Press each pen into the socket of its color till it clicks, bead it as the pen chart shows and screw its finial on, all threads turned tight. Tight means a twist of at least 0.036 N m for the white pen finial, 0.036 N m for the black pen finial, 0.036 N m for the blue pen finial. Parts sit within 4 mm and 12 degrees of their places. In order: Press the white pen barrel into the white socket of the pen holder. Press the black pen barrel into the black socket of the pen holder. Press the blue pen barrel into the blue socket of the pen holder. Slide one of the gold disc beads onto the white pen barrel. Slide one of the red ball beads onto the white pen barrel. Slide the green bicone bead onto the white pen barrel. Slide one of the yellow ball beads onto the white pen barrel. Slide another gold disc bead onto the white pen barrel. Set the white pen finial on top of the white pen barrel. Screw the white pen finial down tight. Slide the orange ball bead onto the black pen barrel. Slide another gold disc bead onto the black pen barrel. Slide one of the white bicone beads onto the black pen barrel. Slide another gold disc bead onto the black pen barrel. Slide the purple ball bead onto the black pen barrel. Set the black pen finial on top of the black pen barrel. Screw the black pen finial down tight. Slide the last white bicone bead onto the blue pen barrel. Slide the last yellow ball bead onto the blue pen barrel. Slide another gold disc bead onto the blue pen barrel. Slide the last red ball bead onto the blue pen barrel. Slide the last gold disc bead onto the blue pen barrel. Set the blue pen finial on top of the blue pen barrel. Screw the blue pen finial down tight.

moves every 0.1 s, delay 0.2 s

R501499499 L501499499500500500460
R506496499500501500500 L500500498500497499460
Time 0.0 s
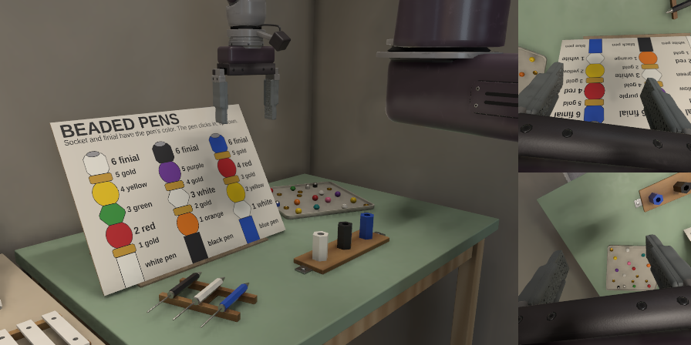C514 R588515500500600500414500448094e612403462 L493531474500600501415500448094e518422434

R515490499500502500500 L500502495500494497460
R524485498500503500500 L500505491501490495467
R530481498500504500500 L500506488501486493500
R533479496500504500500 L499507487500483492500
R534479495500504499500 L499508487500483492500
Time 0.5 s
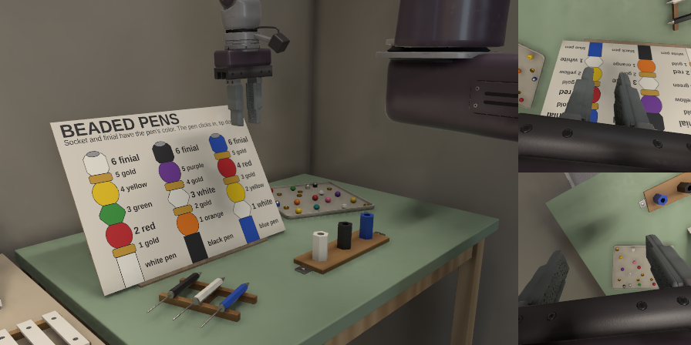C514 R597509500499600500412499452094e618400457 L493533472507600502423506436028e515423433

R532479493500504499500 L499508487500484493500
R532478492500505499500 L499508487501484492500
R529480491500504499500 L498508487501483492500
R523484492500503499500 L498508487500483492500
R514490494 L498508487500483492500
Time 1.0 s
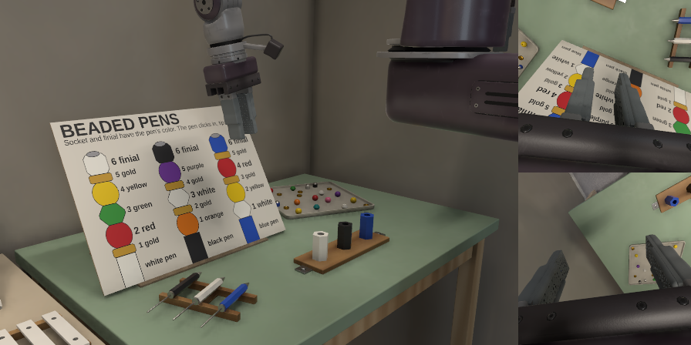C514 R614498497499600501409499459094e627396444 L492538464522597507451517414028e508426430

R507496497499501498500 L498508487501483492500
R502499499 L498509487501483492500
L498509487500483492500
R501499499500500500500 L498509486500484493500
L498509486500484493500
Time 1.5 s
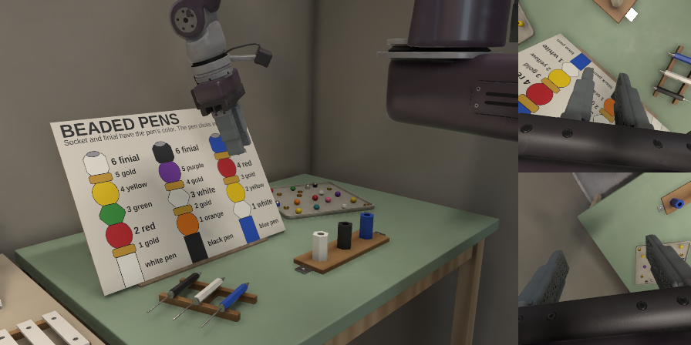C514 R616496496500600500408500461094e628395442 L490543458532594515480522405028e501430425

L498509485501483492500
L497509485501483492500
L496510485500484492500
L496510486500484493500
L497511485500483493500
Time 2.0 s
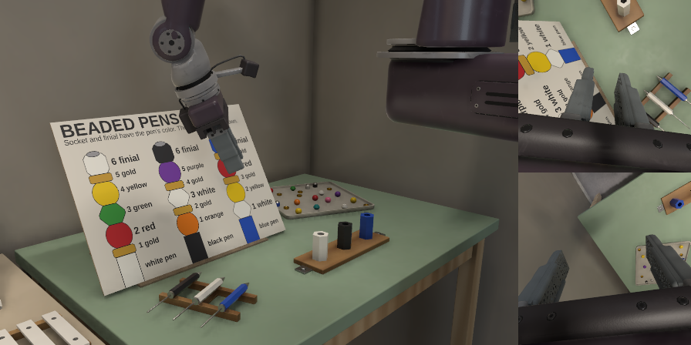C514 R617496496500600500408500461094e628395442 L488549450539588528516523404028e493435419

R501500499 L497511484500483492500
L496512483501483492500
L495512483501484493500
L495514482500484493500
L495514482500483492500
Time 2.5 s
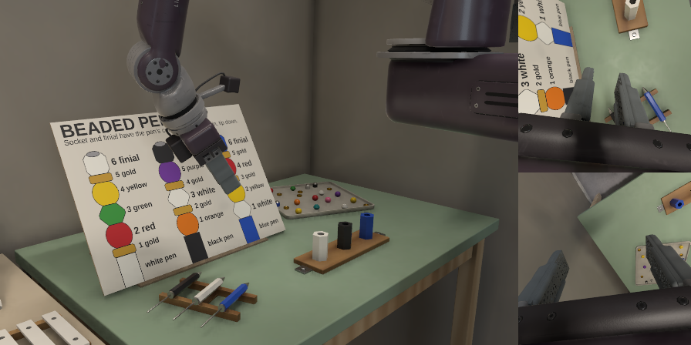C514 R616496496500600500408500461094e628395442 L485556441541581541548519414028e485443410

L495515481500483492500
L495517480500483493500
L494519479500483493500
L493520479500484493500
L493523478500484492500
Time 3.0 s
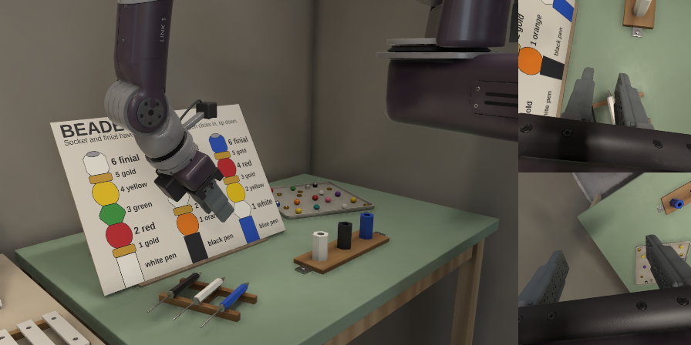C514 R616496496500600500408500461094e628395442 L482565432538576553572511432028e478453398

L493526478500483492500
L493526480500485494500
L495522484500489496500
L497515490500493498500
L500506496
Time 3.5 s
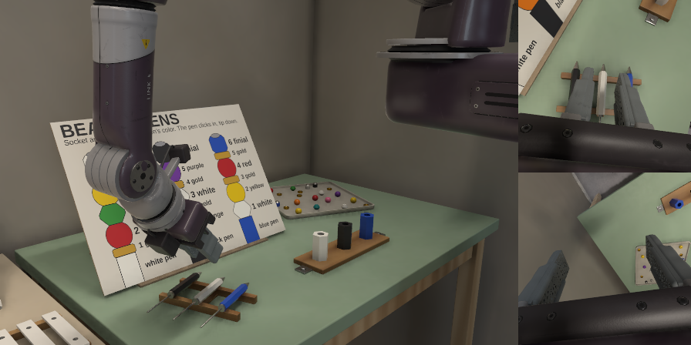C514 R616496496500600500408500461094e628395442 L478578421532571563589501454028e474469385

hold
L501499500499500500500
hold
hold
hold
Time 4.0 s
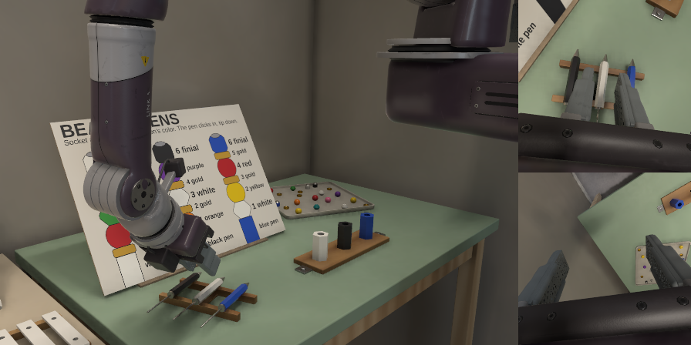C514 R616496496500600500408500461094e628395442 L478580420531571563590500456028e474470383

hold
hold
R503499500 L502498500
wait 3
L500505498
L499511496501499500500
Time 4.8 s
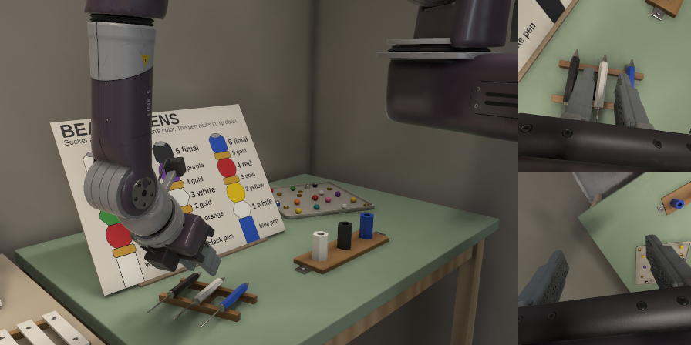C514 R617496496500600500408500461094e628395442 L478579420531571563590500456028e474470383

L499515497
L500516499
L501516500
L501514500
L500510500
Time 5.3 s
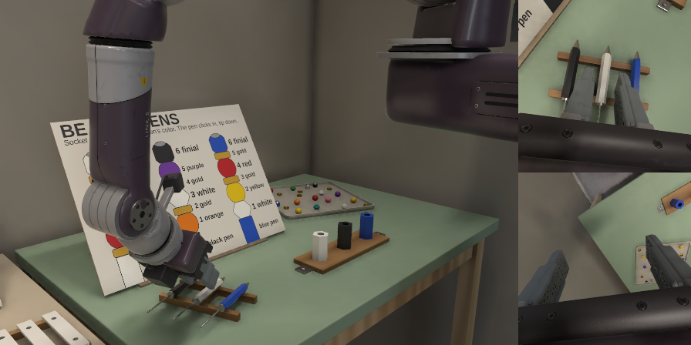C514 R617496496500600500408500461094e628395442 L478587419531570564590500456028e474479382

L501506499
L501503499
hold
hold
L501499500500500501472
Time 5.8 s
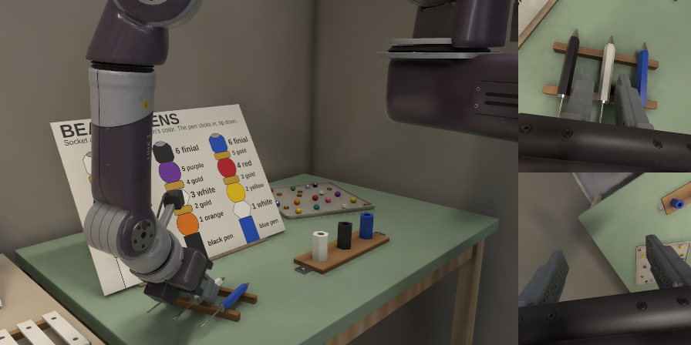C514 R617496496500600500408500461094e628395442 L478591419531570564590500457028e474482382

hold
hold
hold
L501497501
L503488501498500500500
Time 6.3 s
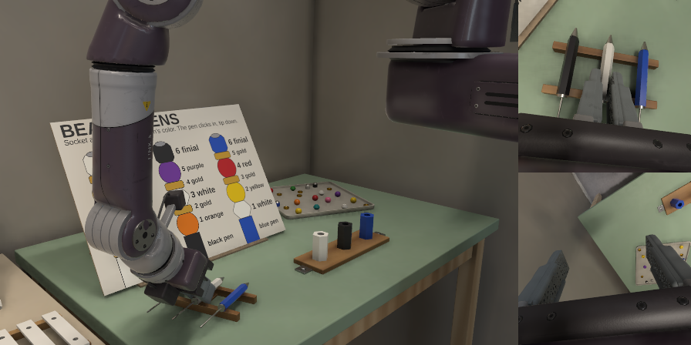C514 R617496496500600500408500461094e628395442 L478591419530570564590501457012e474482382

L505480502496501500500
L507481503491504499500
L510488504486506499500
L512492504483507499500
L513492505482507500500
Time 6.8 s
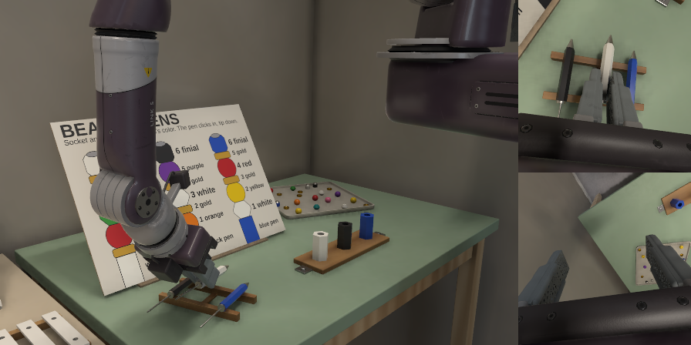C514 R617496496500600500408500461094e628395442 L481584420534579551588493452012e474471388

L513492505482507503500
L512492505483507505500
L513492505483508505500
L513492505483508505500
L513491506485507508500
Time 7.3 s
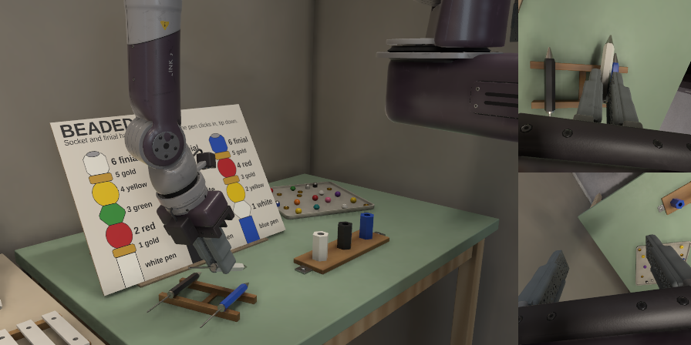C514 R617496496500600500408500461094e628395442 L486580423533592521582483446012e478458407

L513491507487507511500
L513491507488508512500
L512491507489507512500
L511491510495504511500
L510492511502500509500
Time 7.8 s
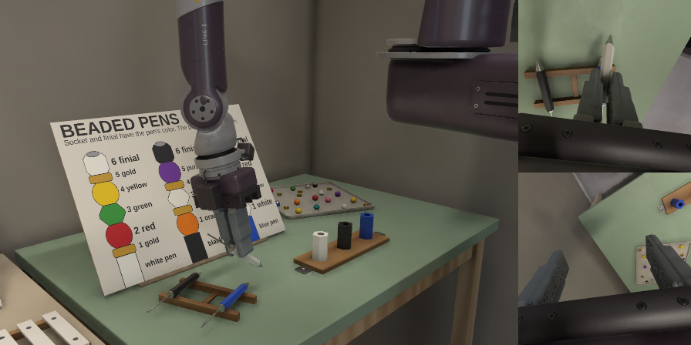C514 R617496496500600500408500461094e628395442 L493576427516599495578484440012e488449427

L510493509505498509500
L511493508507498509500
L512492509508498509500
L514492510507497509500
L519489513500499506500
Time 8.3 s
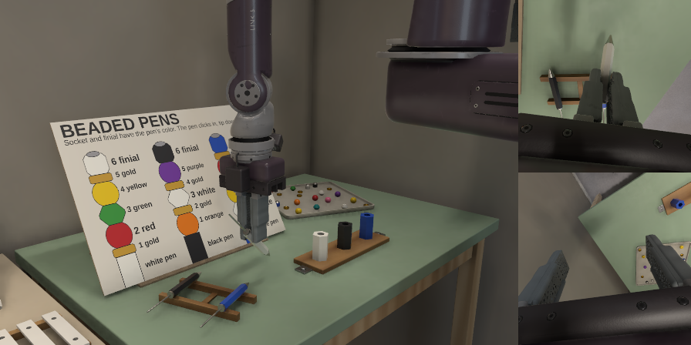C514 R617496496500600500408500461094e628395442 L499572433496600504581506441012e508446423

L524487515492502503500
L523488514488503502500
L520491511488503501500
Re500501500 L518492509488503501500e513494543
L517492507488503503500
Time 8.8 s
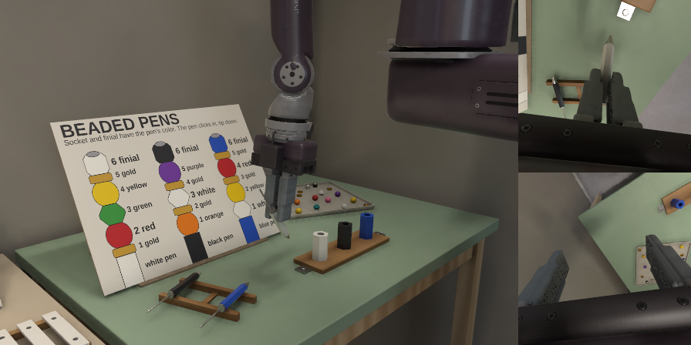C514 R617496496500600500408500461094e628395442 L508566441490599492579503439012e516439442

L518492507488504504500
L518492507487504504500
L521491511486504506500
L524490514486505508500
L526490517486506511500
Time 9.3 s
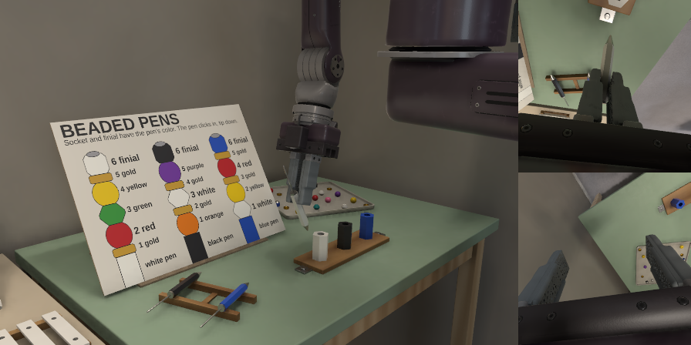C514 R617496496500600500408500461094e628395441 L518562446481594471575495434012e532438455

L527491519487506513500
L528495522489505514500
L527501523491505515500
L519509518493503514500
L510515512496500511500
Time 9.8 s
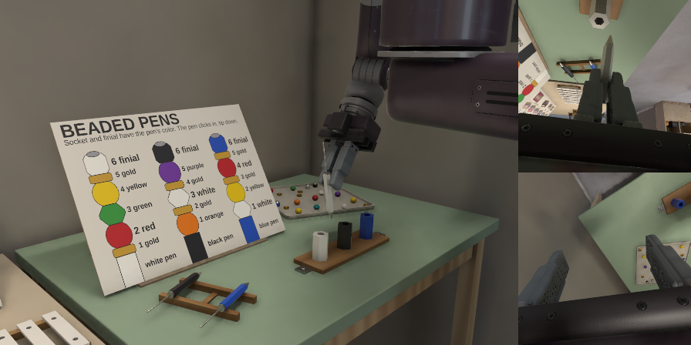C514 R617496496500600500408500461094e628395441 L533558457457578454569496428012e556447461

L502513505498499506500
hold
hold
hold
hold
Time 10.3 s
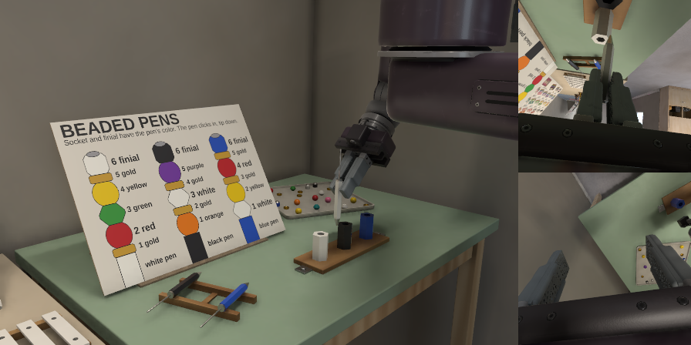C514 R617496496500600500408500461094e628395441 L536563460449571451569500428012e562457463

hold
hold
L499500498
hold
hold
hold
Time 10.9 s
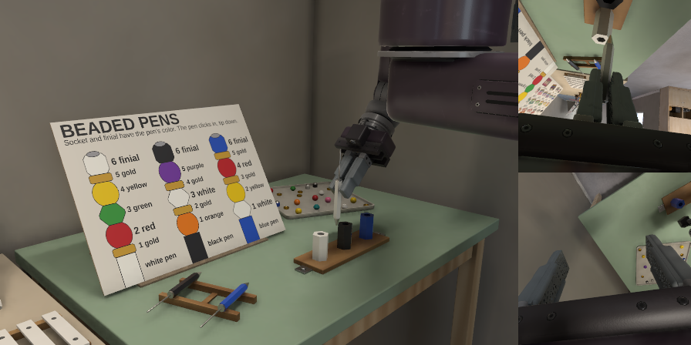C514 R617496496500600500408500461094e628395442 L536563460449571451569500428012e561457463

L490500494
L481502490501499500500
L480506490
L486510493500499500500
L493513496
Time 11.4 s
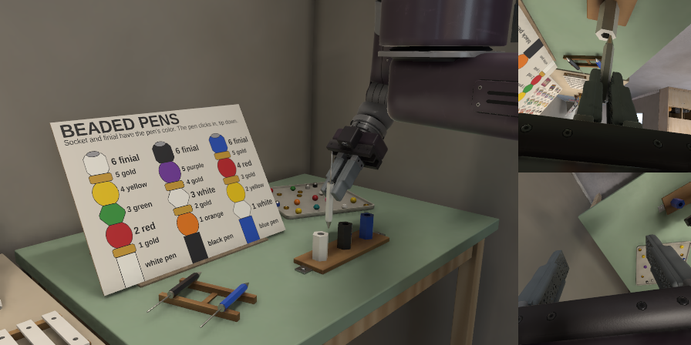C514 R617496496500600500408500461094e628395441 L529565457450571451570500429012e557457464

L498515498
L500515499
L500514499
L500513499
L500515499
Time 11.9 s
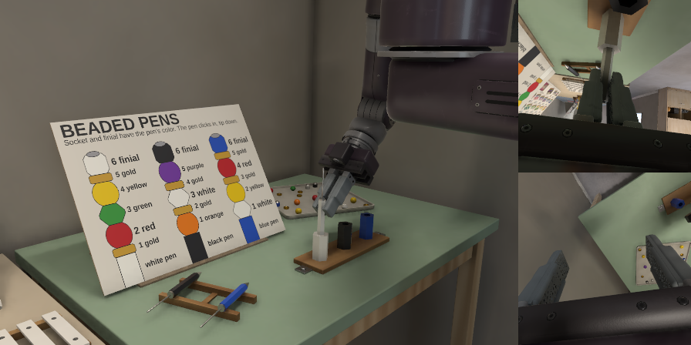C514 R617496496500600500408500461094e628395441 L528572457450571450571500429012e556465465

L500516499
L500518500
L500512500
L500505500
L500504500
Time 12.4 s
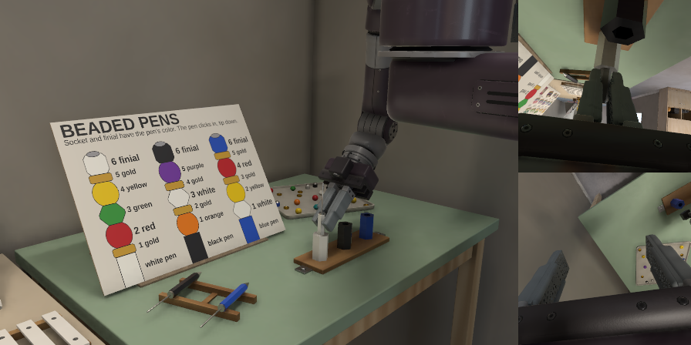C514 R617496496500600500408500461094e628395442 L528578457449570449571500429012e556471465

hold
hold
L500502500
L500500500502500498516
hold
hold
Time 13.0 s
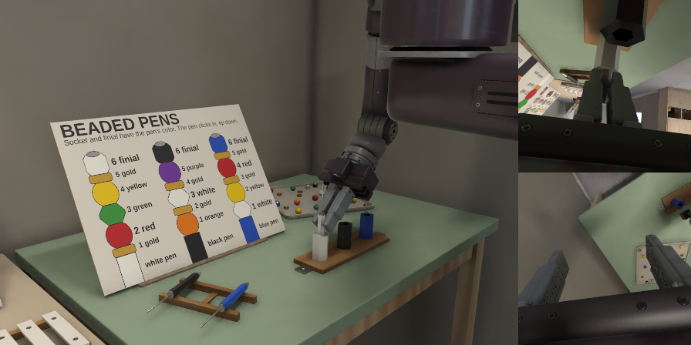C514 R617496496500600500408500461094e628395441 L528578457450571450571500429028e556471465

hold
hold
hold
hold
hold
L500499499
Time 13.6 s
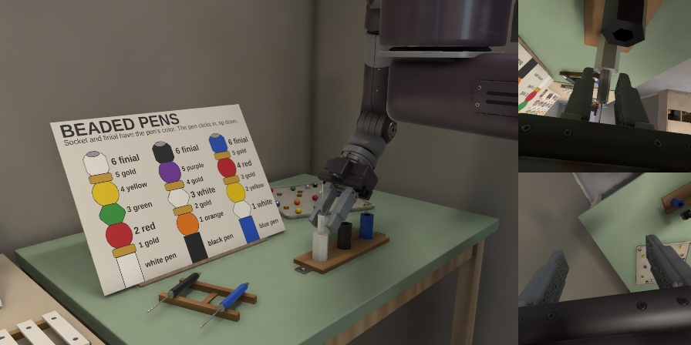C514 R617496496500600500408500461094e628395441 L528578457450571451571500429028e556470465

L504493503
L510484509
L509478515502500497500
L501475519505500493500
L490476519509500489500
L482479515511500487500
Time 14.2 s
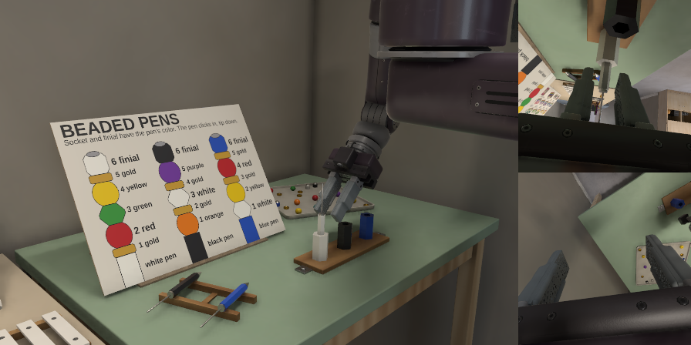C514 R617496496500600500408500461094e628395441 L531571462452574452570500429028e556461464

L476483509513500487500
L473486502514499488500
L472490495515499490500
L472494490516499491500
L472498486517499493500
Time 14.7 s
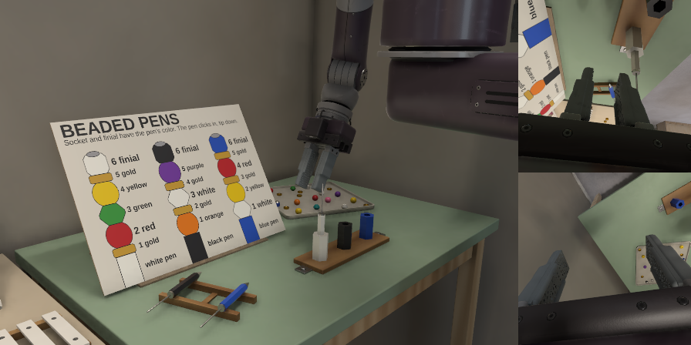C514 R617496496500600500408500461094e628395441 L518561468473593474571501429028e538442459

L473500483517499495500
L478502482516499496500
L483503484515499498500
Re500499500 L484504484515499499500e497511439
L482506481514498500500
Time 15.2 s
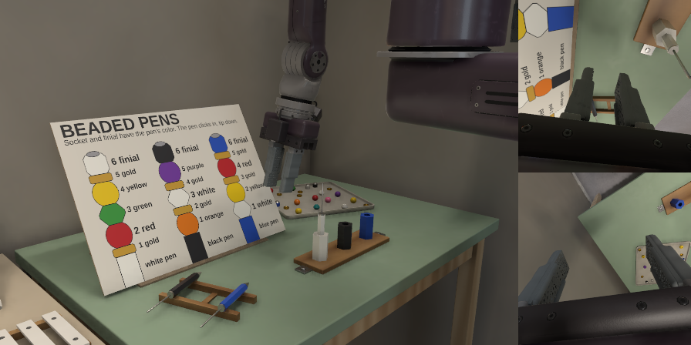C514 R617496496500600500408500461094e628395441 L505562461481598502572515433028e521436448

L480508474515498501500
L477509470515498502500
L477512467508499499500
L480512468499499495500
L484509475492500492500
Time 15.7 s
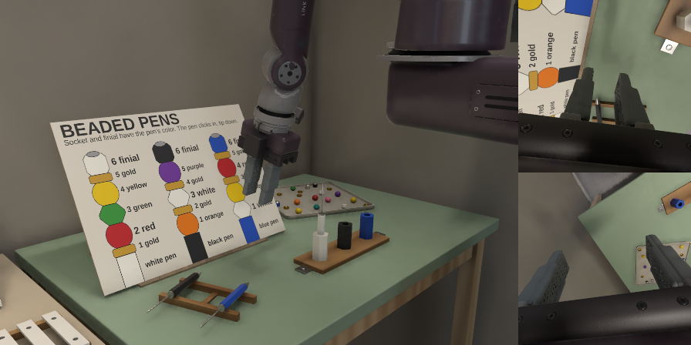C514 R617496495500600500408500461094e628395442 L494565451481596521574528439028e522446417

L487508481488501492500
L489509481490500490500
Re500499500 L490510480496497487500e460505502
L489509479502495485500e466512485
Re500497502 L488508479504494484500e469515476
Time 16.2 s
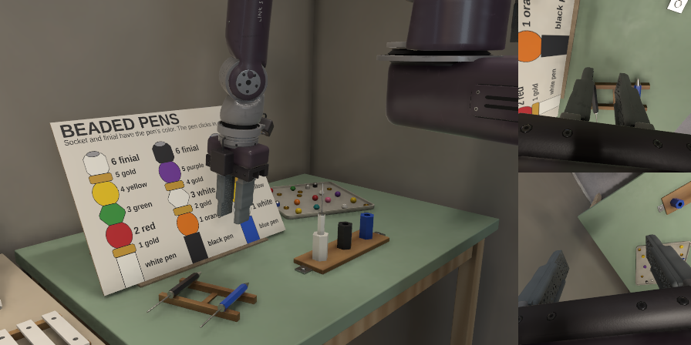C514 R617496496500600500408500461094e628395442 L487569441496600509577509437028e501444423

L488509482507494485500e472518473
L487509485510494487500
L486507488513493489500
L486506489514493490500
L486506489515494491500
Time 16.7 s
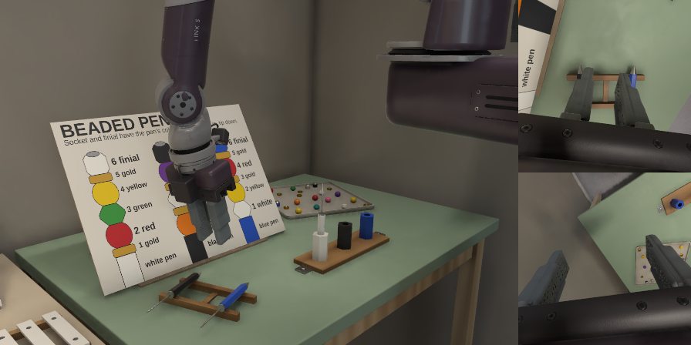C514 R617496496500600500408500461094e628395442 L479574432521595522584495445028e487454409

L486506489516495493500
L485506490517495495500
L485506491517495496500
L487505492515496496500
L490504493512497497500
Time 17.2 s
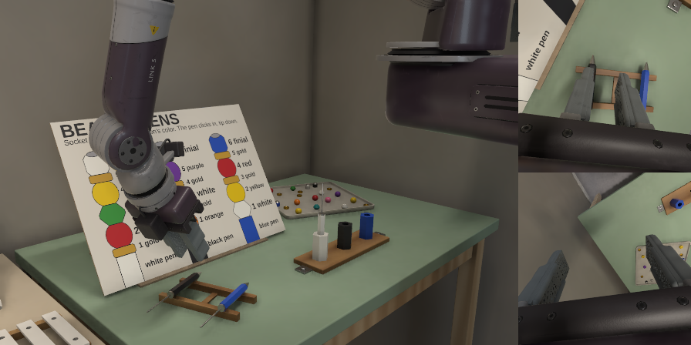C514 R617496496500600500408500461094e628395442 L471578426530581551588497453028e479468392

L493502495508498498500
hold
hold
hold
hold
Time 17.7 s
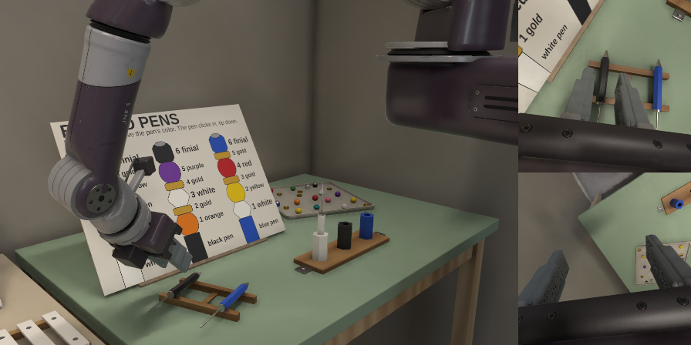C514 R617496496500600500408500461094e628395442 L467580424532570564590500455028e477476386

hold
L502499500
hold
hold
hold
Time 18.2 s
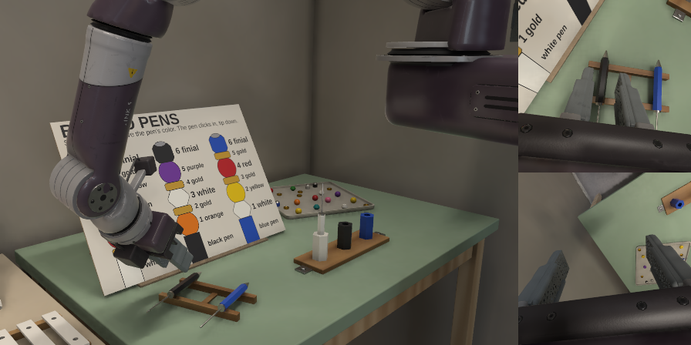C514 R617496496500600500408500461094e628395442 L467580424532570564590500456028e477475386

L502508501500499500500
L502518501
L502522501
L501520500500499501500
L501515500
L501509499
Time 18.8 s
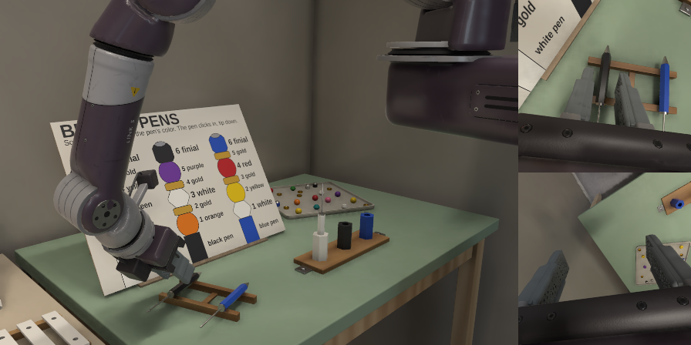C514 R617496496500600500408500461094e628395442 L468587424531570564590500456028e477483386

hold
L501500500
L501499500500500500472
hold
L501499500
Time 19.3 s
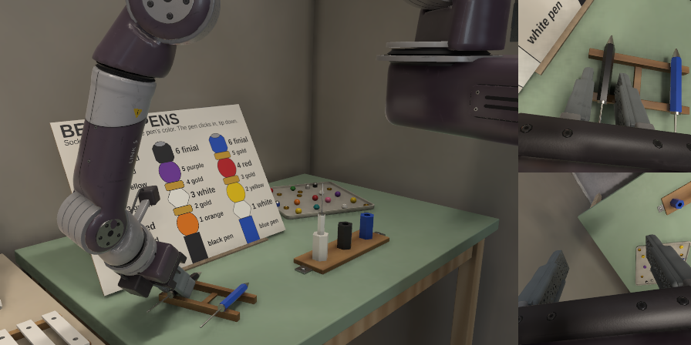C514 R617496496500600500408500461094e628395442 L468591424530571564590500457026e478486386

hold
L501497500
L503488501499501500500
L505479503497501501500
L508479506491503502500
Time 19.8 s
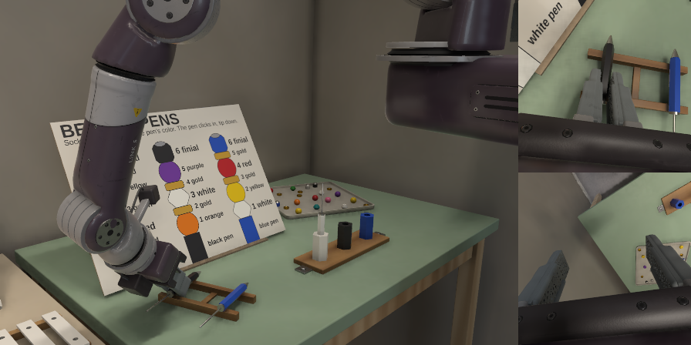C514 R617496496500600500408500461094e628395442 L468588424531571563590500456012e477484387

L512483508485504503500
L514486510482505503500
L514487510482506503500
L514487510482506504500
L514487510482506505500
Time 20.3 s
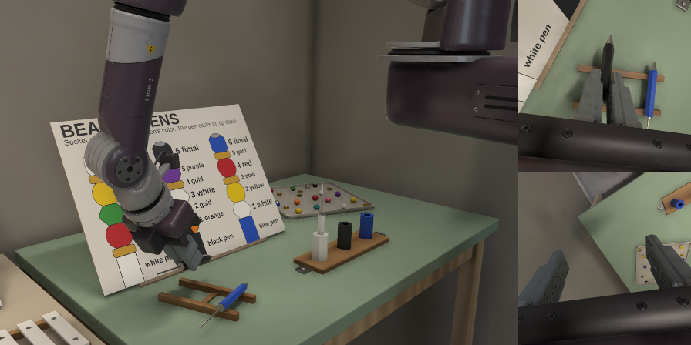C514 R617496496500600500408500461094e628395442 L473580429530586542587493451012e480466399

L515487510484506508500
L515486511486506510500
L515486511486506511500
L515487512487506512500
L516486515492505513500
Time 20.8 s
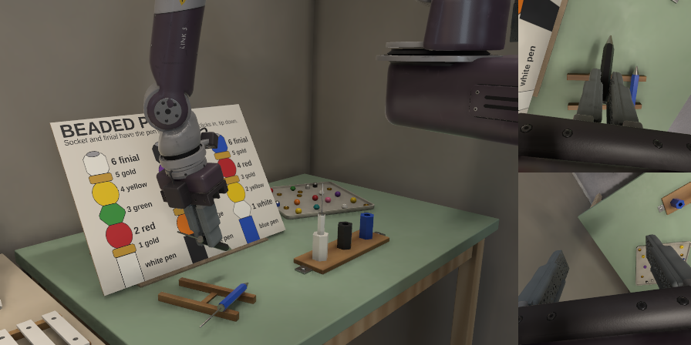C514 R617496496500600500408500461094e628395442 L481573435516598509583492444012e490451417

L518485519499503514500
L520485521505501514500
L523485522508500514500
L529484523505500511500
L534483525501501506500
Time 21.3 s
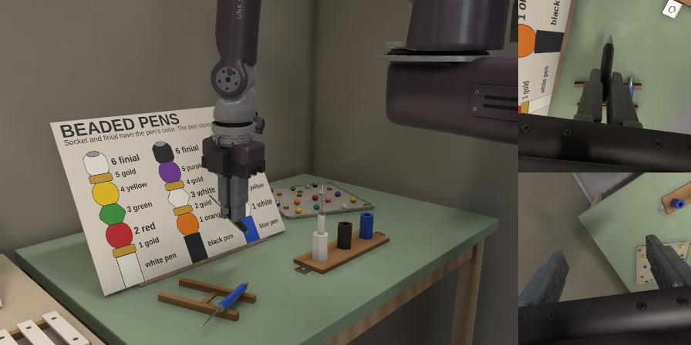C514 R617496496500600500408500461094e628395442 L492565446490599512580515442012e509442425

L529486523496501502500
L523490517493501500500
L520493513492502499500
L518494512493502500500
L516496508493501500500
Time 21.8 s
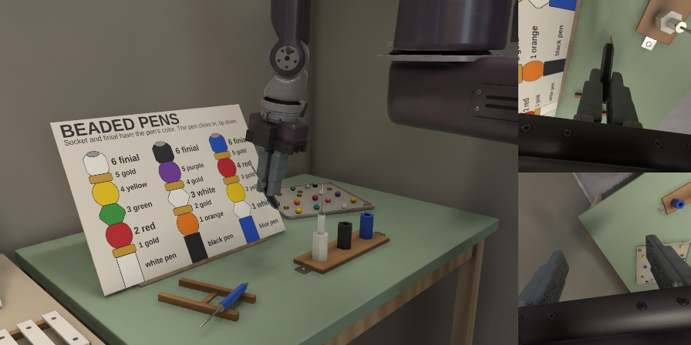C514 R617496496500600500408500461094e628395442 L506559457486599503578512439012e519433443

L514497505493501500500
L513497505493501500500
L514497506493501500500
L519496509490502501500
L528495513485503503500
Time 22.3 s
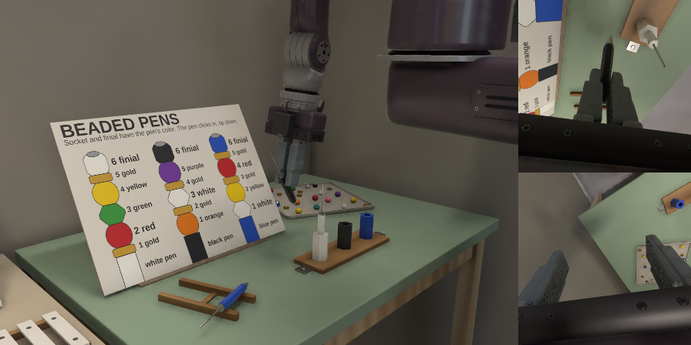C514 R617496496500600500408500461094e628395442 L513557460485598491577506436012e527432450

L535494517483503506500
L538494518484503508500
L538496517485503510500
L539499517486504512500
L539505515488504513500
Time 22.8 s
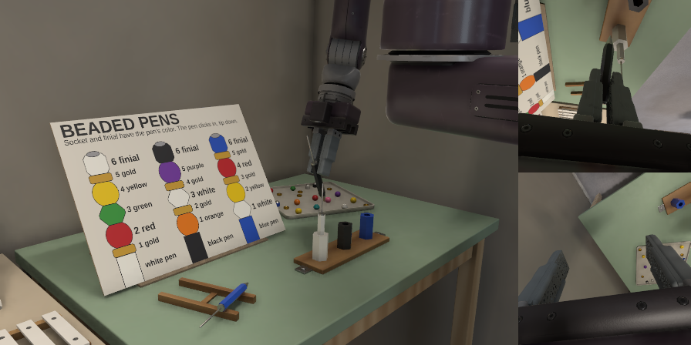C514 R617496496500600500408500461094e628395442 L533555469470588463573495432012e548440458

L539511513489504514500
L532516506492503513500
L522519499494502511500
L510515496497501507500
hold
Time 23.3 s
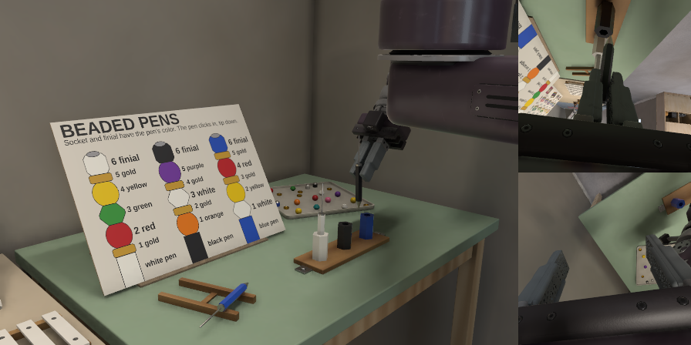C514 R617496496500600500408500461094e628395442 L551562473450571451570499428012e568462462

hold
hold
hold
hold
hold
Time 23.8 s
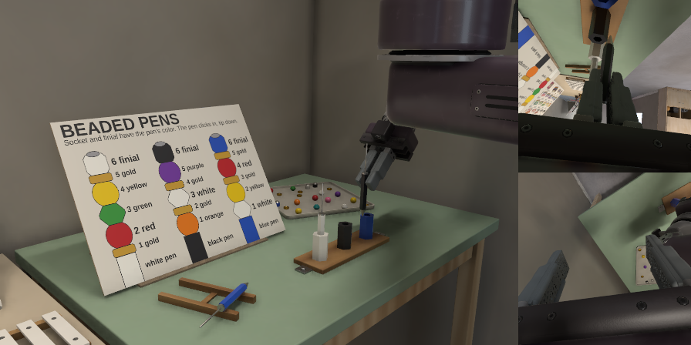C514 R617496496500600500408500461094e628395442 L551563473449571451569500428012e570465462

L499500499
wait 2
L498499498
L489500495
L481502492500499500500
L480506492
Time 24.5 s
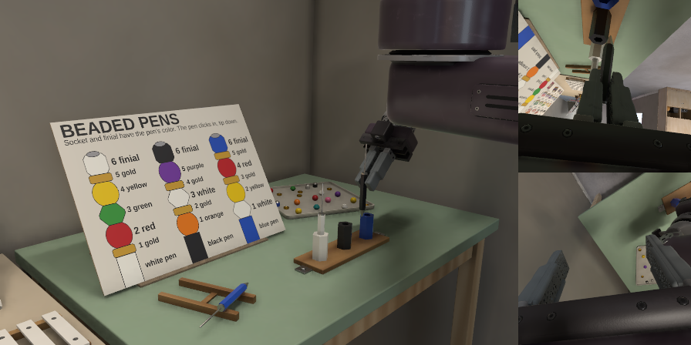C514 R617496496500600500408500461094e628395442 L550563473449571451569500428012e569465462

L483509493500499500500
L491513495
L497515498
L500515499
L500514499
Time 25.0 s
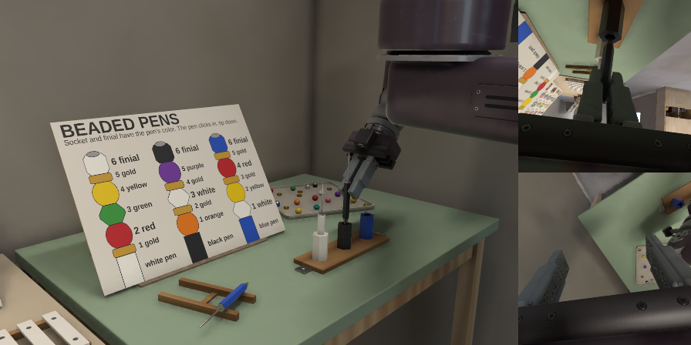C514 R617496496500600500408500461094e628395442 L542568470450571450571500429012e564469464

L500514499
L500515499
L500517499
L500518499
L500513499
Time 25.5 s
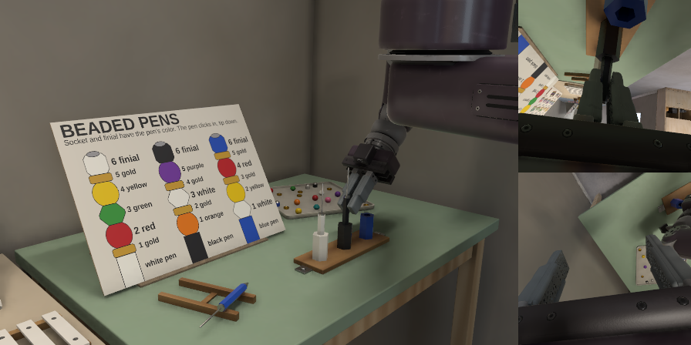C514 R617496496500600500408500461094e628395442 L542576470449570450571500429012e564476464

hold
L500504499
hold
hold
L500502499
L500500500502500498516
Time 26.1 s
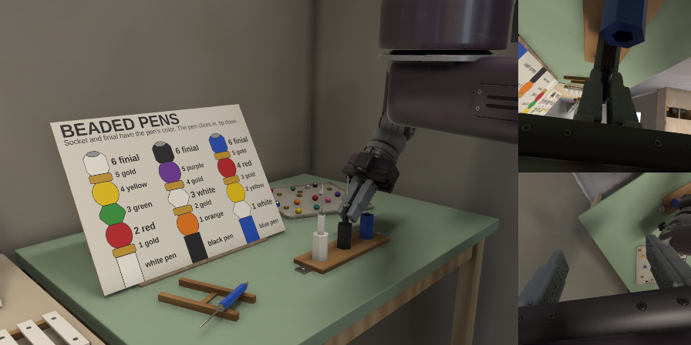C514 R617496496500600500408500461094e628395442 L542578470449570449571500429012e565478464

hold
L500499499501500499500
hold
L501497500
L506490505
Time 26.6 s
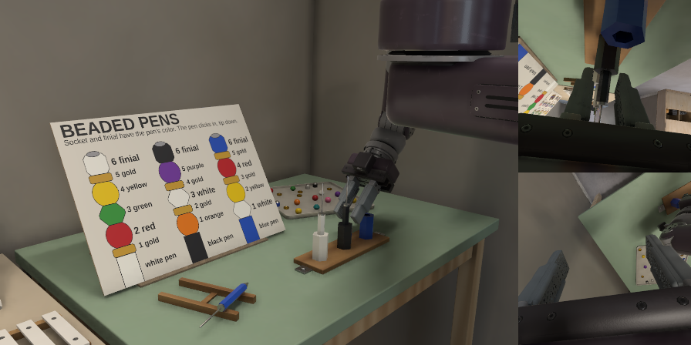C514 R617496496500600500408500461094e628395442 L542578470450571450571500429028e564477464

L510481513
L501475521503499495500
L487473524505497491500
L471478512508496488500
L461485497510496486500
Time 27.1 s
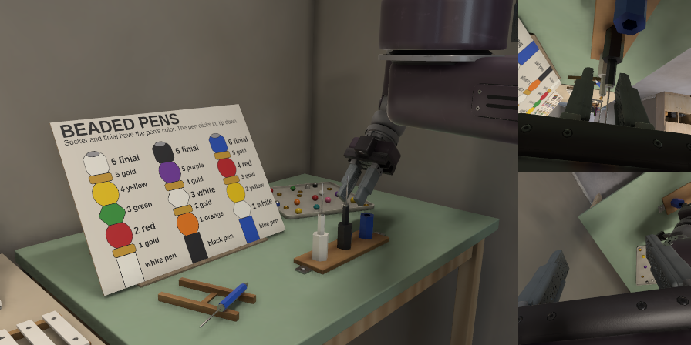C514 R617496496500600500408500461094e628395442 L541567480458578453572498431028e561469464

L459492483512497486500
L463497476513498487500
L467500473515499489500
L470501472516500491500
L473502474516501494500
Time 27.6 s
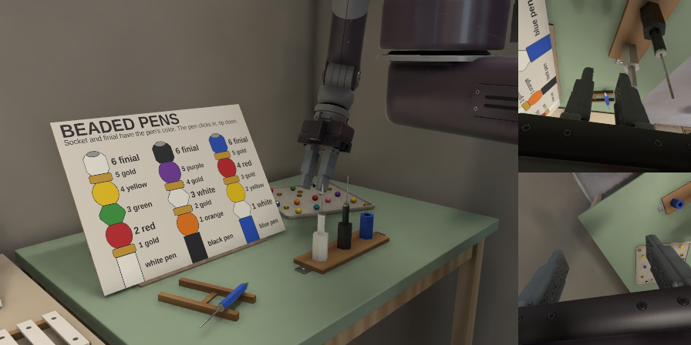C514 R617496496500600500408500461094e628395442 L522565471478593471574496433028e539447460

L476502476516501496500
L481502480514500497500
Re500499500 L487502484512500498500e483498475
L489502485511500499500
L489503483510500500500
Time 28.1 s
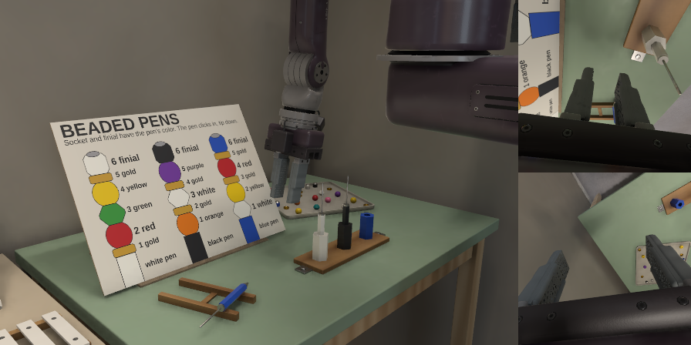C514 R617496496500600500408500461094e628395442 L509566461485599497573509433028e523440451

L489503481510500501500
L489503482510500502500
L489504481510501502500
L487506476504501499500
L485507468497501494500
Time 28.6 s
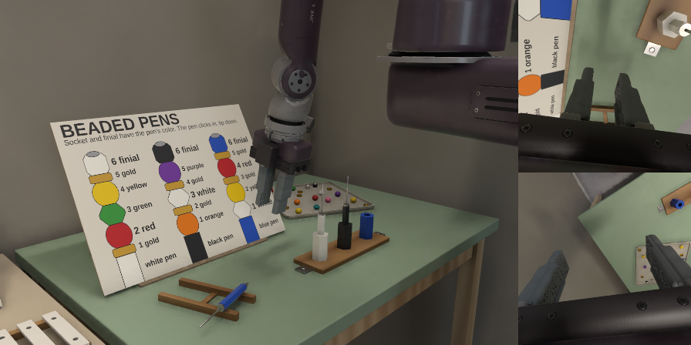C514 R617496496500600500408500461094e628395442 L503568453483597516573523435028e524446424

L485508466492502490500
L485508466490501488500
L489508468493499486500
L492508470498497483500
L494508473502496483500
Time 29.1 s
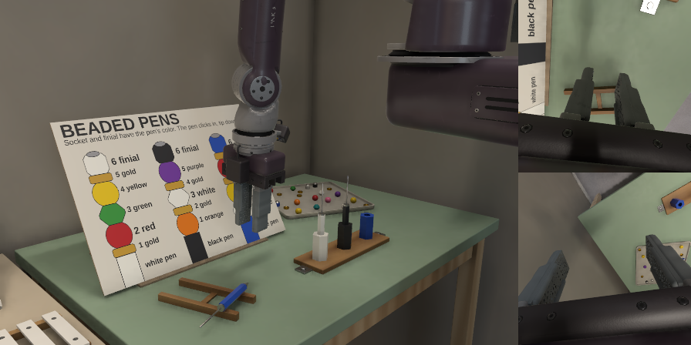C514 R617496496500600500408500461094e628395442 L494572435504600507575501434028e504445423

L495507476505495484500
L496506479508494486500
L496505483511493489500
L496504485513492490500
L497504485514492491500
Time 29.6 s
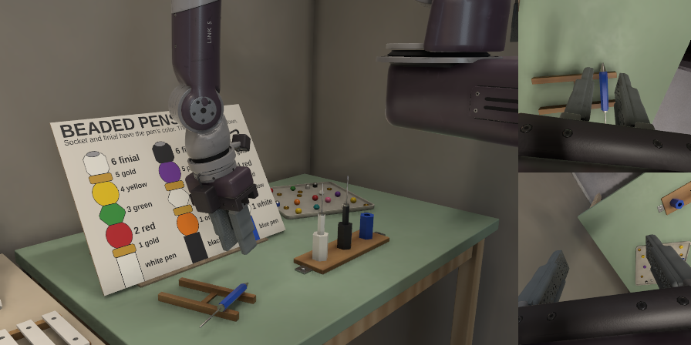C514 R617496496500600500408500461094e628395442 L490576424529593523580490441028e487452409

L496505486515492493500
L496505487516492495500
L497504488516492496500
L497504488516492498500
L498503490514493499500
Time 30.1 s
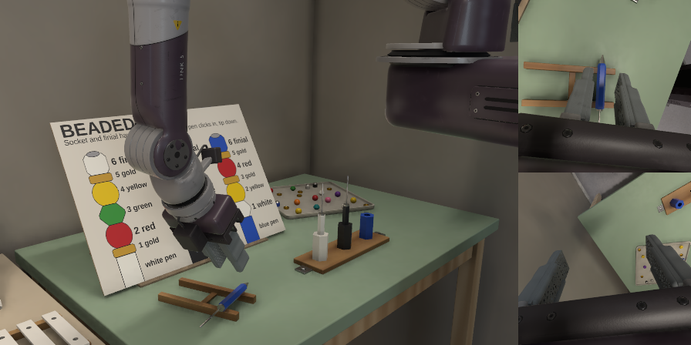C514 R617496496500600500408500461094e628395442 L488578417533578552587496451028e481463388

L499502492510495499500
L500501496505497499500
hold
L501499500500500500500
L501499500
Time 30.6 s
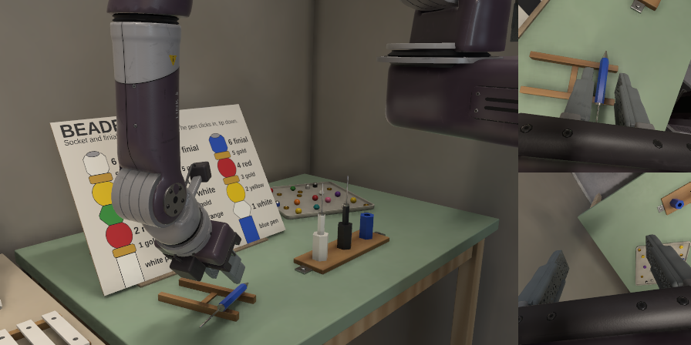C514 R617496495500600500408500461094e628395442 L487580414531571564590500456028e481470378

L501500500
L501508500
L500517501
L500521501
L500521500500499500500
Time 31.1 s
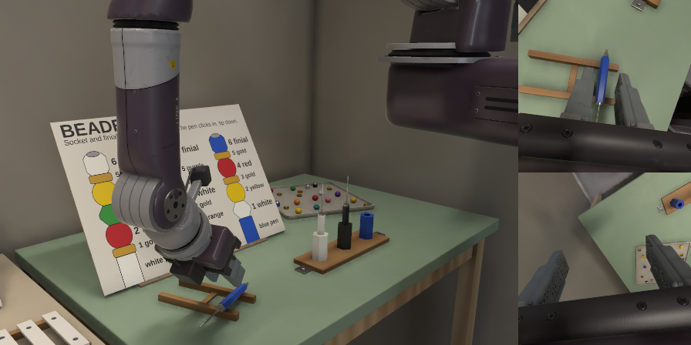C514 R617496496500600500408500461094e628395442 L487585414531570564590500456028e480474378

L501516499
L501510500
L501504500
hold
hold
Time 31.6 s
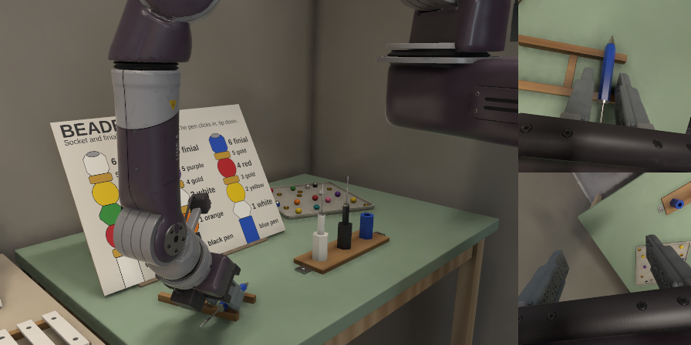C514 R617496496500600500408500461094e628395442 L487591414531570564590500457028e480481378

L501500500500500500472
hold
hold
hold
L501498500
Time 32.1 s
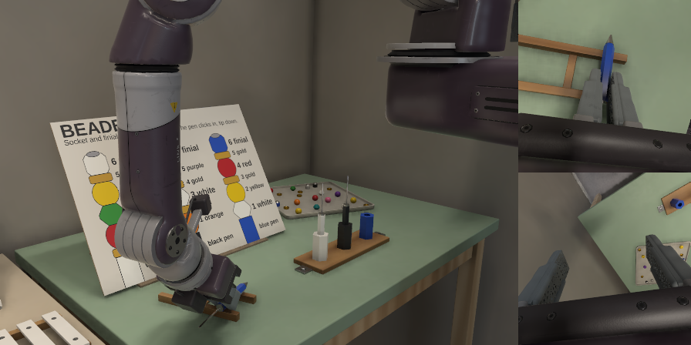C514 R617496496500600500408500461094e628395442 L487591414531570564590500457012e480482378

L503490501499501500500
L506480504498503501500
L515478510495508501500
L525482516493513500500
L530487518491516500500
L529490517490517502500
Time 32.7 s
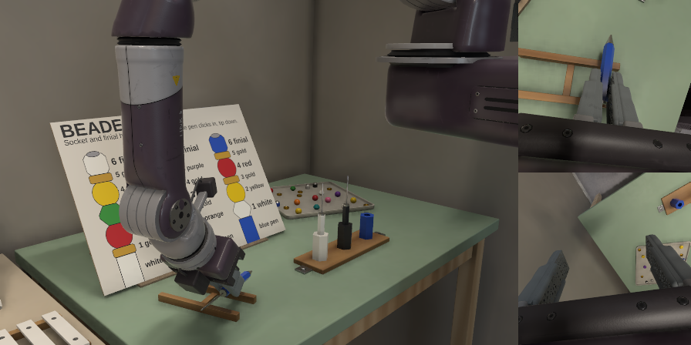C514 R617496495500600500408500461094e628395442 L493583418536575555585498448012e481471386

L526491515491517503500
L525492513491516503500
L524493511491516504500
L523493510492517505500
L521493510492517505500
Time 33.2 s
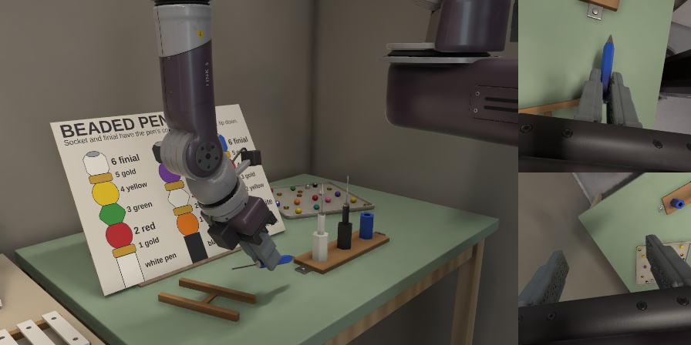C514 R617496496500600500408500461094e628395442 L507579426544585529566491425012e487460407

L520494510492516505500
L519494509493516507500
L517495509494516508500
L516495509495516508500
L517495509495517508500
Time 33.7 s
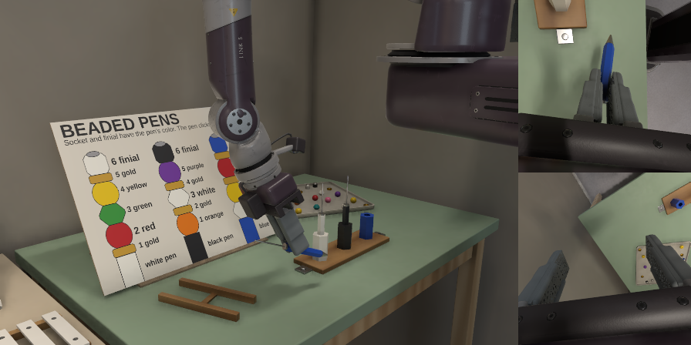C514 R617496496500600500408500461094e628395442 L517576432538593503542486411012e499453426

L516495509496516508500
L516495510497516509500
L516495511499516510500
L516495511500515511500
L516494512501514511500
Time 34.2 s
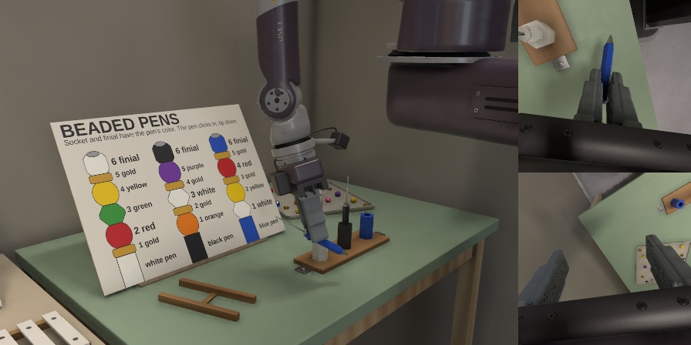C514 R617496496500600500408500461094e628395442 L525574437522597488519484403012e516448442

L517494513503513510500
L518495515507510508500
L518495516511507505500
L520495517513505503500
L523494519513506505500
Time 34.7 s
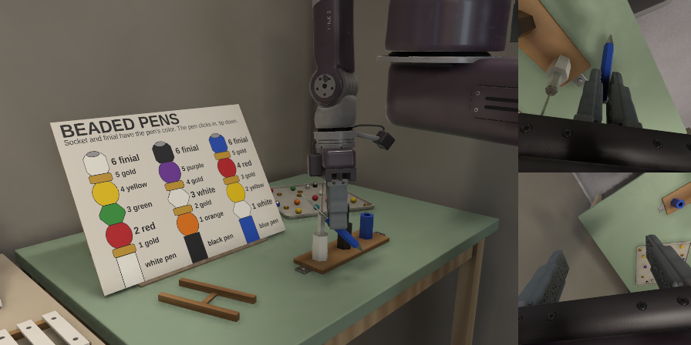C514 R617496496500600500408500461094e628395442 L535572445501600494498495400012e536444443

L525493521510508507500
L526492524506510510500
L525492524502511514500
L522493522500510516500
L519494518499508517500
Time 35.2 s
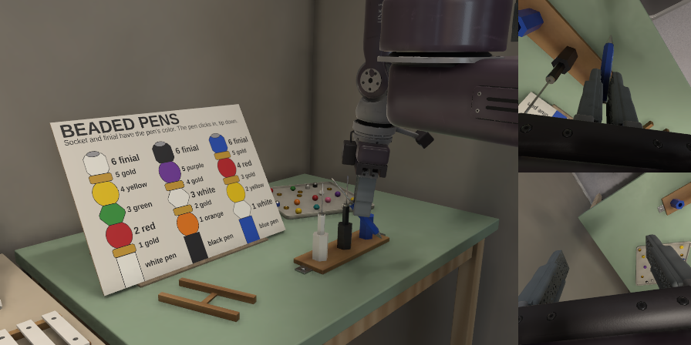C514 R617496496500600500408500461094e628395442 L549568457485598510481507402012e557442444

L516495517500506518500
L515494517501505519500
L515494519503504519500
L514494520504503519500
L511494521506501518500
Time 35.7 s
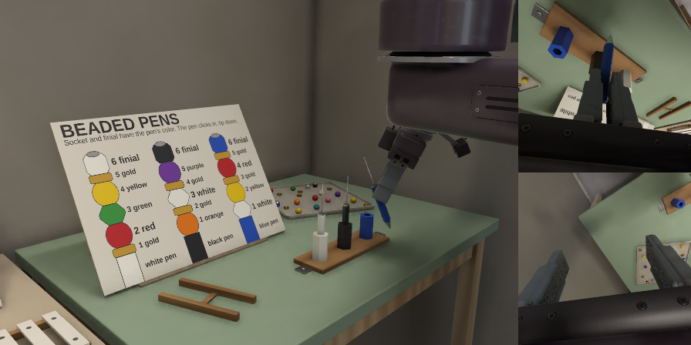C514 R617496496500600500408500461094e628395442 L557565466458590513470500404012e580445450

L508495520506499517500
L504496516506498513500
L501497511505498509500
L499498506503499505500
hold
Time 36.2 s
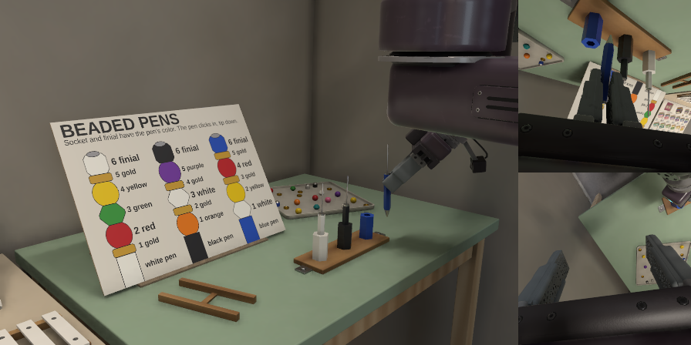C514 R617496496500600500408500461094e628395442 L562563475434573519471499404012e591454449

L499500499
hold
L499499500500501500500
L497499501500505500500
L495498503500510500500
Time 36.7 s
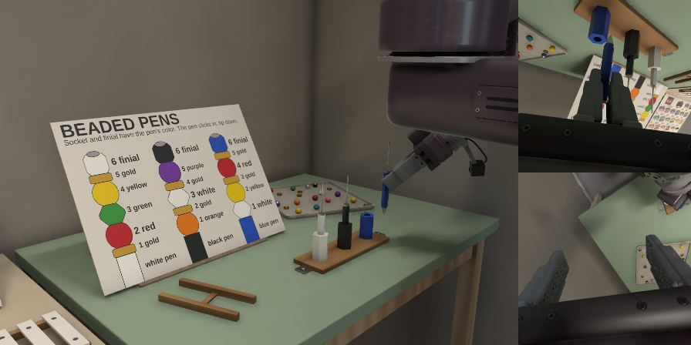C514 R617496496500600500408500461094e628395442 L562563477432570520472500404012e591455449

L492496505500515500500
L491495506500518500500
L491496506500519500500
L492496506500519500500
L492497506500519500500
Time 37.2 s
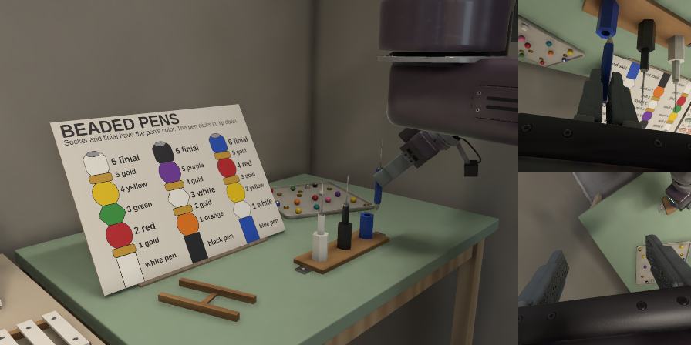C514 R617496496500600500408500461094e628395442 L558561480441570540444499417012e588452449

L494500505500517500500
L496508502500510500500
L497515500501504500500
L498518500
L499518500
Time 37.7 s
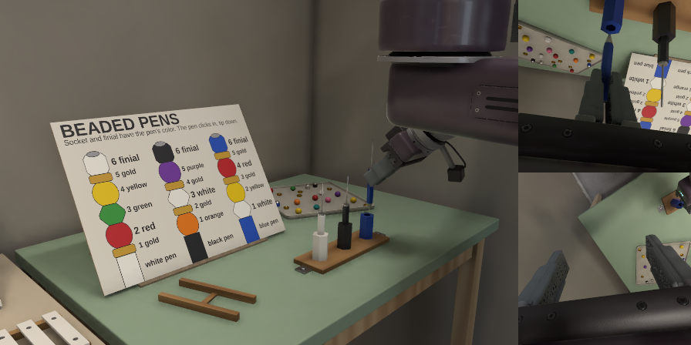C514 R617496496500600500408500461094e628395442 L555564482450570551429499430011e584454451

L500517499
L500516499
L500516498499501499500
L500517498
L500517499
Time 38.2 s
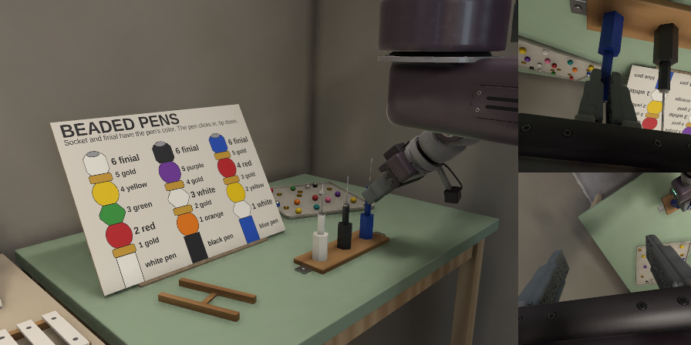C514 R617496496500600500408500461094e628395442 L555573483449569552429500430011e585464452

L500519499
L500513499
hold
L500505498
hold
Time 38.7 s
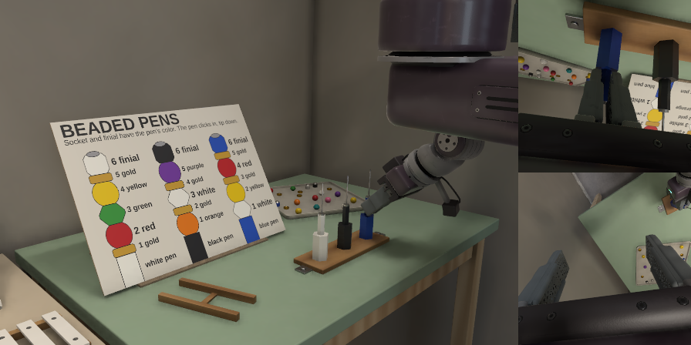C514 R617496496500600500408500461094e628395442 L555578483449569552428499430011e585468453

hold
L500502498
L500501498498500498517
hold
hold
L500498499
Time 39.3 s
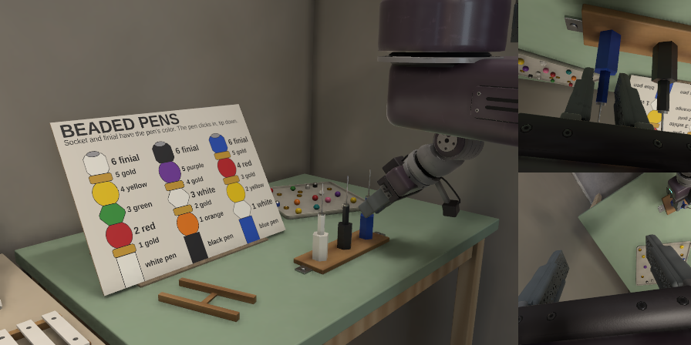C514 R617496496500600500408500461094e628395442 L555578482450570551428499430028e585468453

hold
hold
hold
Re500499500 L501497498e500499494
L507489492
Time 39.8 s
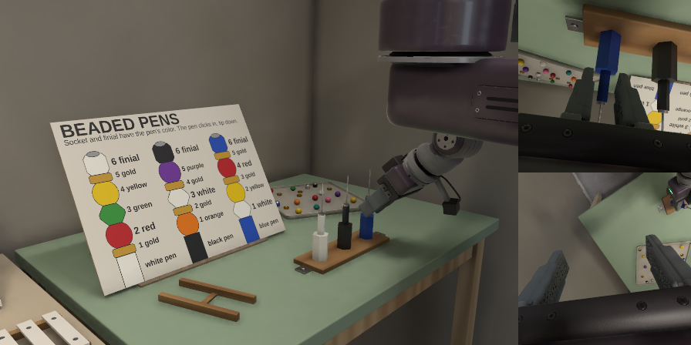C514 R617496496500600500408500461094e628395442 L555578482450571551428499430028e585467453

L510481485499501500500
L506478480495502499500
L498478478490504497500
L488482477486505495500
L480487476484505493500
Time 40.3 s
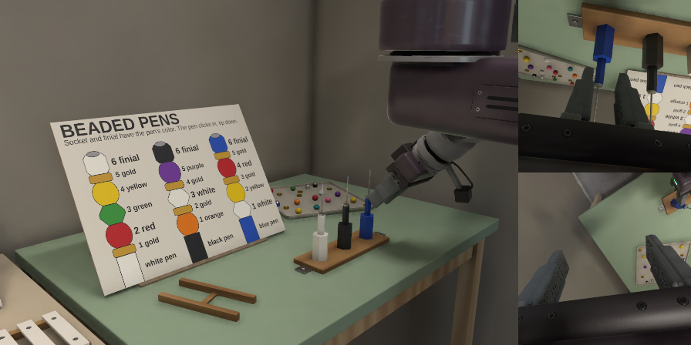C514 R618496496500600500408500461094e628395442 L557568474455576546425495434028e586456448

L474493474484504491500
L472497471485503490500
L469500467486502488500
L467503465489500486500
L464504463492497485500
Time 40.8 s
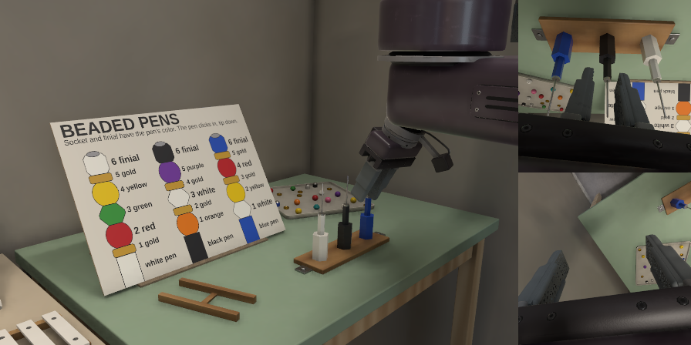C514 R617496496500600500408500461094e628395442 L543566460473593526419493441028e563443451

L464504463494494485500
L463502462495492486500
L463499463494491489500
L463493463490492492500
L464488463487493493500
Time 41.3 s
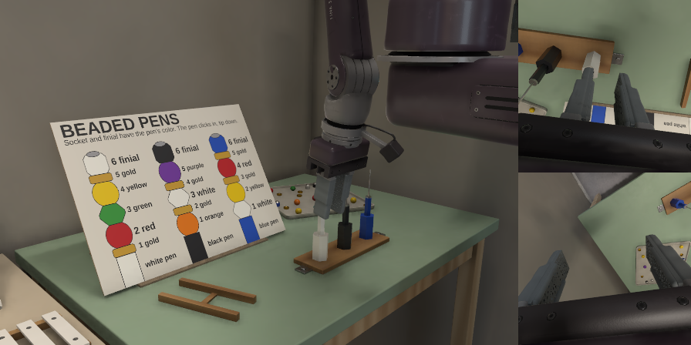C514 R617496496500600500408500461094e628395442 L525567443493599515426505433028e525441444

L466480465486494493500
L468473468488494493500
L472467472492495494500
Re500499500 L475461476496495496500e499466459
L479456483500496500500e516462457
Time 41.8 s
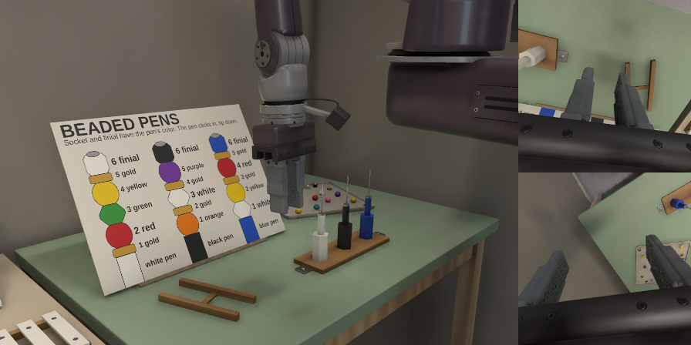C514 R617496496500600500408500461094e628395442 L505554423507600494435500424028e505428425

L481454486503497504500e523461460
R502499499500497500500 L484453487503498505500e527463464
R501499500500494500500e500501499 L486454489502499504500e529466469
R500500500500493500500 L489462491501499503500
R500500500500494500500 L492474494501499502500
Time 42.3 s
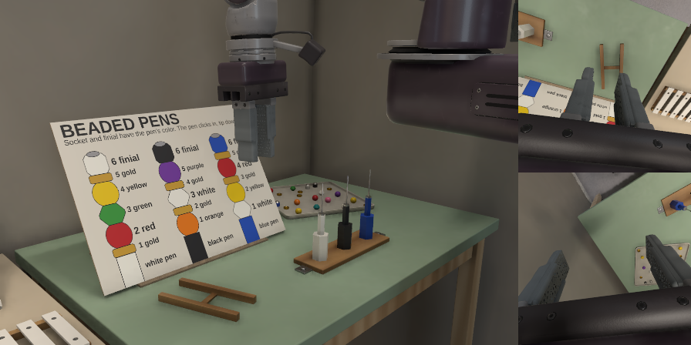C514 R617496496500600500410500457094e628394442 L496532416502600500438501421028e516409404

L496486498
hold
hold
L500499501
hold
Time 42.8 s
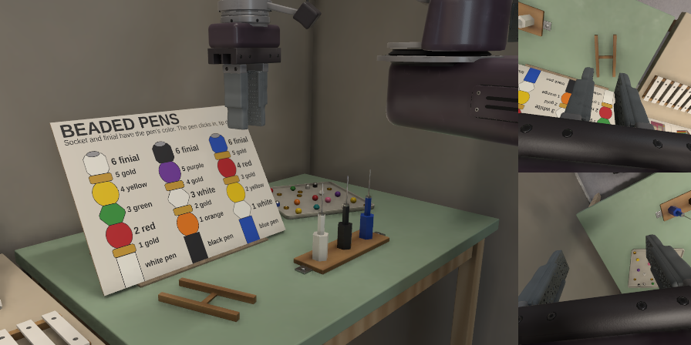C514 R617496496500600500412500452094e628395442 L494525414500600500439501421028e521404400

L500499500500500501500
R500499499
L501499501
R500500499
hold
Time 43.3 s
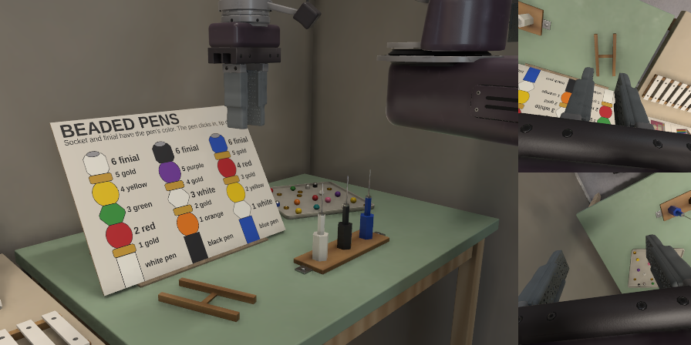C514 R617496496500600500412500452094e628395442 L494524415500600500439500421028e522404400

hold
hold
B501498504
B502494513
B504488526
R502500501 B506482540
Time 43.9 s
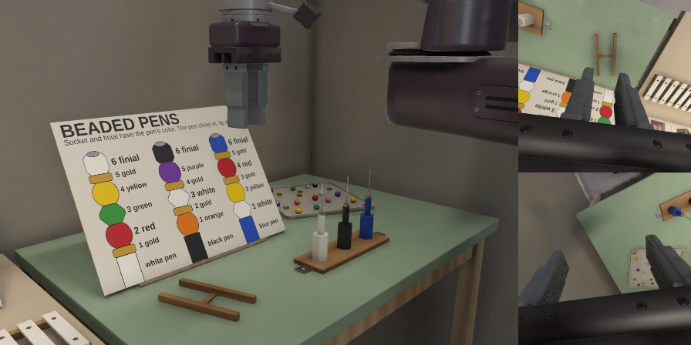C514 R616496496500600500413500451094e628395443 L494525414500600500440500420028e522404400

B509477551
B511472561
B512469568
B513467574
B514465577
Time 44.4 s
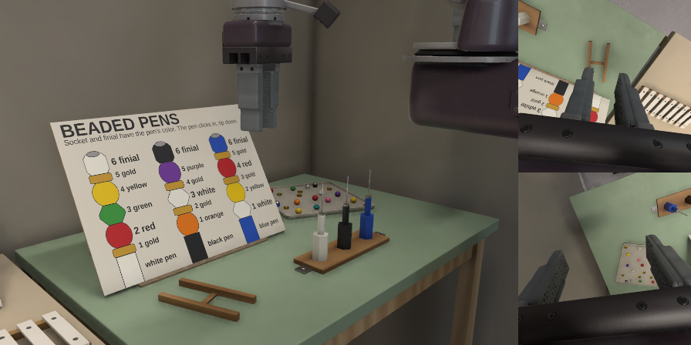C514 R606496508500600500423500437094e626395460 L500524406500600500455500411028e531404396

B514465577
B513467574
B512468570
B511471563
B509476553
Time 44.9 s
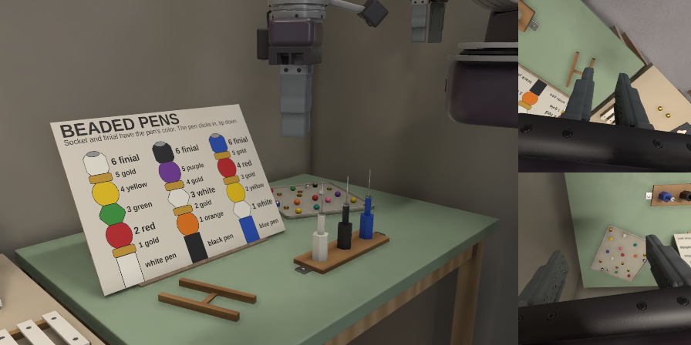C514 R584496524501600500445500416094e618395481 L513524395499600500484500401028e545404394

B507481542
B505487529
B502493516
hold
hold
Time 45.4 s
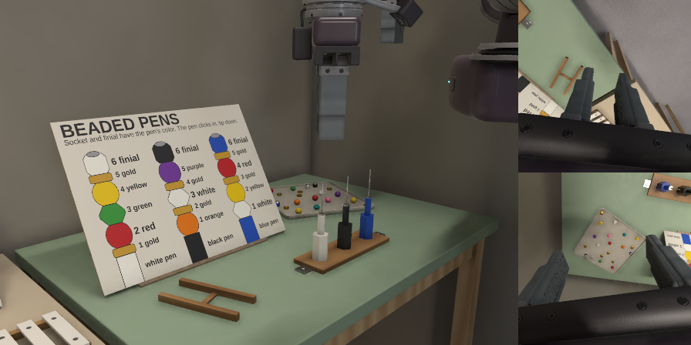C514 R572496529501600500457500410094e612395491 L520524392499600500497500400028e551404395

hold
hold
hold
R493511502500498500460
R485524503500497500460
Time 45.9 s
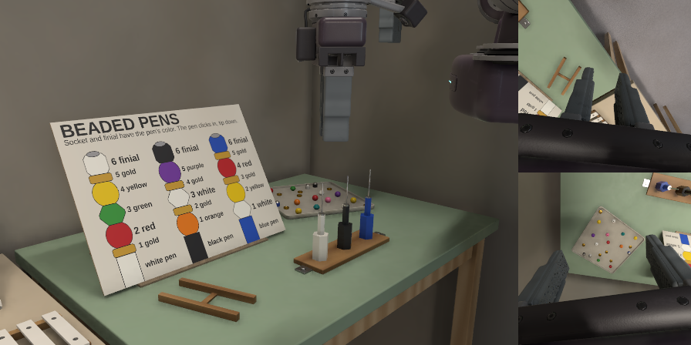C514 R572496528500600500457500410094e612395491 L520524391500600500498500400028e551404395

R477534503500495500460
R472541504500494501465
R470545504500494501500
R470545504500494501500
R471545503500494501500
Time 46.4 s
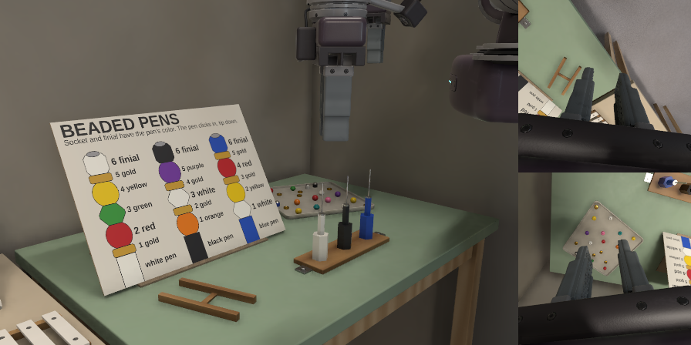C514 R561512530501600500464500407022e593401505 L520524391499600500497500400028e551404395

R471545503501494501500
R471545502501494502500
R470546502500494502500
R471545502500495501500
R471545502501495501500
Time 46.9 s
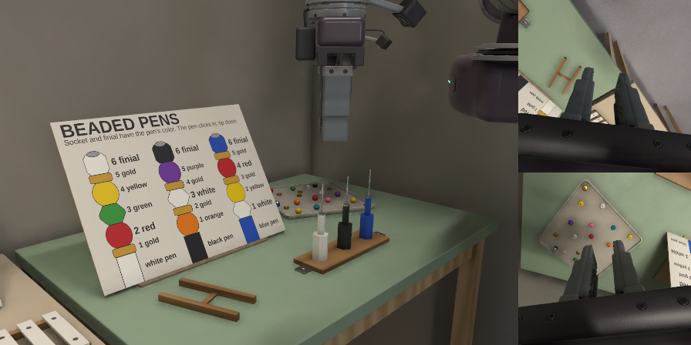C514 R546537531501600500475500403022e570419515 L520525391499600500497500400028e551404395

R471546502501495502500
R472546502500495502500
R472545502500495502500
R472545502500496501500
R472546502501496501500
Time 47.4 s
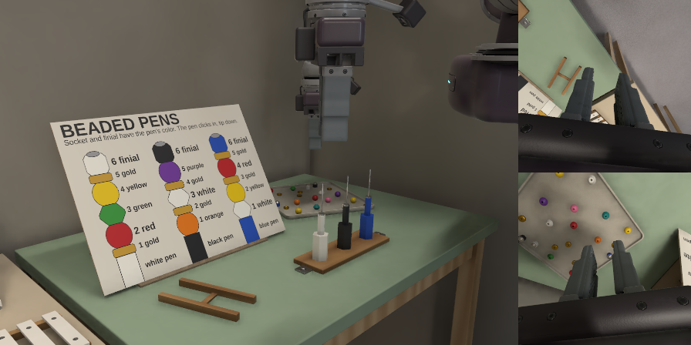C514 R530562532501600499484500401022e554442520 L520524391499600500497500400028e552404395

R473545501501496501500
R478537501501496502500
R485527501
R492515501500499502500
hold
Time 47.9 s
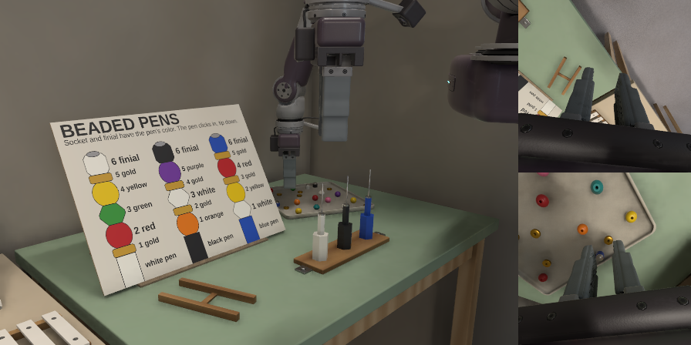C514 R517584533501600500491500400022e546466519 L520525391500600500497500400028e552404395

hold
hold
hold
hold
R500499500
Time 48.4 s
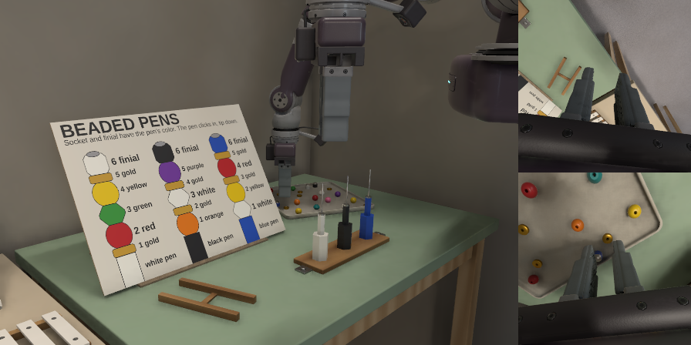C514 R516587533500600500491500400022e546467520 L520525391500600500497500400028e551404395

hold
R500499500
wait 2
R504503497
R507508495
R506511496
R503512498
R501512499
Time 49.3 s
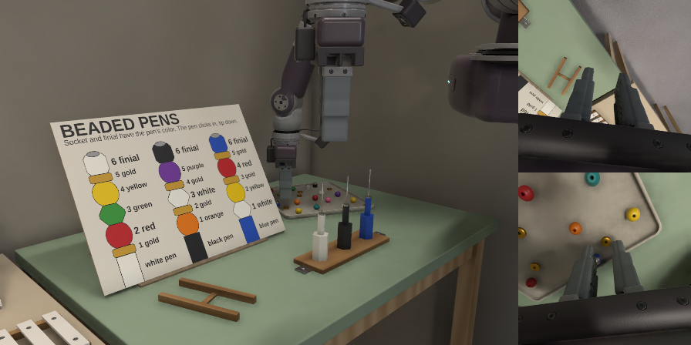C514 R517590532500600500491500400022e546469519 L520525391500600500497500400028e551404395

R501510500
R501506500
R501504500
hold
hold
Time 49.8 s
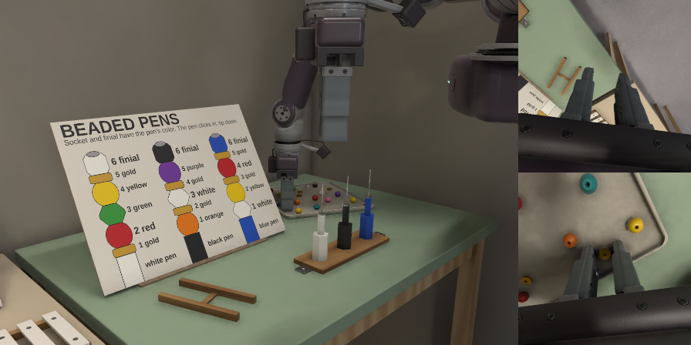C514 R518595532500600500491500400022e546474519 L520525391500600500497500400028e551404395

R501499500501500500477
hold
hold
hold
R501497500
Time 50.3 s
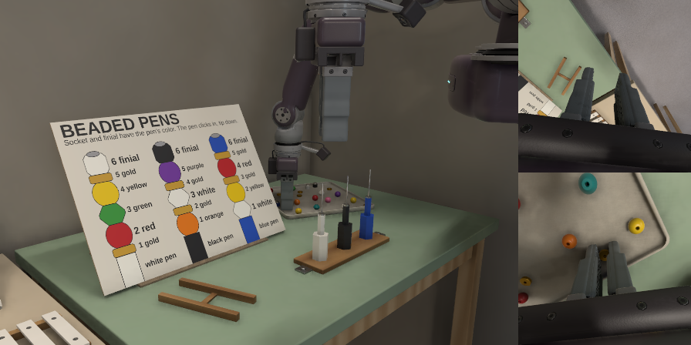C514 R518595532500600501491501400013e546474519 L520525391500600500497500400028e551404395

R502487498
R503475493
R507468480
R511466468
R512468459499500499500
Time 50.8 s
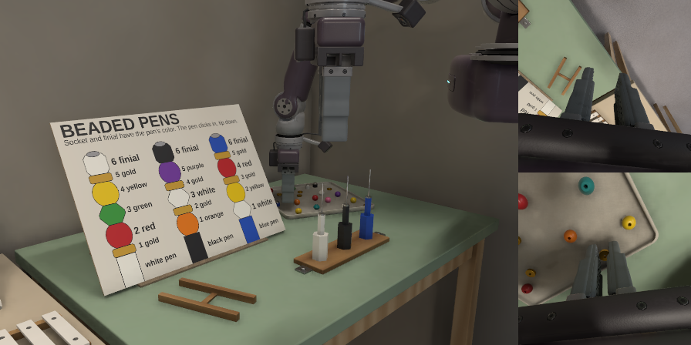C514 R519585526499600501491501400013e546464517 L520525391500600500498500400028e551404395

R510471455
R509474453
R509476452
R508477452
R507478451
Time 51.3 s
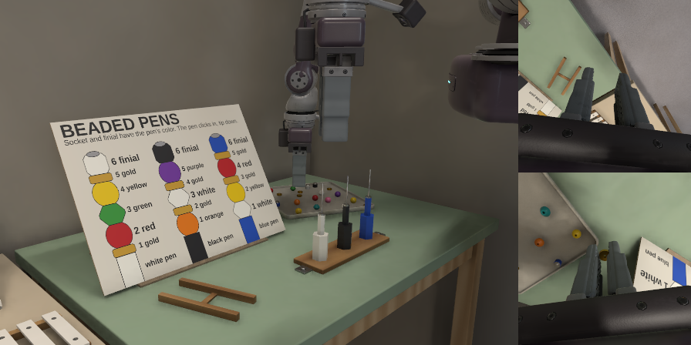C514 R524570502500600501491501400013e546447500 L520525391500600500498500400028e551404395

R507479451
R507479450
R506479450
R506479451
R506478451
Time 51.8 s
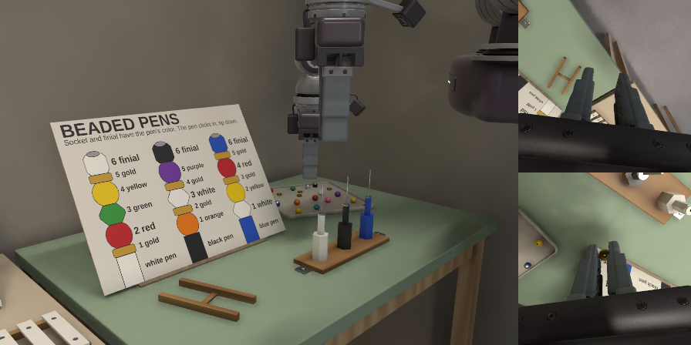C514 R526559476500600501491501400013e550436481 L520525391500600500498500400028e551404395

R506479454
R505482462
R504487472
R503492485
R501497495
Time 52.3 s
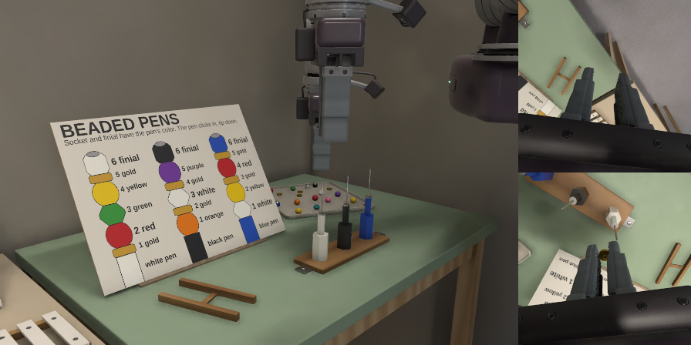C514 R528551457500600501491501400013e557429467 L520525391500600500497500400028e551404395

hold
hold
R504505499
R507511498
R506512499
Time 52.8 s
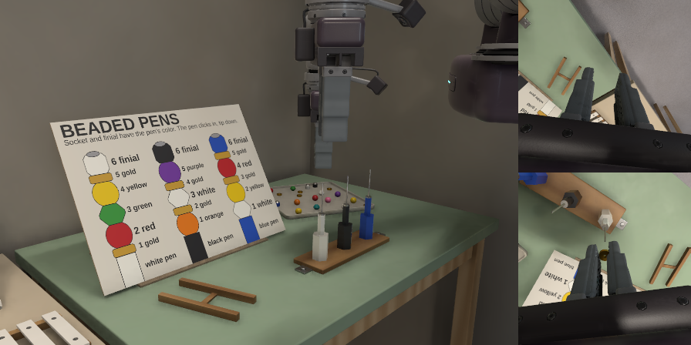C514 R529552456501600500491500400013e557430466 L520525391500600500497500400028e551404395

R502510500
R500507501
R499506501
R499505501
R499504501
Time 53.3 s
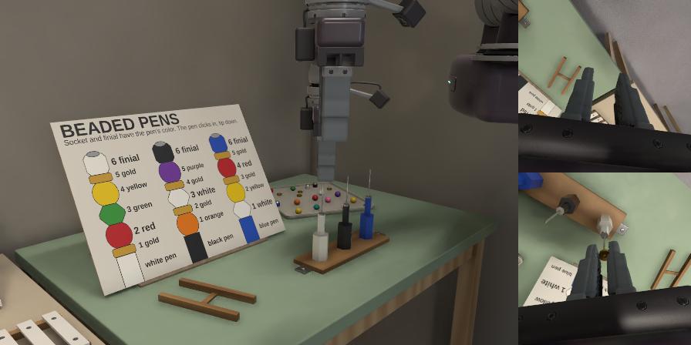C514 R529557456501600500491500400013e555434465 L520525391500600500497500400028e551404395

R500503501
R501503501
hold
hold
hold
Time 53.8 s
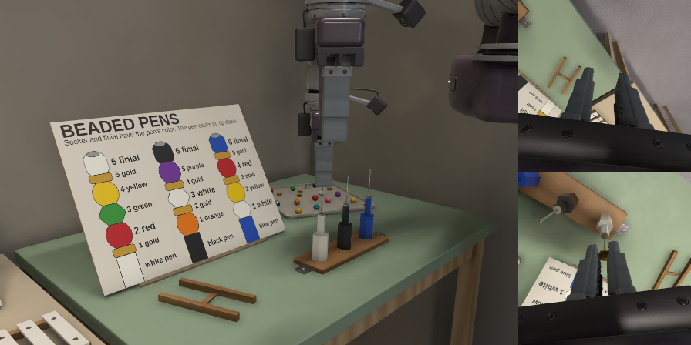C514 R528558456500600500491500400013e554435465 L520525391500600500498500400028e551404395

hold
hold
R503499501
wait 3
R501507500
R501515500
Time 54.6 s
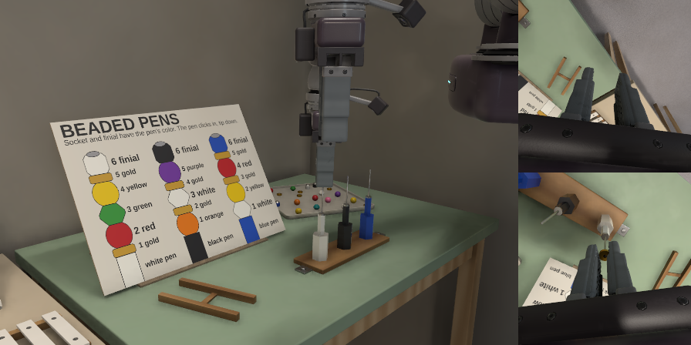C514 R529558456500600500491500400013e554435465 L520525391500600500497500400028e551404395

R501520501
R501521501
R502519501
R501516500500500501512
R501509500
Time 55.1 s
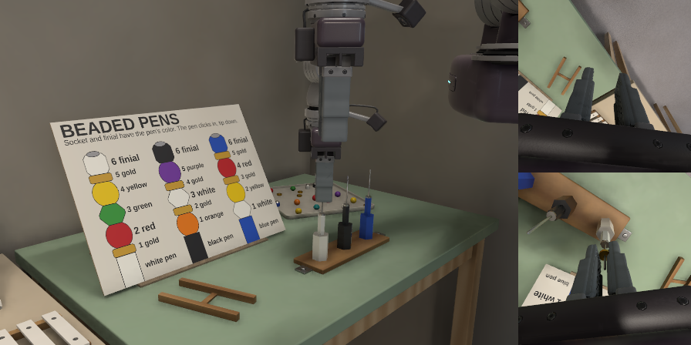C514 R529569456501600500491500400013e550444463 L520525391500600500498500400028e551404395

hold
hold
R501496501
R502485501
R502472501
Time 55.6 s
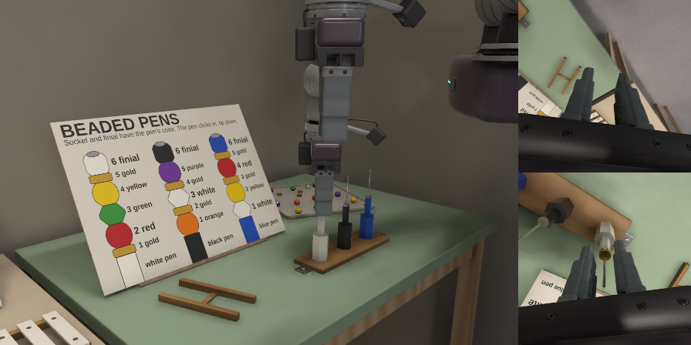C514 R529571456500600500491500400025e549446463 L520525391500600500497500400028e551404395

R502459502
R502453508500501500500
R504466526500504499500e508469520 Le501500500
R505485544500508499500
R505501553500510499500
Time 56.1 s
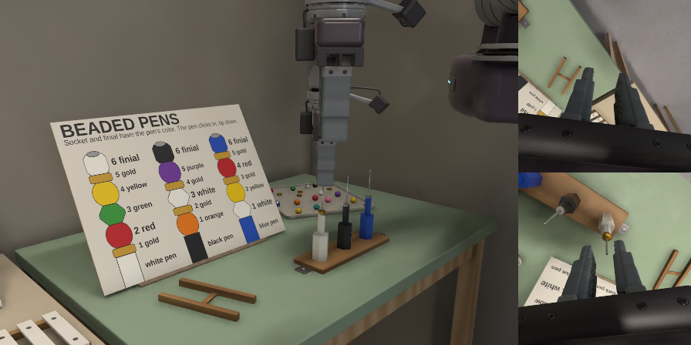C514 R530552461500600500489500401025e556429469 L520525390500600500497500400028e552404395

R505509555500510500500
R506514555501509500500
R507517554501509500500
R506518553501510500500
R506519553501510500500
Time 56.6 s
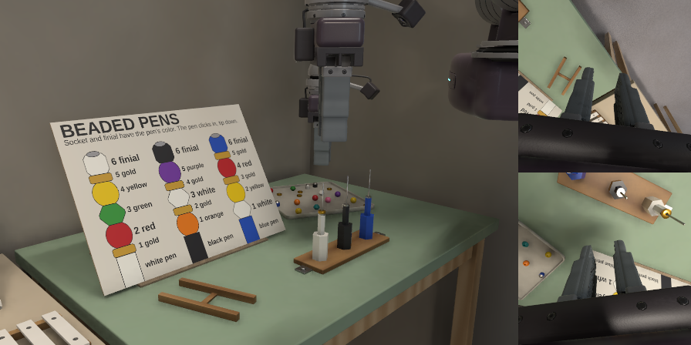C514 R532556486500600499474500403025e552432488 L520525391500600500497500400028e552404395

R505520553501509500500
R505521552501509500500
R505522552501509500500
R506523552501509500500
R506524552501509500500
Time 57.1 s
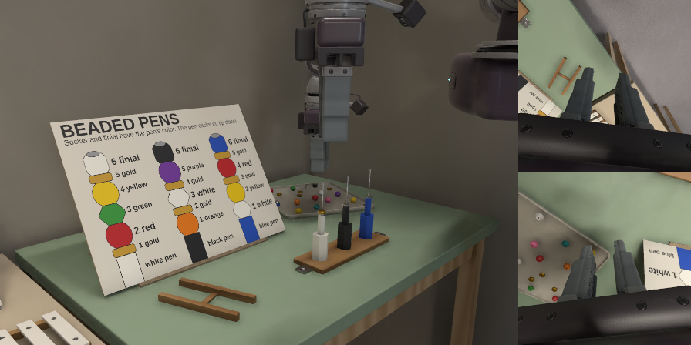C514 R534567513500600499458500409025e551442510 L520525391500600500497500400028e552404395

R505525550501509501500
R505527550501509501500
R505527547501508500500
R505524538501507500500
R503519526501505500500
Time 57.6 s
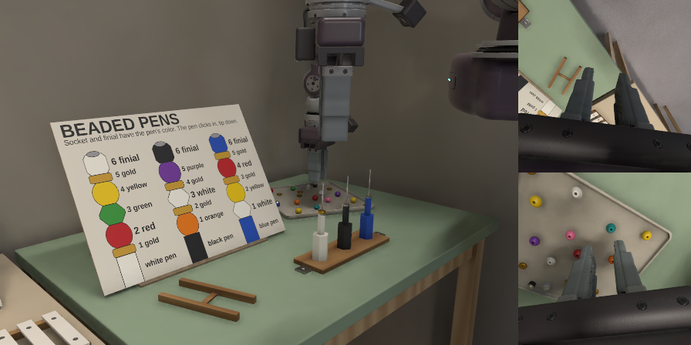C514 R536582541500600499443499418025e555457529 L520524391499600500497500400028e552404395

R502510514501503500500
hold
hold
hold
R501500500
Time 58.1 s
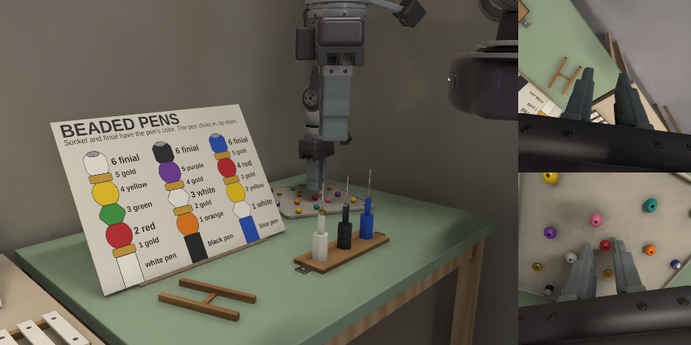C514 R537587548501600499439500421025e556463534 L520524391500600500498500400028e552404395

R501501500
R500506500
R499511501500500501500
R499514501
R500514500
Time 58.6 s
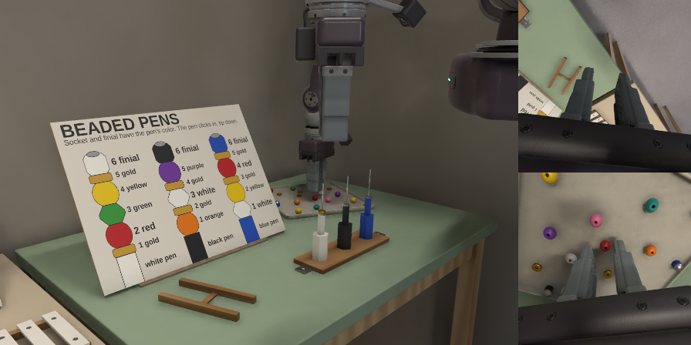C514 R537589548501600500439500421025e556466534 L520524391500600500497500400028e552404395

R501510500
R501505500
hold
hold
R501499499501500500475
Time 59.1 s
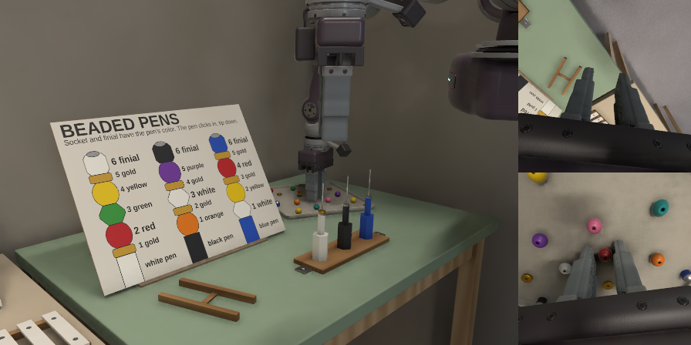C514 R537595549500600500439500421025e556471534 L520524391500600500497500400028e552404395

hold
R500499500
R500499500
R501497499
R501486497
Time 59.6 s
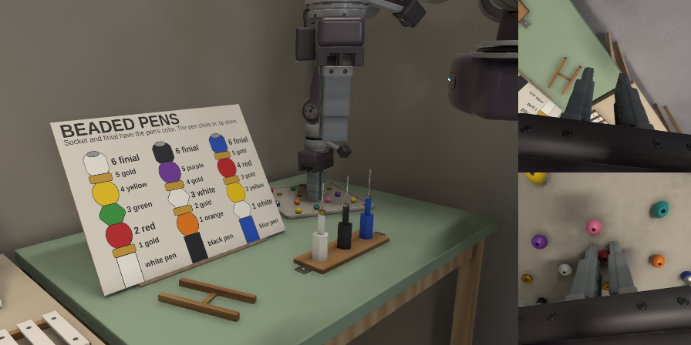C514 R537595549500600500439500421014e556471534 L520525391500600500497500400028e552404395

R500474493
R499469477
R498470460
R498473451
R498476449
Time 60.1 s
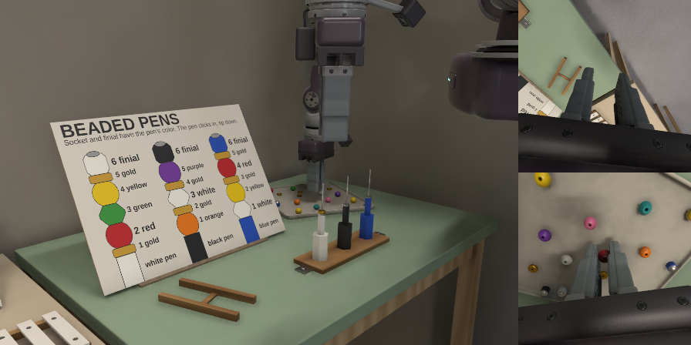C514 R536583540499600501439501421014e554458528 L520524391500600500498500400028e552404395

R497478449
R497479448
R498480447
R498480447
R497480448
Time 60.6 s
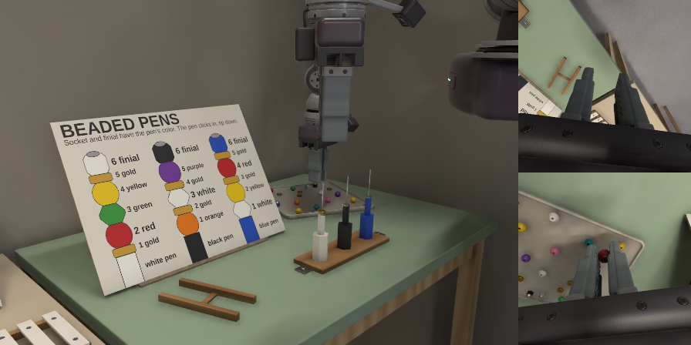C514 R534571513500600501439501421014e550445508 L520525391500600500498500400028e552404395

R498481447
R498481447
R498481447
R497481447
R497482447
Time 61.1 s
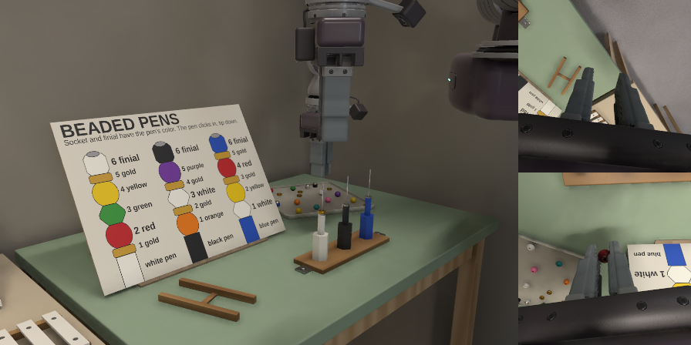C514 R532562488500600501439501421014e551435485 L520525391500600500497500400028e552404395

R497482447
R497482449
R498485459
R500489471
R500494484
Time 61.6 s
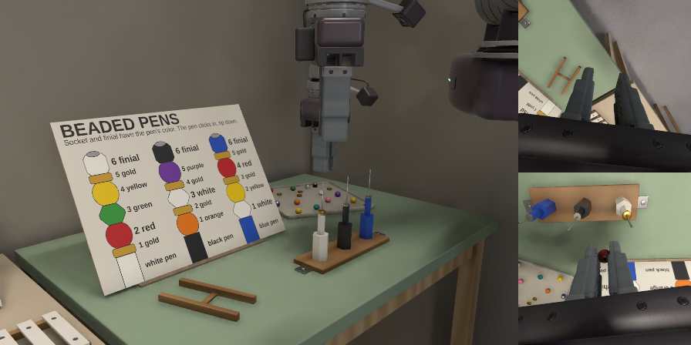C514 R530552461500600501439501421014e557429468 L520525391500600500497500400028e551404395

hold
hold
hold
R501499500
R501500500
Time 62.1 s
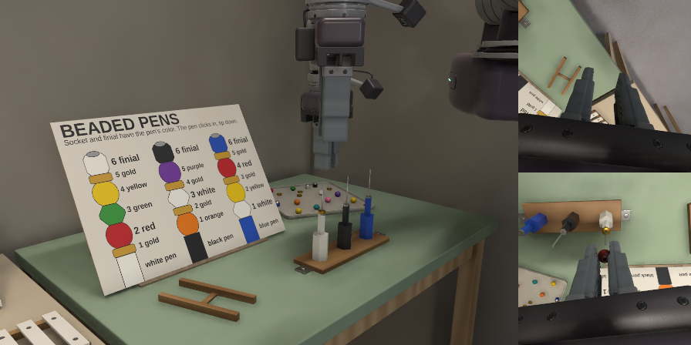C514 R529551456500600500439500421014e557429465 L520525391500600500497500400028e552404395

R502507500
R502513500
R501513500
R500511501
R499508503
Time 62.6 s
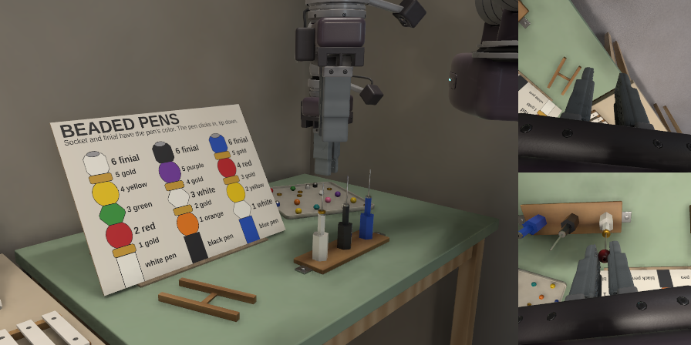C514 R529554455500600500439500421014e555432464 L520525391500600500497500400028e552404395

R499505503
R500504502
R501504500
hold
hold
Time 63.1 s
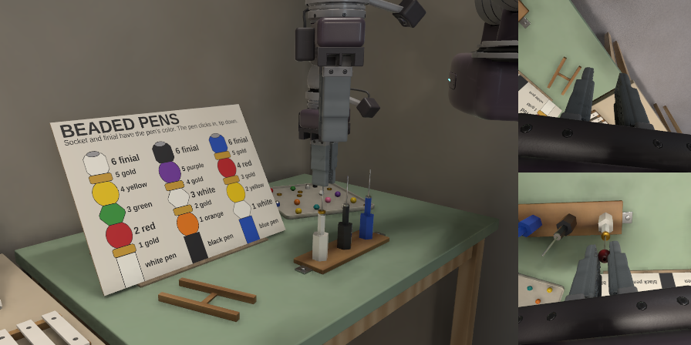C514 R529559456500600500439500421014e554436465 L520525391500600500497500400028e552404395

hold
R502510501
R501521501
R501526500
R501523500500500500511
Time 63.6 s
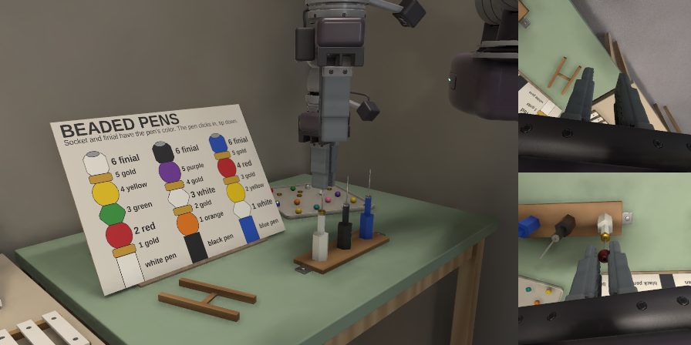C514 R529562456500600500439500421014e552439464 L520525391500600500497500400028e552404395

R501513500
hold
hold
R502497501
R501486501
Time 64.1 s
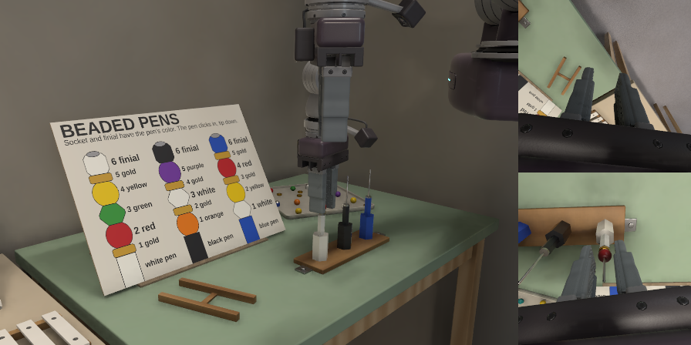C514 R529570456500600501439501421025e550445463 L520525391500600500497500400028e552404395

R501472501
R502460504
R502455510500501500500
R501468527500502500500
R500486545500503500500
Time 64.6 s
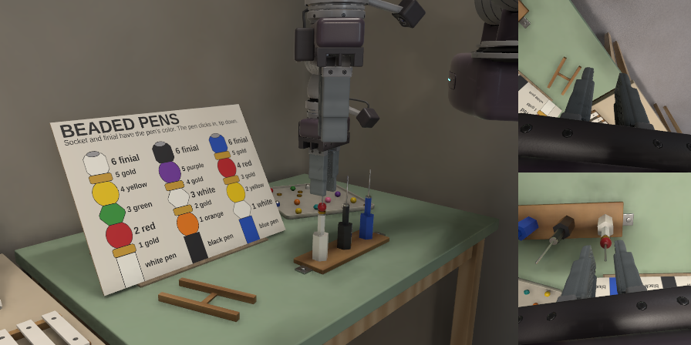C514 R529557457500600500439500421025e556432466 L520525391500600500497500400028e552404395

R498499554500503499500
R498505555500504499500
R499510555501504500500
R499511555501504500500
R499512554501503500500
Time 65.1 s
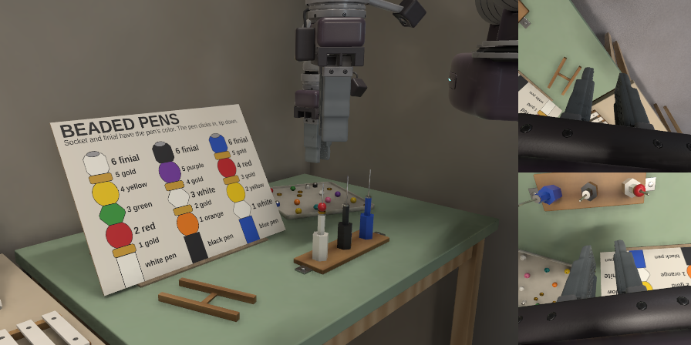C514 R528552481500600499434499425025e554430485 L520525391500600500497500400028e552404395

R499514554501503500500
R499515553501504500500
R499516554501504500500
R499516553501503501500
R499517553501503501500
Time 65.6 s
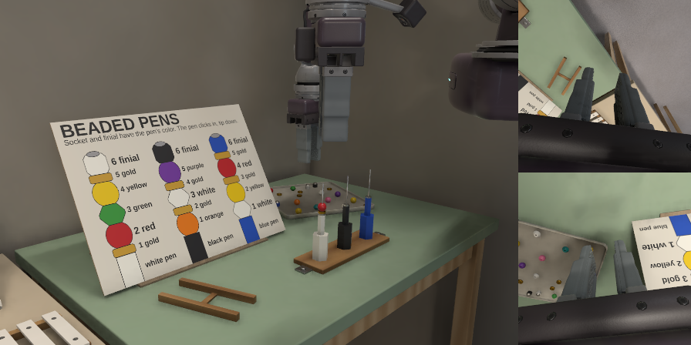C514 R527560508500600499430500429025e552438505 L520525391500600500497500400028e552404395

R499518553501503500500
R499518553501504500500
R499519553501504500500
R499519552501503501500
R500520551501503501500
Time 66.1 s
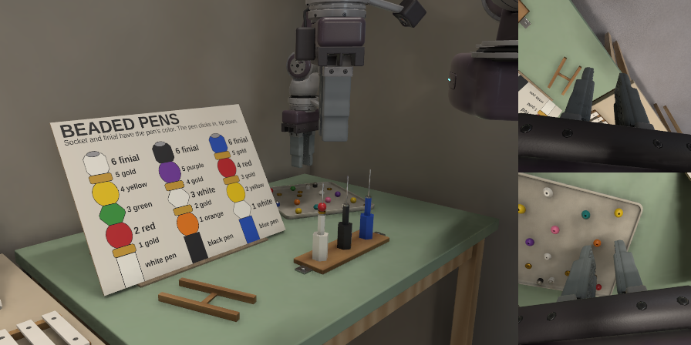C514 R525571539500600499425500434025e554450523 L520524391499600500497500400028e552404395

R499521551501503500500
R499522550501503500500
R499524548502503500500
R500521538502503501500
R500517527501502501500
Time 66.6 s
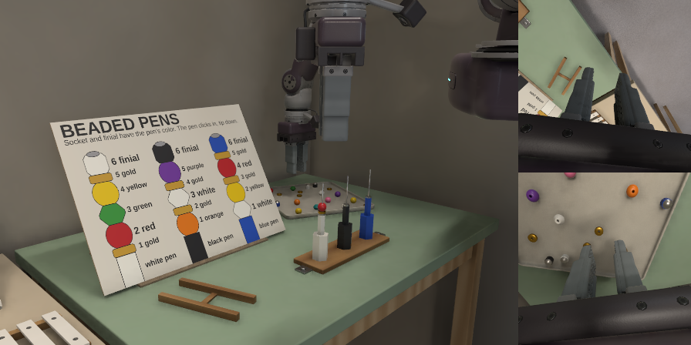C514 R524582565501600499422500438025e558470537 L520524391499600500497500400028e552404395

R500509514
R501504504
R501500500
hold
hold
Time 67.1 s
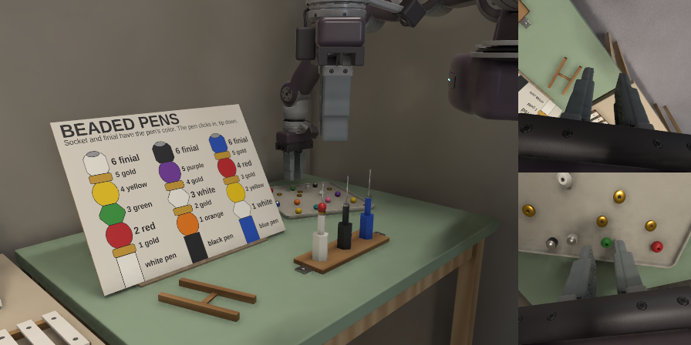C514 R524587572500600500421500439025e560478540 L520524391499600500498500400028e552404395

hold
R500499499
hold
R500499499
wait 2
R500506499
R499513499
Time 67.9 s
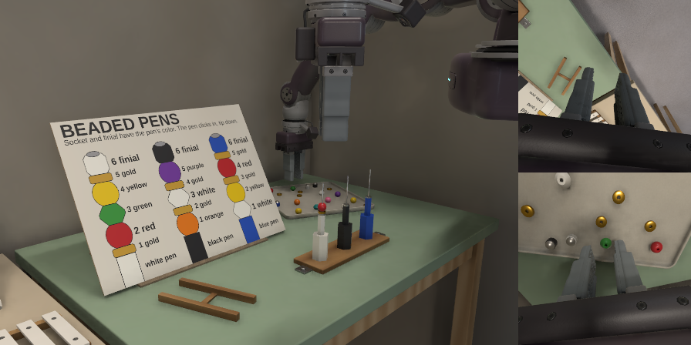C514 R524587572500600500421500439025e560478540 L520524391500600500497500400028e552404395

R499516499
R500513499
R501510499
R500505500
R501502500
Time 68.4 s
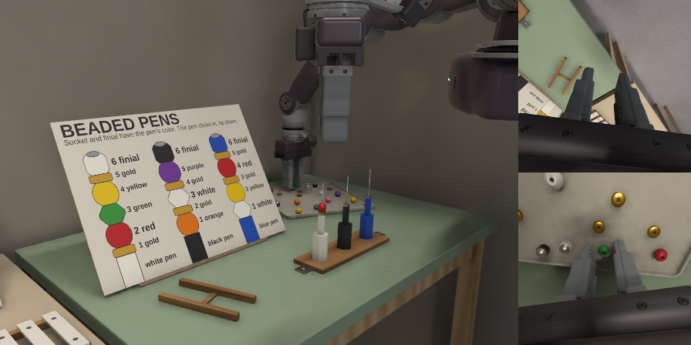C514 R524594572500600500421500439025e560486539 L520524391500600500497500400028e552404395

hold
R501499499
R500499499500500500475
hold
hold
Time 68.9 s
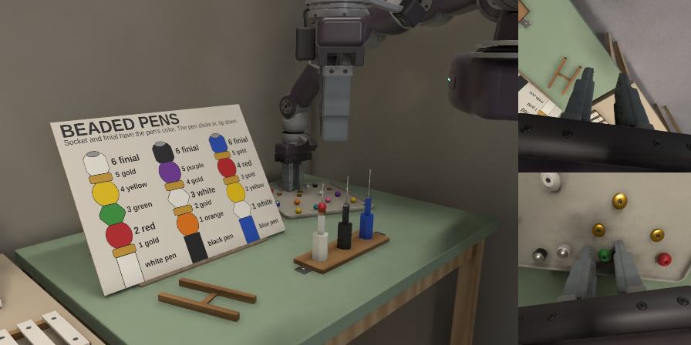C514 R524595572500600500421500439022e560487539 L520524391500600500497500400028e552404395

hold
R501496499
R501486497
R501475492
R503470476
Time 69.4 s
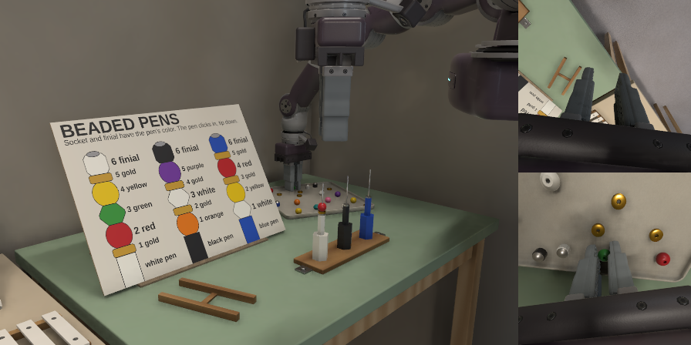C514 R523593571500600500421500439014e560484539 L520524391500600500497500400028e552404395

R503471460
R504474450
R504478448
R504481448
R503483447
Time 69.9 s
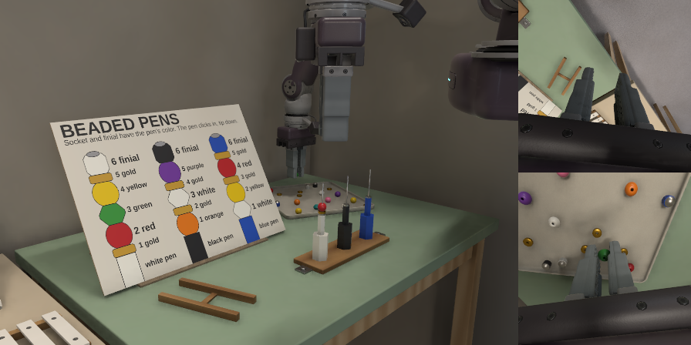C514 R524579552499600501421500439014e555461531 L520525391500600500498500400028e552404395

R503483447
R504484448
R504484448
R504485446
R504485446
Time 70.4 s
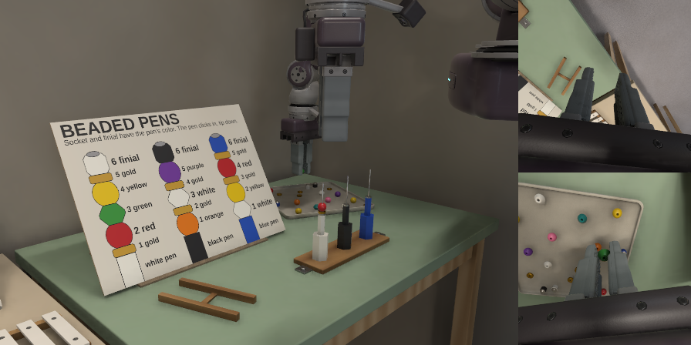C514 R526570522500600501421500439014e551448514 L520525391500600500497500400028e552404395

R504485447e495482463 Le501500500
R504485447
R504485447
R504485447
R503485447
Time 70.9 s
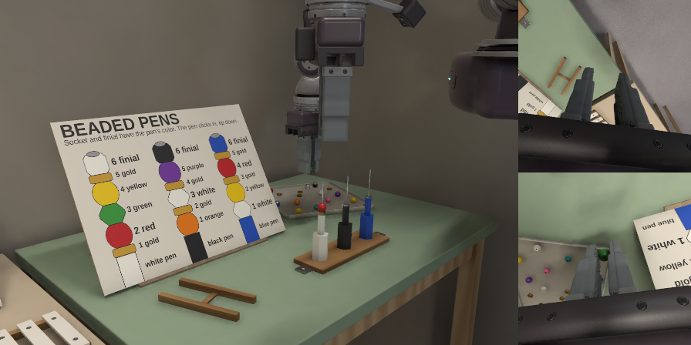C514 R527562494500600501421500439014e550438494 L520525391500600500497500400028e552404395

R503485447
R504484447
R504484448
R503484449
R503487459
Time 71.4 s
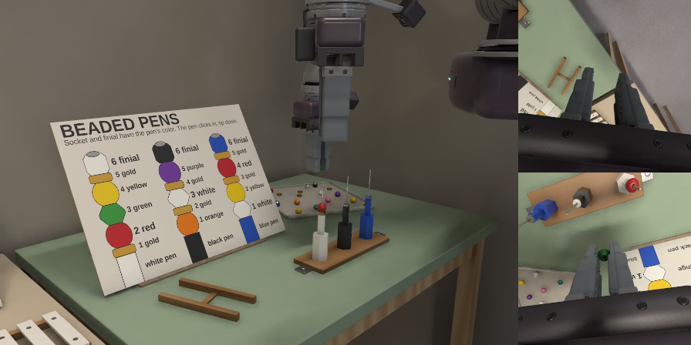C514 R528554469500600501421500439014e554431474 L520525391500600500497500400028e552404395

R503490470
R502494484
R501498495500500500500
hold
hold
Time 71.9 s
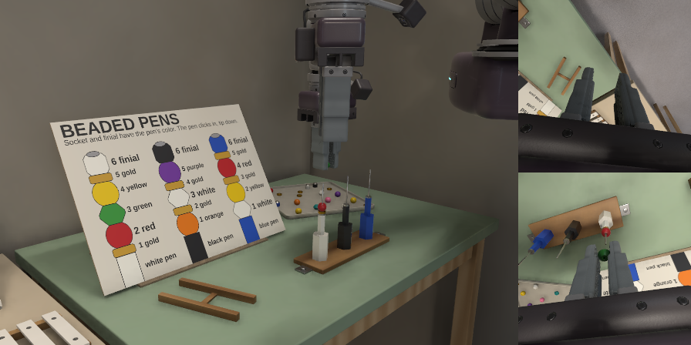C514 R529550455500600500421500439014e558429465 L520525391500600500497500400028e552404395

R501499500
hold
hold
hold
hold
R501506500
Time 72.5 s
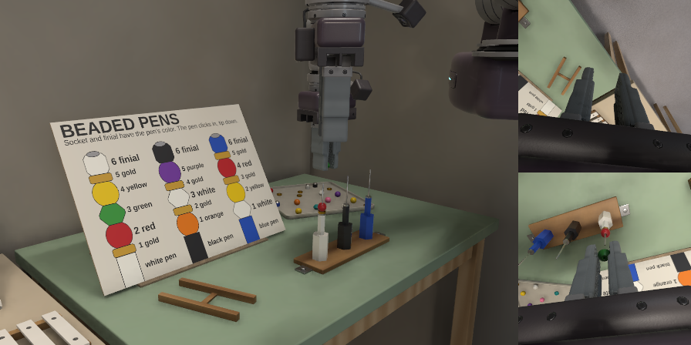C514 R529550455500600500421500439014e558429465 L520525391500600500498500400028e552405395

R501513499
R501514500
R500511502
R500507503
R500506503
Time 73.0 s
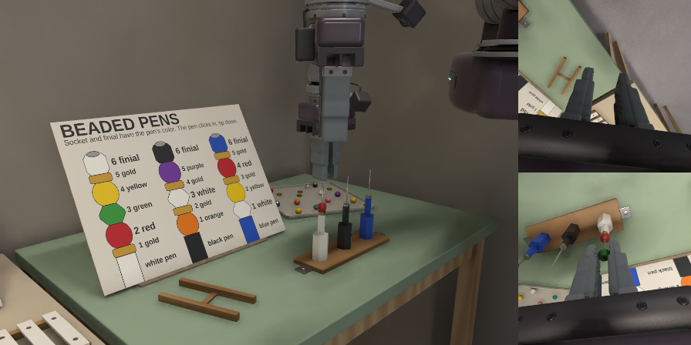C514 R529556455500600500421501439014e555434464 L520525391500600500498500400028e552404395

R500505502
R501504501
hold
R502500500
hold
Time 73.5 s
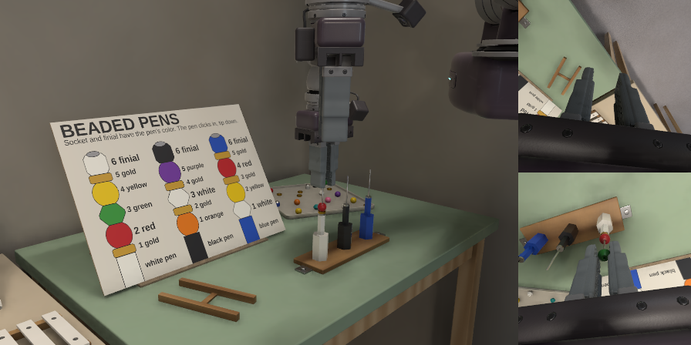C514 R528559456500600500421500439014e554436464 L520525391500600500497500400028e552405395

hold
R501507500
R501515500
R501517500
R501515500499500501511
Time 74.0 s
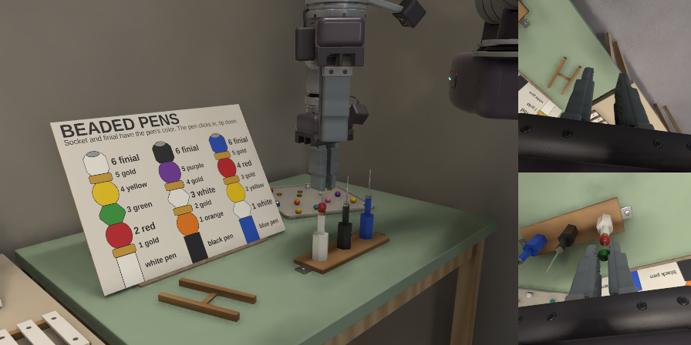C514 R528563456500600501421501439014e553439464 L520525391500600500497500400028e552405395

R501508500
R501502500
R501499500500500500500
R501497501
R501486501
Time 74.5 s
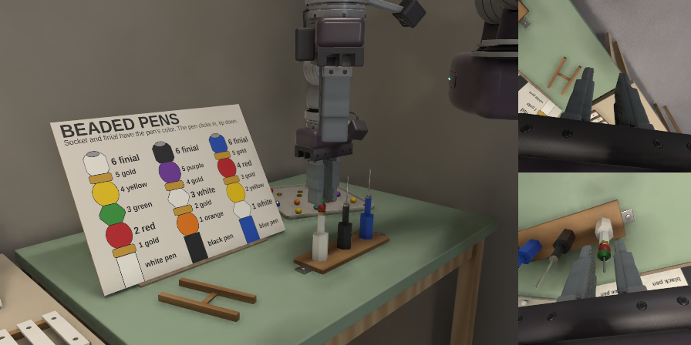C514 R529566455500600500421500439025e551442463 L520525391500600500498500400028e552404395

R501474502
R501466509500502500500
R501465519500505500500
R500481534500507500500
R497501545500509500500
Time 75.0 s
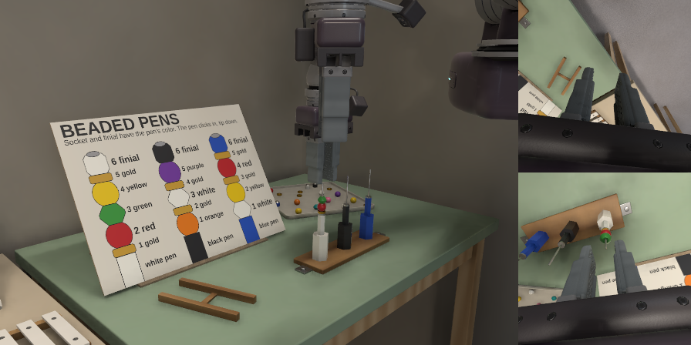C514 R528552461499600500418499443025e556431468 L520525391500600500497500400028e552404395

R496515550500510499500
R496520550501509499500
R497523548501508500500
R498525547501507501500
R498527547501507501500
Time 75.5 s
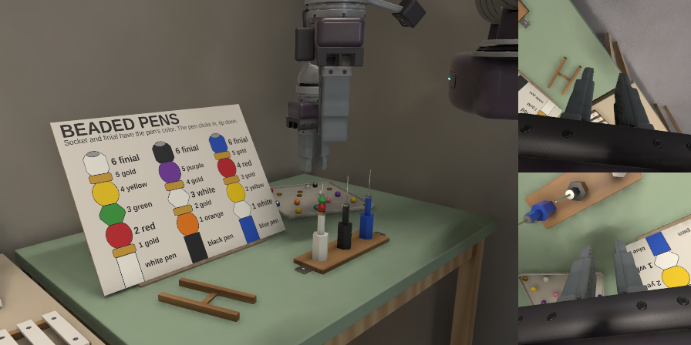C514 R526561486500600499410500456025e551436485 L520525391500600500497500400028e552404395

R498528546501506500500
R497529545501505500500
R497530544501504501500
R498531543501503501500
R498531540500503500500
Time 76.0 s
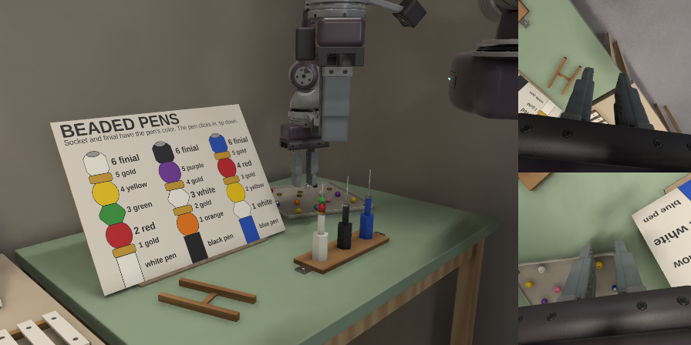C514 R524577509500600500406500465025e546450502 L520525391500600500497500400028e552404395

R499527533
R500521523501501501500
R500512512
hold
hold
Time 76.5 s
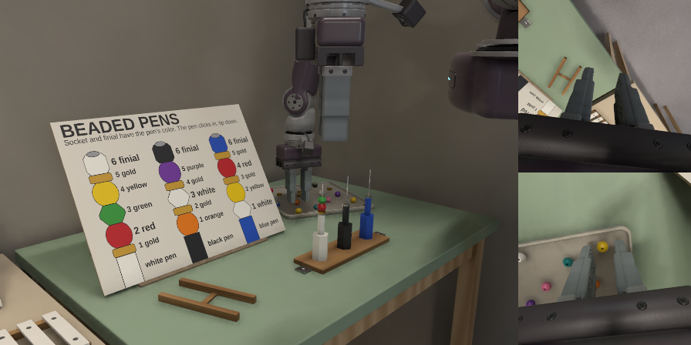C514 R523588522500600500405500467025e546464513 L520525391500600500497500400028e552404395

hold
R503501501
R504504502
R503509501
R501511500
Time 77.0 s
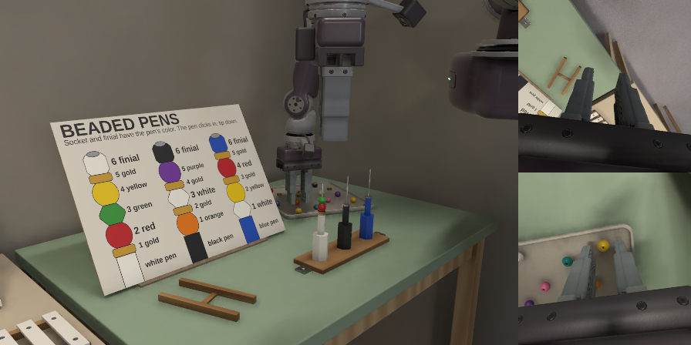C514 R524588522500600500405500467025e546464514 L520525391500600500497500400028e552404395

R500511500
R500510500
R501507500
R501504500
hold
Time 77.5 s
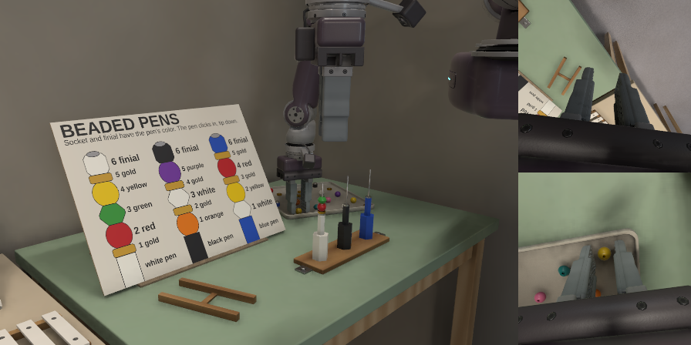C514 R524594522500600500405500467025e546470514 L520525391500600500497500400028e552404395

hold
R501499500500500500475
hold
hold
hold
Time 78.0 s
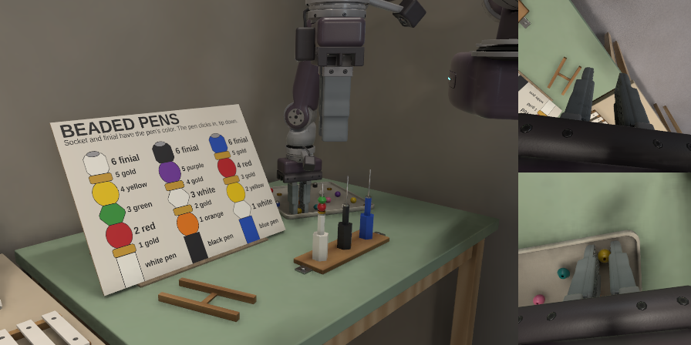C514 R524595522500600500405500467014e546470514 L520525391500600500497500400028e552404395

R501497500
R501486498500499500500
R502474493500498500500
R503468478500496500500
R504467463500493500500
R505468455500492499500
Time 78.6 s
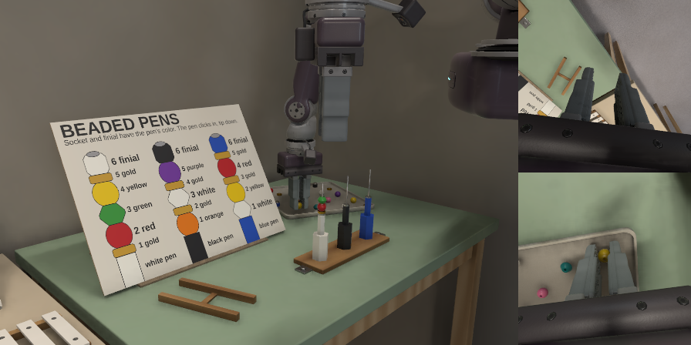C514 R524586518499600500407499465014e546461511 L520525391500600500498500400028e552404395

R505470453499493499500
R505473452499494499500
R505474451499494500500
R506473451499495500500
R506473451499495499500
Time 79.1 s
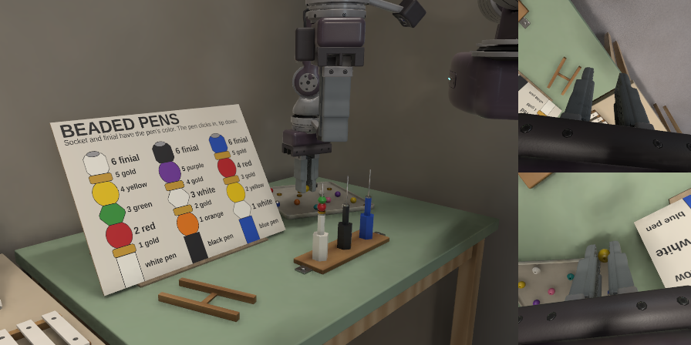C514 R526570493499600501412500453014e547445492 L520525391500600500498500400028e552404395

R505474450499496499500
R505475451499497499500
R505475452499498499500
R505476453499498500500
R505480461
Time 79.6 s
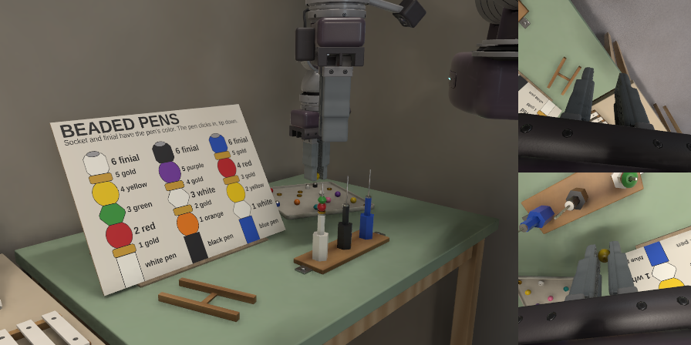C514 R528558470500600501415500448014e554434473 L520525391500600500498500400028e552405395

R504485472
R503491485
hold
R501499500500499500500
hold
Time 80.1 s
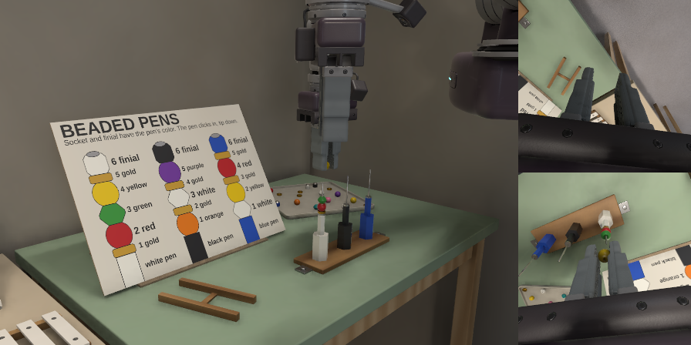C514 R529550455500600500416500446014e558429466 L520525391500600500497500400028e552404395

R501499500500500500500
hold
hold
R501507500
R500514500
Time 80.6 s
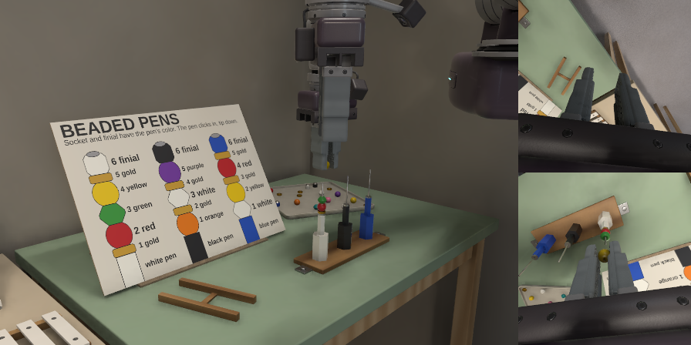C514 R529550455500600500416500446014e558429465 L520525391500600500497500400028e552405395

R500514501
R500510502
R500508503
R500506503
R500504502
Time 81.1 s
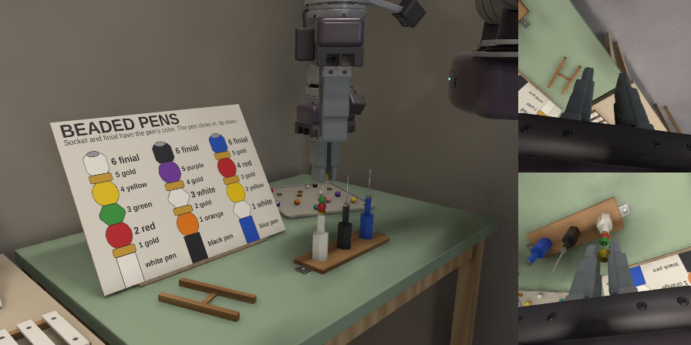C514 R528557455500600500416500446014e555435465 L520525391500600500498500400028e552404395

R501504500
hold
hold
hold
R501508501
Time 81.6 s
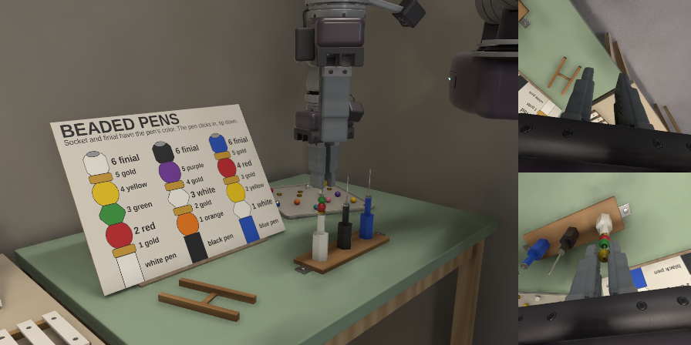C514 R528559455500600500416500446014e554436465 L520525391500600500497500400028e552405395

R501515500500500500510
R501511500500500500509
hold
hold
R502497501
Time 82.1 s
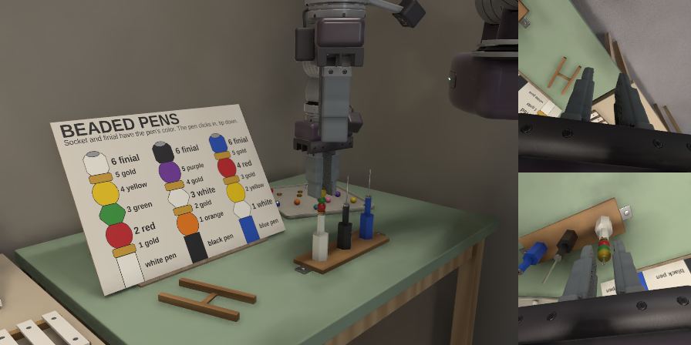C514 R528563455500600500416500446023e553440464 L520525391500600500498500400028e552404395

R502486501
R501473504
R501469517
R502475533500499500500
R501489547
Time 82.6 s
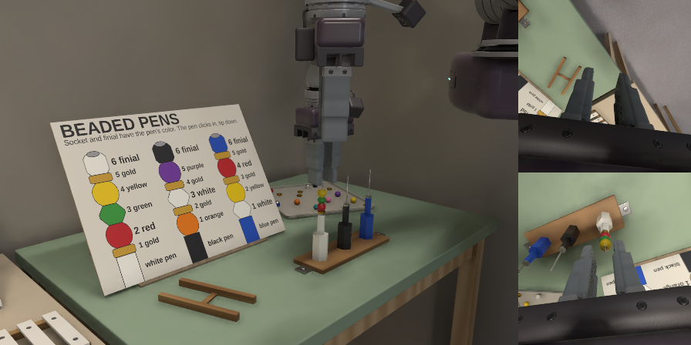C514 R528554458500600500416500446023e556432467 L520525391500600500497500400028e552404395

R501501554e491498535 Le501500500
R500510556500499499500
R500513556
R501515555501499500500
R501516554
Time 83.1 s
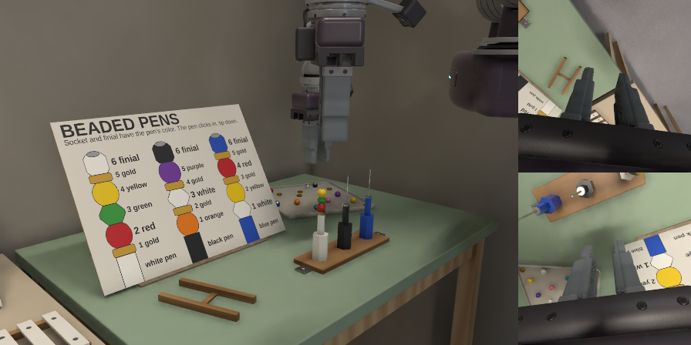C514 R528555488500600499417500444023e553431486 L520525391500600500497500400028e552405395

R501518554
R501519554501499501500
R501519554
R501520554501499500500
R500521553
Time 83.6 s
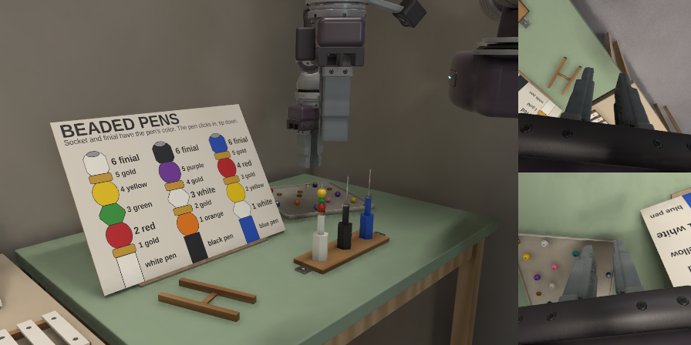C514 R528564513500600499418499443023e551440507 L520525391500600500497500400028e552405395

R500522552501499500500
R500522552
R501524552502499501500
R501525551
R501525548501499500500
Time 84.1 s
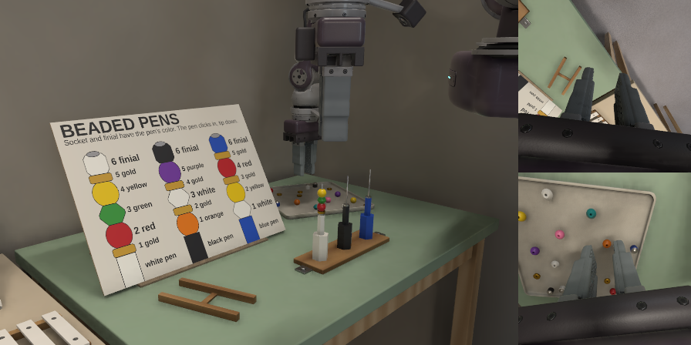C514 R528576540500600499419500442023e553455525 L520525391499600500497500400028e552405395

R500523539
R501519528
R501511514
hold
hold
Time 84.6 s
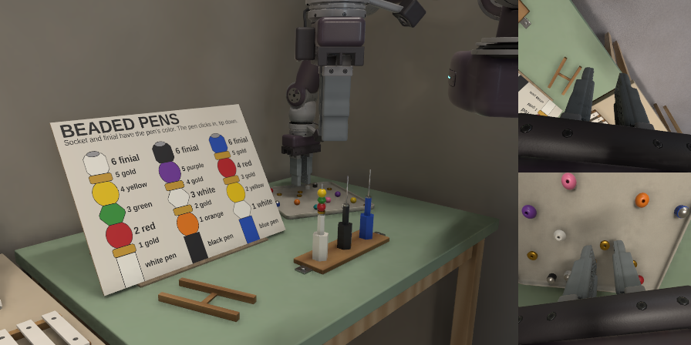C514 R528587558500600499419500441023e557470535 L520524391500600500497500400028e552405395

hold
hold
hold
R500499500
R500499500
hold
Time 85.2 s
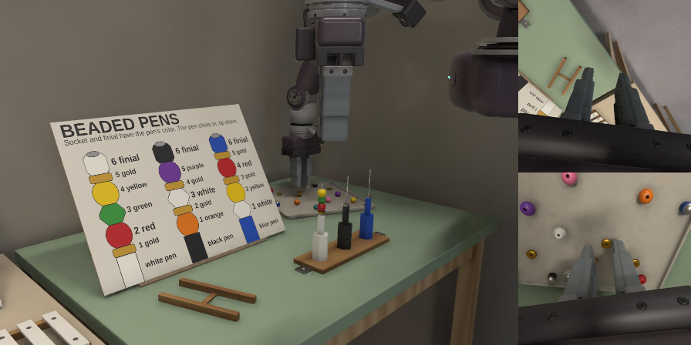C514 R528587558500600500419500441023e557470535 L520524391500600500497500400028e552405395

hold
R500506500
R499512499
R499515499
R500514500
R501510500
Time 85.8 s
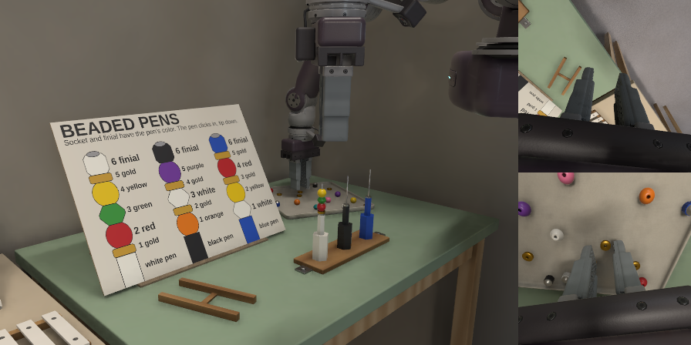C514 R527591557500600500419500441023e556475535 L520524391500600500497500400028e552405395

R501505500
hold
hold
R500499499500500501477
hold
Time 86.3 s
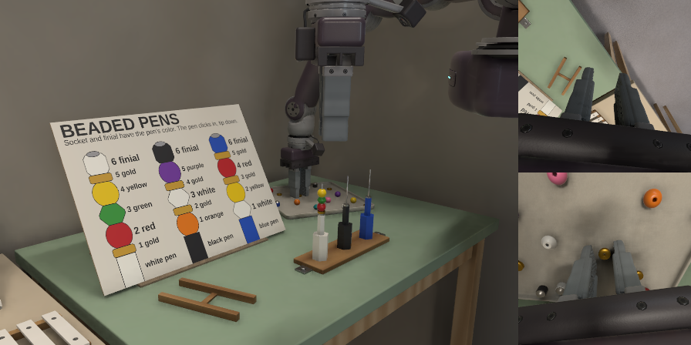C514 R527595558500600500419500441023e556478535 L520524391500600500497500400028e552405395

hold
R501499500
R501497500
R501486498
R501475492
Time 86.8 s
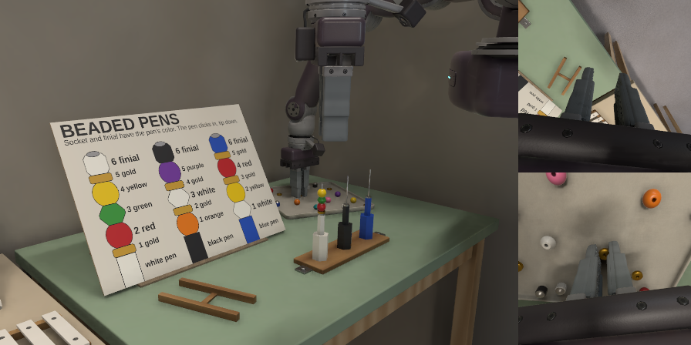C514 R527595558500600500419500441013e557477535 L520525391500600500497500400028e552405395

R502470477
R503471462
R503474452
R503478448
R503481448
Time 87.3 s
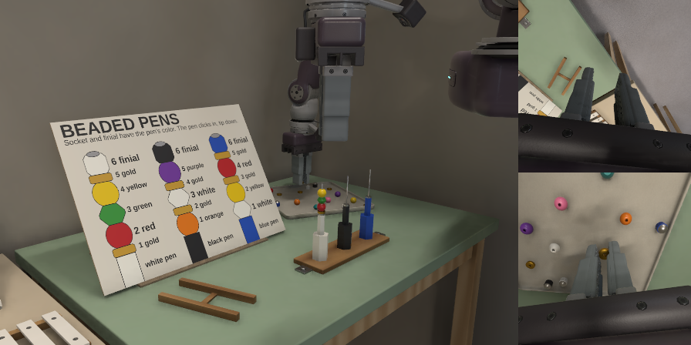C514 R527580541499600501419500441013e554460527 L520525391500600500498500400028e552405395

R503482448
R503482448
R503483448
R502483448
R502483448
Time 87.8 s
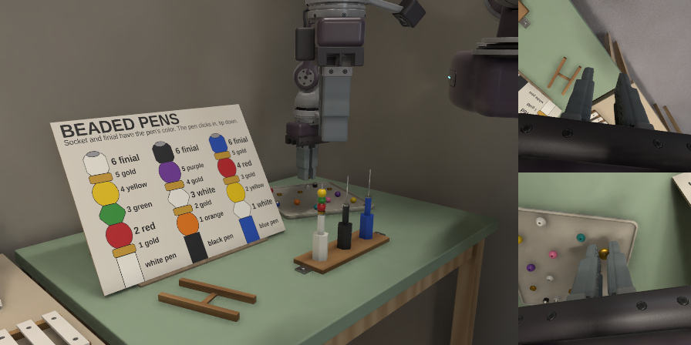C514 R528571514499600501419500441013e550447509 L520525391500600500498500400028e552405395

R502483448
R502483447
R502483448
R502483449
R502482448
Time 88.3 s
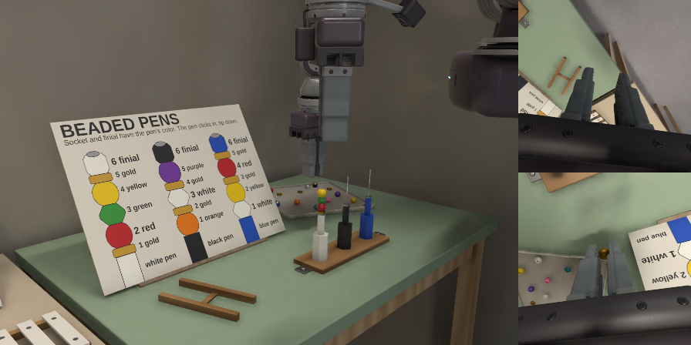C514 R528562487499600501419500441013e551438489 L520525391500600500497500400028e552405395

R502482448
R502482448
R502483450
R502486459
R502490471
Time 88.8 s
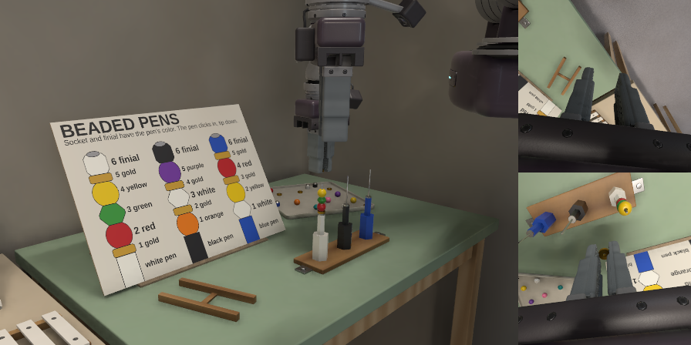C514 R528553463499600501419500441013e556431470 L520525391500600500498500400028e552405395

R501494485
hold
R501499500
hold
hold
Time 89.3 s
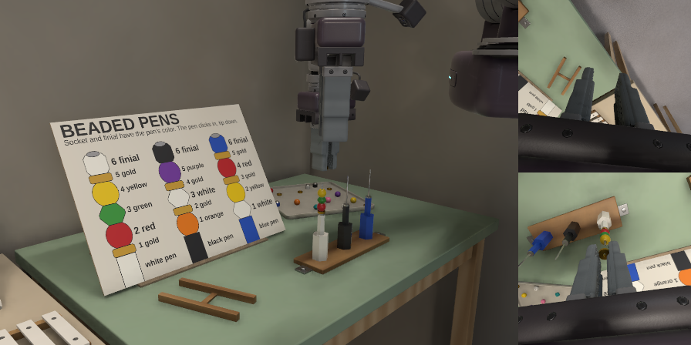C514 R529551455500600500419500441013e558430465 L520525391500600500497500400028e552405395

hold
R501506500
R500513500
R500514501
R499511502
R500508503
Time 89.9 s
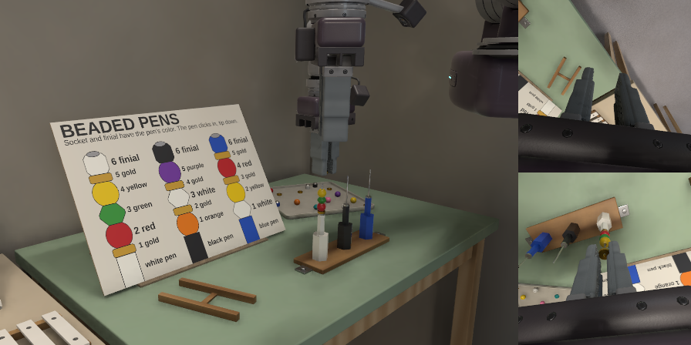C514 R528554455500600500419500441013e556433465 L520525391500600500497500400028e552405395

R501505503
R501503502
R501503501
hold
hold
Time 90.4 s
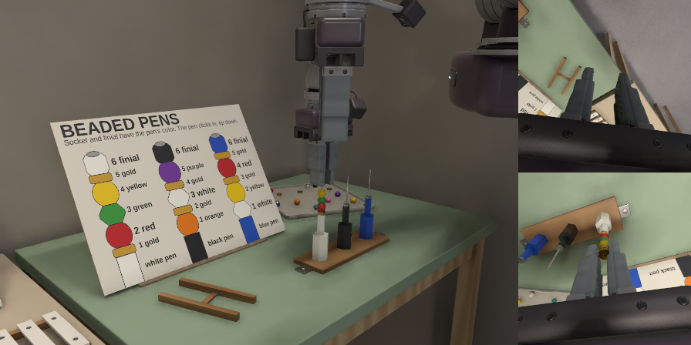C514 R528558456500600500419500441013e554436465 L520525391500600500497500400028e552405395

hold
R501499500
hold
R501501500
R501504500500500500510
hold
R501498501
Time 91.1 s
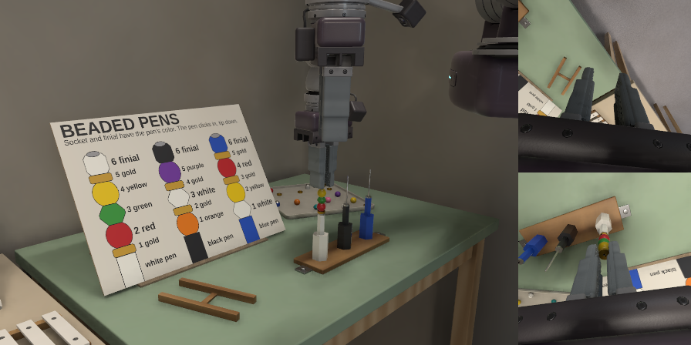C514 R528560456500600500419500441023e554437465 L520525391500600500497500400028e552405395

R502485503
R502475508500501500500
R503477525500505500500
R504487544500510500500
R504497554500512500500
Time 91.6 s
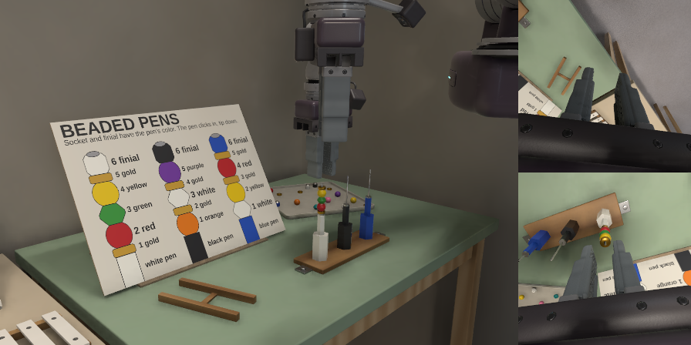C514 R528552462500600500417500445023e557430469 L520525391500600500497500400028e552405395

R504504557500512499500
R503509556501511500500
R504512556501511500500
R504513555501511500500
R505513555501511500500
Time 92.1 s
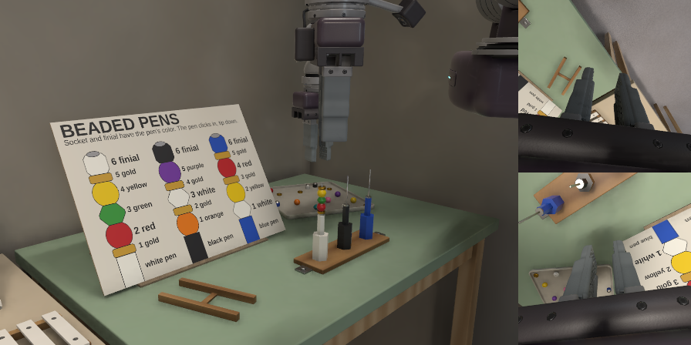C514 R529554489500600499408500462023e555431489 L520525391500600500497500400028e552405395

R504514555501511500500
R504516555501510500500
R503516555501510500500
R503517555501510500500
R503517554501509500500
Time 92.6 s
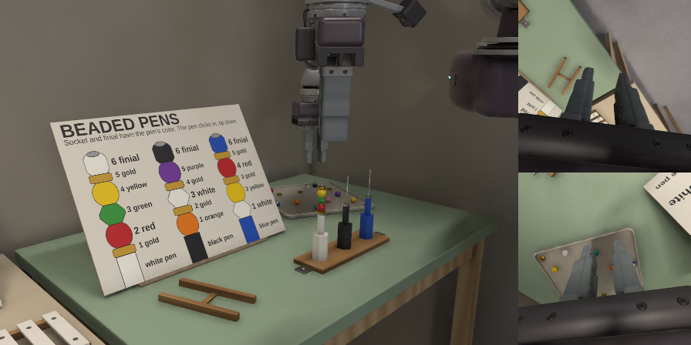C514 R531562517500600499402500480023e554439510 L520525391500600500497500400028e552405395

R504518554502509501500
R504519554502509501500
R504520554501509500500
R504520553501509500500
R503521552501509500500
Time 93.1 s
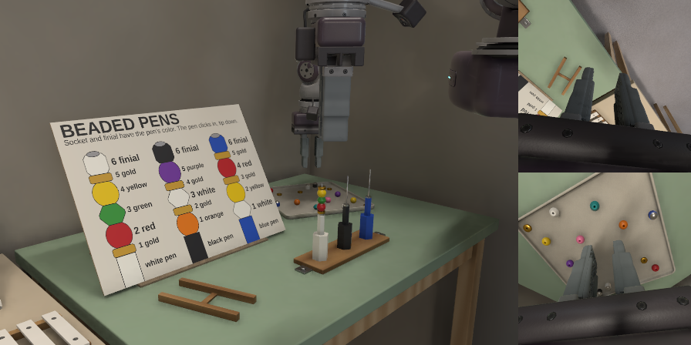C514 R533573545500600499400500497023e558451529 L520524391499600500497500400028e552405395

R503523551501508500500
R503523549501507500500e509537525
R503521540502506501500e507533521
R503518528502504501500 Le498500500
R502510515
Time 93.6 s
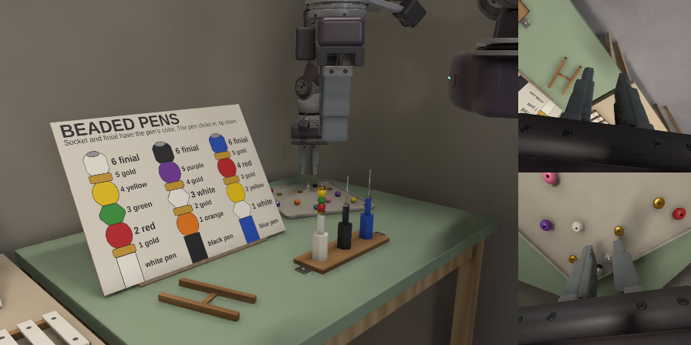C514 R534584571500600499401500511023e563469542 L520524391499600500497500400028e553405395

R500503505501501500500
hold
hold
R500505499
R500512498
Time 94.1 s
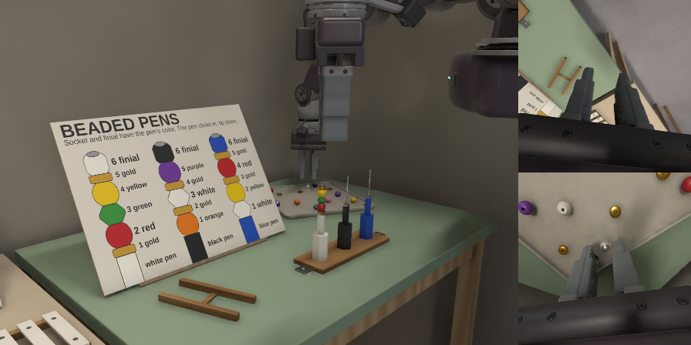C514 R534587575500600500401500513023e564474544 L520524391500600500497500400028e552404395

R500515498
R500514499
R501510500
R501505500
hold
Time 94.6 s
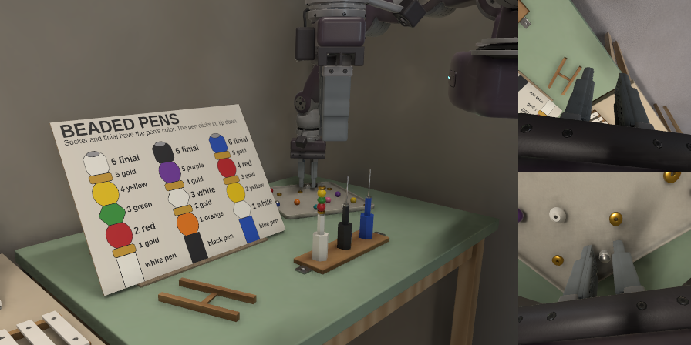C514 R534594574500600500401500513023e564481544 L520524391500600500497500400028e552404395

hold
R501499499500500500477
hold
hold
hold
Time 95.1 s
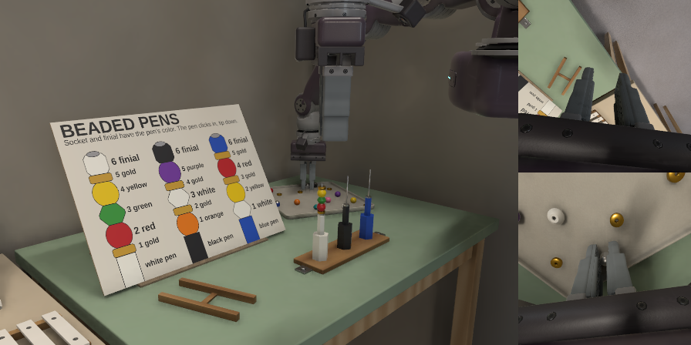C514 R534595574500600500401500513013e564481544 L520524391500600500497500400028e552404395

R500497499
R500486497500499500500
R501474494500497500500
R501468482500491500500
R501467470500485500500
R501470463500482500500
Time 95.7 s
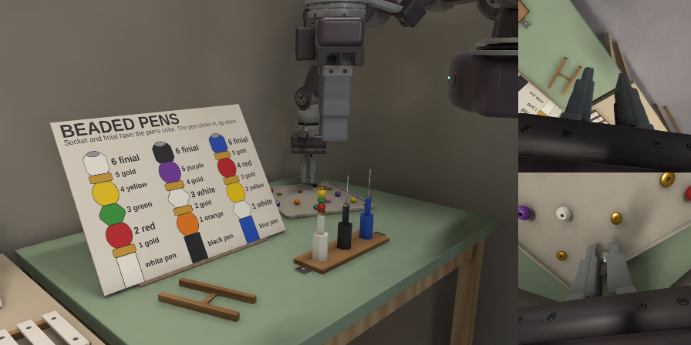C514 R534584569500600501400500504013e563470542 L520524391500600500498500400028e552404395

R501475461499481499500
R500480461499481499500
R500483462499481499500
R500485462499480500500
R500487463499480500500
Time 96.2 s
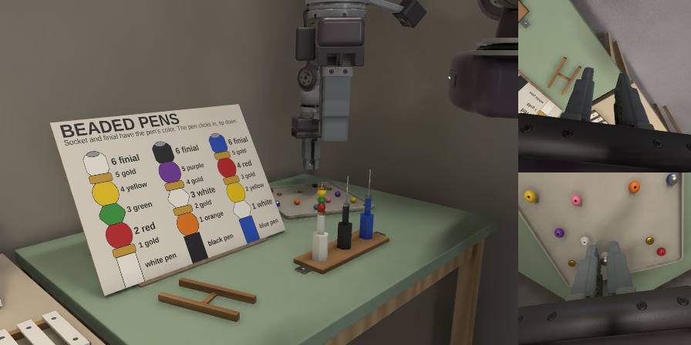C514 R534574552500600501404500473013e558453532 L520525391500600500498500400028e552405395

R499488464499481500500
R499489465499481499500
R500490466499481499500
R500491467500481500500
R499491468500481500500
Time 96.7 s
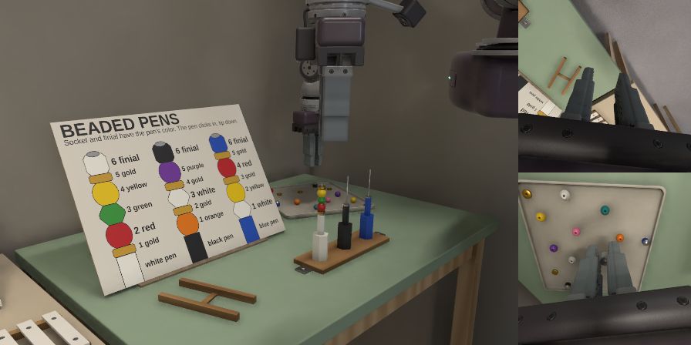C514 R533568533500600500419500441013e555444521 L520525391500600500497500400028e552405395

R500491468499481500500
R500492469499481500500
R500492470499481500500
R500493471500481500500
R499493472500481500500
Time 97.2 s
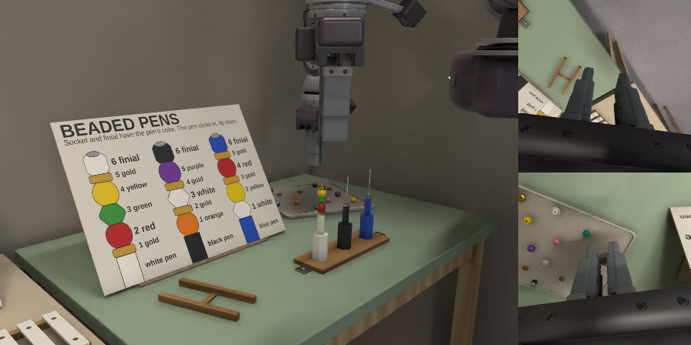C514 R532563515500600501447500415013e553439510 L520525391500600500497500400028e552405395

R500493472499481500500
R500493473499481500500
R500494473499482500500
R500493473500482500500
R500493474500481500500
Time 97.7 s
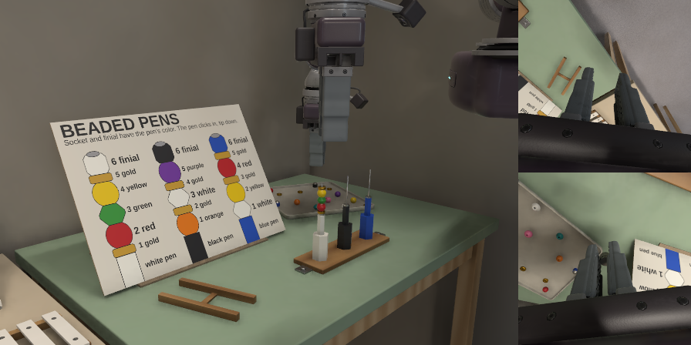C514 R531560501500600500479500402013e552435499 L520525391500600500497500400028e552405395

R500494475500481500500
R500494476499481500500
R500494476499482499500
R500494476500482500500
R499494477500481500500
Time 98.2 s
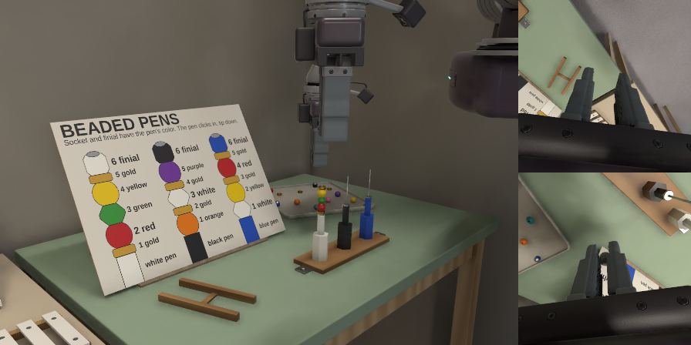C514 R531557487500600501514501401013e553432488 L520525391500600500497500400028e552405395

R500495477499481500500
R500495477499482500500
R500494478500482500500
R500494478500481500500
R500495478499481500500
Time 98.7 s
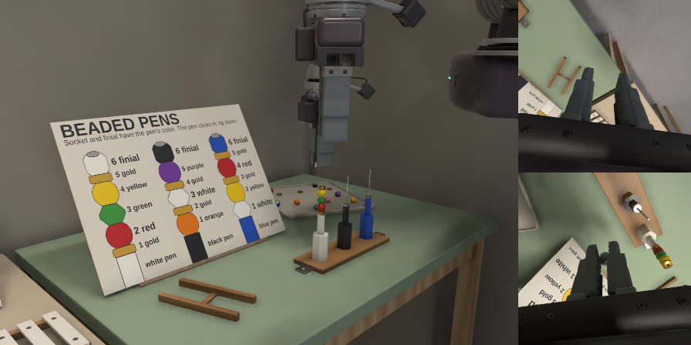C514 R530554475500600501547501412013e554430479 L520525391500600500497500400028e552405395

R501495479499481500500
R501495479500482500500
R500494479500482500500
R500495479499482500500
R501495480499482500500
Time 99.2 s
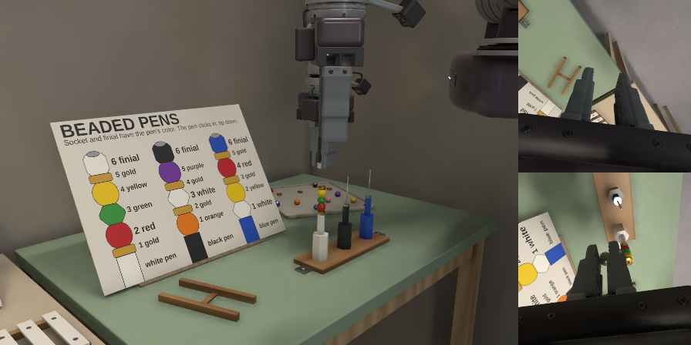C514 R529552465500600501572501431013e556429471 L520525391500600500497500400028e552405395

R501496485500486500500
R501497490500491500500
R501498495499495500500
hold
hold
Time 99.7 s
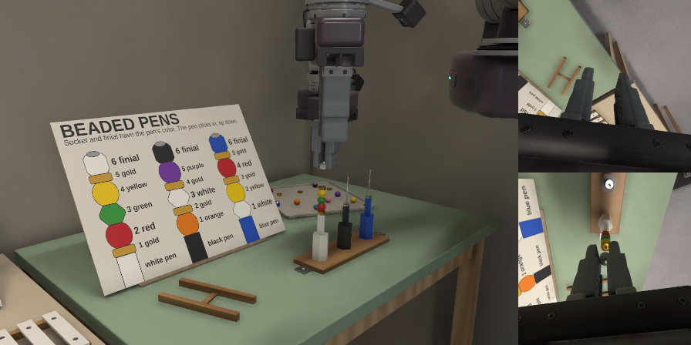C514 R529550457500600500586500449013e557429467 L520525391500600500498500400028e552405395

hold
hold
hold
R502499501
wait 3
R502504501
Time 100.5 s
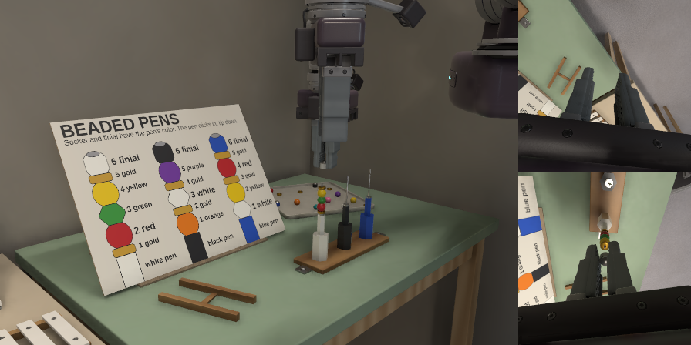C514 R529550457500600500586500448013e557429467 L520525391500600500497500400028e552405395

R502509502
R501511502
R500510501
R500508499
R500505498
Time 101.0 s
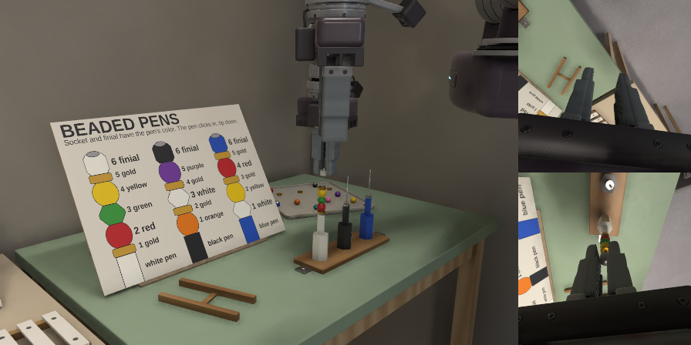C514 R529555458500600500586500448013e555432466 L520525391500600500497500400028e552405395

R500504499
R500504499
R500503499
R501501500
hold
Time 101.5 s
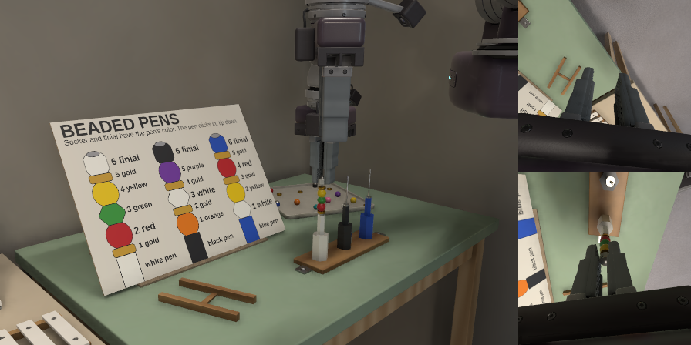C514 R529558457500600500586500448013e554435465 L520525391500600500497500400028e552405395

hold
R501500501
R502501501500503500500
R502501500500520500500
R503500499500539500500
R503500499500548500500
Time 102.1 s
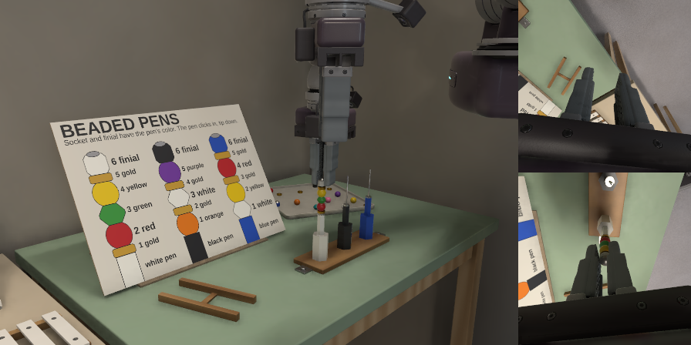C514 R529558457500600500579500438013e554435465 L520525391500600500497500400028e552405395

R502500498500549500500
R502500498500549500500
R502500498500549501500
R501500498500549501500
R501500498500549500500
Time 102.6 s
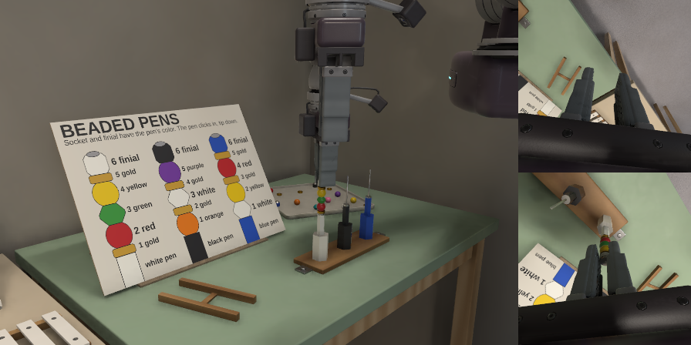C514 R529558456500600501491501400013e554435464 L520525391500600500497500400028e552405395

R500500498499549500500
R500500498499549501500
R500500499500550501500
R499499499500549501500
R499499499499549500500
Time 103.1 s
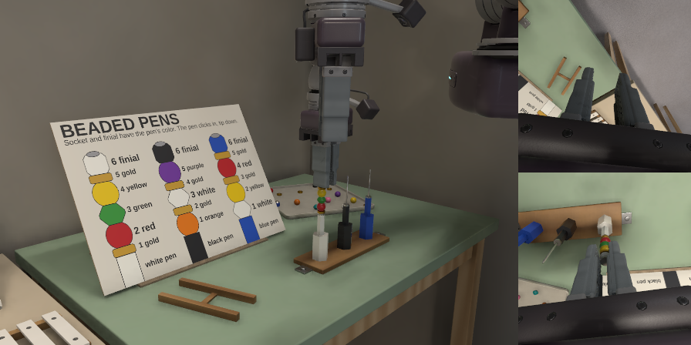C514 R529558455500600501416500446013e555435464 L520525391500600500497500400028e552405395

R498499500499549501500
R499499501500549501500
R499499501500549501500
R499499501500549501500
R499499502500549501500
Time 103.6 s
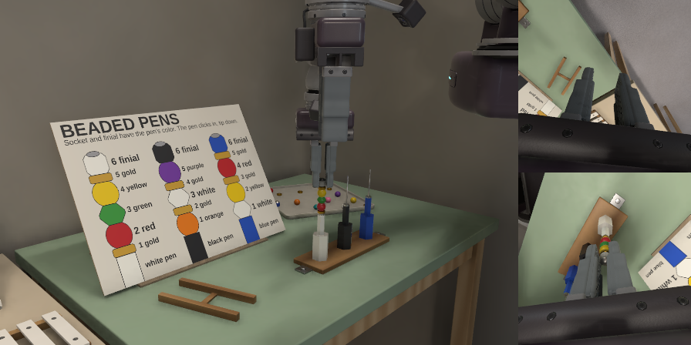C514 R528558454500600500403500524013e554436464 L520525391500600500497500400028e552405395

R499499502500549501500
R499499502500546500500
R500499501500529500500
hold
hold
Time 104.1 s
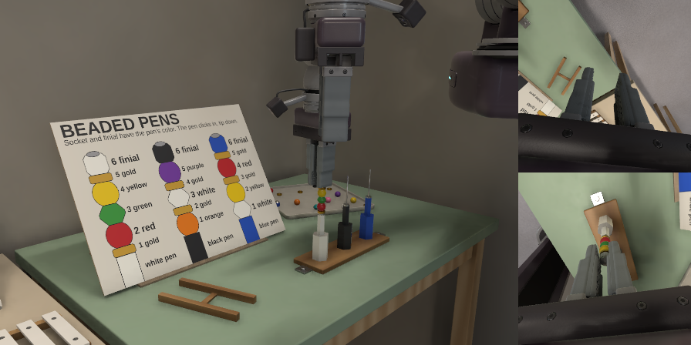C514 R527558455500600500449500586013e554436465 L520525391500600500497500400028e552405395

R501499500500500501500
hold
hold
R501499501500500500510
R501499501500500500506
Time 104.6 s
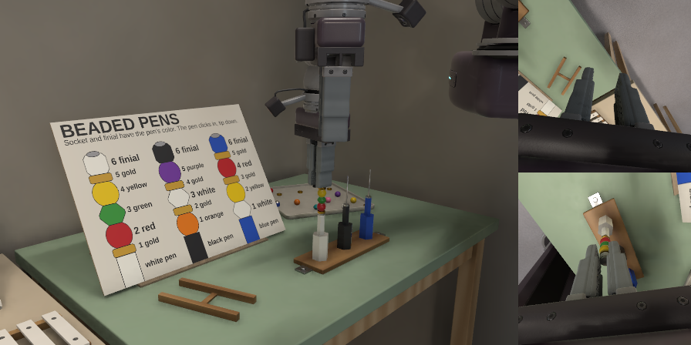C514 R527558455500600500450500587013e554436464 L520525391500600500497500400028e552405395

R502499501500499500500
R504499502500492500500
R505499503500482500500
R504499503499466500500
R503500501499453500500
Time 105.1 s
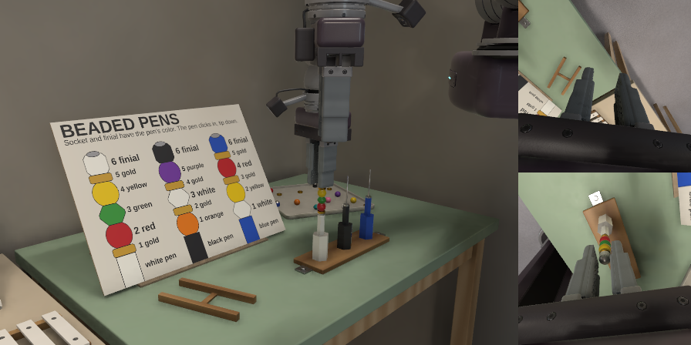C514 R528558456500600501440500580019e554436465 L520525391500600500498500400028e552405395

R502500501500446500500
R501499500500445500500
R501499500500445500500
R501499501500444500500
R501499501500444500500
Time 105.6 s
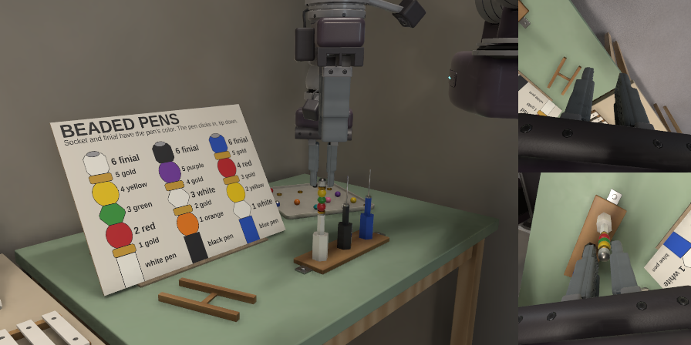C514 R528558456500600500400500497019e555436465 L520525391500600500497500400028e552405395

R501499501500444500500
R502500500500445499500
R501500500500445499500
R501499501500445500500
R502499501500445500500
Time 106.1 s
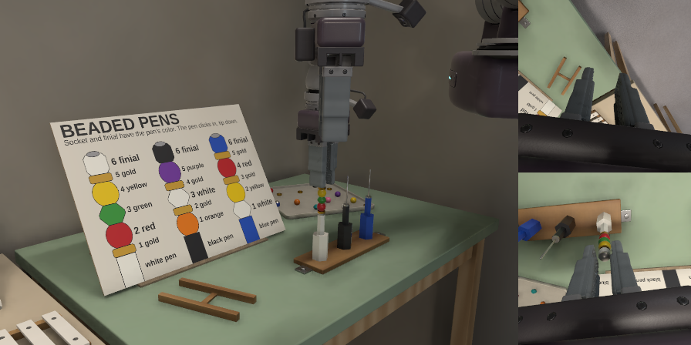C514 R528558456500600500451500413019e554436465 L520525391500600500497500400028e552405395

R502499501500444500500
R501499501500444500500
R501499500500445500500
R501499500500445500500
R501499501500444500500
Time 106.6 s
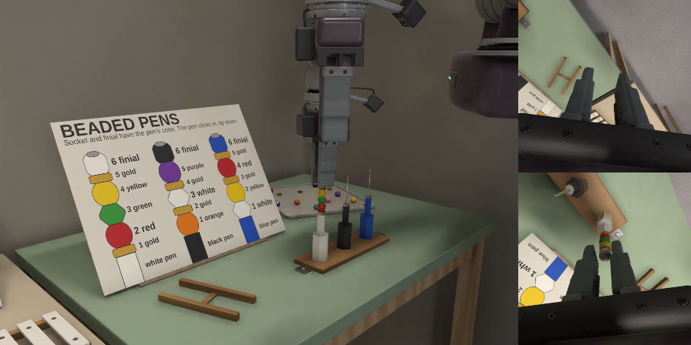C514 R528558456500600500549500413019e555436465 L520525391500600500497500400028e552405395

R501499501500445500500
R502499501500445500500
R502499500500445500500
R501499500500444500500
R501500501500444500500
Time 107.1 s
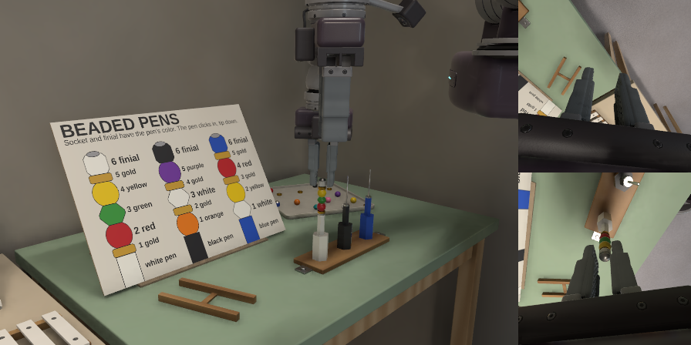C514 R528558456500600500600500507019e555436465 L520525391500600500497500400028e552405395

R501500501500445500500
R501499501500445500500
R502499501500445500500
R502499501500445500500
R502499500500444500500
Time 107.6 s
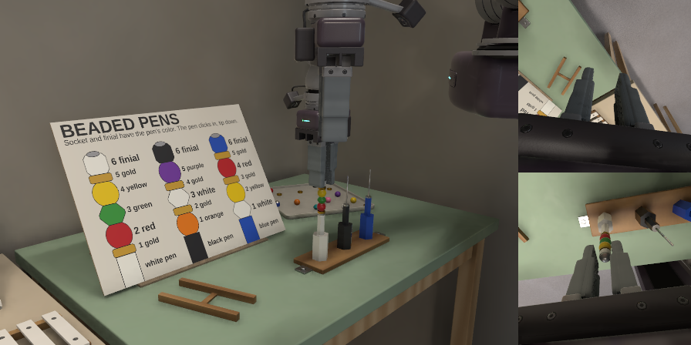C514 R528558456500600500555500584019e555436465 L520525391500600500497500400028e552405395

R501499500500448500500
R501499501500468500500
R501499501500488500500
hold
R501499501499500500492
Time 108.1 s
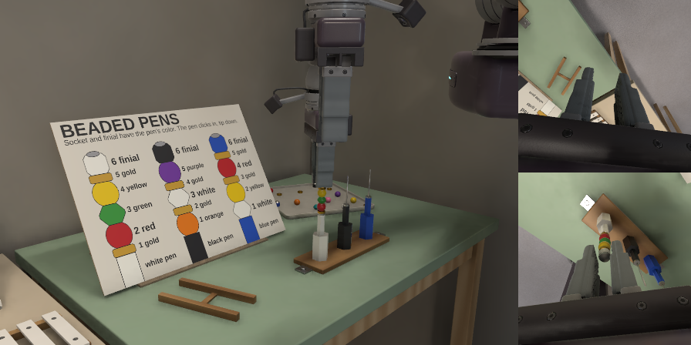C514 R528558456500600501487499599019e555436465 L520525391500600500497500400028e552405395

hold
hold
R502500500500501500497
R502500500500502500500
R502500500500508500497
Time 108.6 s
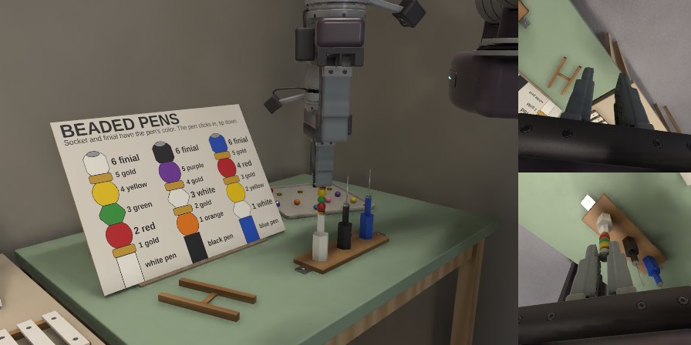C514 R528558456500600500487500599013e555436465 L520525391500600500497500400028e552405395

R501501501500518500506
R501501501500533500500
R501501501500548501500
R502501501500554501500
R502501500500555500500
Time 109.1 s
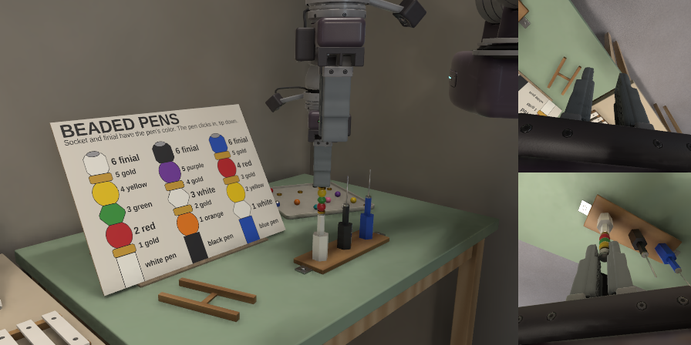C514 R528558456500600500534500594013e555436465 L520525391500600500497500400028e552405395

R501501500500556500500
R501501500500556500500
R501500501500556500500
R501500500500556500500
R501500500500556500500
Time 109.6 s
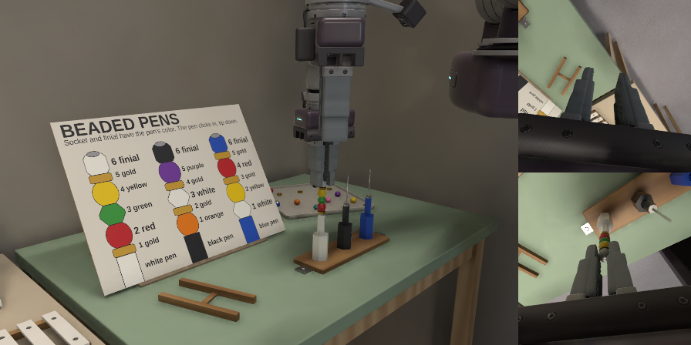C514 R528558456500600500599500510013e555436465 L520525391500600500497500400028e552405395

R501500500500555500500
R501500500500556500500
R501500500500555500500
R500500500500555501500
R500500500500555501500
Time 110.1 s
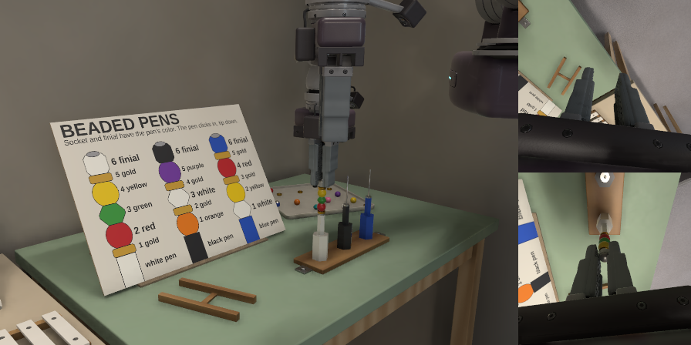C514 R528558456500600501568500427013e555436465 L520525391500600500497500400028e552405395

R500500501500556501500
R500500501499556501500
R501500500499555500500
R501500500500555500500
R501500500500556500500
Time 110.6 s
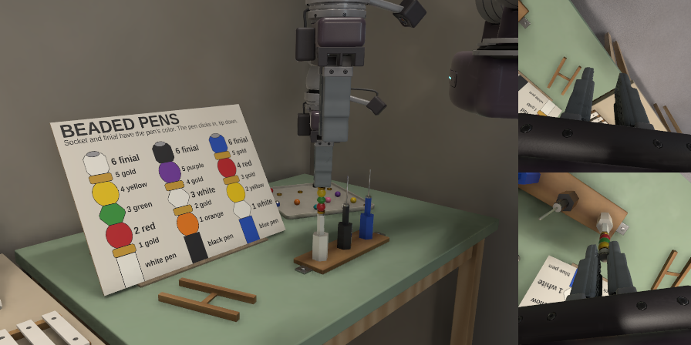C514 R528558456500600500463500407013e555436465 L520525391500600500497500400028e552405395

R501500500500555501500
R501500501500555501500
R501500501500555501500
R501500501500555501500
R501500500500555500500
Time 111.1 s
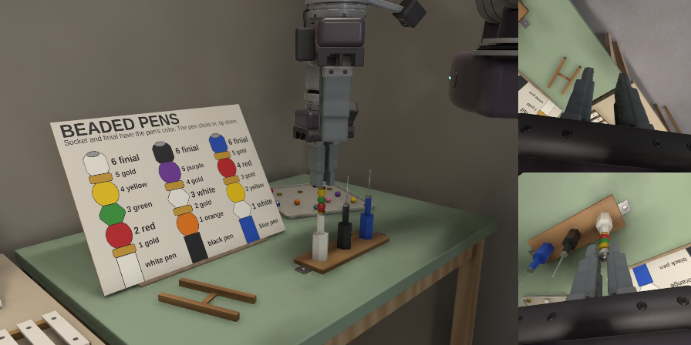C514 R528558456500600500404500473013e555436465 L520525391500600500497500400028e552405395

R501500500500555500500
R501500501500555501500
R501500501500556501500
R501500501500551501500
R501500500500532500500
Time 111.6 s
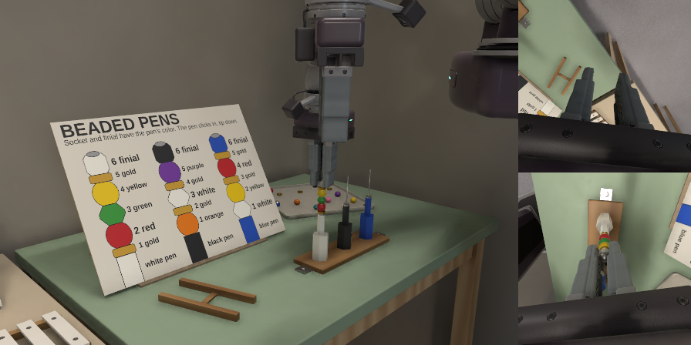C514 R528558456500600500427500569013e555436465 L520525391500600500497500400028e552405395

R501500500500512500500
hold
hold
R502500501500500500510
R502500501500500500506
hold
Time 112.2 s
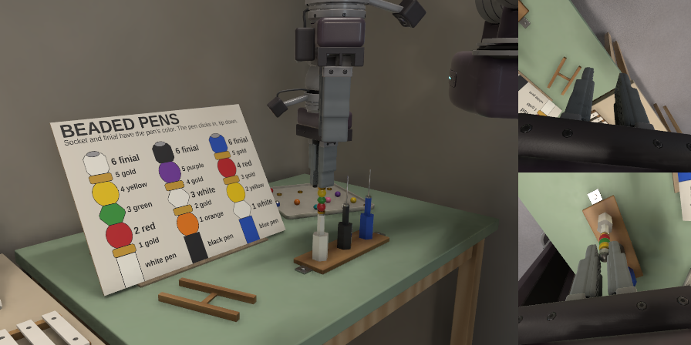C514 R528558456500600500449500586013e555437465 L520525391500600500497500400028e552405395

hold
R501499500500499501500
R501498500500492501500
R501498501500482500500
R501499501500466500500
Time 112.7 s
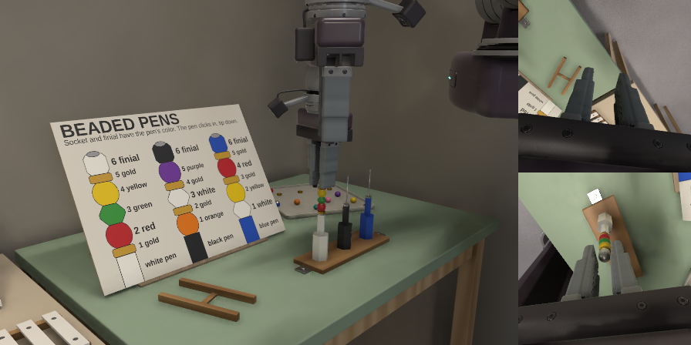C514 R528559456500600500448499585019e556437465 L520525391500600500497500400028e552405395

R501499501500453500500
R502499501500446500500
R502499500499445499500
R501499500500445499500
R501499501500445500500
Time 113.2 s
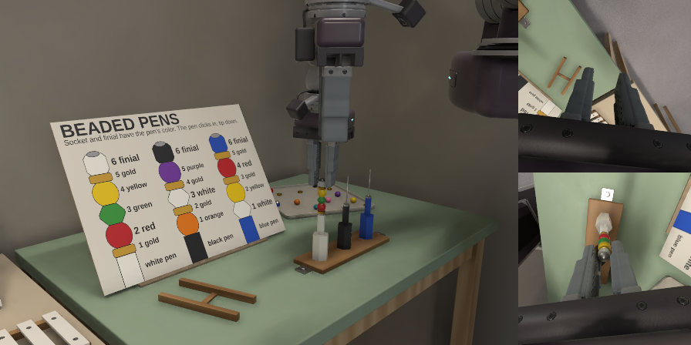C514 R528558456500600500401500516019e556436465 L520525391500600500497500400028e552405395

R501499501500445500500
R501499501499444500500
R501500500500445500500
R502500501500445500500
R502499501500445499500
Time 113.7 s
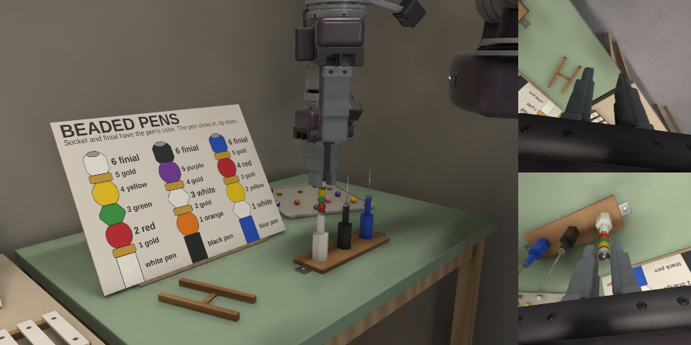C514 R528558456500600500428500431019e556436465 L520525391500600500497500400028e552405395

R501499501500444499500
R501499500500444500500
R501499500500444500500
R502499501500445500500
R501499501500445500500
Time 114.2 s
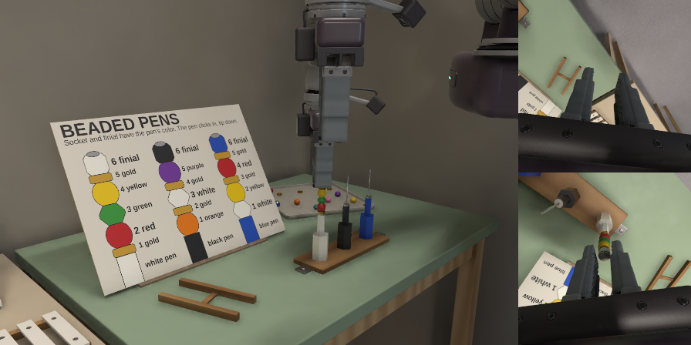C514 R528558456500600500521500402019e556436465 L520525391500600500497500400028e552405395

R501499501500445500500
R501499501500444500500
R502500501500445500500
R501500500500445500500
R501499500500445500500
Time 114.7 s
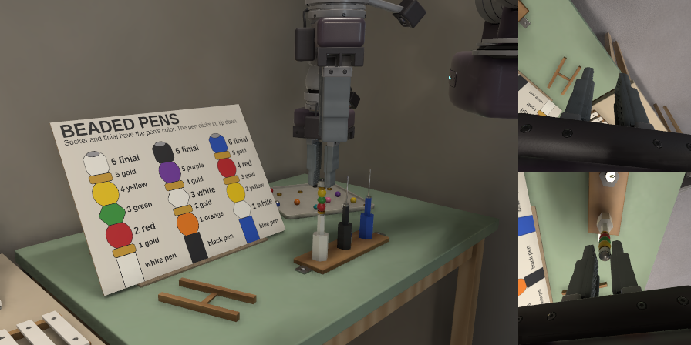C514 R528558456500600500595500468019e556436465 L520525391500600500497500400028e552405395

R501499501500445500500
R502499501500445500500
R502499501500445500500
R501499500500445500500
R501499500500445500500
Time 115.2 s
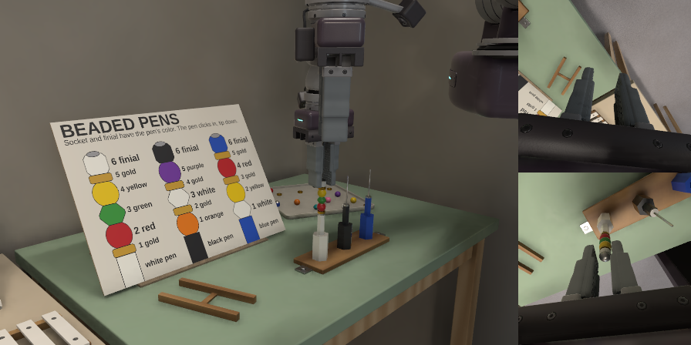C514 R528558456500600500570500571019e556436465 L520525391500600500497500400028e552405395

R501499501500444500500
R501499501499448500500
R501499501499468500500
R502499501500489500500
hold
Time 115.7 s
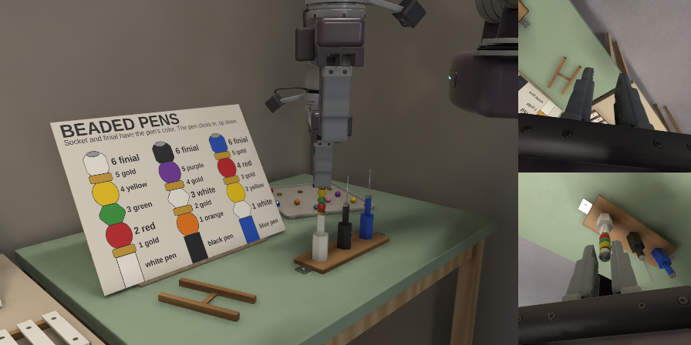C514 R528558456500600500491500600019e555436465 L520525391500600500497500400028e552405395

R501499500500500500491
hold
R501500501500502500500
R501500501500508500500
R501501501500518500497
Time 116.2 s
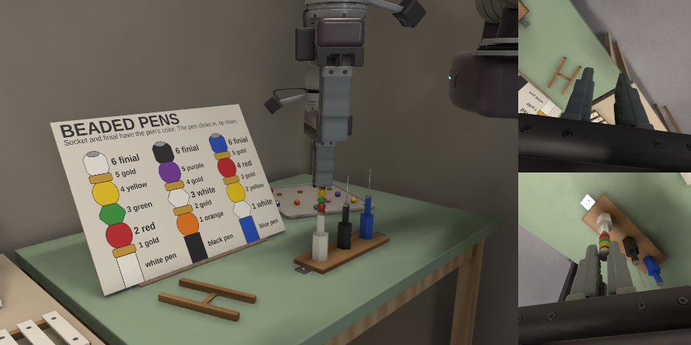C514 R528558456500600500488500599013e555436465 L520525391500600500497500400028e552405395

R501501500500534501506
R501501500500548501500
R502501500500554500500
R501501501500556500500
R501501501500556500500
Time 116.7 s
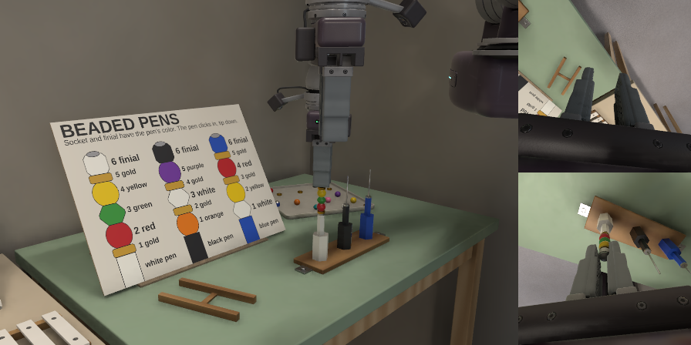C514 R528558456500600500543500590013e556436465 L520525391500600500497500400028e552405395

R501501501500556500500
R502501500500556500500
R502501500500556501500
R501501500500555500500
R501501501500555500500
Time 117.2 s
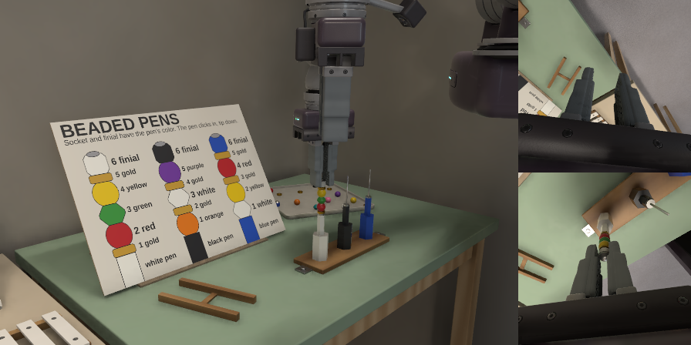C514 R528558456500600500600500510013e556436465 L520525391500600500497500400028e552405395

R501501501500556500500
R501501501500557500500
R501500500500556500500
R501500500500556501500
R501500500500556501500
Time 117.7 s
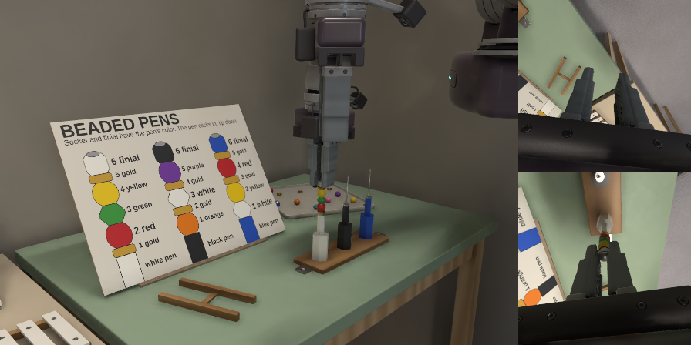C514 R528558456500600500561500421013e556437465 L520525391500600500497500400028e552405395

R501500500500555500500
R501500500500556500500
R501500500499555501500
R501500501499555501500
R501500501500556501500
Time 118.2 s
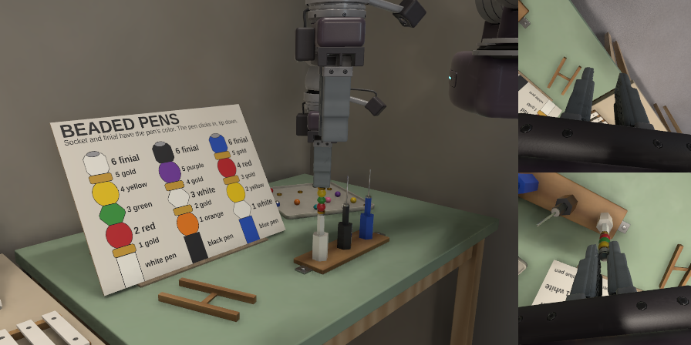C514 R528558456500600501454501411013e556437465 L520525391500600500497500400028e552405395

R501500500500556500500
R502500500500554500500
R501500500500555501500
R501500500500555501500
R501500501500555501500
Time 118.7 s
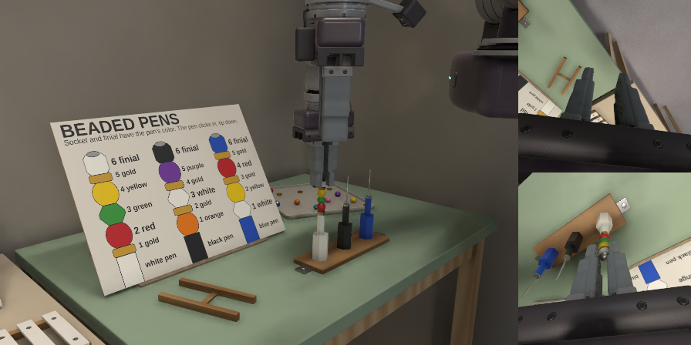C514 R528558456500600500400500493013e556437465 L520525391500600500497500400028e552405395

R501500501500555501500
R501500500500556500500
R501500500500552500500
R501500501500533501500
hold
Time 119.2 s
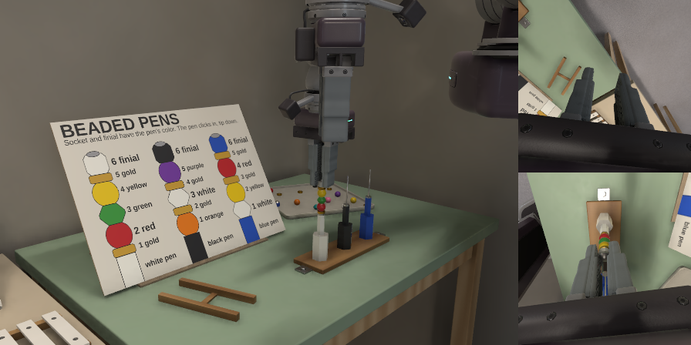C514 R528558456500600500441500581013e556437465 L520525391500600500497500400028e552405395

R501500500500502500500
hold
hold
R501500501500499500510
R501500501500499500506
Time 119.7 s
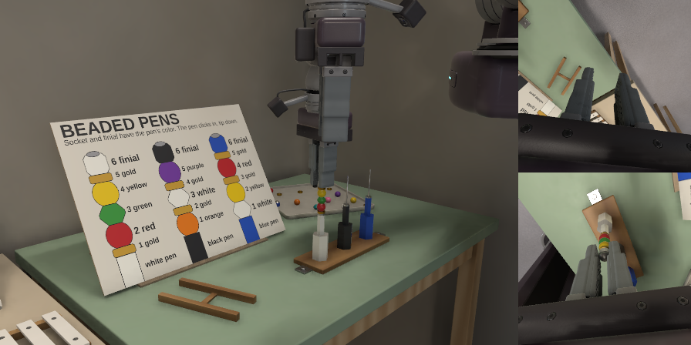C514 R528558456500600500450500587013e556437465 L520525391500600500497500400028e552405395

R501500500500498500500
R502499500500492500500
R502498501500482500500
R501498501499466500500
R501499501499453500500
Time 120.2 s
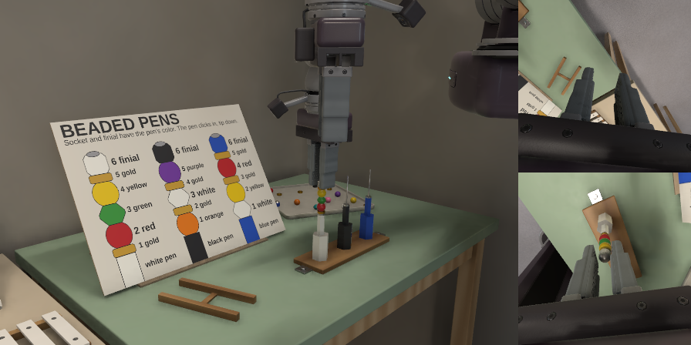C514 R528559456500600501442500582019e556437465 L520525391500600500497500400028e552405395

R501499501500447500500
R501499500500445500500
R501499500500445500500
R502500501500445500500
R502500501499444500500
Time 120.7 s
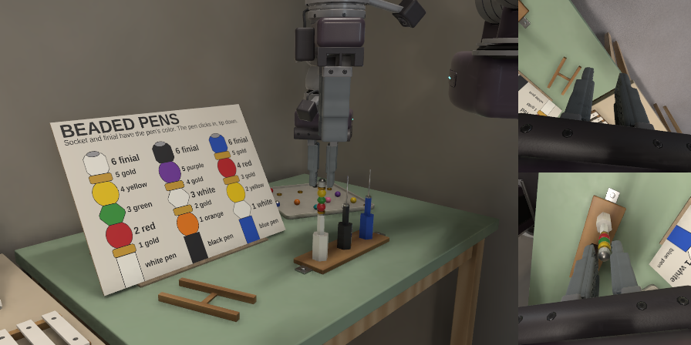C514 R528558456500600501400500496019e556437465 L520525391500600500497500400028e552405395

R501499501499444500500
R501499501500444500500
R501499500500445500500
R501499500500444499500
R501499501500445500500
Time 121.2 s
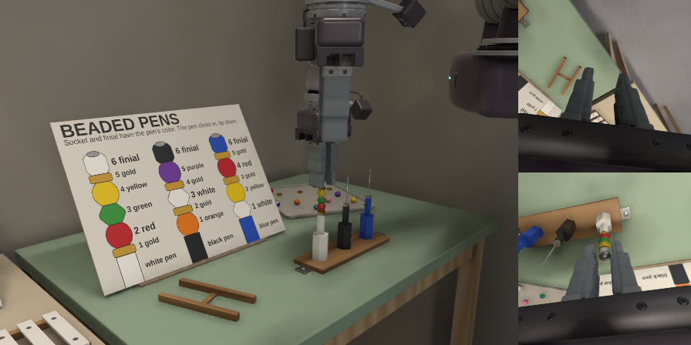C514 R528558456500600500443500418019e556437465 L520525391500600500497500400028e552405395

R502499501500445500500
R502499501500444500500
R501499500500444500500
R501500500500445500500
R501500501500445500500
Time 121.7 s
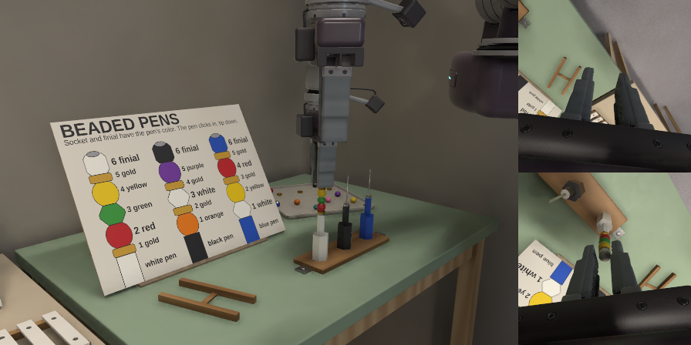C514 R528558456500600500550500413019e556437466 L520525391500600500497500400028e552405395

R501499501500444500500
R502499501500445500500
R502499500500445500500e497498498 Le501500500
R501499500500445500500
R501499501500444500500
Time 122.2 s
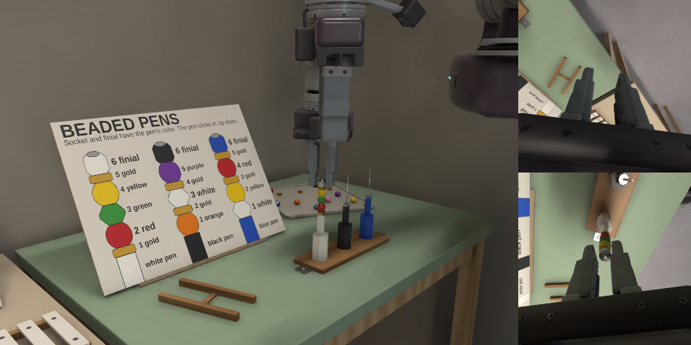C514 R528558456500600500599500487019e556437465 L520525391500600500497500400028e552405395

R502500501500444500500
R502499501500445500500
R501499501500445500500
R501499501500445500500
R501499500499445500500
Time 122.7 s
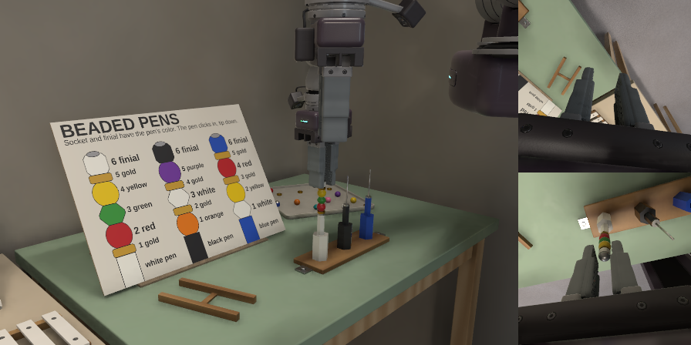C514 R528558456500600501554499584019e555436465 L520525391500600500497500400028e552405395

R501499500499448500500
R501499501500467500500
R502500501500488500500
hold
R501499501500501500491
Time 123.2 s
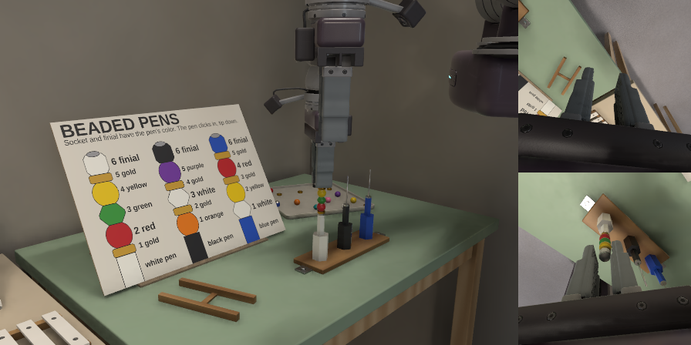C514 R528558456500600500486500599019e555437465 L520525391500600500497500400028e552405395

hold
hold
hold
R501499500500501501497
R501500500500508501506
R501500500500517500500
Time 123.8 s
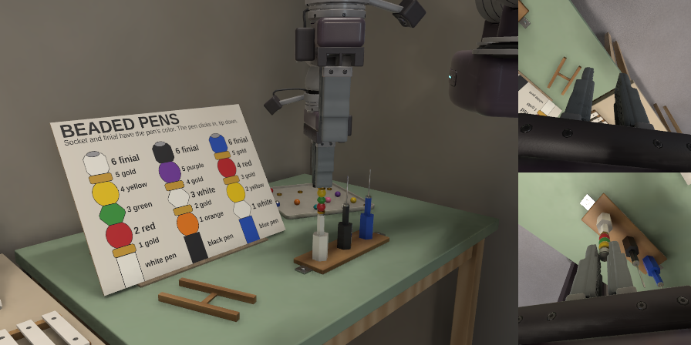C514 R528559456500600500488500599013e555437465 L520525391500600500497500400028e552405395

R501500500500532500500
R501500500500546500500
R501500500500551501500
R501500501500552501500
R501500501500553501500
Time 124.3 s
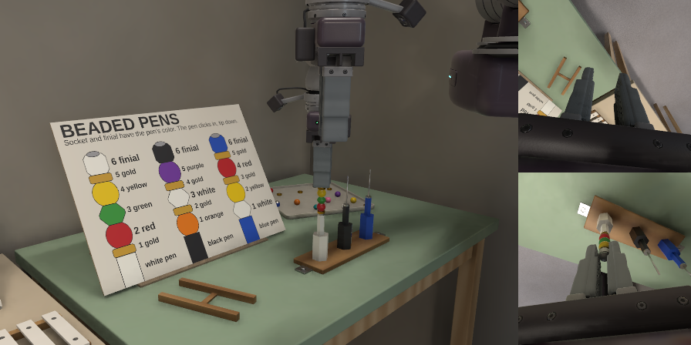C514 R528559456500600501549499587013e555437465 L520525391500600500497500400028e552405395

R501500500500553500500
R501500500500553500500
R501500500500553500500
R501500500500553501500
R501500500500553501500
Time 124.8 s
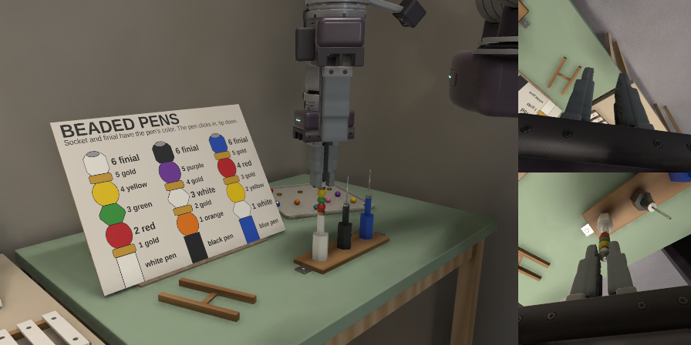C514 R528559456500600501598500517013e555437465 L520525391500600500497500400028e552405395

R501500501499553501500
R501500501499553500500
R501500501500553500500
R502500500500552500500
R502500500500553500500
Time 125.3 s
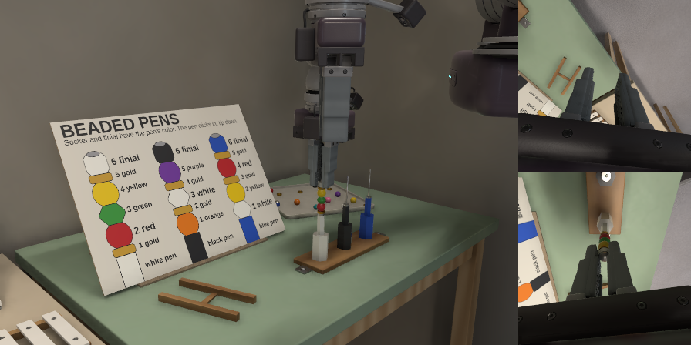C514 R528559456500600500562500422013e556437465 L520525391500600500497500400028e552405395

R501500500500553500500
R501500501500553500500
R501500501500553501500
R501500501500552501500
R501500500500553501500
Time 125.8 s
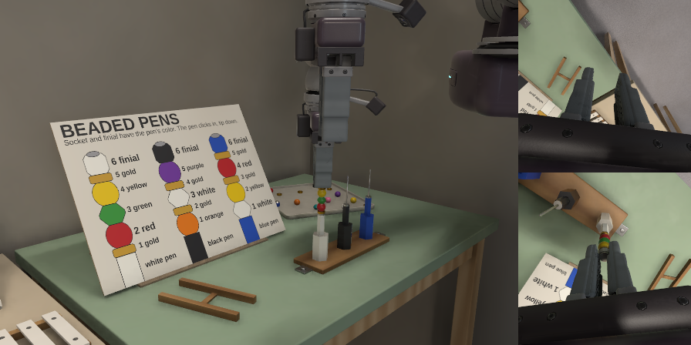C514 R528559456500600500479501402013e556437465 L520525391500600500497500400028e552405395

R501500500500553500500
R501500500500552500500
R501500500500553501500
R501500500500553501500
R501499500500553501500
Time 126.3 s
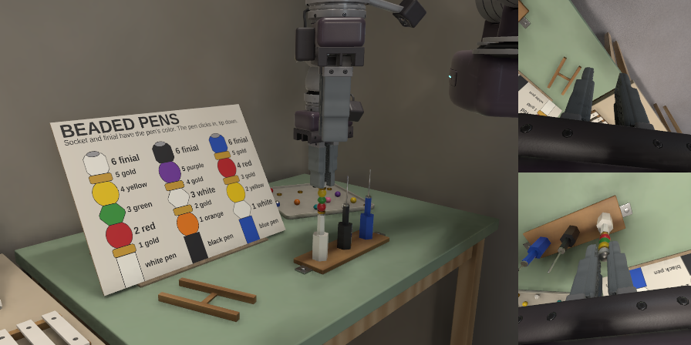C514 R528559456500600501404501472013e556437465 L520525391500600500497500400028e552405395

R500499501500553501500
R500499501500553501500
R501499500500549501500
R501499500500531501500
R501499501500512500500
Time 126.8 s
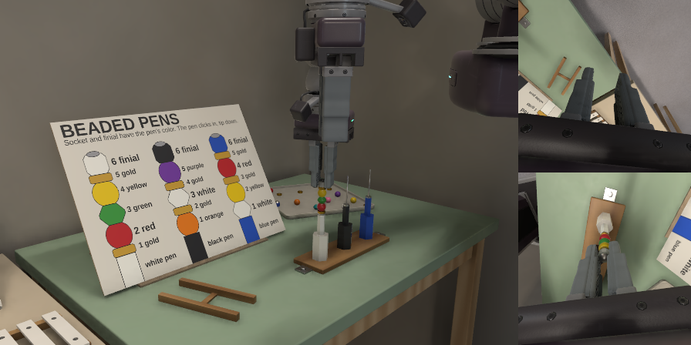C514 R528559456500600500417500555013e556437465 L520525391500600500497500400028e552405395

hold
hold
hold
hold
R501499501500514500500
R501499501500526500500
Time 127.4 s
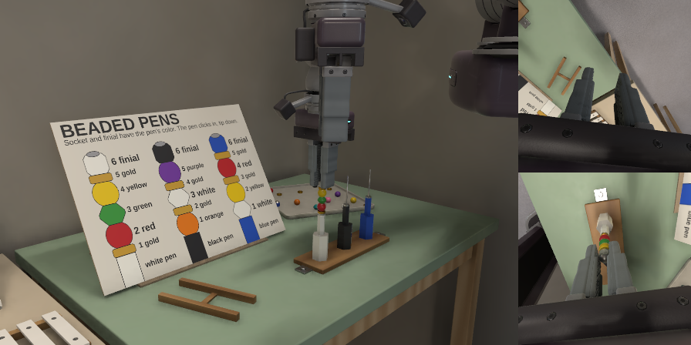C514 R528559456500600500429500570013e556437465 L520525391500600500498500400028e552405395

R501499500500521501500
hold
hold
hold
R501499500500500500512
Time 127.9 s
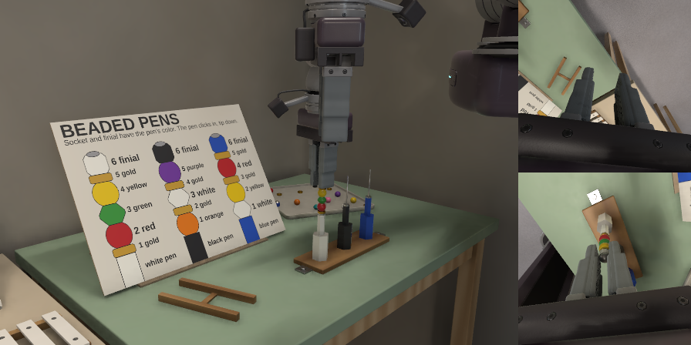C514 R528559456500600500449500586013e556437465 L520525391500600500497500400028e552405395

hold
hold
R502500501
R502500501500490500500
R502499501500471500500
R501499501500458500500
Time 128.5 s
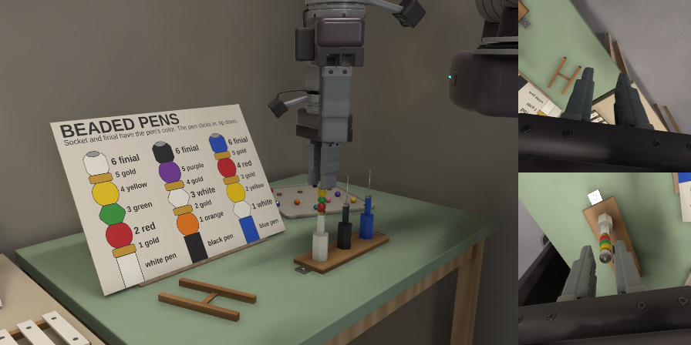C514 R528559456500600500448500585025e556437465 L520525391500600500497500400028e552405395

R501499501500454500500
R501493501500463500500
R502481503499481500500
R501477514499491500500
R500483532500489500500
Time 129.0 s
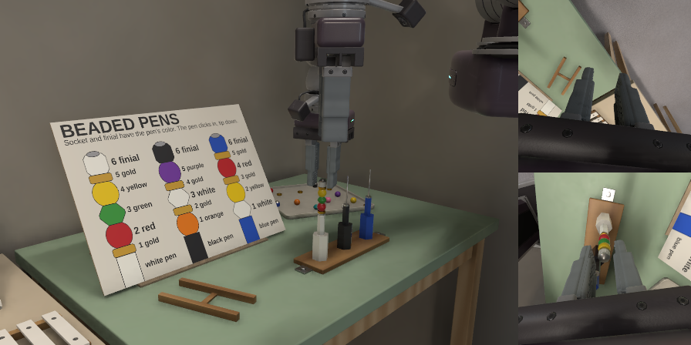C514 R528557456500600501406500534025e557434466 L520525391500600500497500400028e552405395

R498494545500485499500
R498504550500483499500
R498511550501482500500
R499515550501482500500
R499518549501482500500
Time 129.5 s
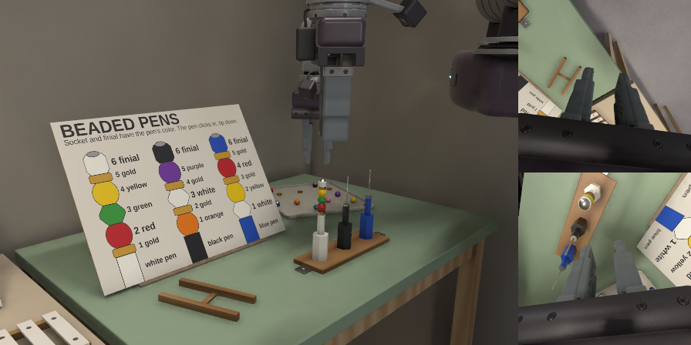C514 R527553478500600500400500507025e556432481 L520525391500600500497500400028e552405395

R498519549501482500500
R498520549501482501500
R499521549501483501500
R499523548501483500500
R498524547501482500500
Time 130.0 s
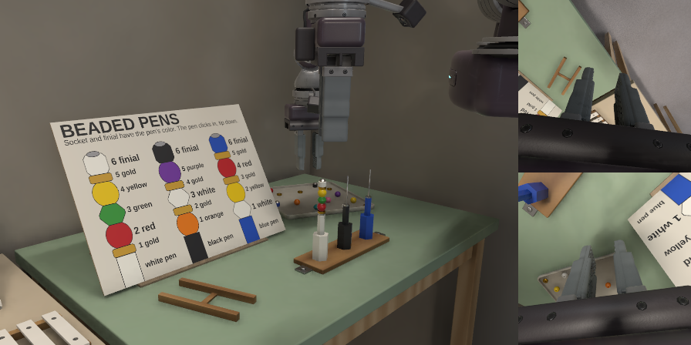C514 R526564503500600500403500474025e552441499 L520525391500600500497500400028e552405395

R498524546501482501500
R499526546501482501500
R499527545501483500500
R498528543501483500500
R498526537501485501500
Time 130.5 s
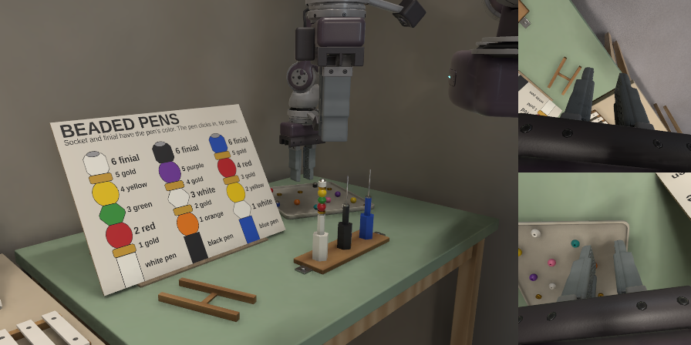C514 R525578527500600500418500443025e551456516 L520525391499600500497500400028e552405395

R500521528501488501500
R500514517501492501500
hold
R500501501
hold
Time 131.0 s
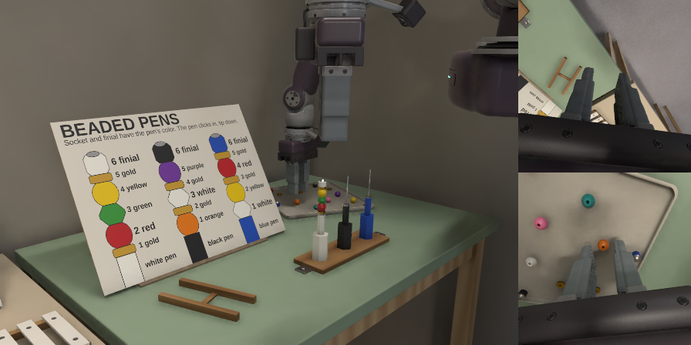C514 R524587539500600500430500429025e552467524 L520524391500600500497500400028e552405395

hold
R501499500500500500500
R501500500
R501505500
R502511500
R501514500
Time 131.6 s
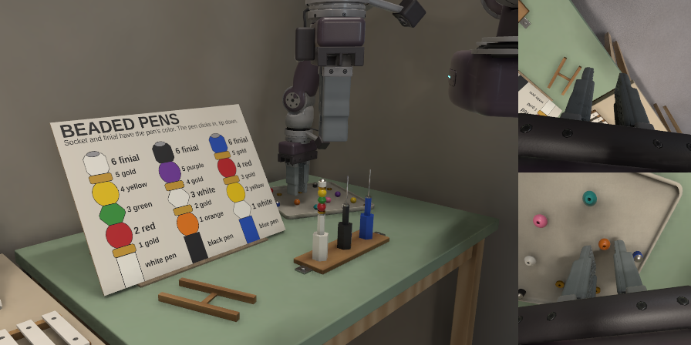C514 R524588540500600500430500429025e552468524 L520525391500600500497500400028e552405395

R501514500
R501510500
R501505500
R501502500
hold
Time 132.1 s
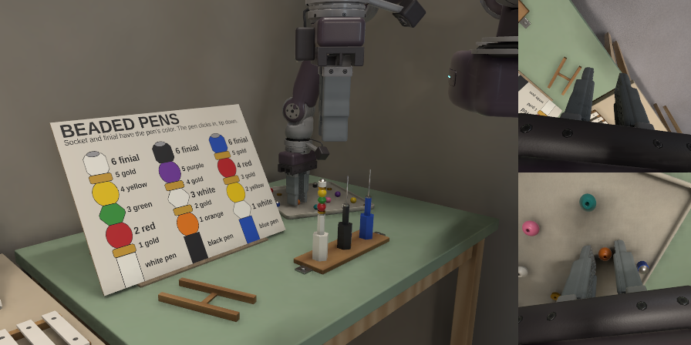C514 R524594540500600500430500429025e552474524 L520525391500600500497500400028e552405395

hold
R501499500500500500475
hold
hold
hold
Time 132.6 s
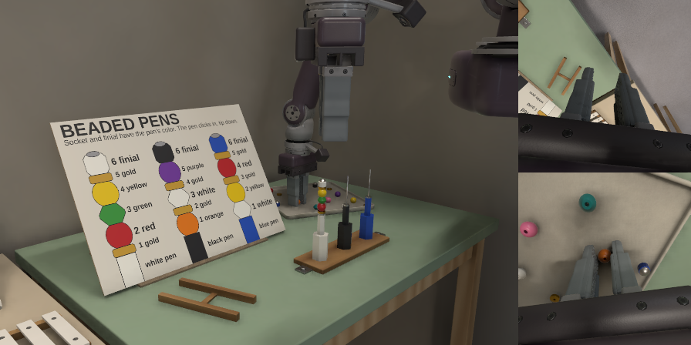C514 R525595540500600500430500429014e552474524 L520525391500600500497500400028e552405395

R501497499
R501487498
R502476494
R506470481
R509469467
R511470459
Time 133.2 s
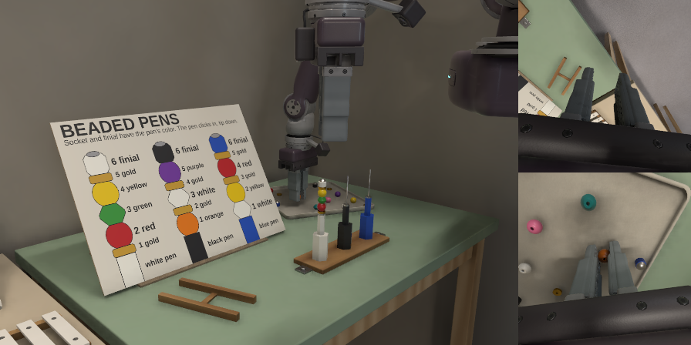C514 R525587536499600501430500429014e552465522 L520525391500600500498500400028e552405395

R512473456
R513476455
R513477455e498472471 Le501500500
R513477454
R513477454
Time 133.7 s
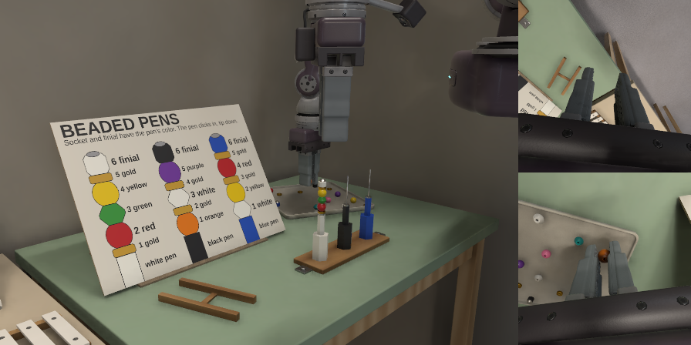C514 R530574516499600501430500429014e552448507 L520525391500600500498500400028e552405395

R513478454
R513479454
R513479454
R513478454
R513478455
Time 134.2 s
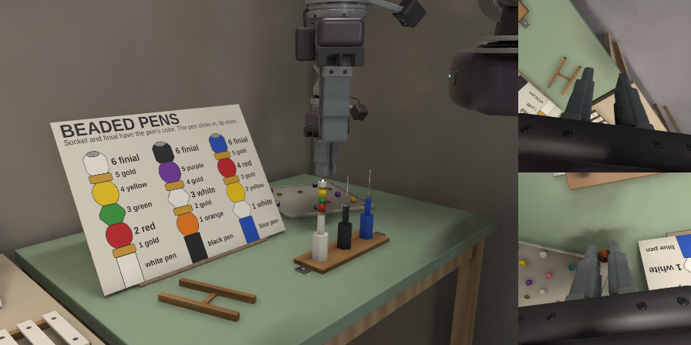C514 R537561489500600501430500429014e555435489 L520525391500600500498500400028e552405395

R513479457
R511483464
R508487474
R505493486
hold
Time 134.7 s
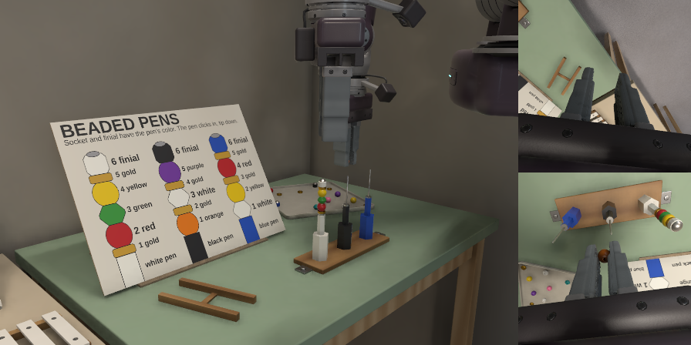C514 R542552471500600501430500429014e562426474 L520525391500600500497500400028e552405395

hold
hold
R501507500
R501513500
R500513501
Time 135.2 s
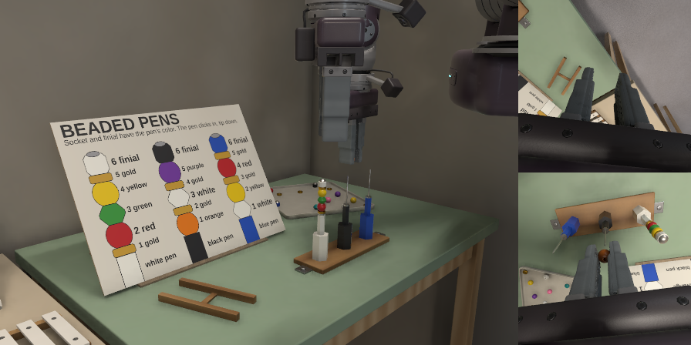C514 R543552468500600500430500429014e562427473 L520525391500600500497500400028e552405395

R500510502
R500508503
R500506503
R500505502
R501504501
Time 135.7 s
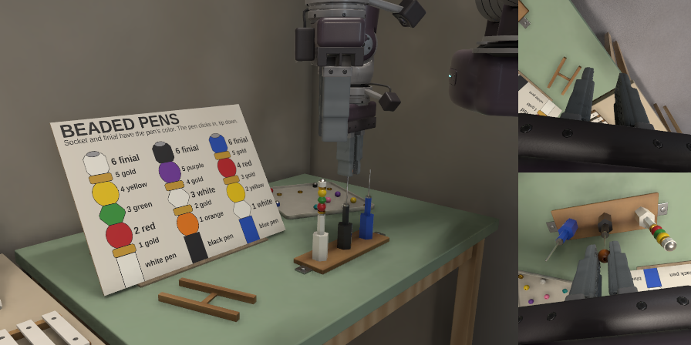C514 R542558469500600500430500429014e559432473 L520525391500600500497500400028e552405395

R501502500
R501500500
hold
hold
R501507500
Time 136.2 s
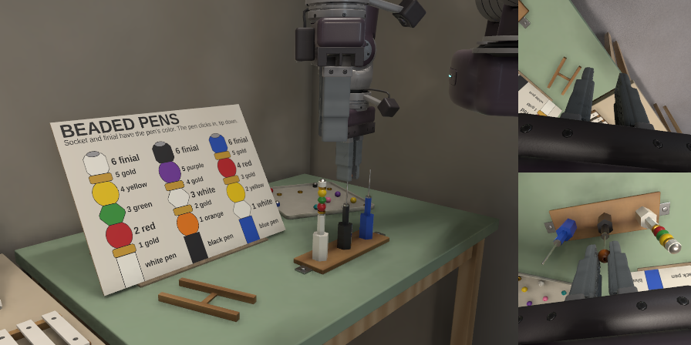C514 R542559469500600500430500429014e558433473 L520525391500600500497500400028e552405395

R501515500
R501519501
R501520501
R501519501
R501515500500500501510
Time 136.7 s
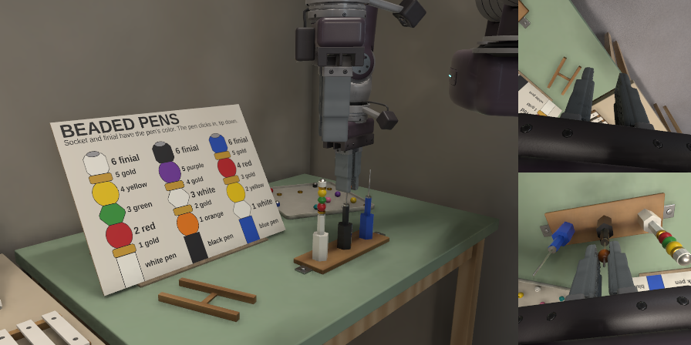C514 R542568469501600500430501429014e554440472 L520525391500600500497500400028e552405395

R501508500500500501509
hold
R502499501500500500500
R502497501
R501487500
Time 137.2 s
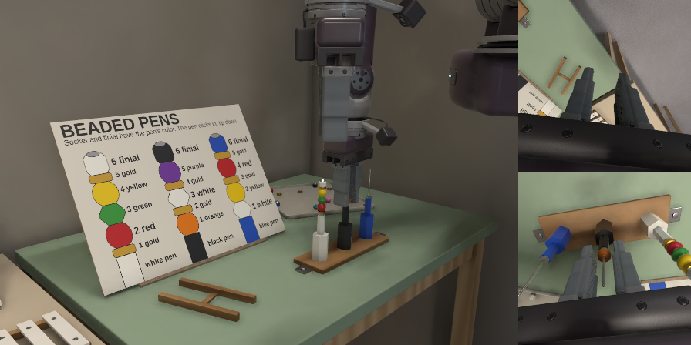C514 R542571469500600500430500429023e553444472 L520525391500600500497500400028e552405395

R501474500
R502461501
R501456505
R496465520
R490479536500499499500
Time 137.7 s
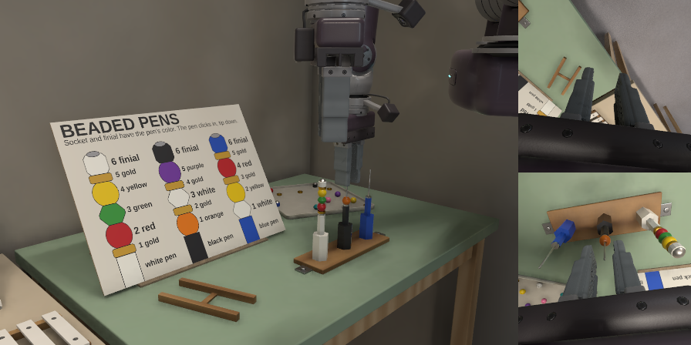C514 R541554471499600500430500429023e559430474 L520525391500600500497500400028e552405395

R487495546
R486505550500499500500
R485511550501498500500
R486513549
R487515548501499500500
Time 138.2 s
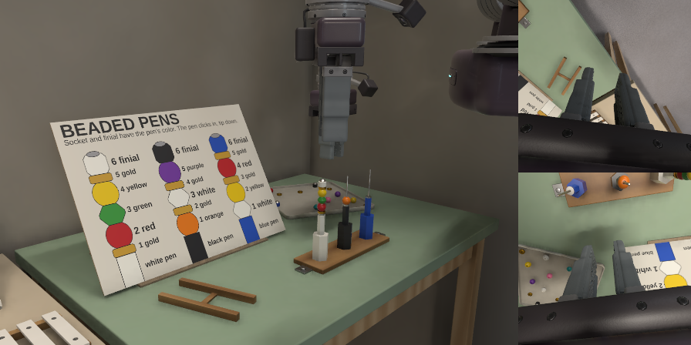C514 R535554492500600499431500427023e558430491 L520525391500600500497500400028e552405395

R487516547
R487517547501499501500
R487518548
R486519548501499501500
R487520546
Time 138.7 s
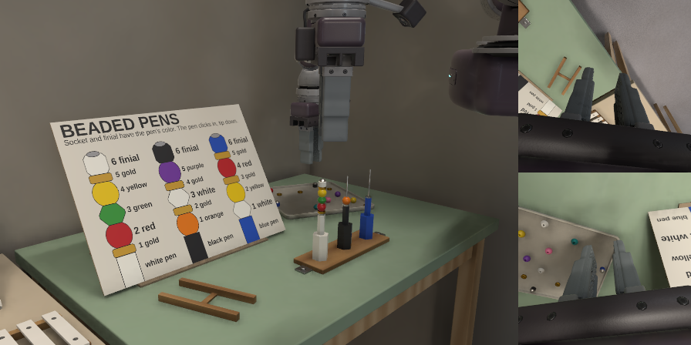C514 R527564519500600499432500426023e554441508 L520525391499600500497500400028e552405395

R487521546501499500500
R487522546501499500500
R487522546501499501500
R488523545
R488524543501499501500
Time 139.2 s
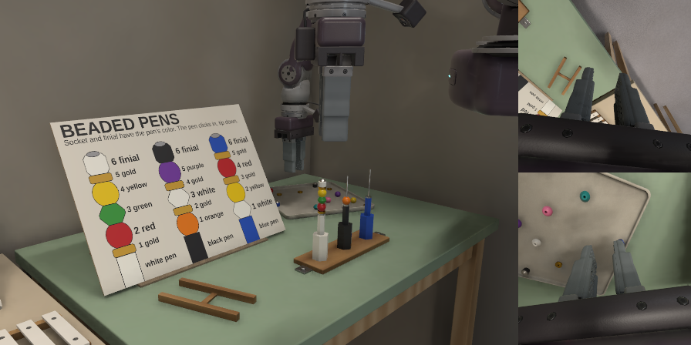C514 R519576543500600499434500425023e553457523 L520525391499600500497500400028e552405395

R489525541
R491522533
R494518523
R497510512
R499503504
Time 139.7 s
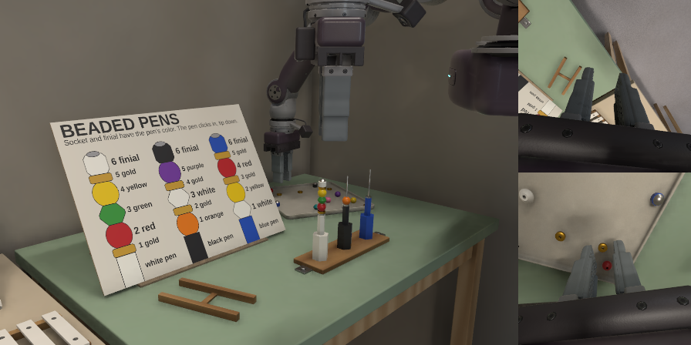C514 R515587559500600499434500425023e554478532 L520524391499600500497500400028e552405395

hold
hold
hold
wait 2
R500499499
hold
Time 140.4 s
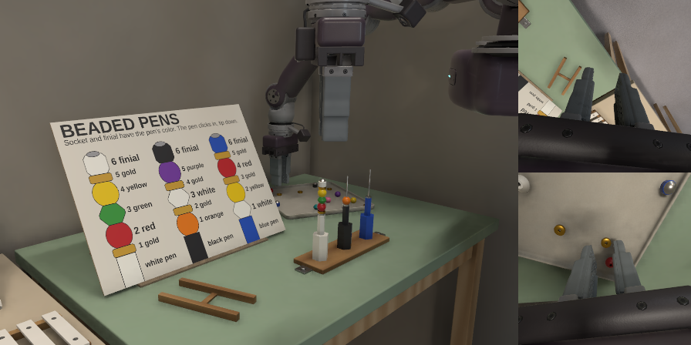C514 R514588560500600500434500425023e555480532 L520525391500600500497500400028e552405395

hold
hold
R501506499
R500513499
R500515499
R500514499
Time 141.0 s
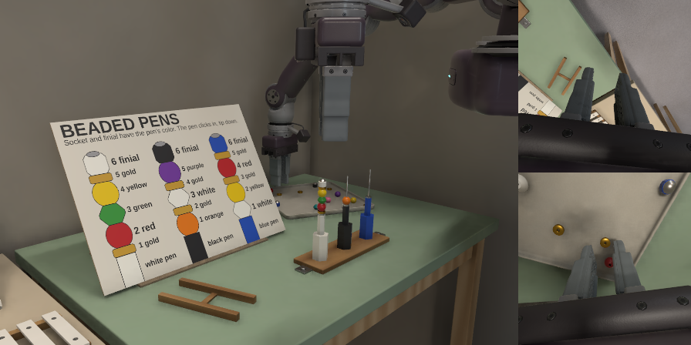C514 R514590560500600500434500425023e555483532 L520524391500600500497500400028e552405395

R501510500
R501506500
hold
hold
hold
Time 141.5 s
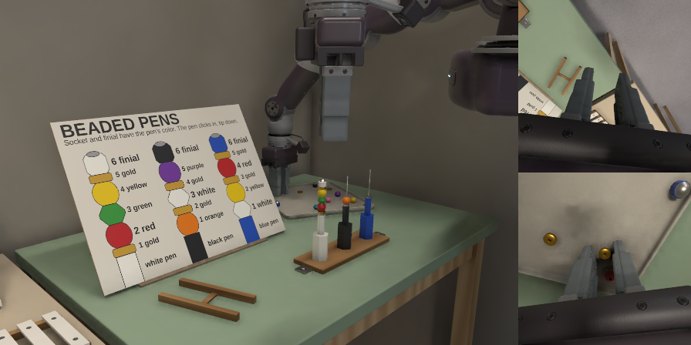C514 R514595560500600500434500425023e555489531 L520524391500600500497500400028e552405395

R501499499500499500477
hold
hold
hold
R501496499
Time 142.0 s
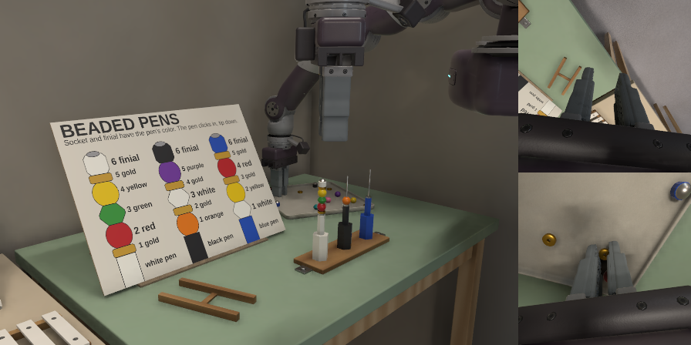C514 R514595560500600500435500424013e555489531 L520525391500600500497500400028e552405395

R502485497
R503474492
R508469477
R513470461
R516473452500500499500
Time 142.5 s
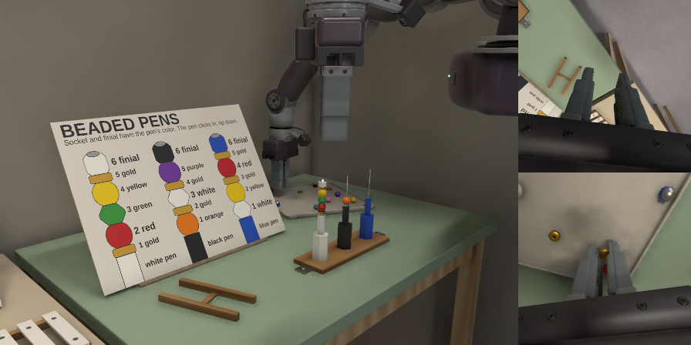C514 R516585554499600501435500424013e554476530 L520525391500600500498500400028e552405395

R516477449
R517479448
R517480448
R517481449
R517481449
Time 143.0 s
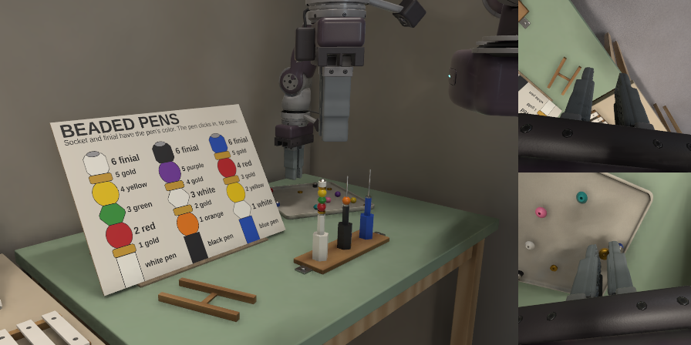C514 R524573527499600501435501424013e552453516 L520525391500600500498500400028e552405395

R518481448
R518481448
R518481449
R518480449
R518480449
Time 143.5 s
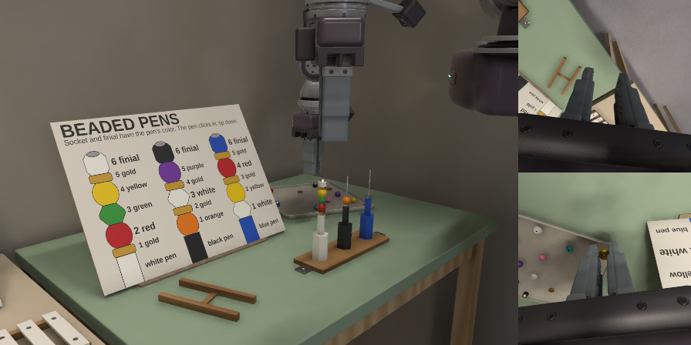C514 R532563500500600501435501424013e554440498 L520525391500600500497500400028e552405395

R517480449
R518481449
R518481452
R515484460
R511488471
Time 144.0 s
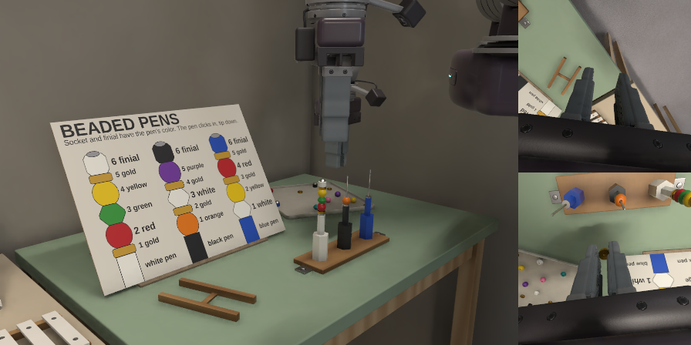C514 R540554476500600501435501424013e560429479 L520525391500600500498500400028e552405395

R507494484
hold
hold
hold
hold
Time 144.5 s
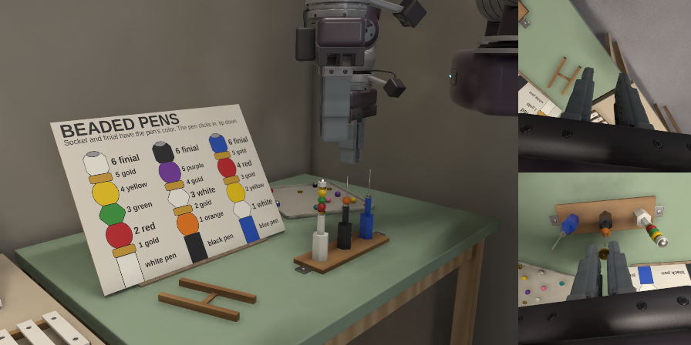C514 R542551468500600500435500424013e563426473 L520525391500600500497500400028e552405395

hold
R501506499
R500513499
R499514501
R499511502
R499507503
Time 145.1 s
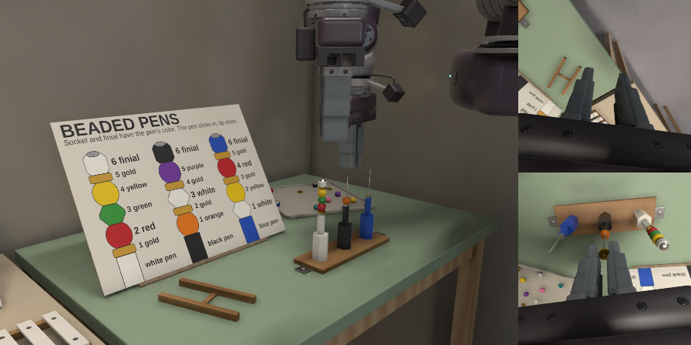C514 R542555468501600500435501424013e561430473 L520525391500600500497500400028e552405395

R500505503
R501504502
R501503500
R501501500
hold
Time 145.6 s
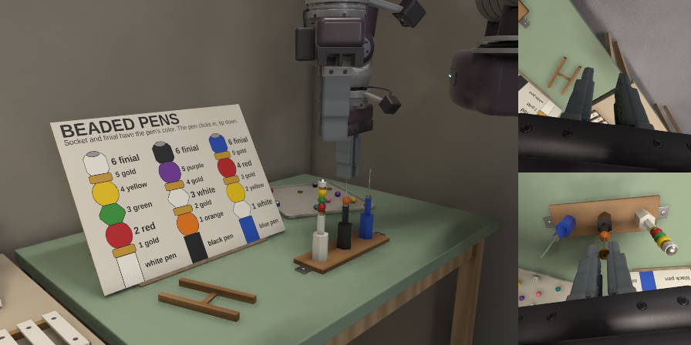C514 R541558469500600500435500424013e559433473 L520525391500600500497500400028e552405395

hold
hold
hold
R502499501
hold
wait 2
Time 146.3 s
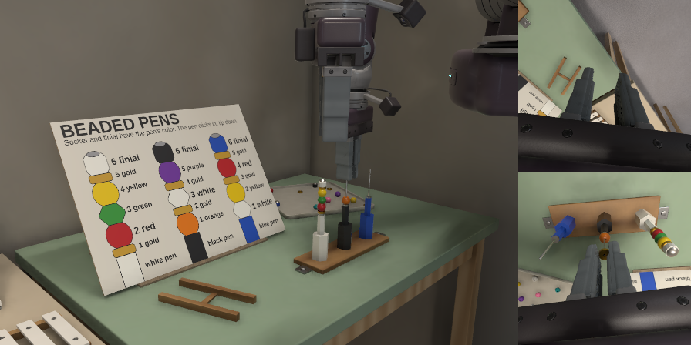C514 R542558469500600500435500424013e559433473 L520525391500600500497500400028e552405395

hold
R501509501
R501518501
R501521501
R501518500500500501512
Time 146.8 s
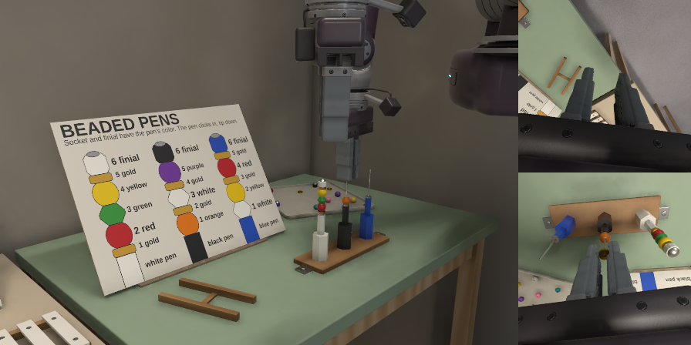C514 R542561469501600500435501424013e557436473 L520525391500600500497500400028e552405395

R501511500
hold
hold
R501497501
R501486501
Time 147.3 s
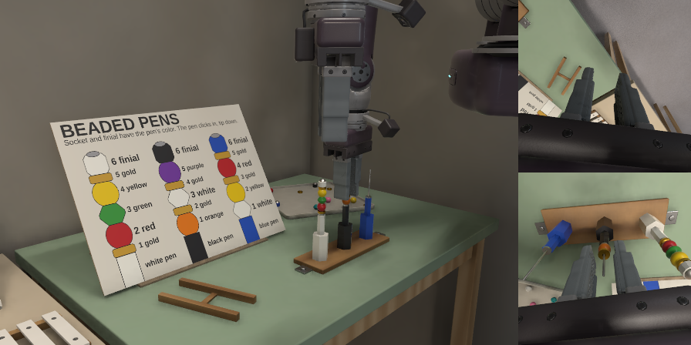C514 R542568469500600500435500424025e555441472 L520525391500600500497500400028e552405395

R502474501
R503464506500502500500
R504461513500505500500
R506477529500508499500
R508497543500512499500
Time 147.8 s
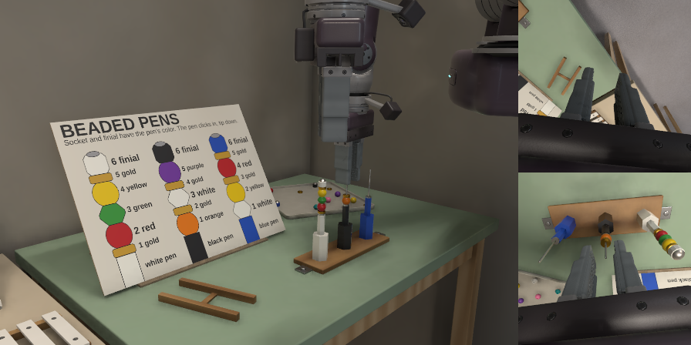C514 R542554472499600500432500426025e561428475 L520525391500600500497500400028e552405395

R508512549500513500500
R508519549500513500500e487515537 Le501500500
R508523548501512500500
R508525547501511500500
R508526545501510500500
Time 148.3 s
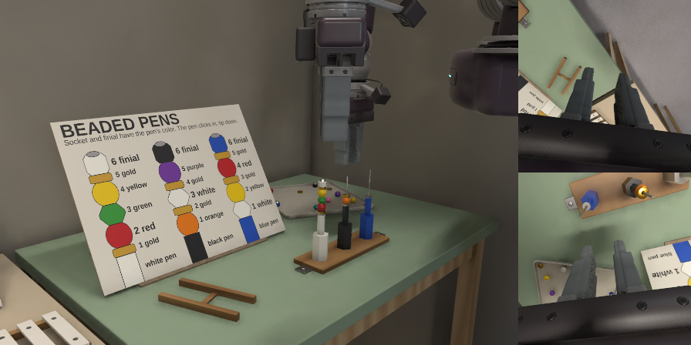C514 R546559495500600500418500443025e558432494 L520525391500600500497500400028e552405395

R507527544500510500500
R507528544500509500500
R505529543501508501500
R505531542501507501500
R505531540501506500500
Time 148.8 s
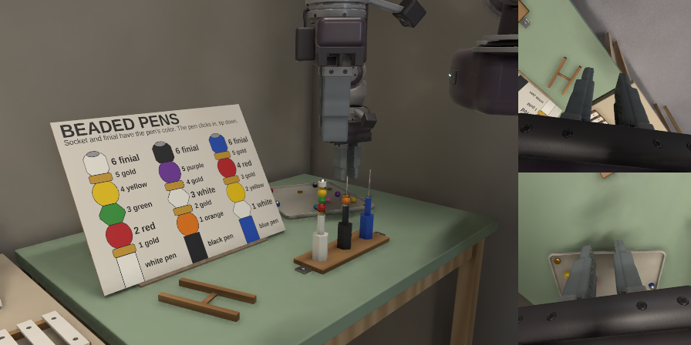C514 R550575518500600500410500457025e557447515 L520525391500600500497500400028e552405395

R504526532501505500500
R502520523501504500500
R501510512
hold
hold
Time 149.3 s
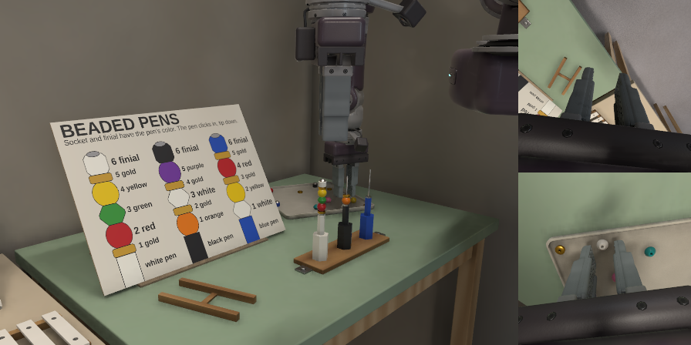C514 R552587532501600500406501465025e560460526 L520524391500600500497500400028e553405395

hold
hold
hold
R500500500
R499500499
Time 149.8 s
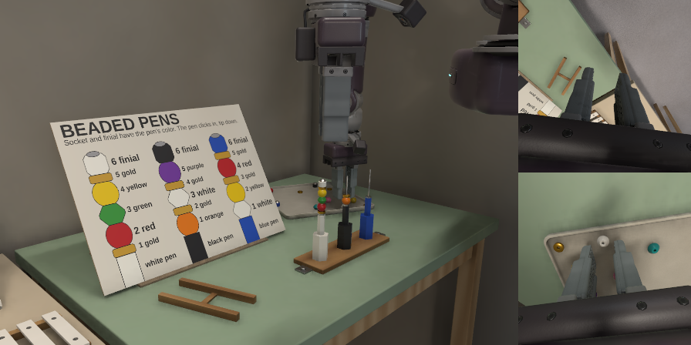C514 R552587532500600501406501465025e561460526 L520525391500600500497500400028e552405395

hold
hold
hold
R503501501
R503503502
R502508502
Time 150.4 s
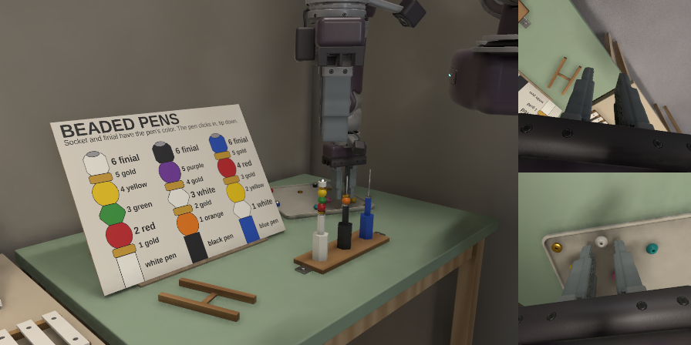C514 R552588532500600501406501465025e561461526 L520525391500600500497500400028e552405395

R501511501
R501511500
R501509500500500501500
R501507500
R500504500
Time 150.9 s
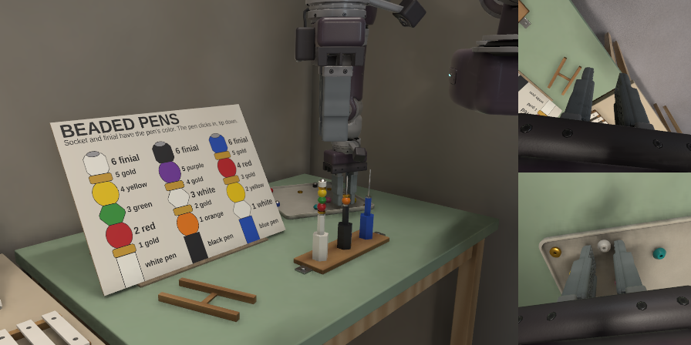C514 R552593532500600500406501465025e561466527 L520525391500600500497500400028e553405395

R500501500
hold
R501499499500500500475
hold
hold
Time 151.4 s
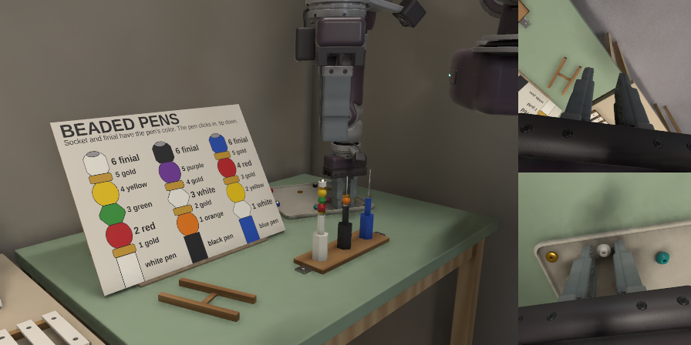C514 R552595533500600500406500465025e560467527 L520525391500600500497500400028e553405395

hold
R500497500
R500487498
R500475494500499500500
R499468480500496500500
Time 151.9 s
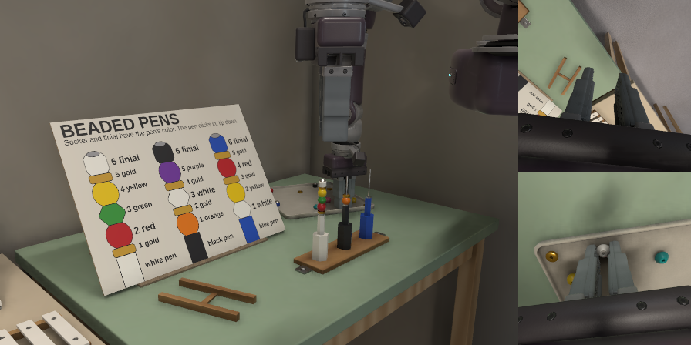C514 R552591532500600500406500465014e560465527 L520525391500600500497500400028e552405395

R496467466500494500500
R495469457500494500500
R495471453499494499500
R495473452499494499500
R495475453499495500500
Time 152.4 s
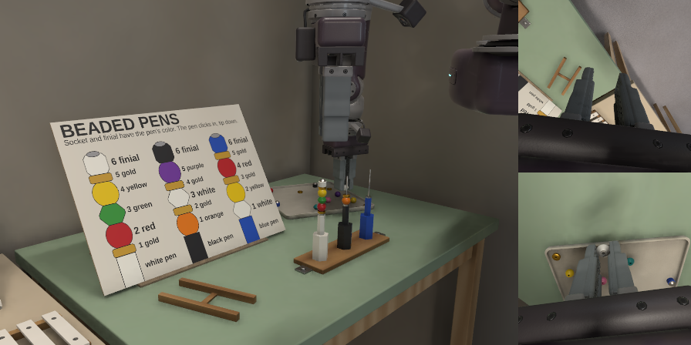C514 R549576516500600501410500456014e560449511 L520525391500600500498500400028e552405395

R495475453499496500500
R496475452499496500500
R495475453499496500500
R494475453500497499500
R494475453500498499500
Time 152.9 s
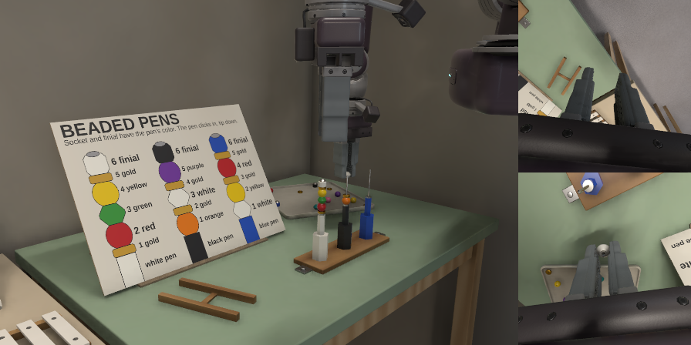C514 R545562491499600500414500449014e559435491 L520525391500600500497500400028e552405395

R494475454499498500500
R496480463
R497485474499499500500
R499492486
R500497495
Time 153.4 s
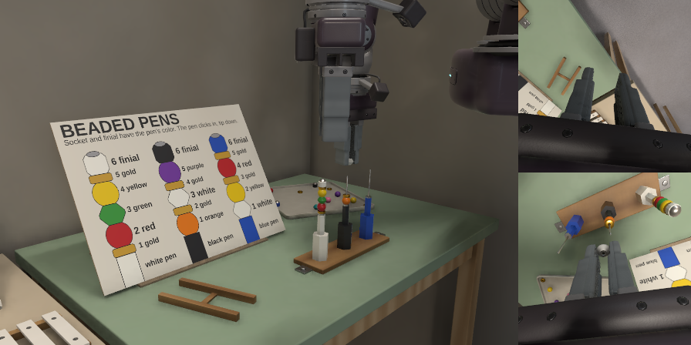C514 R541551470499600501416500446014e564427475 L520525391500600500497500400028e552405395

hold
hold
hold
hold
R501507500
R501513500
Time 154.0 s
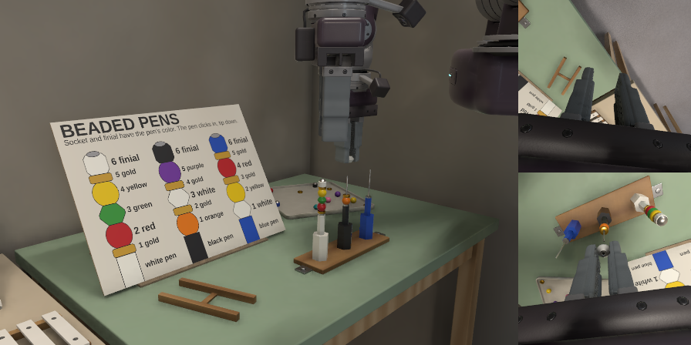C514 R541550470500600500416500446014e564426475 L520525391500600500497500400028e552405395

R500513501
R500510502
R500508503
R501506503
R501505502
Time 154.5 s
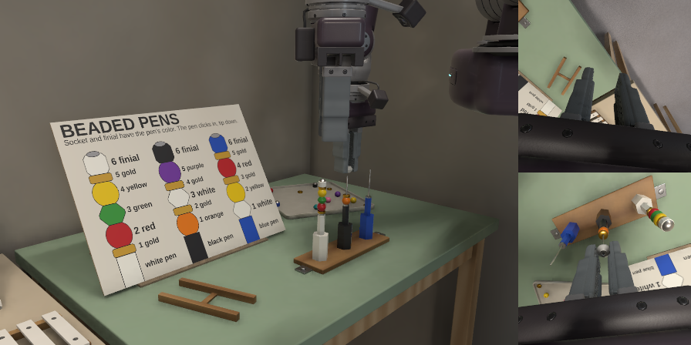C514 R541556470500600500416500446014e561432474 L520525391500600500497500400028e552405395

R501504500
R501502500
hold
hold
hold
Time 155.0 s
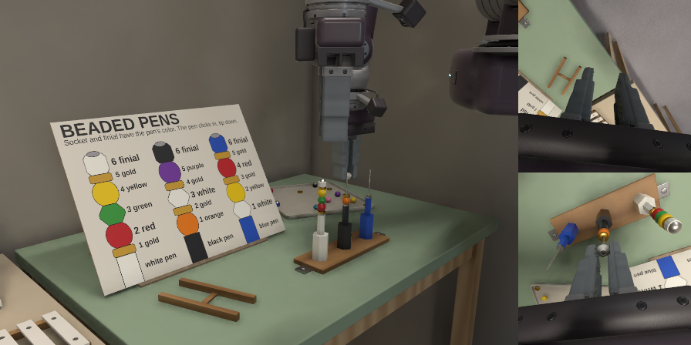C514 R541559470500600500416500446014e560433474 L520525391500600500497500400028e552405395

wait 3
R501507501
R501514501
R501517500
R501515500500500500510
R501508500500500500509
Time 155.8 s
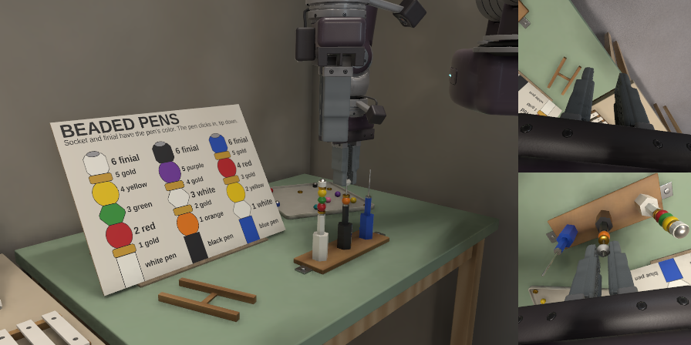C514 R541565470500600500416500446016e557438474 L520525391500600500497500400028e552405395

R501502501
hold
R502497501
R502485500
R501473502
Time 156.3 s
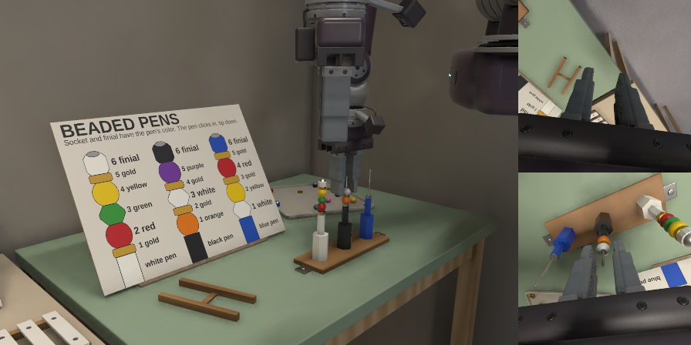C514 R541566471500600500416500446023e557439474 L520525391500600500497500400028e552405395

R500464511
R499464522
R497479537
R495496549
R494507554
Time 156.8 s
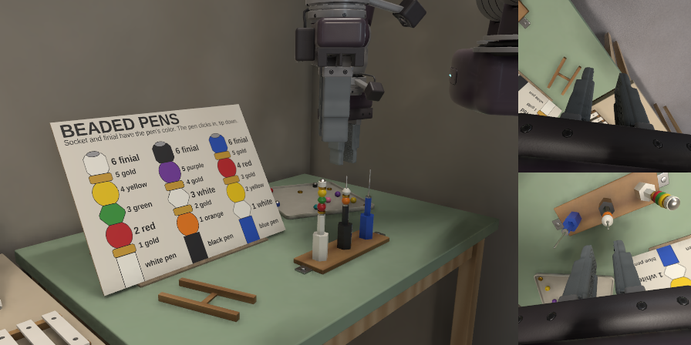C514 R540551479500600500416500446023e563427481 L520525391500600500497500400028e552405395

R493512554
R494515554
R494516553
R495517553
R495518552
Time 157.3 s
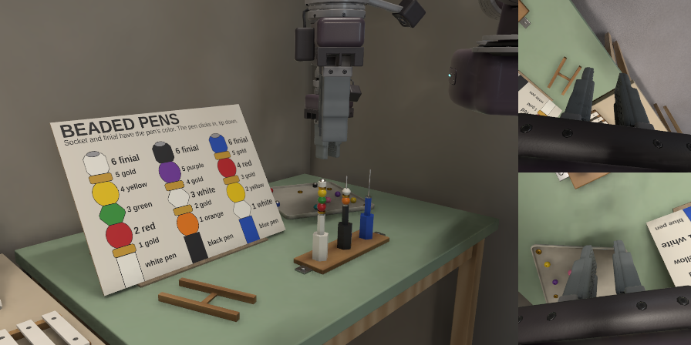C514 R536559510500600499416500446023e559434502 L520525391500600500497500400028e552405395

R494519552
R494520552
R494521552
R495522551
R495523550501499501500
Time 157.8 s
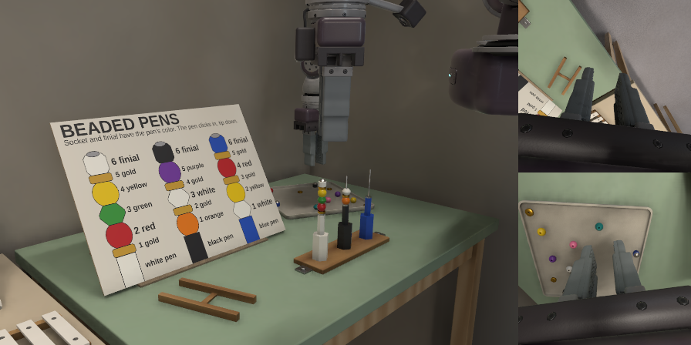C514 R532570537500600500416500446023e558447520 L520525391499600500497500400028e553405395

R494523550
R494525549
R495526546
R497523537
R498518526
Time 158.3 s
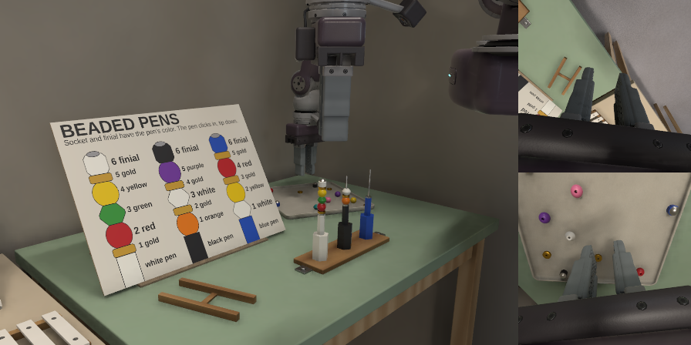C514 R529583561500600499416500445023e560466535 L520524391499600500497500400028e553405395

R499510514
hold
hold
R501499500
hold
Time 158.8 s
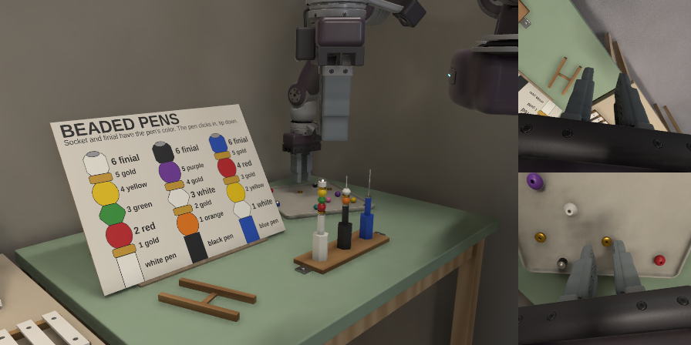C514 R529587566500600500416500445023e561474538 L520524391500600500498500400028e553405395

hold
R500499499
R499499499
hold
hold
hold
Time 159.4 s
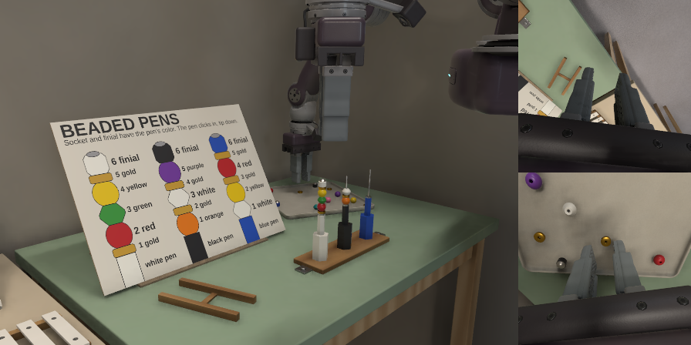C514 R528587566500600500416500445023e561474538 L520524391500600500497500400028e553405395

R501506499
R500513498
R500516498
R500514499
R500510500
R501505500
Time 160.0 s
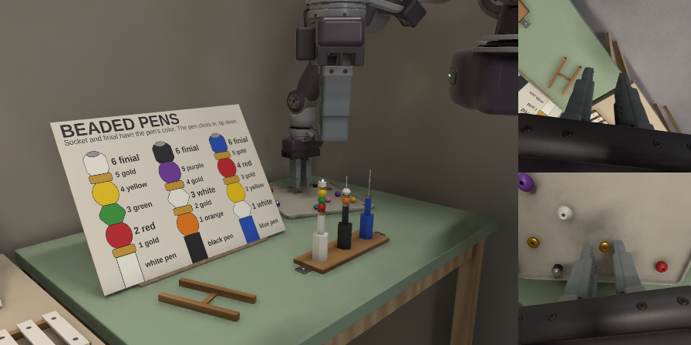C514 R528593566500600500416500445023e561481537 L520524391500600500497500400028e553405395

hold
hold
hold
R500499499500500500477
hold
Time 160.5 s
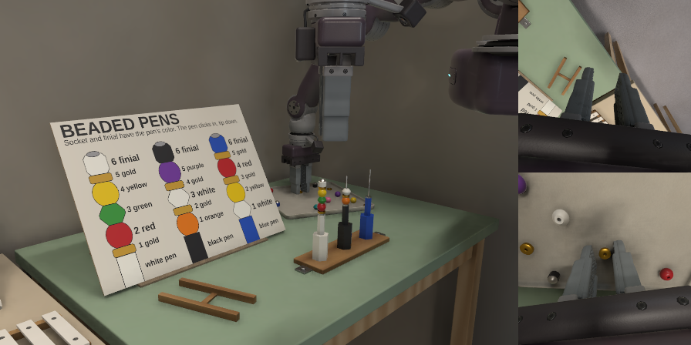C514 R528595566500600500416500445023e561482537 L520524391500600500497500400028e553405395

hold
R501499500
R501497500
R501487498
R502476493
R504471478
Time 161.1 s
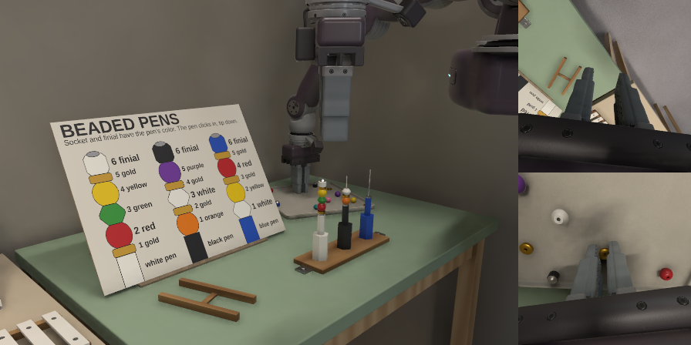C514 R528593566499600500416500445013e561480537 L520524391500600500497500400028e553405395

R506471464
R507473455
R508477452
R508479451
R508481451
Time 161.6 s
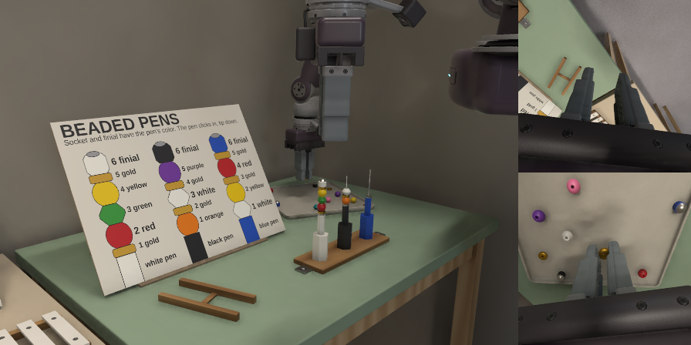C514 R531579548499600501416500446013e558459529 L520525391500600500498500400028e553405395

R509482451
R509482450
R508483450
R508483450
R508483450
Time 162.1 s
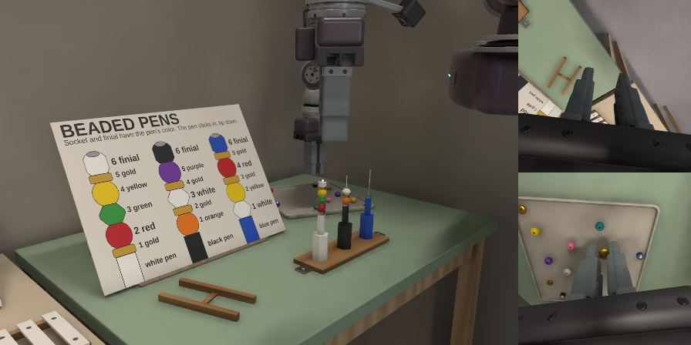C514 R534570525499600501416500446013e557445513 L520525391500600500498500400028e552405395

R508483450
R508483451
R509483450
R509483450
R509483450
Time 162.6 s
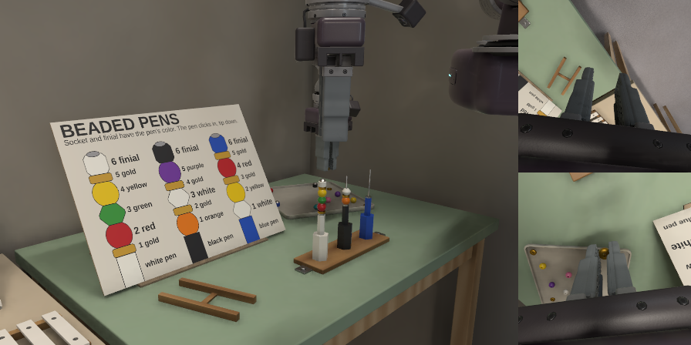C514 R537561499499600501416500446013e558435494 L520525391500600500497500400028e552405395

R508483451
R508483453
R507485462
R506489472
R503494485
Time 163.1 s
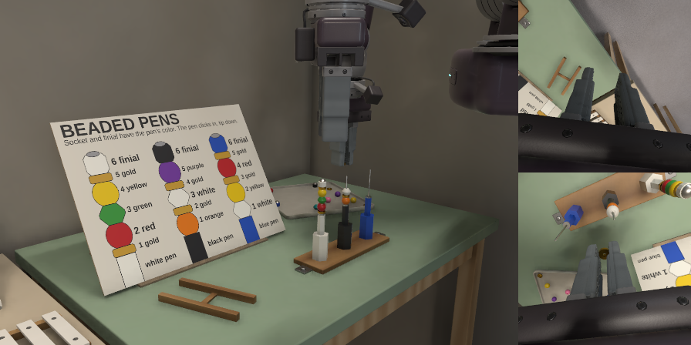C514 R541552472499600501416500445013e564427476 L520525391500600500497500400028e552405395

hold
hold
hold
R500507500
R499513499
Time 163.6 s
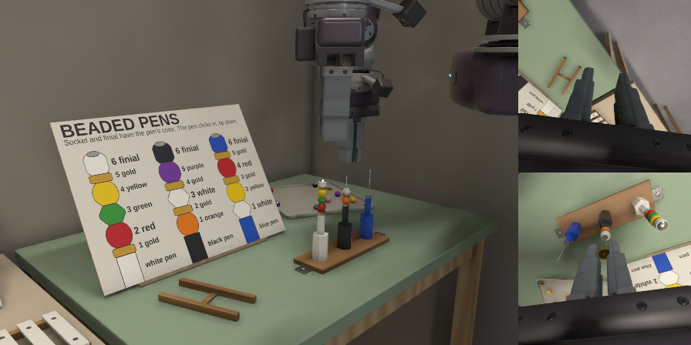C514 R542550469500600500416500445013e565426474 L520525391500600500497500400028e552405395

R500514500
R500511502
R500508503
R500505503
R500503502
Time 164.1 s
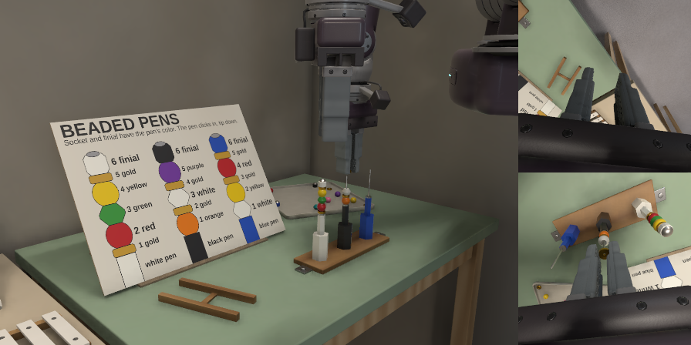C514 R541557469500600500416500445013e561432474 L520525391500600500497500400028e552405395

R501502501
hold
hold
hold
R500505500
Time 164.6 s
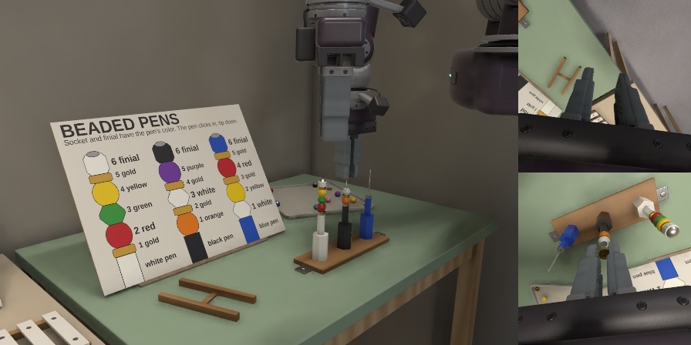C514 R541558469500600500416500446013e560433474 L520525391500600500497500400028e552405395

R500510500
R501511501
R500509501500500500512
R500506501
hold
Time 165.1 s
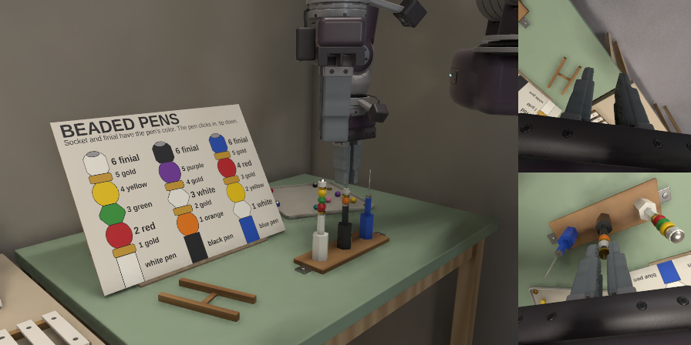C514 R541562469500600500416500446015e558437473 L520525391500600500497500400028e552405395

hold
R502497500
R502485500
R502473503
R504470517
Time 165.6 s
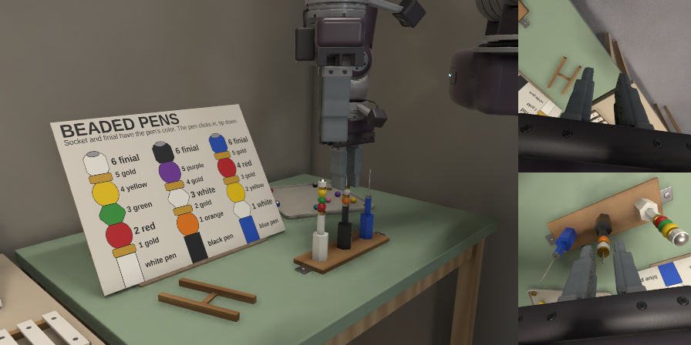C514 R541561469500600500416500446025e559435473 L520525391500600500497500400028e552405395

R506476533
R507490545500499500500
R507503552
R507512554
R507516554501499500500
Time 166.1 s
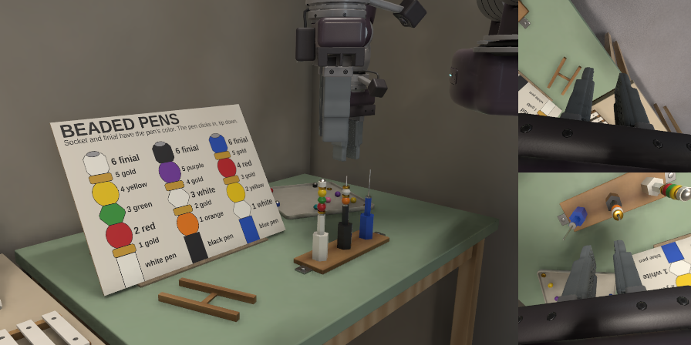C514 R543552486500600500417500445025e563427487 L520525391500600500497500400028e552405395

R508518553
R508519552501499500500
R508520551501498500500
R508521551
R507523552501499500500
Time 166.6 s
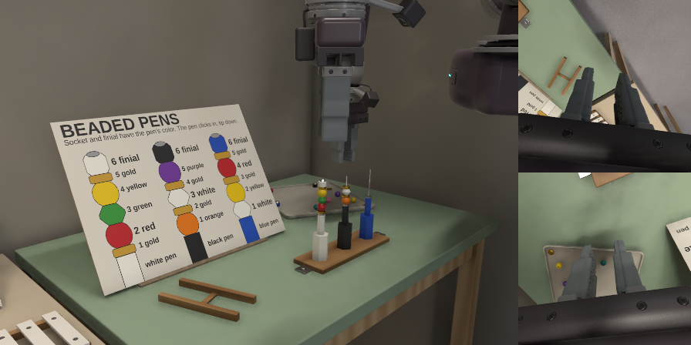C514 R547562514500600500418500443025e561436509 L520525391500600500497500400028e552405395

R507524552501499500500
R507525550501498500500
R507525549501498501500
R507526548
R507527546501499500500
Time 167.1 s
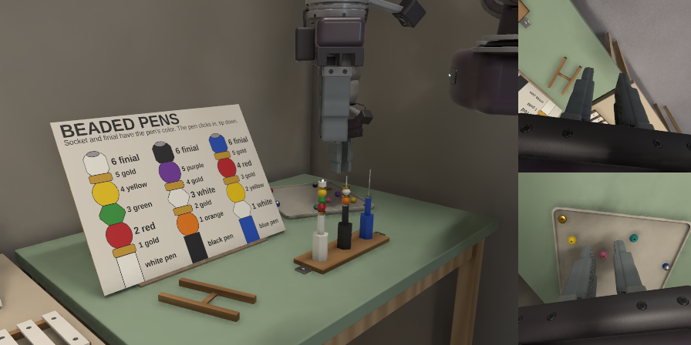C514 R550574537500600499419500441025e565450529 L520524391500600500497500400028e553405395

R506525537501498500500
R504520527
R502510514
R502503505
hold
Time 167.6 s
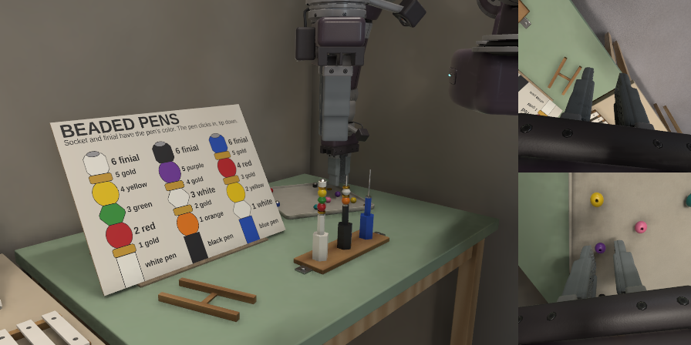C514 R552587557500600499421499439025e569463540 L520524391500600500497500400028e553405395

hold
hold
hold
R500505500
R500511501
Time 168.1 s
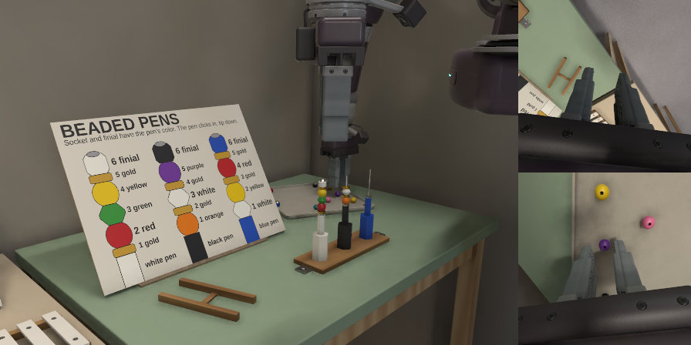C514 R553587557500600500421500439025e569463540 L520524391500600500498500400028e552405395

R500514501
R501513500
R501509499
R500505500
hold
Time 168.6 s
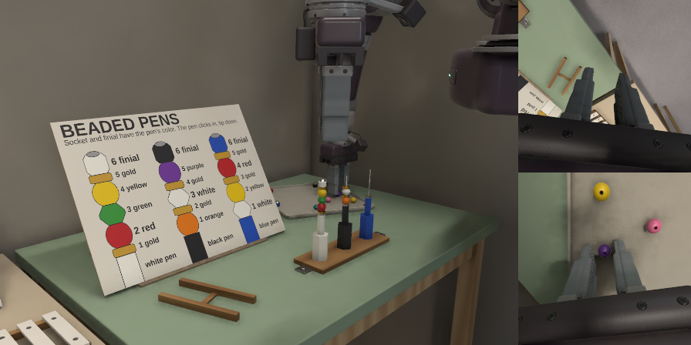C514 R553594557500600500421500439025e568470540 L520524391500600500497500400028e553405395

hold
hold
R501499499501500500475
hold
R501499499500500500500
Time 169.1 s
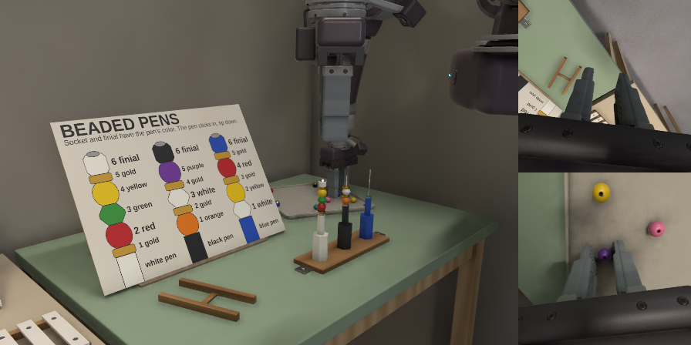C514 R553595557500600500421500439022e568470540 L520524391500600500497500400028e553405395

hold
R500493499
R500481497
R499472486
R498470469
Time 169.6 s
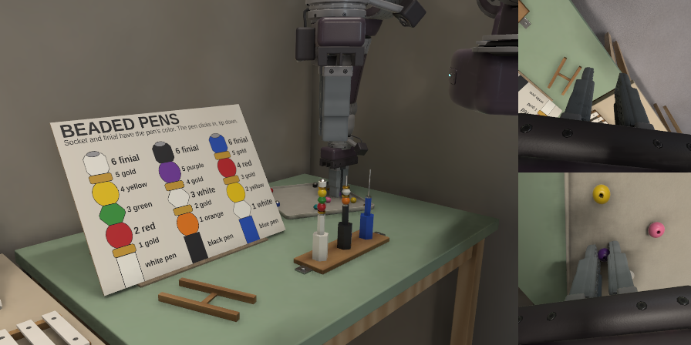C514 R552593557500600500421500439014e568467540 L520524391500600500497500400028e553405395

R496471458
R495474452
R495477450
R495479450
R495479450
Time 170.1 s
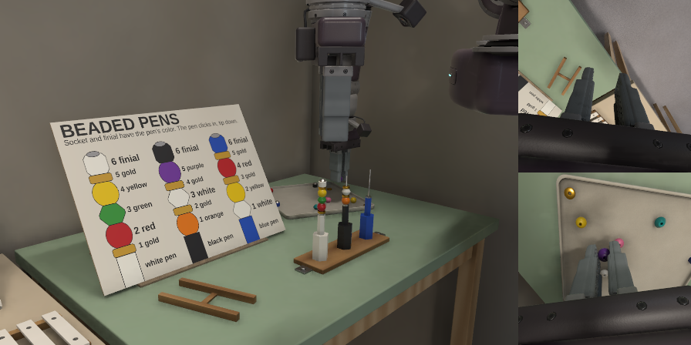C514 R550577536500600501421500439014e563451526 L520525391500600500498500400028e552405395

R496480450
R496480449
R496481449
R495481449
R495481449
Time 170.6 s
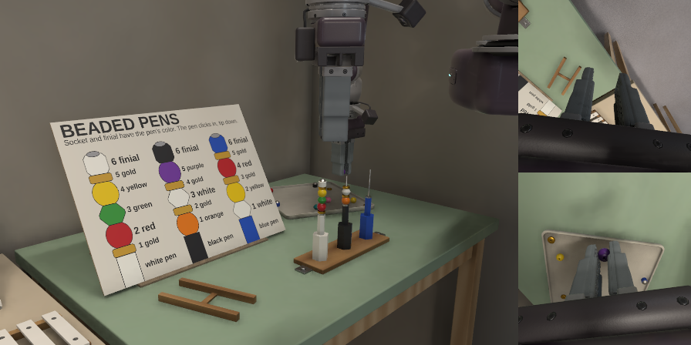C514 R547567513500600501421500439014e559439506 L520525391500600500497500400028e552405395

R496481449
R497481449
R496481449
R496481450
R497483456
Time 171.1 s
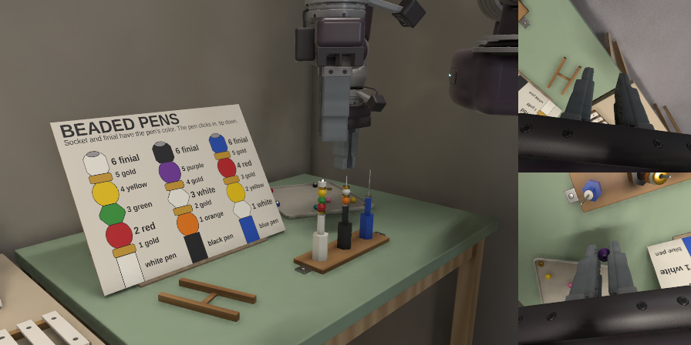C514 R544557487500600501421500439014e561430484 L520525391500600500497500400028e552405395

R498486465
R499491477
R500496490
hold
hold
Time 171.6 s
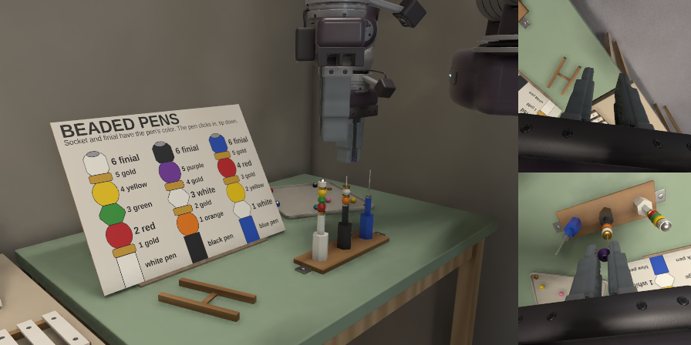C514 R542550469500600501421500439014e564426474 L520525391500600500497500400028e552405395

hold
hold
hold
R502499500
hold
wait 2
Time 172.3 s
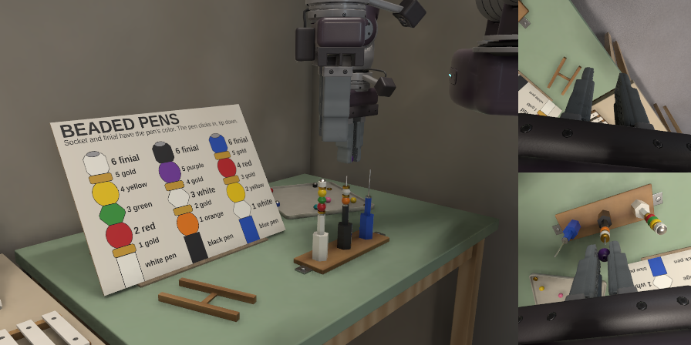C514 R542550468500600500421500439014e565426474 L520525391500600500497500400028e552405395

R501507501
R500514500
R499514501
R499510502
R500507503
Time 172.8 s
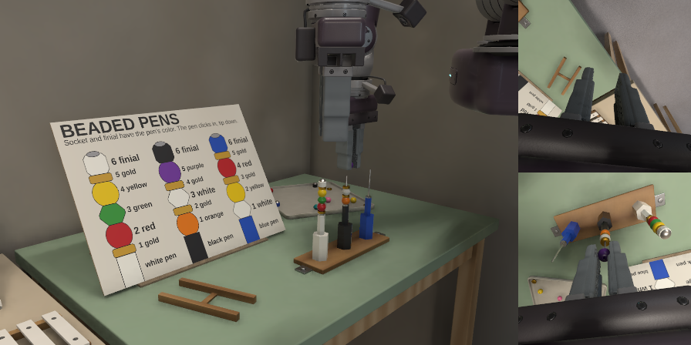C514 R542555468501600500421501439014e562430473 L520525391500600500497500400028e552405395

R501505503
R501505502
R501504501
R501502500
hold
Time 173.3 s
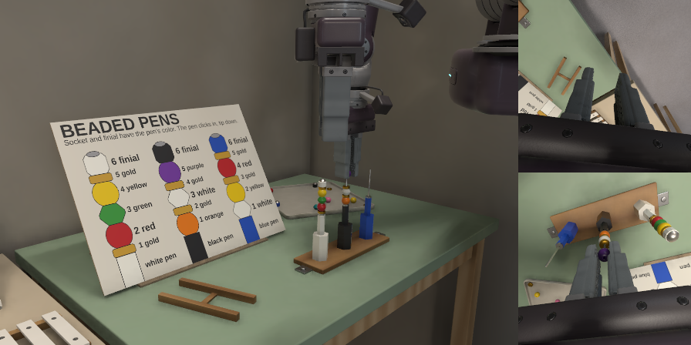C514 R541558469500600500421500439014e560433474 L520525391500600500497500400028e552405395

hold
hold
R501506501
R501511501500500500510
R501508500500500500509
hold
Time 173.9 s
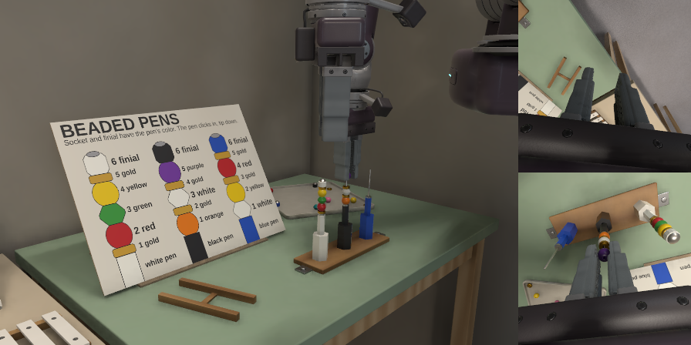C514 R541561469500600500421500439024e559435473 L520525391500600500497500400028e552405395

hold
R502497501
R501486501
R501475504
R501472518500502500500
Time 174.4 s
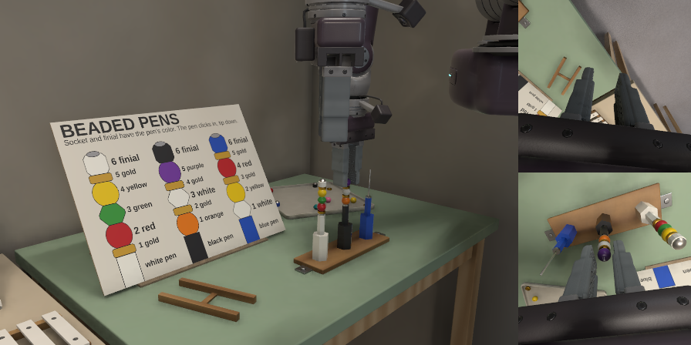C514 R541561469500600500421500439023e559434474 L520525391500600500497500400028e552405395

R502478534500504500500
R501490546500505500500
R500501553500505500500
R500508555501505500500
R501510554501505500500
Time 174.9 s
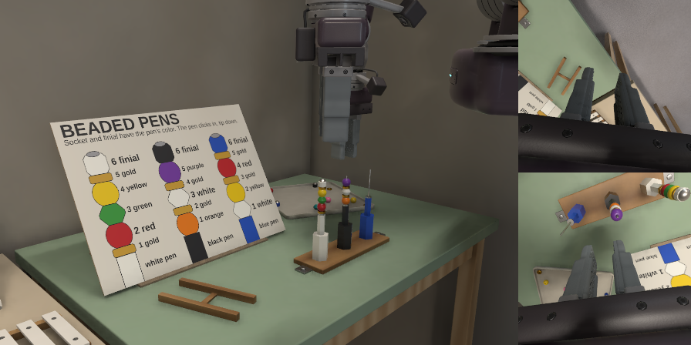C514 R541551487500600499417499444023e563427487 L520525391500600500497500400028e552405395

R501512552501505500500
R501514553501505500500
R501515553501505500500
R501516553501505500500
R501517552501504500500
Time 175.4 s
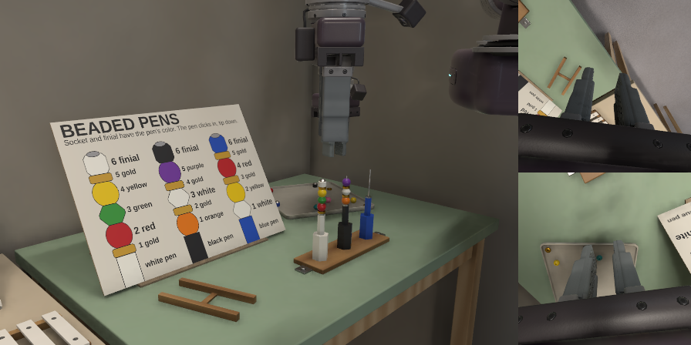C514 R541558515500600499412500452023e562434508 L520525391500600500497500400028e552405395

R501517552502504500500
R501518552502504500500
R501519551501504500500
R500519550501504500500
R501520551501504501500
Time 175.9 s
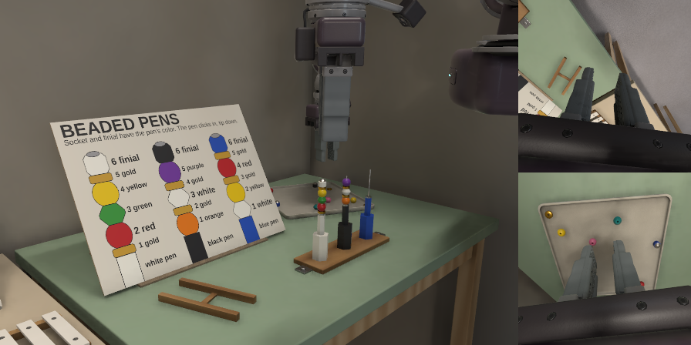C514 R541567539500600499409500458023e563445526 L520525391499600500497500400028e553405395

R501520550501503501500
R501521550502503500500
R500523549502503500500
R501524546501503500500
R501522537
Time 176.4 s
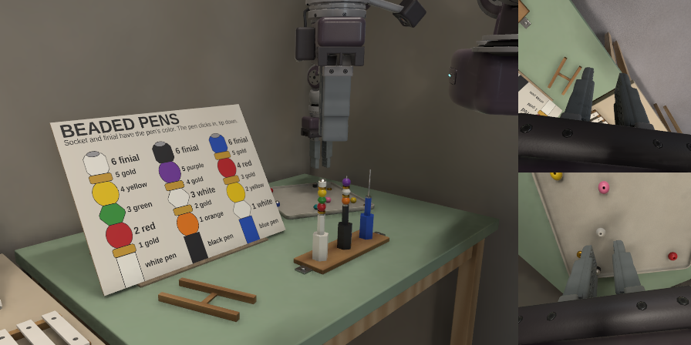C514 R541579568500600499407500464023e567463540 L520524391499600500497500400028e553405395

R501517526501502501500
R501509513
hold
R500500500
R500500499501500500500
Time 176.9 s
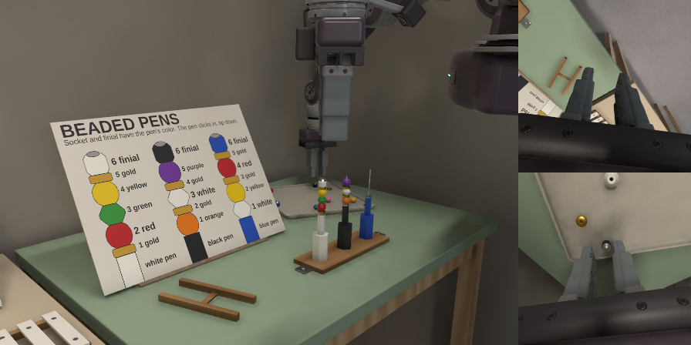C514 R541587579500600499406500467023e569475546 L520524391499600500498500400028e553405395

hold
hold
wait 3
R500498499
hold
hold
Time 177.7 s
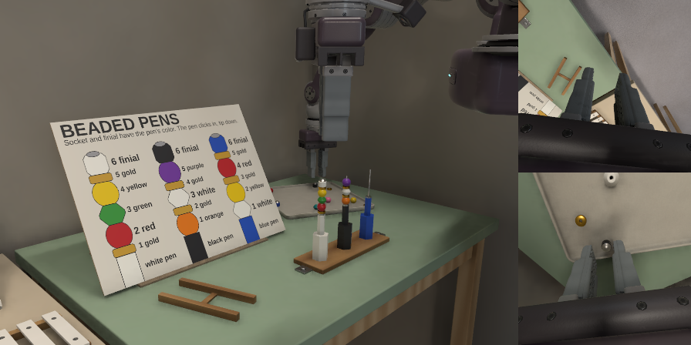C514 R541587579500600500406500467023e569475545 L520524391500600500497500400028e553405395

hold
R500506499
R500512499
R500515499
R500513499
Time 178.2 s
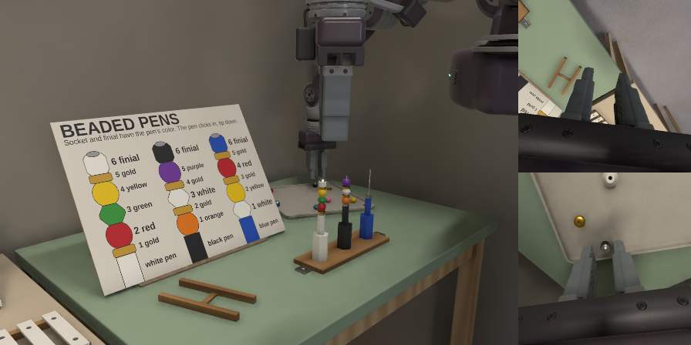C514 R540591579500600500406500467023e569478545 L520524391500600500497500400028e553405395

R501510499
R501506499
hold
hold
hold
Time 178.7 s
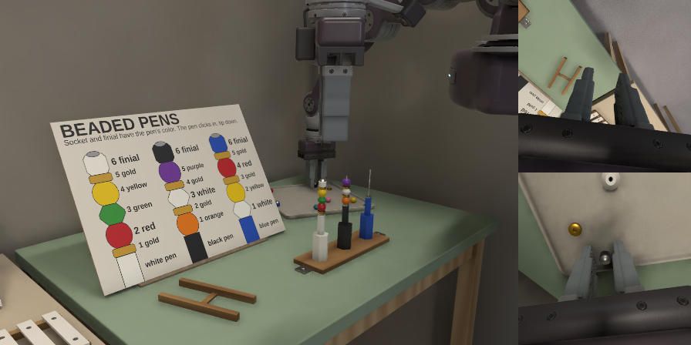C514 R540595579500600500406500467023e569483545 L520524391500600500497500400028e553405395

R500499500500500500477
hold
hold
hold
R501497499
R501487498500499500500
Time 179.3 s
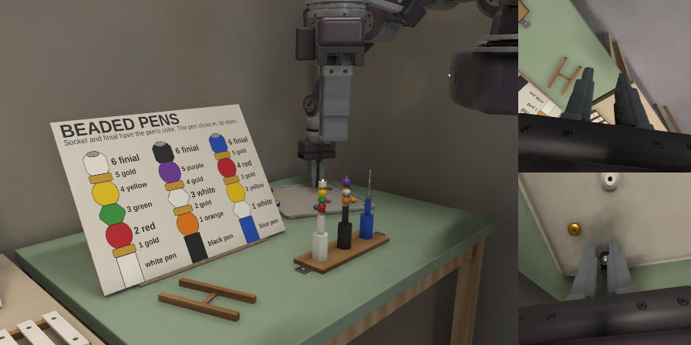C514 R540595579500600500406500467013e569483545 L520524391500600500497500400028e553405395

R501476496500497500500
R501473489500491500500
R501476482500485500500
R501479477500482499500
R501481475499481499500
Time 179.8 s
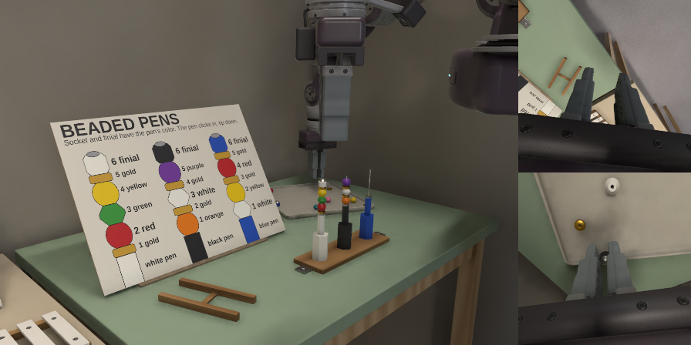C514 R540585575499600501410500455013e568470544 L520524391500600500498500400028e553405395

R501483474499481499500
R501484472499481500500
R502485471499481500500
R502486470500481500500
R501487470500481500500
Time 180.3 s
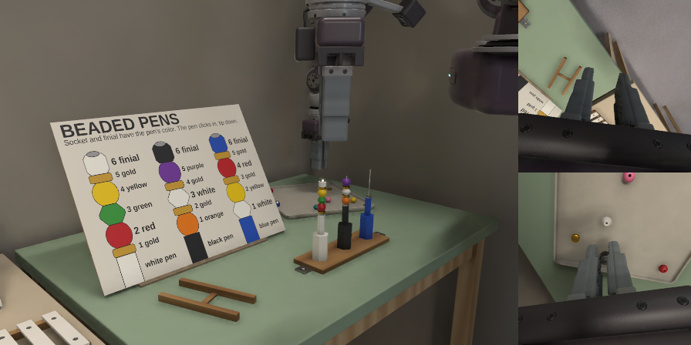C514 R541575560500600501434500425013e566457537 L520524391500600500497500400028e552405395

R501488469499481499500
R501488468499481499500
R501489468499482500500
R502489468499482500500
R502489468500481500500
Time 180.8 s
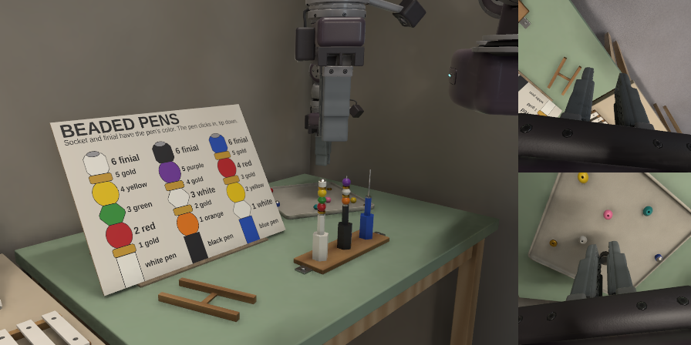C514 R541570545500600501460501408013e563448528 L520525391500600500497500400028e552405395

R502490467500481500500
R501490466499481500500
R502490466499482499500
R502490466499482500500
R502490465499481500500
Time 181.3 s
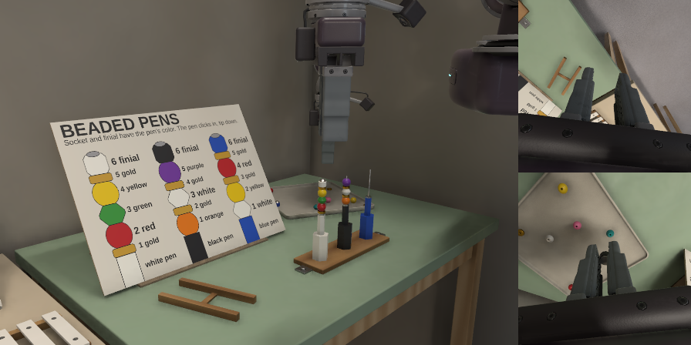C514 R541564528500600501493501400013e562440517 L520525391500600500497500400028e552405395

R502490464499481500500
R501490464500481500500
R502490463500482500500
R502490463499482500500
R502490463499482500500
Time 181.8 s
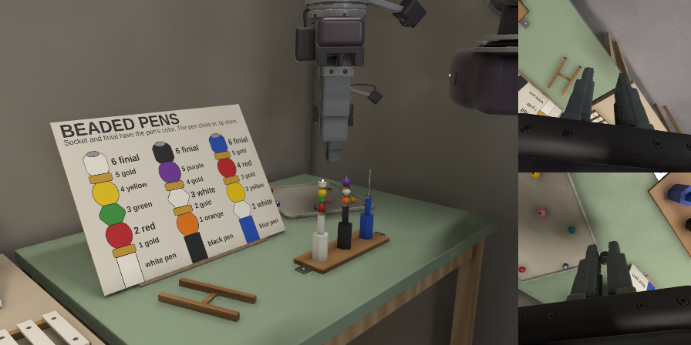C514 R542559509500600501528501404013e561434503 L520525391500600500498500400028e552405395

R501491462499481499500
R502490461499481499500e506493471
R502490460499482500500e507496484 Le498499500
R502490460499482500500
R502490459500482500500
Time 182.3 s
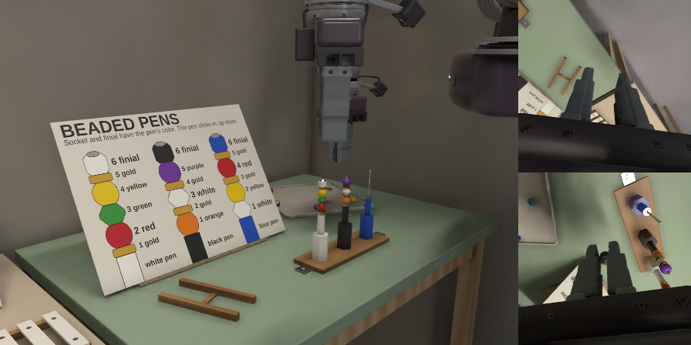C514 R542554487500600500561500421013e563429488 L520524391500600500497500400028e553405395

R502491460499482500500
R501492468499486500500
R501494478499490500500
R501497489499495500500
hold
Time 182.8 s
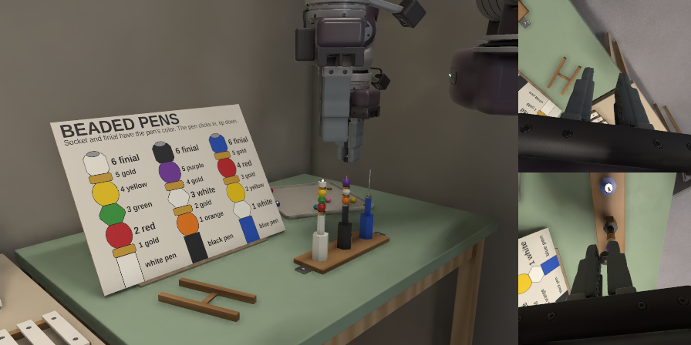C514 R542550471500600501578501438013e565426476 L520525391500600500497500400028e552405395

hold
hold
R501499500
hold
hold
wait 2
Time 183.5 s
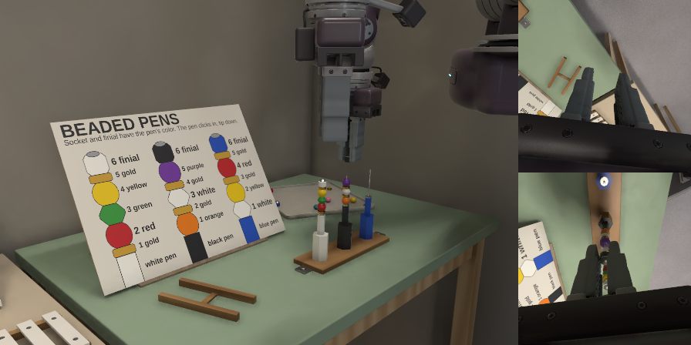C514 R542550470500600500579500439013e566426475 L520525391500600500497500400028e552405395

R502504502
R503509502
R502511501
R501510500
R500508500
R500506499
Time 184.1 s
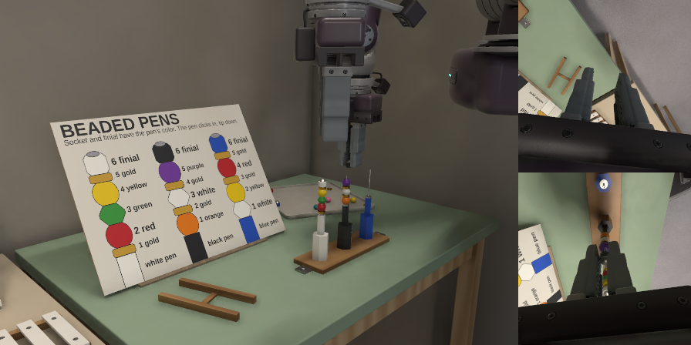C514 R543554471500600500579500439013e563430475 L520525391500600500497500400028e552405395

R499504499
R499504499
R500503499
R501502500
hold
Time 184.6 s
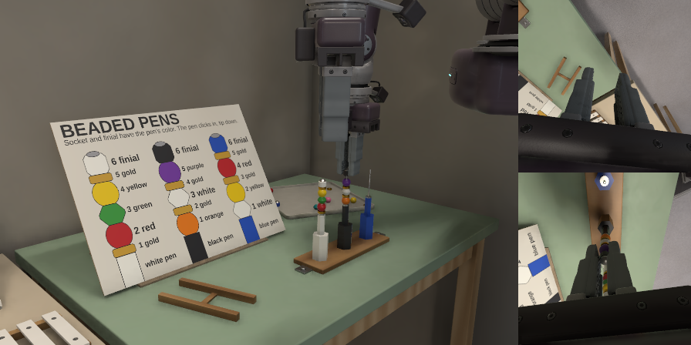C514 R542557470500600500579500439013e562432474 L520525391500600500497500400028e552405395

hold
hold
hold
hold
hold
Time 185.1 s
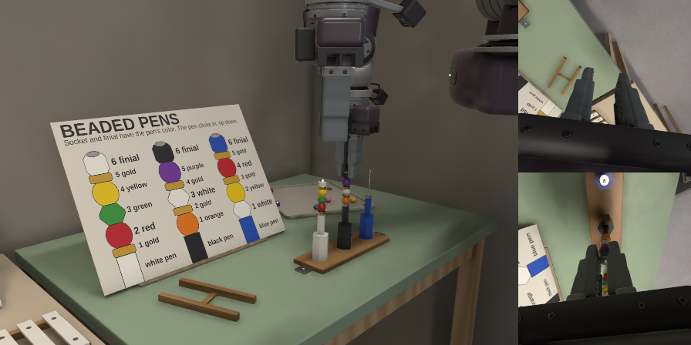C514 R542558470500600500579500439013e561432474 L520525391500600500497500400028e552405395

hold
hold
R501501500500503500500
R502501500500520500500
R502500500500538500500
R502500499500547500500
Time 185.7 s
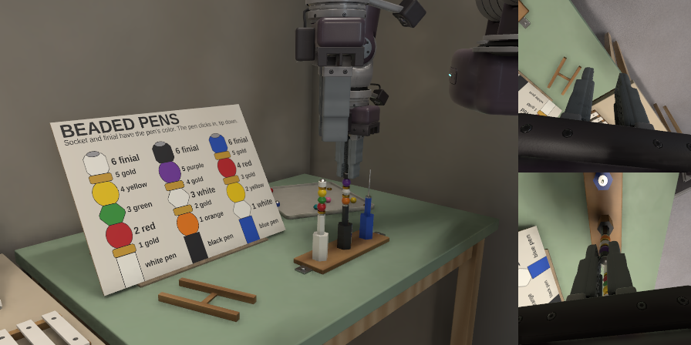C514 R542558470500600500565500424013e561433474 L520525391500600500497500400028e552405395

R502500499500549501500
R501500499500549501500
R501500499500548500500
R500499498500549500500
R500499498500550501500
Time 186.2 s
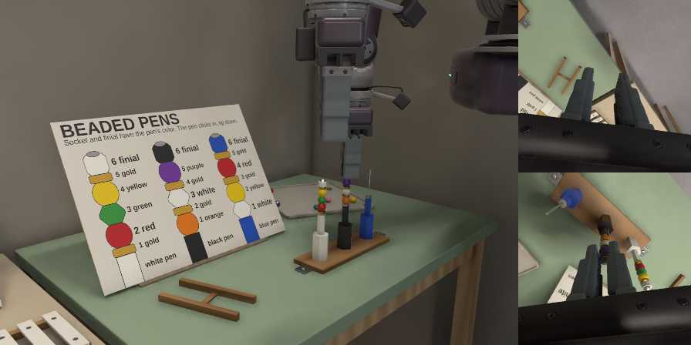C514 R543558469500600500481500402013e561433473 L520525391500600500497500400028e552405395

R500499499500549501500
R500499499500548501500
R499499499500549501500
R499499499500549501500
R499499500500549501500
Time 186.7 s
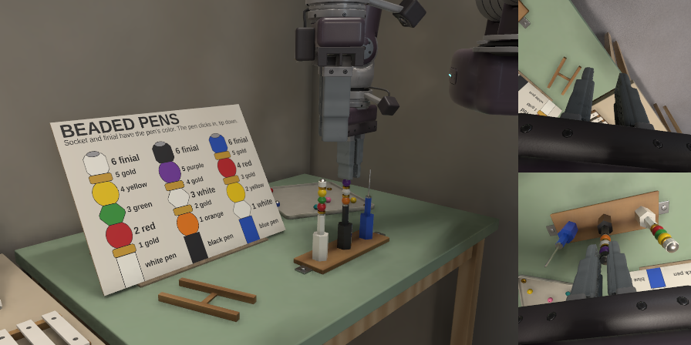C514 R542558468500600501415501447013e562433473 L520525391500600500497500400028e552405395

R499499500499549501500
R499499501499549501500
R499499501500549501500
R499499501500549501500
R499499501500549501500
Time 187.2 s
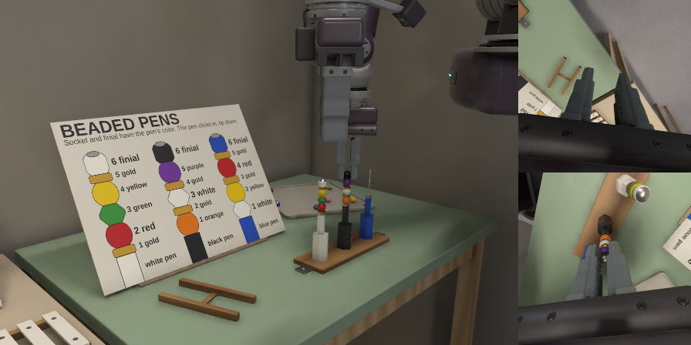C514 R541558468500600500409500542013e561433473 L520525391500600500497500400028e552405395

R499499502500549501500
R499499502500546501500
R500499501500529501500
hold
R501499501500501500500
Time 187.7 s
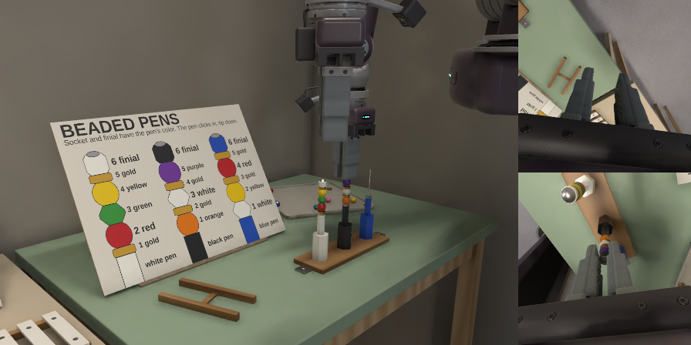C514 R540558469500600500458500591013e561433474 L520525391500600500497500400028e552405395

hold
hold
hold
hold
R501499500501501500510
R501499500501501500506
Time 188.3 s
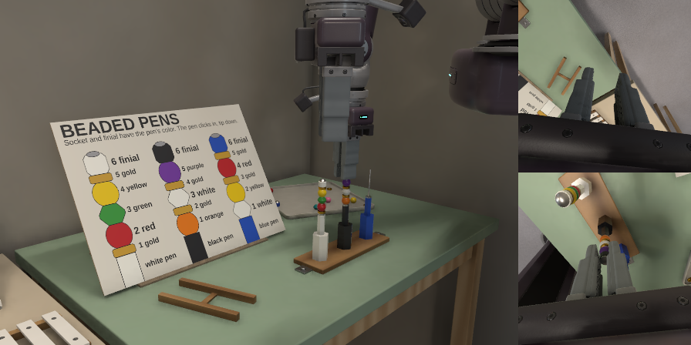C514 R540558469500600500459500591015e561433474 L520525391500600500497500400028e552405395

R501499501500500500500
hold
R503500501500496500500
R505499502500488500500
R505499502500474500500
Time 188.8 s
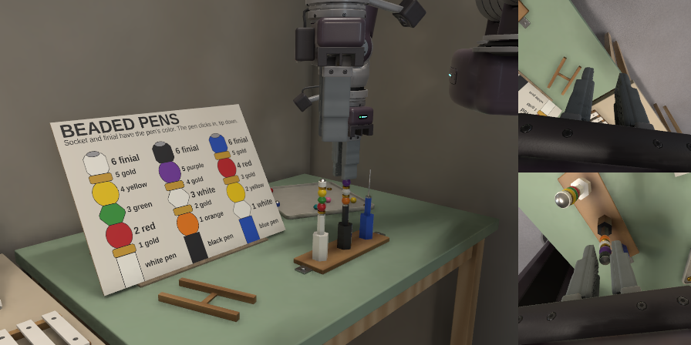C514 R540558469500600500458500591019e561433473 L520525391500600500497500400028e552405395

R503499501500459500500
R501499501500448500500
R501499501500445500500
R501500501499445500500
R501500500499445500500
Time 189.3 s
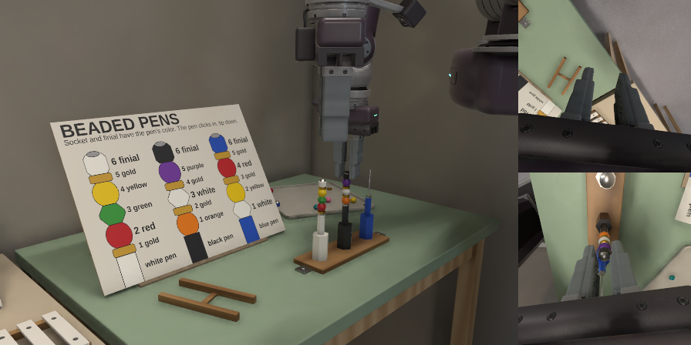C514 R541558469500600500404500527019e561433474 L520525391500600500497500400028e552405395

R501499500500445500500
R501499500500445500500
R501499501500445500500
R501499501500445500500
R501499500500445500500
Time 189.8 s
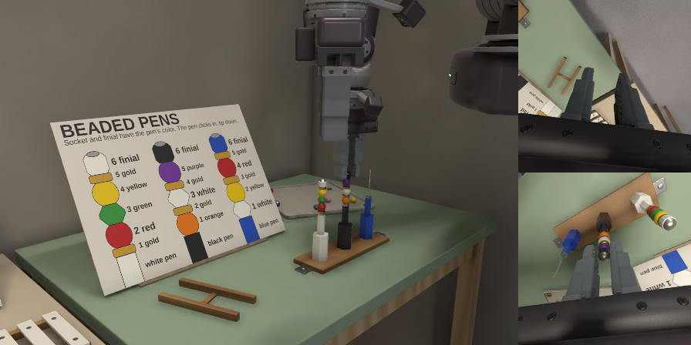C514 R541558469500600500427500432019e561433474 L520525391500600500497500400028e552405395

R502500500500445500500
R501500501500445500500
R501499501500445500500
R501499500500444500500
R501499500500444500500
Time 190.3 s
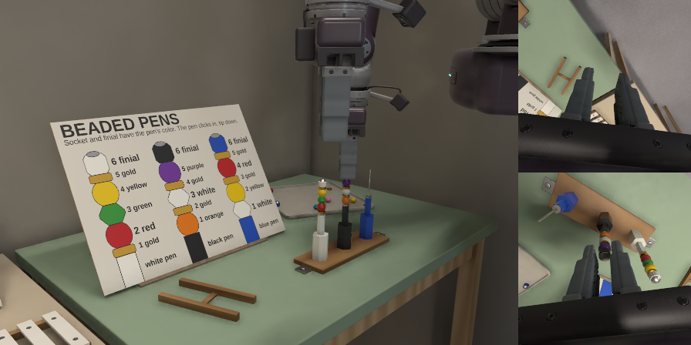C514 R541558469500600500509500400019e561433474 L520525391500600500497500400028e552405395

R501499501500445500500
R501499501500445500500
R501500500500445500500
R501500500500445500500
R501499501500445500500
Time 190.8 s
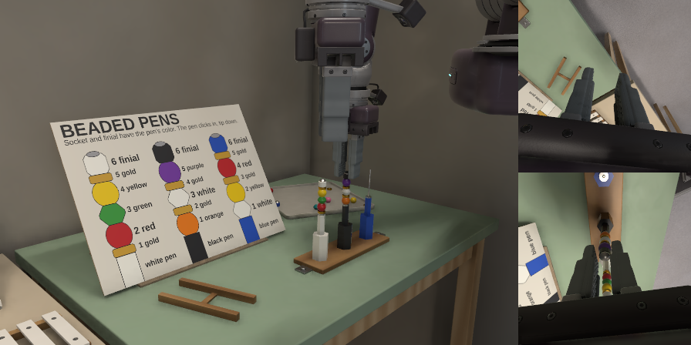C514 R541558469500600500594500466019e561433474 L520525391500600500497500400028e552405395

R501499501500444500500
R501499501500444500500
R501499500500445500500
R502499500500445500500
R502499500500445500500
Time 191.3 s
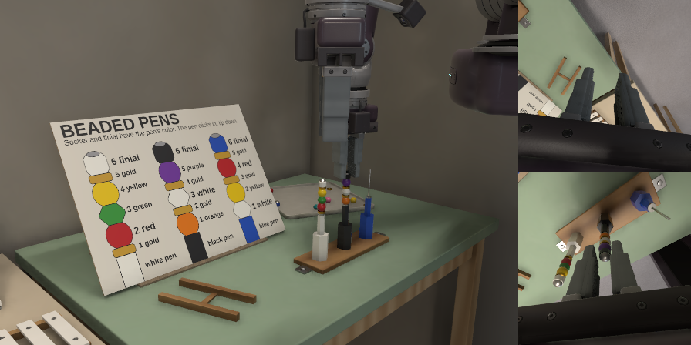C514 R541558469500600500578499563019e560433473 L520525391500600500497500400028e552405395

R501500501499445500500
R501500501499445500500
R501500501500457500500
R501499500500478500500
hold
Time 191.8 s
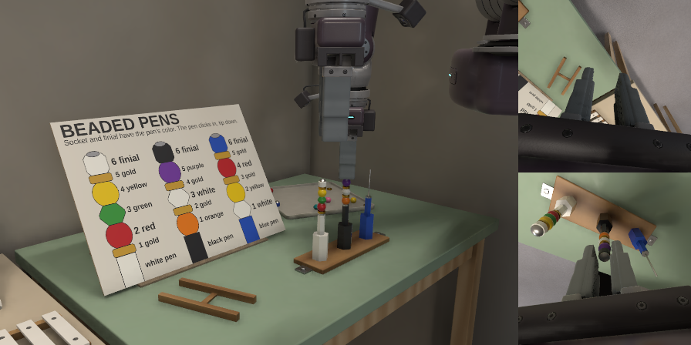C514 R541558469500600500504500600019e560433473 L520525391500600500497500400028e552405395

hold
R502499501500501501492
hold
R501500501500500500500
R501500500500500500497
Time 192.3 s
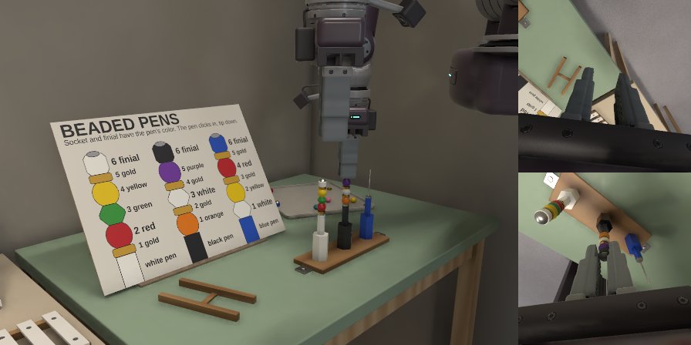C514 R541558469500600500499500600013e560432473 L520525391500600500497500400028e552405395

R501500500500504500496
R501501501500512500500
R501501501500526500500
R501501501500542500500
R501501500500552500500
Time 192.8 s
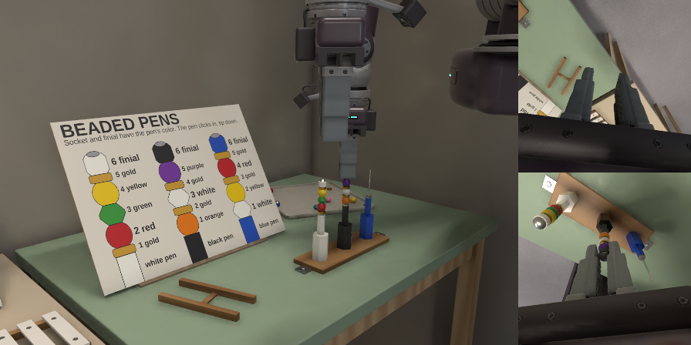C514 R541558469500600500526500597013e560433473 L520525391500600500497500400028e552405395

R501501500500555501500
R501501500500555501500
R501501501500555500500
R501501501500556500500
R501501501500556500500
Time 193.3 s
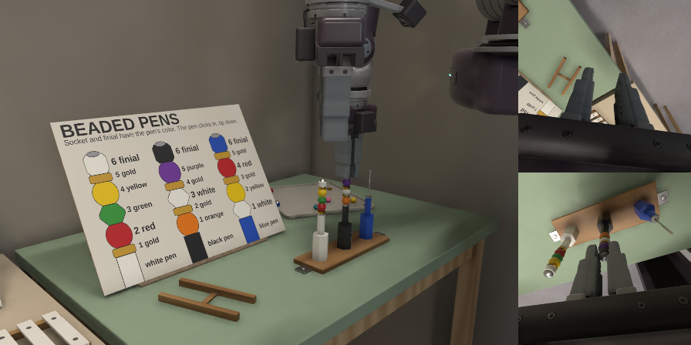C514 R541558469500600500596500529013e560433473 L520525391500600500497500400028e552405395

R501501500500556500500
R501501500500556500500
R501500500500556500500
R501500501500556500500
R500500501500556500500
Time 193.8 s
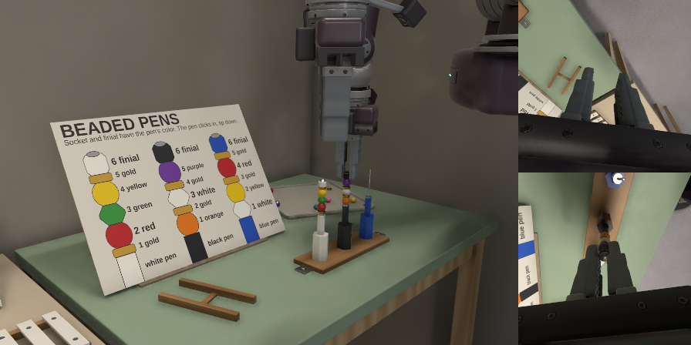C514 R542558469500600500581500442013e561433473 L520525391500600500497500400028e552405395

R500500500500556501500
R501500500500556501500
R501500500500555500500
R500500501500556500500
R500500501500555500500
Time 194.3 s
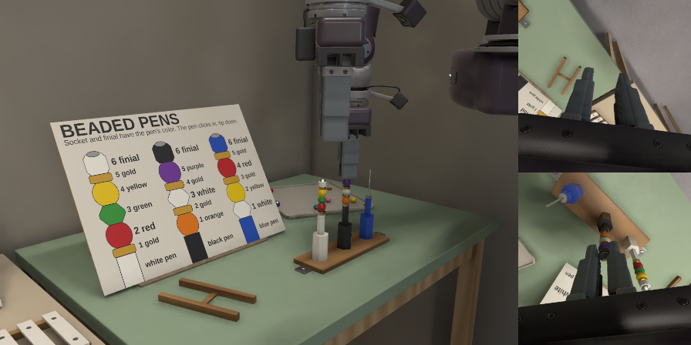C514 R542558469500600500492500400013e561433473 L520525391500600500497500400028e552405395

R501500501500555501500
R501500500500555501500
R501500500500556501500
R501500500500555500500
R501500501500555500500
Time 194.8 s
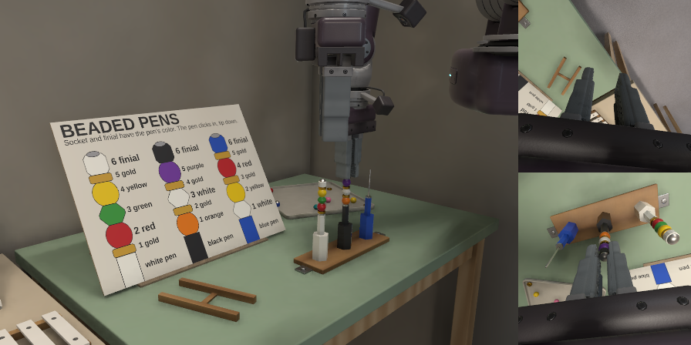C514 R542558469500600500411500455013e561433473 L520525391500600500497500400028e552405395

R501500501500556501500
R501500501500556501500
R501500500500555501500
R501500500500555500500
R501500500500556500500
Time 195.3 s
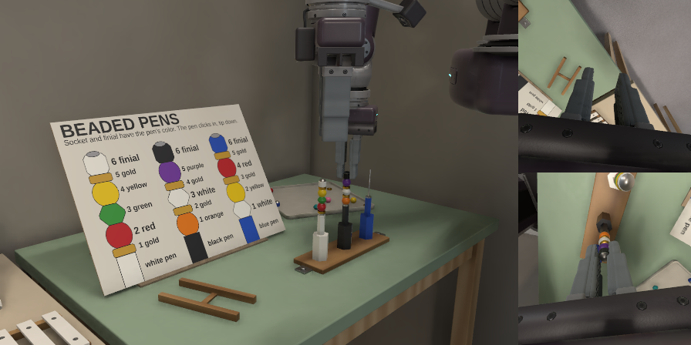C514 R542558469500600500421500561013e561433474 L520525391500600500497500400028e552405395

R501500501500543500500
R501500501500521500500
hold
hold
R501500500500500500510
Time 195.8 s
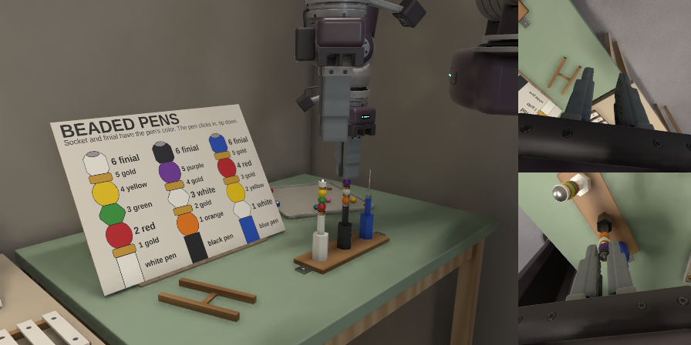C514 R541558469500600500460500592013e560433474 L520525391500600500497500400028e552405395

R501500500500500500506e503501500
R501500500500498501500 Le501501500
R501499501500492500500
R501498501500482500500
R501499501500466500500
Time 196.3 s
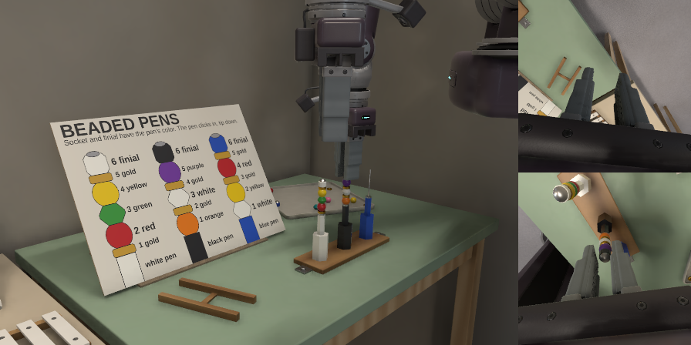C514 R541558469500600500456500590019e561433474 L520524391500600500497500400028e552405395

R501499500500453500500
R501500500500447500500
R502500501500445500500
R502499501500444500500
R501499500500445500500
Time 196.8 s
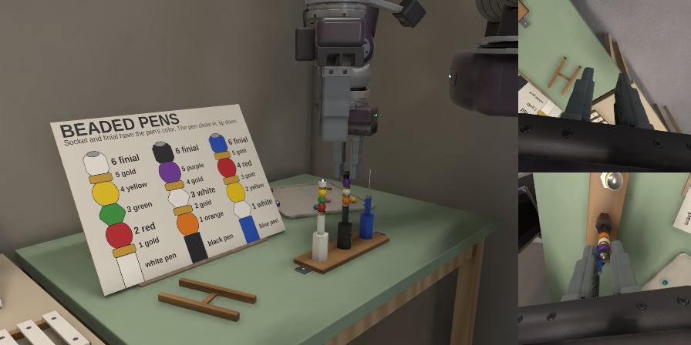C514 R541558469500600500404500528019e561433474 L520525391500600500497500400028e552405395

R501499500500444500500
R501499501499445500500
R501499501499445500500
R501500500500445500500
R501500500500444500500
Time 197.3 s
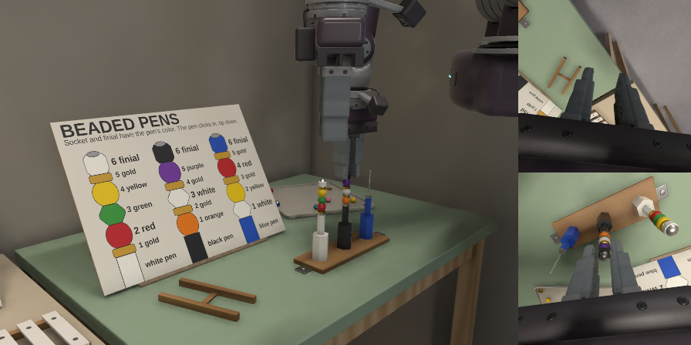C514 R541558469500600500434500425019e561433474 L520525391500600500497500400028e552405395

R501499500500445500500
R501499501500445500500
R501499501500444500500
R501499501500444500500
R501499500500445500500
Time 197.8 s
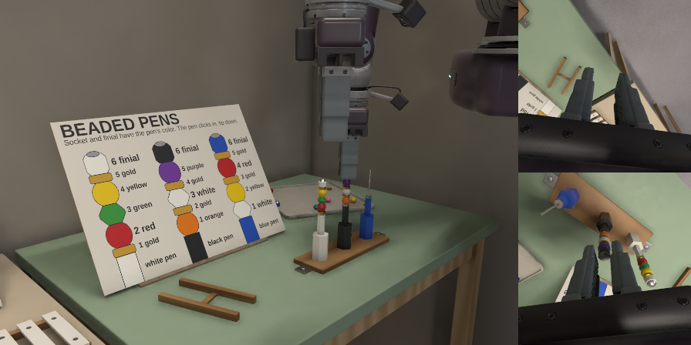C514 R541558469500600500530500405019e561433474 L520525391500600500497500400028e552405395

R501500500500445500500
R501500500500445500500
R501499501500445500500
R502499501500445500500
R502500501500445500500
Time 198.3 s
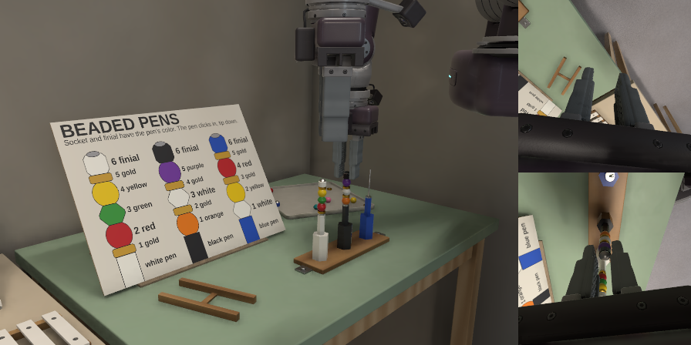C514 R541558469500600500594500466019e560433474 L520525391500600500497500400028e552405395

R501500500500444500500
R501499500500444500500
R501499501500445500500
R501499501500445500500
R501499501499445500500
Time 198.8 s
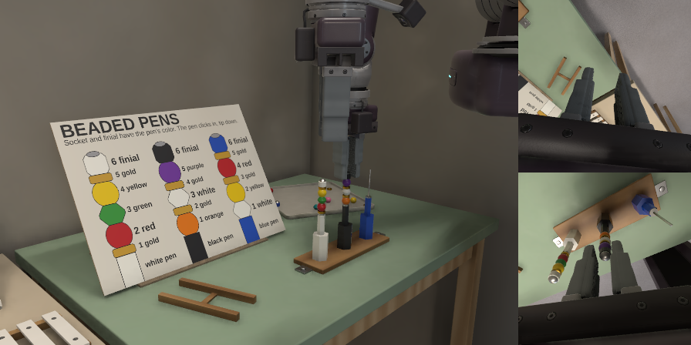C514 R541558469500600500571499571019e560433473 L520525391500600500497500400028e552405395

R501499500499445500500
R501500500500449500500
R501500500500467500500
hold
R501499501
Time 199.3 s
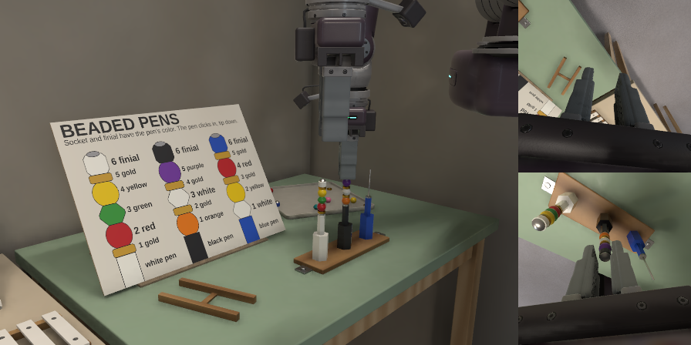C514 R541558469501600500500500600019e560433473 L520525391500600500497500400028e552405395

R501499501500500501491
hold
R501499500500502500500
R501500500500509500500
R501500501500518500497
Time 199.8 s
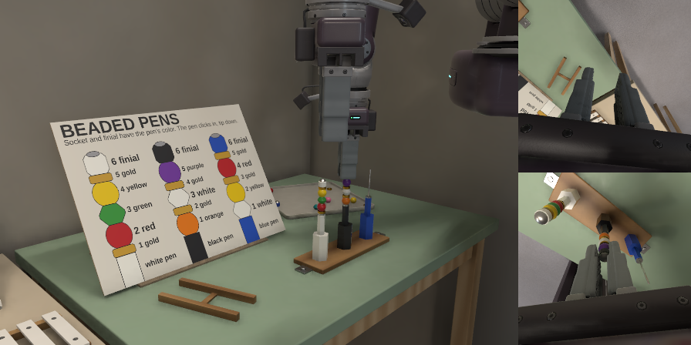C514 R541558469500600500499500600013e560433473 L520525391500600500497500400028e552405395

R502500501500533500506
R502500501500547500500
R501500500500554500500
R501500500500555500500
R501500500500555501500
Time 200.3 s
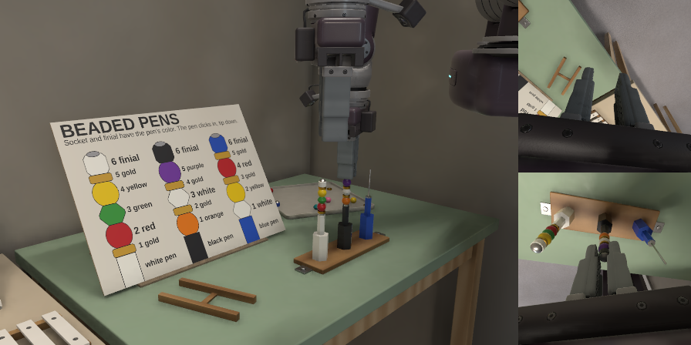C514 R541558469500600500562500579013e560433473 L520525391500600500497500400028e552405395

R501500500500555501500
R501500500500555500500
R501500500500556500500e502501501
R501500501500555500500 Le499500500
R501500501500555500500
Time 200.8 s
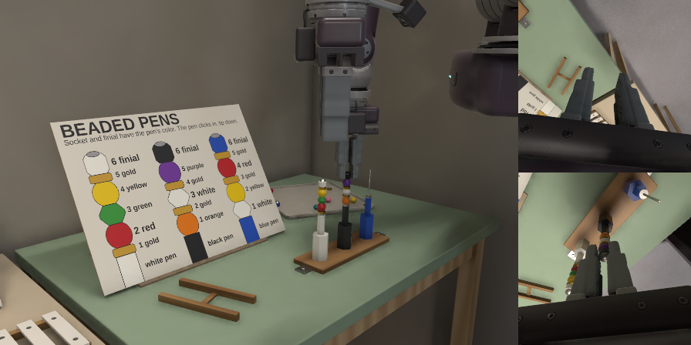C514 R542558469500600500599500488013e560433473 L520525391500600500497500400028e553405395

R500500500500556500500
R501500500500555500500
R501500500500555500500
R501500500500555501500
R500500501500555501500
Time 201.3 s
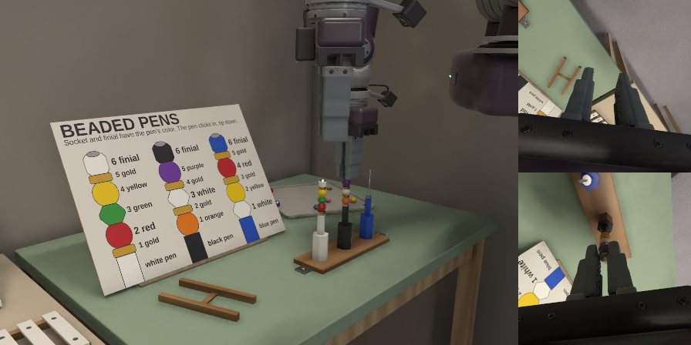C514 R542558469500600500533500406013e560433473 L520525391500600500497500400028e552405395

R500500501500556500500
R500500501500556500500
R500500501500555501500
R500500501500556501500
R501500501500555501500
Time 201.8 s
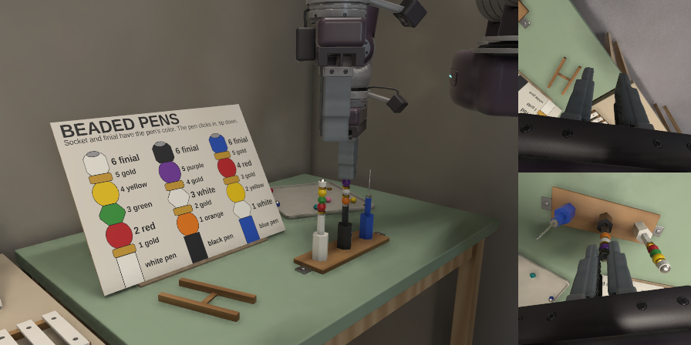C514 R542558469500600500436500423013e560433473 L520525391500600500497500400028e552405395

R501500501500555501500
R501500501500555500500
R500500500500556500500
R501500500500555501500
R501500501500555501500
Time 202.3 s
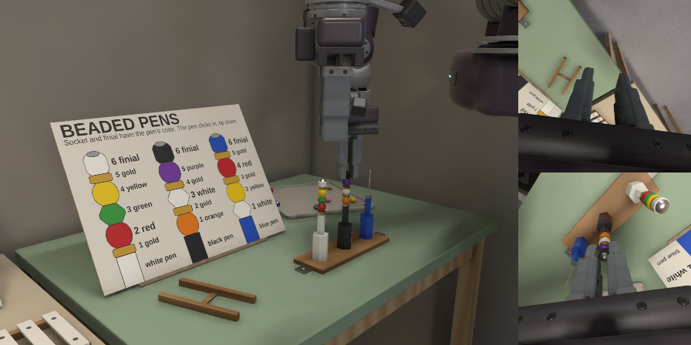C514 R541558469501600500401501515013e560433474 L520525391500600500497500400028e552405395

R501500501500555500500
R501500501500555500500
R501500500500552500500
R501500500500533500500
hold
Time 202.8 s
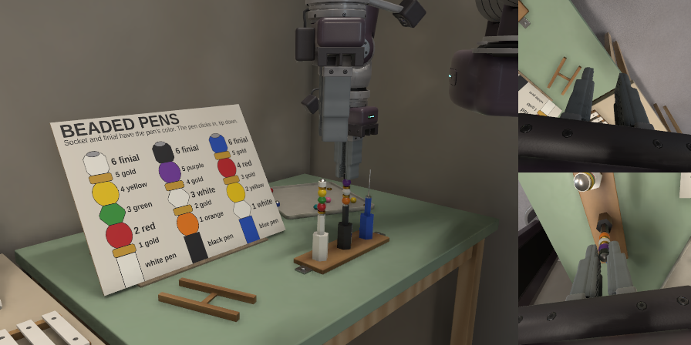C514 R541558469500600500450500587013e560433474 L520525391500600500497500400028e552405395

hold
hold
R501500501500500501510
R501500501500500501506
R501500500500500500500
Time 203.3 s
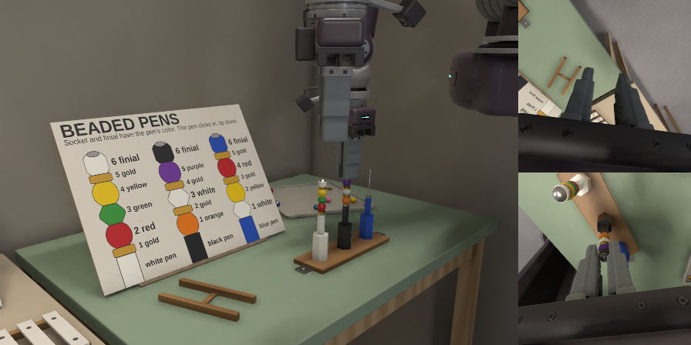C514 R541558469500600500460500591023e560433474 L520525391500600500497500400028e552405395

R501499500
R501499500500496500500
R501498501500488500500
R501499501500474500500
R501499500500458500500
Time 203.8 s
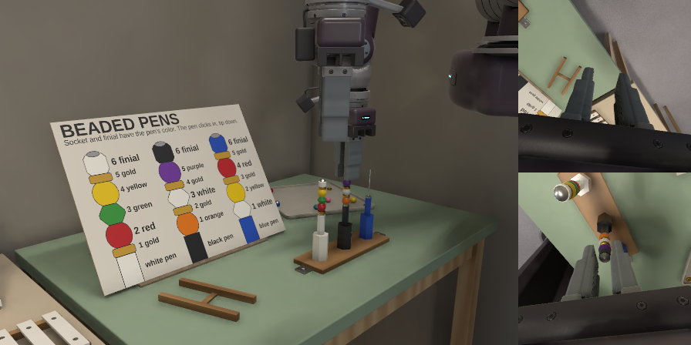C514 R541558469500600500448500586019e560433474 L520525391500600500497500400028e552405395

R501499500500449500500
R501499501500446500500e502500501
R501500501499444500500
R502499500499444500500
R501499500500445500500
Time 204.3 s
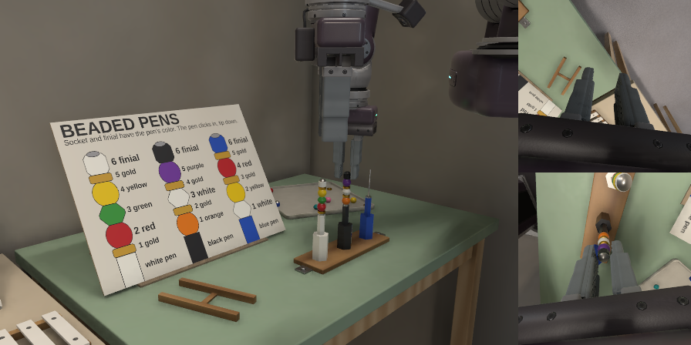C514 R541558469500600500402500517019e561433474 L520525391500600500497500400028e553405395

R501500501500445500500
R501500501500445500500
R501499500500445500500
R502499500500445500500
R502499501500445500500
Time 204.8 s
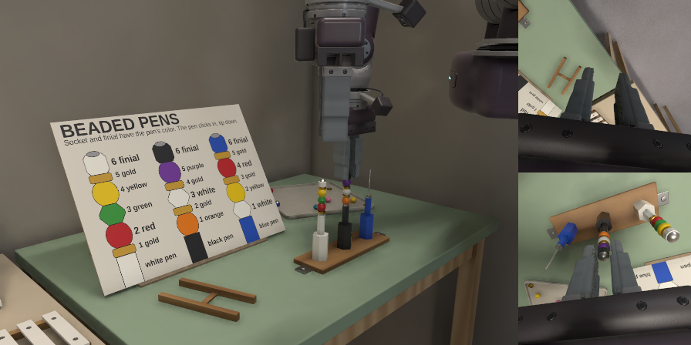C514 R541558469500600500434500425019e561433473 L520525391500600500497500400028e553405395

R501499501500444500500
R501500500500445500500
R501500500500444499500
R501499501500445499500
R501499501500445500500
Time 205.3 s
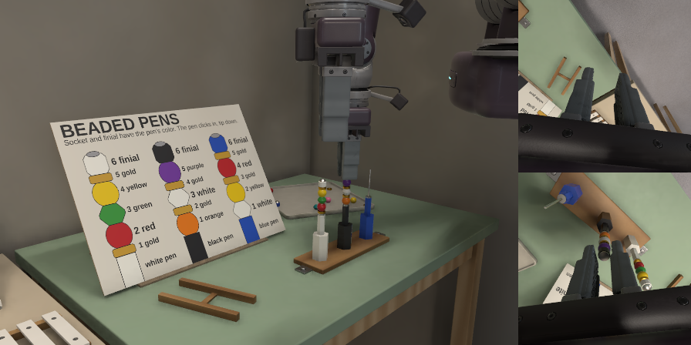C514 R541558469500600500539500408019e560433473 L520525391500600500497500400028e553405395

R501499501500444500500
R501499500500445500500
R501500500500445500500
R501500500500444500500e503501501 Le499500500
R501499501499444500500
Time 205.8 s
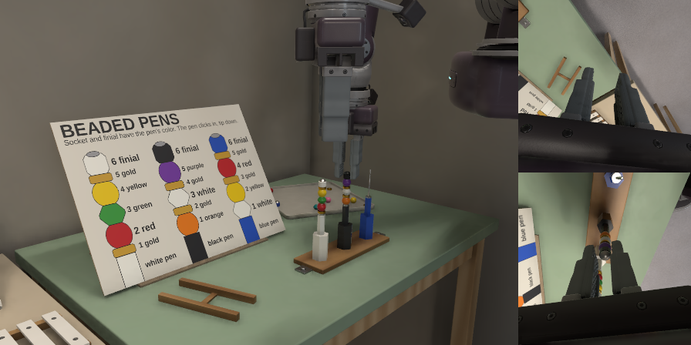C514 R541558469500600500597500475019e560433473 L520525391500600500497500400028e553405395

R501499501499445500500
R502499501500445500500
R502499500500444500500
R501499500500445500500
R501500501500445500500
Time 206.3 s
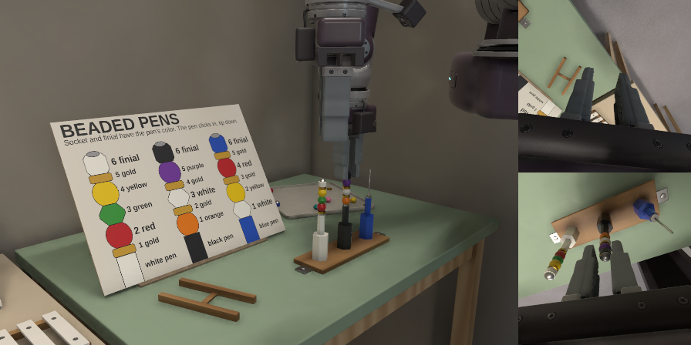C514 R541558469501600500563499578019e561433474 L520525391500600500497500400028e552405395

R501500501499445500500
R501499500499457500500
R501499500500479501500
R501499500500495501500
hold
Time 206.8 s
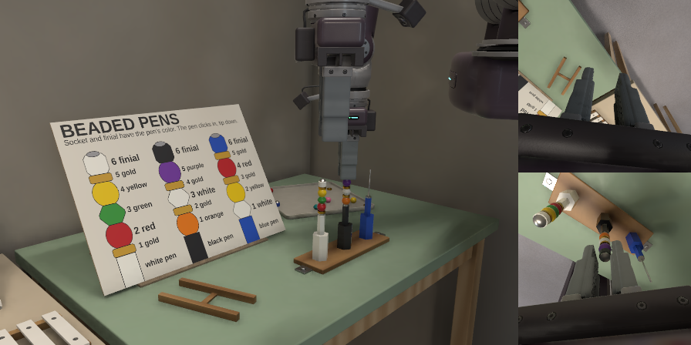C514 R541558469500600500499500600019e560433473 L520525391500600500497500400028e552405395

R501499501500500500491
hold
hold
hold
R501500500500505500500
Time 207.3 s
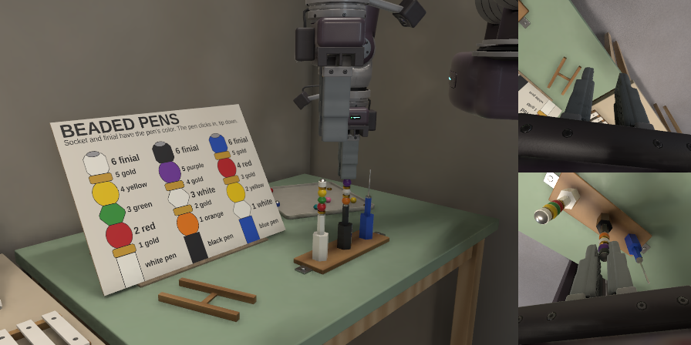C514 R541558469500600500498500600013e560433473 L520525391500600500497500400028e552405395

R501501500500512500497
R501501501500525500506
R501501501500540500500
R501501501500550500500
R501501501500553500500
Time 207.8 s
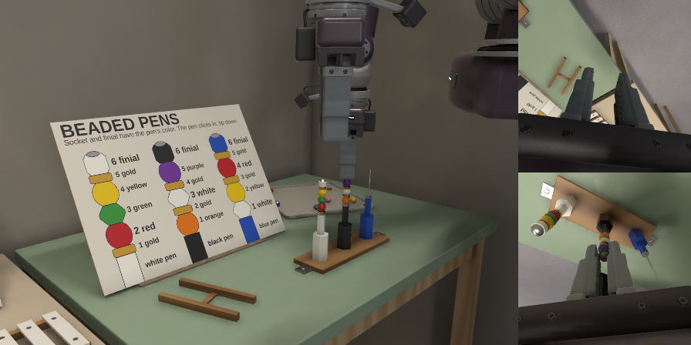C514 R541558469500600500534500594013e560433474 L520525391500600500497500400028e552405395

R501501500500553500500
R501501500500553500500
R501501500500552500500
R501501501500553500500
R501501500501554500500
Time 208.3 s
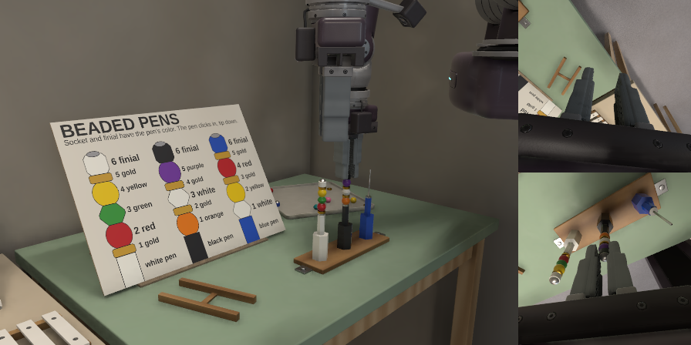C514 R541558469500600500599500516013e560433474 L520525391500600500497500400028e552405395

R501501500501553500500
R501501500500554500500
R501501500500554501500
R501501501500554501500
R501501501500553500500
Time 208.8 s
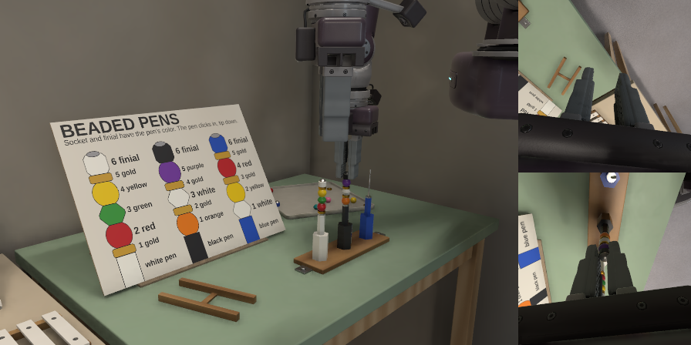C514 R541558469500600501568500427013e560433473 L520525391500600500497500400028e552405395

R501501501500554500500
R501501500500553500500
R501501500500553501500
R501501501500554501500
R501501501500554500500
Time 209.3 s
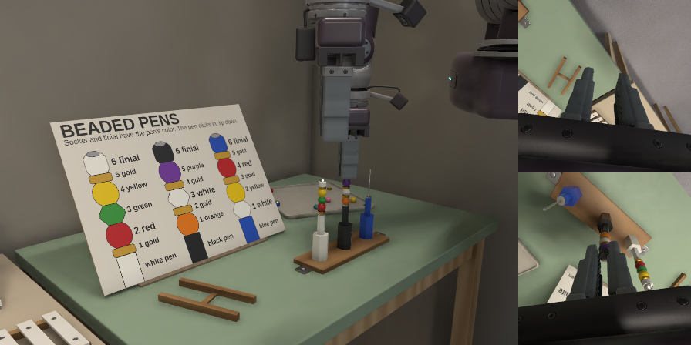C514 R542558469500600501487501401013e560433473 L520525391500600500497500400028e552405395

R500501501500553500500
R500501501500552501500
R501500501500553501500
R501500501500553501500
R501500501500553500500
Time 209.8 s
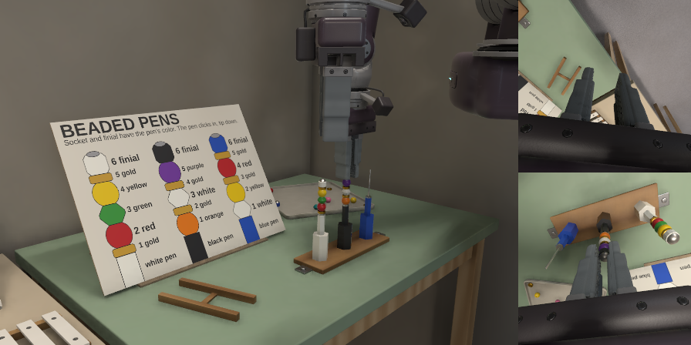C514 R542558469500600500406500465013e561433473 L520525391500600500497500400028e552405395

R500500501500553500500
R500500501500554501500
R501500500500553501500
R500500500500553501500
R500500501500541500500
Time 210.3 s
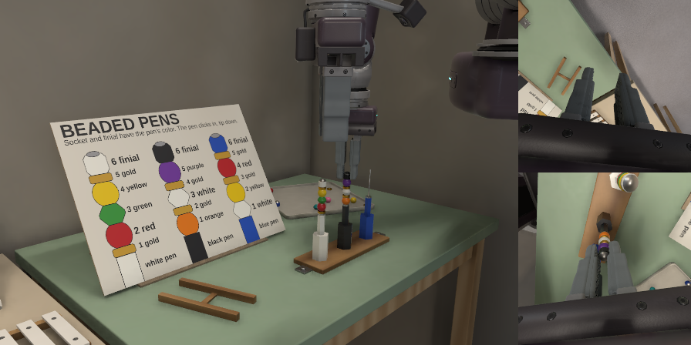C514 R542558469500600500413500550013e561433474 L520525391500600500497500400028e552405395

R500500501500520500500
hold
hold
R500500501500515501500
R500500501500527501500
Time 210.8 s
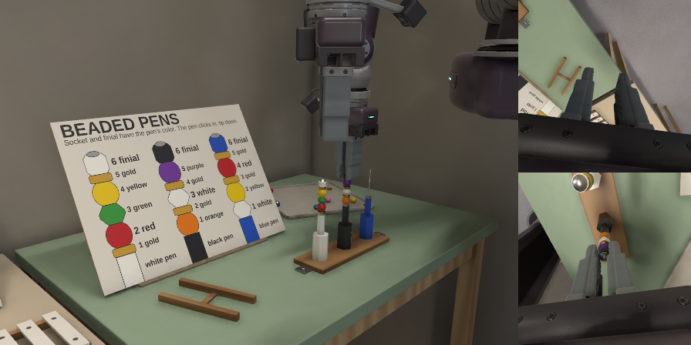C514 R542558469500600500439500579013e561433474 L520525391500600500497500400028e552405395

R500500501500520500500
hold
R501500501500501500500
hold
R501500501500500500512
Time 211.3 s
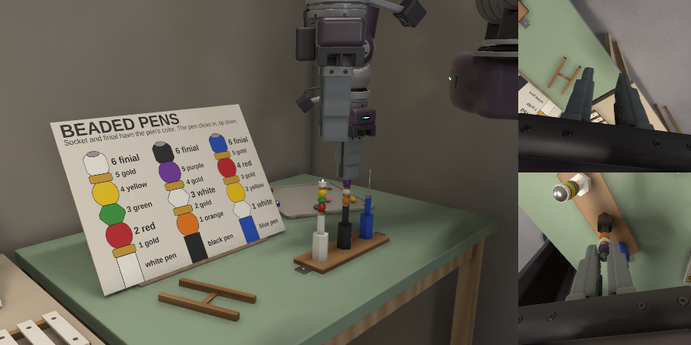C514 R542558469500600500460500591013e561433474 L520525391500600500497500400028e552405395

hold
hold
hold
R501499500500496501500
R501499500500478501500
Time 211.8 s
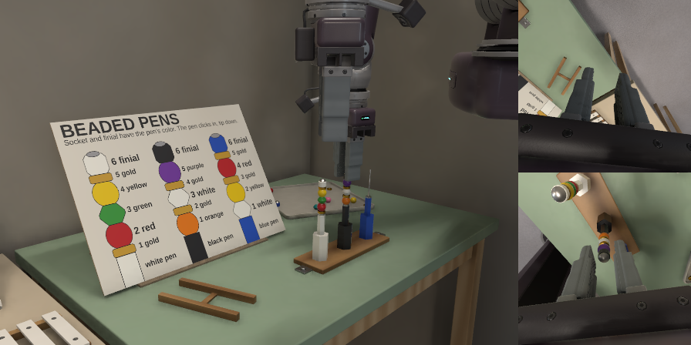C514 R541559469500600500459500591025e561433474 L520525391500600500497500400028e552405395

R501499500500457500500
R501499501500447500500
R501497501500449500500
R501487503500467500500
R502477508500486500500
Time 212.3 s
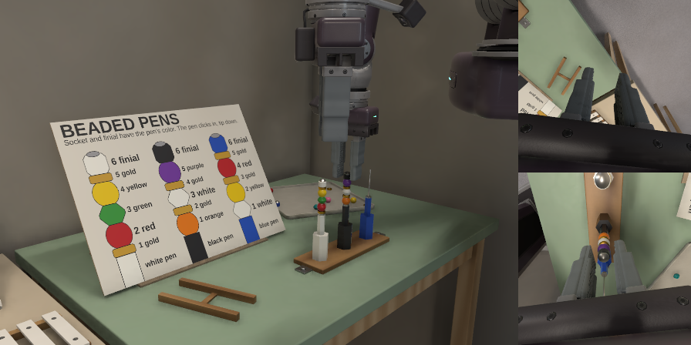C514 R541557469500600500407500537025e561433474 L520525391500600500497500400028e552405395

R502480525500490500500
R502490543500485500500
R501502553500482499500
R501510555500482499500
R501515554501482500500
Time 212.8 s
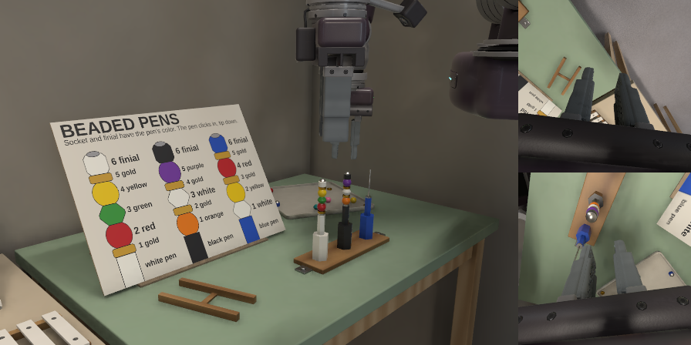C514 R541552487500600499401500511025e564427486 L520525391500600500497500400028e552405395

R502517553501482500500
R502518552501482500500
R502519551501483500500
R502521552501483500500
R501522552501482501500
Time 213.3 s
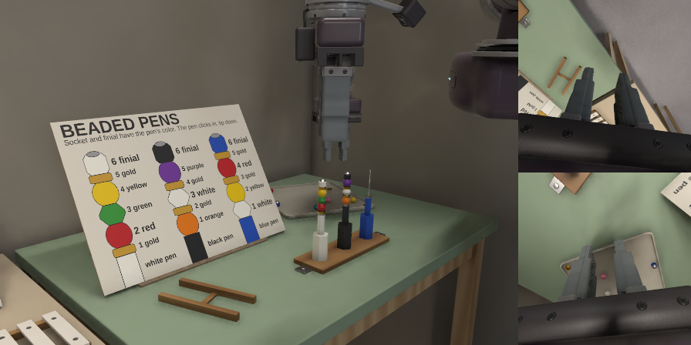C514 R542561512500600499402500481025e561436506 L520525391500600500497500400028e553405395

R501523551501482501500
R501523550501483500500
R502524550502483500500
R501525550502483501500
R502527548501484500500
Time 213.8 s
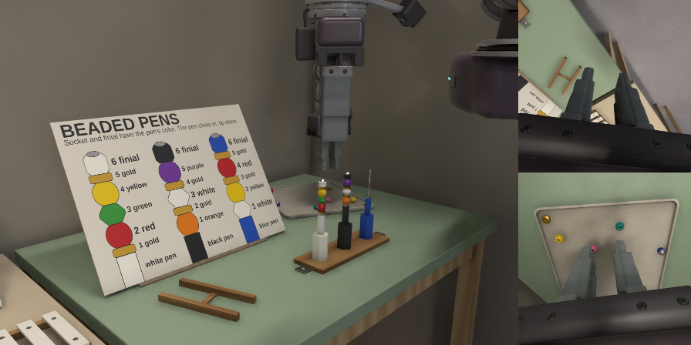C514 R542573538500600499413500450025e562449525 L520524391499600500497500400028e553405395

R501528546501484500500
R501525537501486500500
R501519526501490501500
R501510513
R501503504
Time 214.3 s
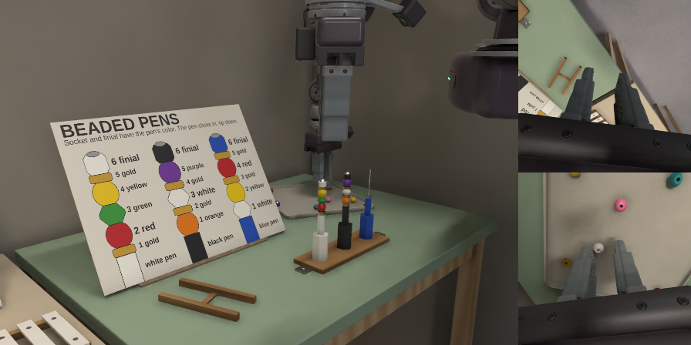C514 R542586559500600499429499429025e565466538 L520524391499600500497500400028e553405395

R501500500501500500500
hold
R501500500501500500500
R501505500
R501511500
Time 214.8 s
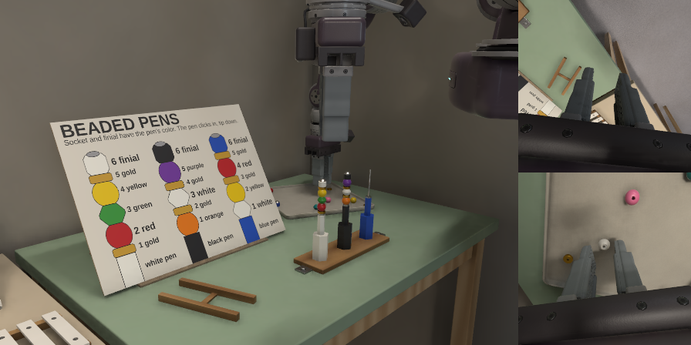C514 R542587560500600500430500429025e565467538 L520524391500600500498500400028e553405395

R501514500
R501514500
R501510500
R501505500
R501502499
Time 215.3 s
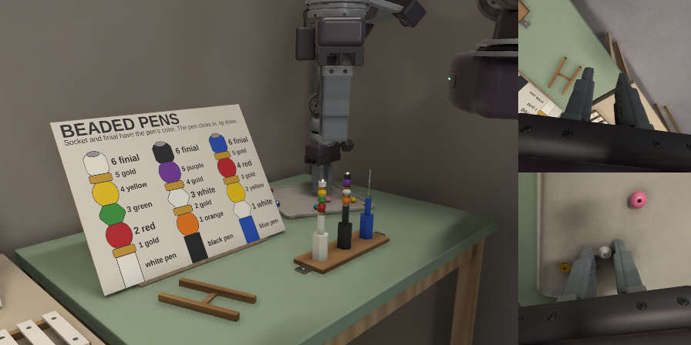C514 R542594561500600500430500429025e565473539 L520524391500600500497500400028e553405395

hold
hold
R501499500500500500475
hold
hold
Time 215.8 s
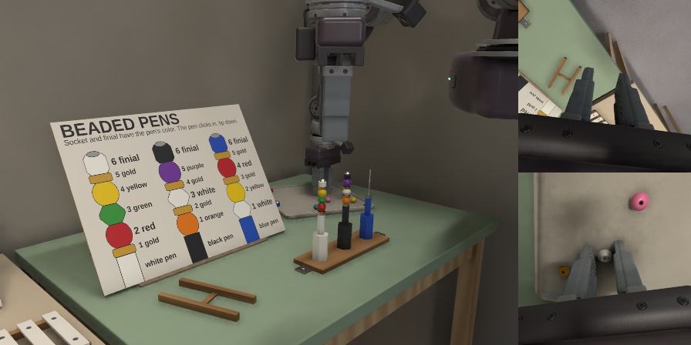C514 R543595560500600500430500429023e565474539 L520524391500600500497500400028e553405395

hold
R500497499
R501486497
R502474492
R504468477
R507468462
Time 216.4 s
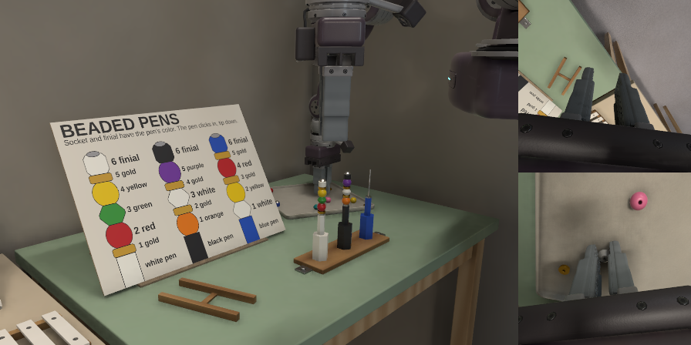C514 R543591560500600501430500429014e565468538 L520524391500600500498500400028e553405395

R509471454
R509473450
R509476450
R510477450
R510478449
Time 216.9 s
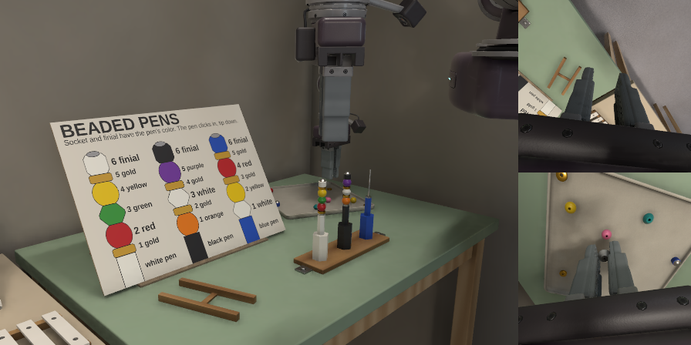C514 R546576539500600501430501429014e563449525 L520525391500600500498500400028e553405395

R510478449
R510479449
R510479449
R510479449e509479460 Le499500500
R511479449e512479459
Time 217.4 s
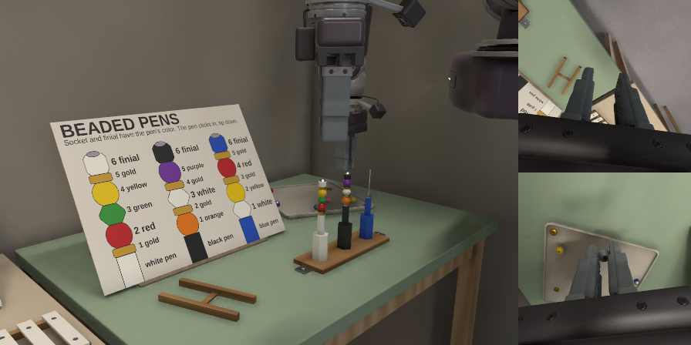C514 R551563510500600501430500429014e563436506 L520525391500600500498500400028e552405395

R511479449e512480460
R511480451
R509483459
R507487470
R504493484
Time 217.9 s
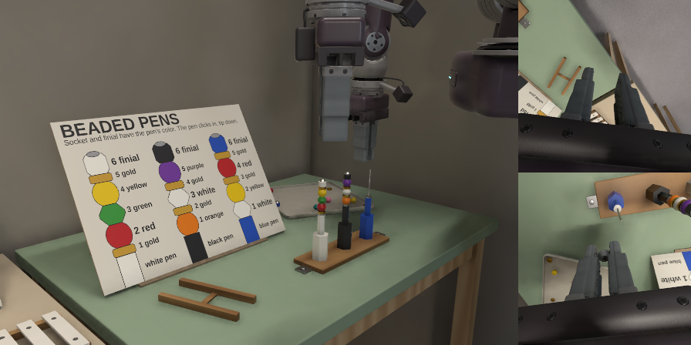C514 R555552485500600501430500429014e570426485 L520525391500600500497500400028e552405395

hold
hold
hold
hold
hold
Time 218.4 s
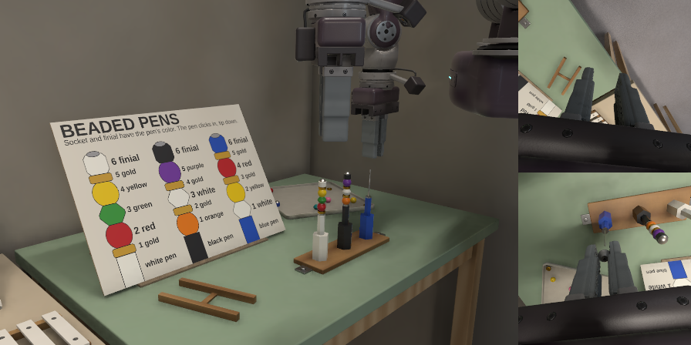C514 R556551481500600500430500429014e571424483 L520525391500600500497500400028e552405395

R501507499
R501514499
R501514501e497514500 Le499500500
R500510502e500510502
R499507503e499507502 Le500501500
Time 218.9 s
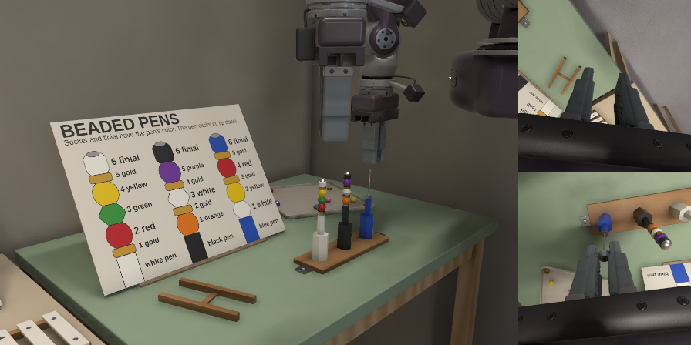C514 R556556481500600500430500429014e569429482 L520525391500600500497500400028e552404395

R500505503
R500504502
R500504500
R501503500e502504500 Le499500500
hold
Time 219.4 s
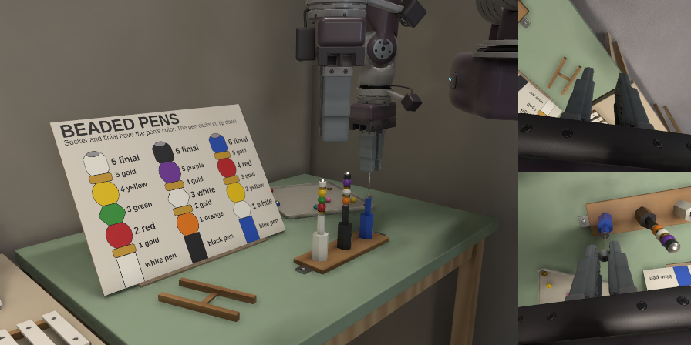C514 R555559482500600500430500429014e568432483 L520525391500600500497500400028e552405395

hold
hold
R501507500e500507500 Le499500500
R501515500e499515500 Le498500500
R500519500
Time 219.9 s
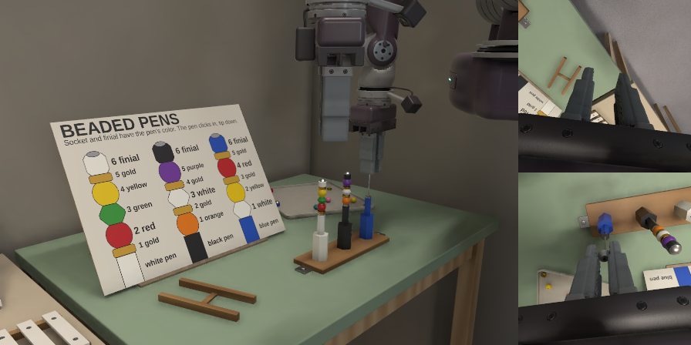C514 R555560482500600500430500429014e569433483 L520524391500600500497500400028e552404395

R500520500
R501519500
R501515500500500501511
R501508500
hold
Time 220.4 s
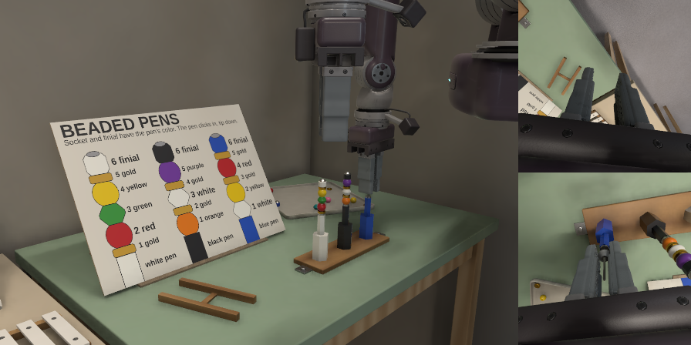C514 R555570482500600500430500429025e565443483 L520525391500600500497500400028e551404395

R501499501500500500500
R501497501
R501487500
R501473500
R501460501
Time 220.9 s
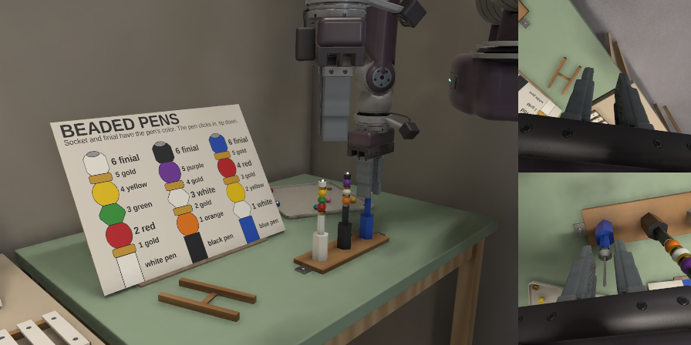C514 R555569482500600500430500429025e566442483 L520525391500600500497500400028e551404395

R502455505
R501468522500504500500
R499487540500508499500
R499505549500509499500
R502516550500508499500
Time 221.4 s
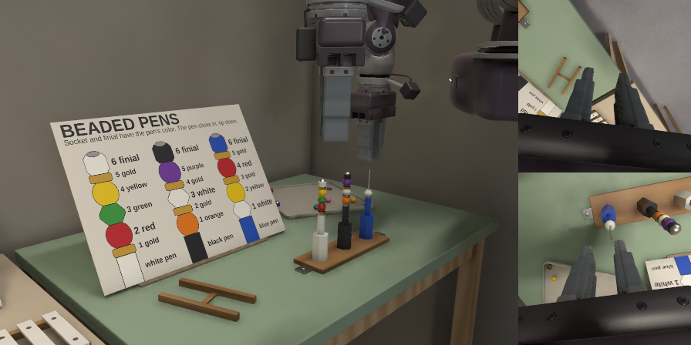C514 R555552490499600500426499433025e574427490 L520525390500600500497500400028e551404395

R504522549501508500500
R505525547501508500500
R506527546501508500500
R507529546502508500500
R507530545502507500500
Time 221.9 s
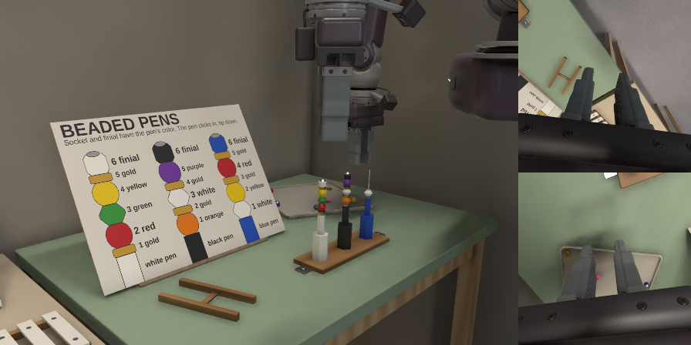C514 R556564515500600499417500444025e571438509 L520525391500600500497500400028e551404395

R507531543501507500500
R506532542501506501500
R507532539501506501500
R506528531501505500500
R505521522
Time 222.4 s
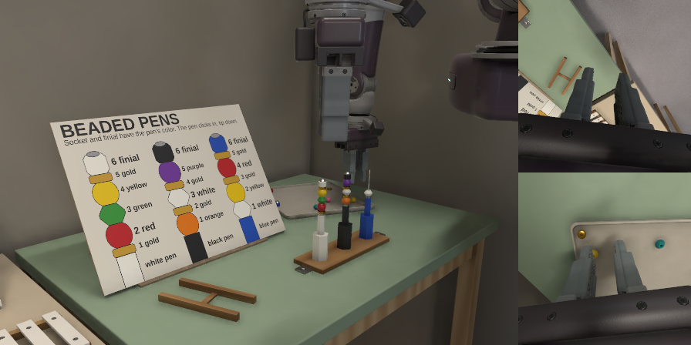C514 R559581537500600499411500455025e572455527 L520524391500600500497500400028e551404395

R503511512502502500500
hold
hold
hold
R501505500
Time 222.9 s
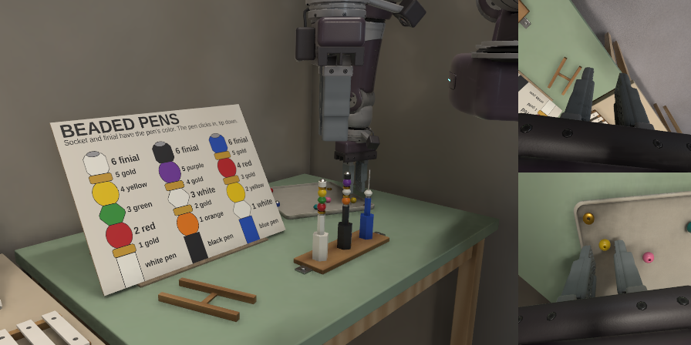C514 R561587543500600500409500458025e573461531 L520525391500600500498500400028e551404395

R501511501
R501514501
R501514500
R501510499
R501505499
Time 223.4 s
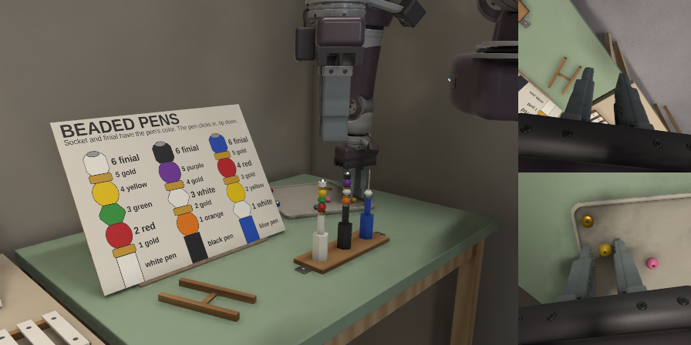C514 R561594543500600500409501458025e572467532 L520524391500600500497500400028e551404395

R500502500
hold
hold
R501499499500500500475
hold
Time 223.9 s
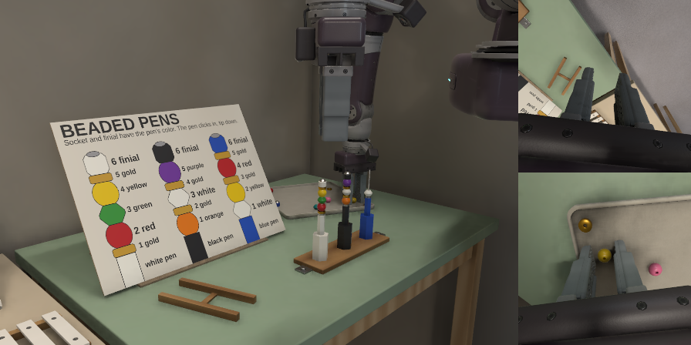C514 R560595543500600500409500458025e572468532 L520524391500600500497500400028e551404395

hold
hold
R501497499
R501487498
R500475494500499501500
R499468481
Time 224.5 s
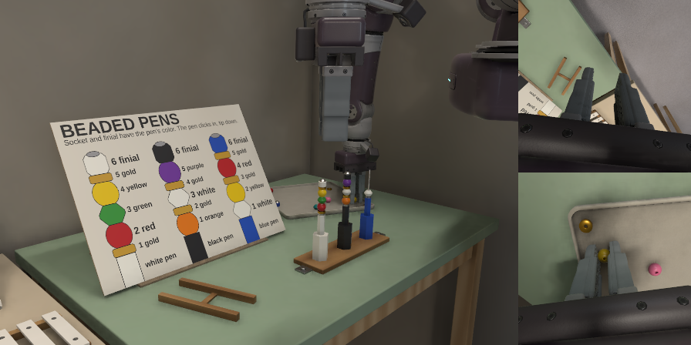C514 R561591543500600501409500458014e572466532 L520524391500600500498500400028e551404395

R498466468499498500500
R498467459499497499500
R498470456499497499500
R497472454499497500500e501473463
R498473454499497500500e505475460
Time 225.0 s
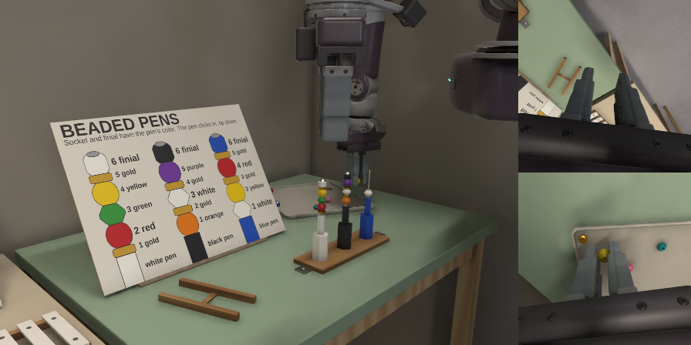C514 R559576527500600501411500455014e570449520 L520525391500600500498500400028e551404395

R498474454499497499500e505476461
R498474454499497499500
R498474453499497500500
R498475453499497500500
R498475453499497500500
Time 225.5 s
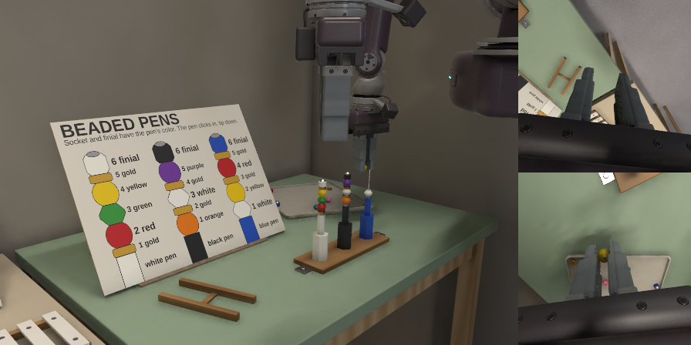C514 R557560501500600501414500450014e572436499 L520525391500600500498500400028e550404395

R498477455499497500500
R499481462
R499485472499498499500
R500492485
hold
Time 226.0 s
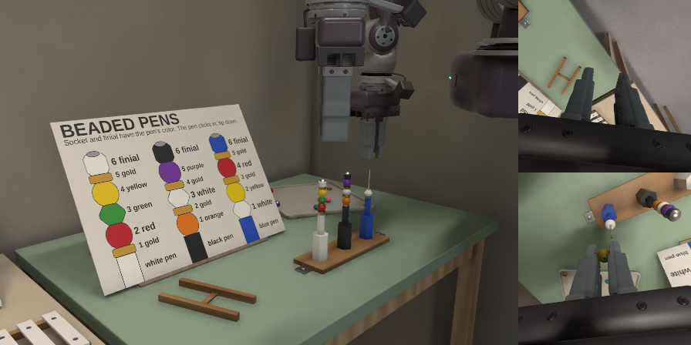C514 R556551482500600501416501446014e577426484 L520525391500600500497500400028e550404395

hold
R501499500
R501500500
R500507499
R499513499
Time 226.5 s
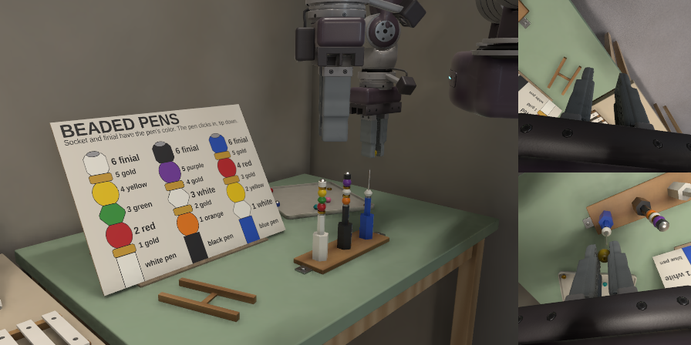C514 R556551481500600500416501446014e577426483 L520525391500600500497500400028e550404395

R499513500
R499510502
R500508503
R500506503
R501505502
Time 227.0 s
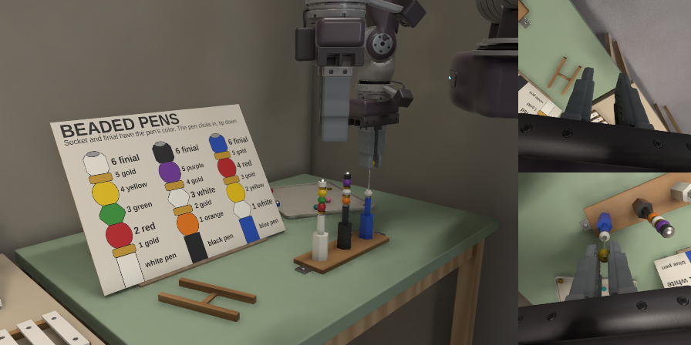C514 R555557482501600500416501446014e573431483 L520525391500600500497500400028e551404395

R501504501
R500502500500500501500
hold
R501500500
hold
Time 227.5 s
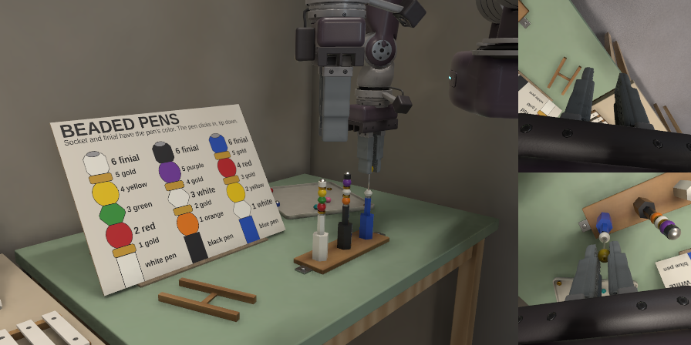C514 R555559482500600500416500446014e572433483 L520525391500600500497500400028e550404395

hold
R501508500
R501518500
R501521500
R500518500500500500510e496517500
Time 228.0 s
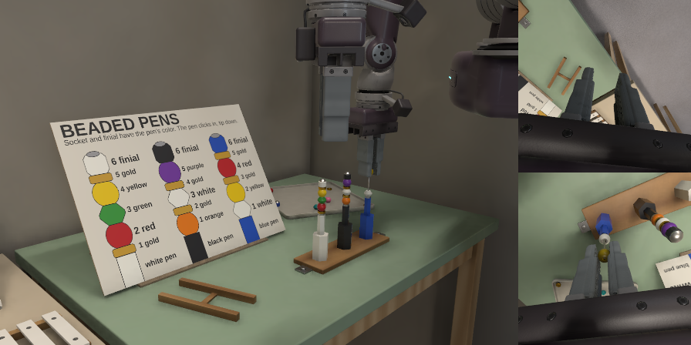C514 R555563482500600500416500446014e569436483 L520525391499600500497500400028e551404395

R500510500500500500509e501511500 Le505503501
R501503501
hold
R502498500
R501486500
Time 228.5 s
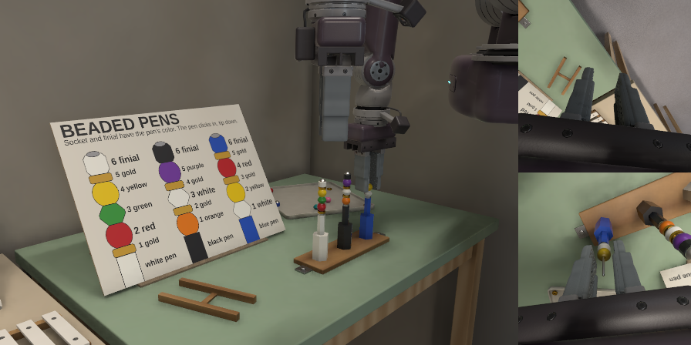C514 R555568482500600500416501446023e568441483 L520524391500600500497500400028e552405395

R501473501
R500462506
R500460514
R497474530500500500500
R495493545
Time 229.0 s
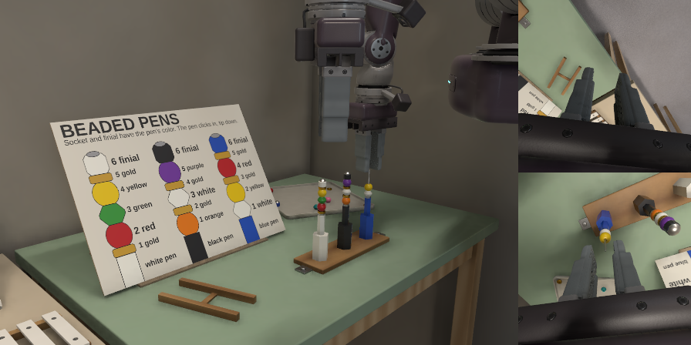C514 R554553485500600500416500446023e576429485 L520525391500600500497500400028e552405395

R495505552
R495511554
R497514553
R498516552
R498517551
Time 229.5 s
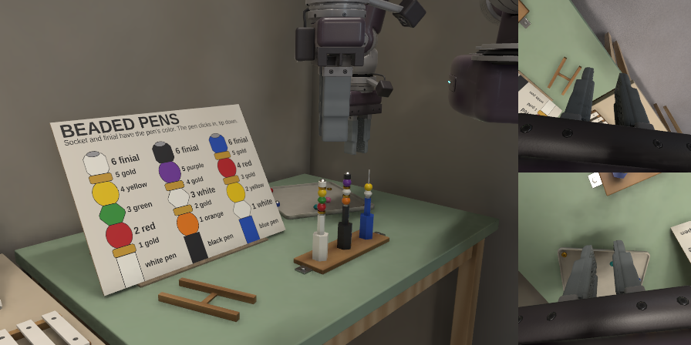C514 R552557513500600499416500446023e574432503 L520525391500600500497500400028e552405395

R499518551
R499520551
R498521550
R499522550
R499522550
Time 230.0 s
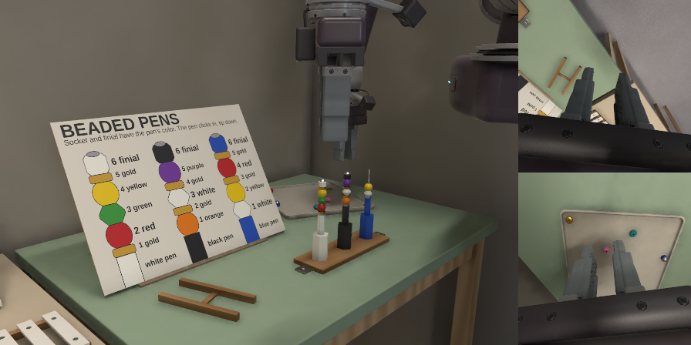C514 R550567539500600499416500446023e572444521 L520524391499600500497500400028e552405395

R500522549
R500524548
R499525547
R499526545
R500523536
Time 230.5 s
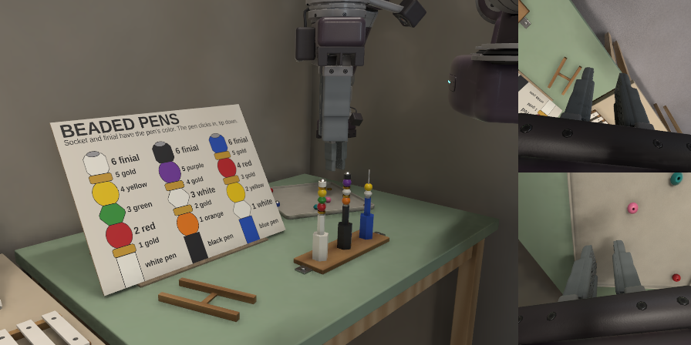C514 R550579562500600499416500446023e573461536 L520524391499600500497500400028e552404395

R501518525
R501509513
R500502504
hold
R500499500
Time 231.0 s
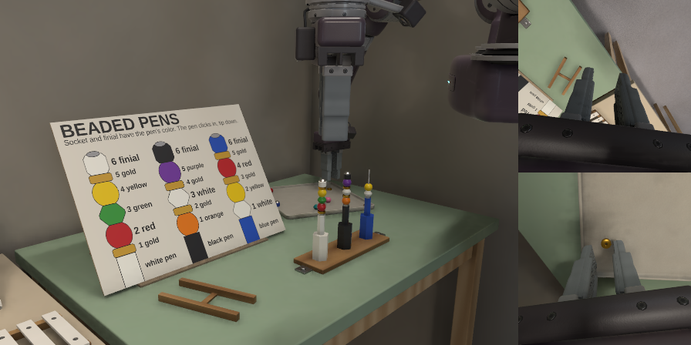C514 R550587573500600500416500446023e574472542 L520524391499600500498500400028e552404395

R501501500
R500506500
R499511499
R500514499
R500514499
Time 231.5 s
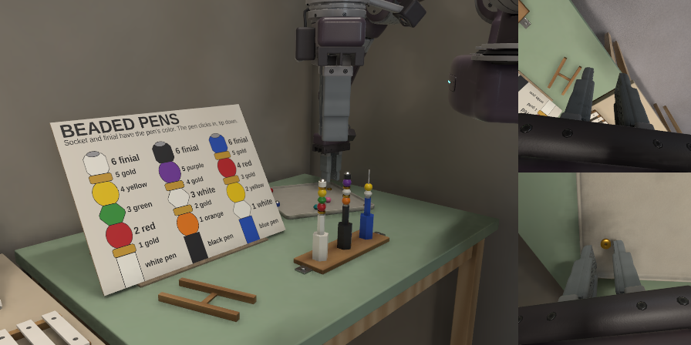C514 R549590573500600500416500446023e574474542 L520524391500600500497500400028e552405395

R501510499
R501505499
R501502500
R500500500
hold
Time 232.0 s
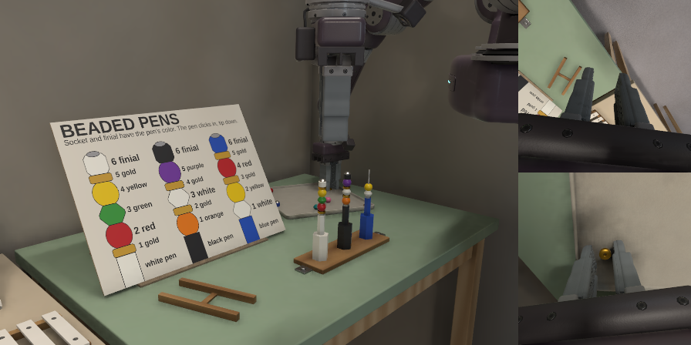C514 R550595573500600500416500446023e574479542 L520524391500600500497500400028e552404395

R500498499500500500477
hold
hold
hold
R501497499
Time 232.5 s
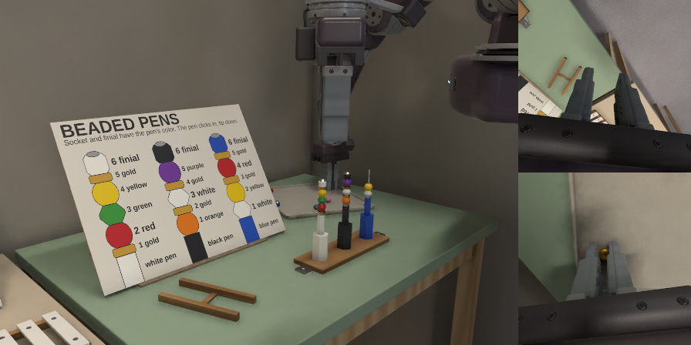C514 R549595573500600500416500446013e574479542 L520524391500600500497500400028e552405395

R501486497
R501475492
R502470477
R503470462e499464478
R504472452e499464474 Le496498499
R504475450
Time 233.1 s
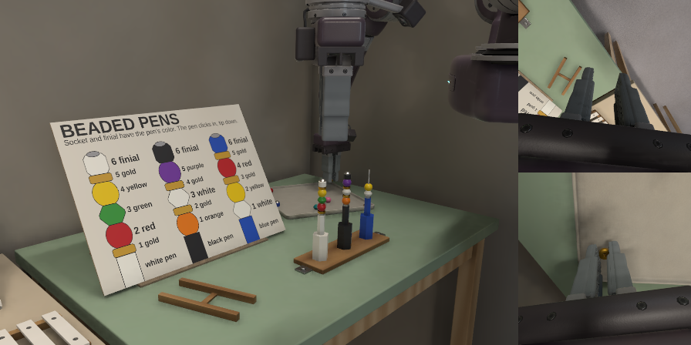C514 R550585567500600501416500446013e573465537 L520524391500600500498500400028e551404395

R505479449
R505480449
R505481448
R505481448
R505481448
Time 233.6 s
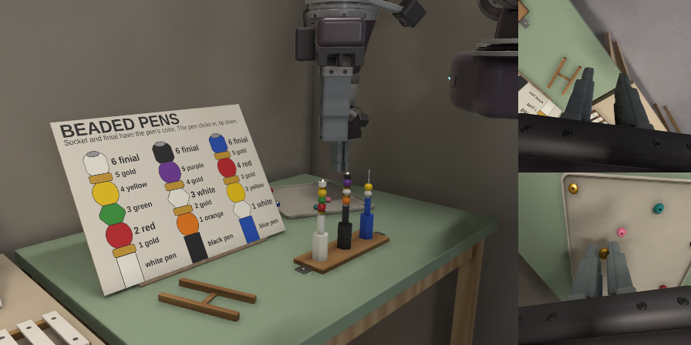C514 R552571538500600501416501446013e572448522 L520525391500600500498500400028e551404395

R505481448
R505482448
R505482448
R505482448
R505481448
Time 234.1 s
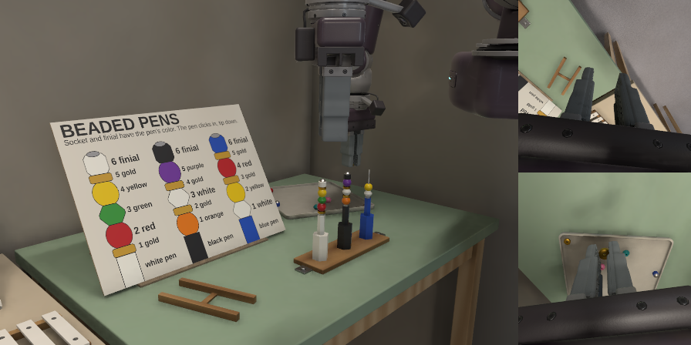C514 R553561511500600501416501446013e572437503 L520525391500600500498500400028e551404395

R505481448
R505482450
R504485459
R504489470
R502494484
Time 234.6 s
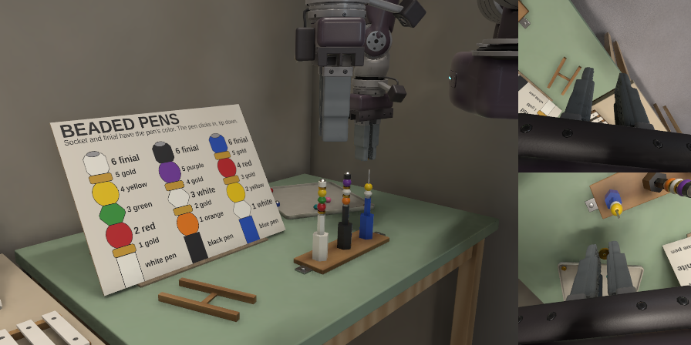C514 R555553487500600501416501446013e577428486 L520525391500600500498500400028e551404395

R501498494
hold
hold
hold
hold
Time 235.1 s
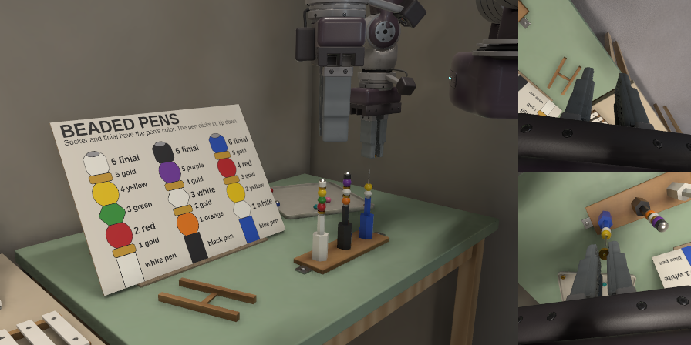C514 R556551481500600500416500446013e578427483 L520525391500600500497500400028e551404395

R500506500
R499513499
R499514500
R499511502
R500507503
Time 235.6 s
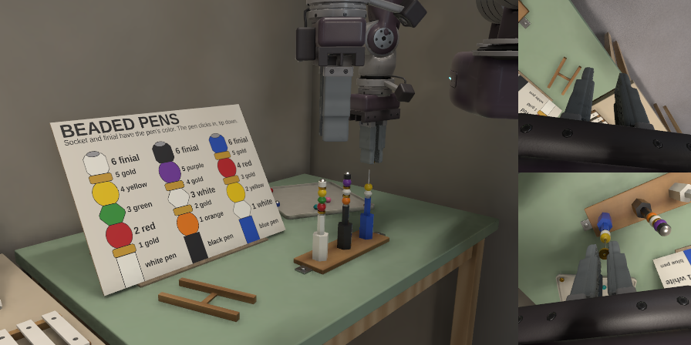C514 R555556481501600500416501446013e575430483 L520525391500600500497500400028e551404395

R500505503
R500504502
R501503501
hold
hold
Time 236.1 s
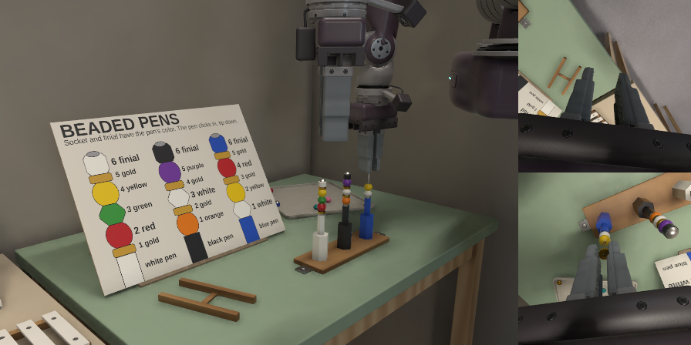C514 R555558482500600500416500446013e573433483 L520525391500600500497500400028e551404395

hold
R501506500
R501512500
R500514500
R501512500500499501512
R501507500
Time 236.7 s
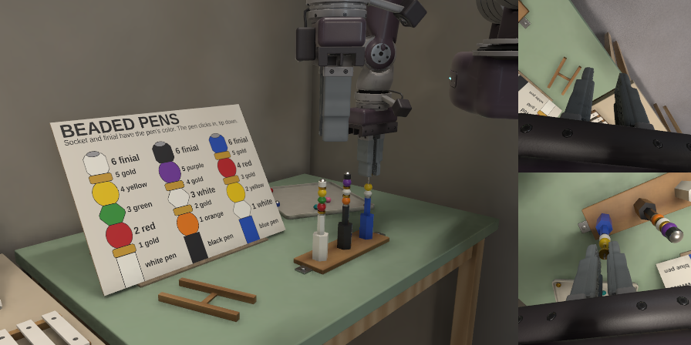C514 R555562482501600500416501446013e570437483 L520525391500600500497500400028e551404395

hold
hold
R501497501
R501486501
R500474502
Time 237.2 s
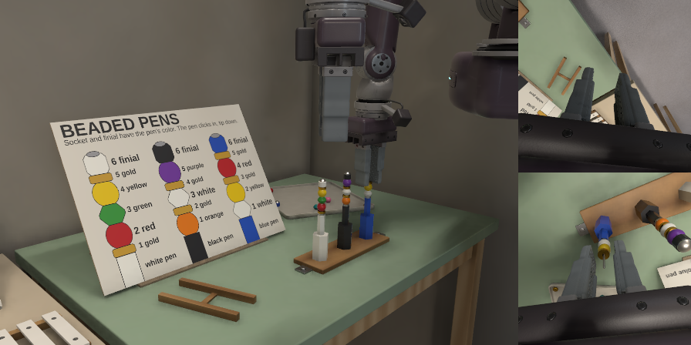C514 R555564482500600500416500445025e570438483 L520525391500600500497500400028e551404395

R495468511e519477508
R489470522e516481515
R483483534e502493521
R477498543501500500500e490505525
R474508547e483514526
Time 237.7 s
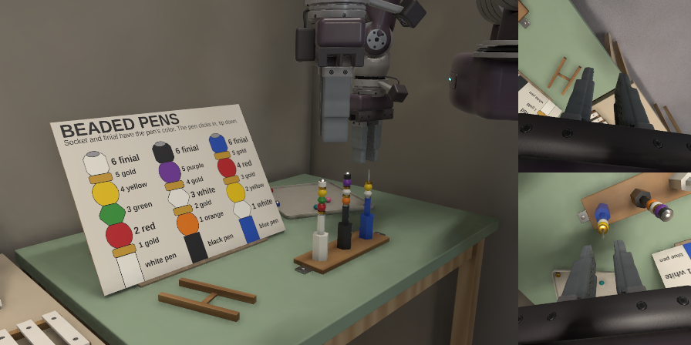C514 R551551488499600500416499445025e576428489 L520524391500600500497500400028e551404395

R474512547502500500500
R475514546
R476516546502500501500
R476517546
R476518545502499501500
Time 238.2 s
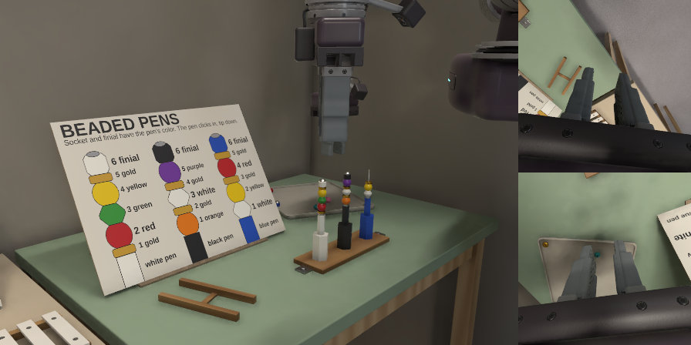C514 R536558514499600501416500445025e567438504 L520525391499600500497500400028e552404395

R476519544502499501500
R476520544
R476521544502500501500
R477521543
R477522543
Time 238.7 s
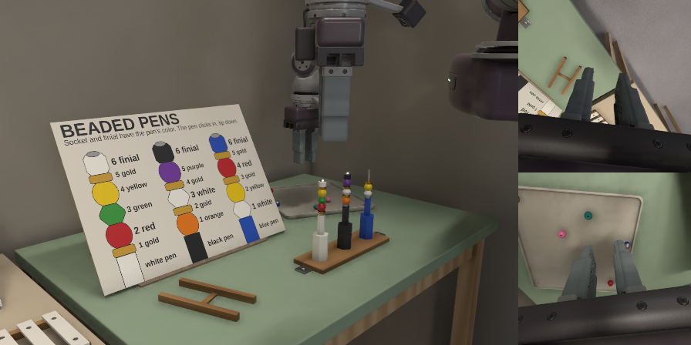C514 R523569537499600502417500444025e560454517 L520525391499600500497500400028e552404395

R477523542502500502500
R477525542
R479525539
R484523532502499501500
R489519522
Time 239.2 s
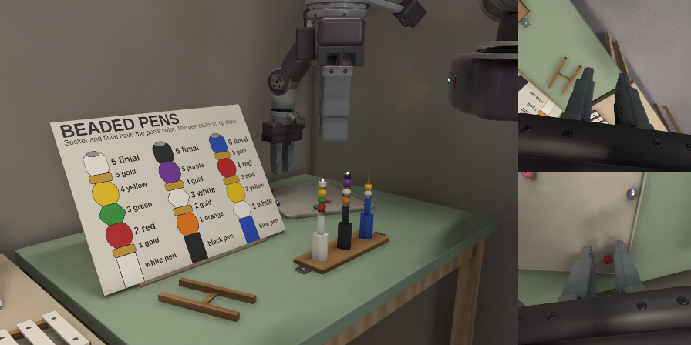C514 R511582559498600503417500444025e556478528 L520524391499600500497500400028e552404395

R494510511
hold
hold
hold
R501507499
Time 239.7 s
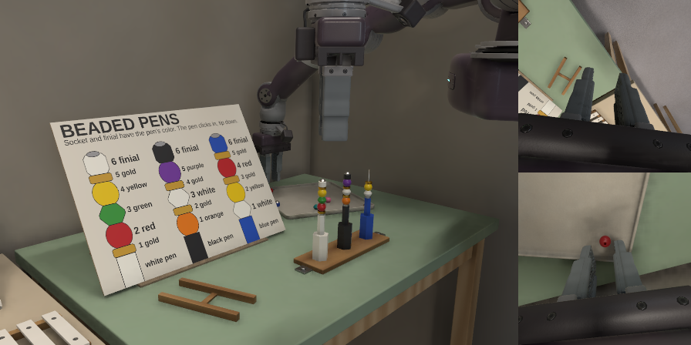C514 R508587565498600504417501444025e556489530 L520524391499600500498500400028e552404395

R501513499e499511501 Le498500500
R501515499
R501514499
R501510499
R501505500500500501500
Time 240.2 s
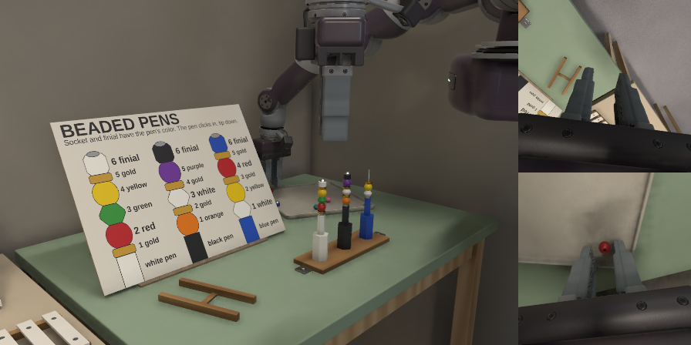C514 R508593565498600505417501444025e556495530 L520524391500600500497500400028e551404395

R501502500
hold
hold
R501499499500500500475
hold
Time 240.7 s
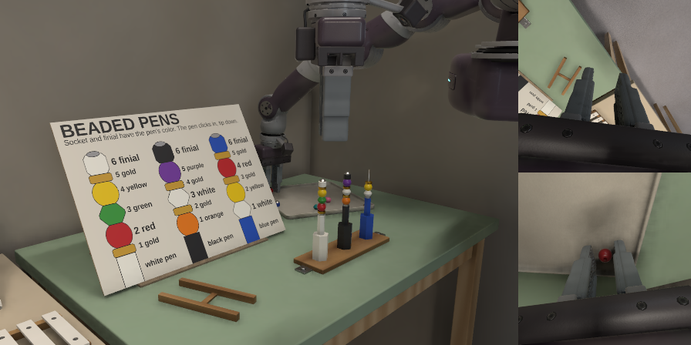C514 R508595565497600504417500444025e557498530 L520524391500600500497500400028e551404395

hold
hold
R501497499
R502485497
R505473492
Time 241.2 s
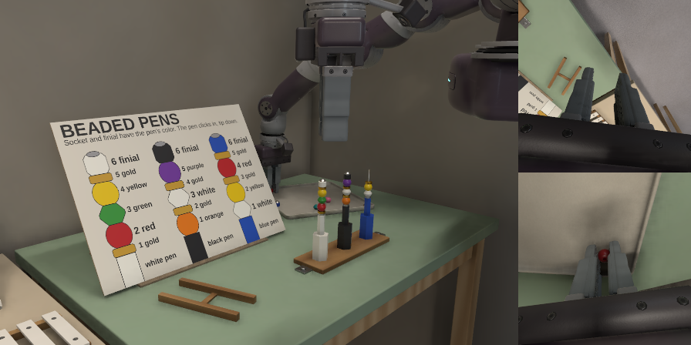C514 R508594565497600504417500444014e557497530 L520525391500600500497500400028e551404395

R513467479e494440496 Le500500500
R521469465
R526471456
R528476453
R528478454
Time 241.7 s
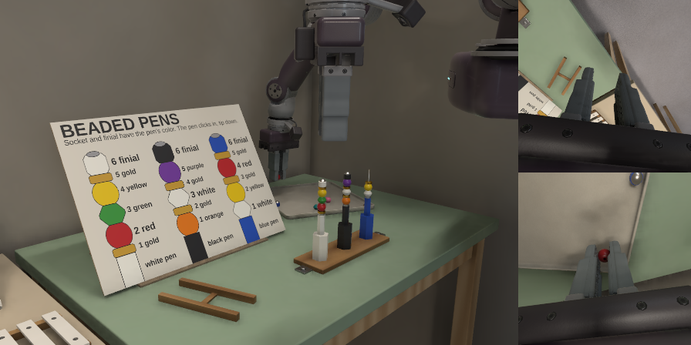C514 R515580552496600505417500444014e555468526 L520525391500600500498500400028e551404395

R528479454
R528480454
R528481453
R528481453
R528481454
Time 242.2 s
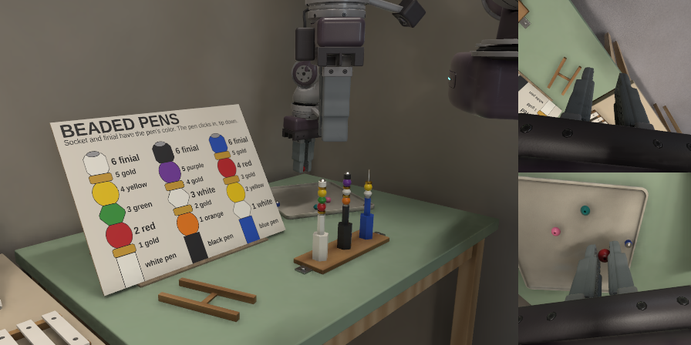C514 R530568525496600505417500444014e559448513 L520525391500600500498500400028e551404395

R528481454
R528482454
R528482453
R528482453
R528482453
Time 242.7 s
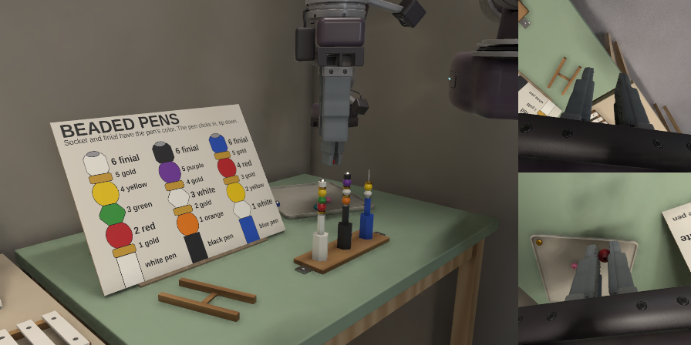C514 R543559503497600505417500444014e567435496 L520525391500600500498500400028e551404395

R528482455
R524485463499500500500
R518489473
R510494485
hold
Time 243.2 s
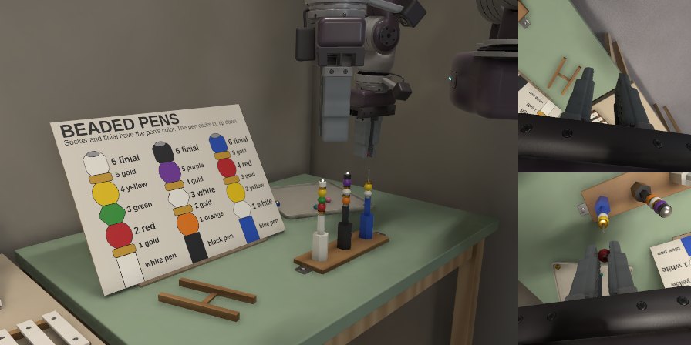C514 R555550482496600505417500444014e579427482 L520525391500600500497500400028e551404395

hold
R501500501
R501501500
R501507499
R501513498
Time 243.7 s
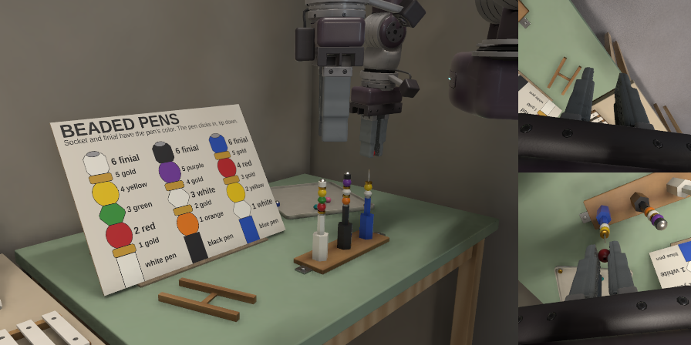C514 R555551481497600504417500444014e579426482 L520525391500600500497500400028e551404395

R500513500
R499510502
R500507503
R500505503
R500505502
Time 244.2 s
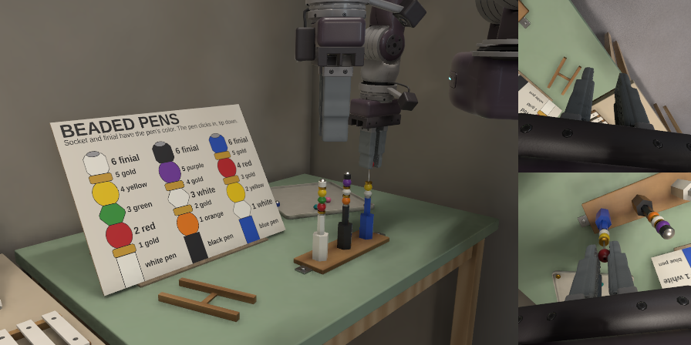C514 R555557482497600504417500444014e576431481 L520525391500600500497500400028e551404395

R501505500
hold
hold
hold
R501508501
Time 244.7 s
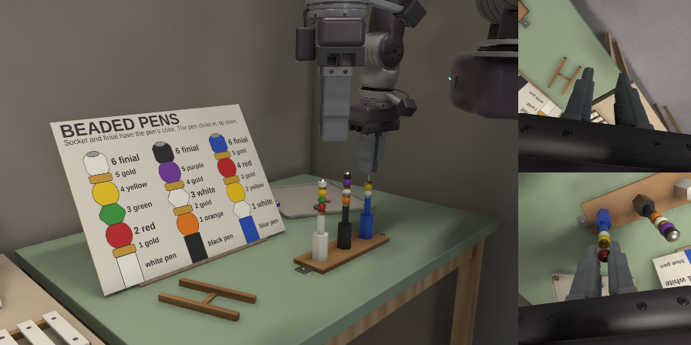C514 R555559482497600504417500444014e576433482 L520525391500600500497500400028e551404395

R501515500500500500510
R500511500500500500507
hold
hold
R501497500
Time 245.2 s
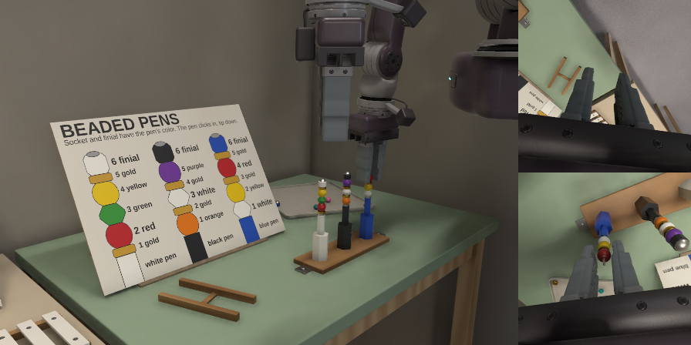C514 R555563482497600504417500444021e574437481 L520525391500600500497500400028e551404395

R501486500
R501475503
R501473515500502500500
R501479530499504499500
R503494542499506499500
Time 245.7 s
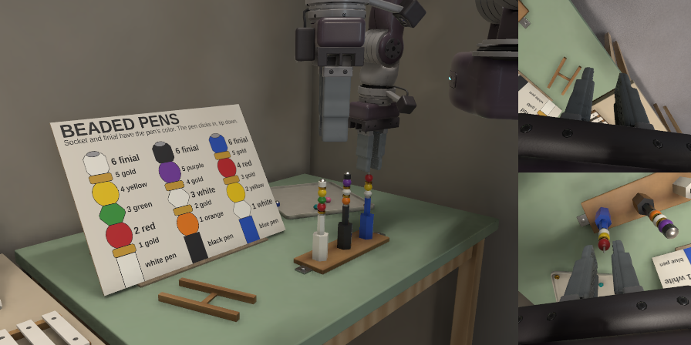C514 R555555484497600504417500444021e576430483 L520525391500600500497500400028e551404395

R506511548499506499500
R508521548500506499500
R510525547500506499500
R511527545500506500500
R511528543500505500500
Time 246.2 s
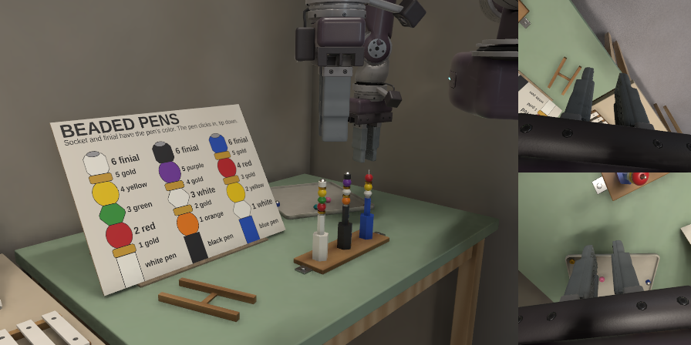C514 R558561507499600502411500454021e571434502 L520525391500600500497500400028e551404395

R511530543500505500500
R512532542500505499500
R511533541501505499500
R510533538501504500500
R508527530501503500500
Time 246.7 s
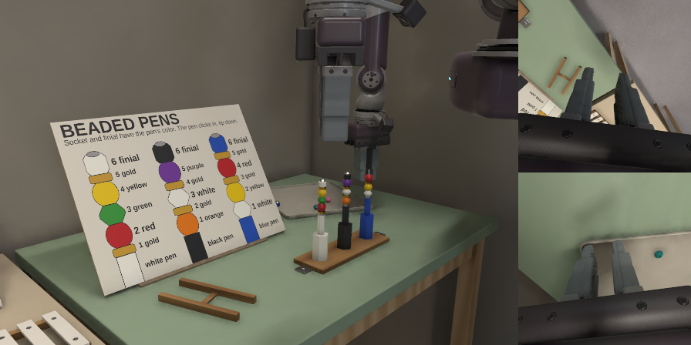C514 R564578529500600500407500462021e571451524 L520524391500600500497500400028e551404395

R506521522501502500500
R503511513501501500500
R501503505
hold
R500499500
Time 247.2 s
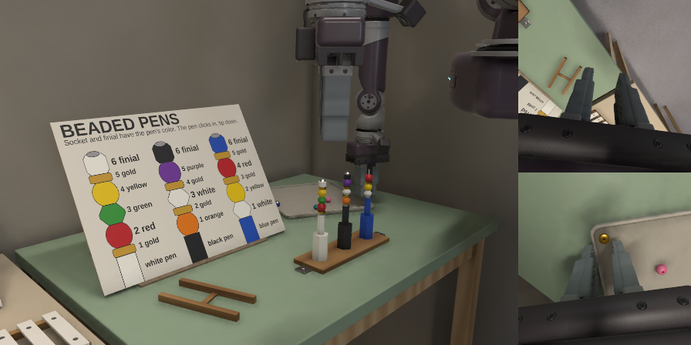C514 R567588538500600500406500465021e573460532 L520524391500600500498500400028e551404395

R500500499
R495504497
R490508495
R491511496
R495511497
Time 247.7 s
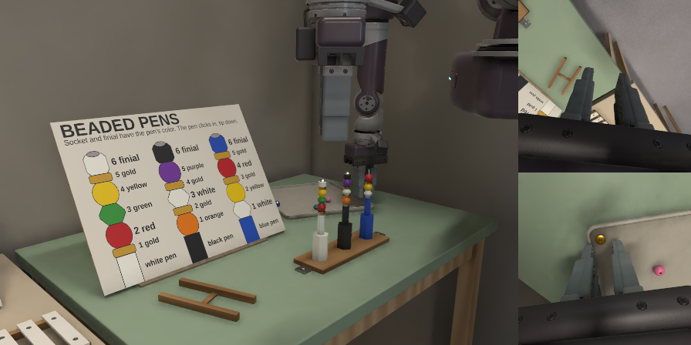C514 R564590537500600500406500465021e571462531 L520524391500600500498500400028e551404395

R499508499
R500505500
hold
hold
hold
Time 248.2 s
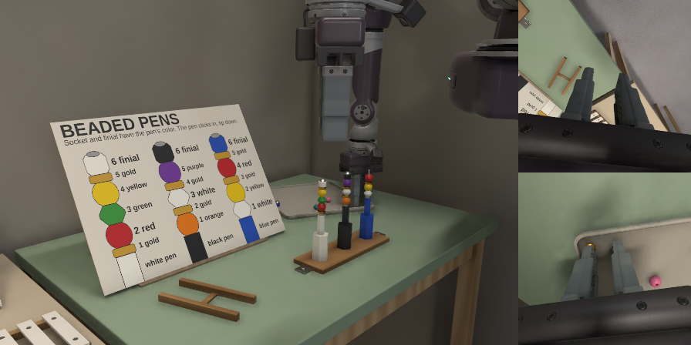C514 R563594537500600500406500465021e570466531 L520524391499600500497500400028e551404395

R497500500
R494500501
R492500501
R492500500
R493499500
R495496500
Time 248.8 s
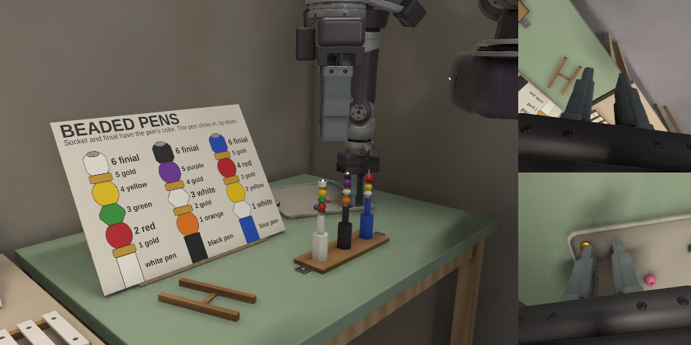C514 R560594537500600500406501465022e567466531 L520525391500600500497500400028e551404395

R500492500
R506488499
R511486498
R513486498
R509491499
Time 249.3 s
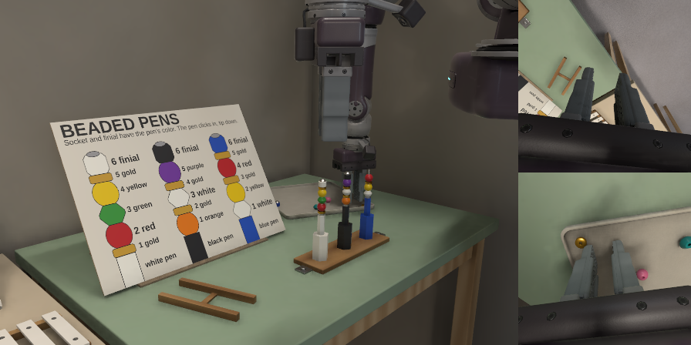C514 R560590537500600500406500465021e568462531 L520525391500600500497500400028e551404395

R504496499
hold
hold
R501506498
R502513497
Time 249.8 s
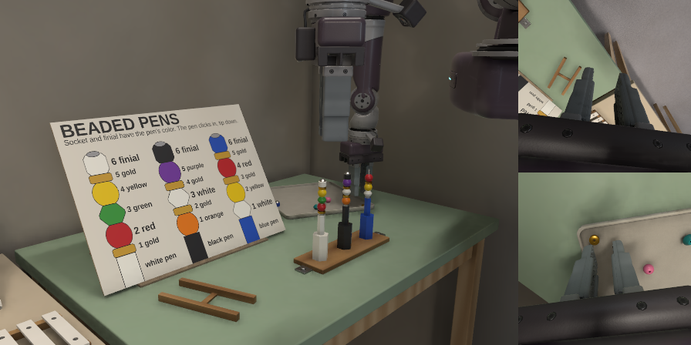C514 R562587537500600500406500465021e570460530 L520525391500600500497500400028e551404395

R502513498
R501511499
R500508499
R500505500
hold
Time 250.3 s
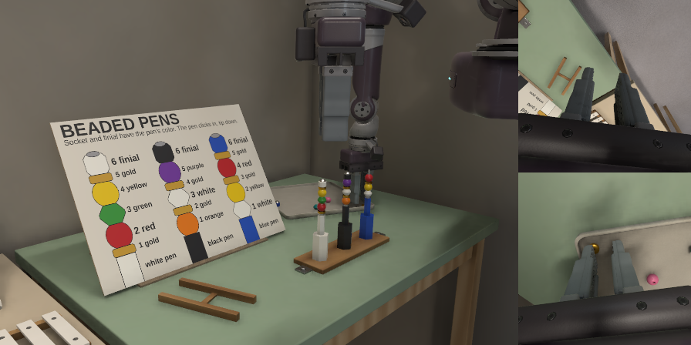C514 R563593536500600500406500465021e570466530 L520525391500600500497500400028e551404395

R500501500
R498501501
R497501502
R495501502
R493501503
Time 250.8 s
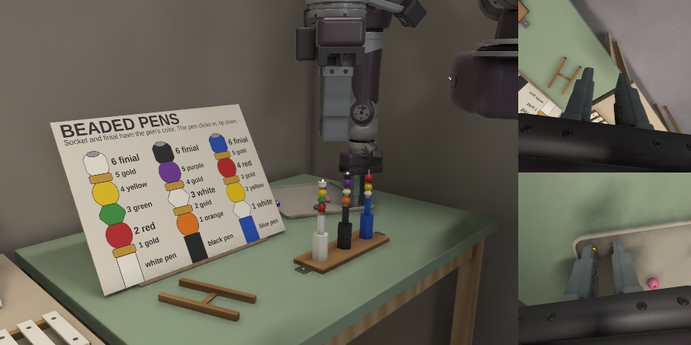C514 R562594536501600500406501465021e569466530 L520524391499600500497500400028e551404395

R494501503
R495501502
R496501502
R496501502
R497501502
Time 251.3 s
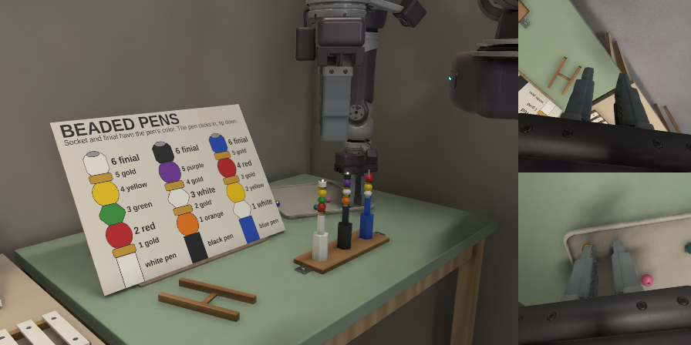C514 R560594537501600500406501465022e566466531 L520525391499600500497500400028e551404395

hold
hold
hold
R500494501
R500489501500499501500
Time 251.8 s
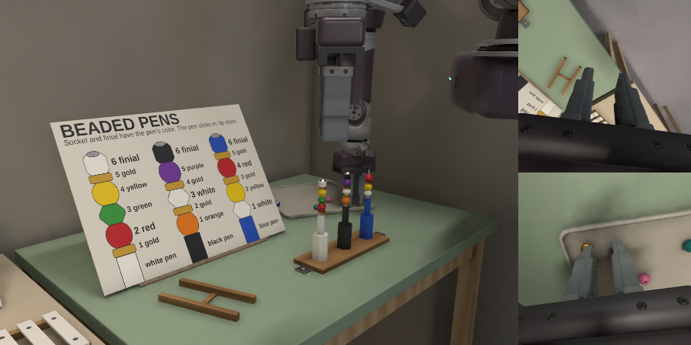C514 R559594537501600500406501465021e566466531 L520525391500600500497500400028e551404395

R502490500500494500500
R503494499500489500500
R503496500500485500500
R504496500500483500500
R504497500500483500500
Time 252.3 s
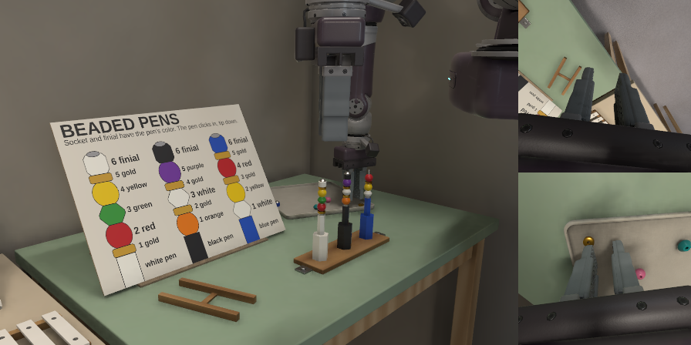C514 R559590538500600500412500452021e566463532 L520524391500600500497500400028e551404395

R504497500500483500500
R504496501500482500500
R504496500500482500500
R504497500500483500500
R504497500501483500500
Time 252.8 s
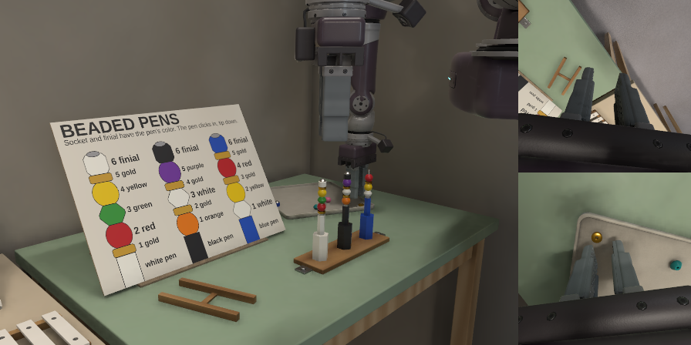C514 R561588538500600500433500426021e568461532 L520524391500600500497500400028e551404395

R504497500501483500500
R503497500500484499500
R503497500500488499500
R502498500500492500500
R501499500500496500500
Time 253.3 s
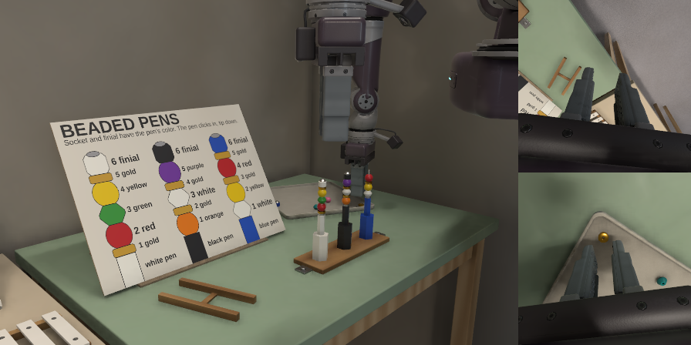C514 R562587538500600500457500410021e569460531 L520524391500600500497500400028e551404395

R501499500
hold
hold
R501505499
R500512499
R500515499
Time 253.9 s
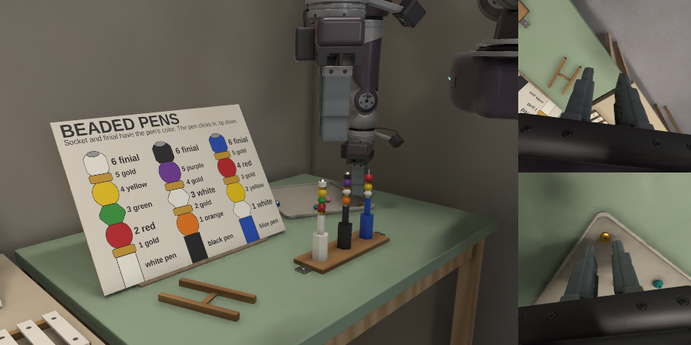C514 R562587538500600500460500408021e569460532 L520524391500600500497500400028e551404395

R500513500
R500509500
R501505499
R501502500
hold
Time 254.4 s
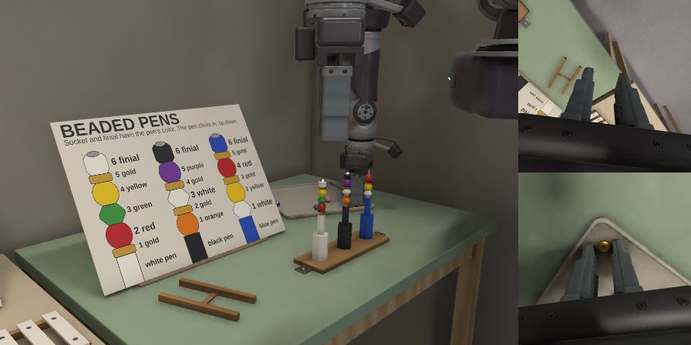C514 R562594538500600500460500408021e569467531 L520524391500600500497500400028e551404395

hold
R500499499500500501479
hold
R500499500500500500500
hold
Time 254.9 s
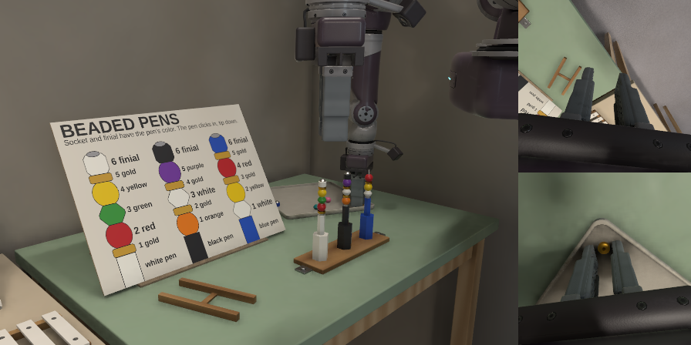C514 R562595537500600500460500408013e569467531 L520525391500600500498500400028e551404395

R501497499
R501486496
R500473492
R497464479
R496462465
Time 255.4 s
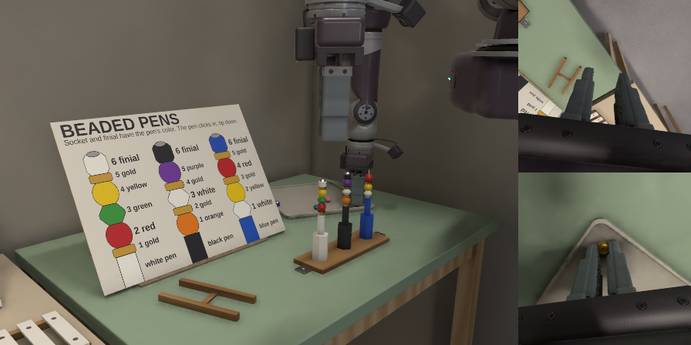C514 R562591537500600501460500408013e569461530 L520524391500600500497500400028e551404395

R495464456
R495466453
R495469453
R495470452
R495471451
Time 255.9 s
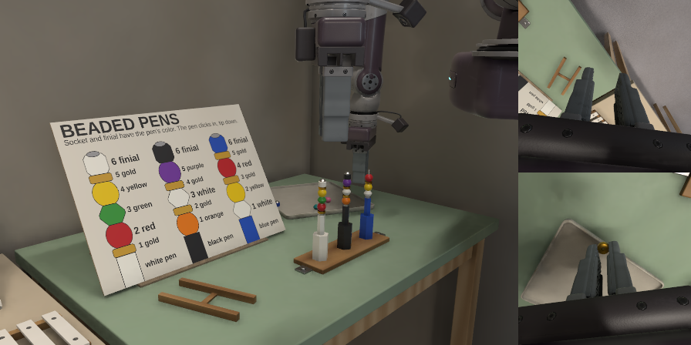C514 R559571518500600502460502408013e568443510 L520525391500600500498500400028e551404395

R496472451
R496472450
R497474452
R498480460498500500500
R499486470e487485478 Le501500500
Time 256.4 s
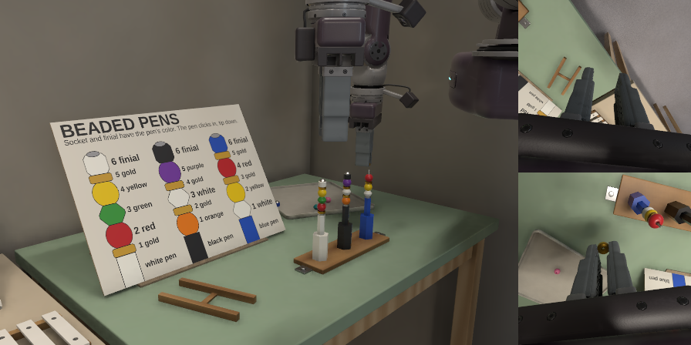C514 R554554491500600502460502408013e567428489 L520525391500600500498500400028e551404395

R501494484e489492488 Le502500500
R502499494e493498496 Le502500500
Re498501499
Re502500500 Le498499500
hold
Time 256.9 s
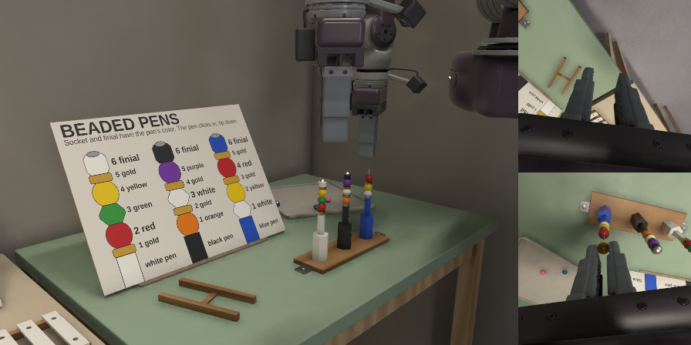C514 R554551482500600500460500408013e564423483 L520525391500600500497500400028e552405395

hold
R501507501
R500513501
R499513501
R499510501
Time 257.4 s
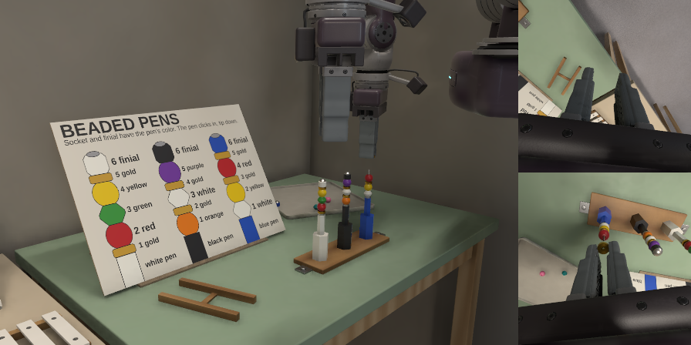C514 R554553482500600500460501408013e563426483 L520525391500600500497500400028e551404395

R499507501
R499505502
R500504501
R500503500
hold
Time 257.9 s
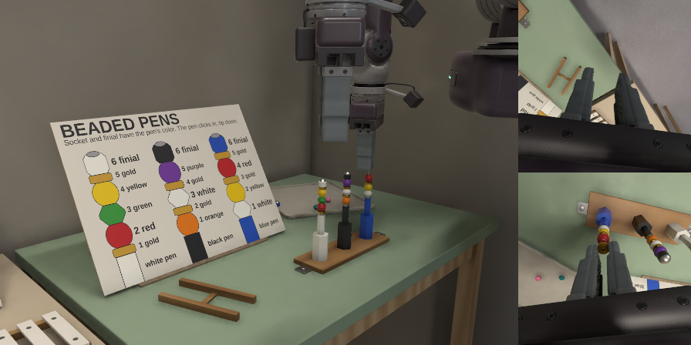C514 R553558483500600500460500409013e562431484 L520525391500600500497500400028e551404395

hold
R500502501
R500504501500500501510
R500503501
hold
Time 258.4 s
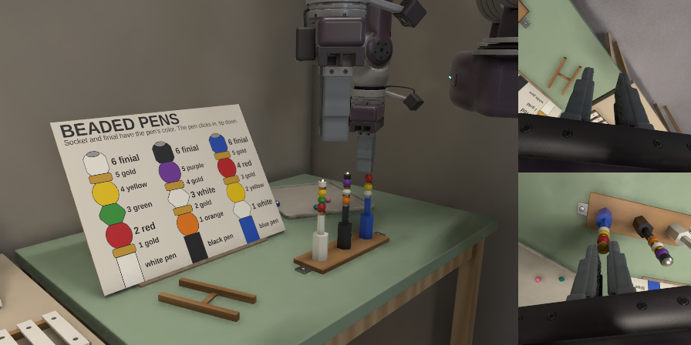C514 R553559483500600500460500408013e563432484 L520525391500600500497500400028e551404395

R501499500
R501497500
R501486501500499500500
R498476505500498500500
R488480520501494500500
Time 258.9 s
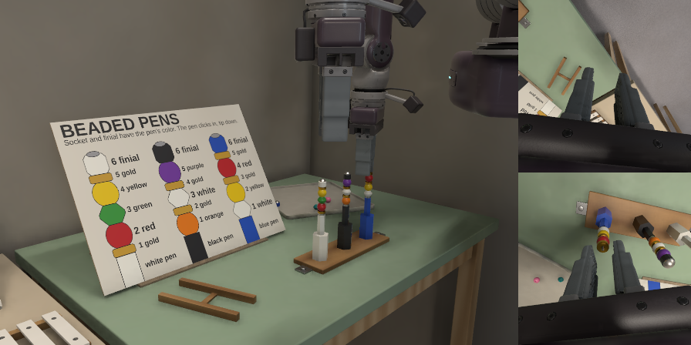C514 R553559483500600500460500408023e563430484 L520525391500600500497500400028e551404395

R477492536502489499500
R471506543502487499500
R469515544501486499500
R469520543500485499500e476523533 Le501500500
R471522541500485500500
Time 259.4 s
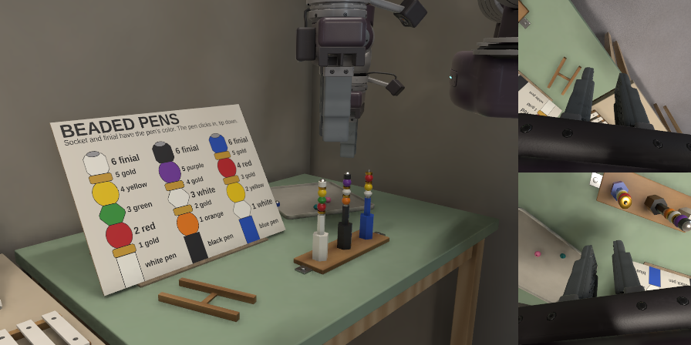C514 R541556500500600502478502402023e556429497 L520525391499600500497500400028e551404395

R472525540500484501500
R472527540500484501500
R472528540500484500500
R473530539501483500500
R474532538501483501500
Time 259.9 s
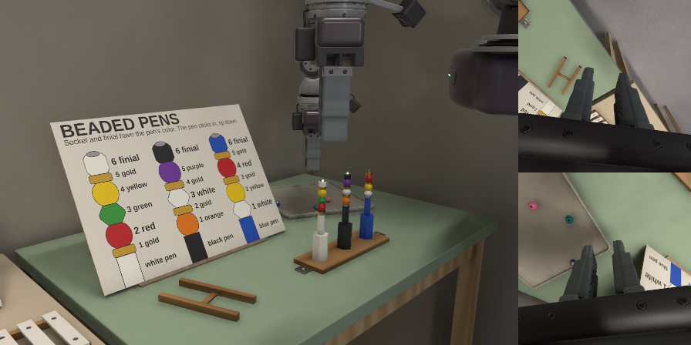C514 R527568519501600501504501400023e548446512 L520525391499600500497500400028e552404395

R475532536500484502500
R480528528500487502500
R487522520500491501500
R494512511501495501500
hold
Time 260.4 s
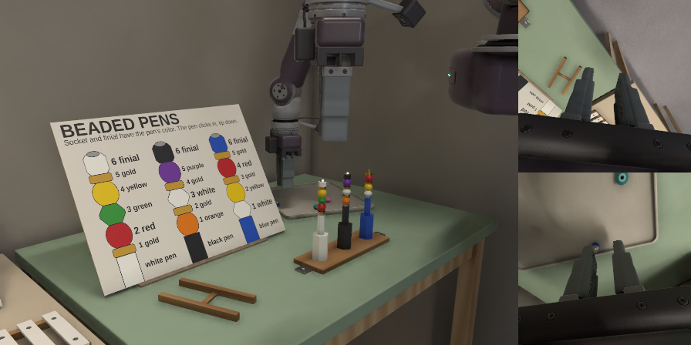C514 R515584536501600500531500405023e547467521 L520524391499600500497500400028e552404395

R500500500
hold
R501501500
R502506501
R503512501
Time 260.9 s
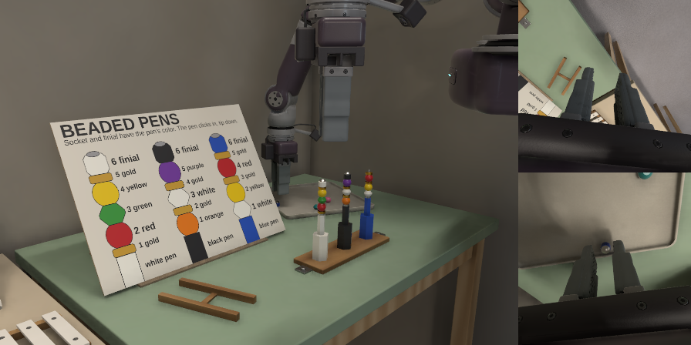C514 R514587538500600501533501406023e547469521 L520525391500600500498500400028e552404395

R502515501
R501514500
R501510500
R501506500
hold
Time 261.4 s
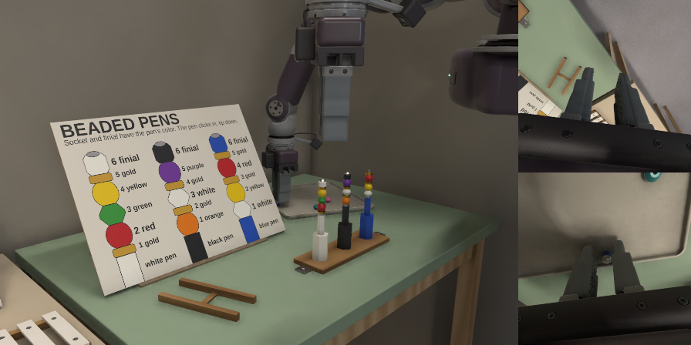C514 R514593538500600501533501406023e547476522 L520525391500600500497500400028e552404395

hold
R501499500500500500477
hold
hold
hold
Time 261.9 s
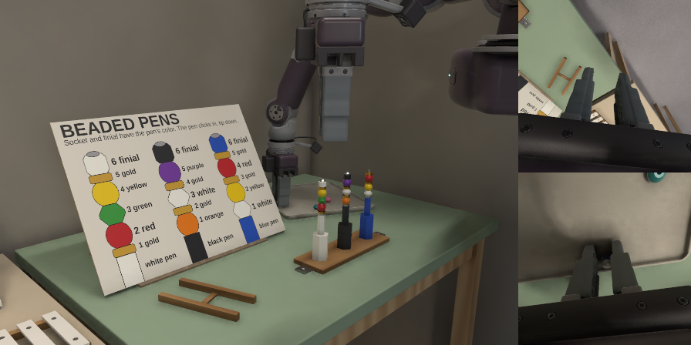C514 R514594538500600501533501406013e547477522 L520525391500600500497500400028e552404395

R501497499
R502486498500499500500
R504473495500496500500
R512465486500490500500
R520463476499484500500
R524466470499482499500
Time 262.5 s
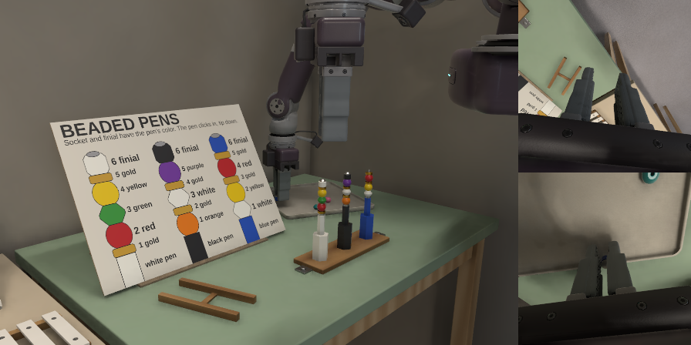C514 R516585536499600501540501408013e547465521 L520525391500600500498500400028e552404395

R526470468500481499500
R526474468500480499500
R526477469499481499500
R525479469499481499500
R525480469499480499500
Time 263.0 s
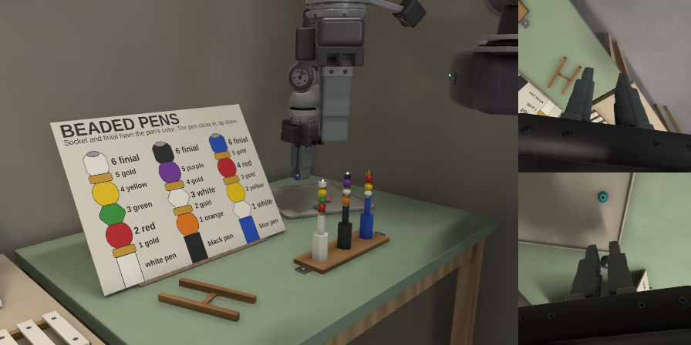C514 R527571521499600501566502425014e549445512 L520525391500600500498500400028e552404395

R525482469500480499500
R524483470500481499500
R524483472500481499500
R524484473500481499500
R523485472500481499500
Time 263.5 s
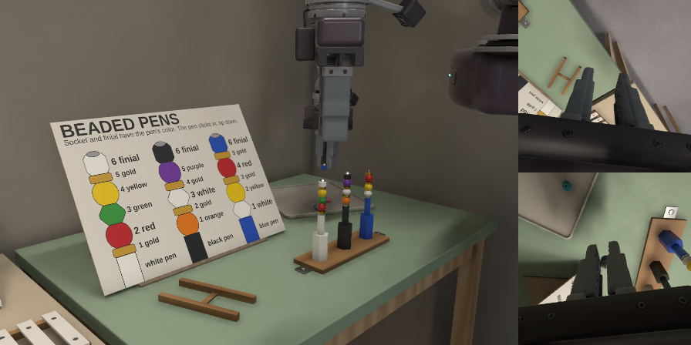C514 R540560504499600501590501456013e553433501 L520525391500600500497500400028e552404395

R523486472500481500500
R523487473500481500500
R523488475499481499500
R519490479499484499500
R513494485499489500500
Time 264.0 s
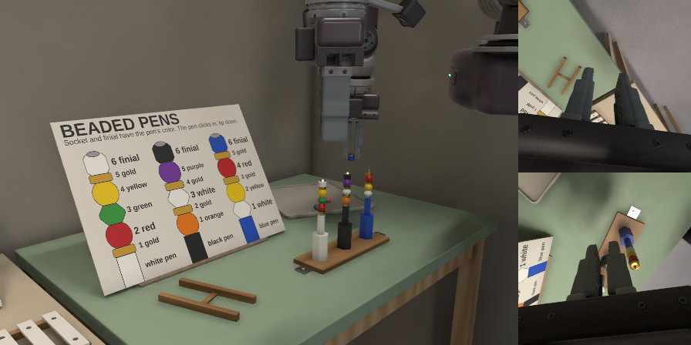C514 R551552489500600501599501489013e563425489 L520525391500600500498500400028e551404395

R508497492500494500500
hold
hold
hold
hold
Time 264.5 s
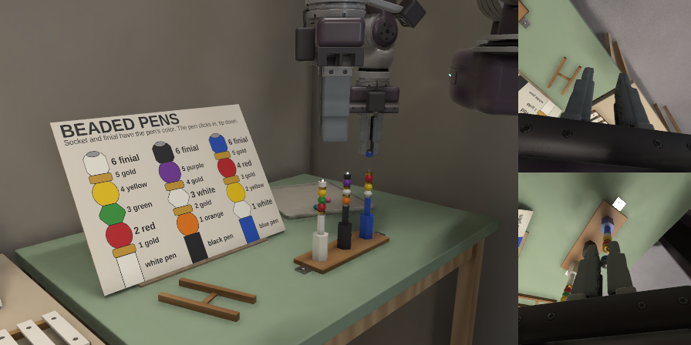C514 R555550485500600501600500499013e566423485 L520525391500600500497500400028e551404395

hold
R501504501
R502509501
R502511501
R501509500
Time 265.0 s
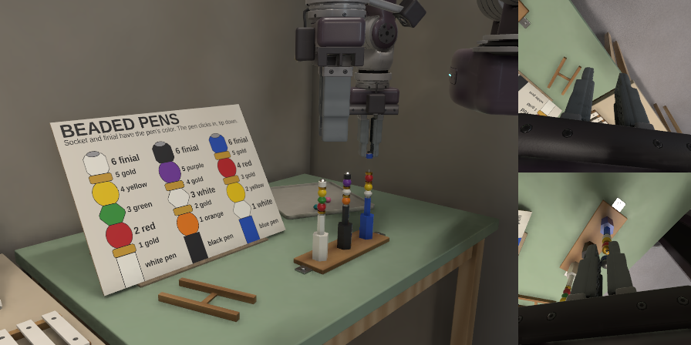C514 R555553485500600501600500499013e565425485 L520525391500600500497500400028e552404395

R500507499
R500505498
R500505498
R501504497
R501503498
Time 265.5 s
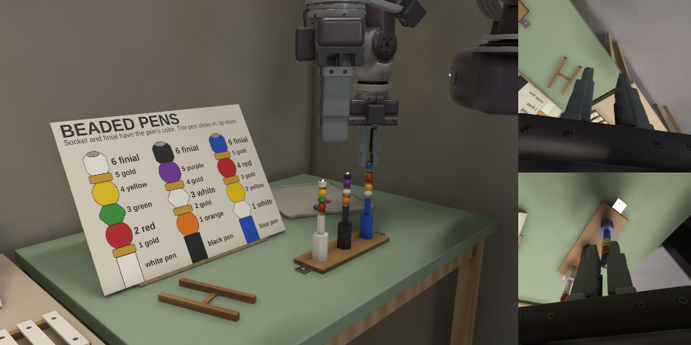C514 R555557485500600501600500499013e565429485 L520525391500600500497500400028e552404395

R500501500
hold
R500500501
hold
hold
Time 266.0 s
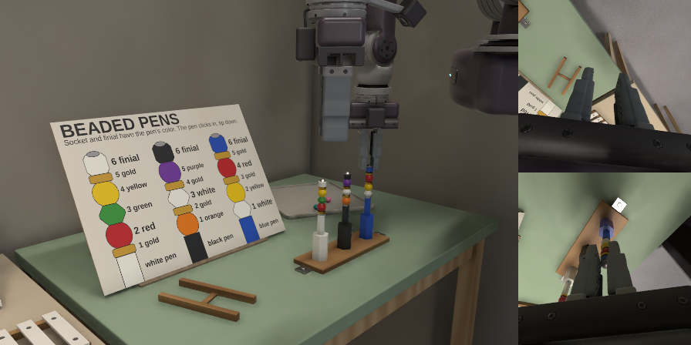C514 R555558484500600500600500499013e565430485 L520525391500600500497500400028e551404395

R500501500
R501501500500504500500
R502501500500521500500
R504501499499539501500
R505501498499548501500
R504501498500551500500e513503499 Le500500500
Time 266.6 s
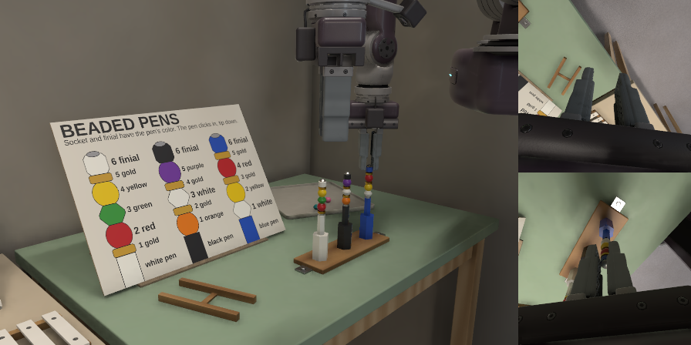C514 R556558484500600500596500471013e566430485 L520525391500600500497500400028e551404395

R504501497500551500500e515503498
R503501496500551501500e513504498 Le502501500
R502501496500550501500e507503497 Le499500500
R502501496499551500500e505502497 Le497499500
R501501495499551500500e503501498
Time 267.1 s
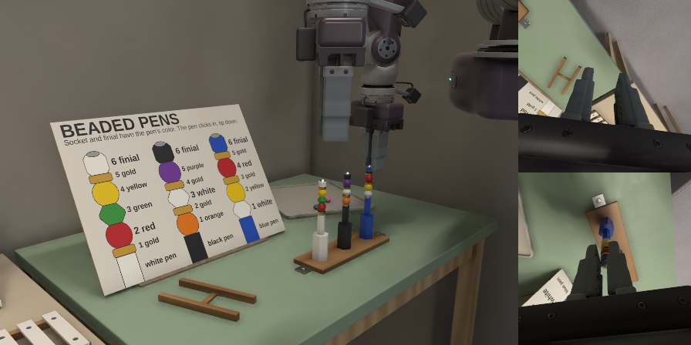C514 R557558483500600501542501409013e572432483 L520524391499600500497500400028e552404395

R500501495500551501500e503502497 Le499500500
R499501496500550501500
R498501496499550501500
R498501496499550501500
R497501497499551501500
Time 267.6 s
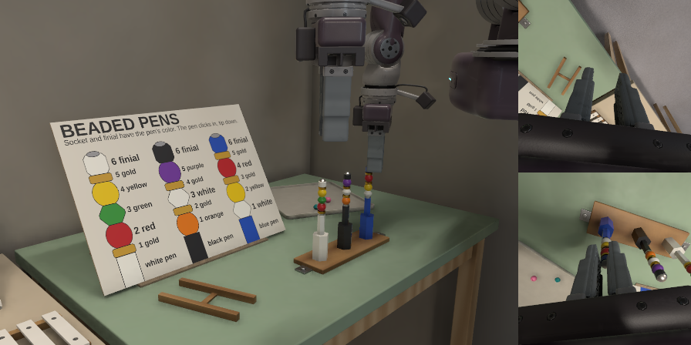C514 R557558481500600501445501417013e574432482 L520525391500600500497500400028e551404395

R497501498500551501500e501503499 Le499500500
R496501498500551501500
R496501499500550501500
R496501500499550501500
R496501501499550501500
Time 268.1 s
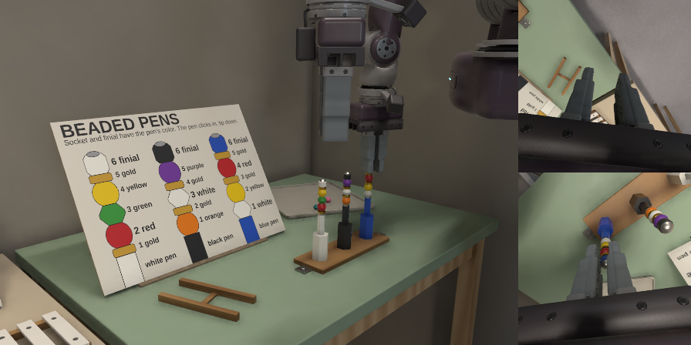C514 R555558479501600501400501496013e574433481 L520525391500600500497500400028e551404395

R497501502500551501500
R497501502500551501500
R497501503500551501500
R498501504500551501500e503502503 Le499500500
R499500504500548501500
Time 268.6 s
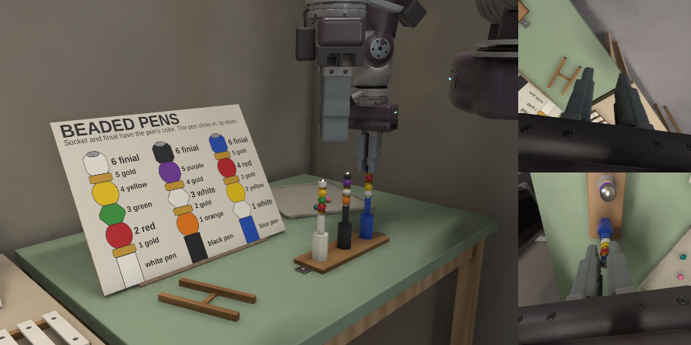C514 R553558480500600500430500571013e573433482 L520525391500600500497500400028e551404395

R500500503500530501500
R501500501500511500500
hold
hold
R501501500500499500510
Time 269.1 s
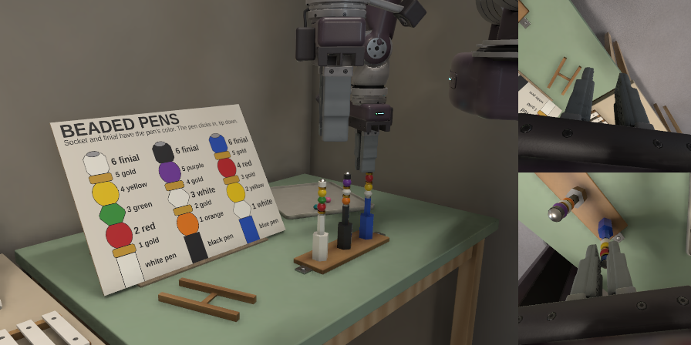C514 R552558481500600500478500598013e574433483 L520525391500600500497500400028e551404395

R501501500500499500506
hold
hold
R502499501500499501500
R505499502500492500500
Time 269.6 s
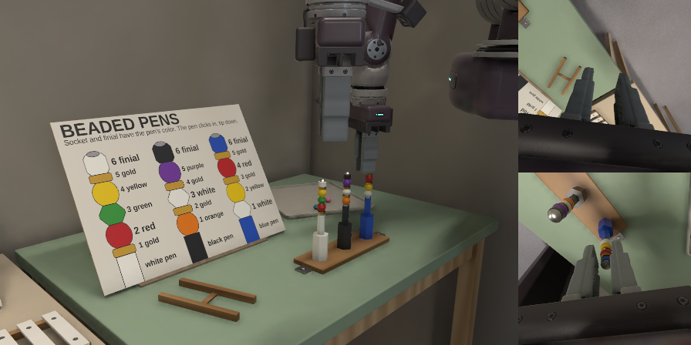C514 R552558481500600500477500597019e574434483 L520525391500600500497500400028e551404395

R509499502500482500500
R507499502500466500500
R503499501500453500500
R501500500500446500500
R501500500500445500500
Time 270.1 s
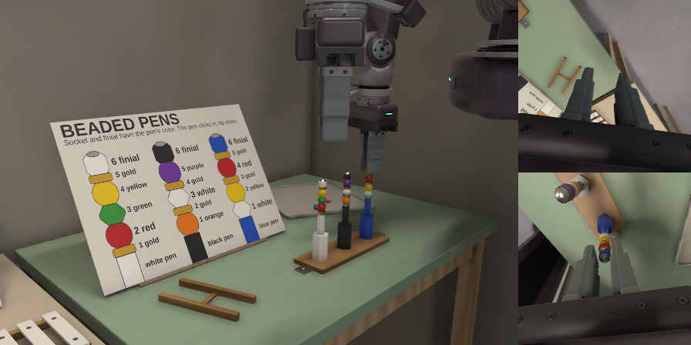C514 R555558482500600500443499582019e574433483 L520525391500600500497500400028e551404395

R501499500500444499500e500500501 Le499500500
R501499501500445499500
R501500501500445500500
R501500500500445500500
R501499500500444500500e498499500
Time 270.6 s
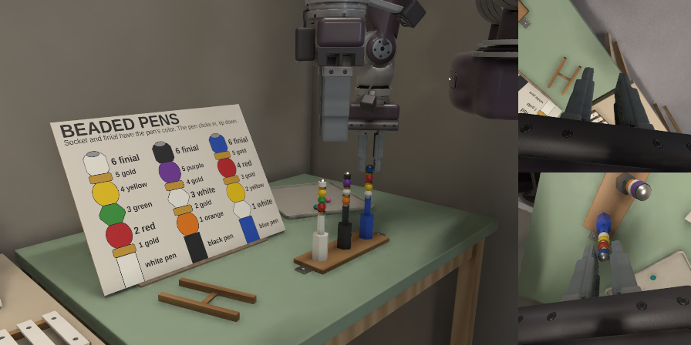C514 R555558482500600501400500494019e574433483 L520525391500600500497500400028e551404395

R501499500500443499500
R501500500500444499500e498499501
R501500500500444500500
R501499501500444500500
R501499501500444500500e500500501 Le499500500
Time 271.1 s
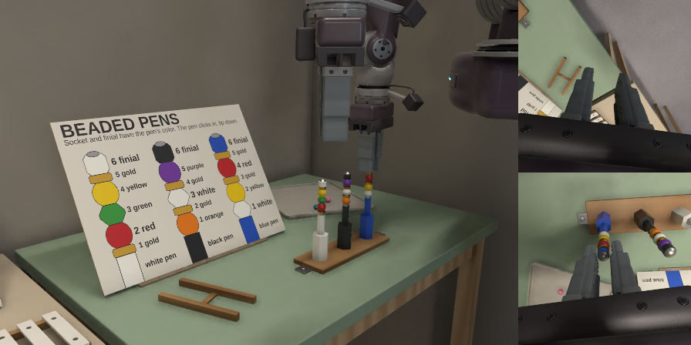C514 R555558482500600501454500411019e572432483 L520525391500600500497500400028e551404395

R501500500500444499500
R501500500500445499500
R501499500500445500500
R501499501500444500500e498498500
R501499501500444500500
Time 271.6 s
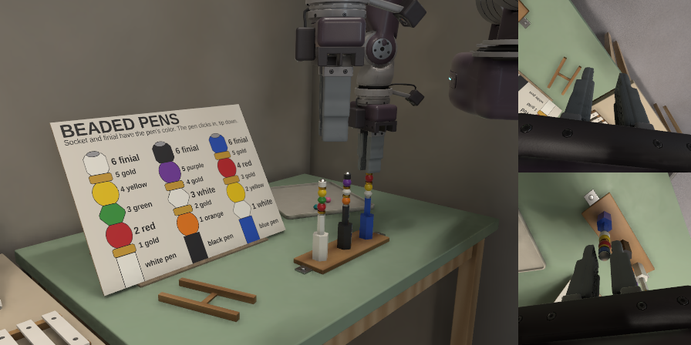C514 R555558482500600500553500415019e571432483 L520525391500600500497500400028e551404395

R501500501500444500500e497499500
R501500500500445500500
R500500500500444500500e497499500
R501499500500445500500
R501499501500444500500e495498500
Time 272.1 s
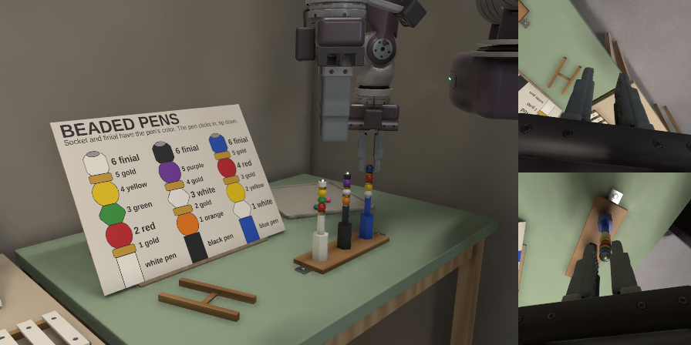C514 R555558482500600500600500502019e569432483 L520525391500600500497500400028e551404395

R501499501500444500500 Le502500500
R501500501500445500500
R501500501500444500500
R500499501500448500500
R501500500500467500500
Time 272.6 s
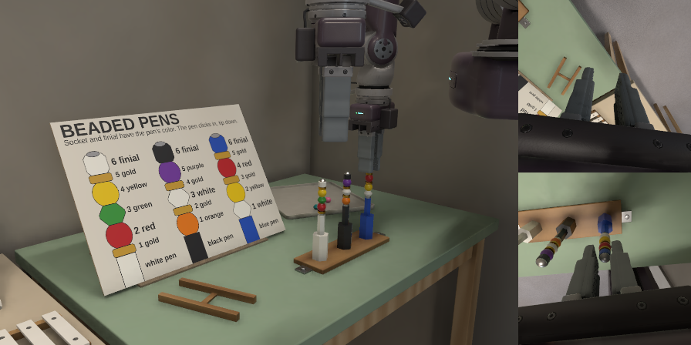C514 R555558482500600500540500592019e565431483 L520525391500600500497500400028e551404395

R501500500
R501499500500499500500
R501499501500500500492
hold
R501500500500502500497
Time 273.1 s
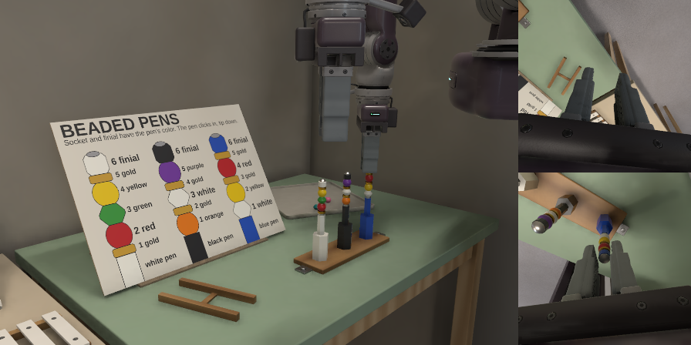C514 R555558482500600500512500599014e564431483 L520525391500600500497500400028e551404395

R501500500500509500500
R501501500500518501497
R501501500500534501506
R501501500500547500500
R501501500499548500500
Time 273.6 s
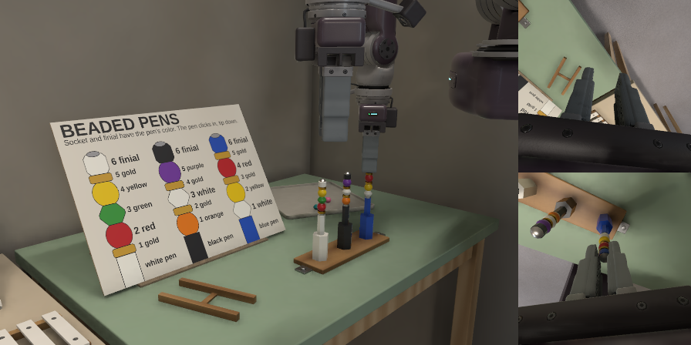C514 R555558482500600500538500592013e565431483 L520525391500600500497500400028e551404395

R501501499499544500500
R501500500500543500500e502501500 Le499500500
R501500500500548500500
R501500500500553500500e501501499 Le499500500
R501500500500553500500e499500499
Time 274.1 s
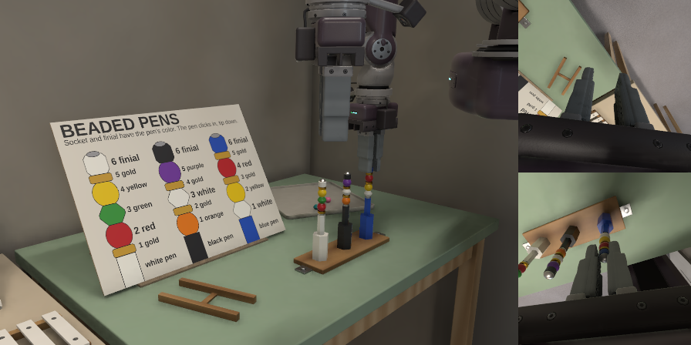C514 R555558482500600500591500541013e566431483 L520525391500600500497500400028e551404395

R500500499500551500500 Le502500500
R500500499500552500500
R500500499500554500500
R500500499500555500500
R499500498499554500500
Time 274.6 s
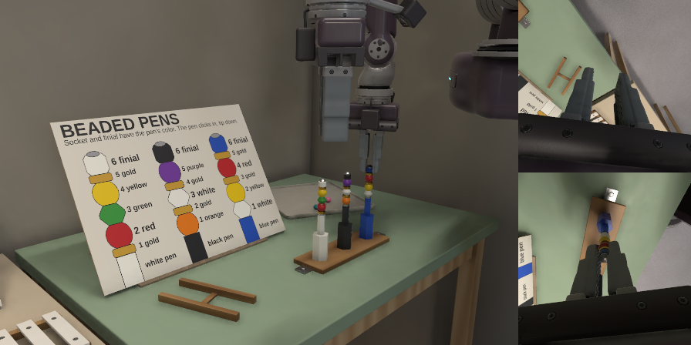C514 R555558482500600501578501438013e563431483 L520524391500600500497500400028e551404395

R499500498499555500500
R499500498499555500500
R499500498499555500500
R498500498499555500500
R498500498499555501500
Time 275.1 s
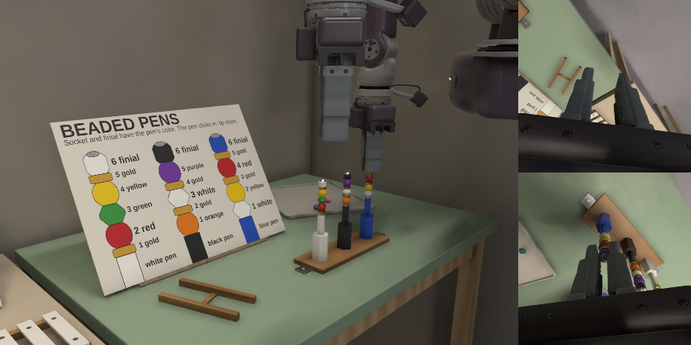C514 R555558482500600501488501401013e563431482 L520524391500600500497500400028e551404395

R498500498499555501500
R498500498498555501500
R497500498498554501500
R497500498499555500500
R497500498499555500500
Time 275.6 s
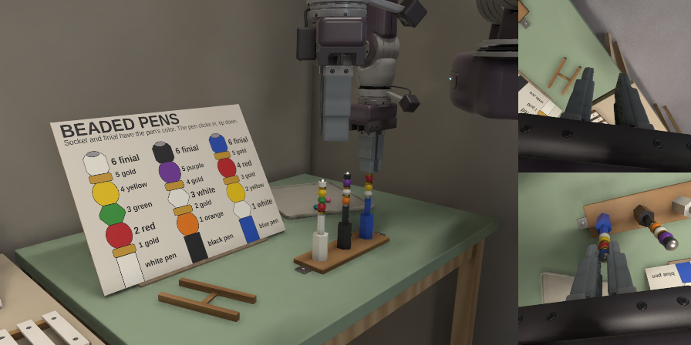C514 R555558482500600501414501449013e564431483 L520524391499600500497500400028e551404395

R497500498499555501500
R497500498499554501500
R497500498499555501500
R496500498498555501500
R496500498498555501500
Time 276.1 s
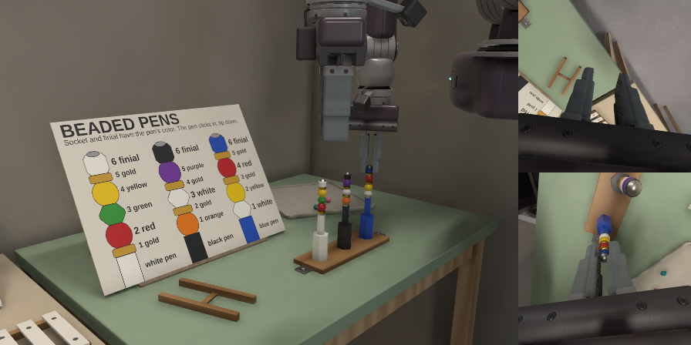C514 R556558482501600501412500547013e564431482 L520524391499600500497500400028e551404395

R496500498499551501500
R496500498499532501500
R497500498499512501500
hold
hold
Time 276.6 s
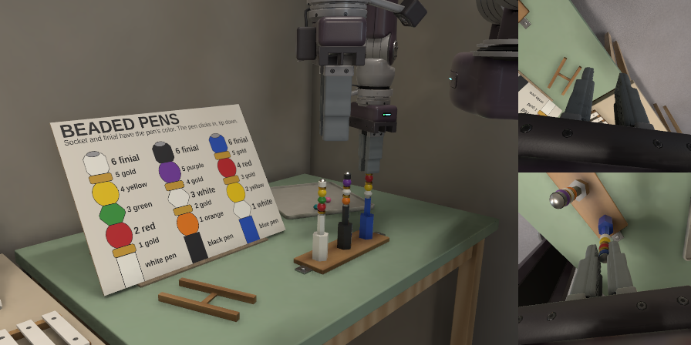C514 R556558482501600501473500596013e564431483 L520524391499600500497500400028e551404395

R497499498499499501510
R497499498499499501506
hold
hold
R501499501500495501500
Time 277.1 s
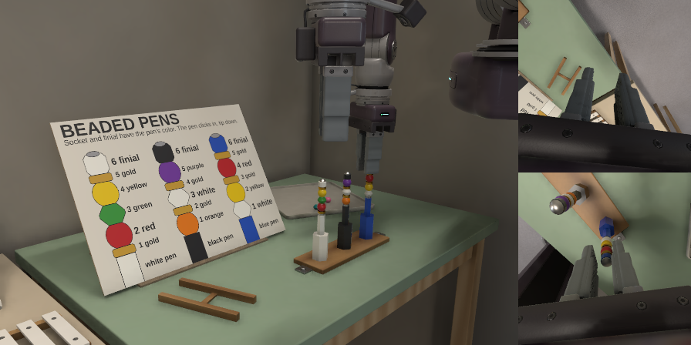C514 R555558482500600500473500596019e564431483 L520525391500600500498500400028e551404395

R501499501500488501500
R502499500501474500500
R502499500501458500500
R502500500501448500500
R502500500501446500500
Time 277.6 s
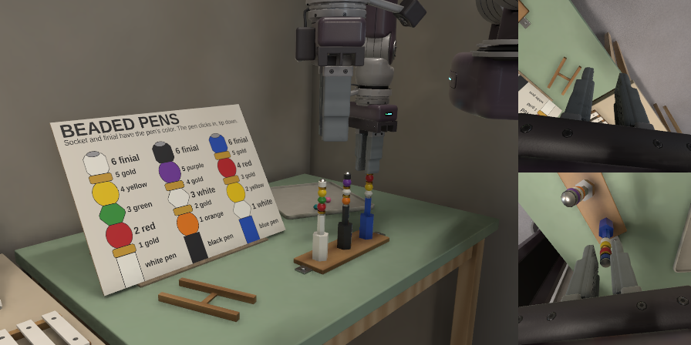C514 R555558482500600500432500573019e564431482 L520525391500600500497500400028e551404395

R502499500501445500500
R502499500500445501500
R501500501500445501500
R501500501501445500500
R501499501501445500500
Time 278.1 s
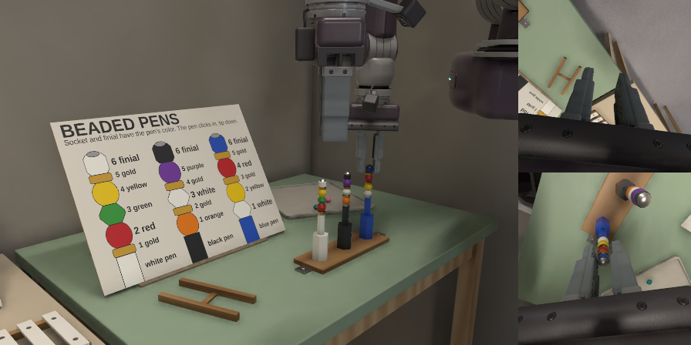C514 R555558482500600500401500490019e565431483 L520525391500600500497500400028e551404395

R500499501500445500500
R499500501500446501500
R500500501501446501500
R501499500501445501500
R501499500500446500500
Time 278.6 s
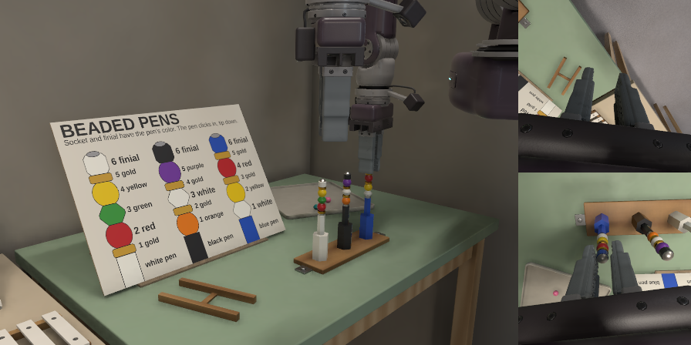C514 R555558482500600500467500406019e564431483 L520525391500600500497500400028e551404395

R501499501500446500500
R501500501501445500500
R502500501501446500500
R502500501500445500500
R502500501500445500500e498500500
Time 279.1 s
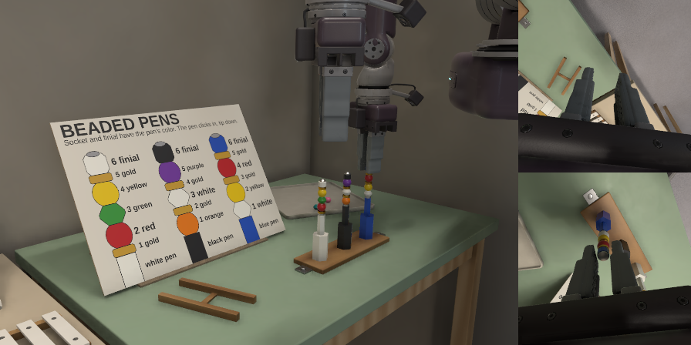C514 R554558482500600500555500416019e563431483 L520525391500600500498500400028e551404395

R501499501500445500500e490499499 Le501501500
R501500501500446500500e489499499
R501500501500445500500e492500499 Le503501500
R501499500500446501500e495499499
R502499500500445501500e496500498 Le500500500
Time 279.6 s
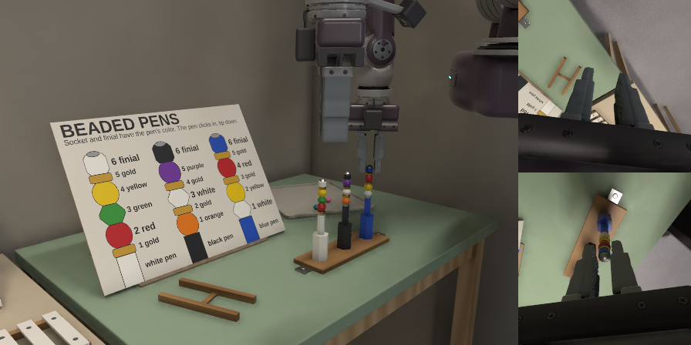C514 R555558482500600500600500503019e560430483 L520525391500600500497500400028e551404395

R501499500500445500500e496500499 Le502500500
R500499500500445500500e498500499
R502500501500445500500e495500499 Le502500500
R501500501500445501500
R501500500500457500500
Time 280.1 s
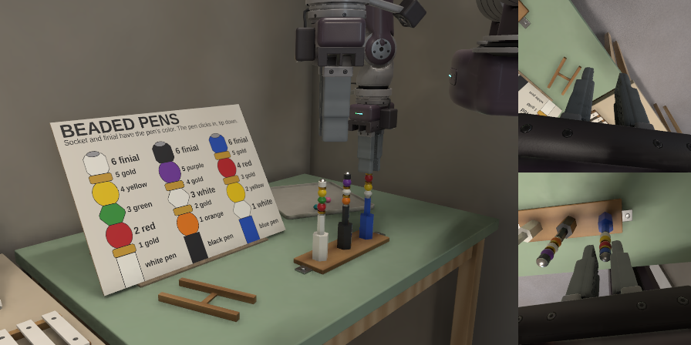C514 R555558482500600500541500591019e558430482 L520525391499600500497500400028e552404395

R501499500500478500500
hold
hold
R501500501500500500491
hold
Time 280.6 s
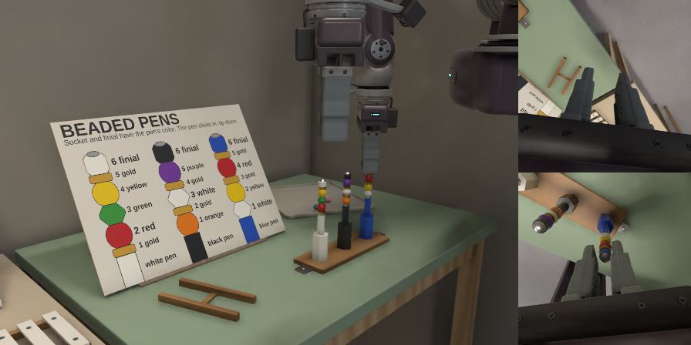C514 R555558482500600500513500599019e558430482 L520525391500600500497500400028e552404395

R501499500
hold
R501500500500505501500
R501500500500513501497
R501500500500526500506
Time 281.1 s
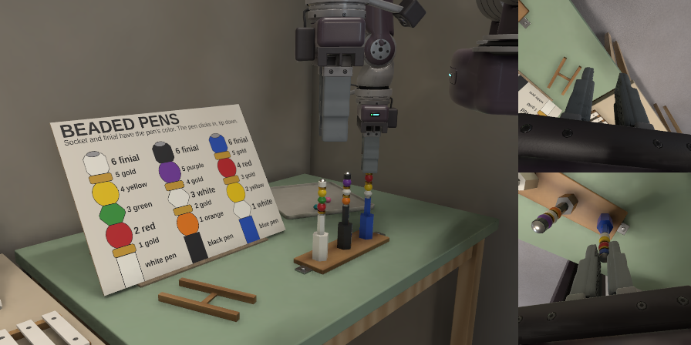C514 R555558482500600500518500598013e558430482 L520525391500600500497500400028e552404395

R501500500500541500500
R501500500500551500500
R501500500500554500500
R501500500500555500500
R500500500500555501500
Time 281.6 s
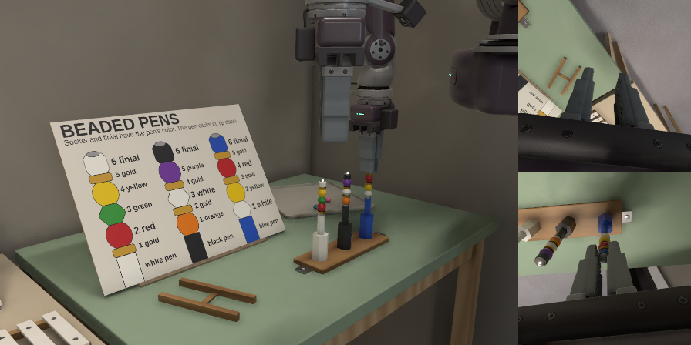C514 R555558482500600501584500554013e560431482 L520525391500600500497500400028e552404395

R500500500500555501500
R500500500500555500500
R500500500499555500500e502501501
R500500500499555500500e504501502 Le499500500
R500500500500555501500e503501501
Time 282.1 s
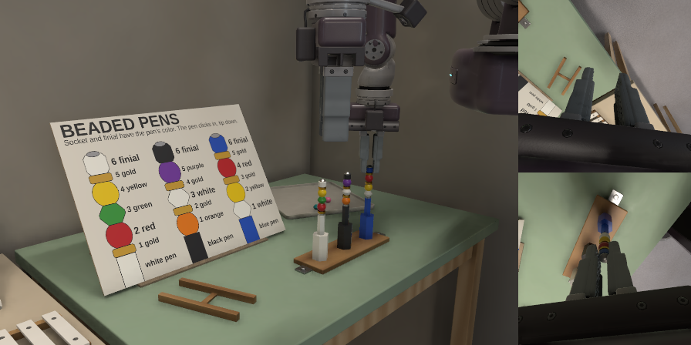C514 R555558482500600501589500455013e562431482 L520525391499600500497500400028e552405395

R500500500500555501500e501501500
R500500500500556500500
R500500499499555500500
R500500499499555500500
R500500499499555500500
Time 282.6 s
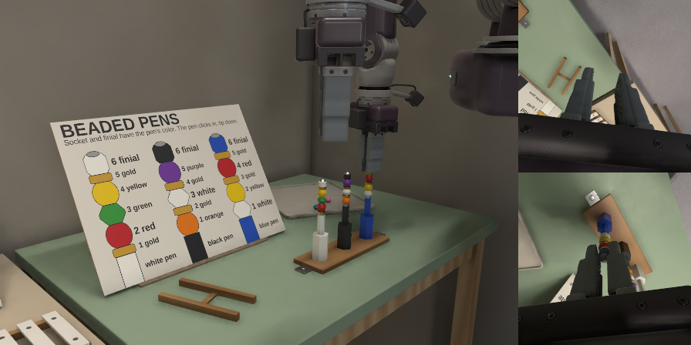C514 R555558483501600502519502402013e563431482 L520525391500600500497500400028e552404395

R499500499499555500500
R499500498499555501500
R499500498499555501500
R499500498499555500500
R499499498499554500500
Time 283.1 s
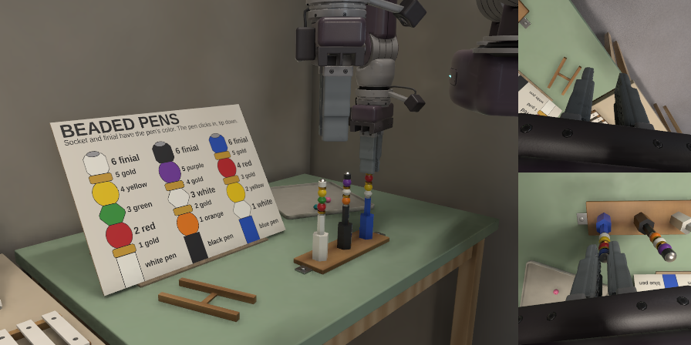C514 R556559483501600501419502441013e564431482 L520524391499600500497500400028e552404395

R499499498499555501500
R498499498499555501500
R498499498499555501500
R498499498499555501500
R498499498498555501500
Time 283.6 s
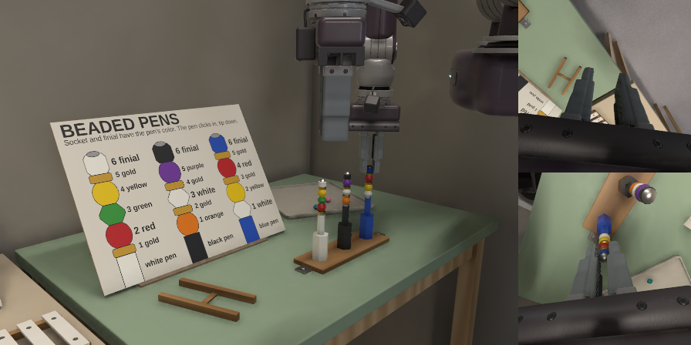C514 R556559483501600501404501529013e564431482 L520524391499600500497500400028e552404395

R497499498498554500500
R497499498499555500500
R497499498499543501500
R497499498499520501500
R498499498499505501500
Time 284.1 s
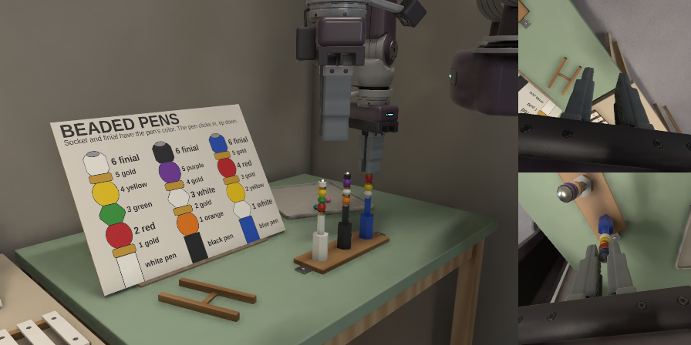C514 R556559482501600501469500595013e564431483 L520524391499600500497500400028e552404395

hold
hold
hold
R498499498500499501510
R498499498500499501506
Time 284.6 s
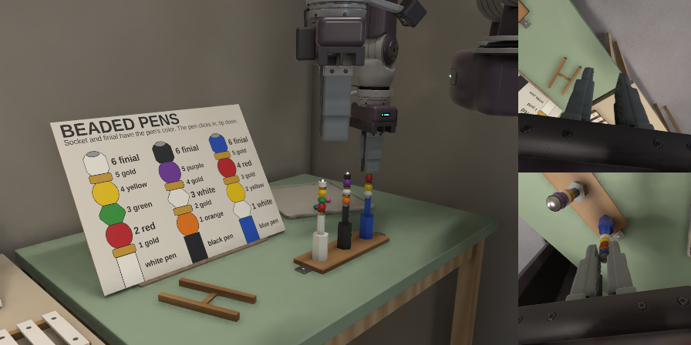C514 R556559482501600500474500596013e564431483 L520524391499600500497500400028e552404395

hold
hold
R501499500499495500500
R501499500500488500500
R501499500500474500500
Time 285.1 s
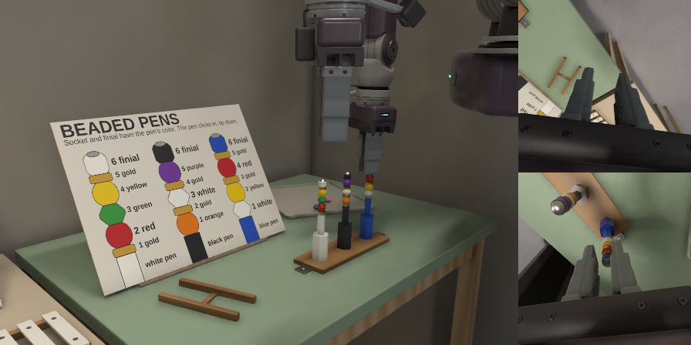C514 R555558482501600500471500596019e564431482 L520525391500600500498500400028e552404395

R502499500500458500500
R502500500500448501500
R502500500500446501500
R503499500501445501500
R502499500501445501500
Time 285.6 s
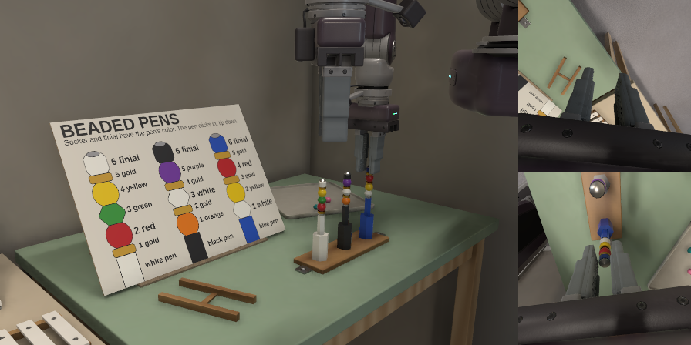C514 R555558482501600500408501540019e564431483 L520525391500600500497500400028e552404395

R501500501500445500500
R502500501500446500500
R501499501500446501500
R501499500500445501500
R501499500500445501500
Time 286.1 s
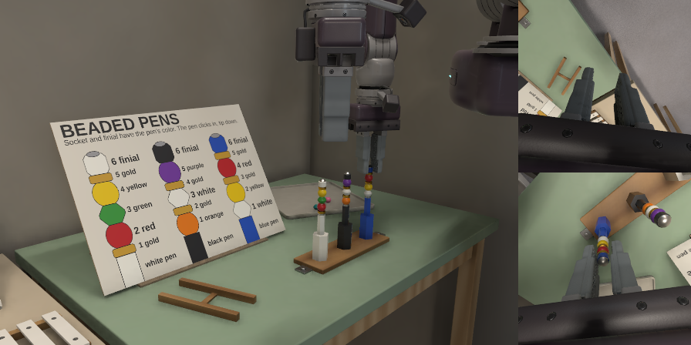C514 R555558482501600500413500451019e564431483 L520525391500600500497500400028e552404395

R501500500500445500500
R500500500501446500500
R500499500500446501500
R500499500500445501500
R501499500500446501500
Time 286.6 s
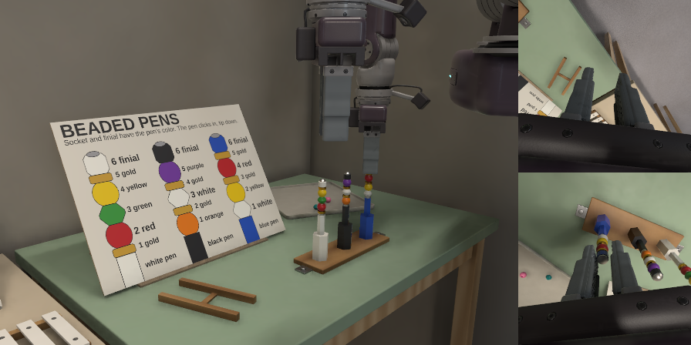C514 R555558482501600500506500400019e564431483 L520525391500600500497500400028e552404395

R501499500500445500500
R501499501500445500500
R501500501500446500500
R502500501500445500500
R502500501500445501500
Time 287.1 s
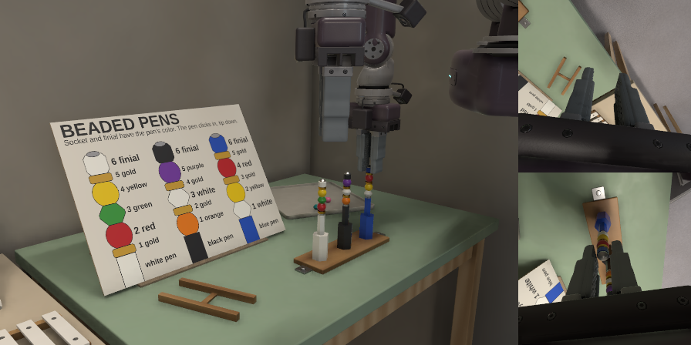C514 R555558482501600500589499454019e564431483 L520525391500600500497500400028e552404395

R502500501500446501500
R501500501500446500500
R501499502500445500500
R501499502500445500500
R501499501500446500500
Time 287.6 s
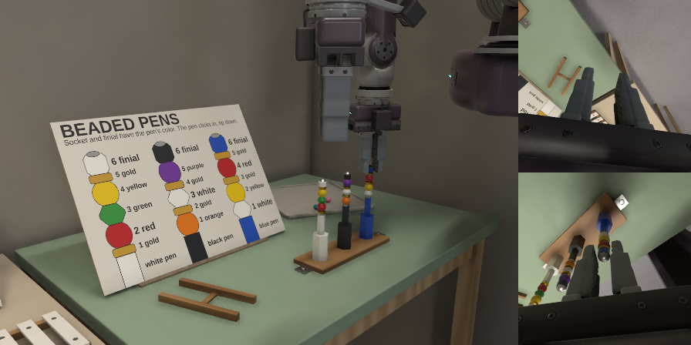C514 R555558482501600500590499543019e563431483 L520525391500600500497500400028e552404395

R500499501500445500500
R500499501500445500500
R501500501500458500500
R501500500500479500500
hold
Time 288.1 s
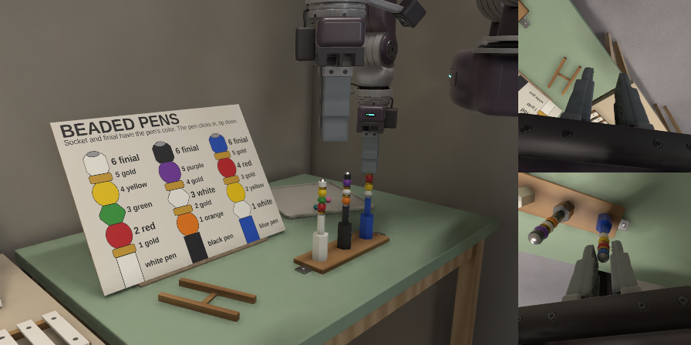C514 R555558482501600500517500599019e564431483 L520525391500600500497500400028e552404395

hold
R501499501500501500492
hold
hold
R501499500500500500497
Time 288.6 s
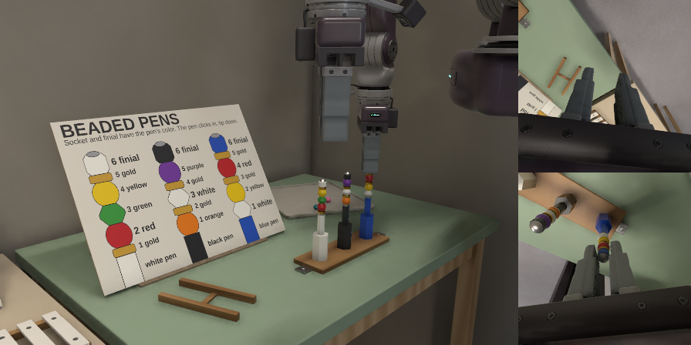C514 R555558482501600500512500599013e563431483 L520525391500600500497500400028e552404395

hold
R501499500500500500497
R501500500500505500497
R501500500500513501497
R501501500500525501497
R502501500500540500506
R501501500500549500500
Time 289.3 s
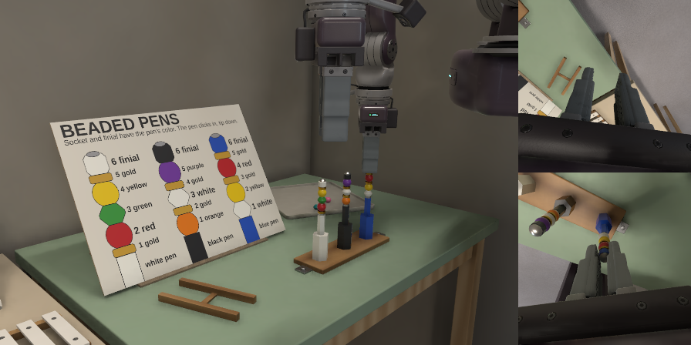C514 R555558482500600500531500595013e564431482 L520525391500600500497500400028e552404395

R501500500500552500500
R501500500500553500500
R501500500500553500500
R501500499500552500500
R502500499500553500500e490500499 Le501500500
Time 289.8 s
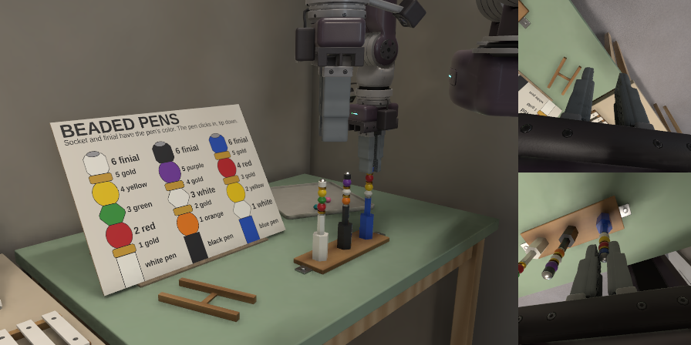C514 R555558482501600500595499530013e563431483 L520525391500600500497500400028e552404395

R502500500500553500500e485499499 Le502500500
R502501500500552500500
R501501500500552500500
R501500500500552500500
R501500500500552500500
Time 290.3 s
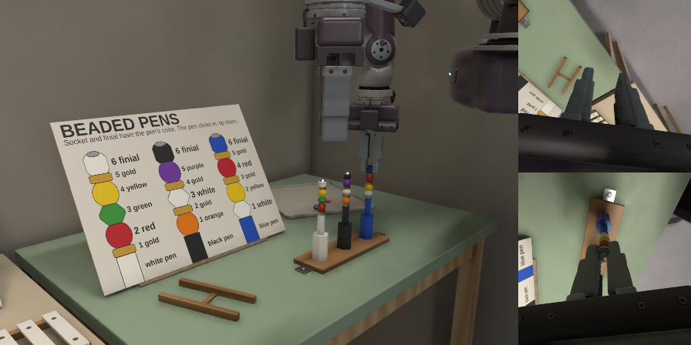C514 R555558482501600500578500437013e561431482 L520525391500600500497500400028e552405395

R501500500500552500500
R501500500500552500500
R501500500500552500500
R501500500500552500500
R501500500500552500500
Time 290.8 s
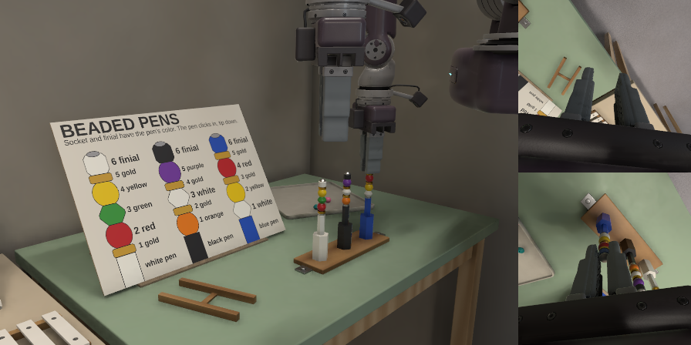C514 R555558482500600501492501400013e563431482 L520525391500600500497500400028e552405395

R501500500500553500500
R501500500500552500500
R501500500500552500500e500501501
R501500500500552500500
R501500500500552500500e500501501
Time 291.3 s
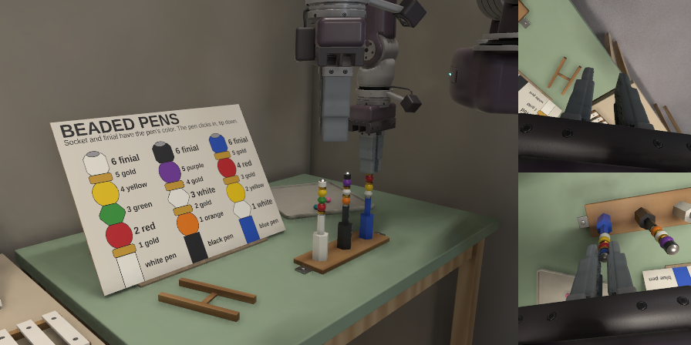C514 R555559482501600501418502443013e563431482 L520525391500600500497500400028e552405395

R502500500500552500500e500501501
R502500500500552500500e500501501
R502500500500552500500e499501500
R501500500501552500500e499501500
R501500500501552500500e499501500
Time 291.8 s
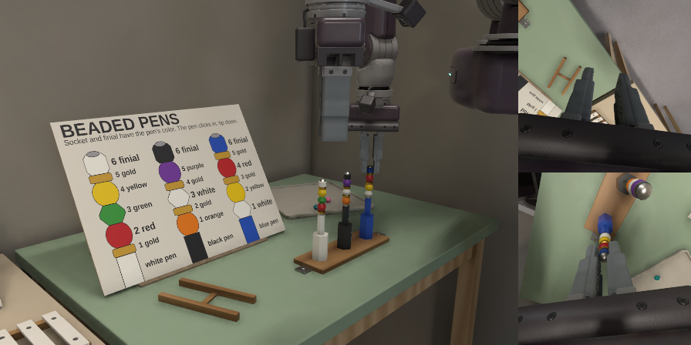C514 R556559483502600501407501537013e563431483 L520525391500600500497500400028e552405395

R502500500500541500500e499501501
R502500500500520500500e479499499
Re478499498
R501500500e477499498
Re478499498
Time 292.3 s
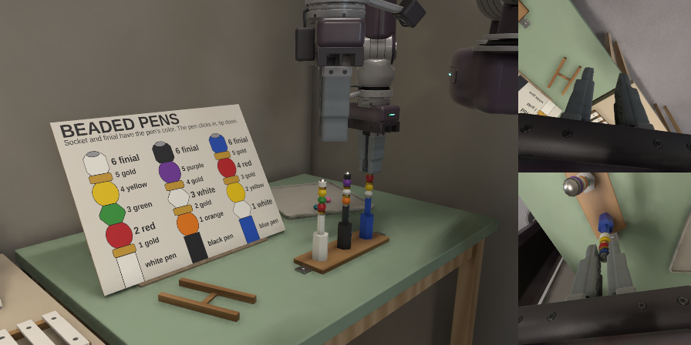C514 R556559483502600501448500586013e563431483 L520525391500600500497500400028e552405395

Re481499499
Re484499499
hold
hold
R501500500500515501500
R501500500500528501500
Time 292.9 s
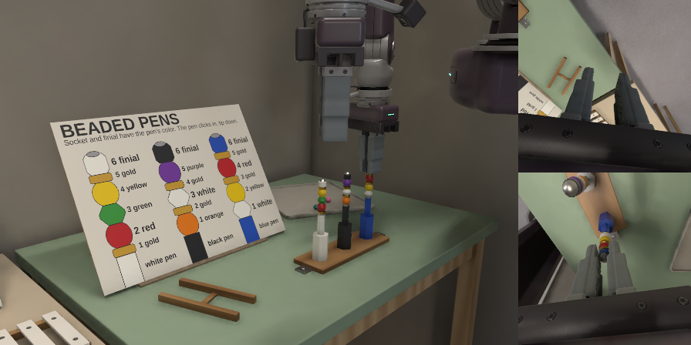C514 R556559483504600502448501586013e561431482 L520525391500600500497500400028e552405395

R501500500500521501500
hold
R501500500500501500500
hold
hold
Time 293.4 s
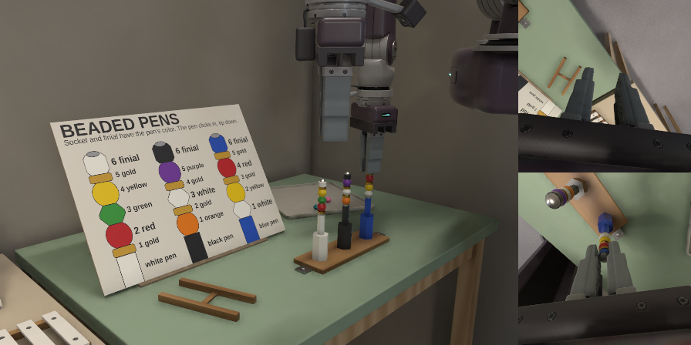C514 R556559483503600501473499596013e563431483 L520525391500600500497500400028e552405395

R501500500500500500510
R501500500500500500506
R501500500500499500500
R501499501500492500500
R501498501500482500500
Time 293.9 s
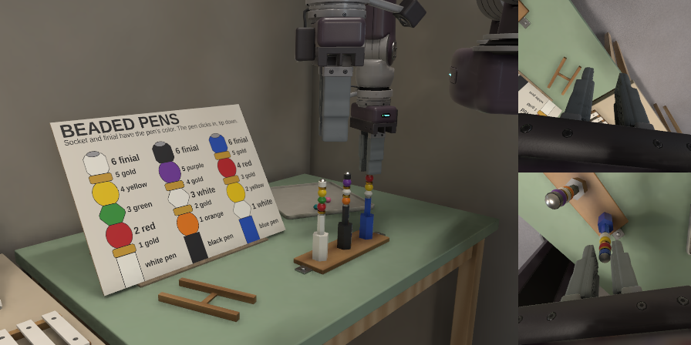C514 R556559482503600502471499596019e563431482 L520525391500600500497500400028e552405395

R502498500500469500500
R502499500499458500500
R502500500499454500500
R502500500499453500500
R501499500499453500500
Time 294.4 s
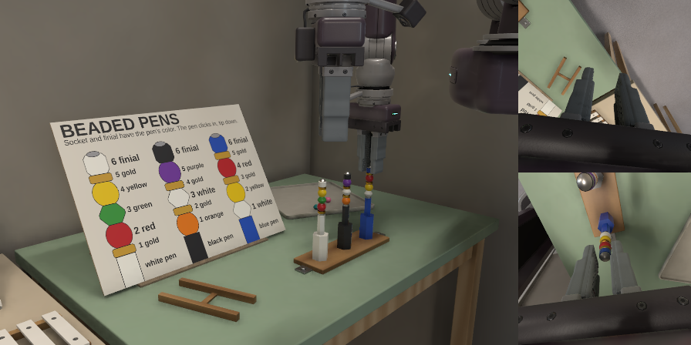C514 R557558483503600502423501564019e563431483 L520525391500600500497500400028e552405395

R502499501499453499500
R502499501500453499500
R502500500500453500500
R501500500499453500500
R502499501499456500500
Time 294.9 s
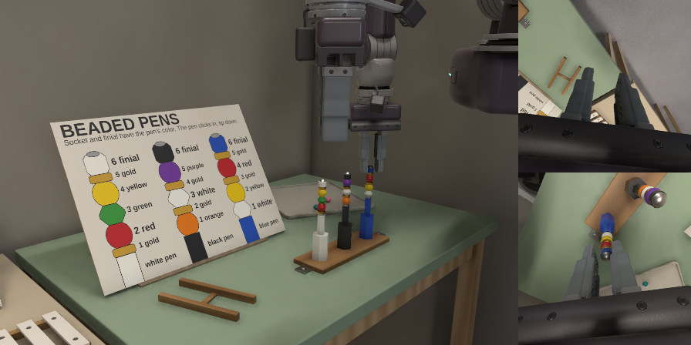C514 R556558483503600502402503481019e562431482 L520525391500600500497500400028e552405395

R502499501499473500500
R501500500500491500500
hold
R501500500500501500492
hold
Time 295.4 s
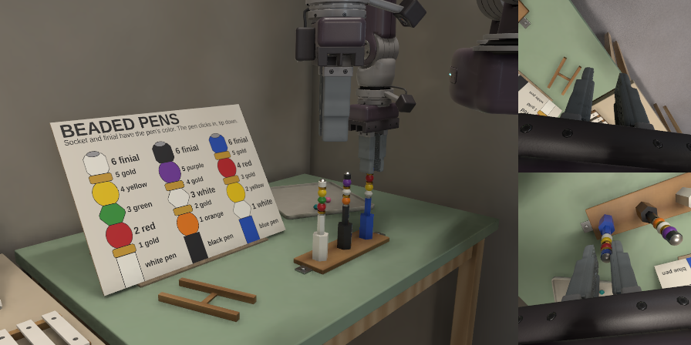C514 R556559483503600502419503442019e562431482 L520525391500600500497500400028e552405395

R501499501500500500500
R501499501500500500496
hold
hold
R501499500500501500500
R501500500500508500500
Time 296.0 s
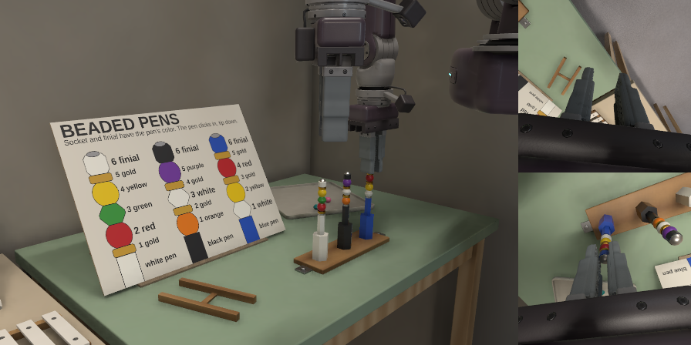C514 R556559483503600501418503442013e562431483 L520525391500600500497500400028e552405395

R501500500500518500500
R501500500501531500500
R501500500501542500500
R501500501501547501500
R501500501501548501500
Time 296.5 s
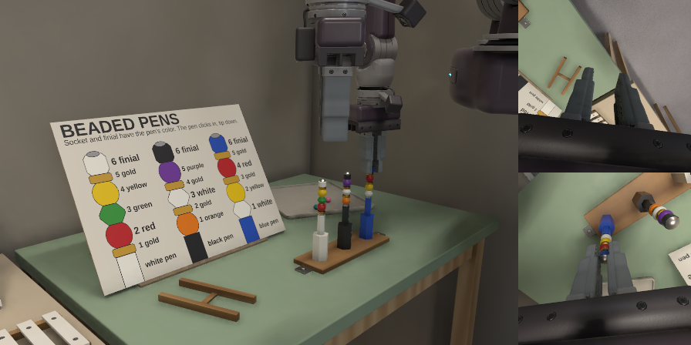C514 R556559482503600501402503481013e562431482 L520525391500600500497500400028e552405395

R501500501501548500500
R501500500500548500500
R501500500500548500500
R502500500501545500500
R502500501501528500500
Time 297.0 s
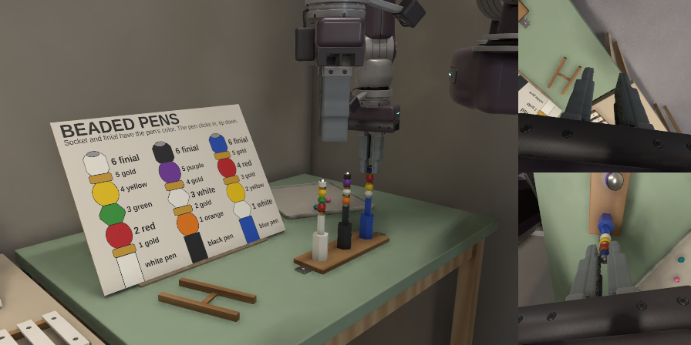C514 R556559483503600501424501565013e562431483 L520525391500600500497500400028e552405395

hold
R502500500500501500500
hold
R502500500500502500500
R502500500500514500500
R502500500500525500500
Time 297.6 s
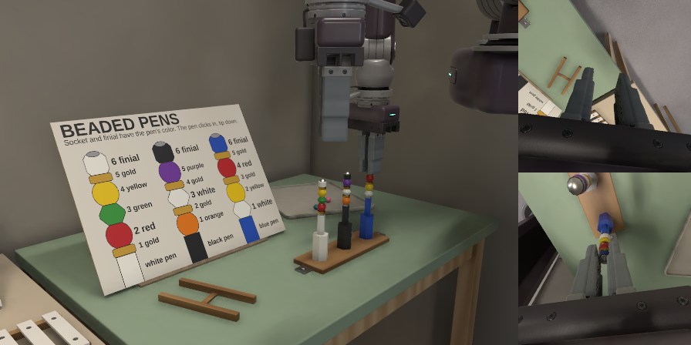C514 R556559483503600502443500582013e563431482 L520525391500600500497500400028e552405395

R502500500500519500500
hold
R502500499500501500500
hold
R502500500500500500517
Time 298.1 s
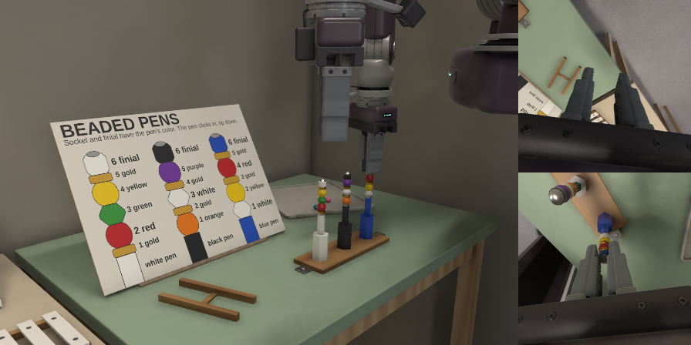C514 R556559483503600502465499594013e563431482 L520525391500600500497500400028e552405395

hold
hold
R500499500
R500498500499500500530
R501490500
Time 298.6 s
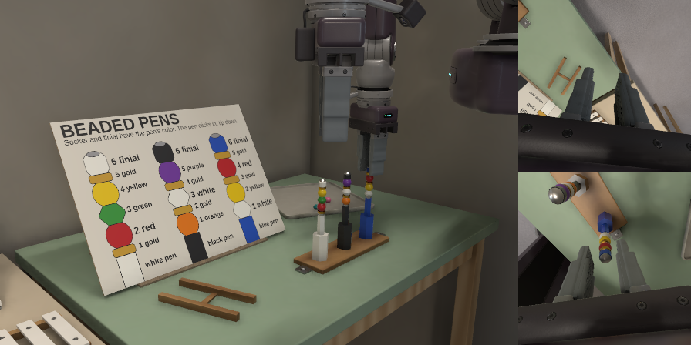C514 R556559483503600502466499594030e563431482 L520525391500600500497500400028e552405395

R501481500
R500472500
R500468500
R501472500
R502480500
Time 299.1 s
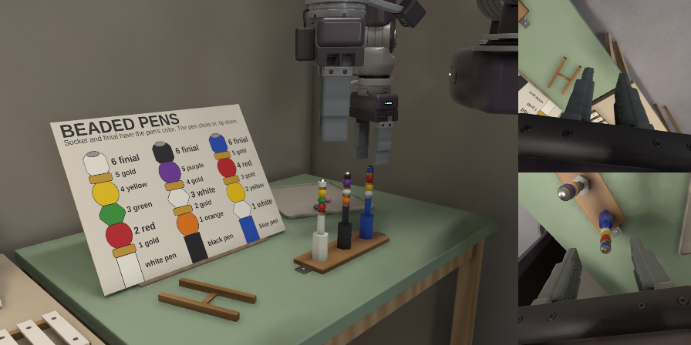C514 R556548482502600501466500594060e562420483 L520525391500600500497500400028e552405395

R502490501
hold
hold
hold
hold
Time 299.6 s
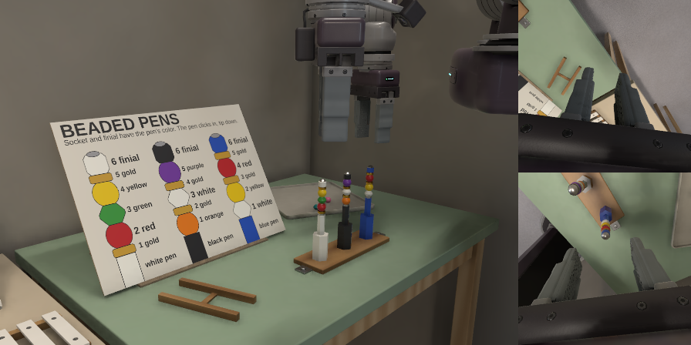C514 R556542483503600501466500594060e562415483 L520525391500600500497500400028e552405395

hold
hold
R502500500
hold
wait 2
R501508501500500500462
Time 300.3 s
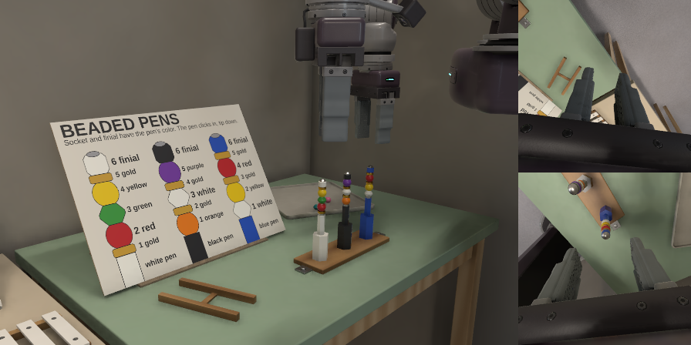C514 R556543482503600501466500594060e562415483 L520525391500600500497500400028e552405395

R501517501
R502522501
R502522501
R502519501
R502515500
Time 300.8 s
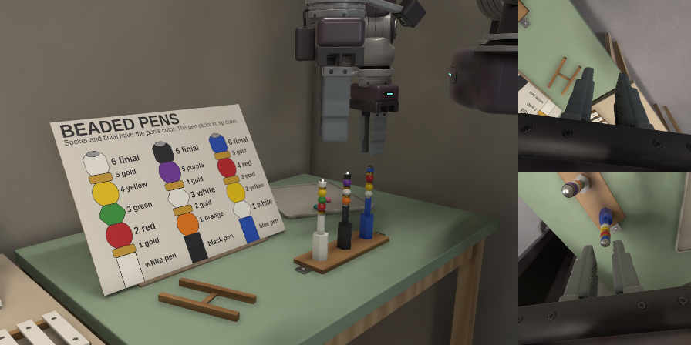C514 R556553483503600501466500594022e562424483 L520525391500600500497500400028e552405395

R502513500
R501511500500496501500
R501506501500477501500
R501501501500457500500
R502499500499447500500
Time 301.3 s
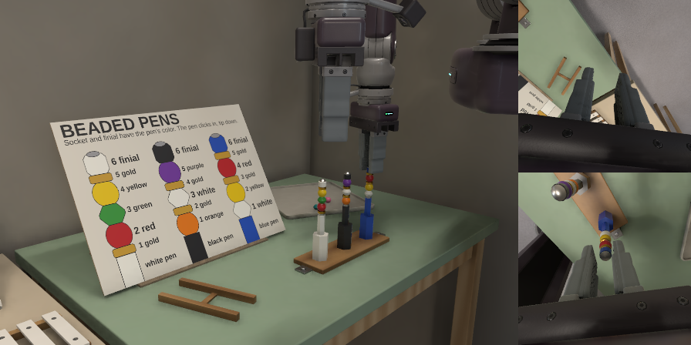C514 R557559483503600502445500584022e563431483 L520525391500600500497500400028e552405395

R502499500499445500500
R502499500499445500500
R502500501499449499500
R502500501500468499500
hold
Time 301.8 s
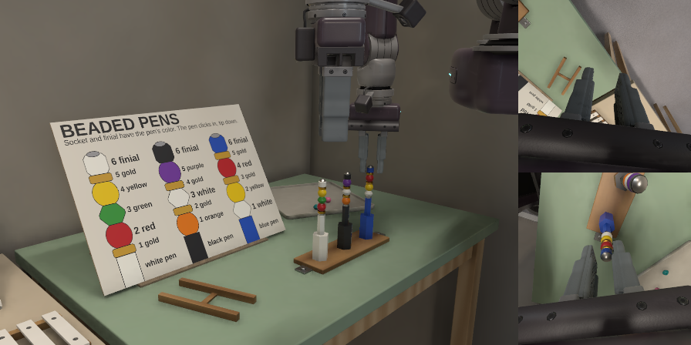C514 R557558483503600501400503510022e562431483 L520525391500600500497500400028e552405395

hold
R501499500500501500488
hold
hold
hold
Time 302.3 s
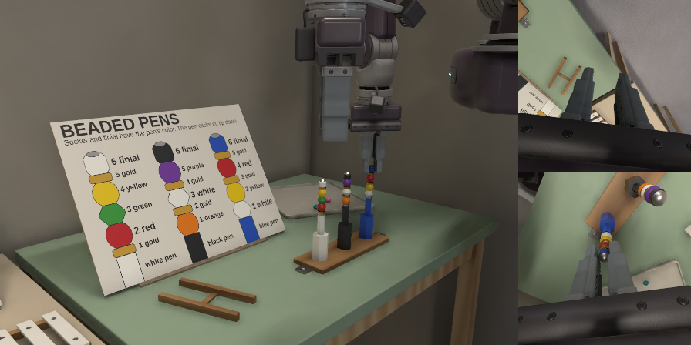C514 R556558483503600502400503499013e562431482 L520525391500600500497500400028e552405395

R503500500499502500496
R503500500500508500500
R503501500500517500500
R502501500500528500500
R502501500500537500500
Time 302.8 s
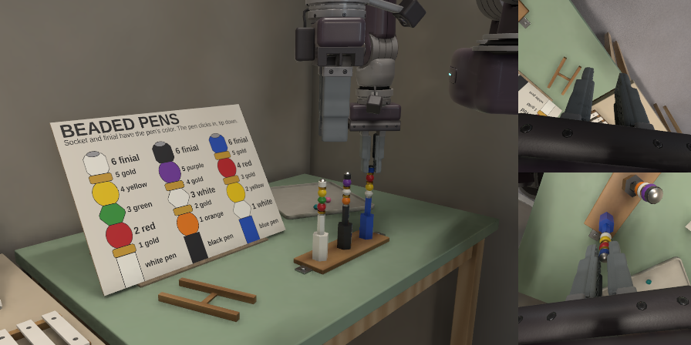C514 R556558483502600501401502516013e563431483 L520525391500600500497500400028e552405395

R502501500501541500500
R502501500501541500500
R502500500500541500500
R502500500500539500500
R503500500500526500500
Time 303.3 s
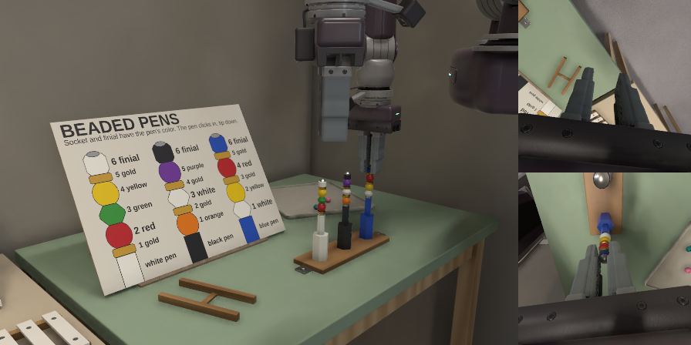C514 R556559483502600502437500578013e563431483 L520525391500600500497500400028e552405395

R503500500
hold
hold
R502500500500515500500
R502500500500527500500
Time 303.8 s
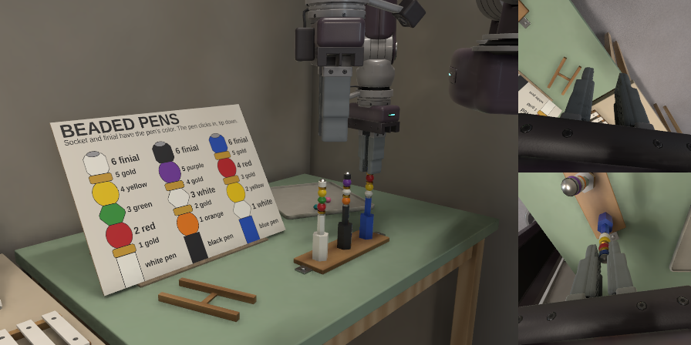C514 R556559483502600502449500586013e563431483 L520525391500600500497500400028e552405395

R502500500500521500500
hold
R502500500500502500500
hold
hold
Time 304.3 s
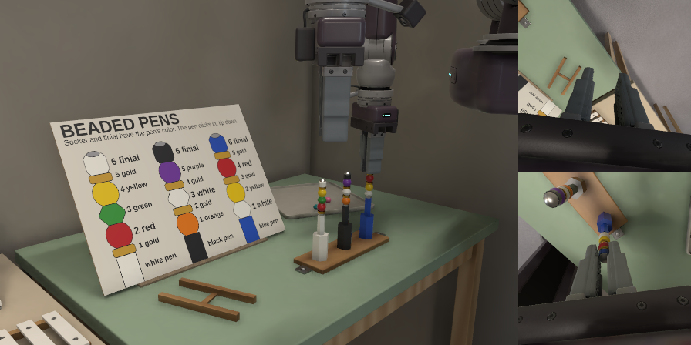C514 R557559483502600502473499596013e564431483 L520525391500600500497500400028e552405395

R501500500500500500517
hold
hold
hold
R501498500500500500530
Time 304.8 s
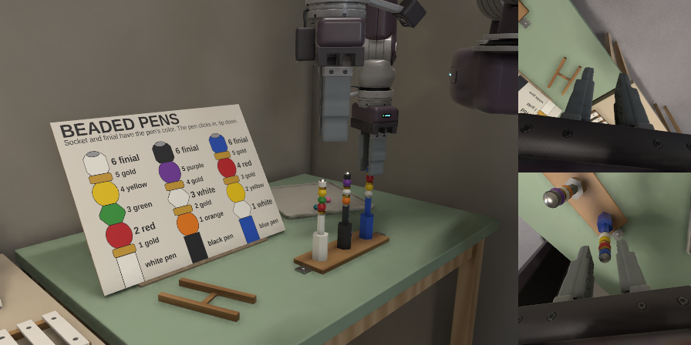C514 R557559483502600502474499596030e563431483 L520525391500600500497500400028e552405395

R501491500
R501481500
R501472500
R501468500
R501472500
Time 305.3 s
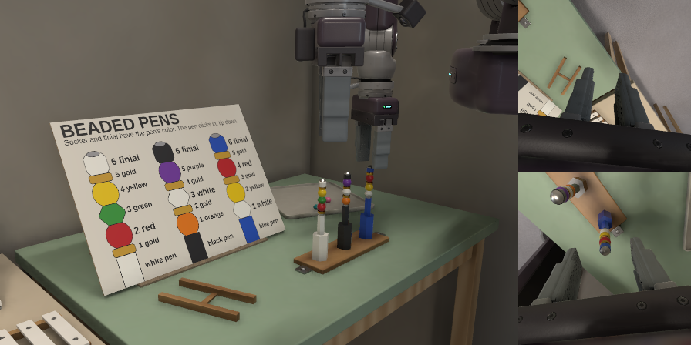C514 R556551483502600502474499596060e564424482 L520525391500600500497500400028e552405395

R501480500
R501490500
hold
hold
hold
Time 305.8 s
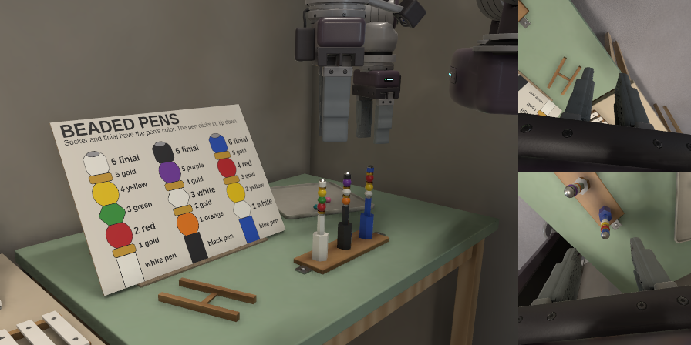C514 R556543482502600502474499596060e563415482 L520525391500600500497500400028e552405395

hold
hold
hold
hold
hold
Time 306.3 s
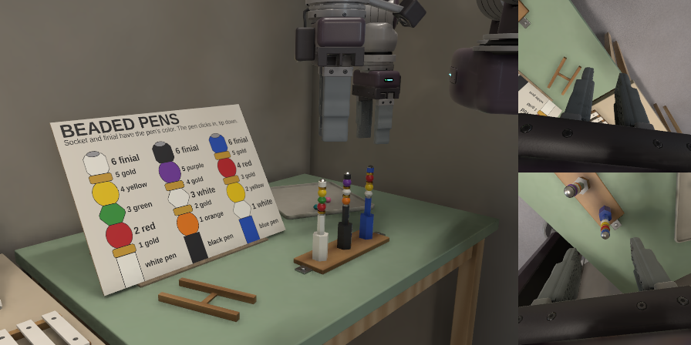C514 R556543482502600502474499596060e563415482 L520525391500600500497500400028e552405395

hold
hold
hold
hold
hold
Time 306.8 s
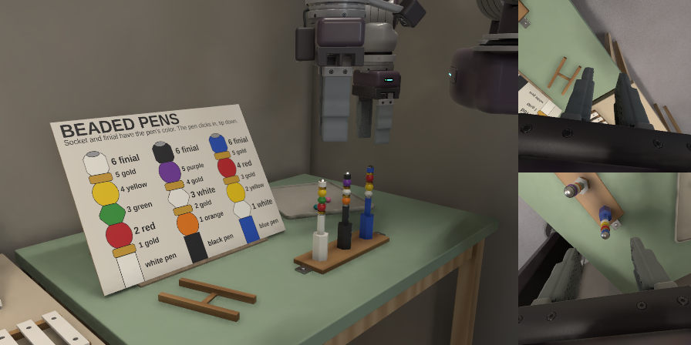C514 R556543483502600502474499596060e563415482 L520525391500600500497500400028e552405395

done
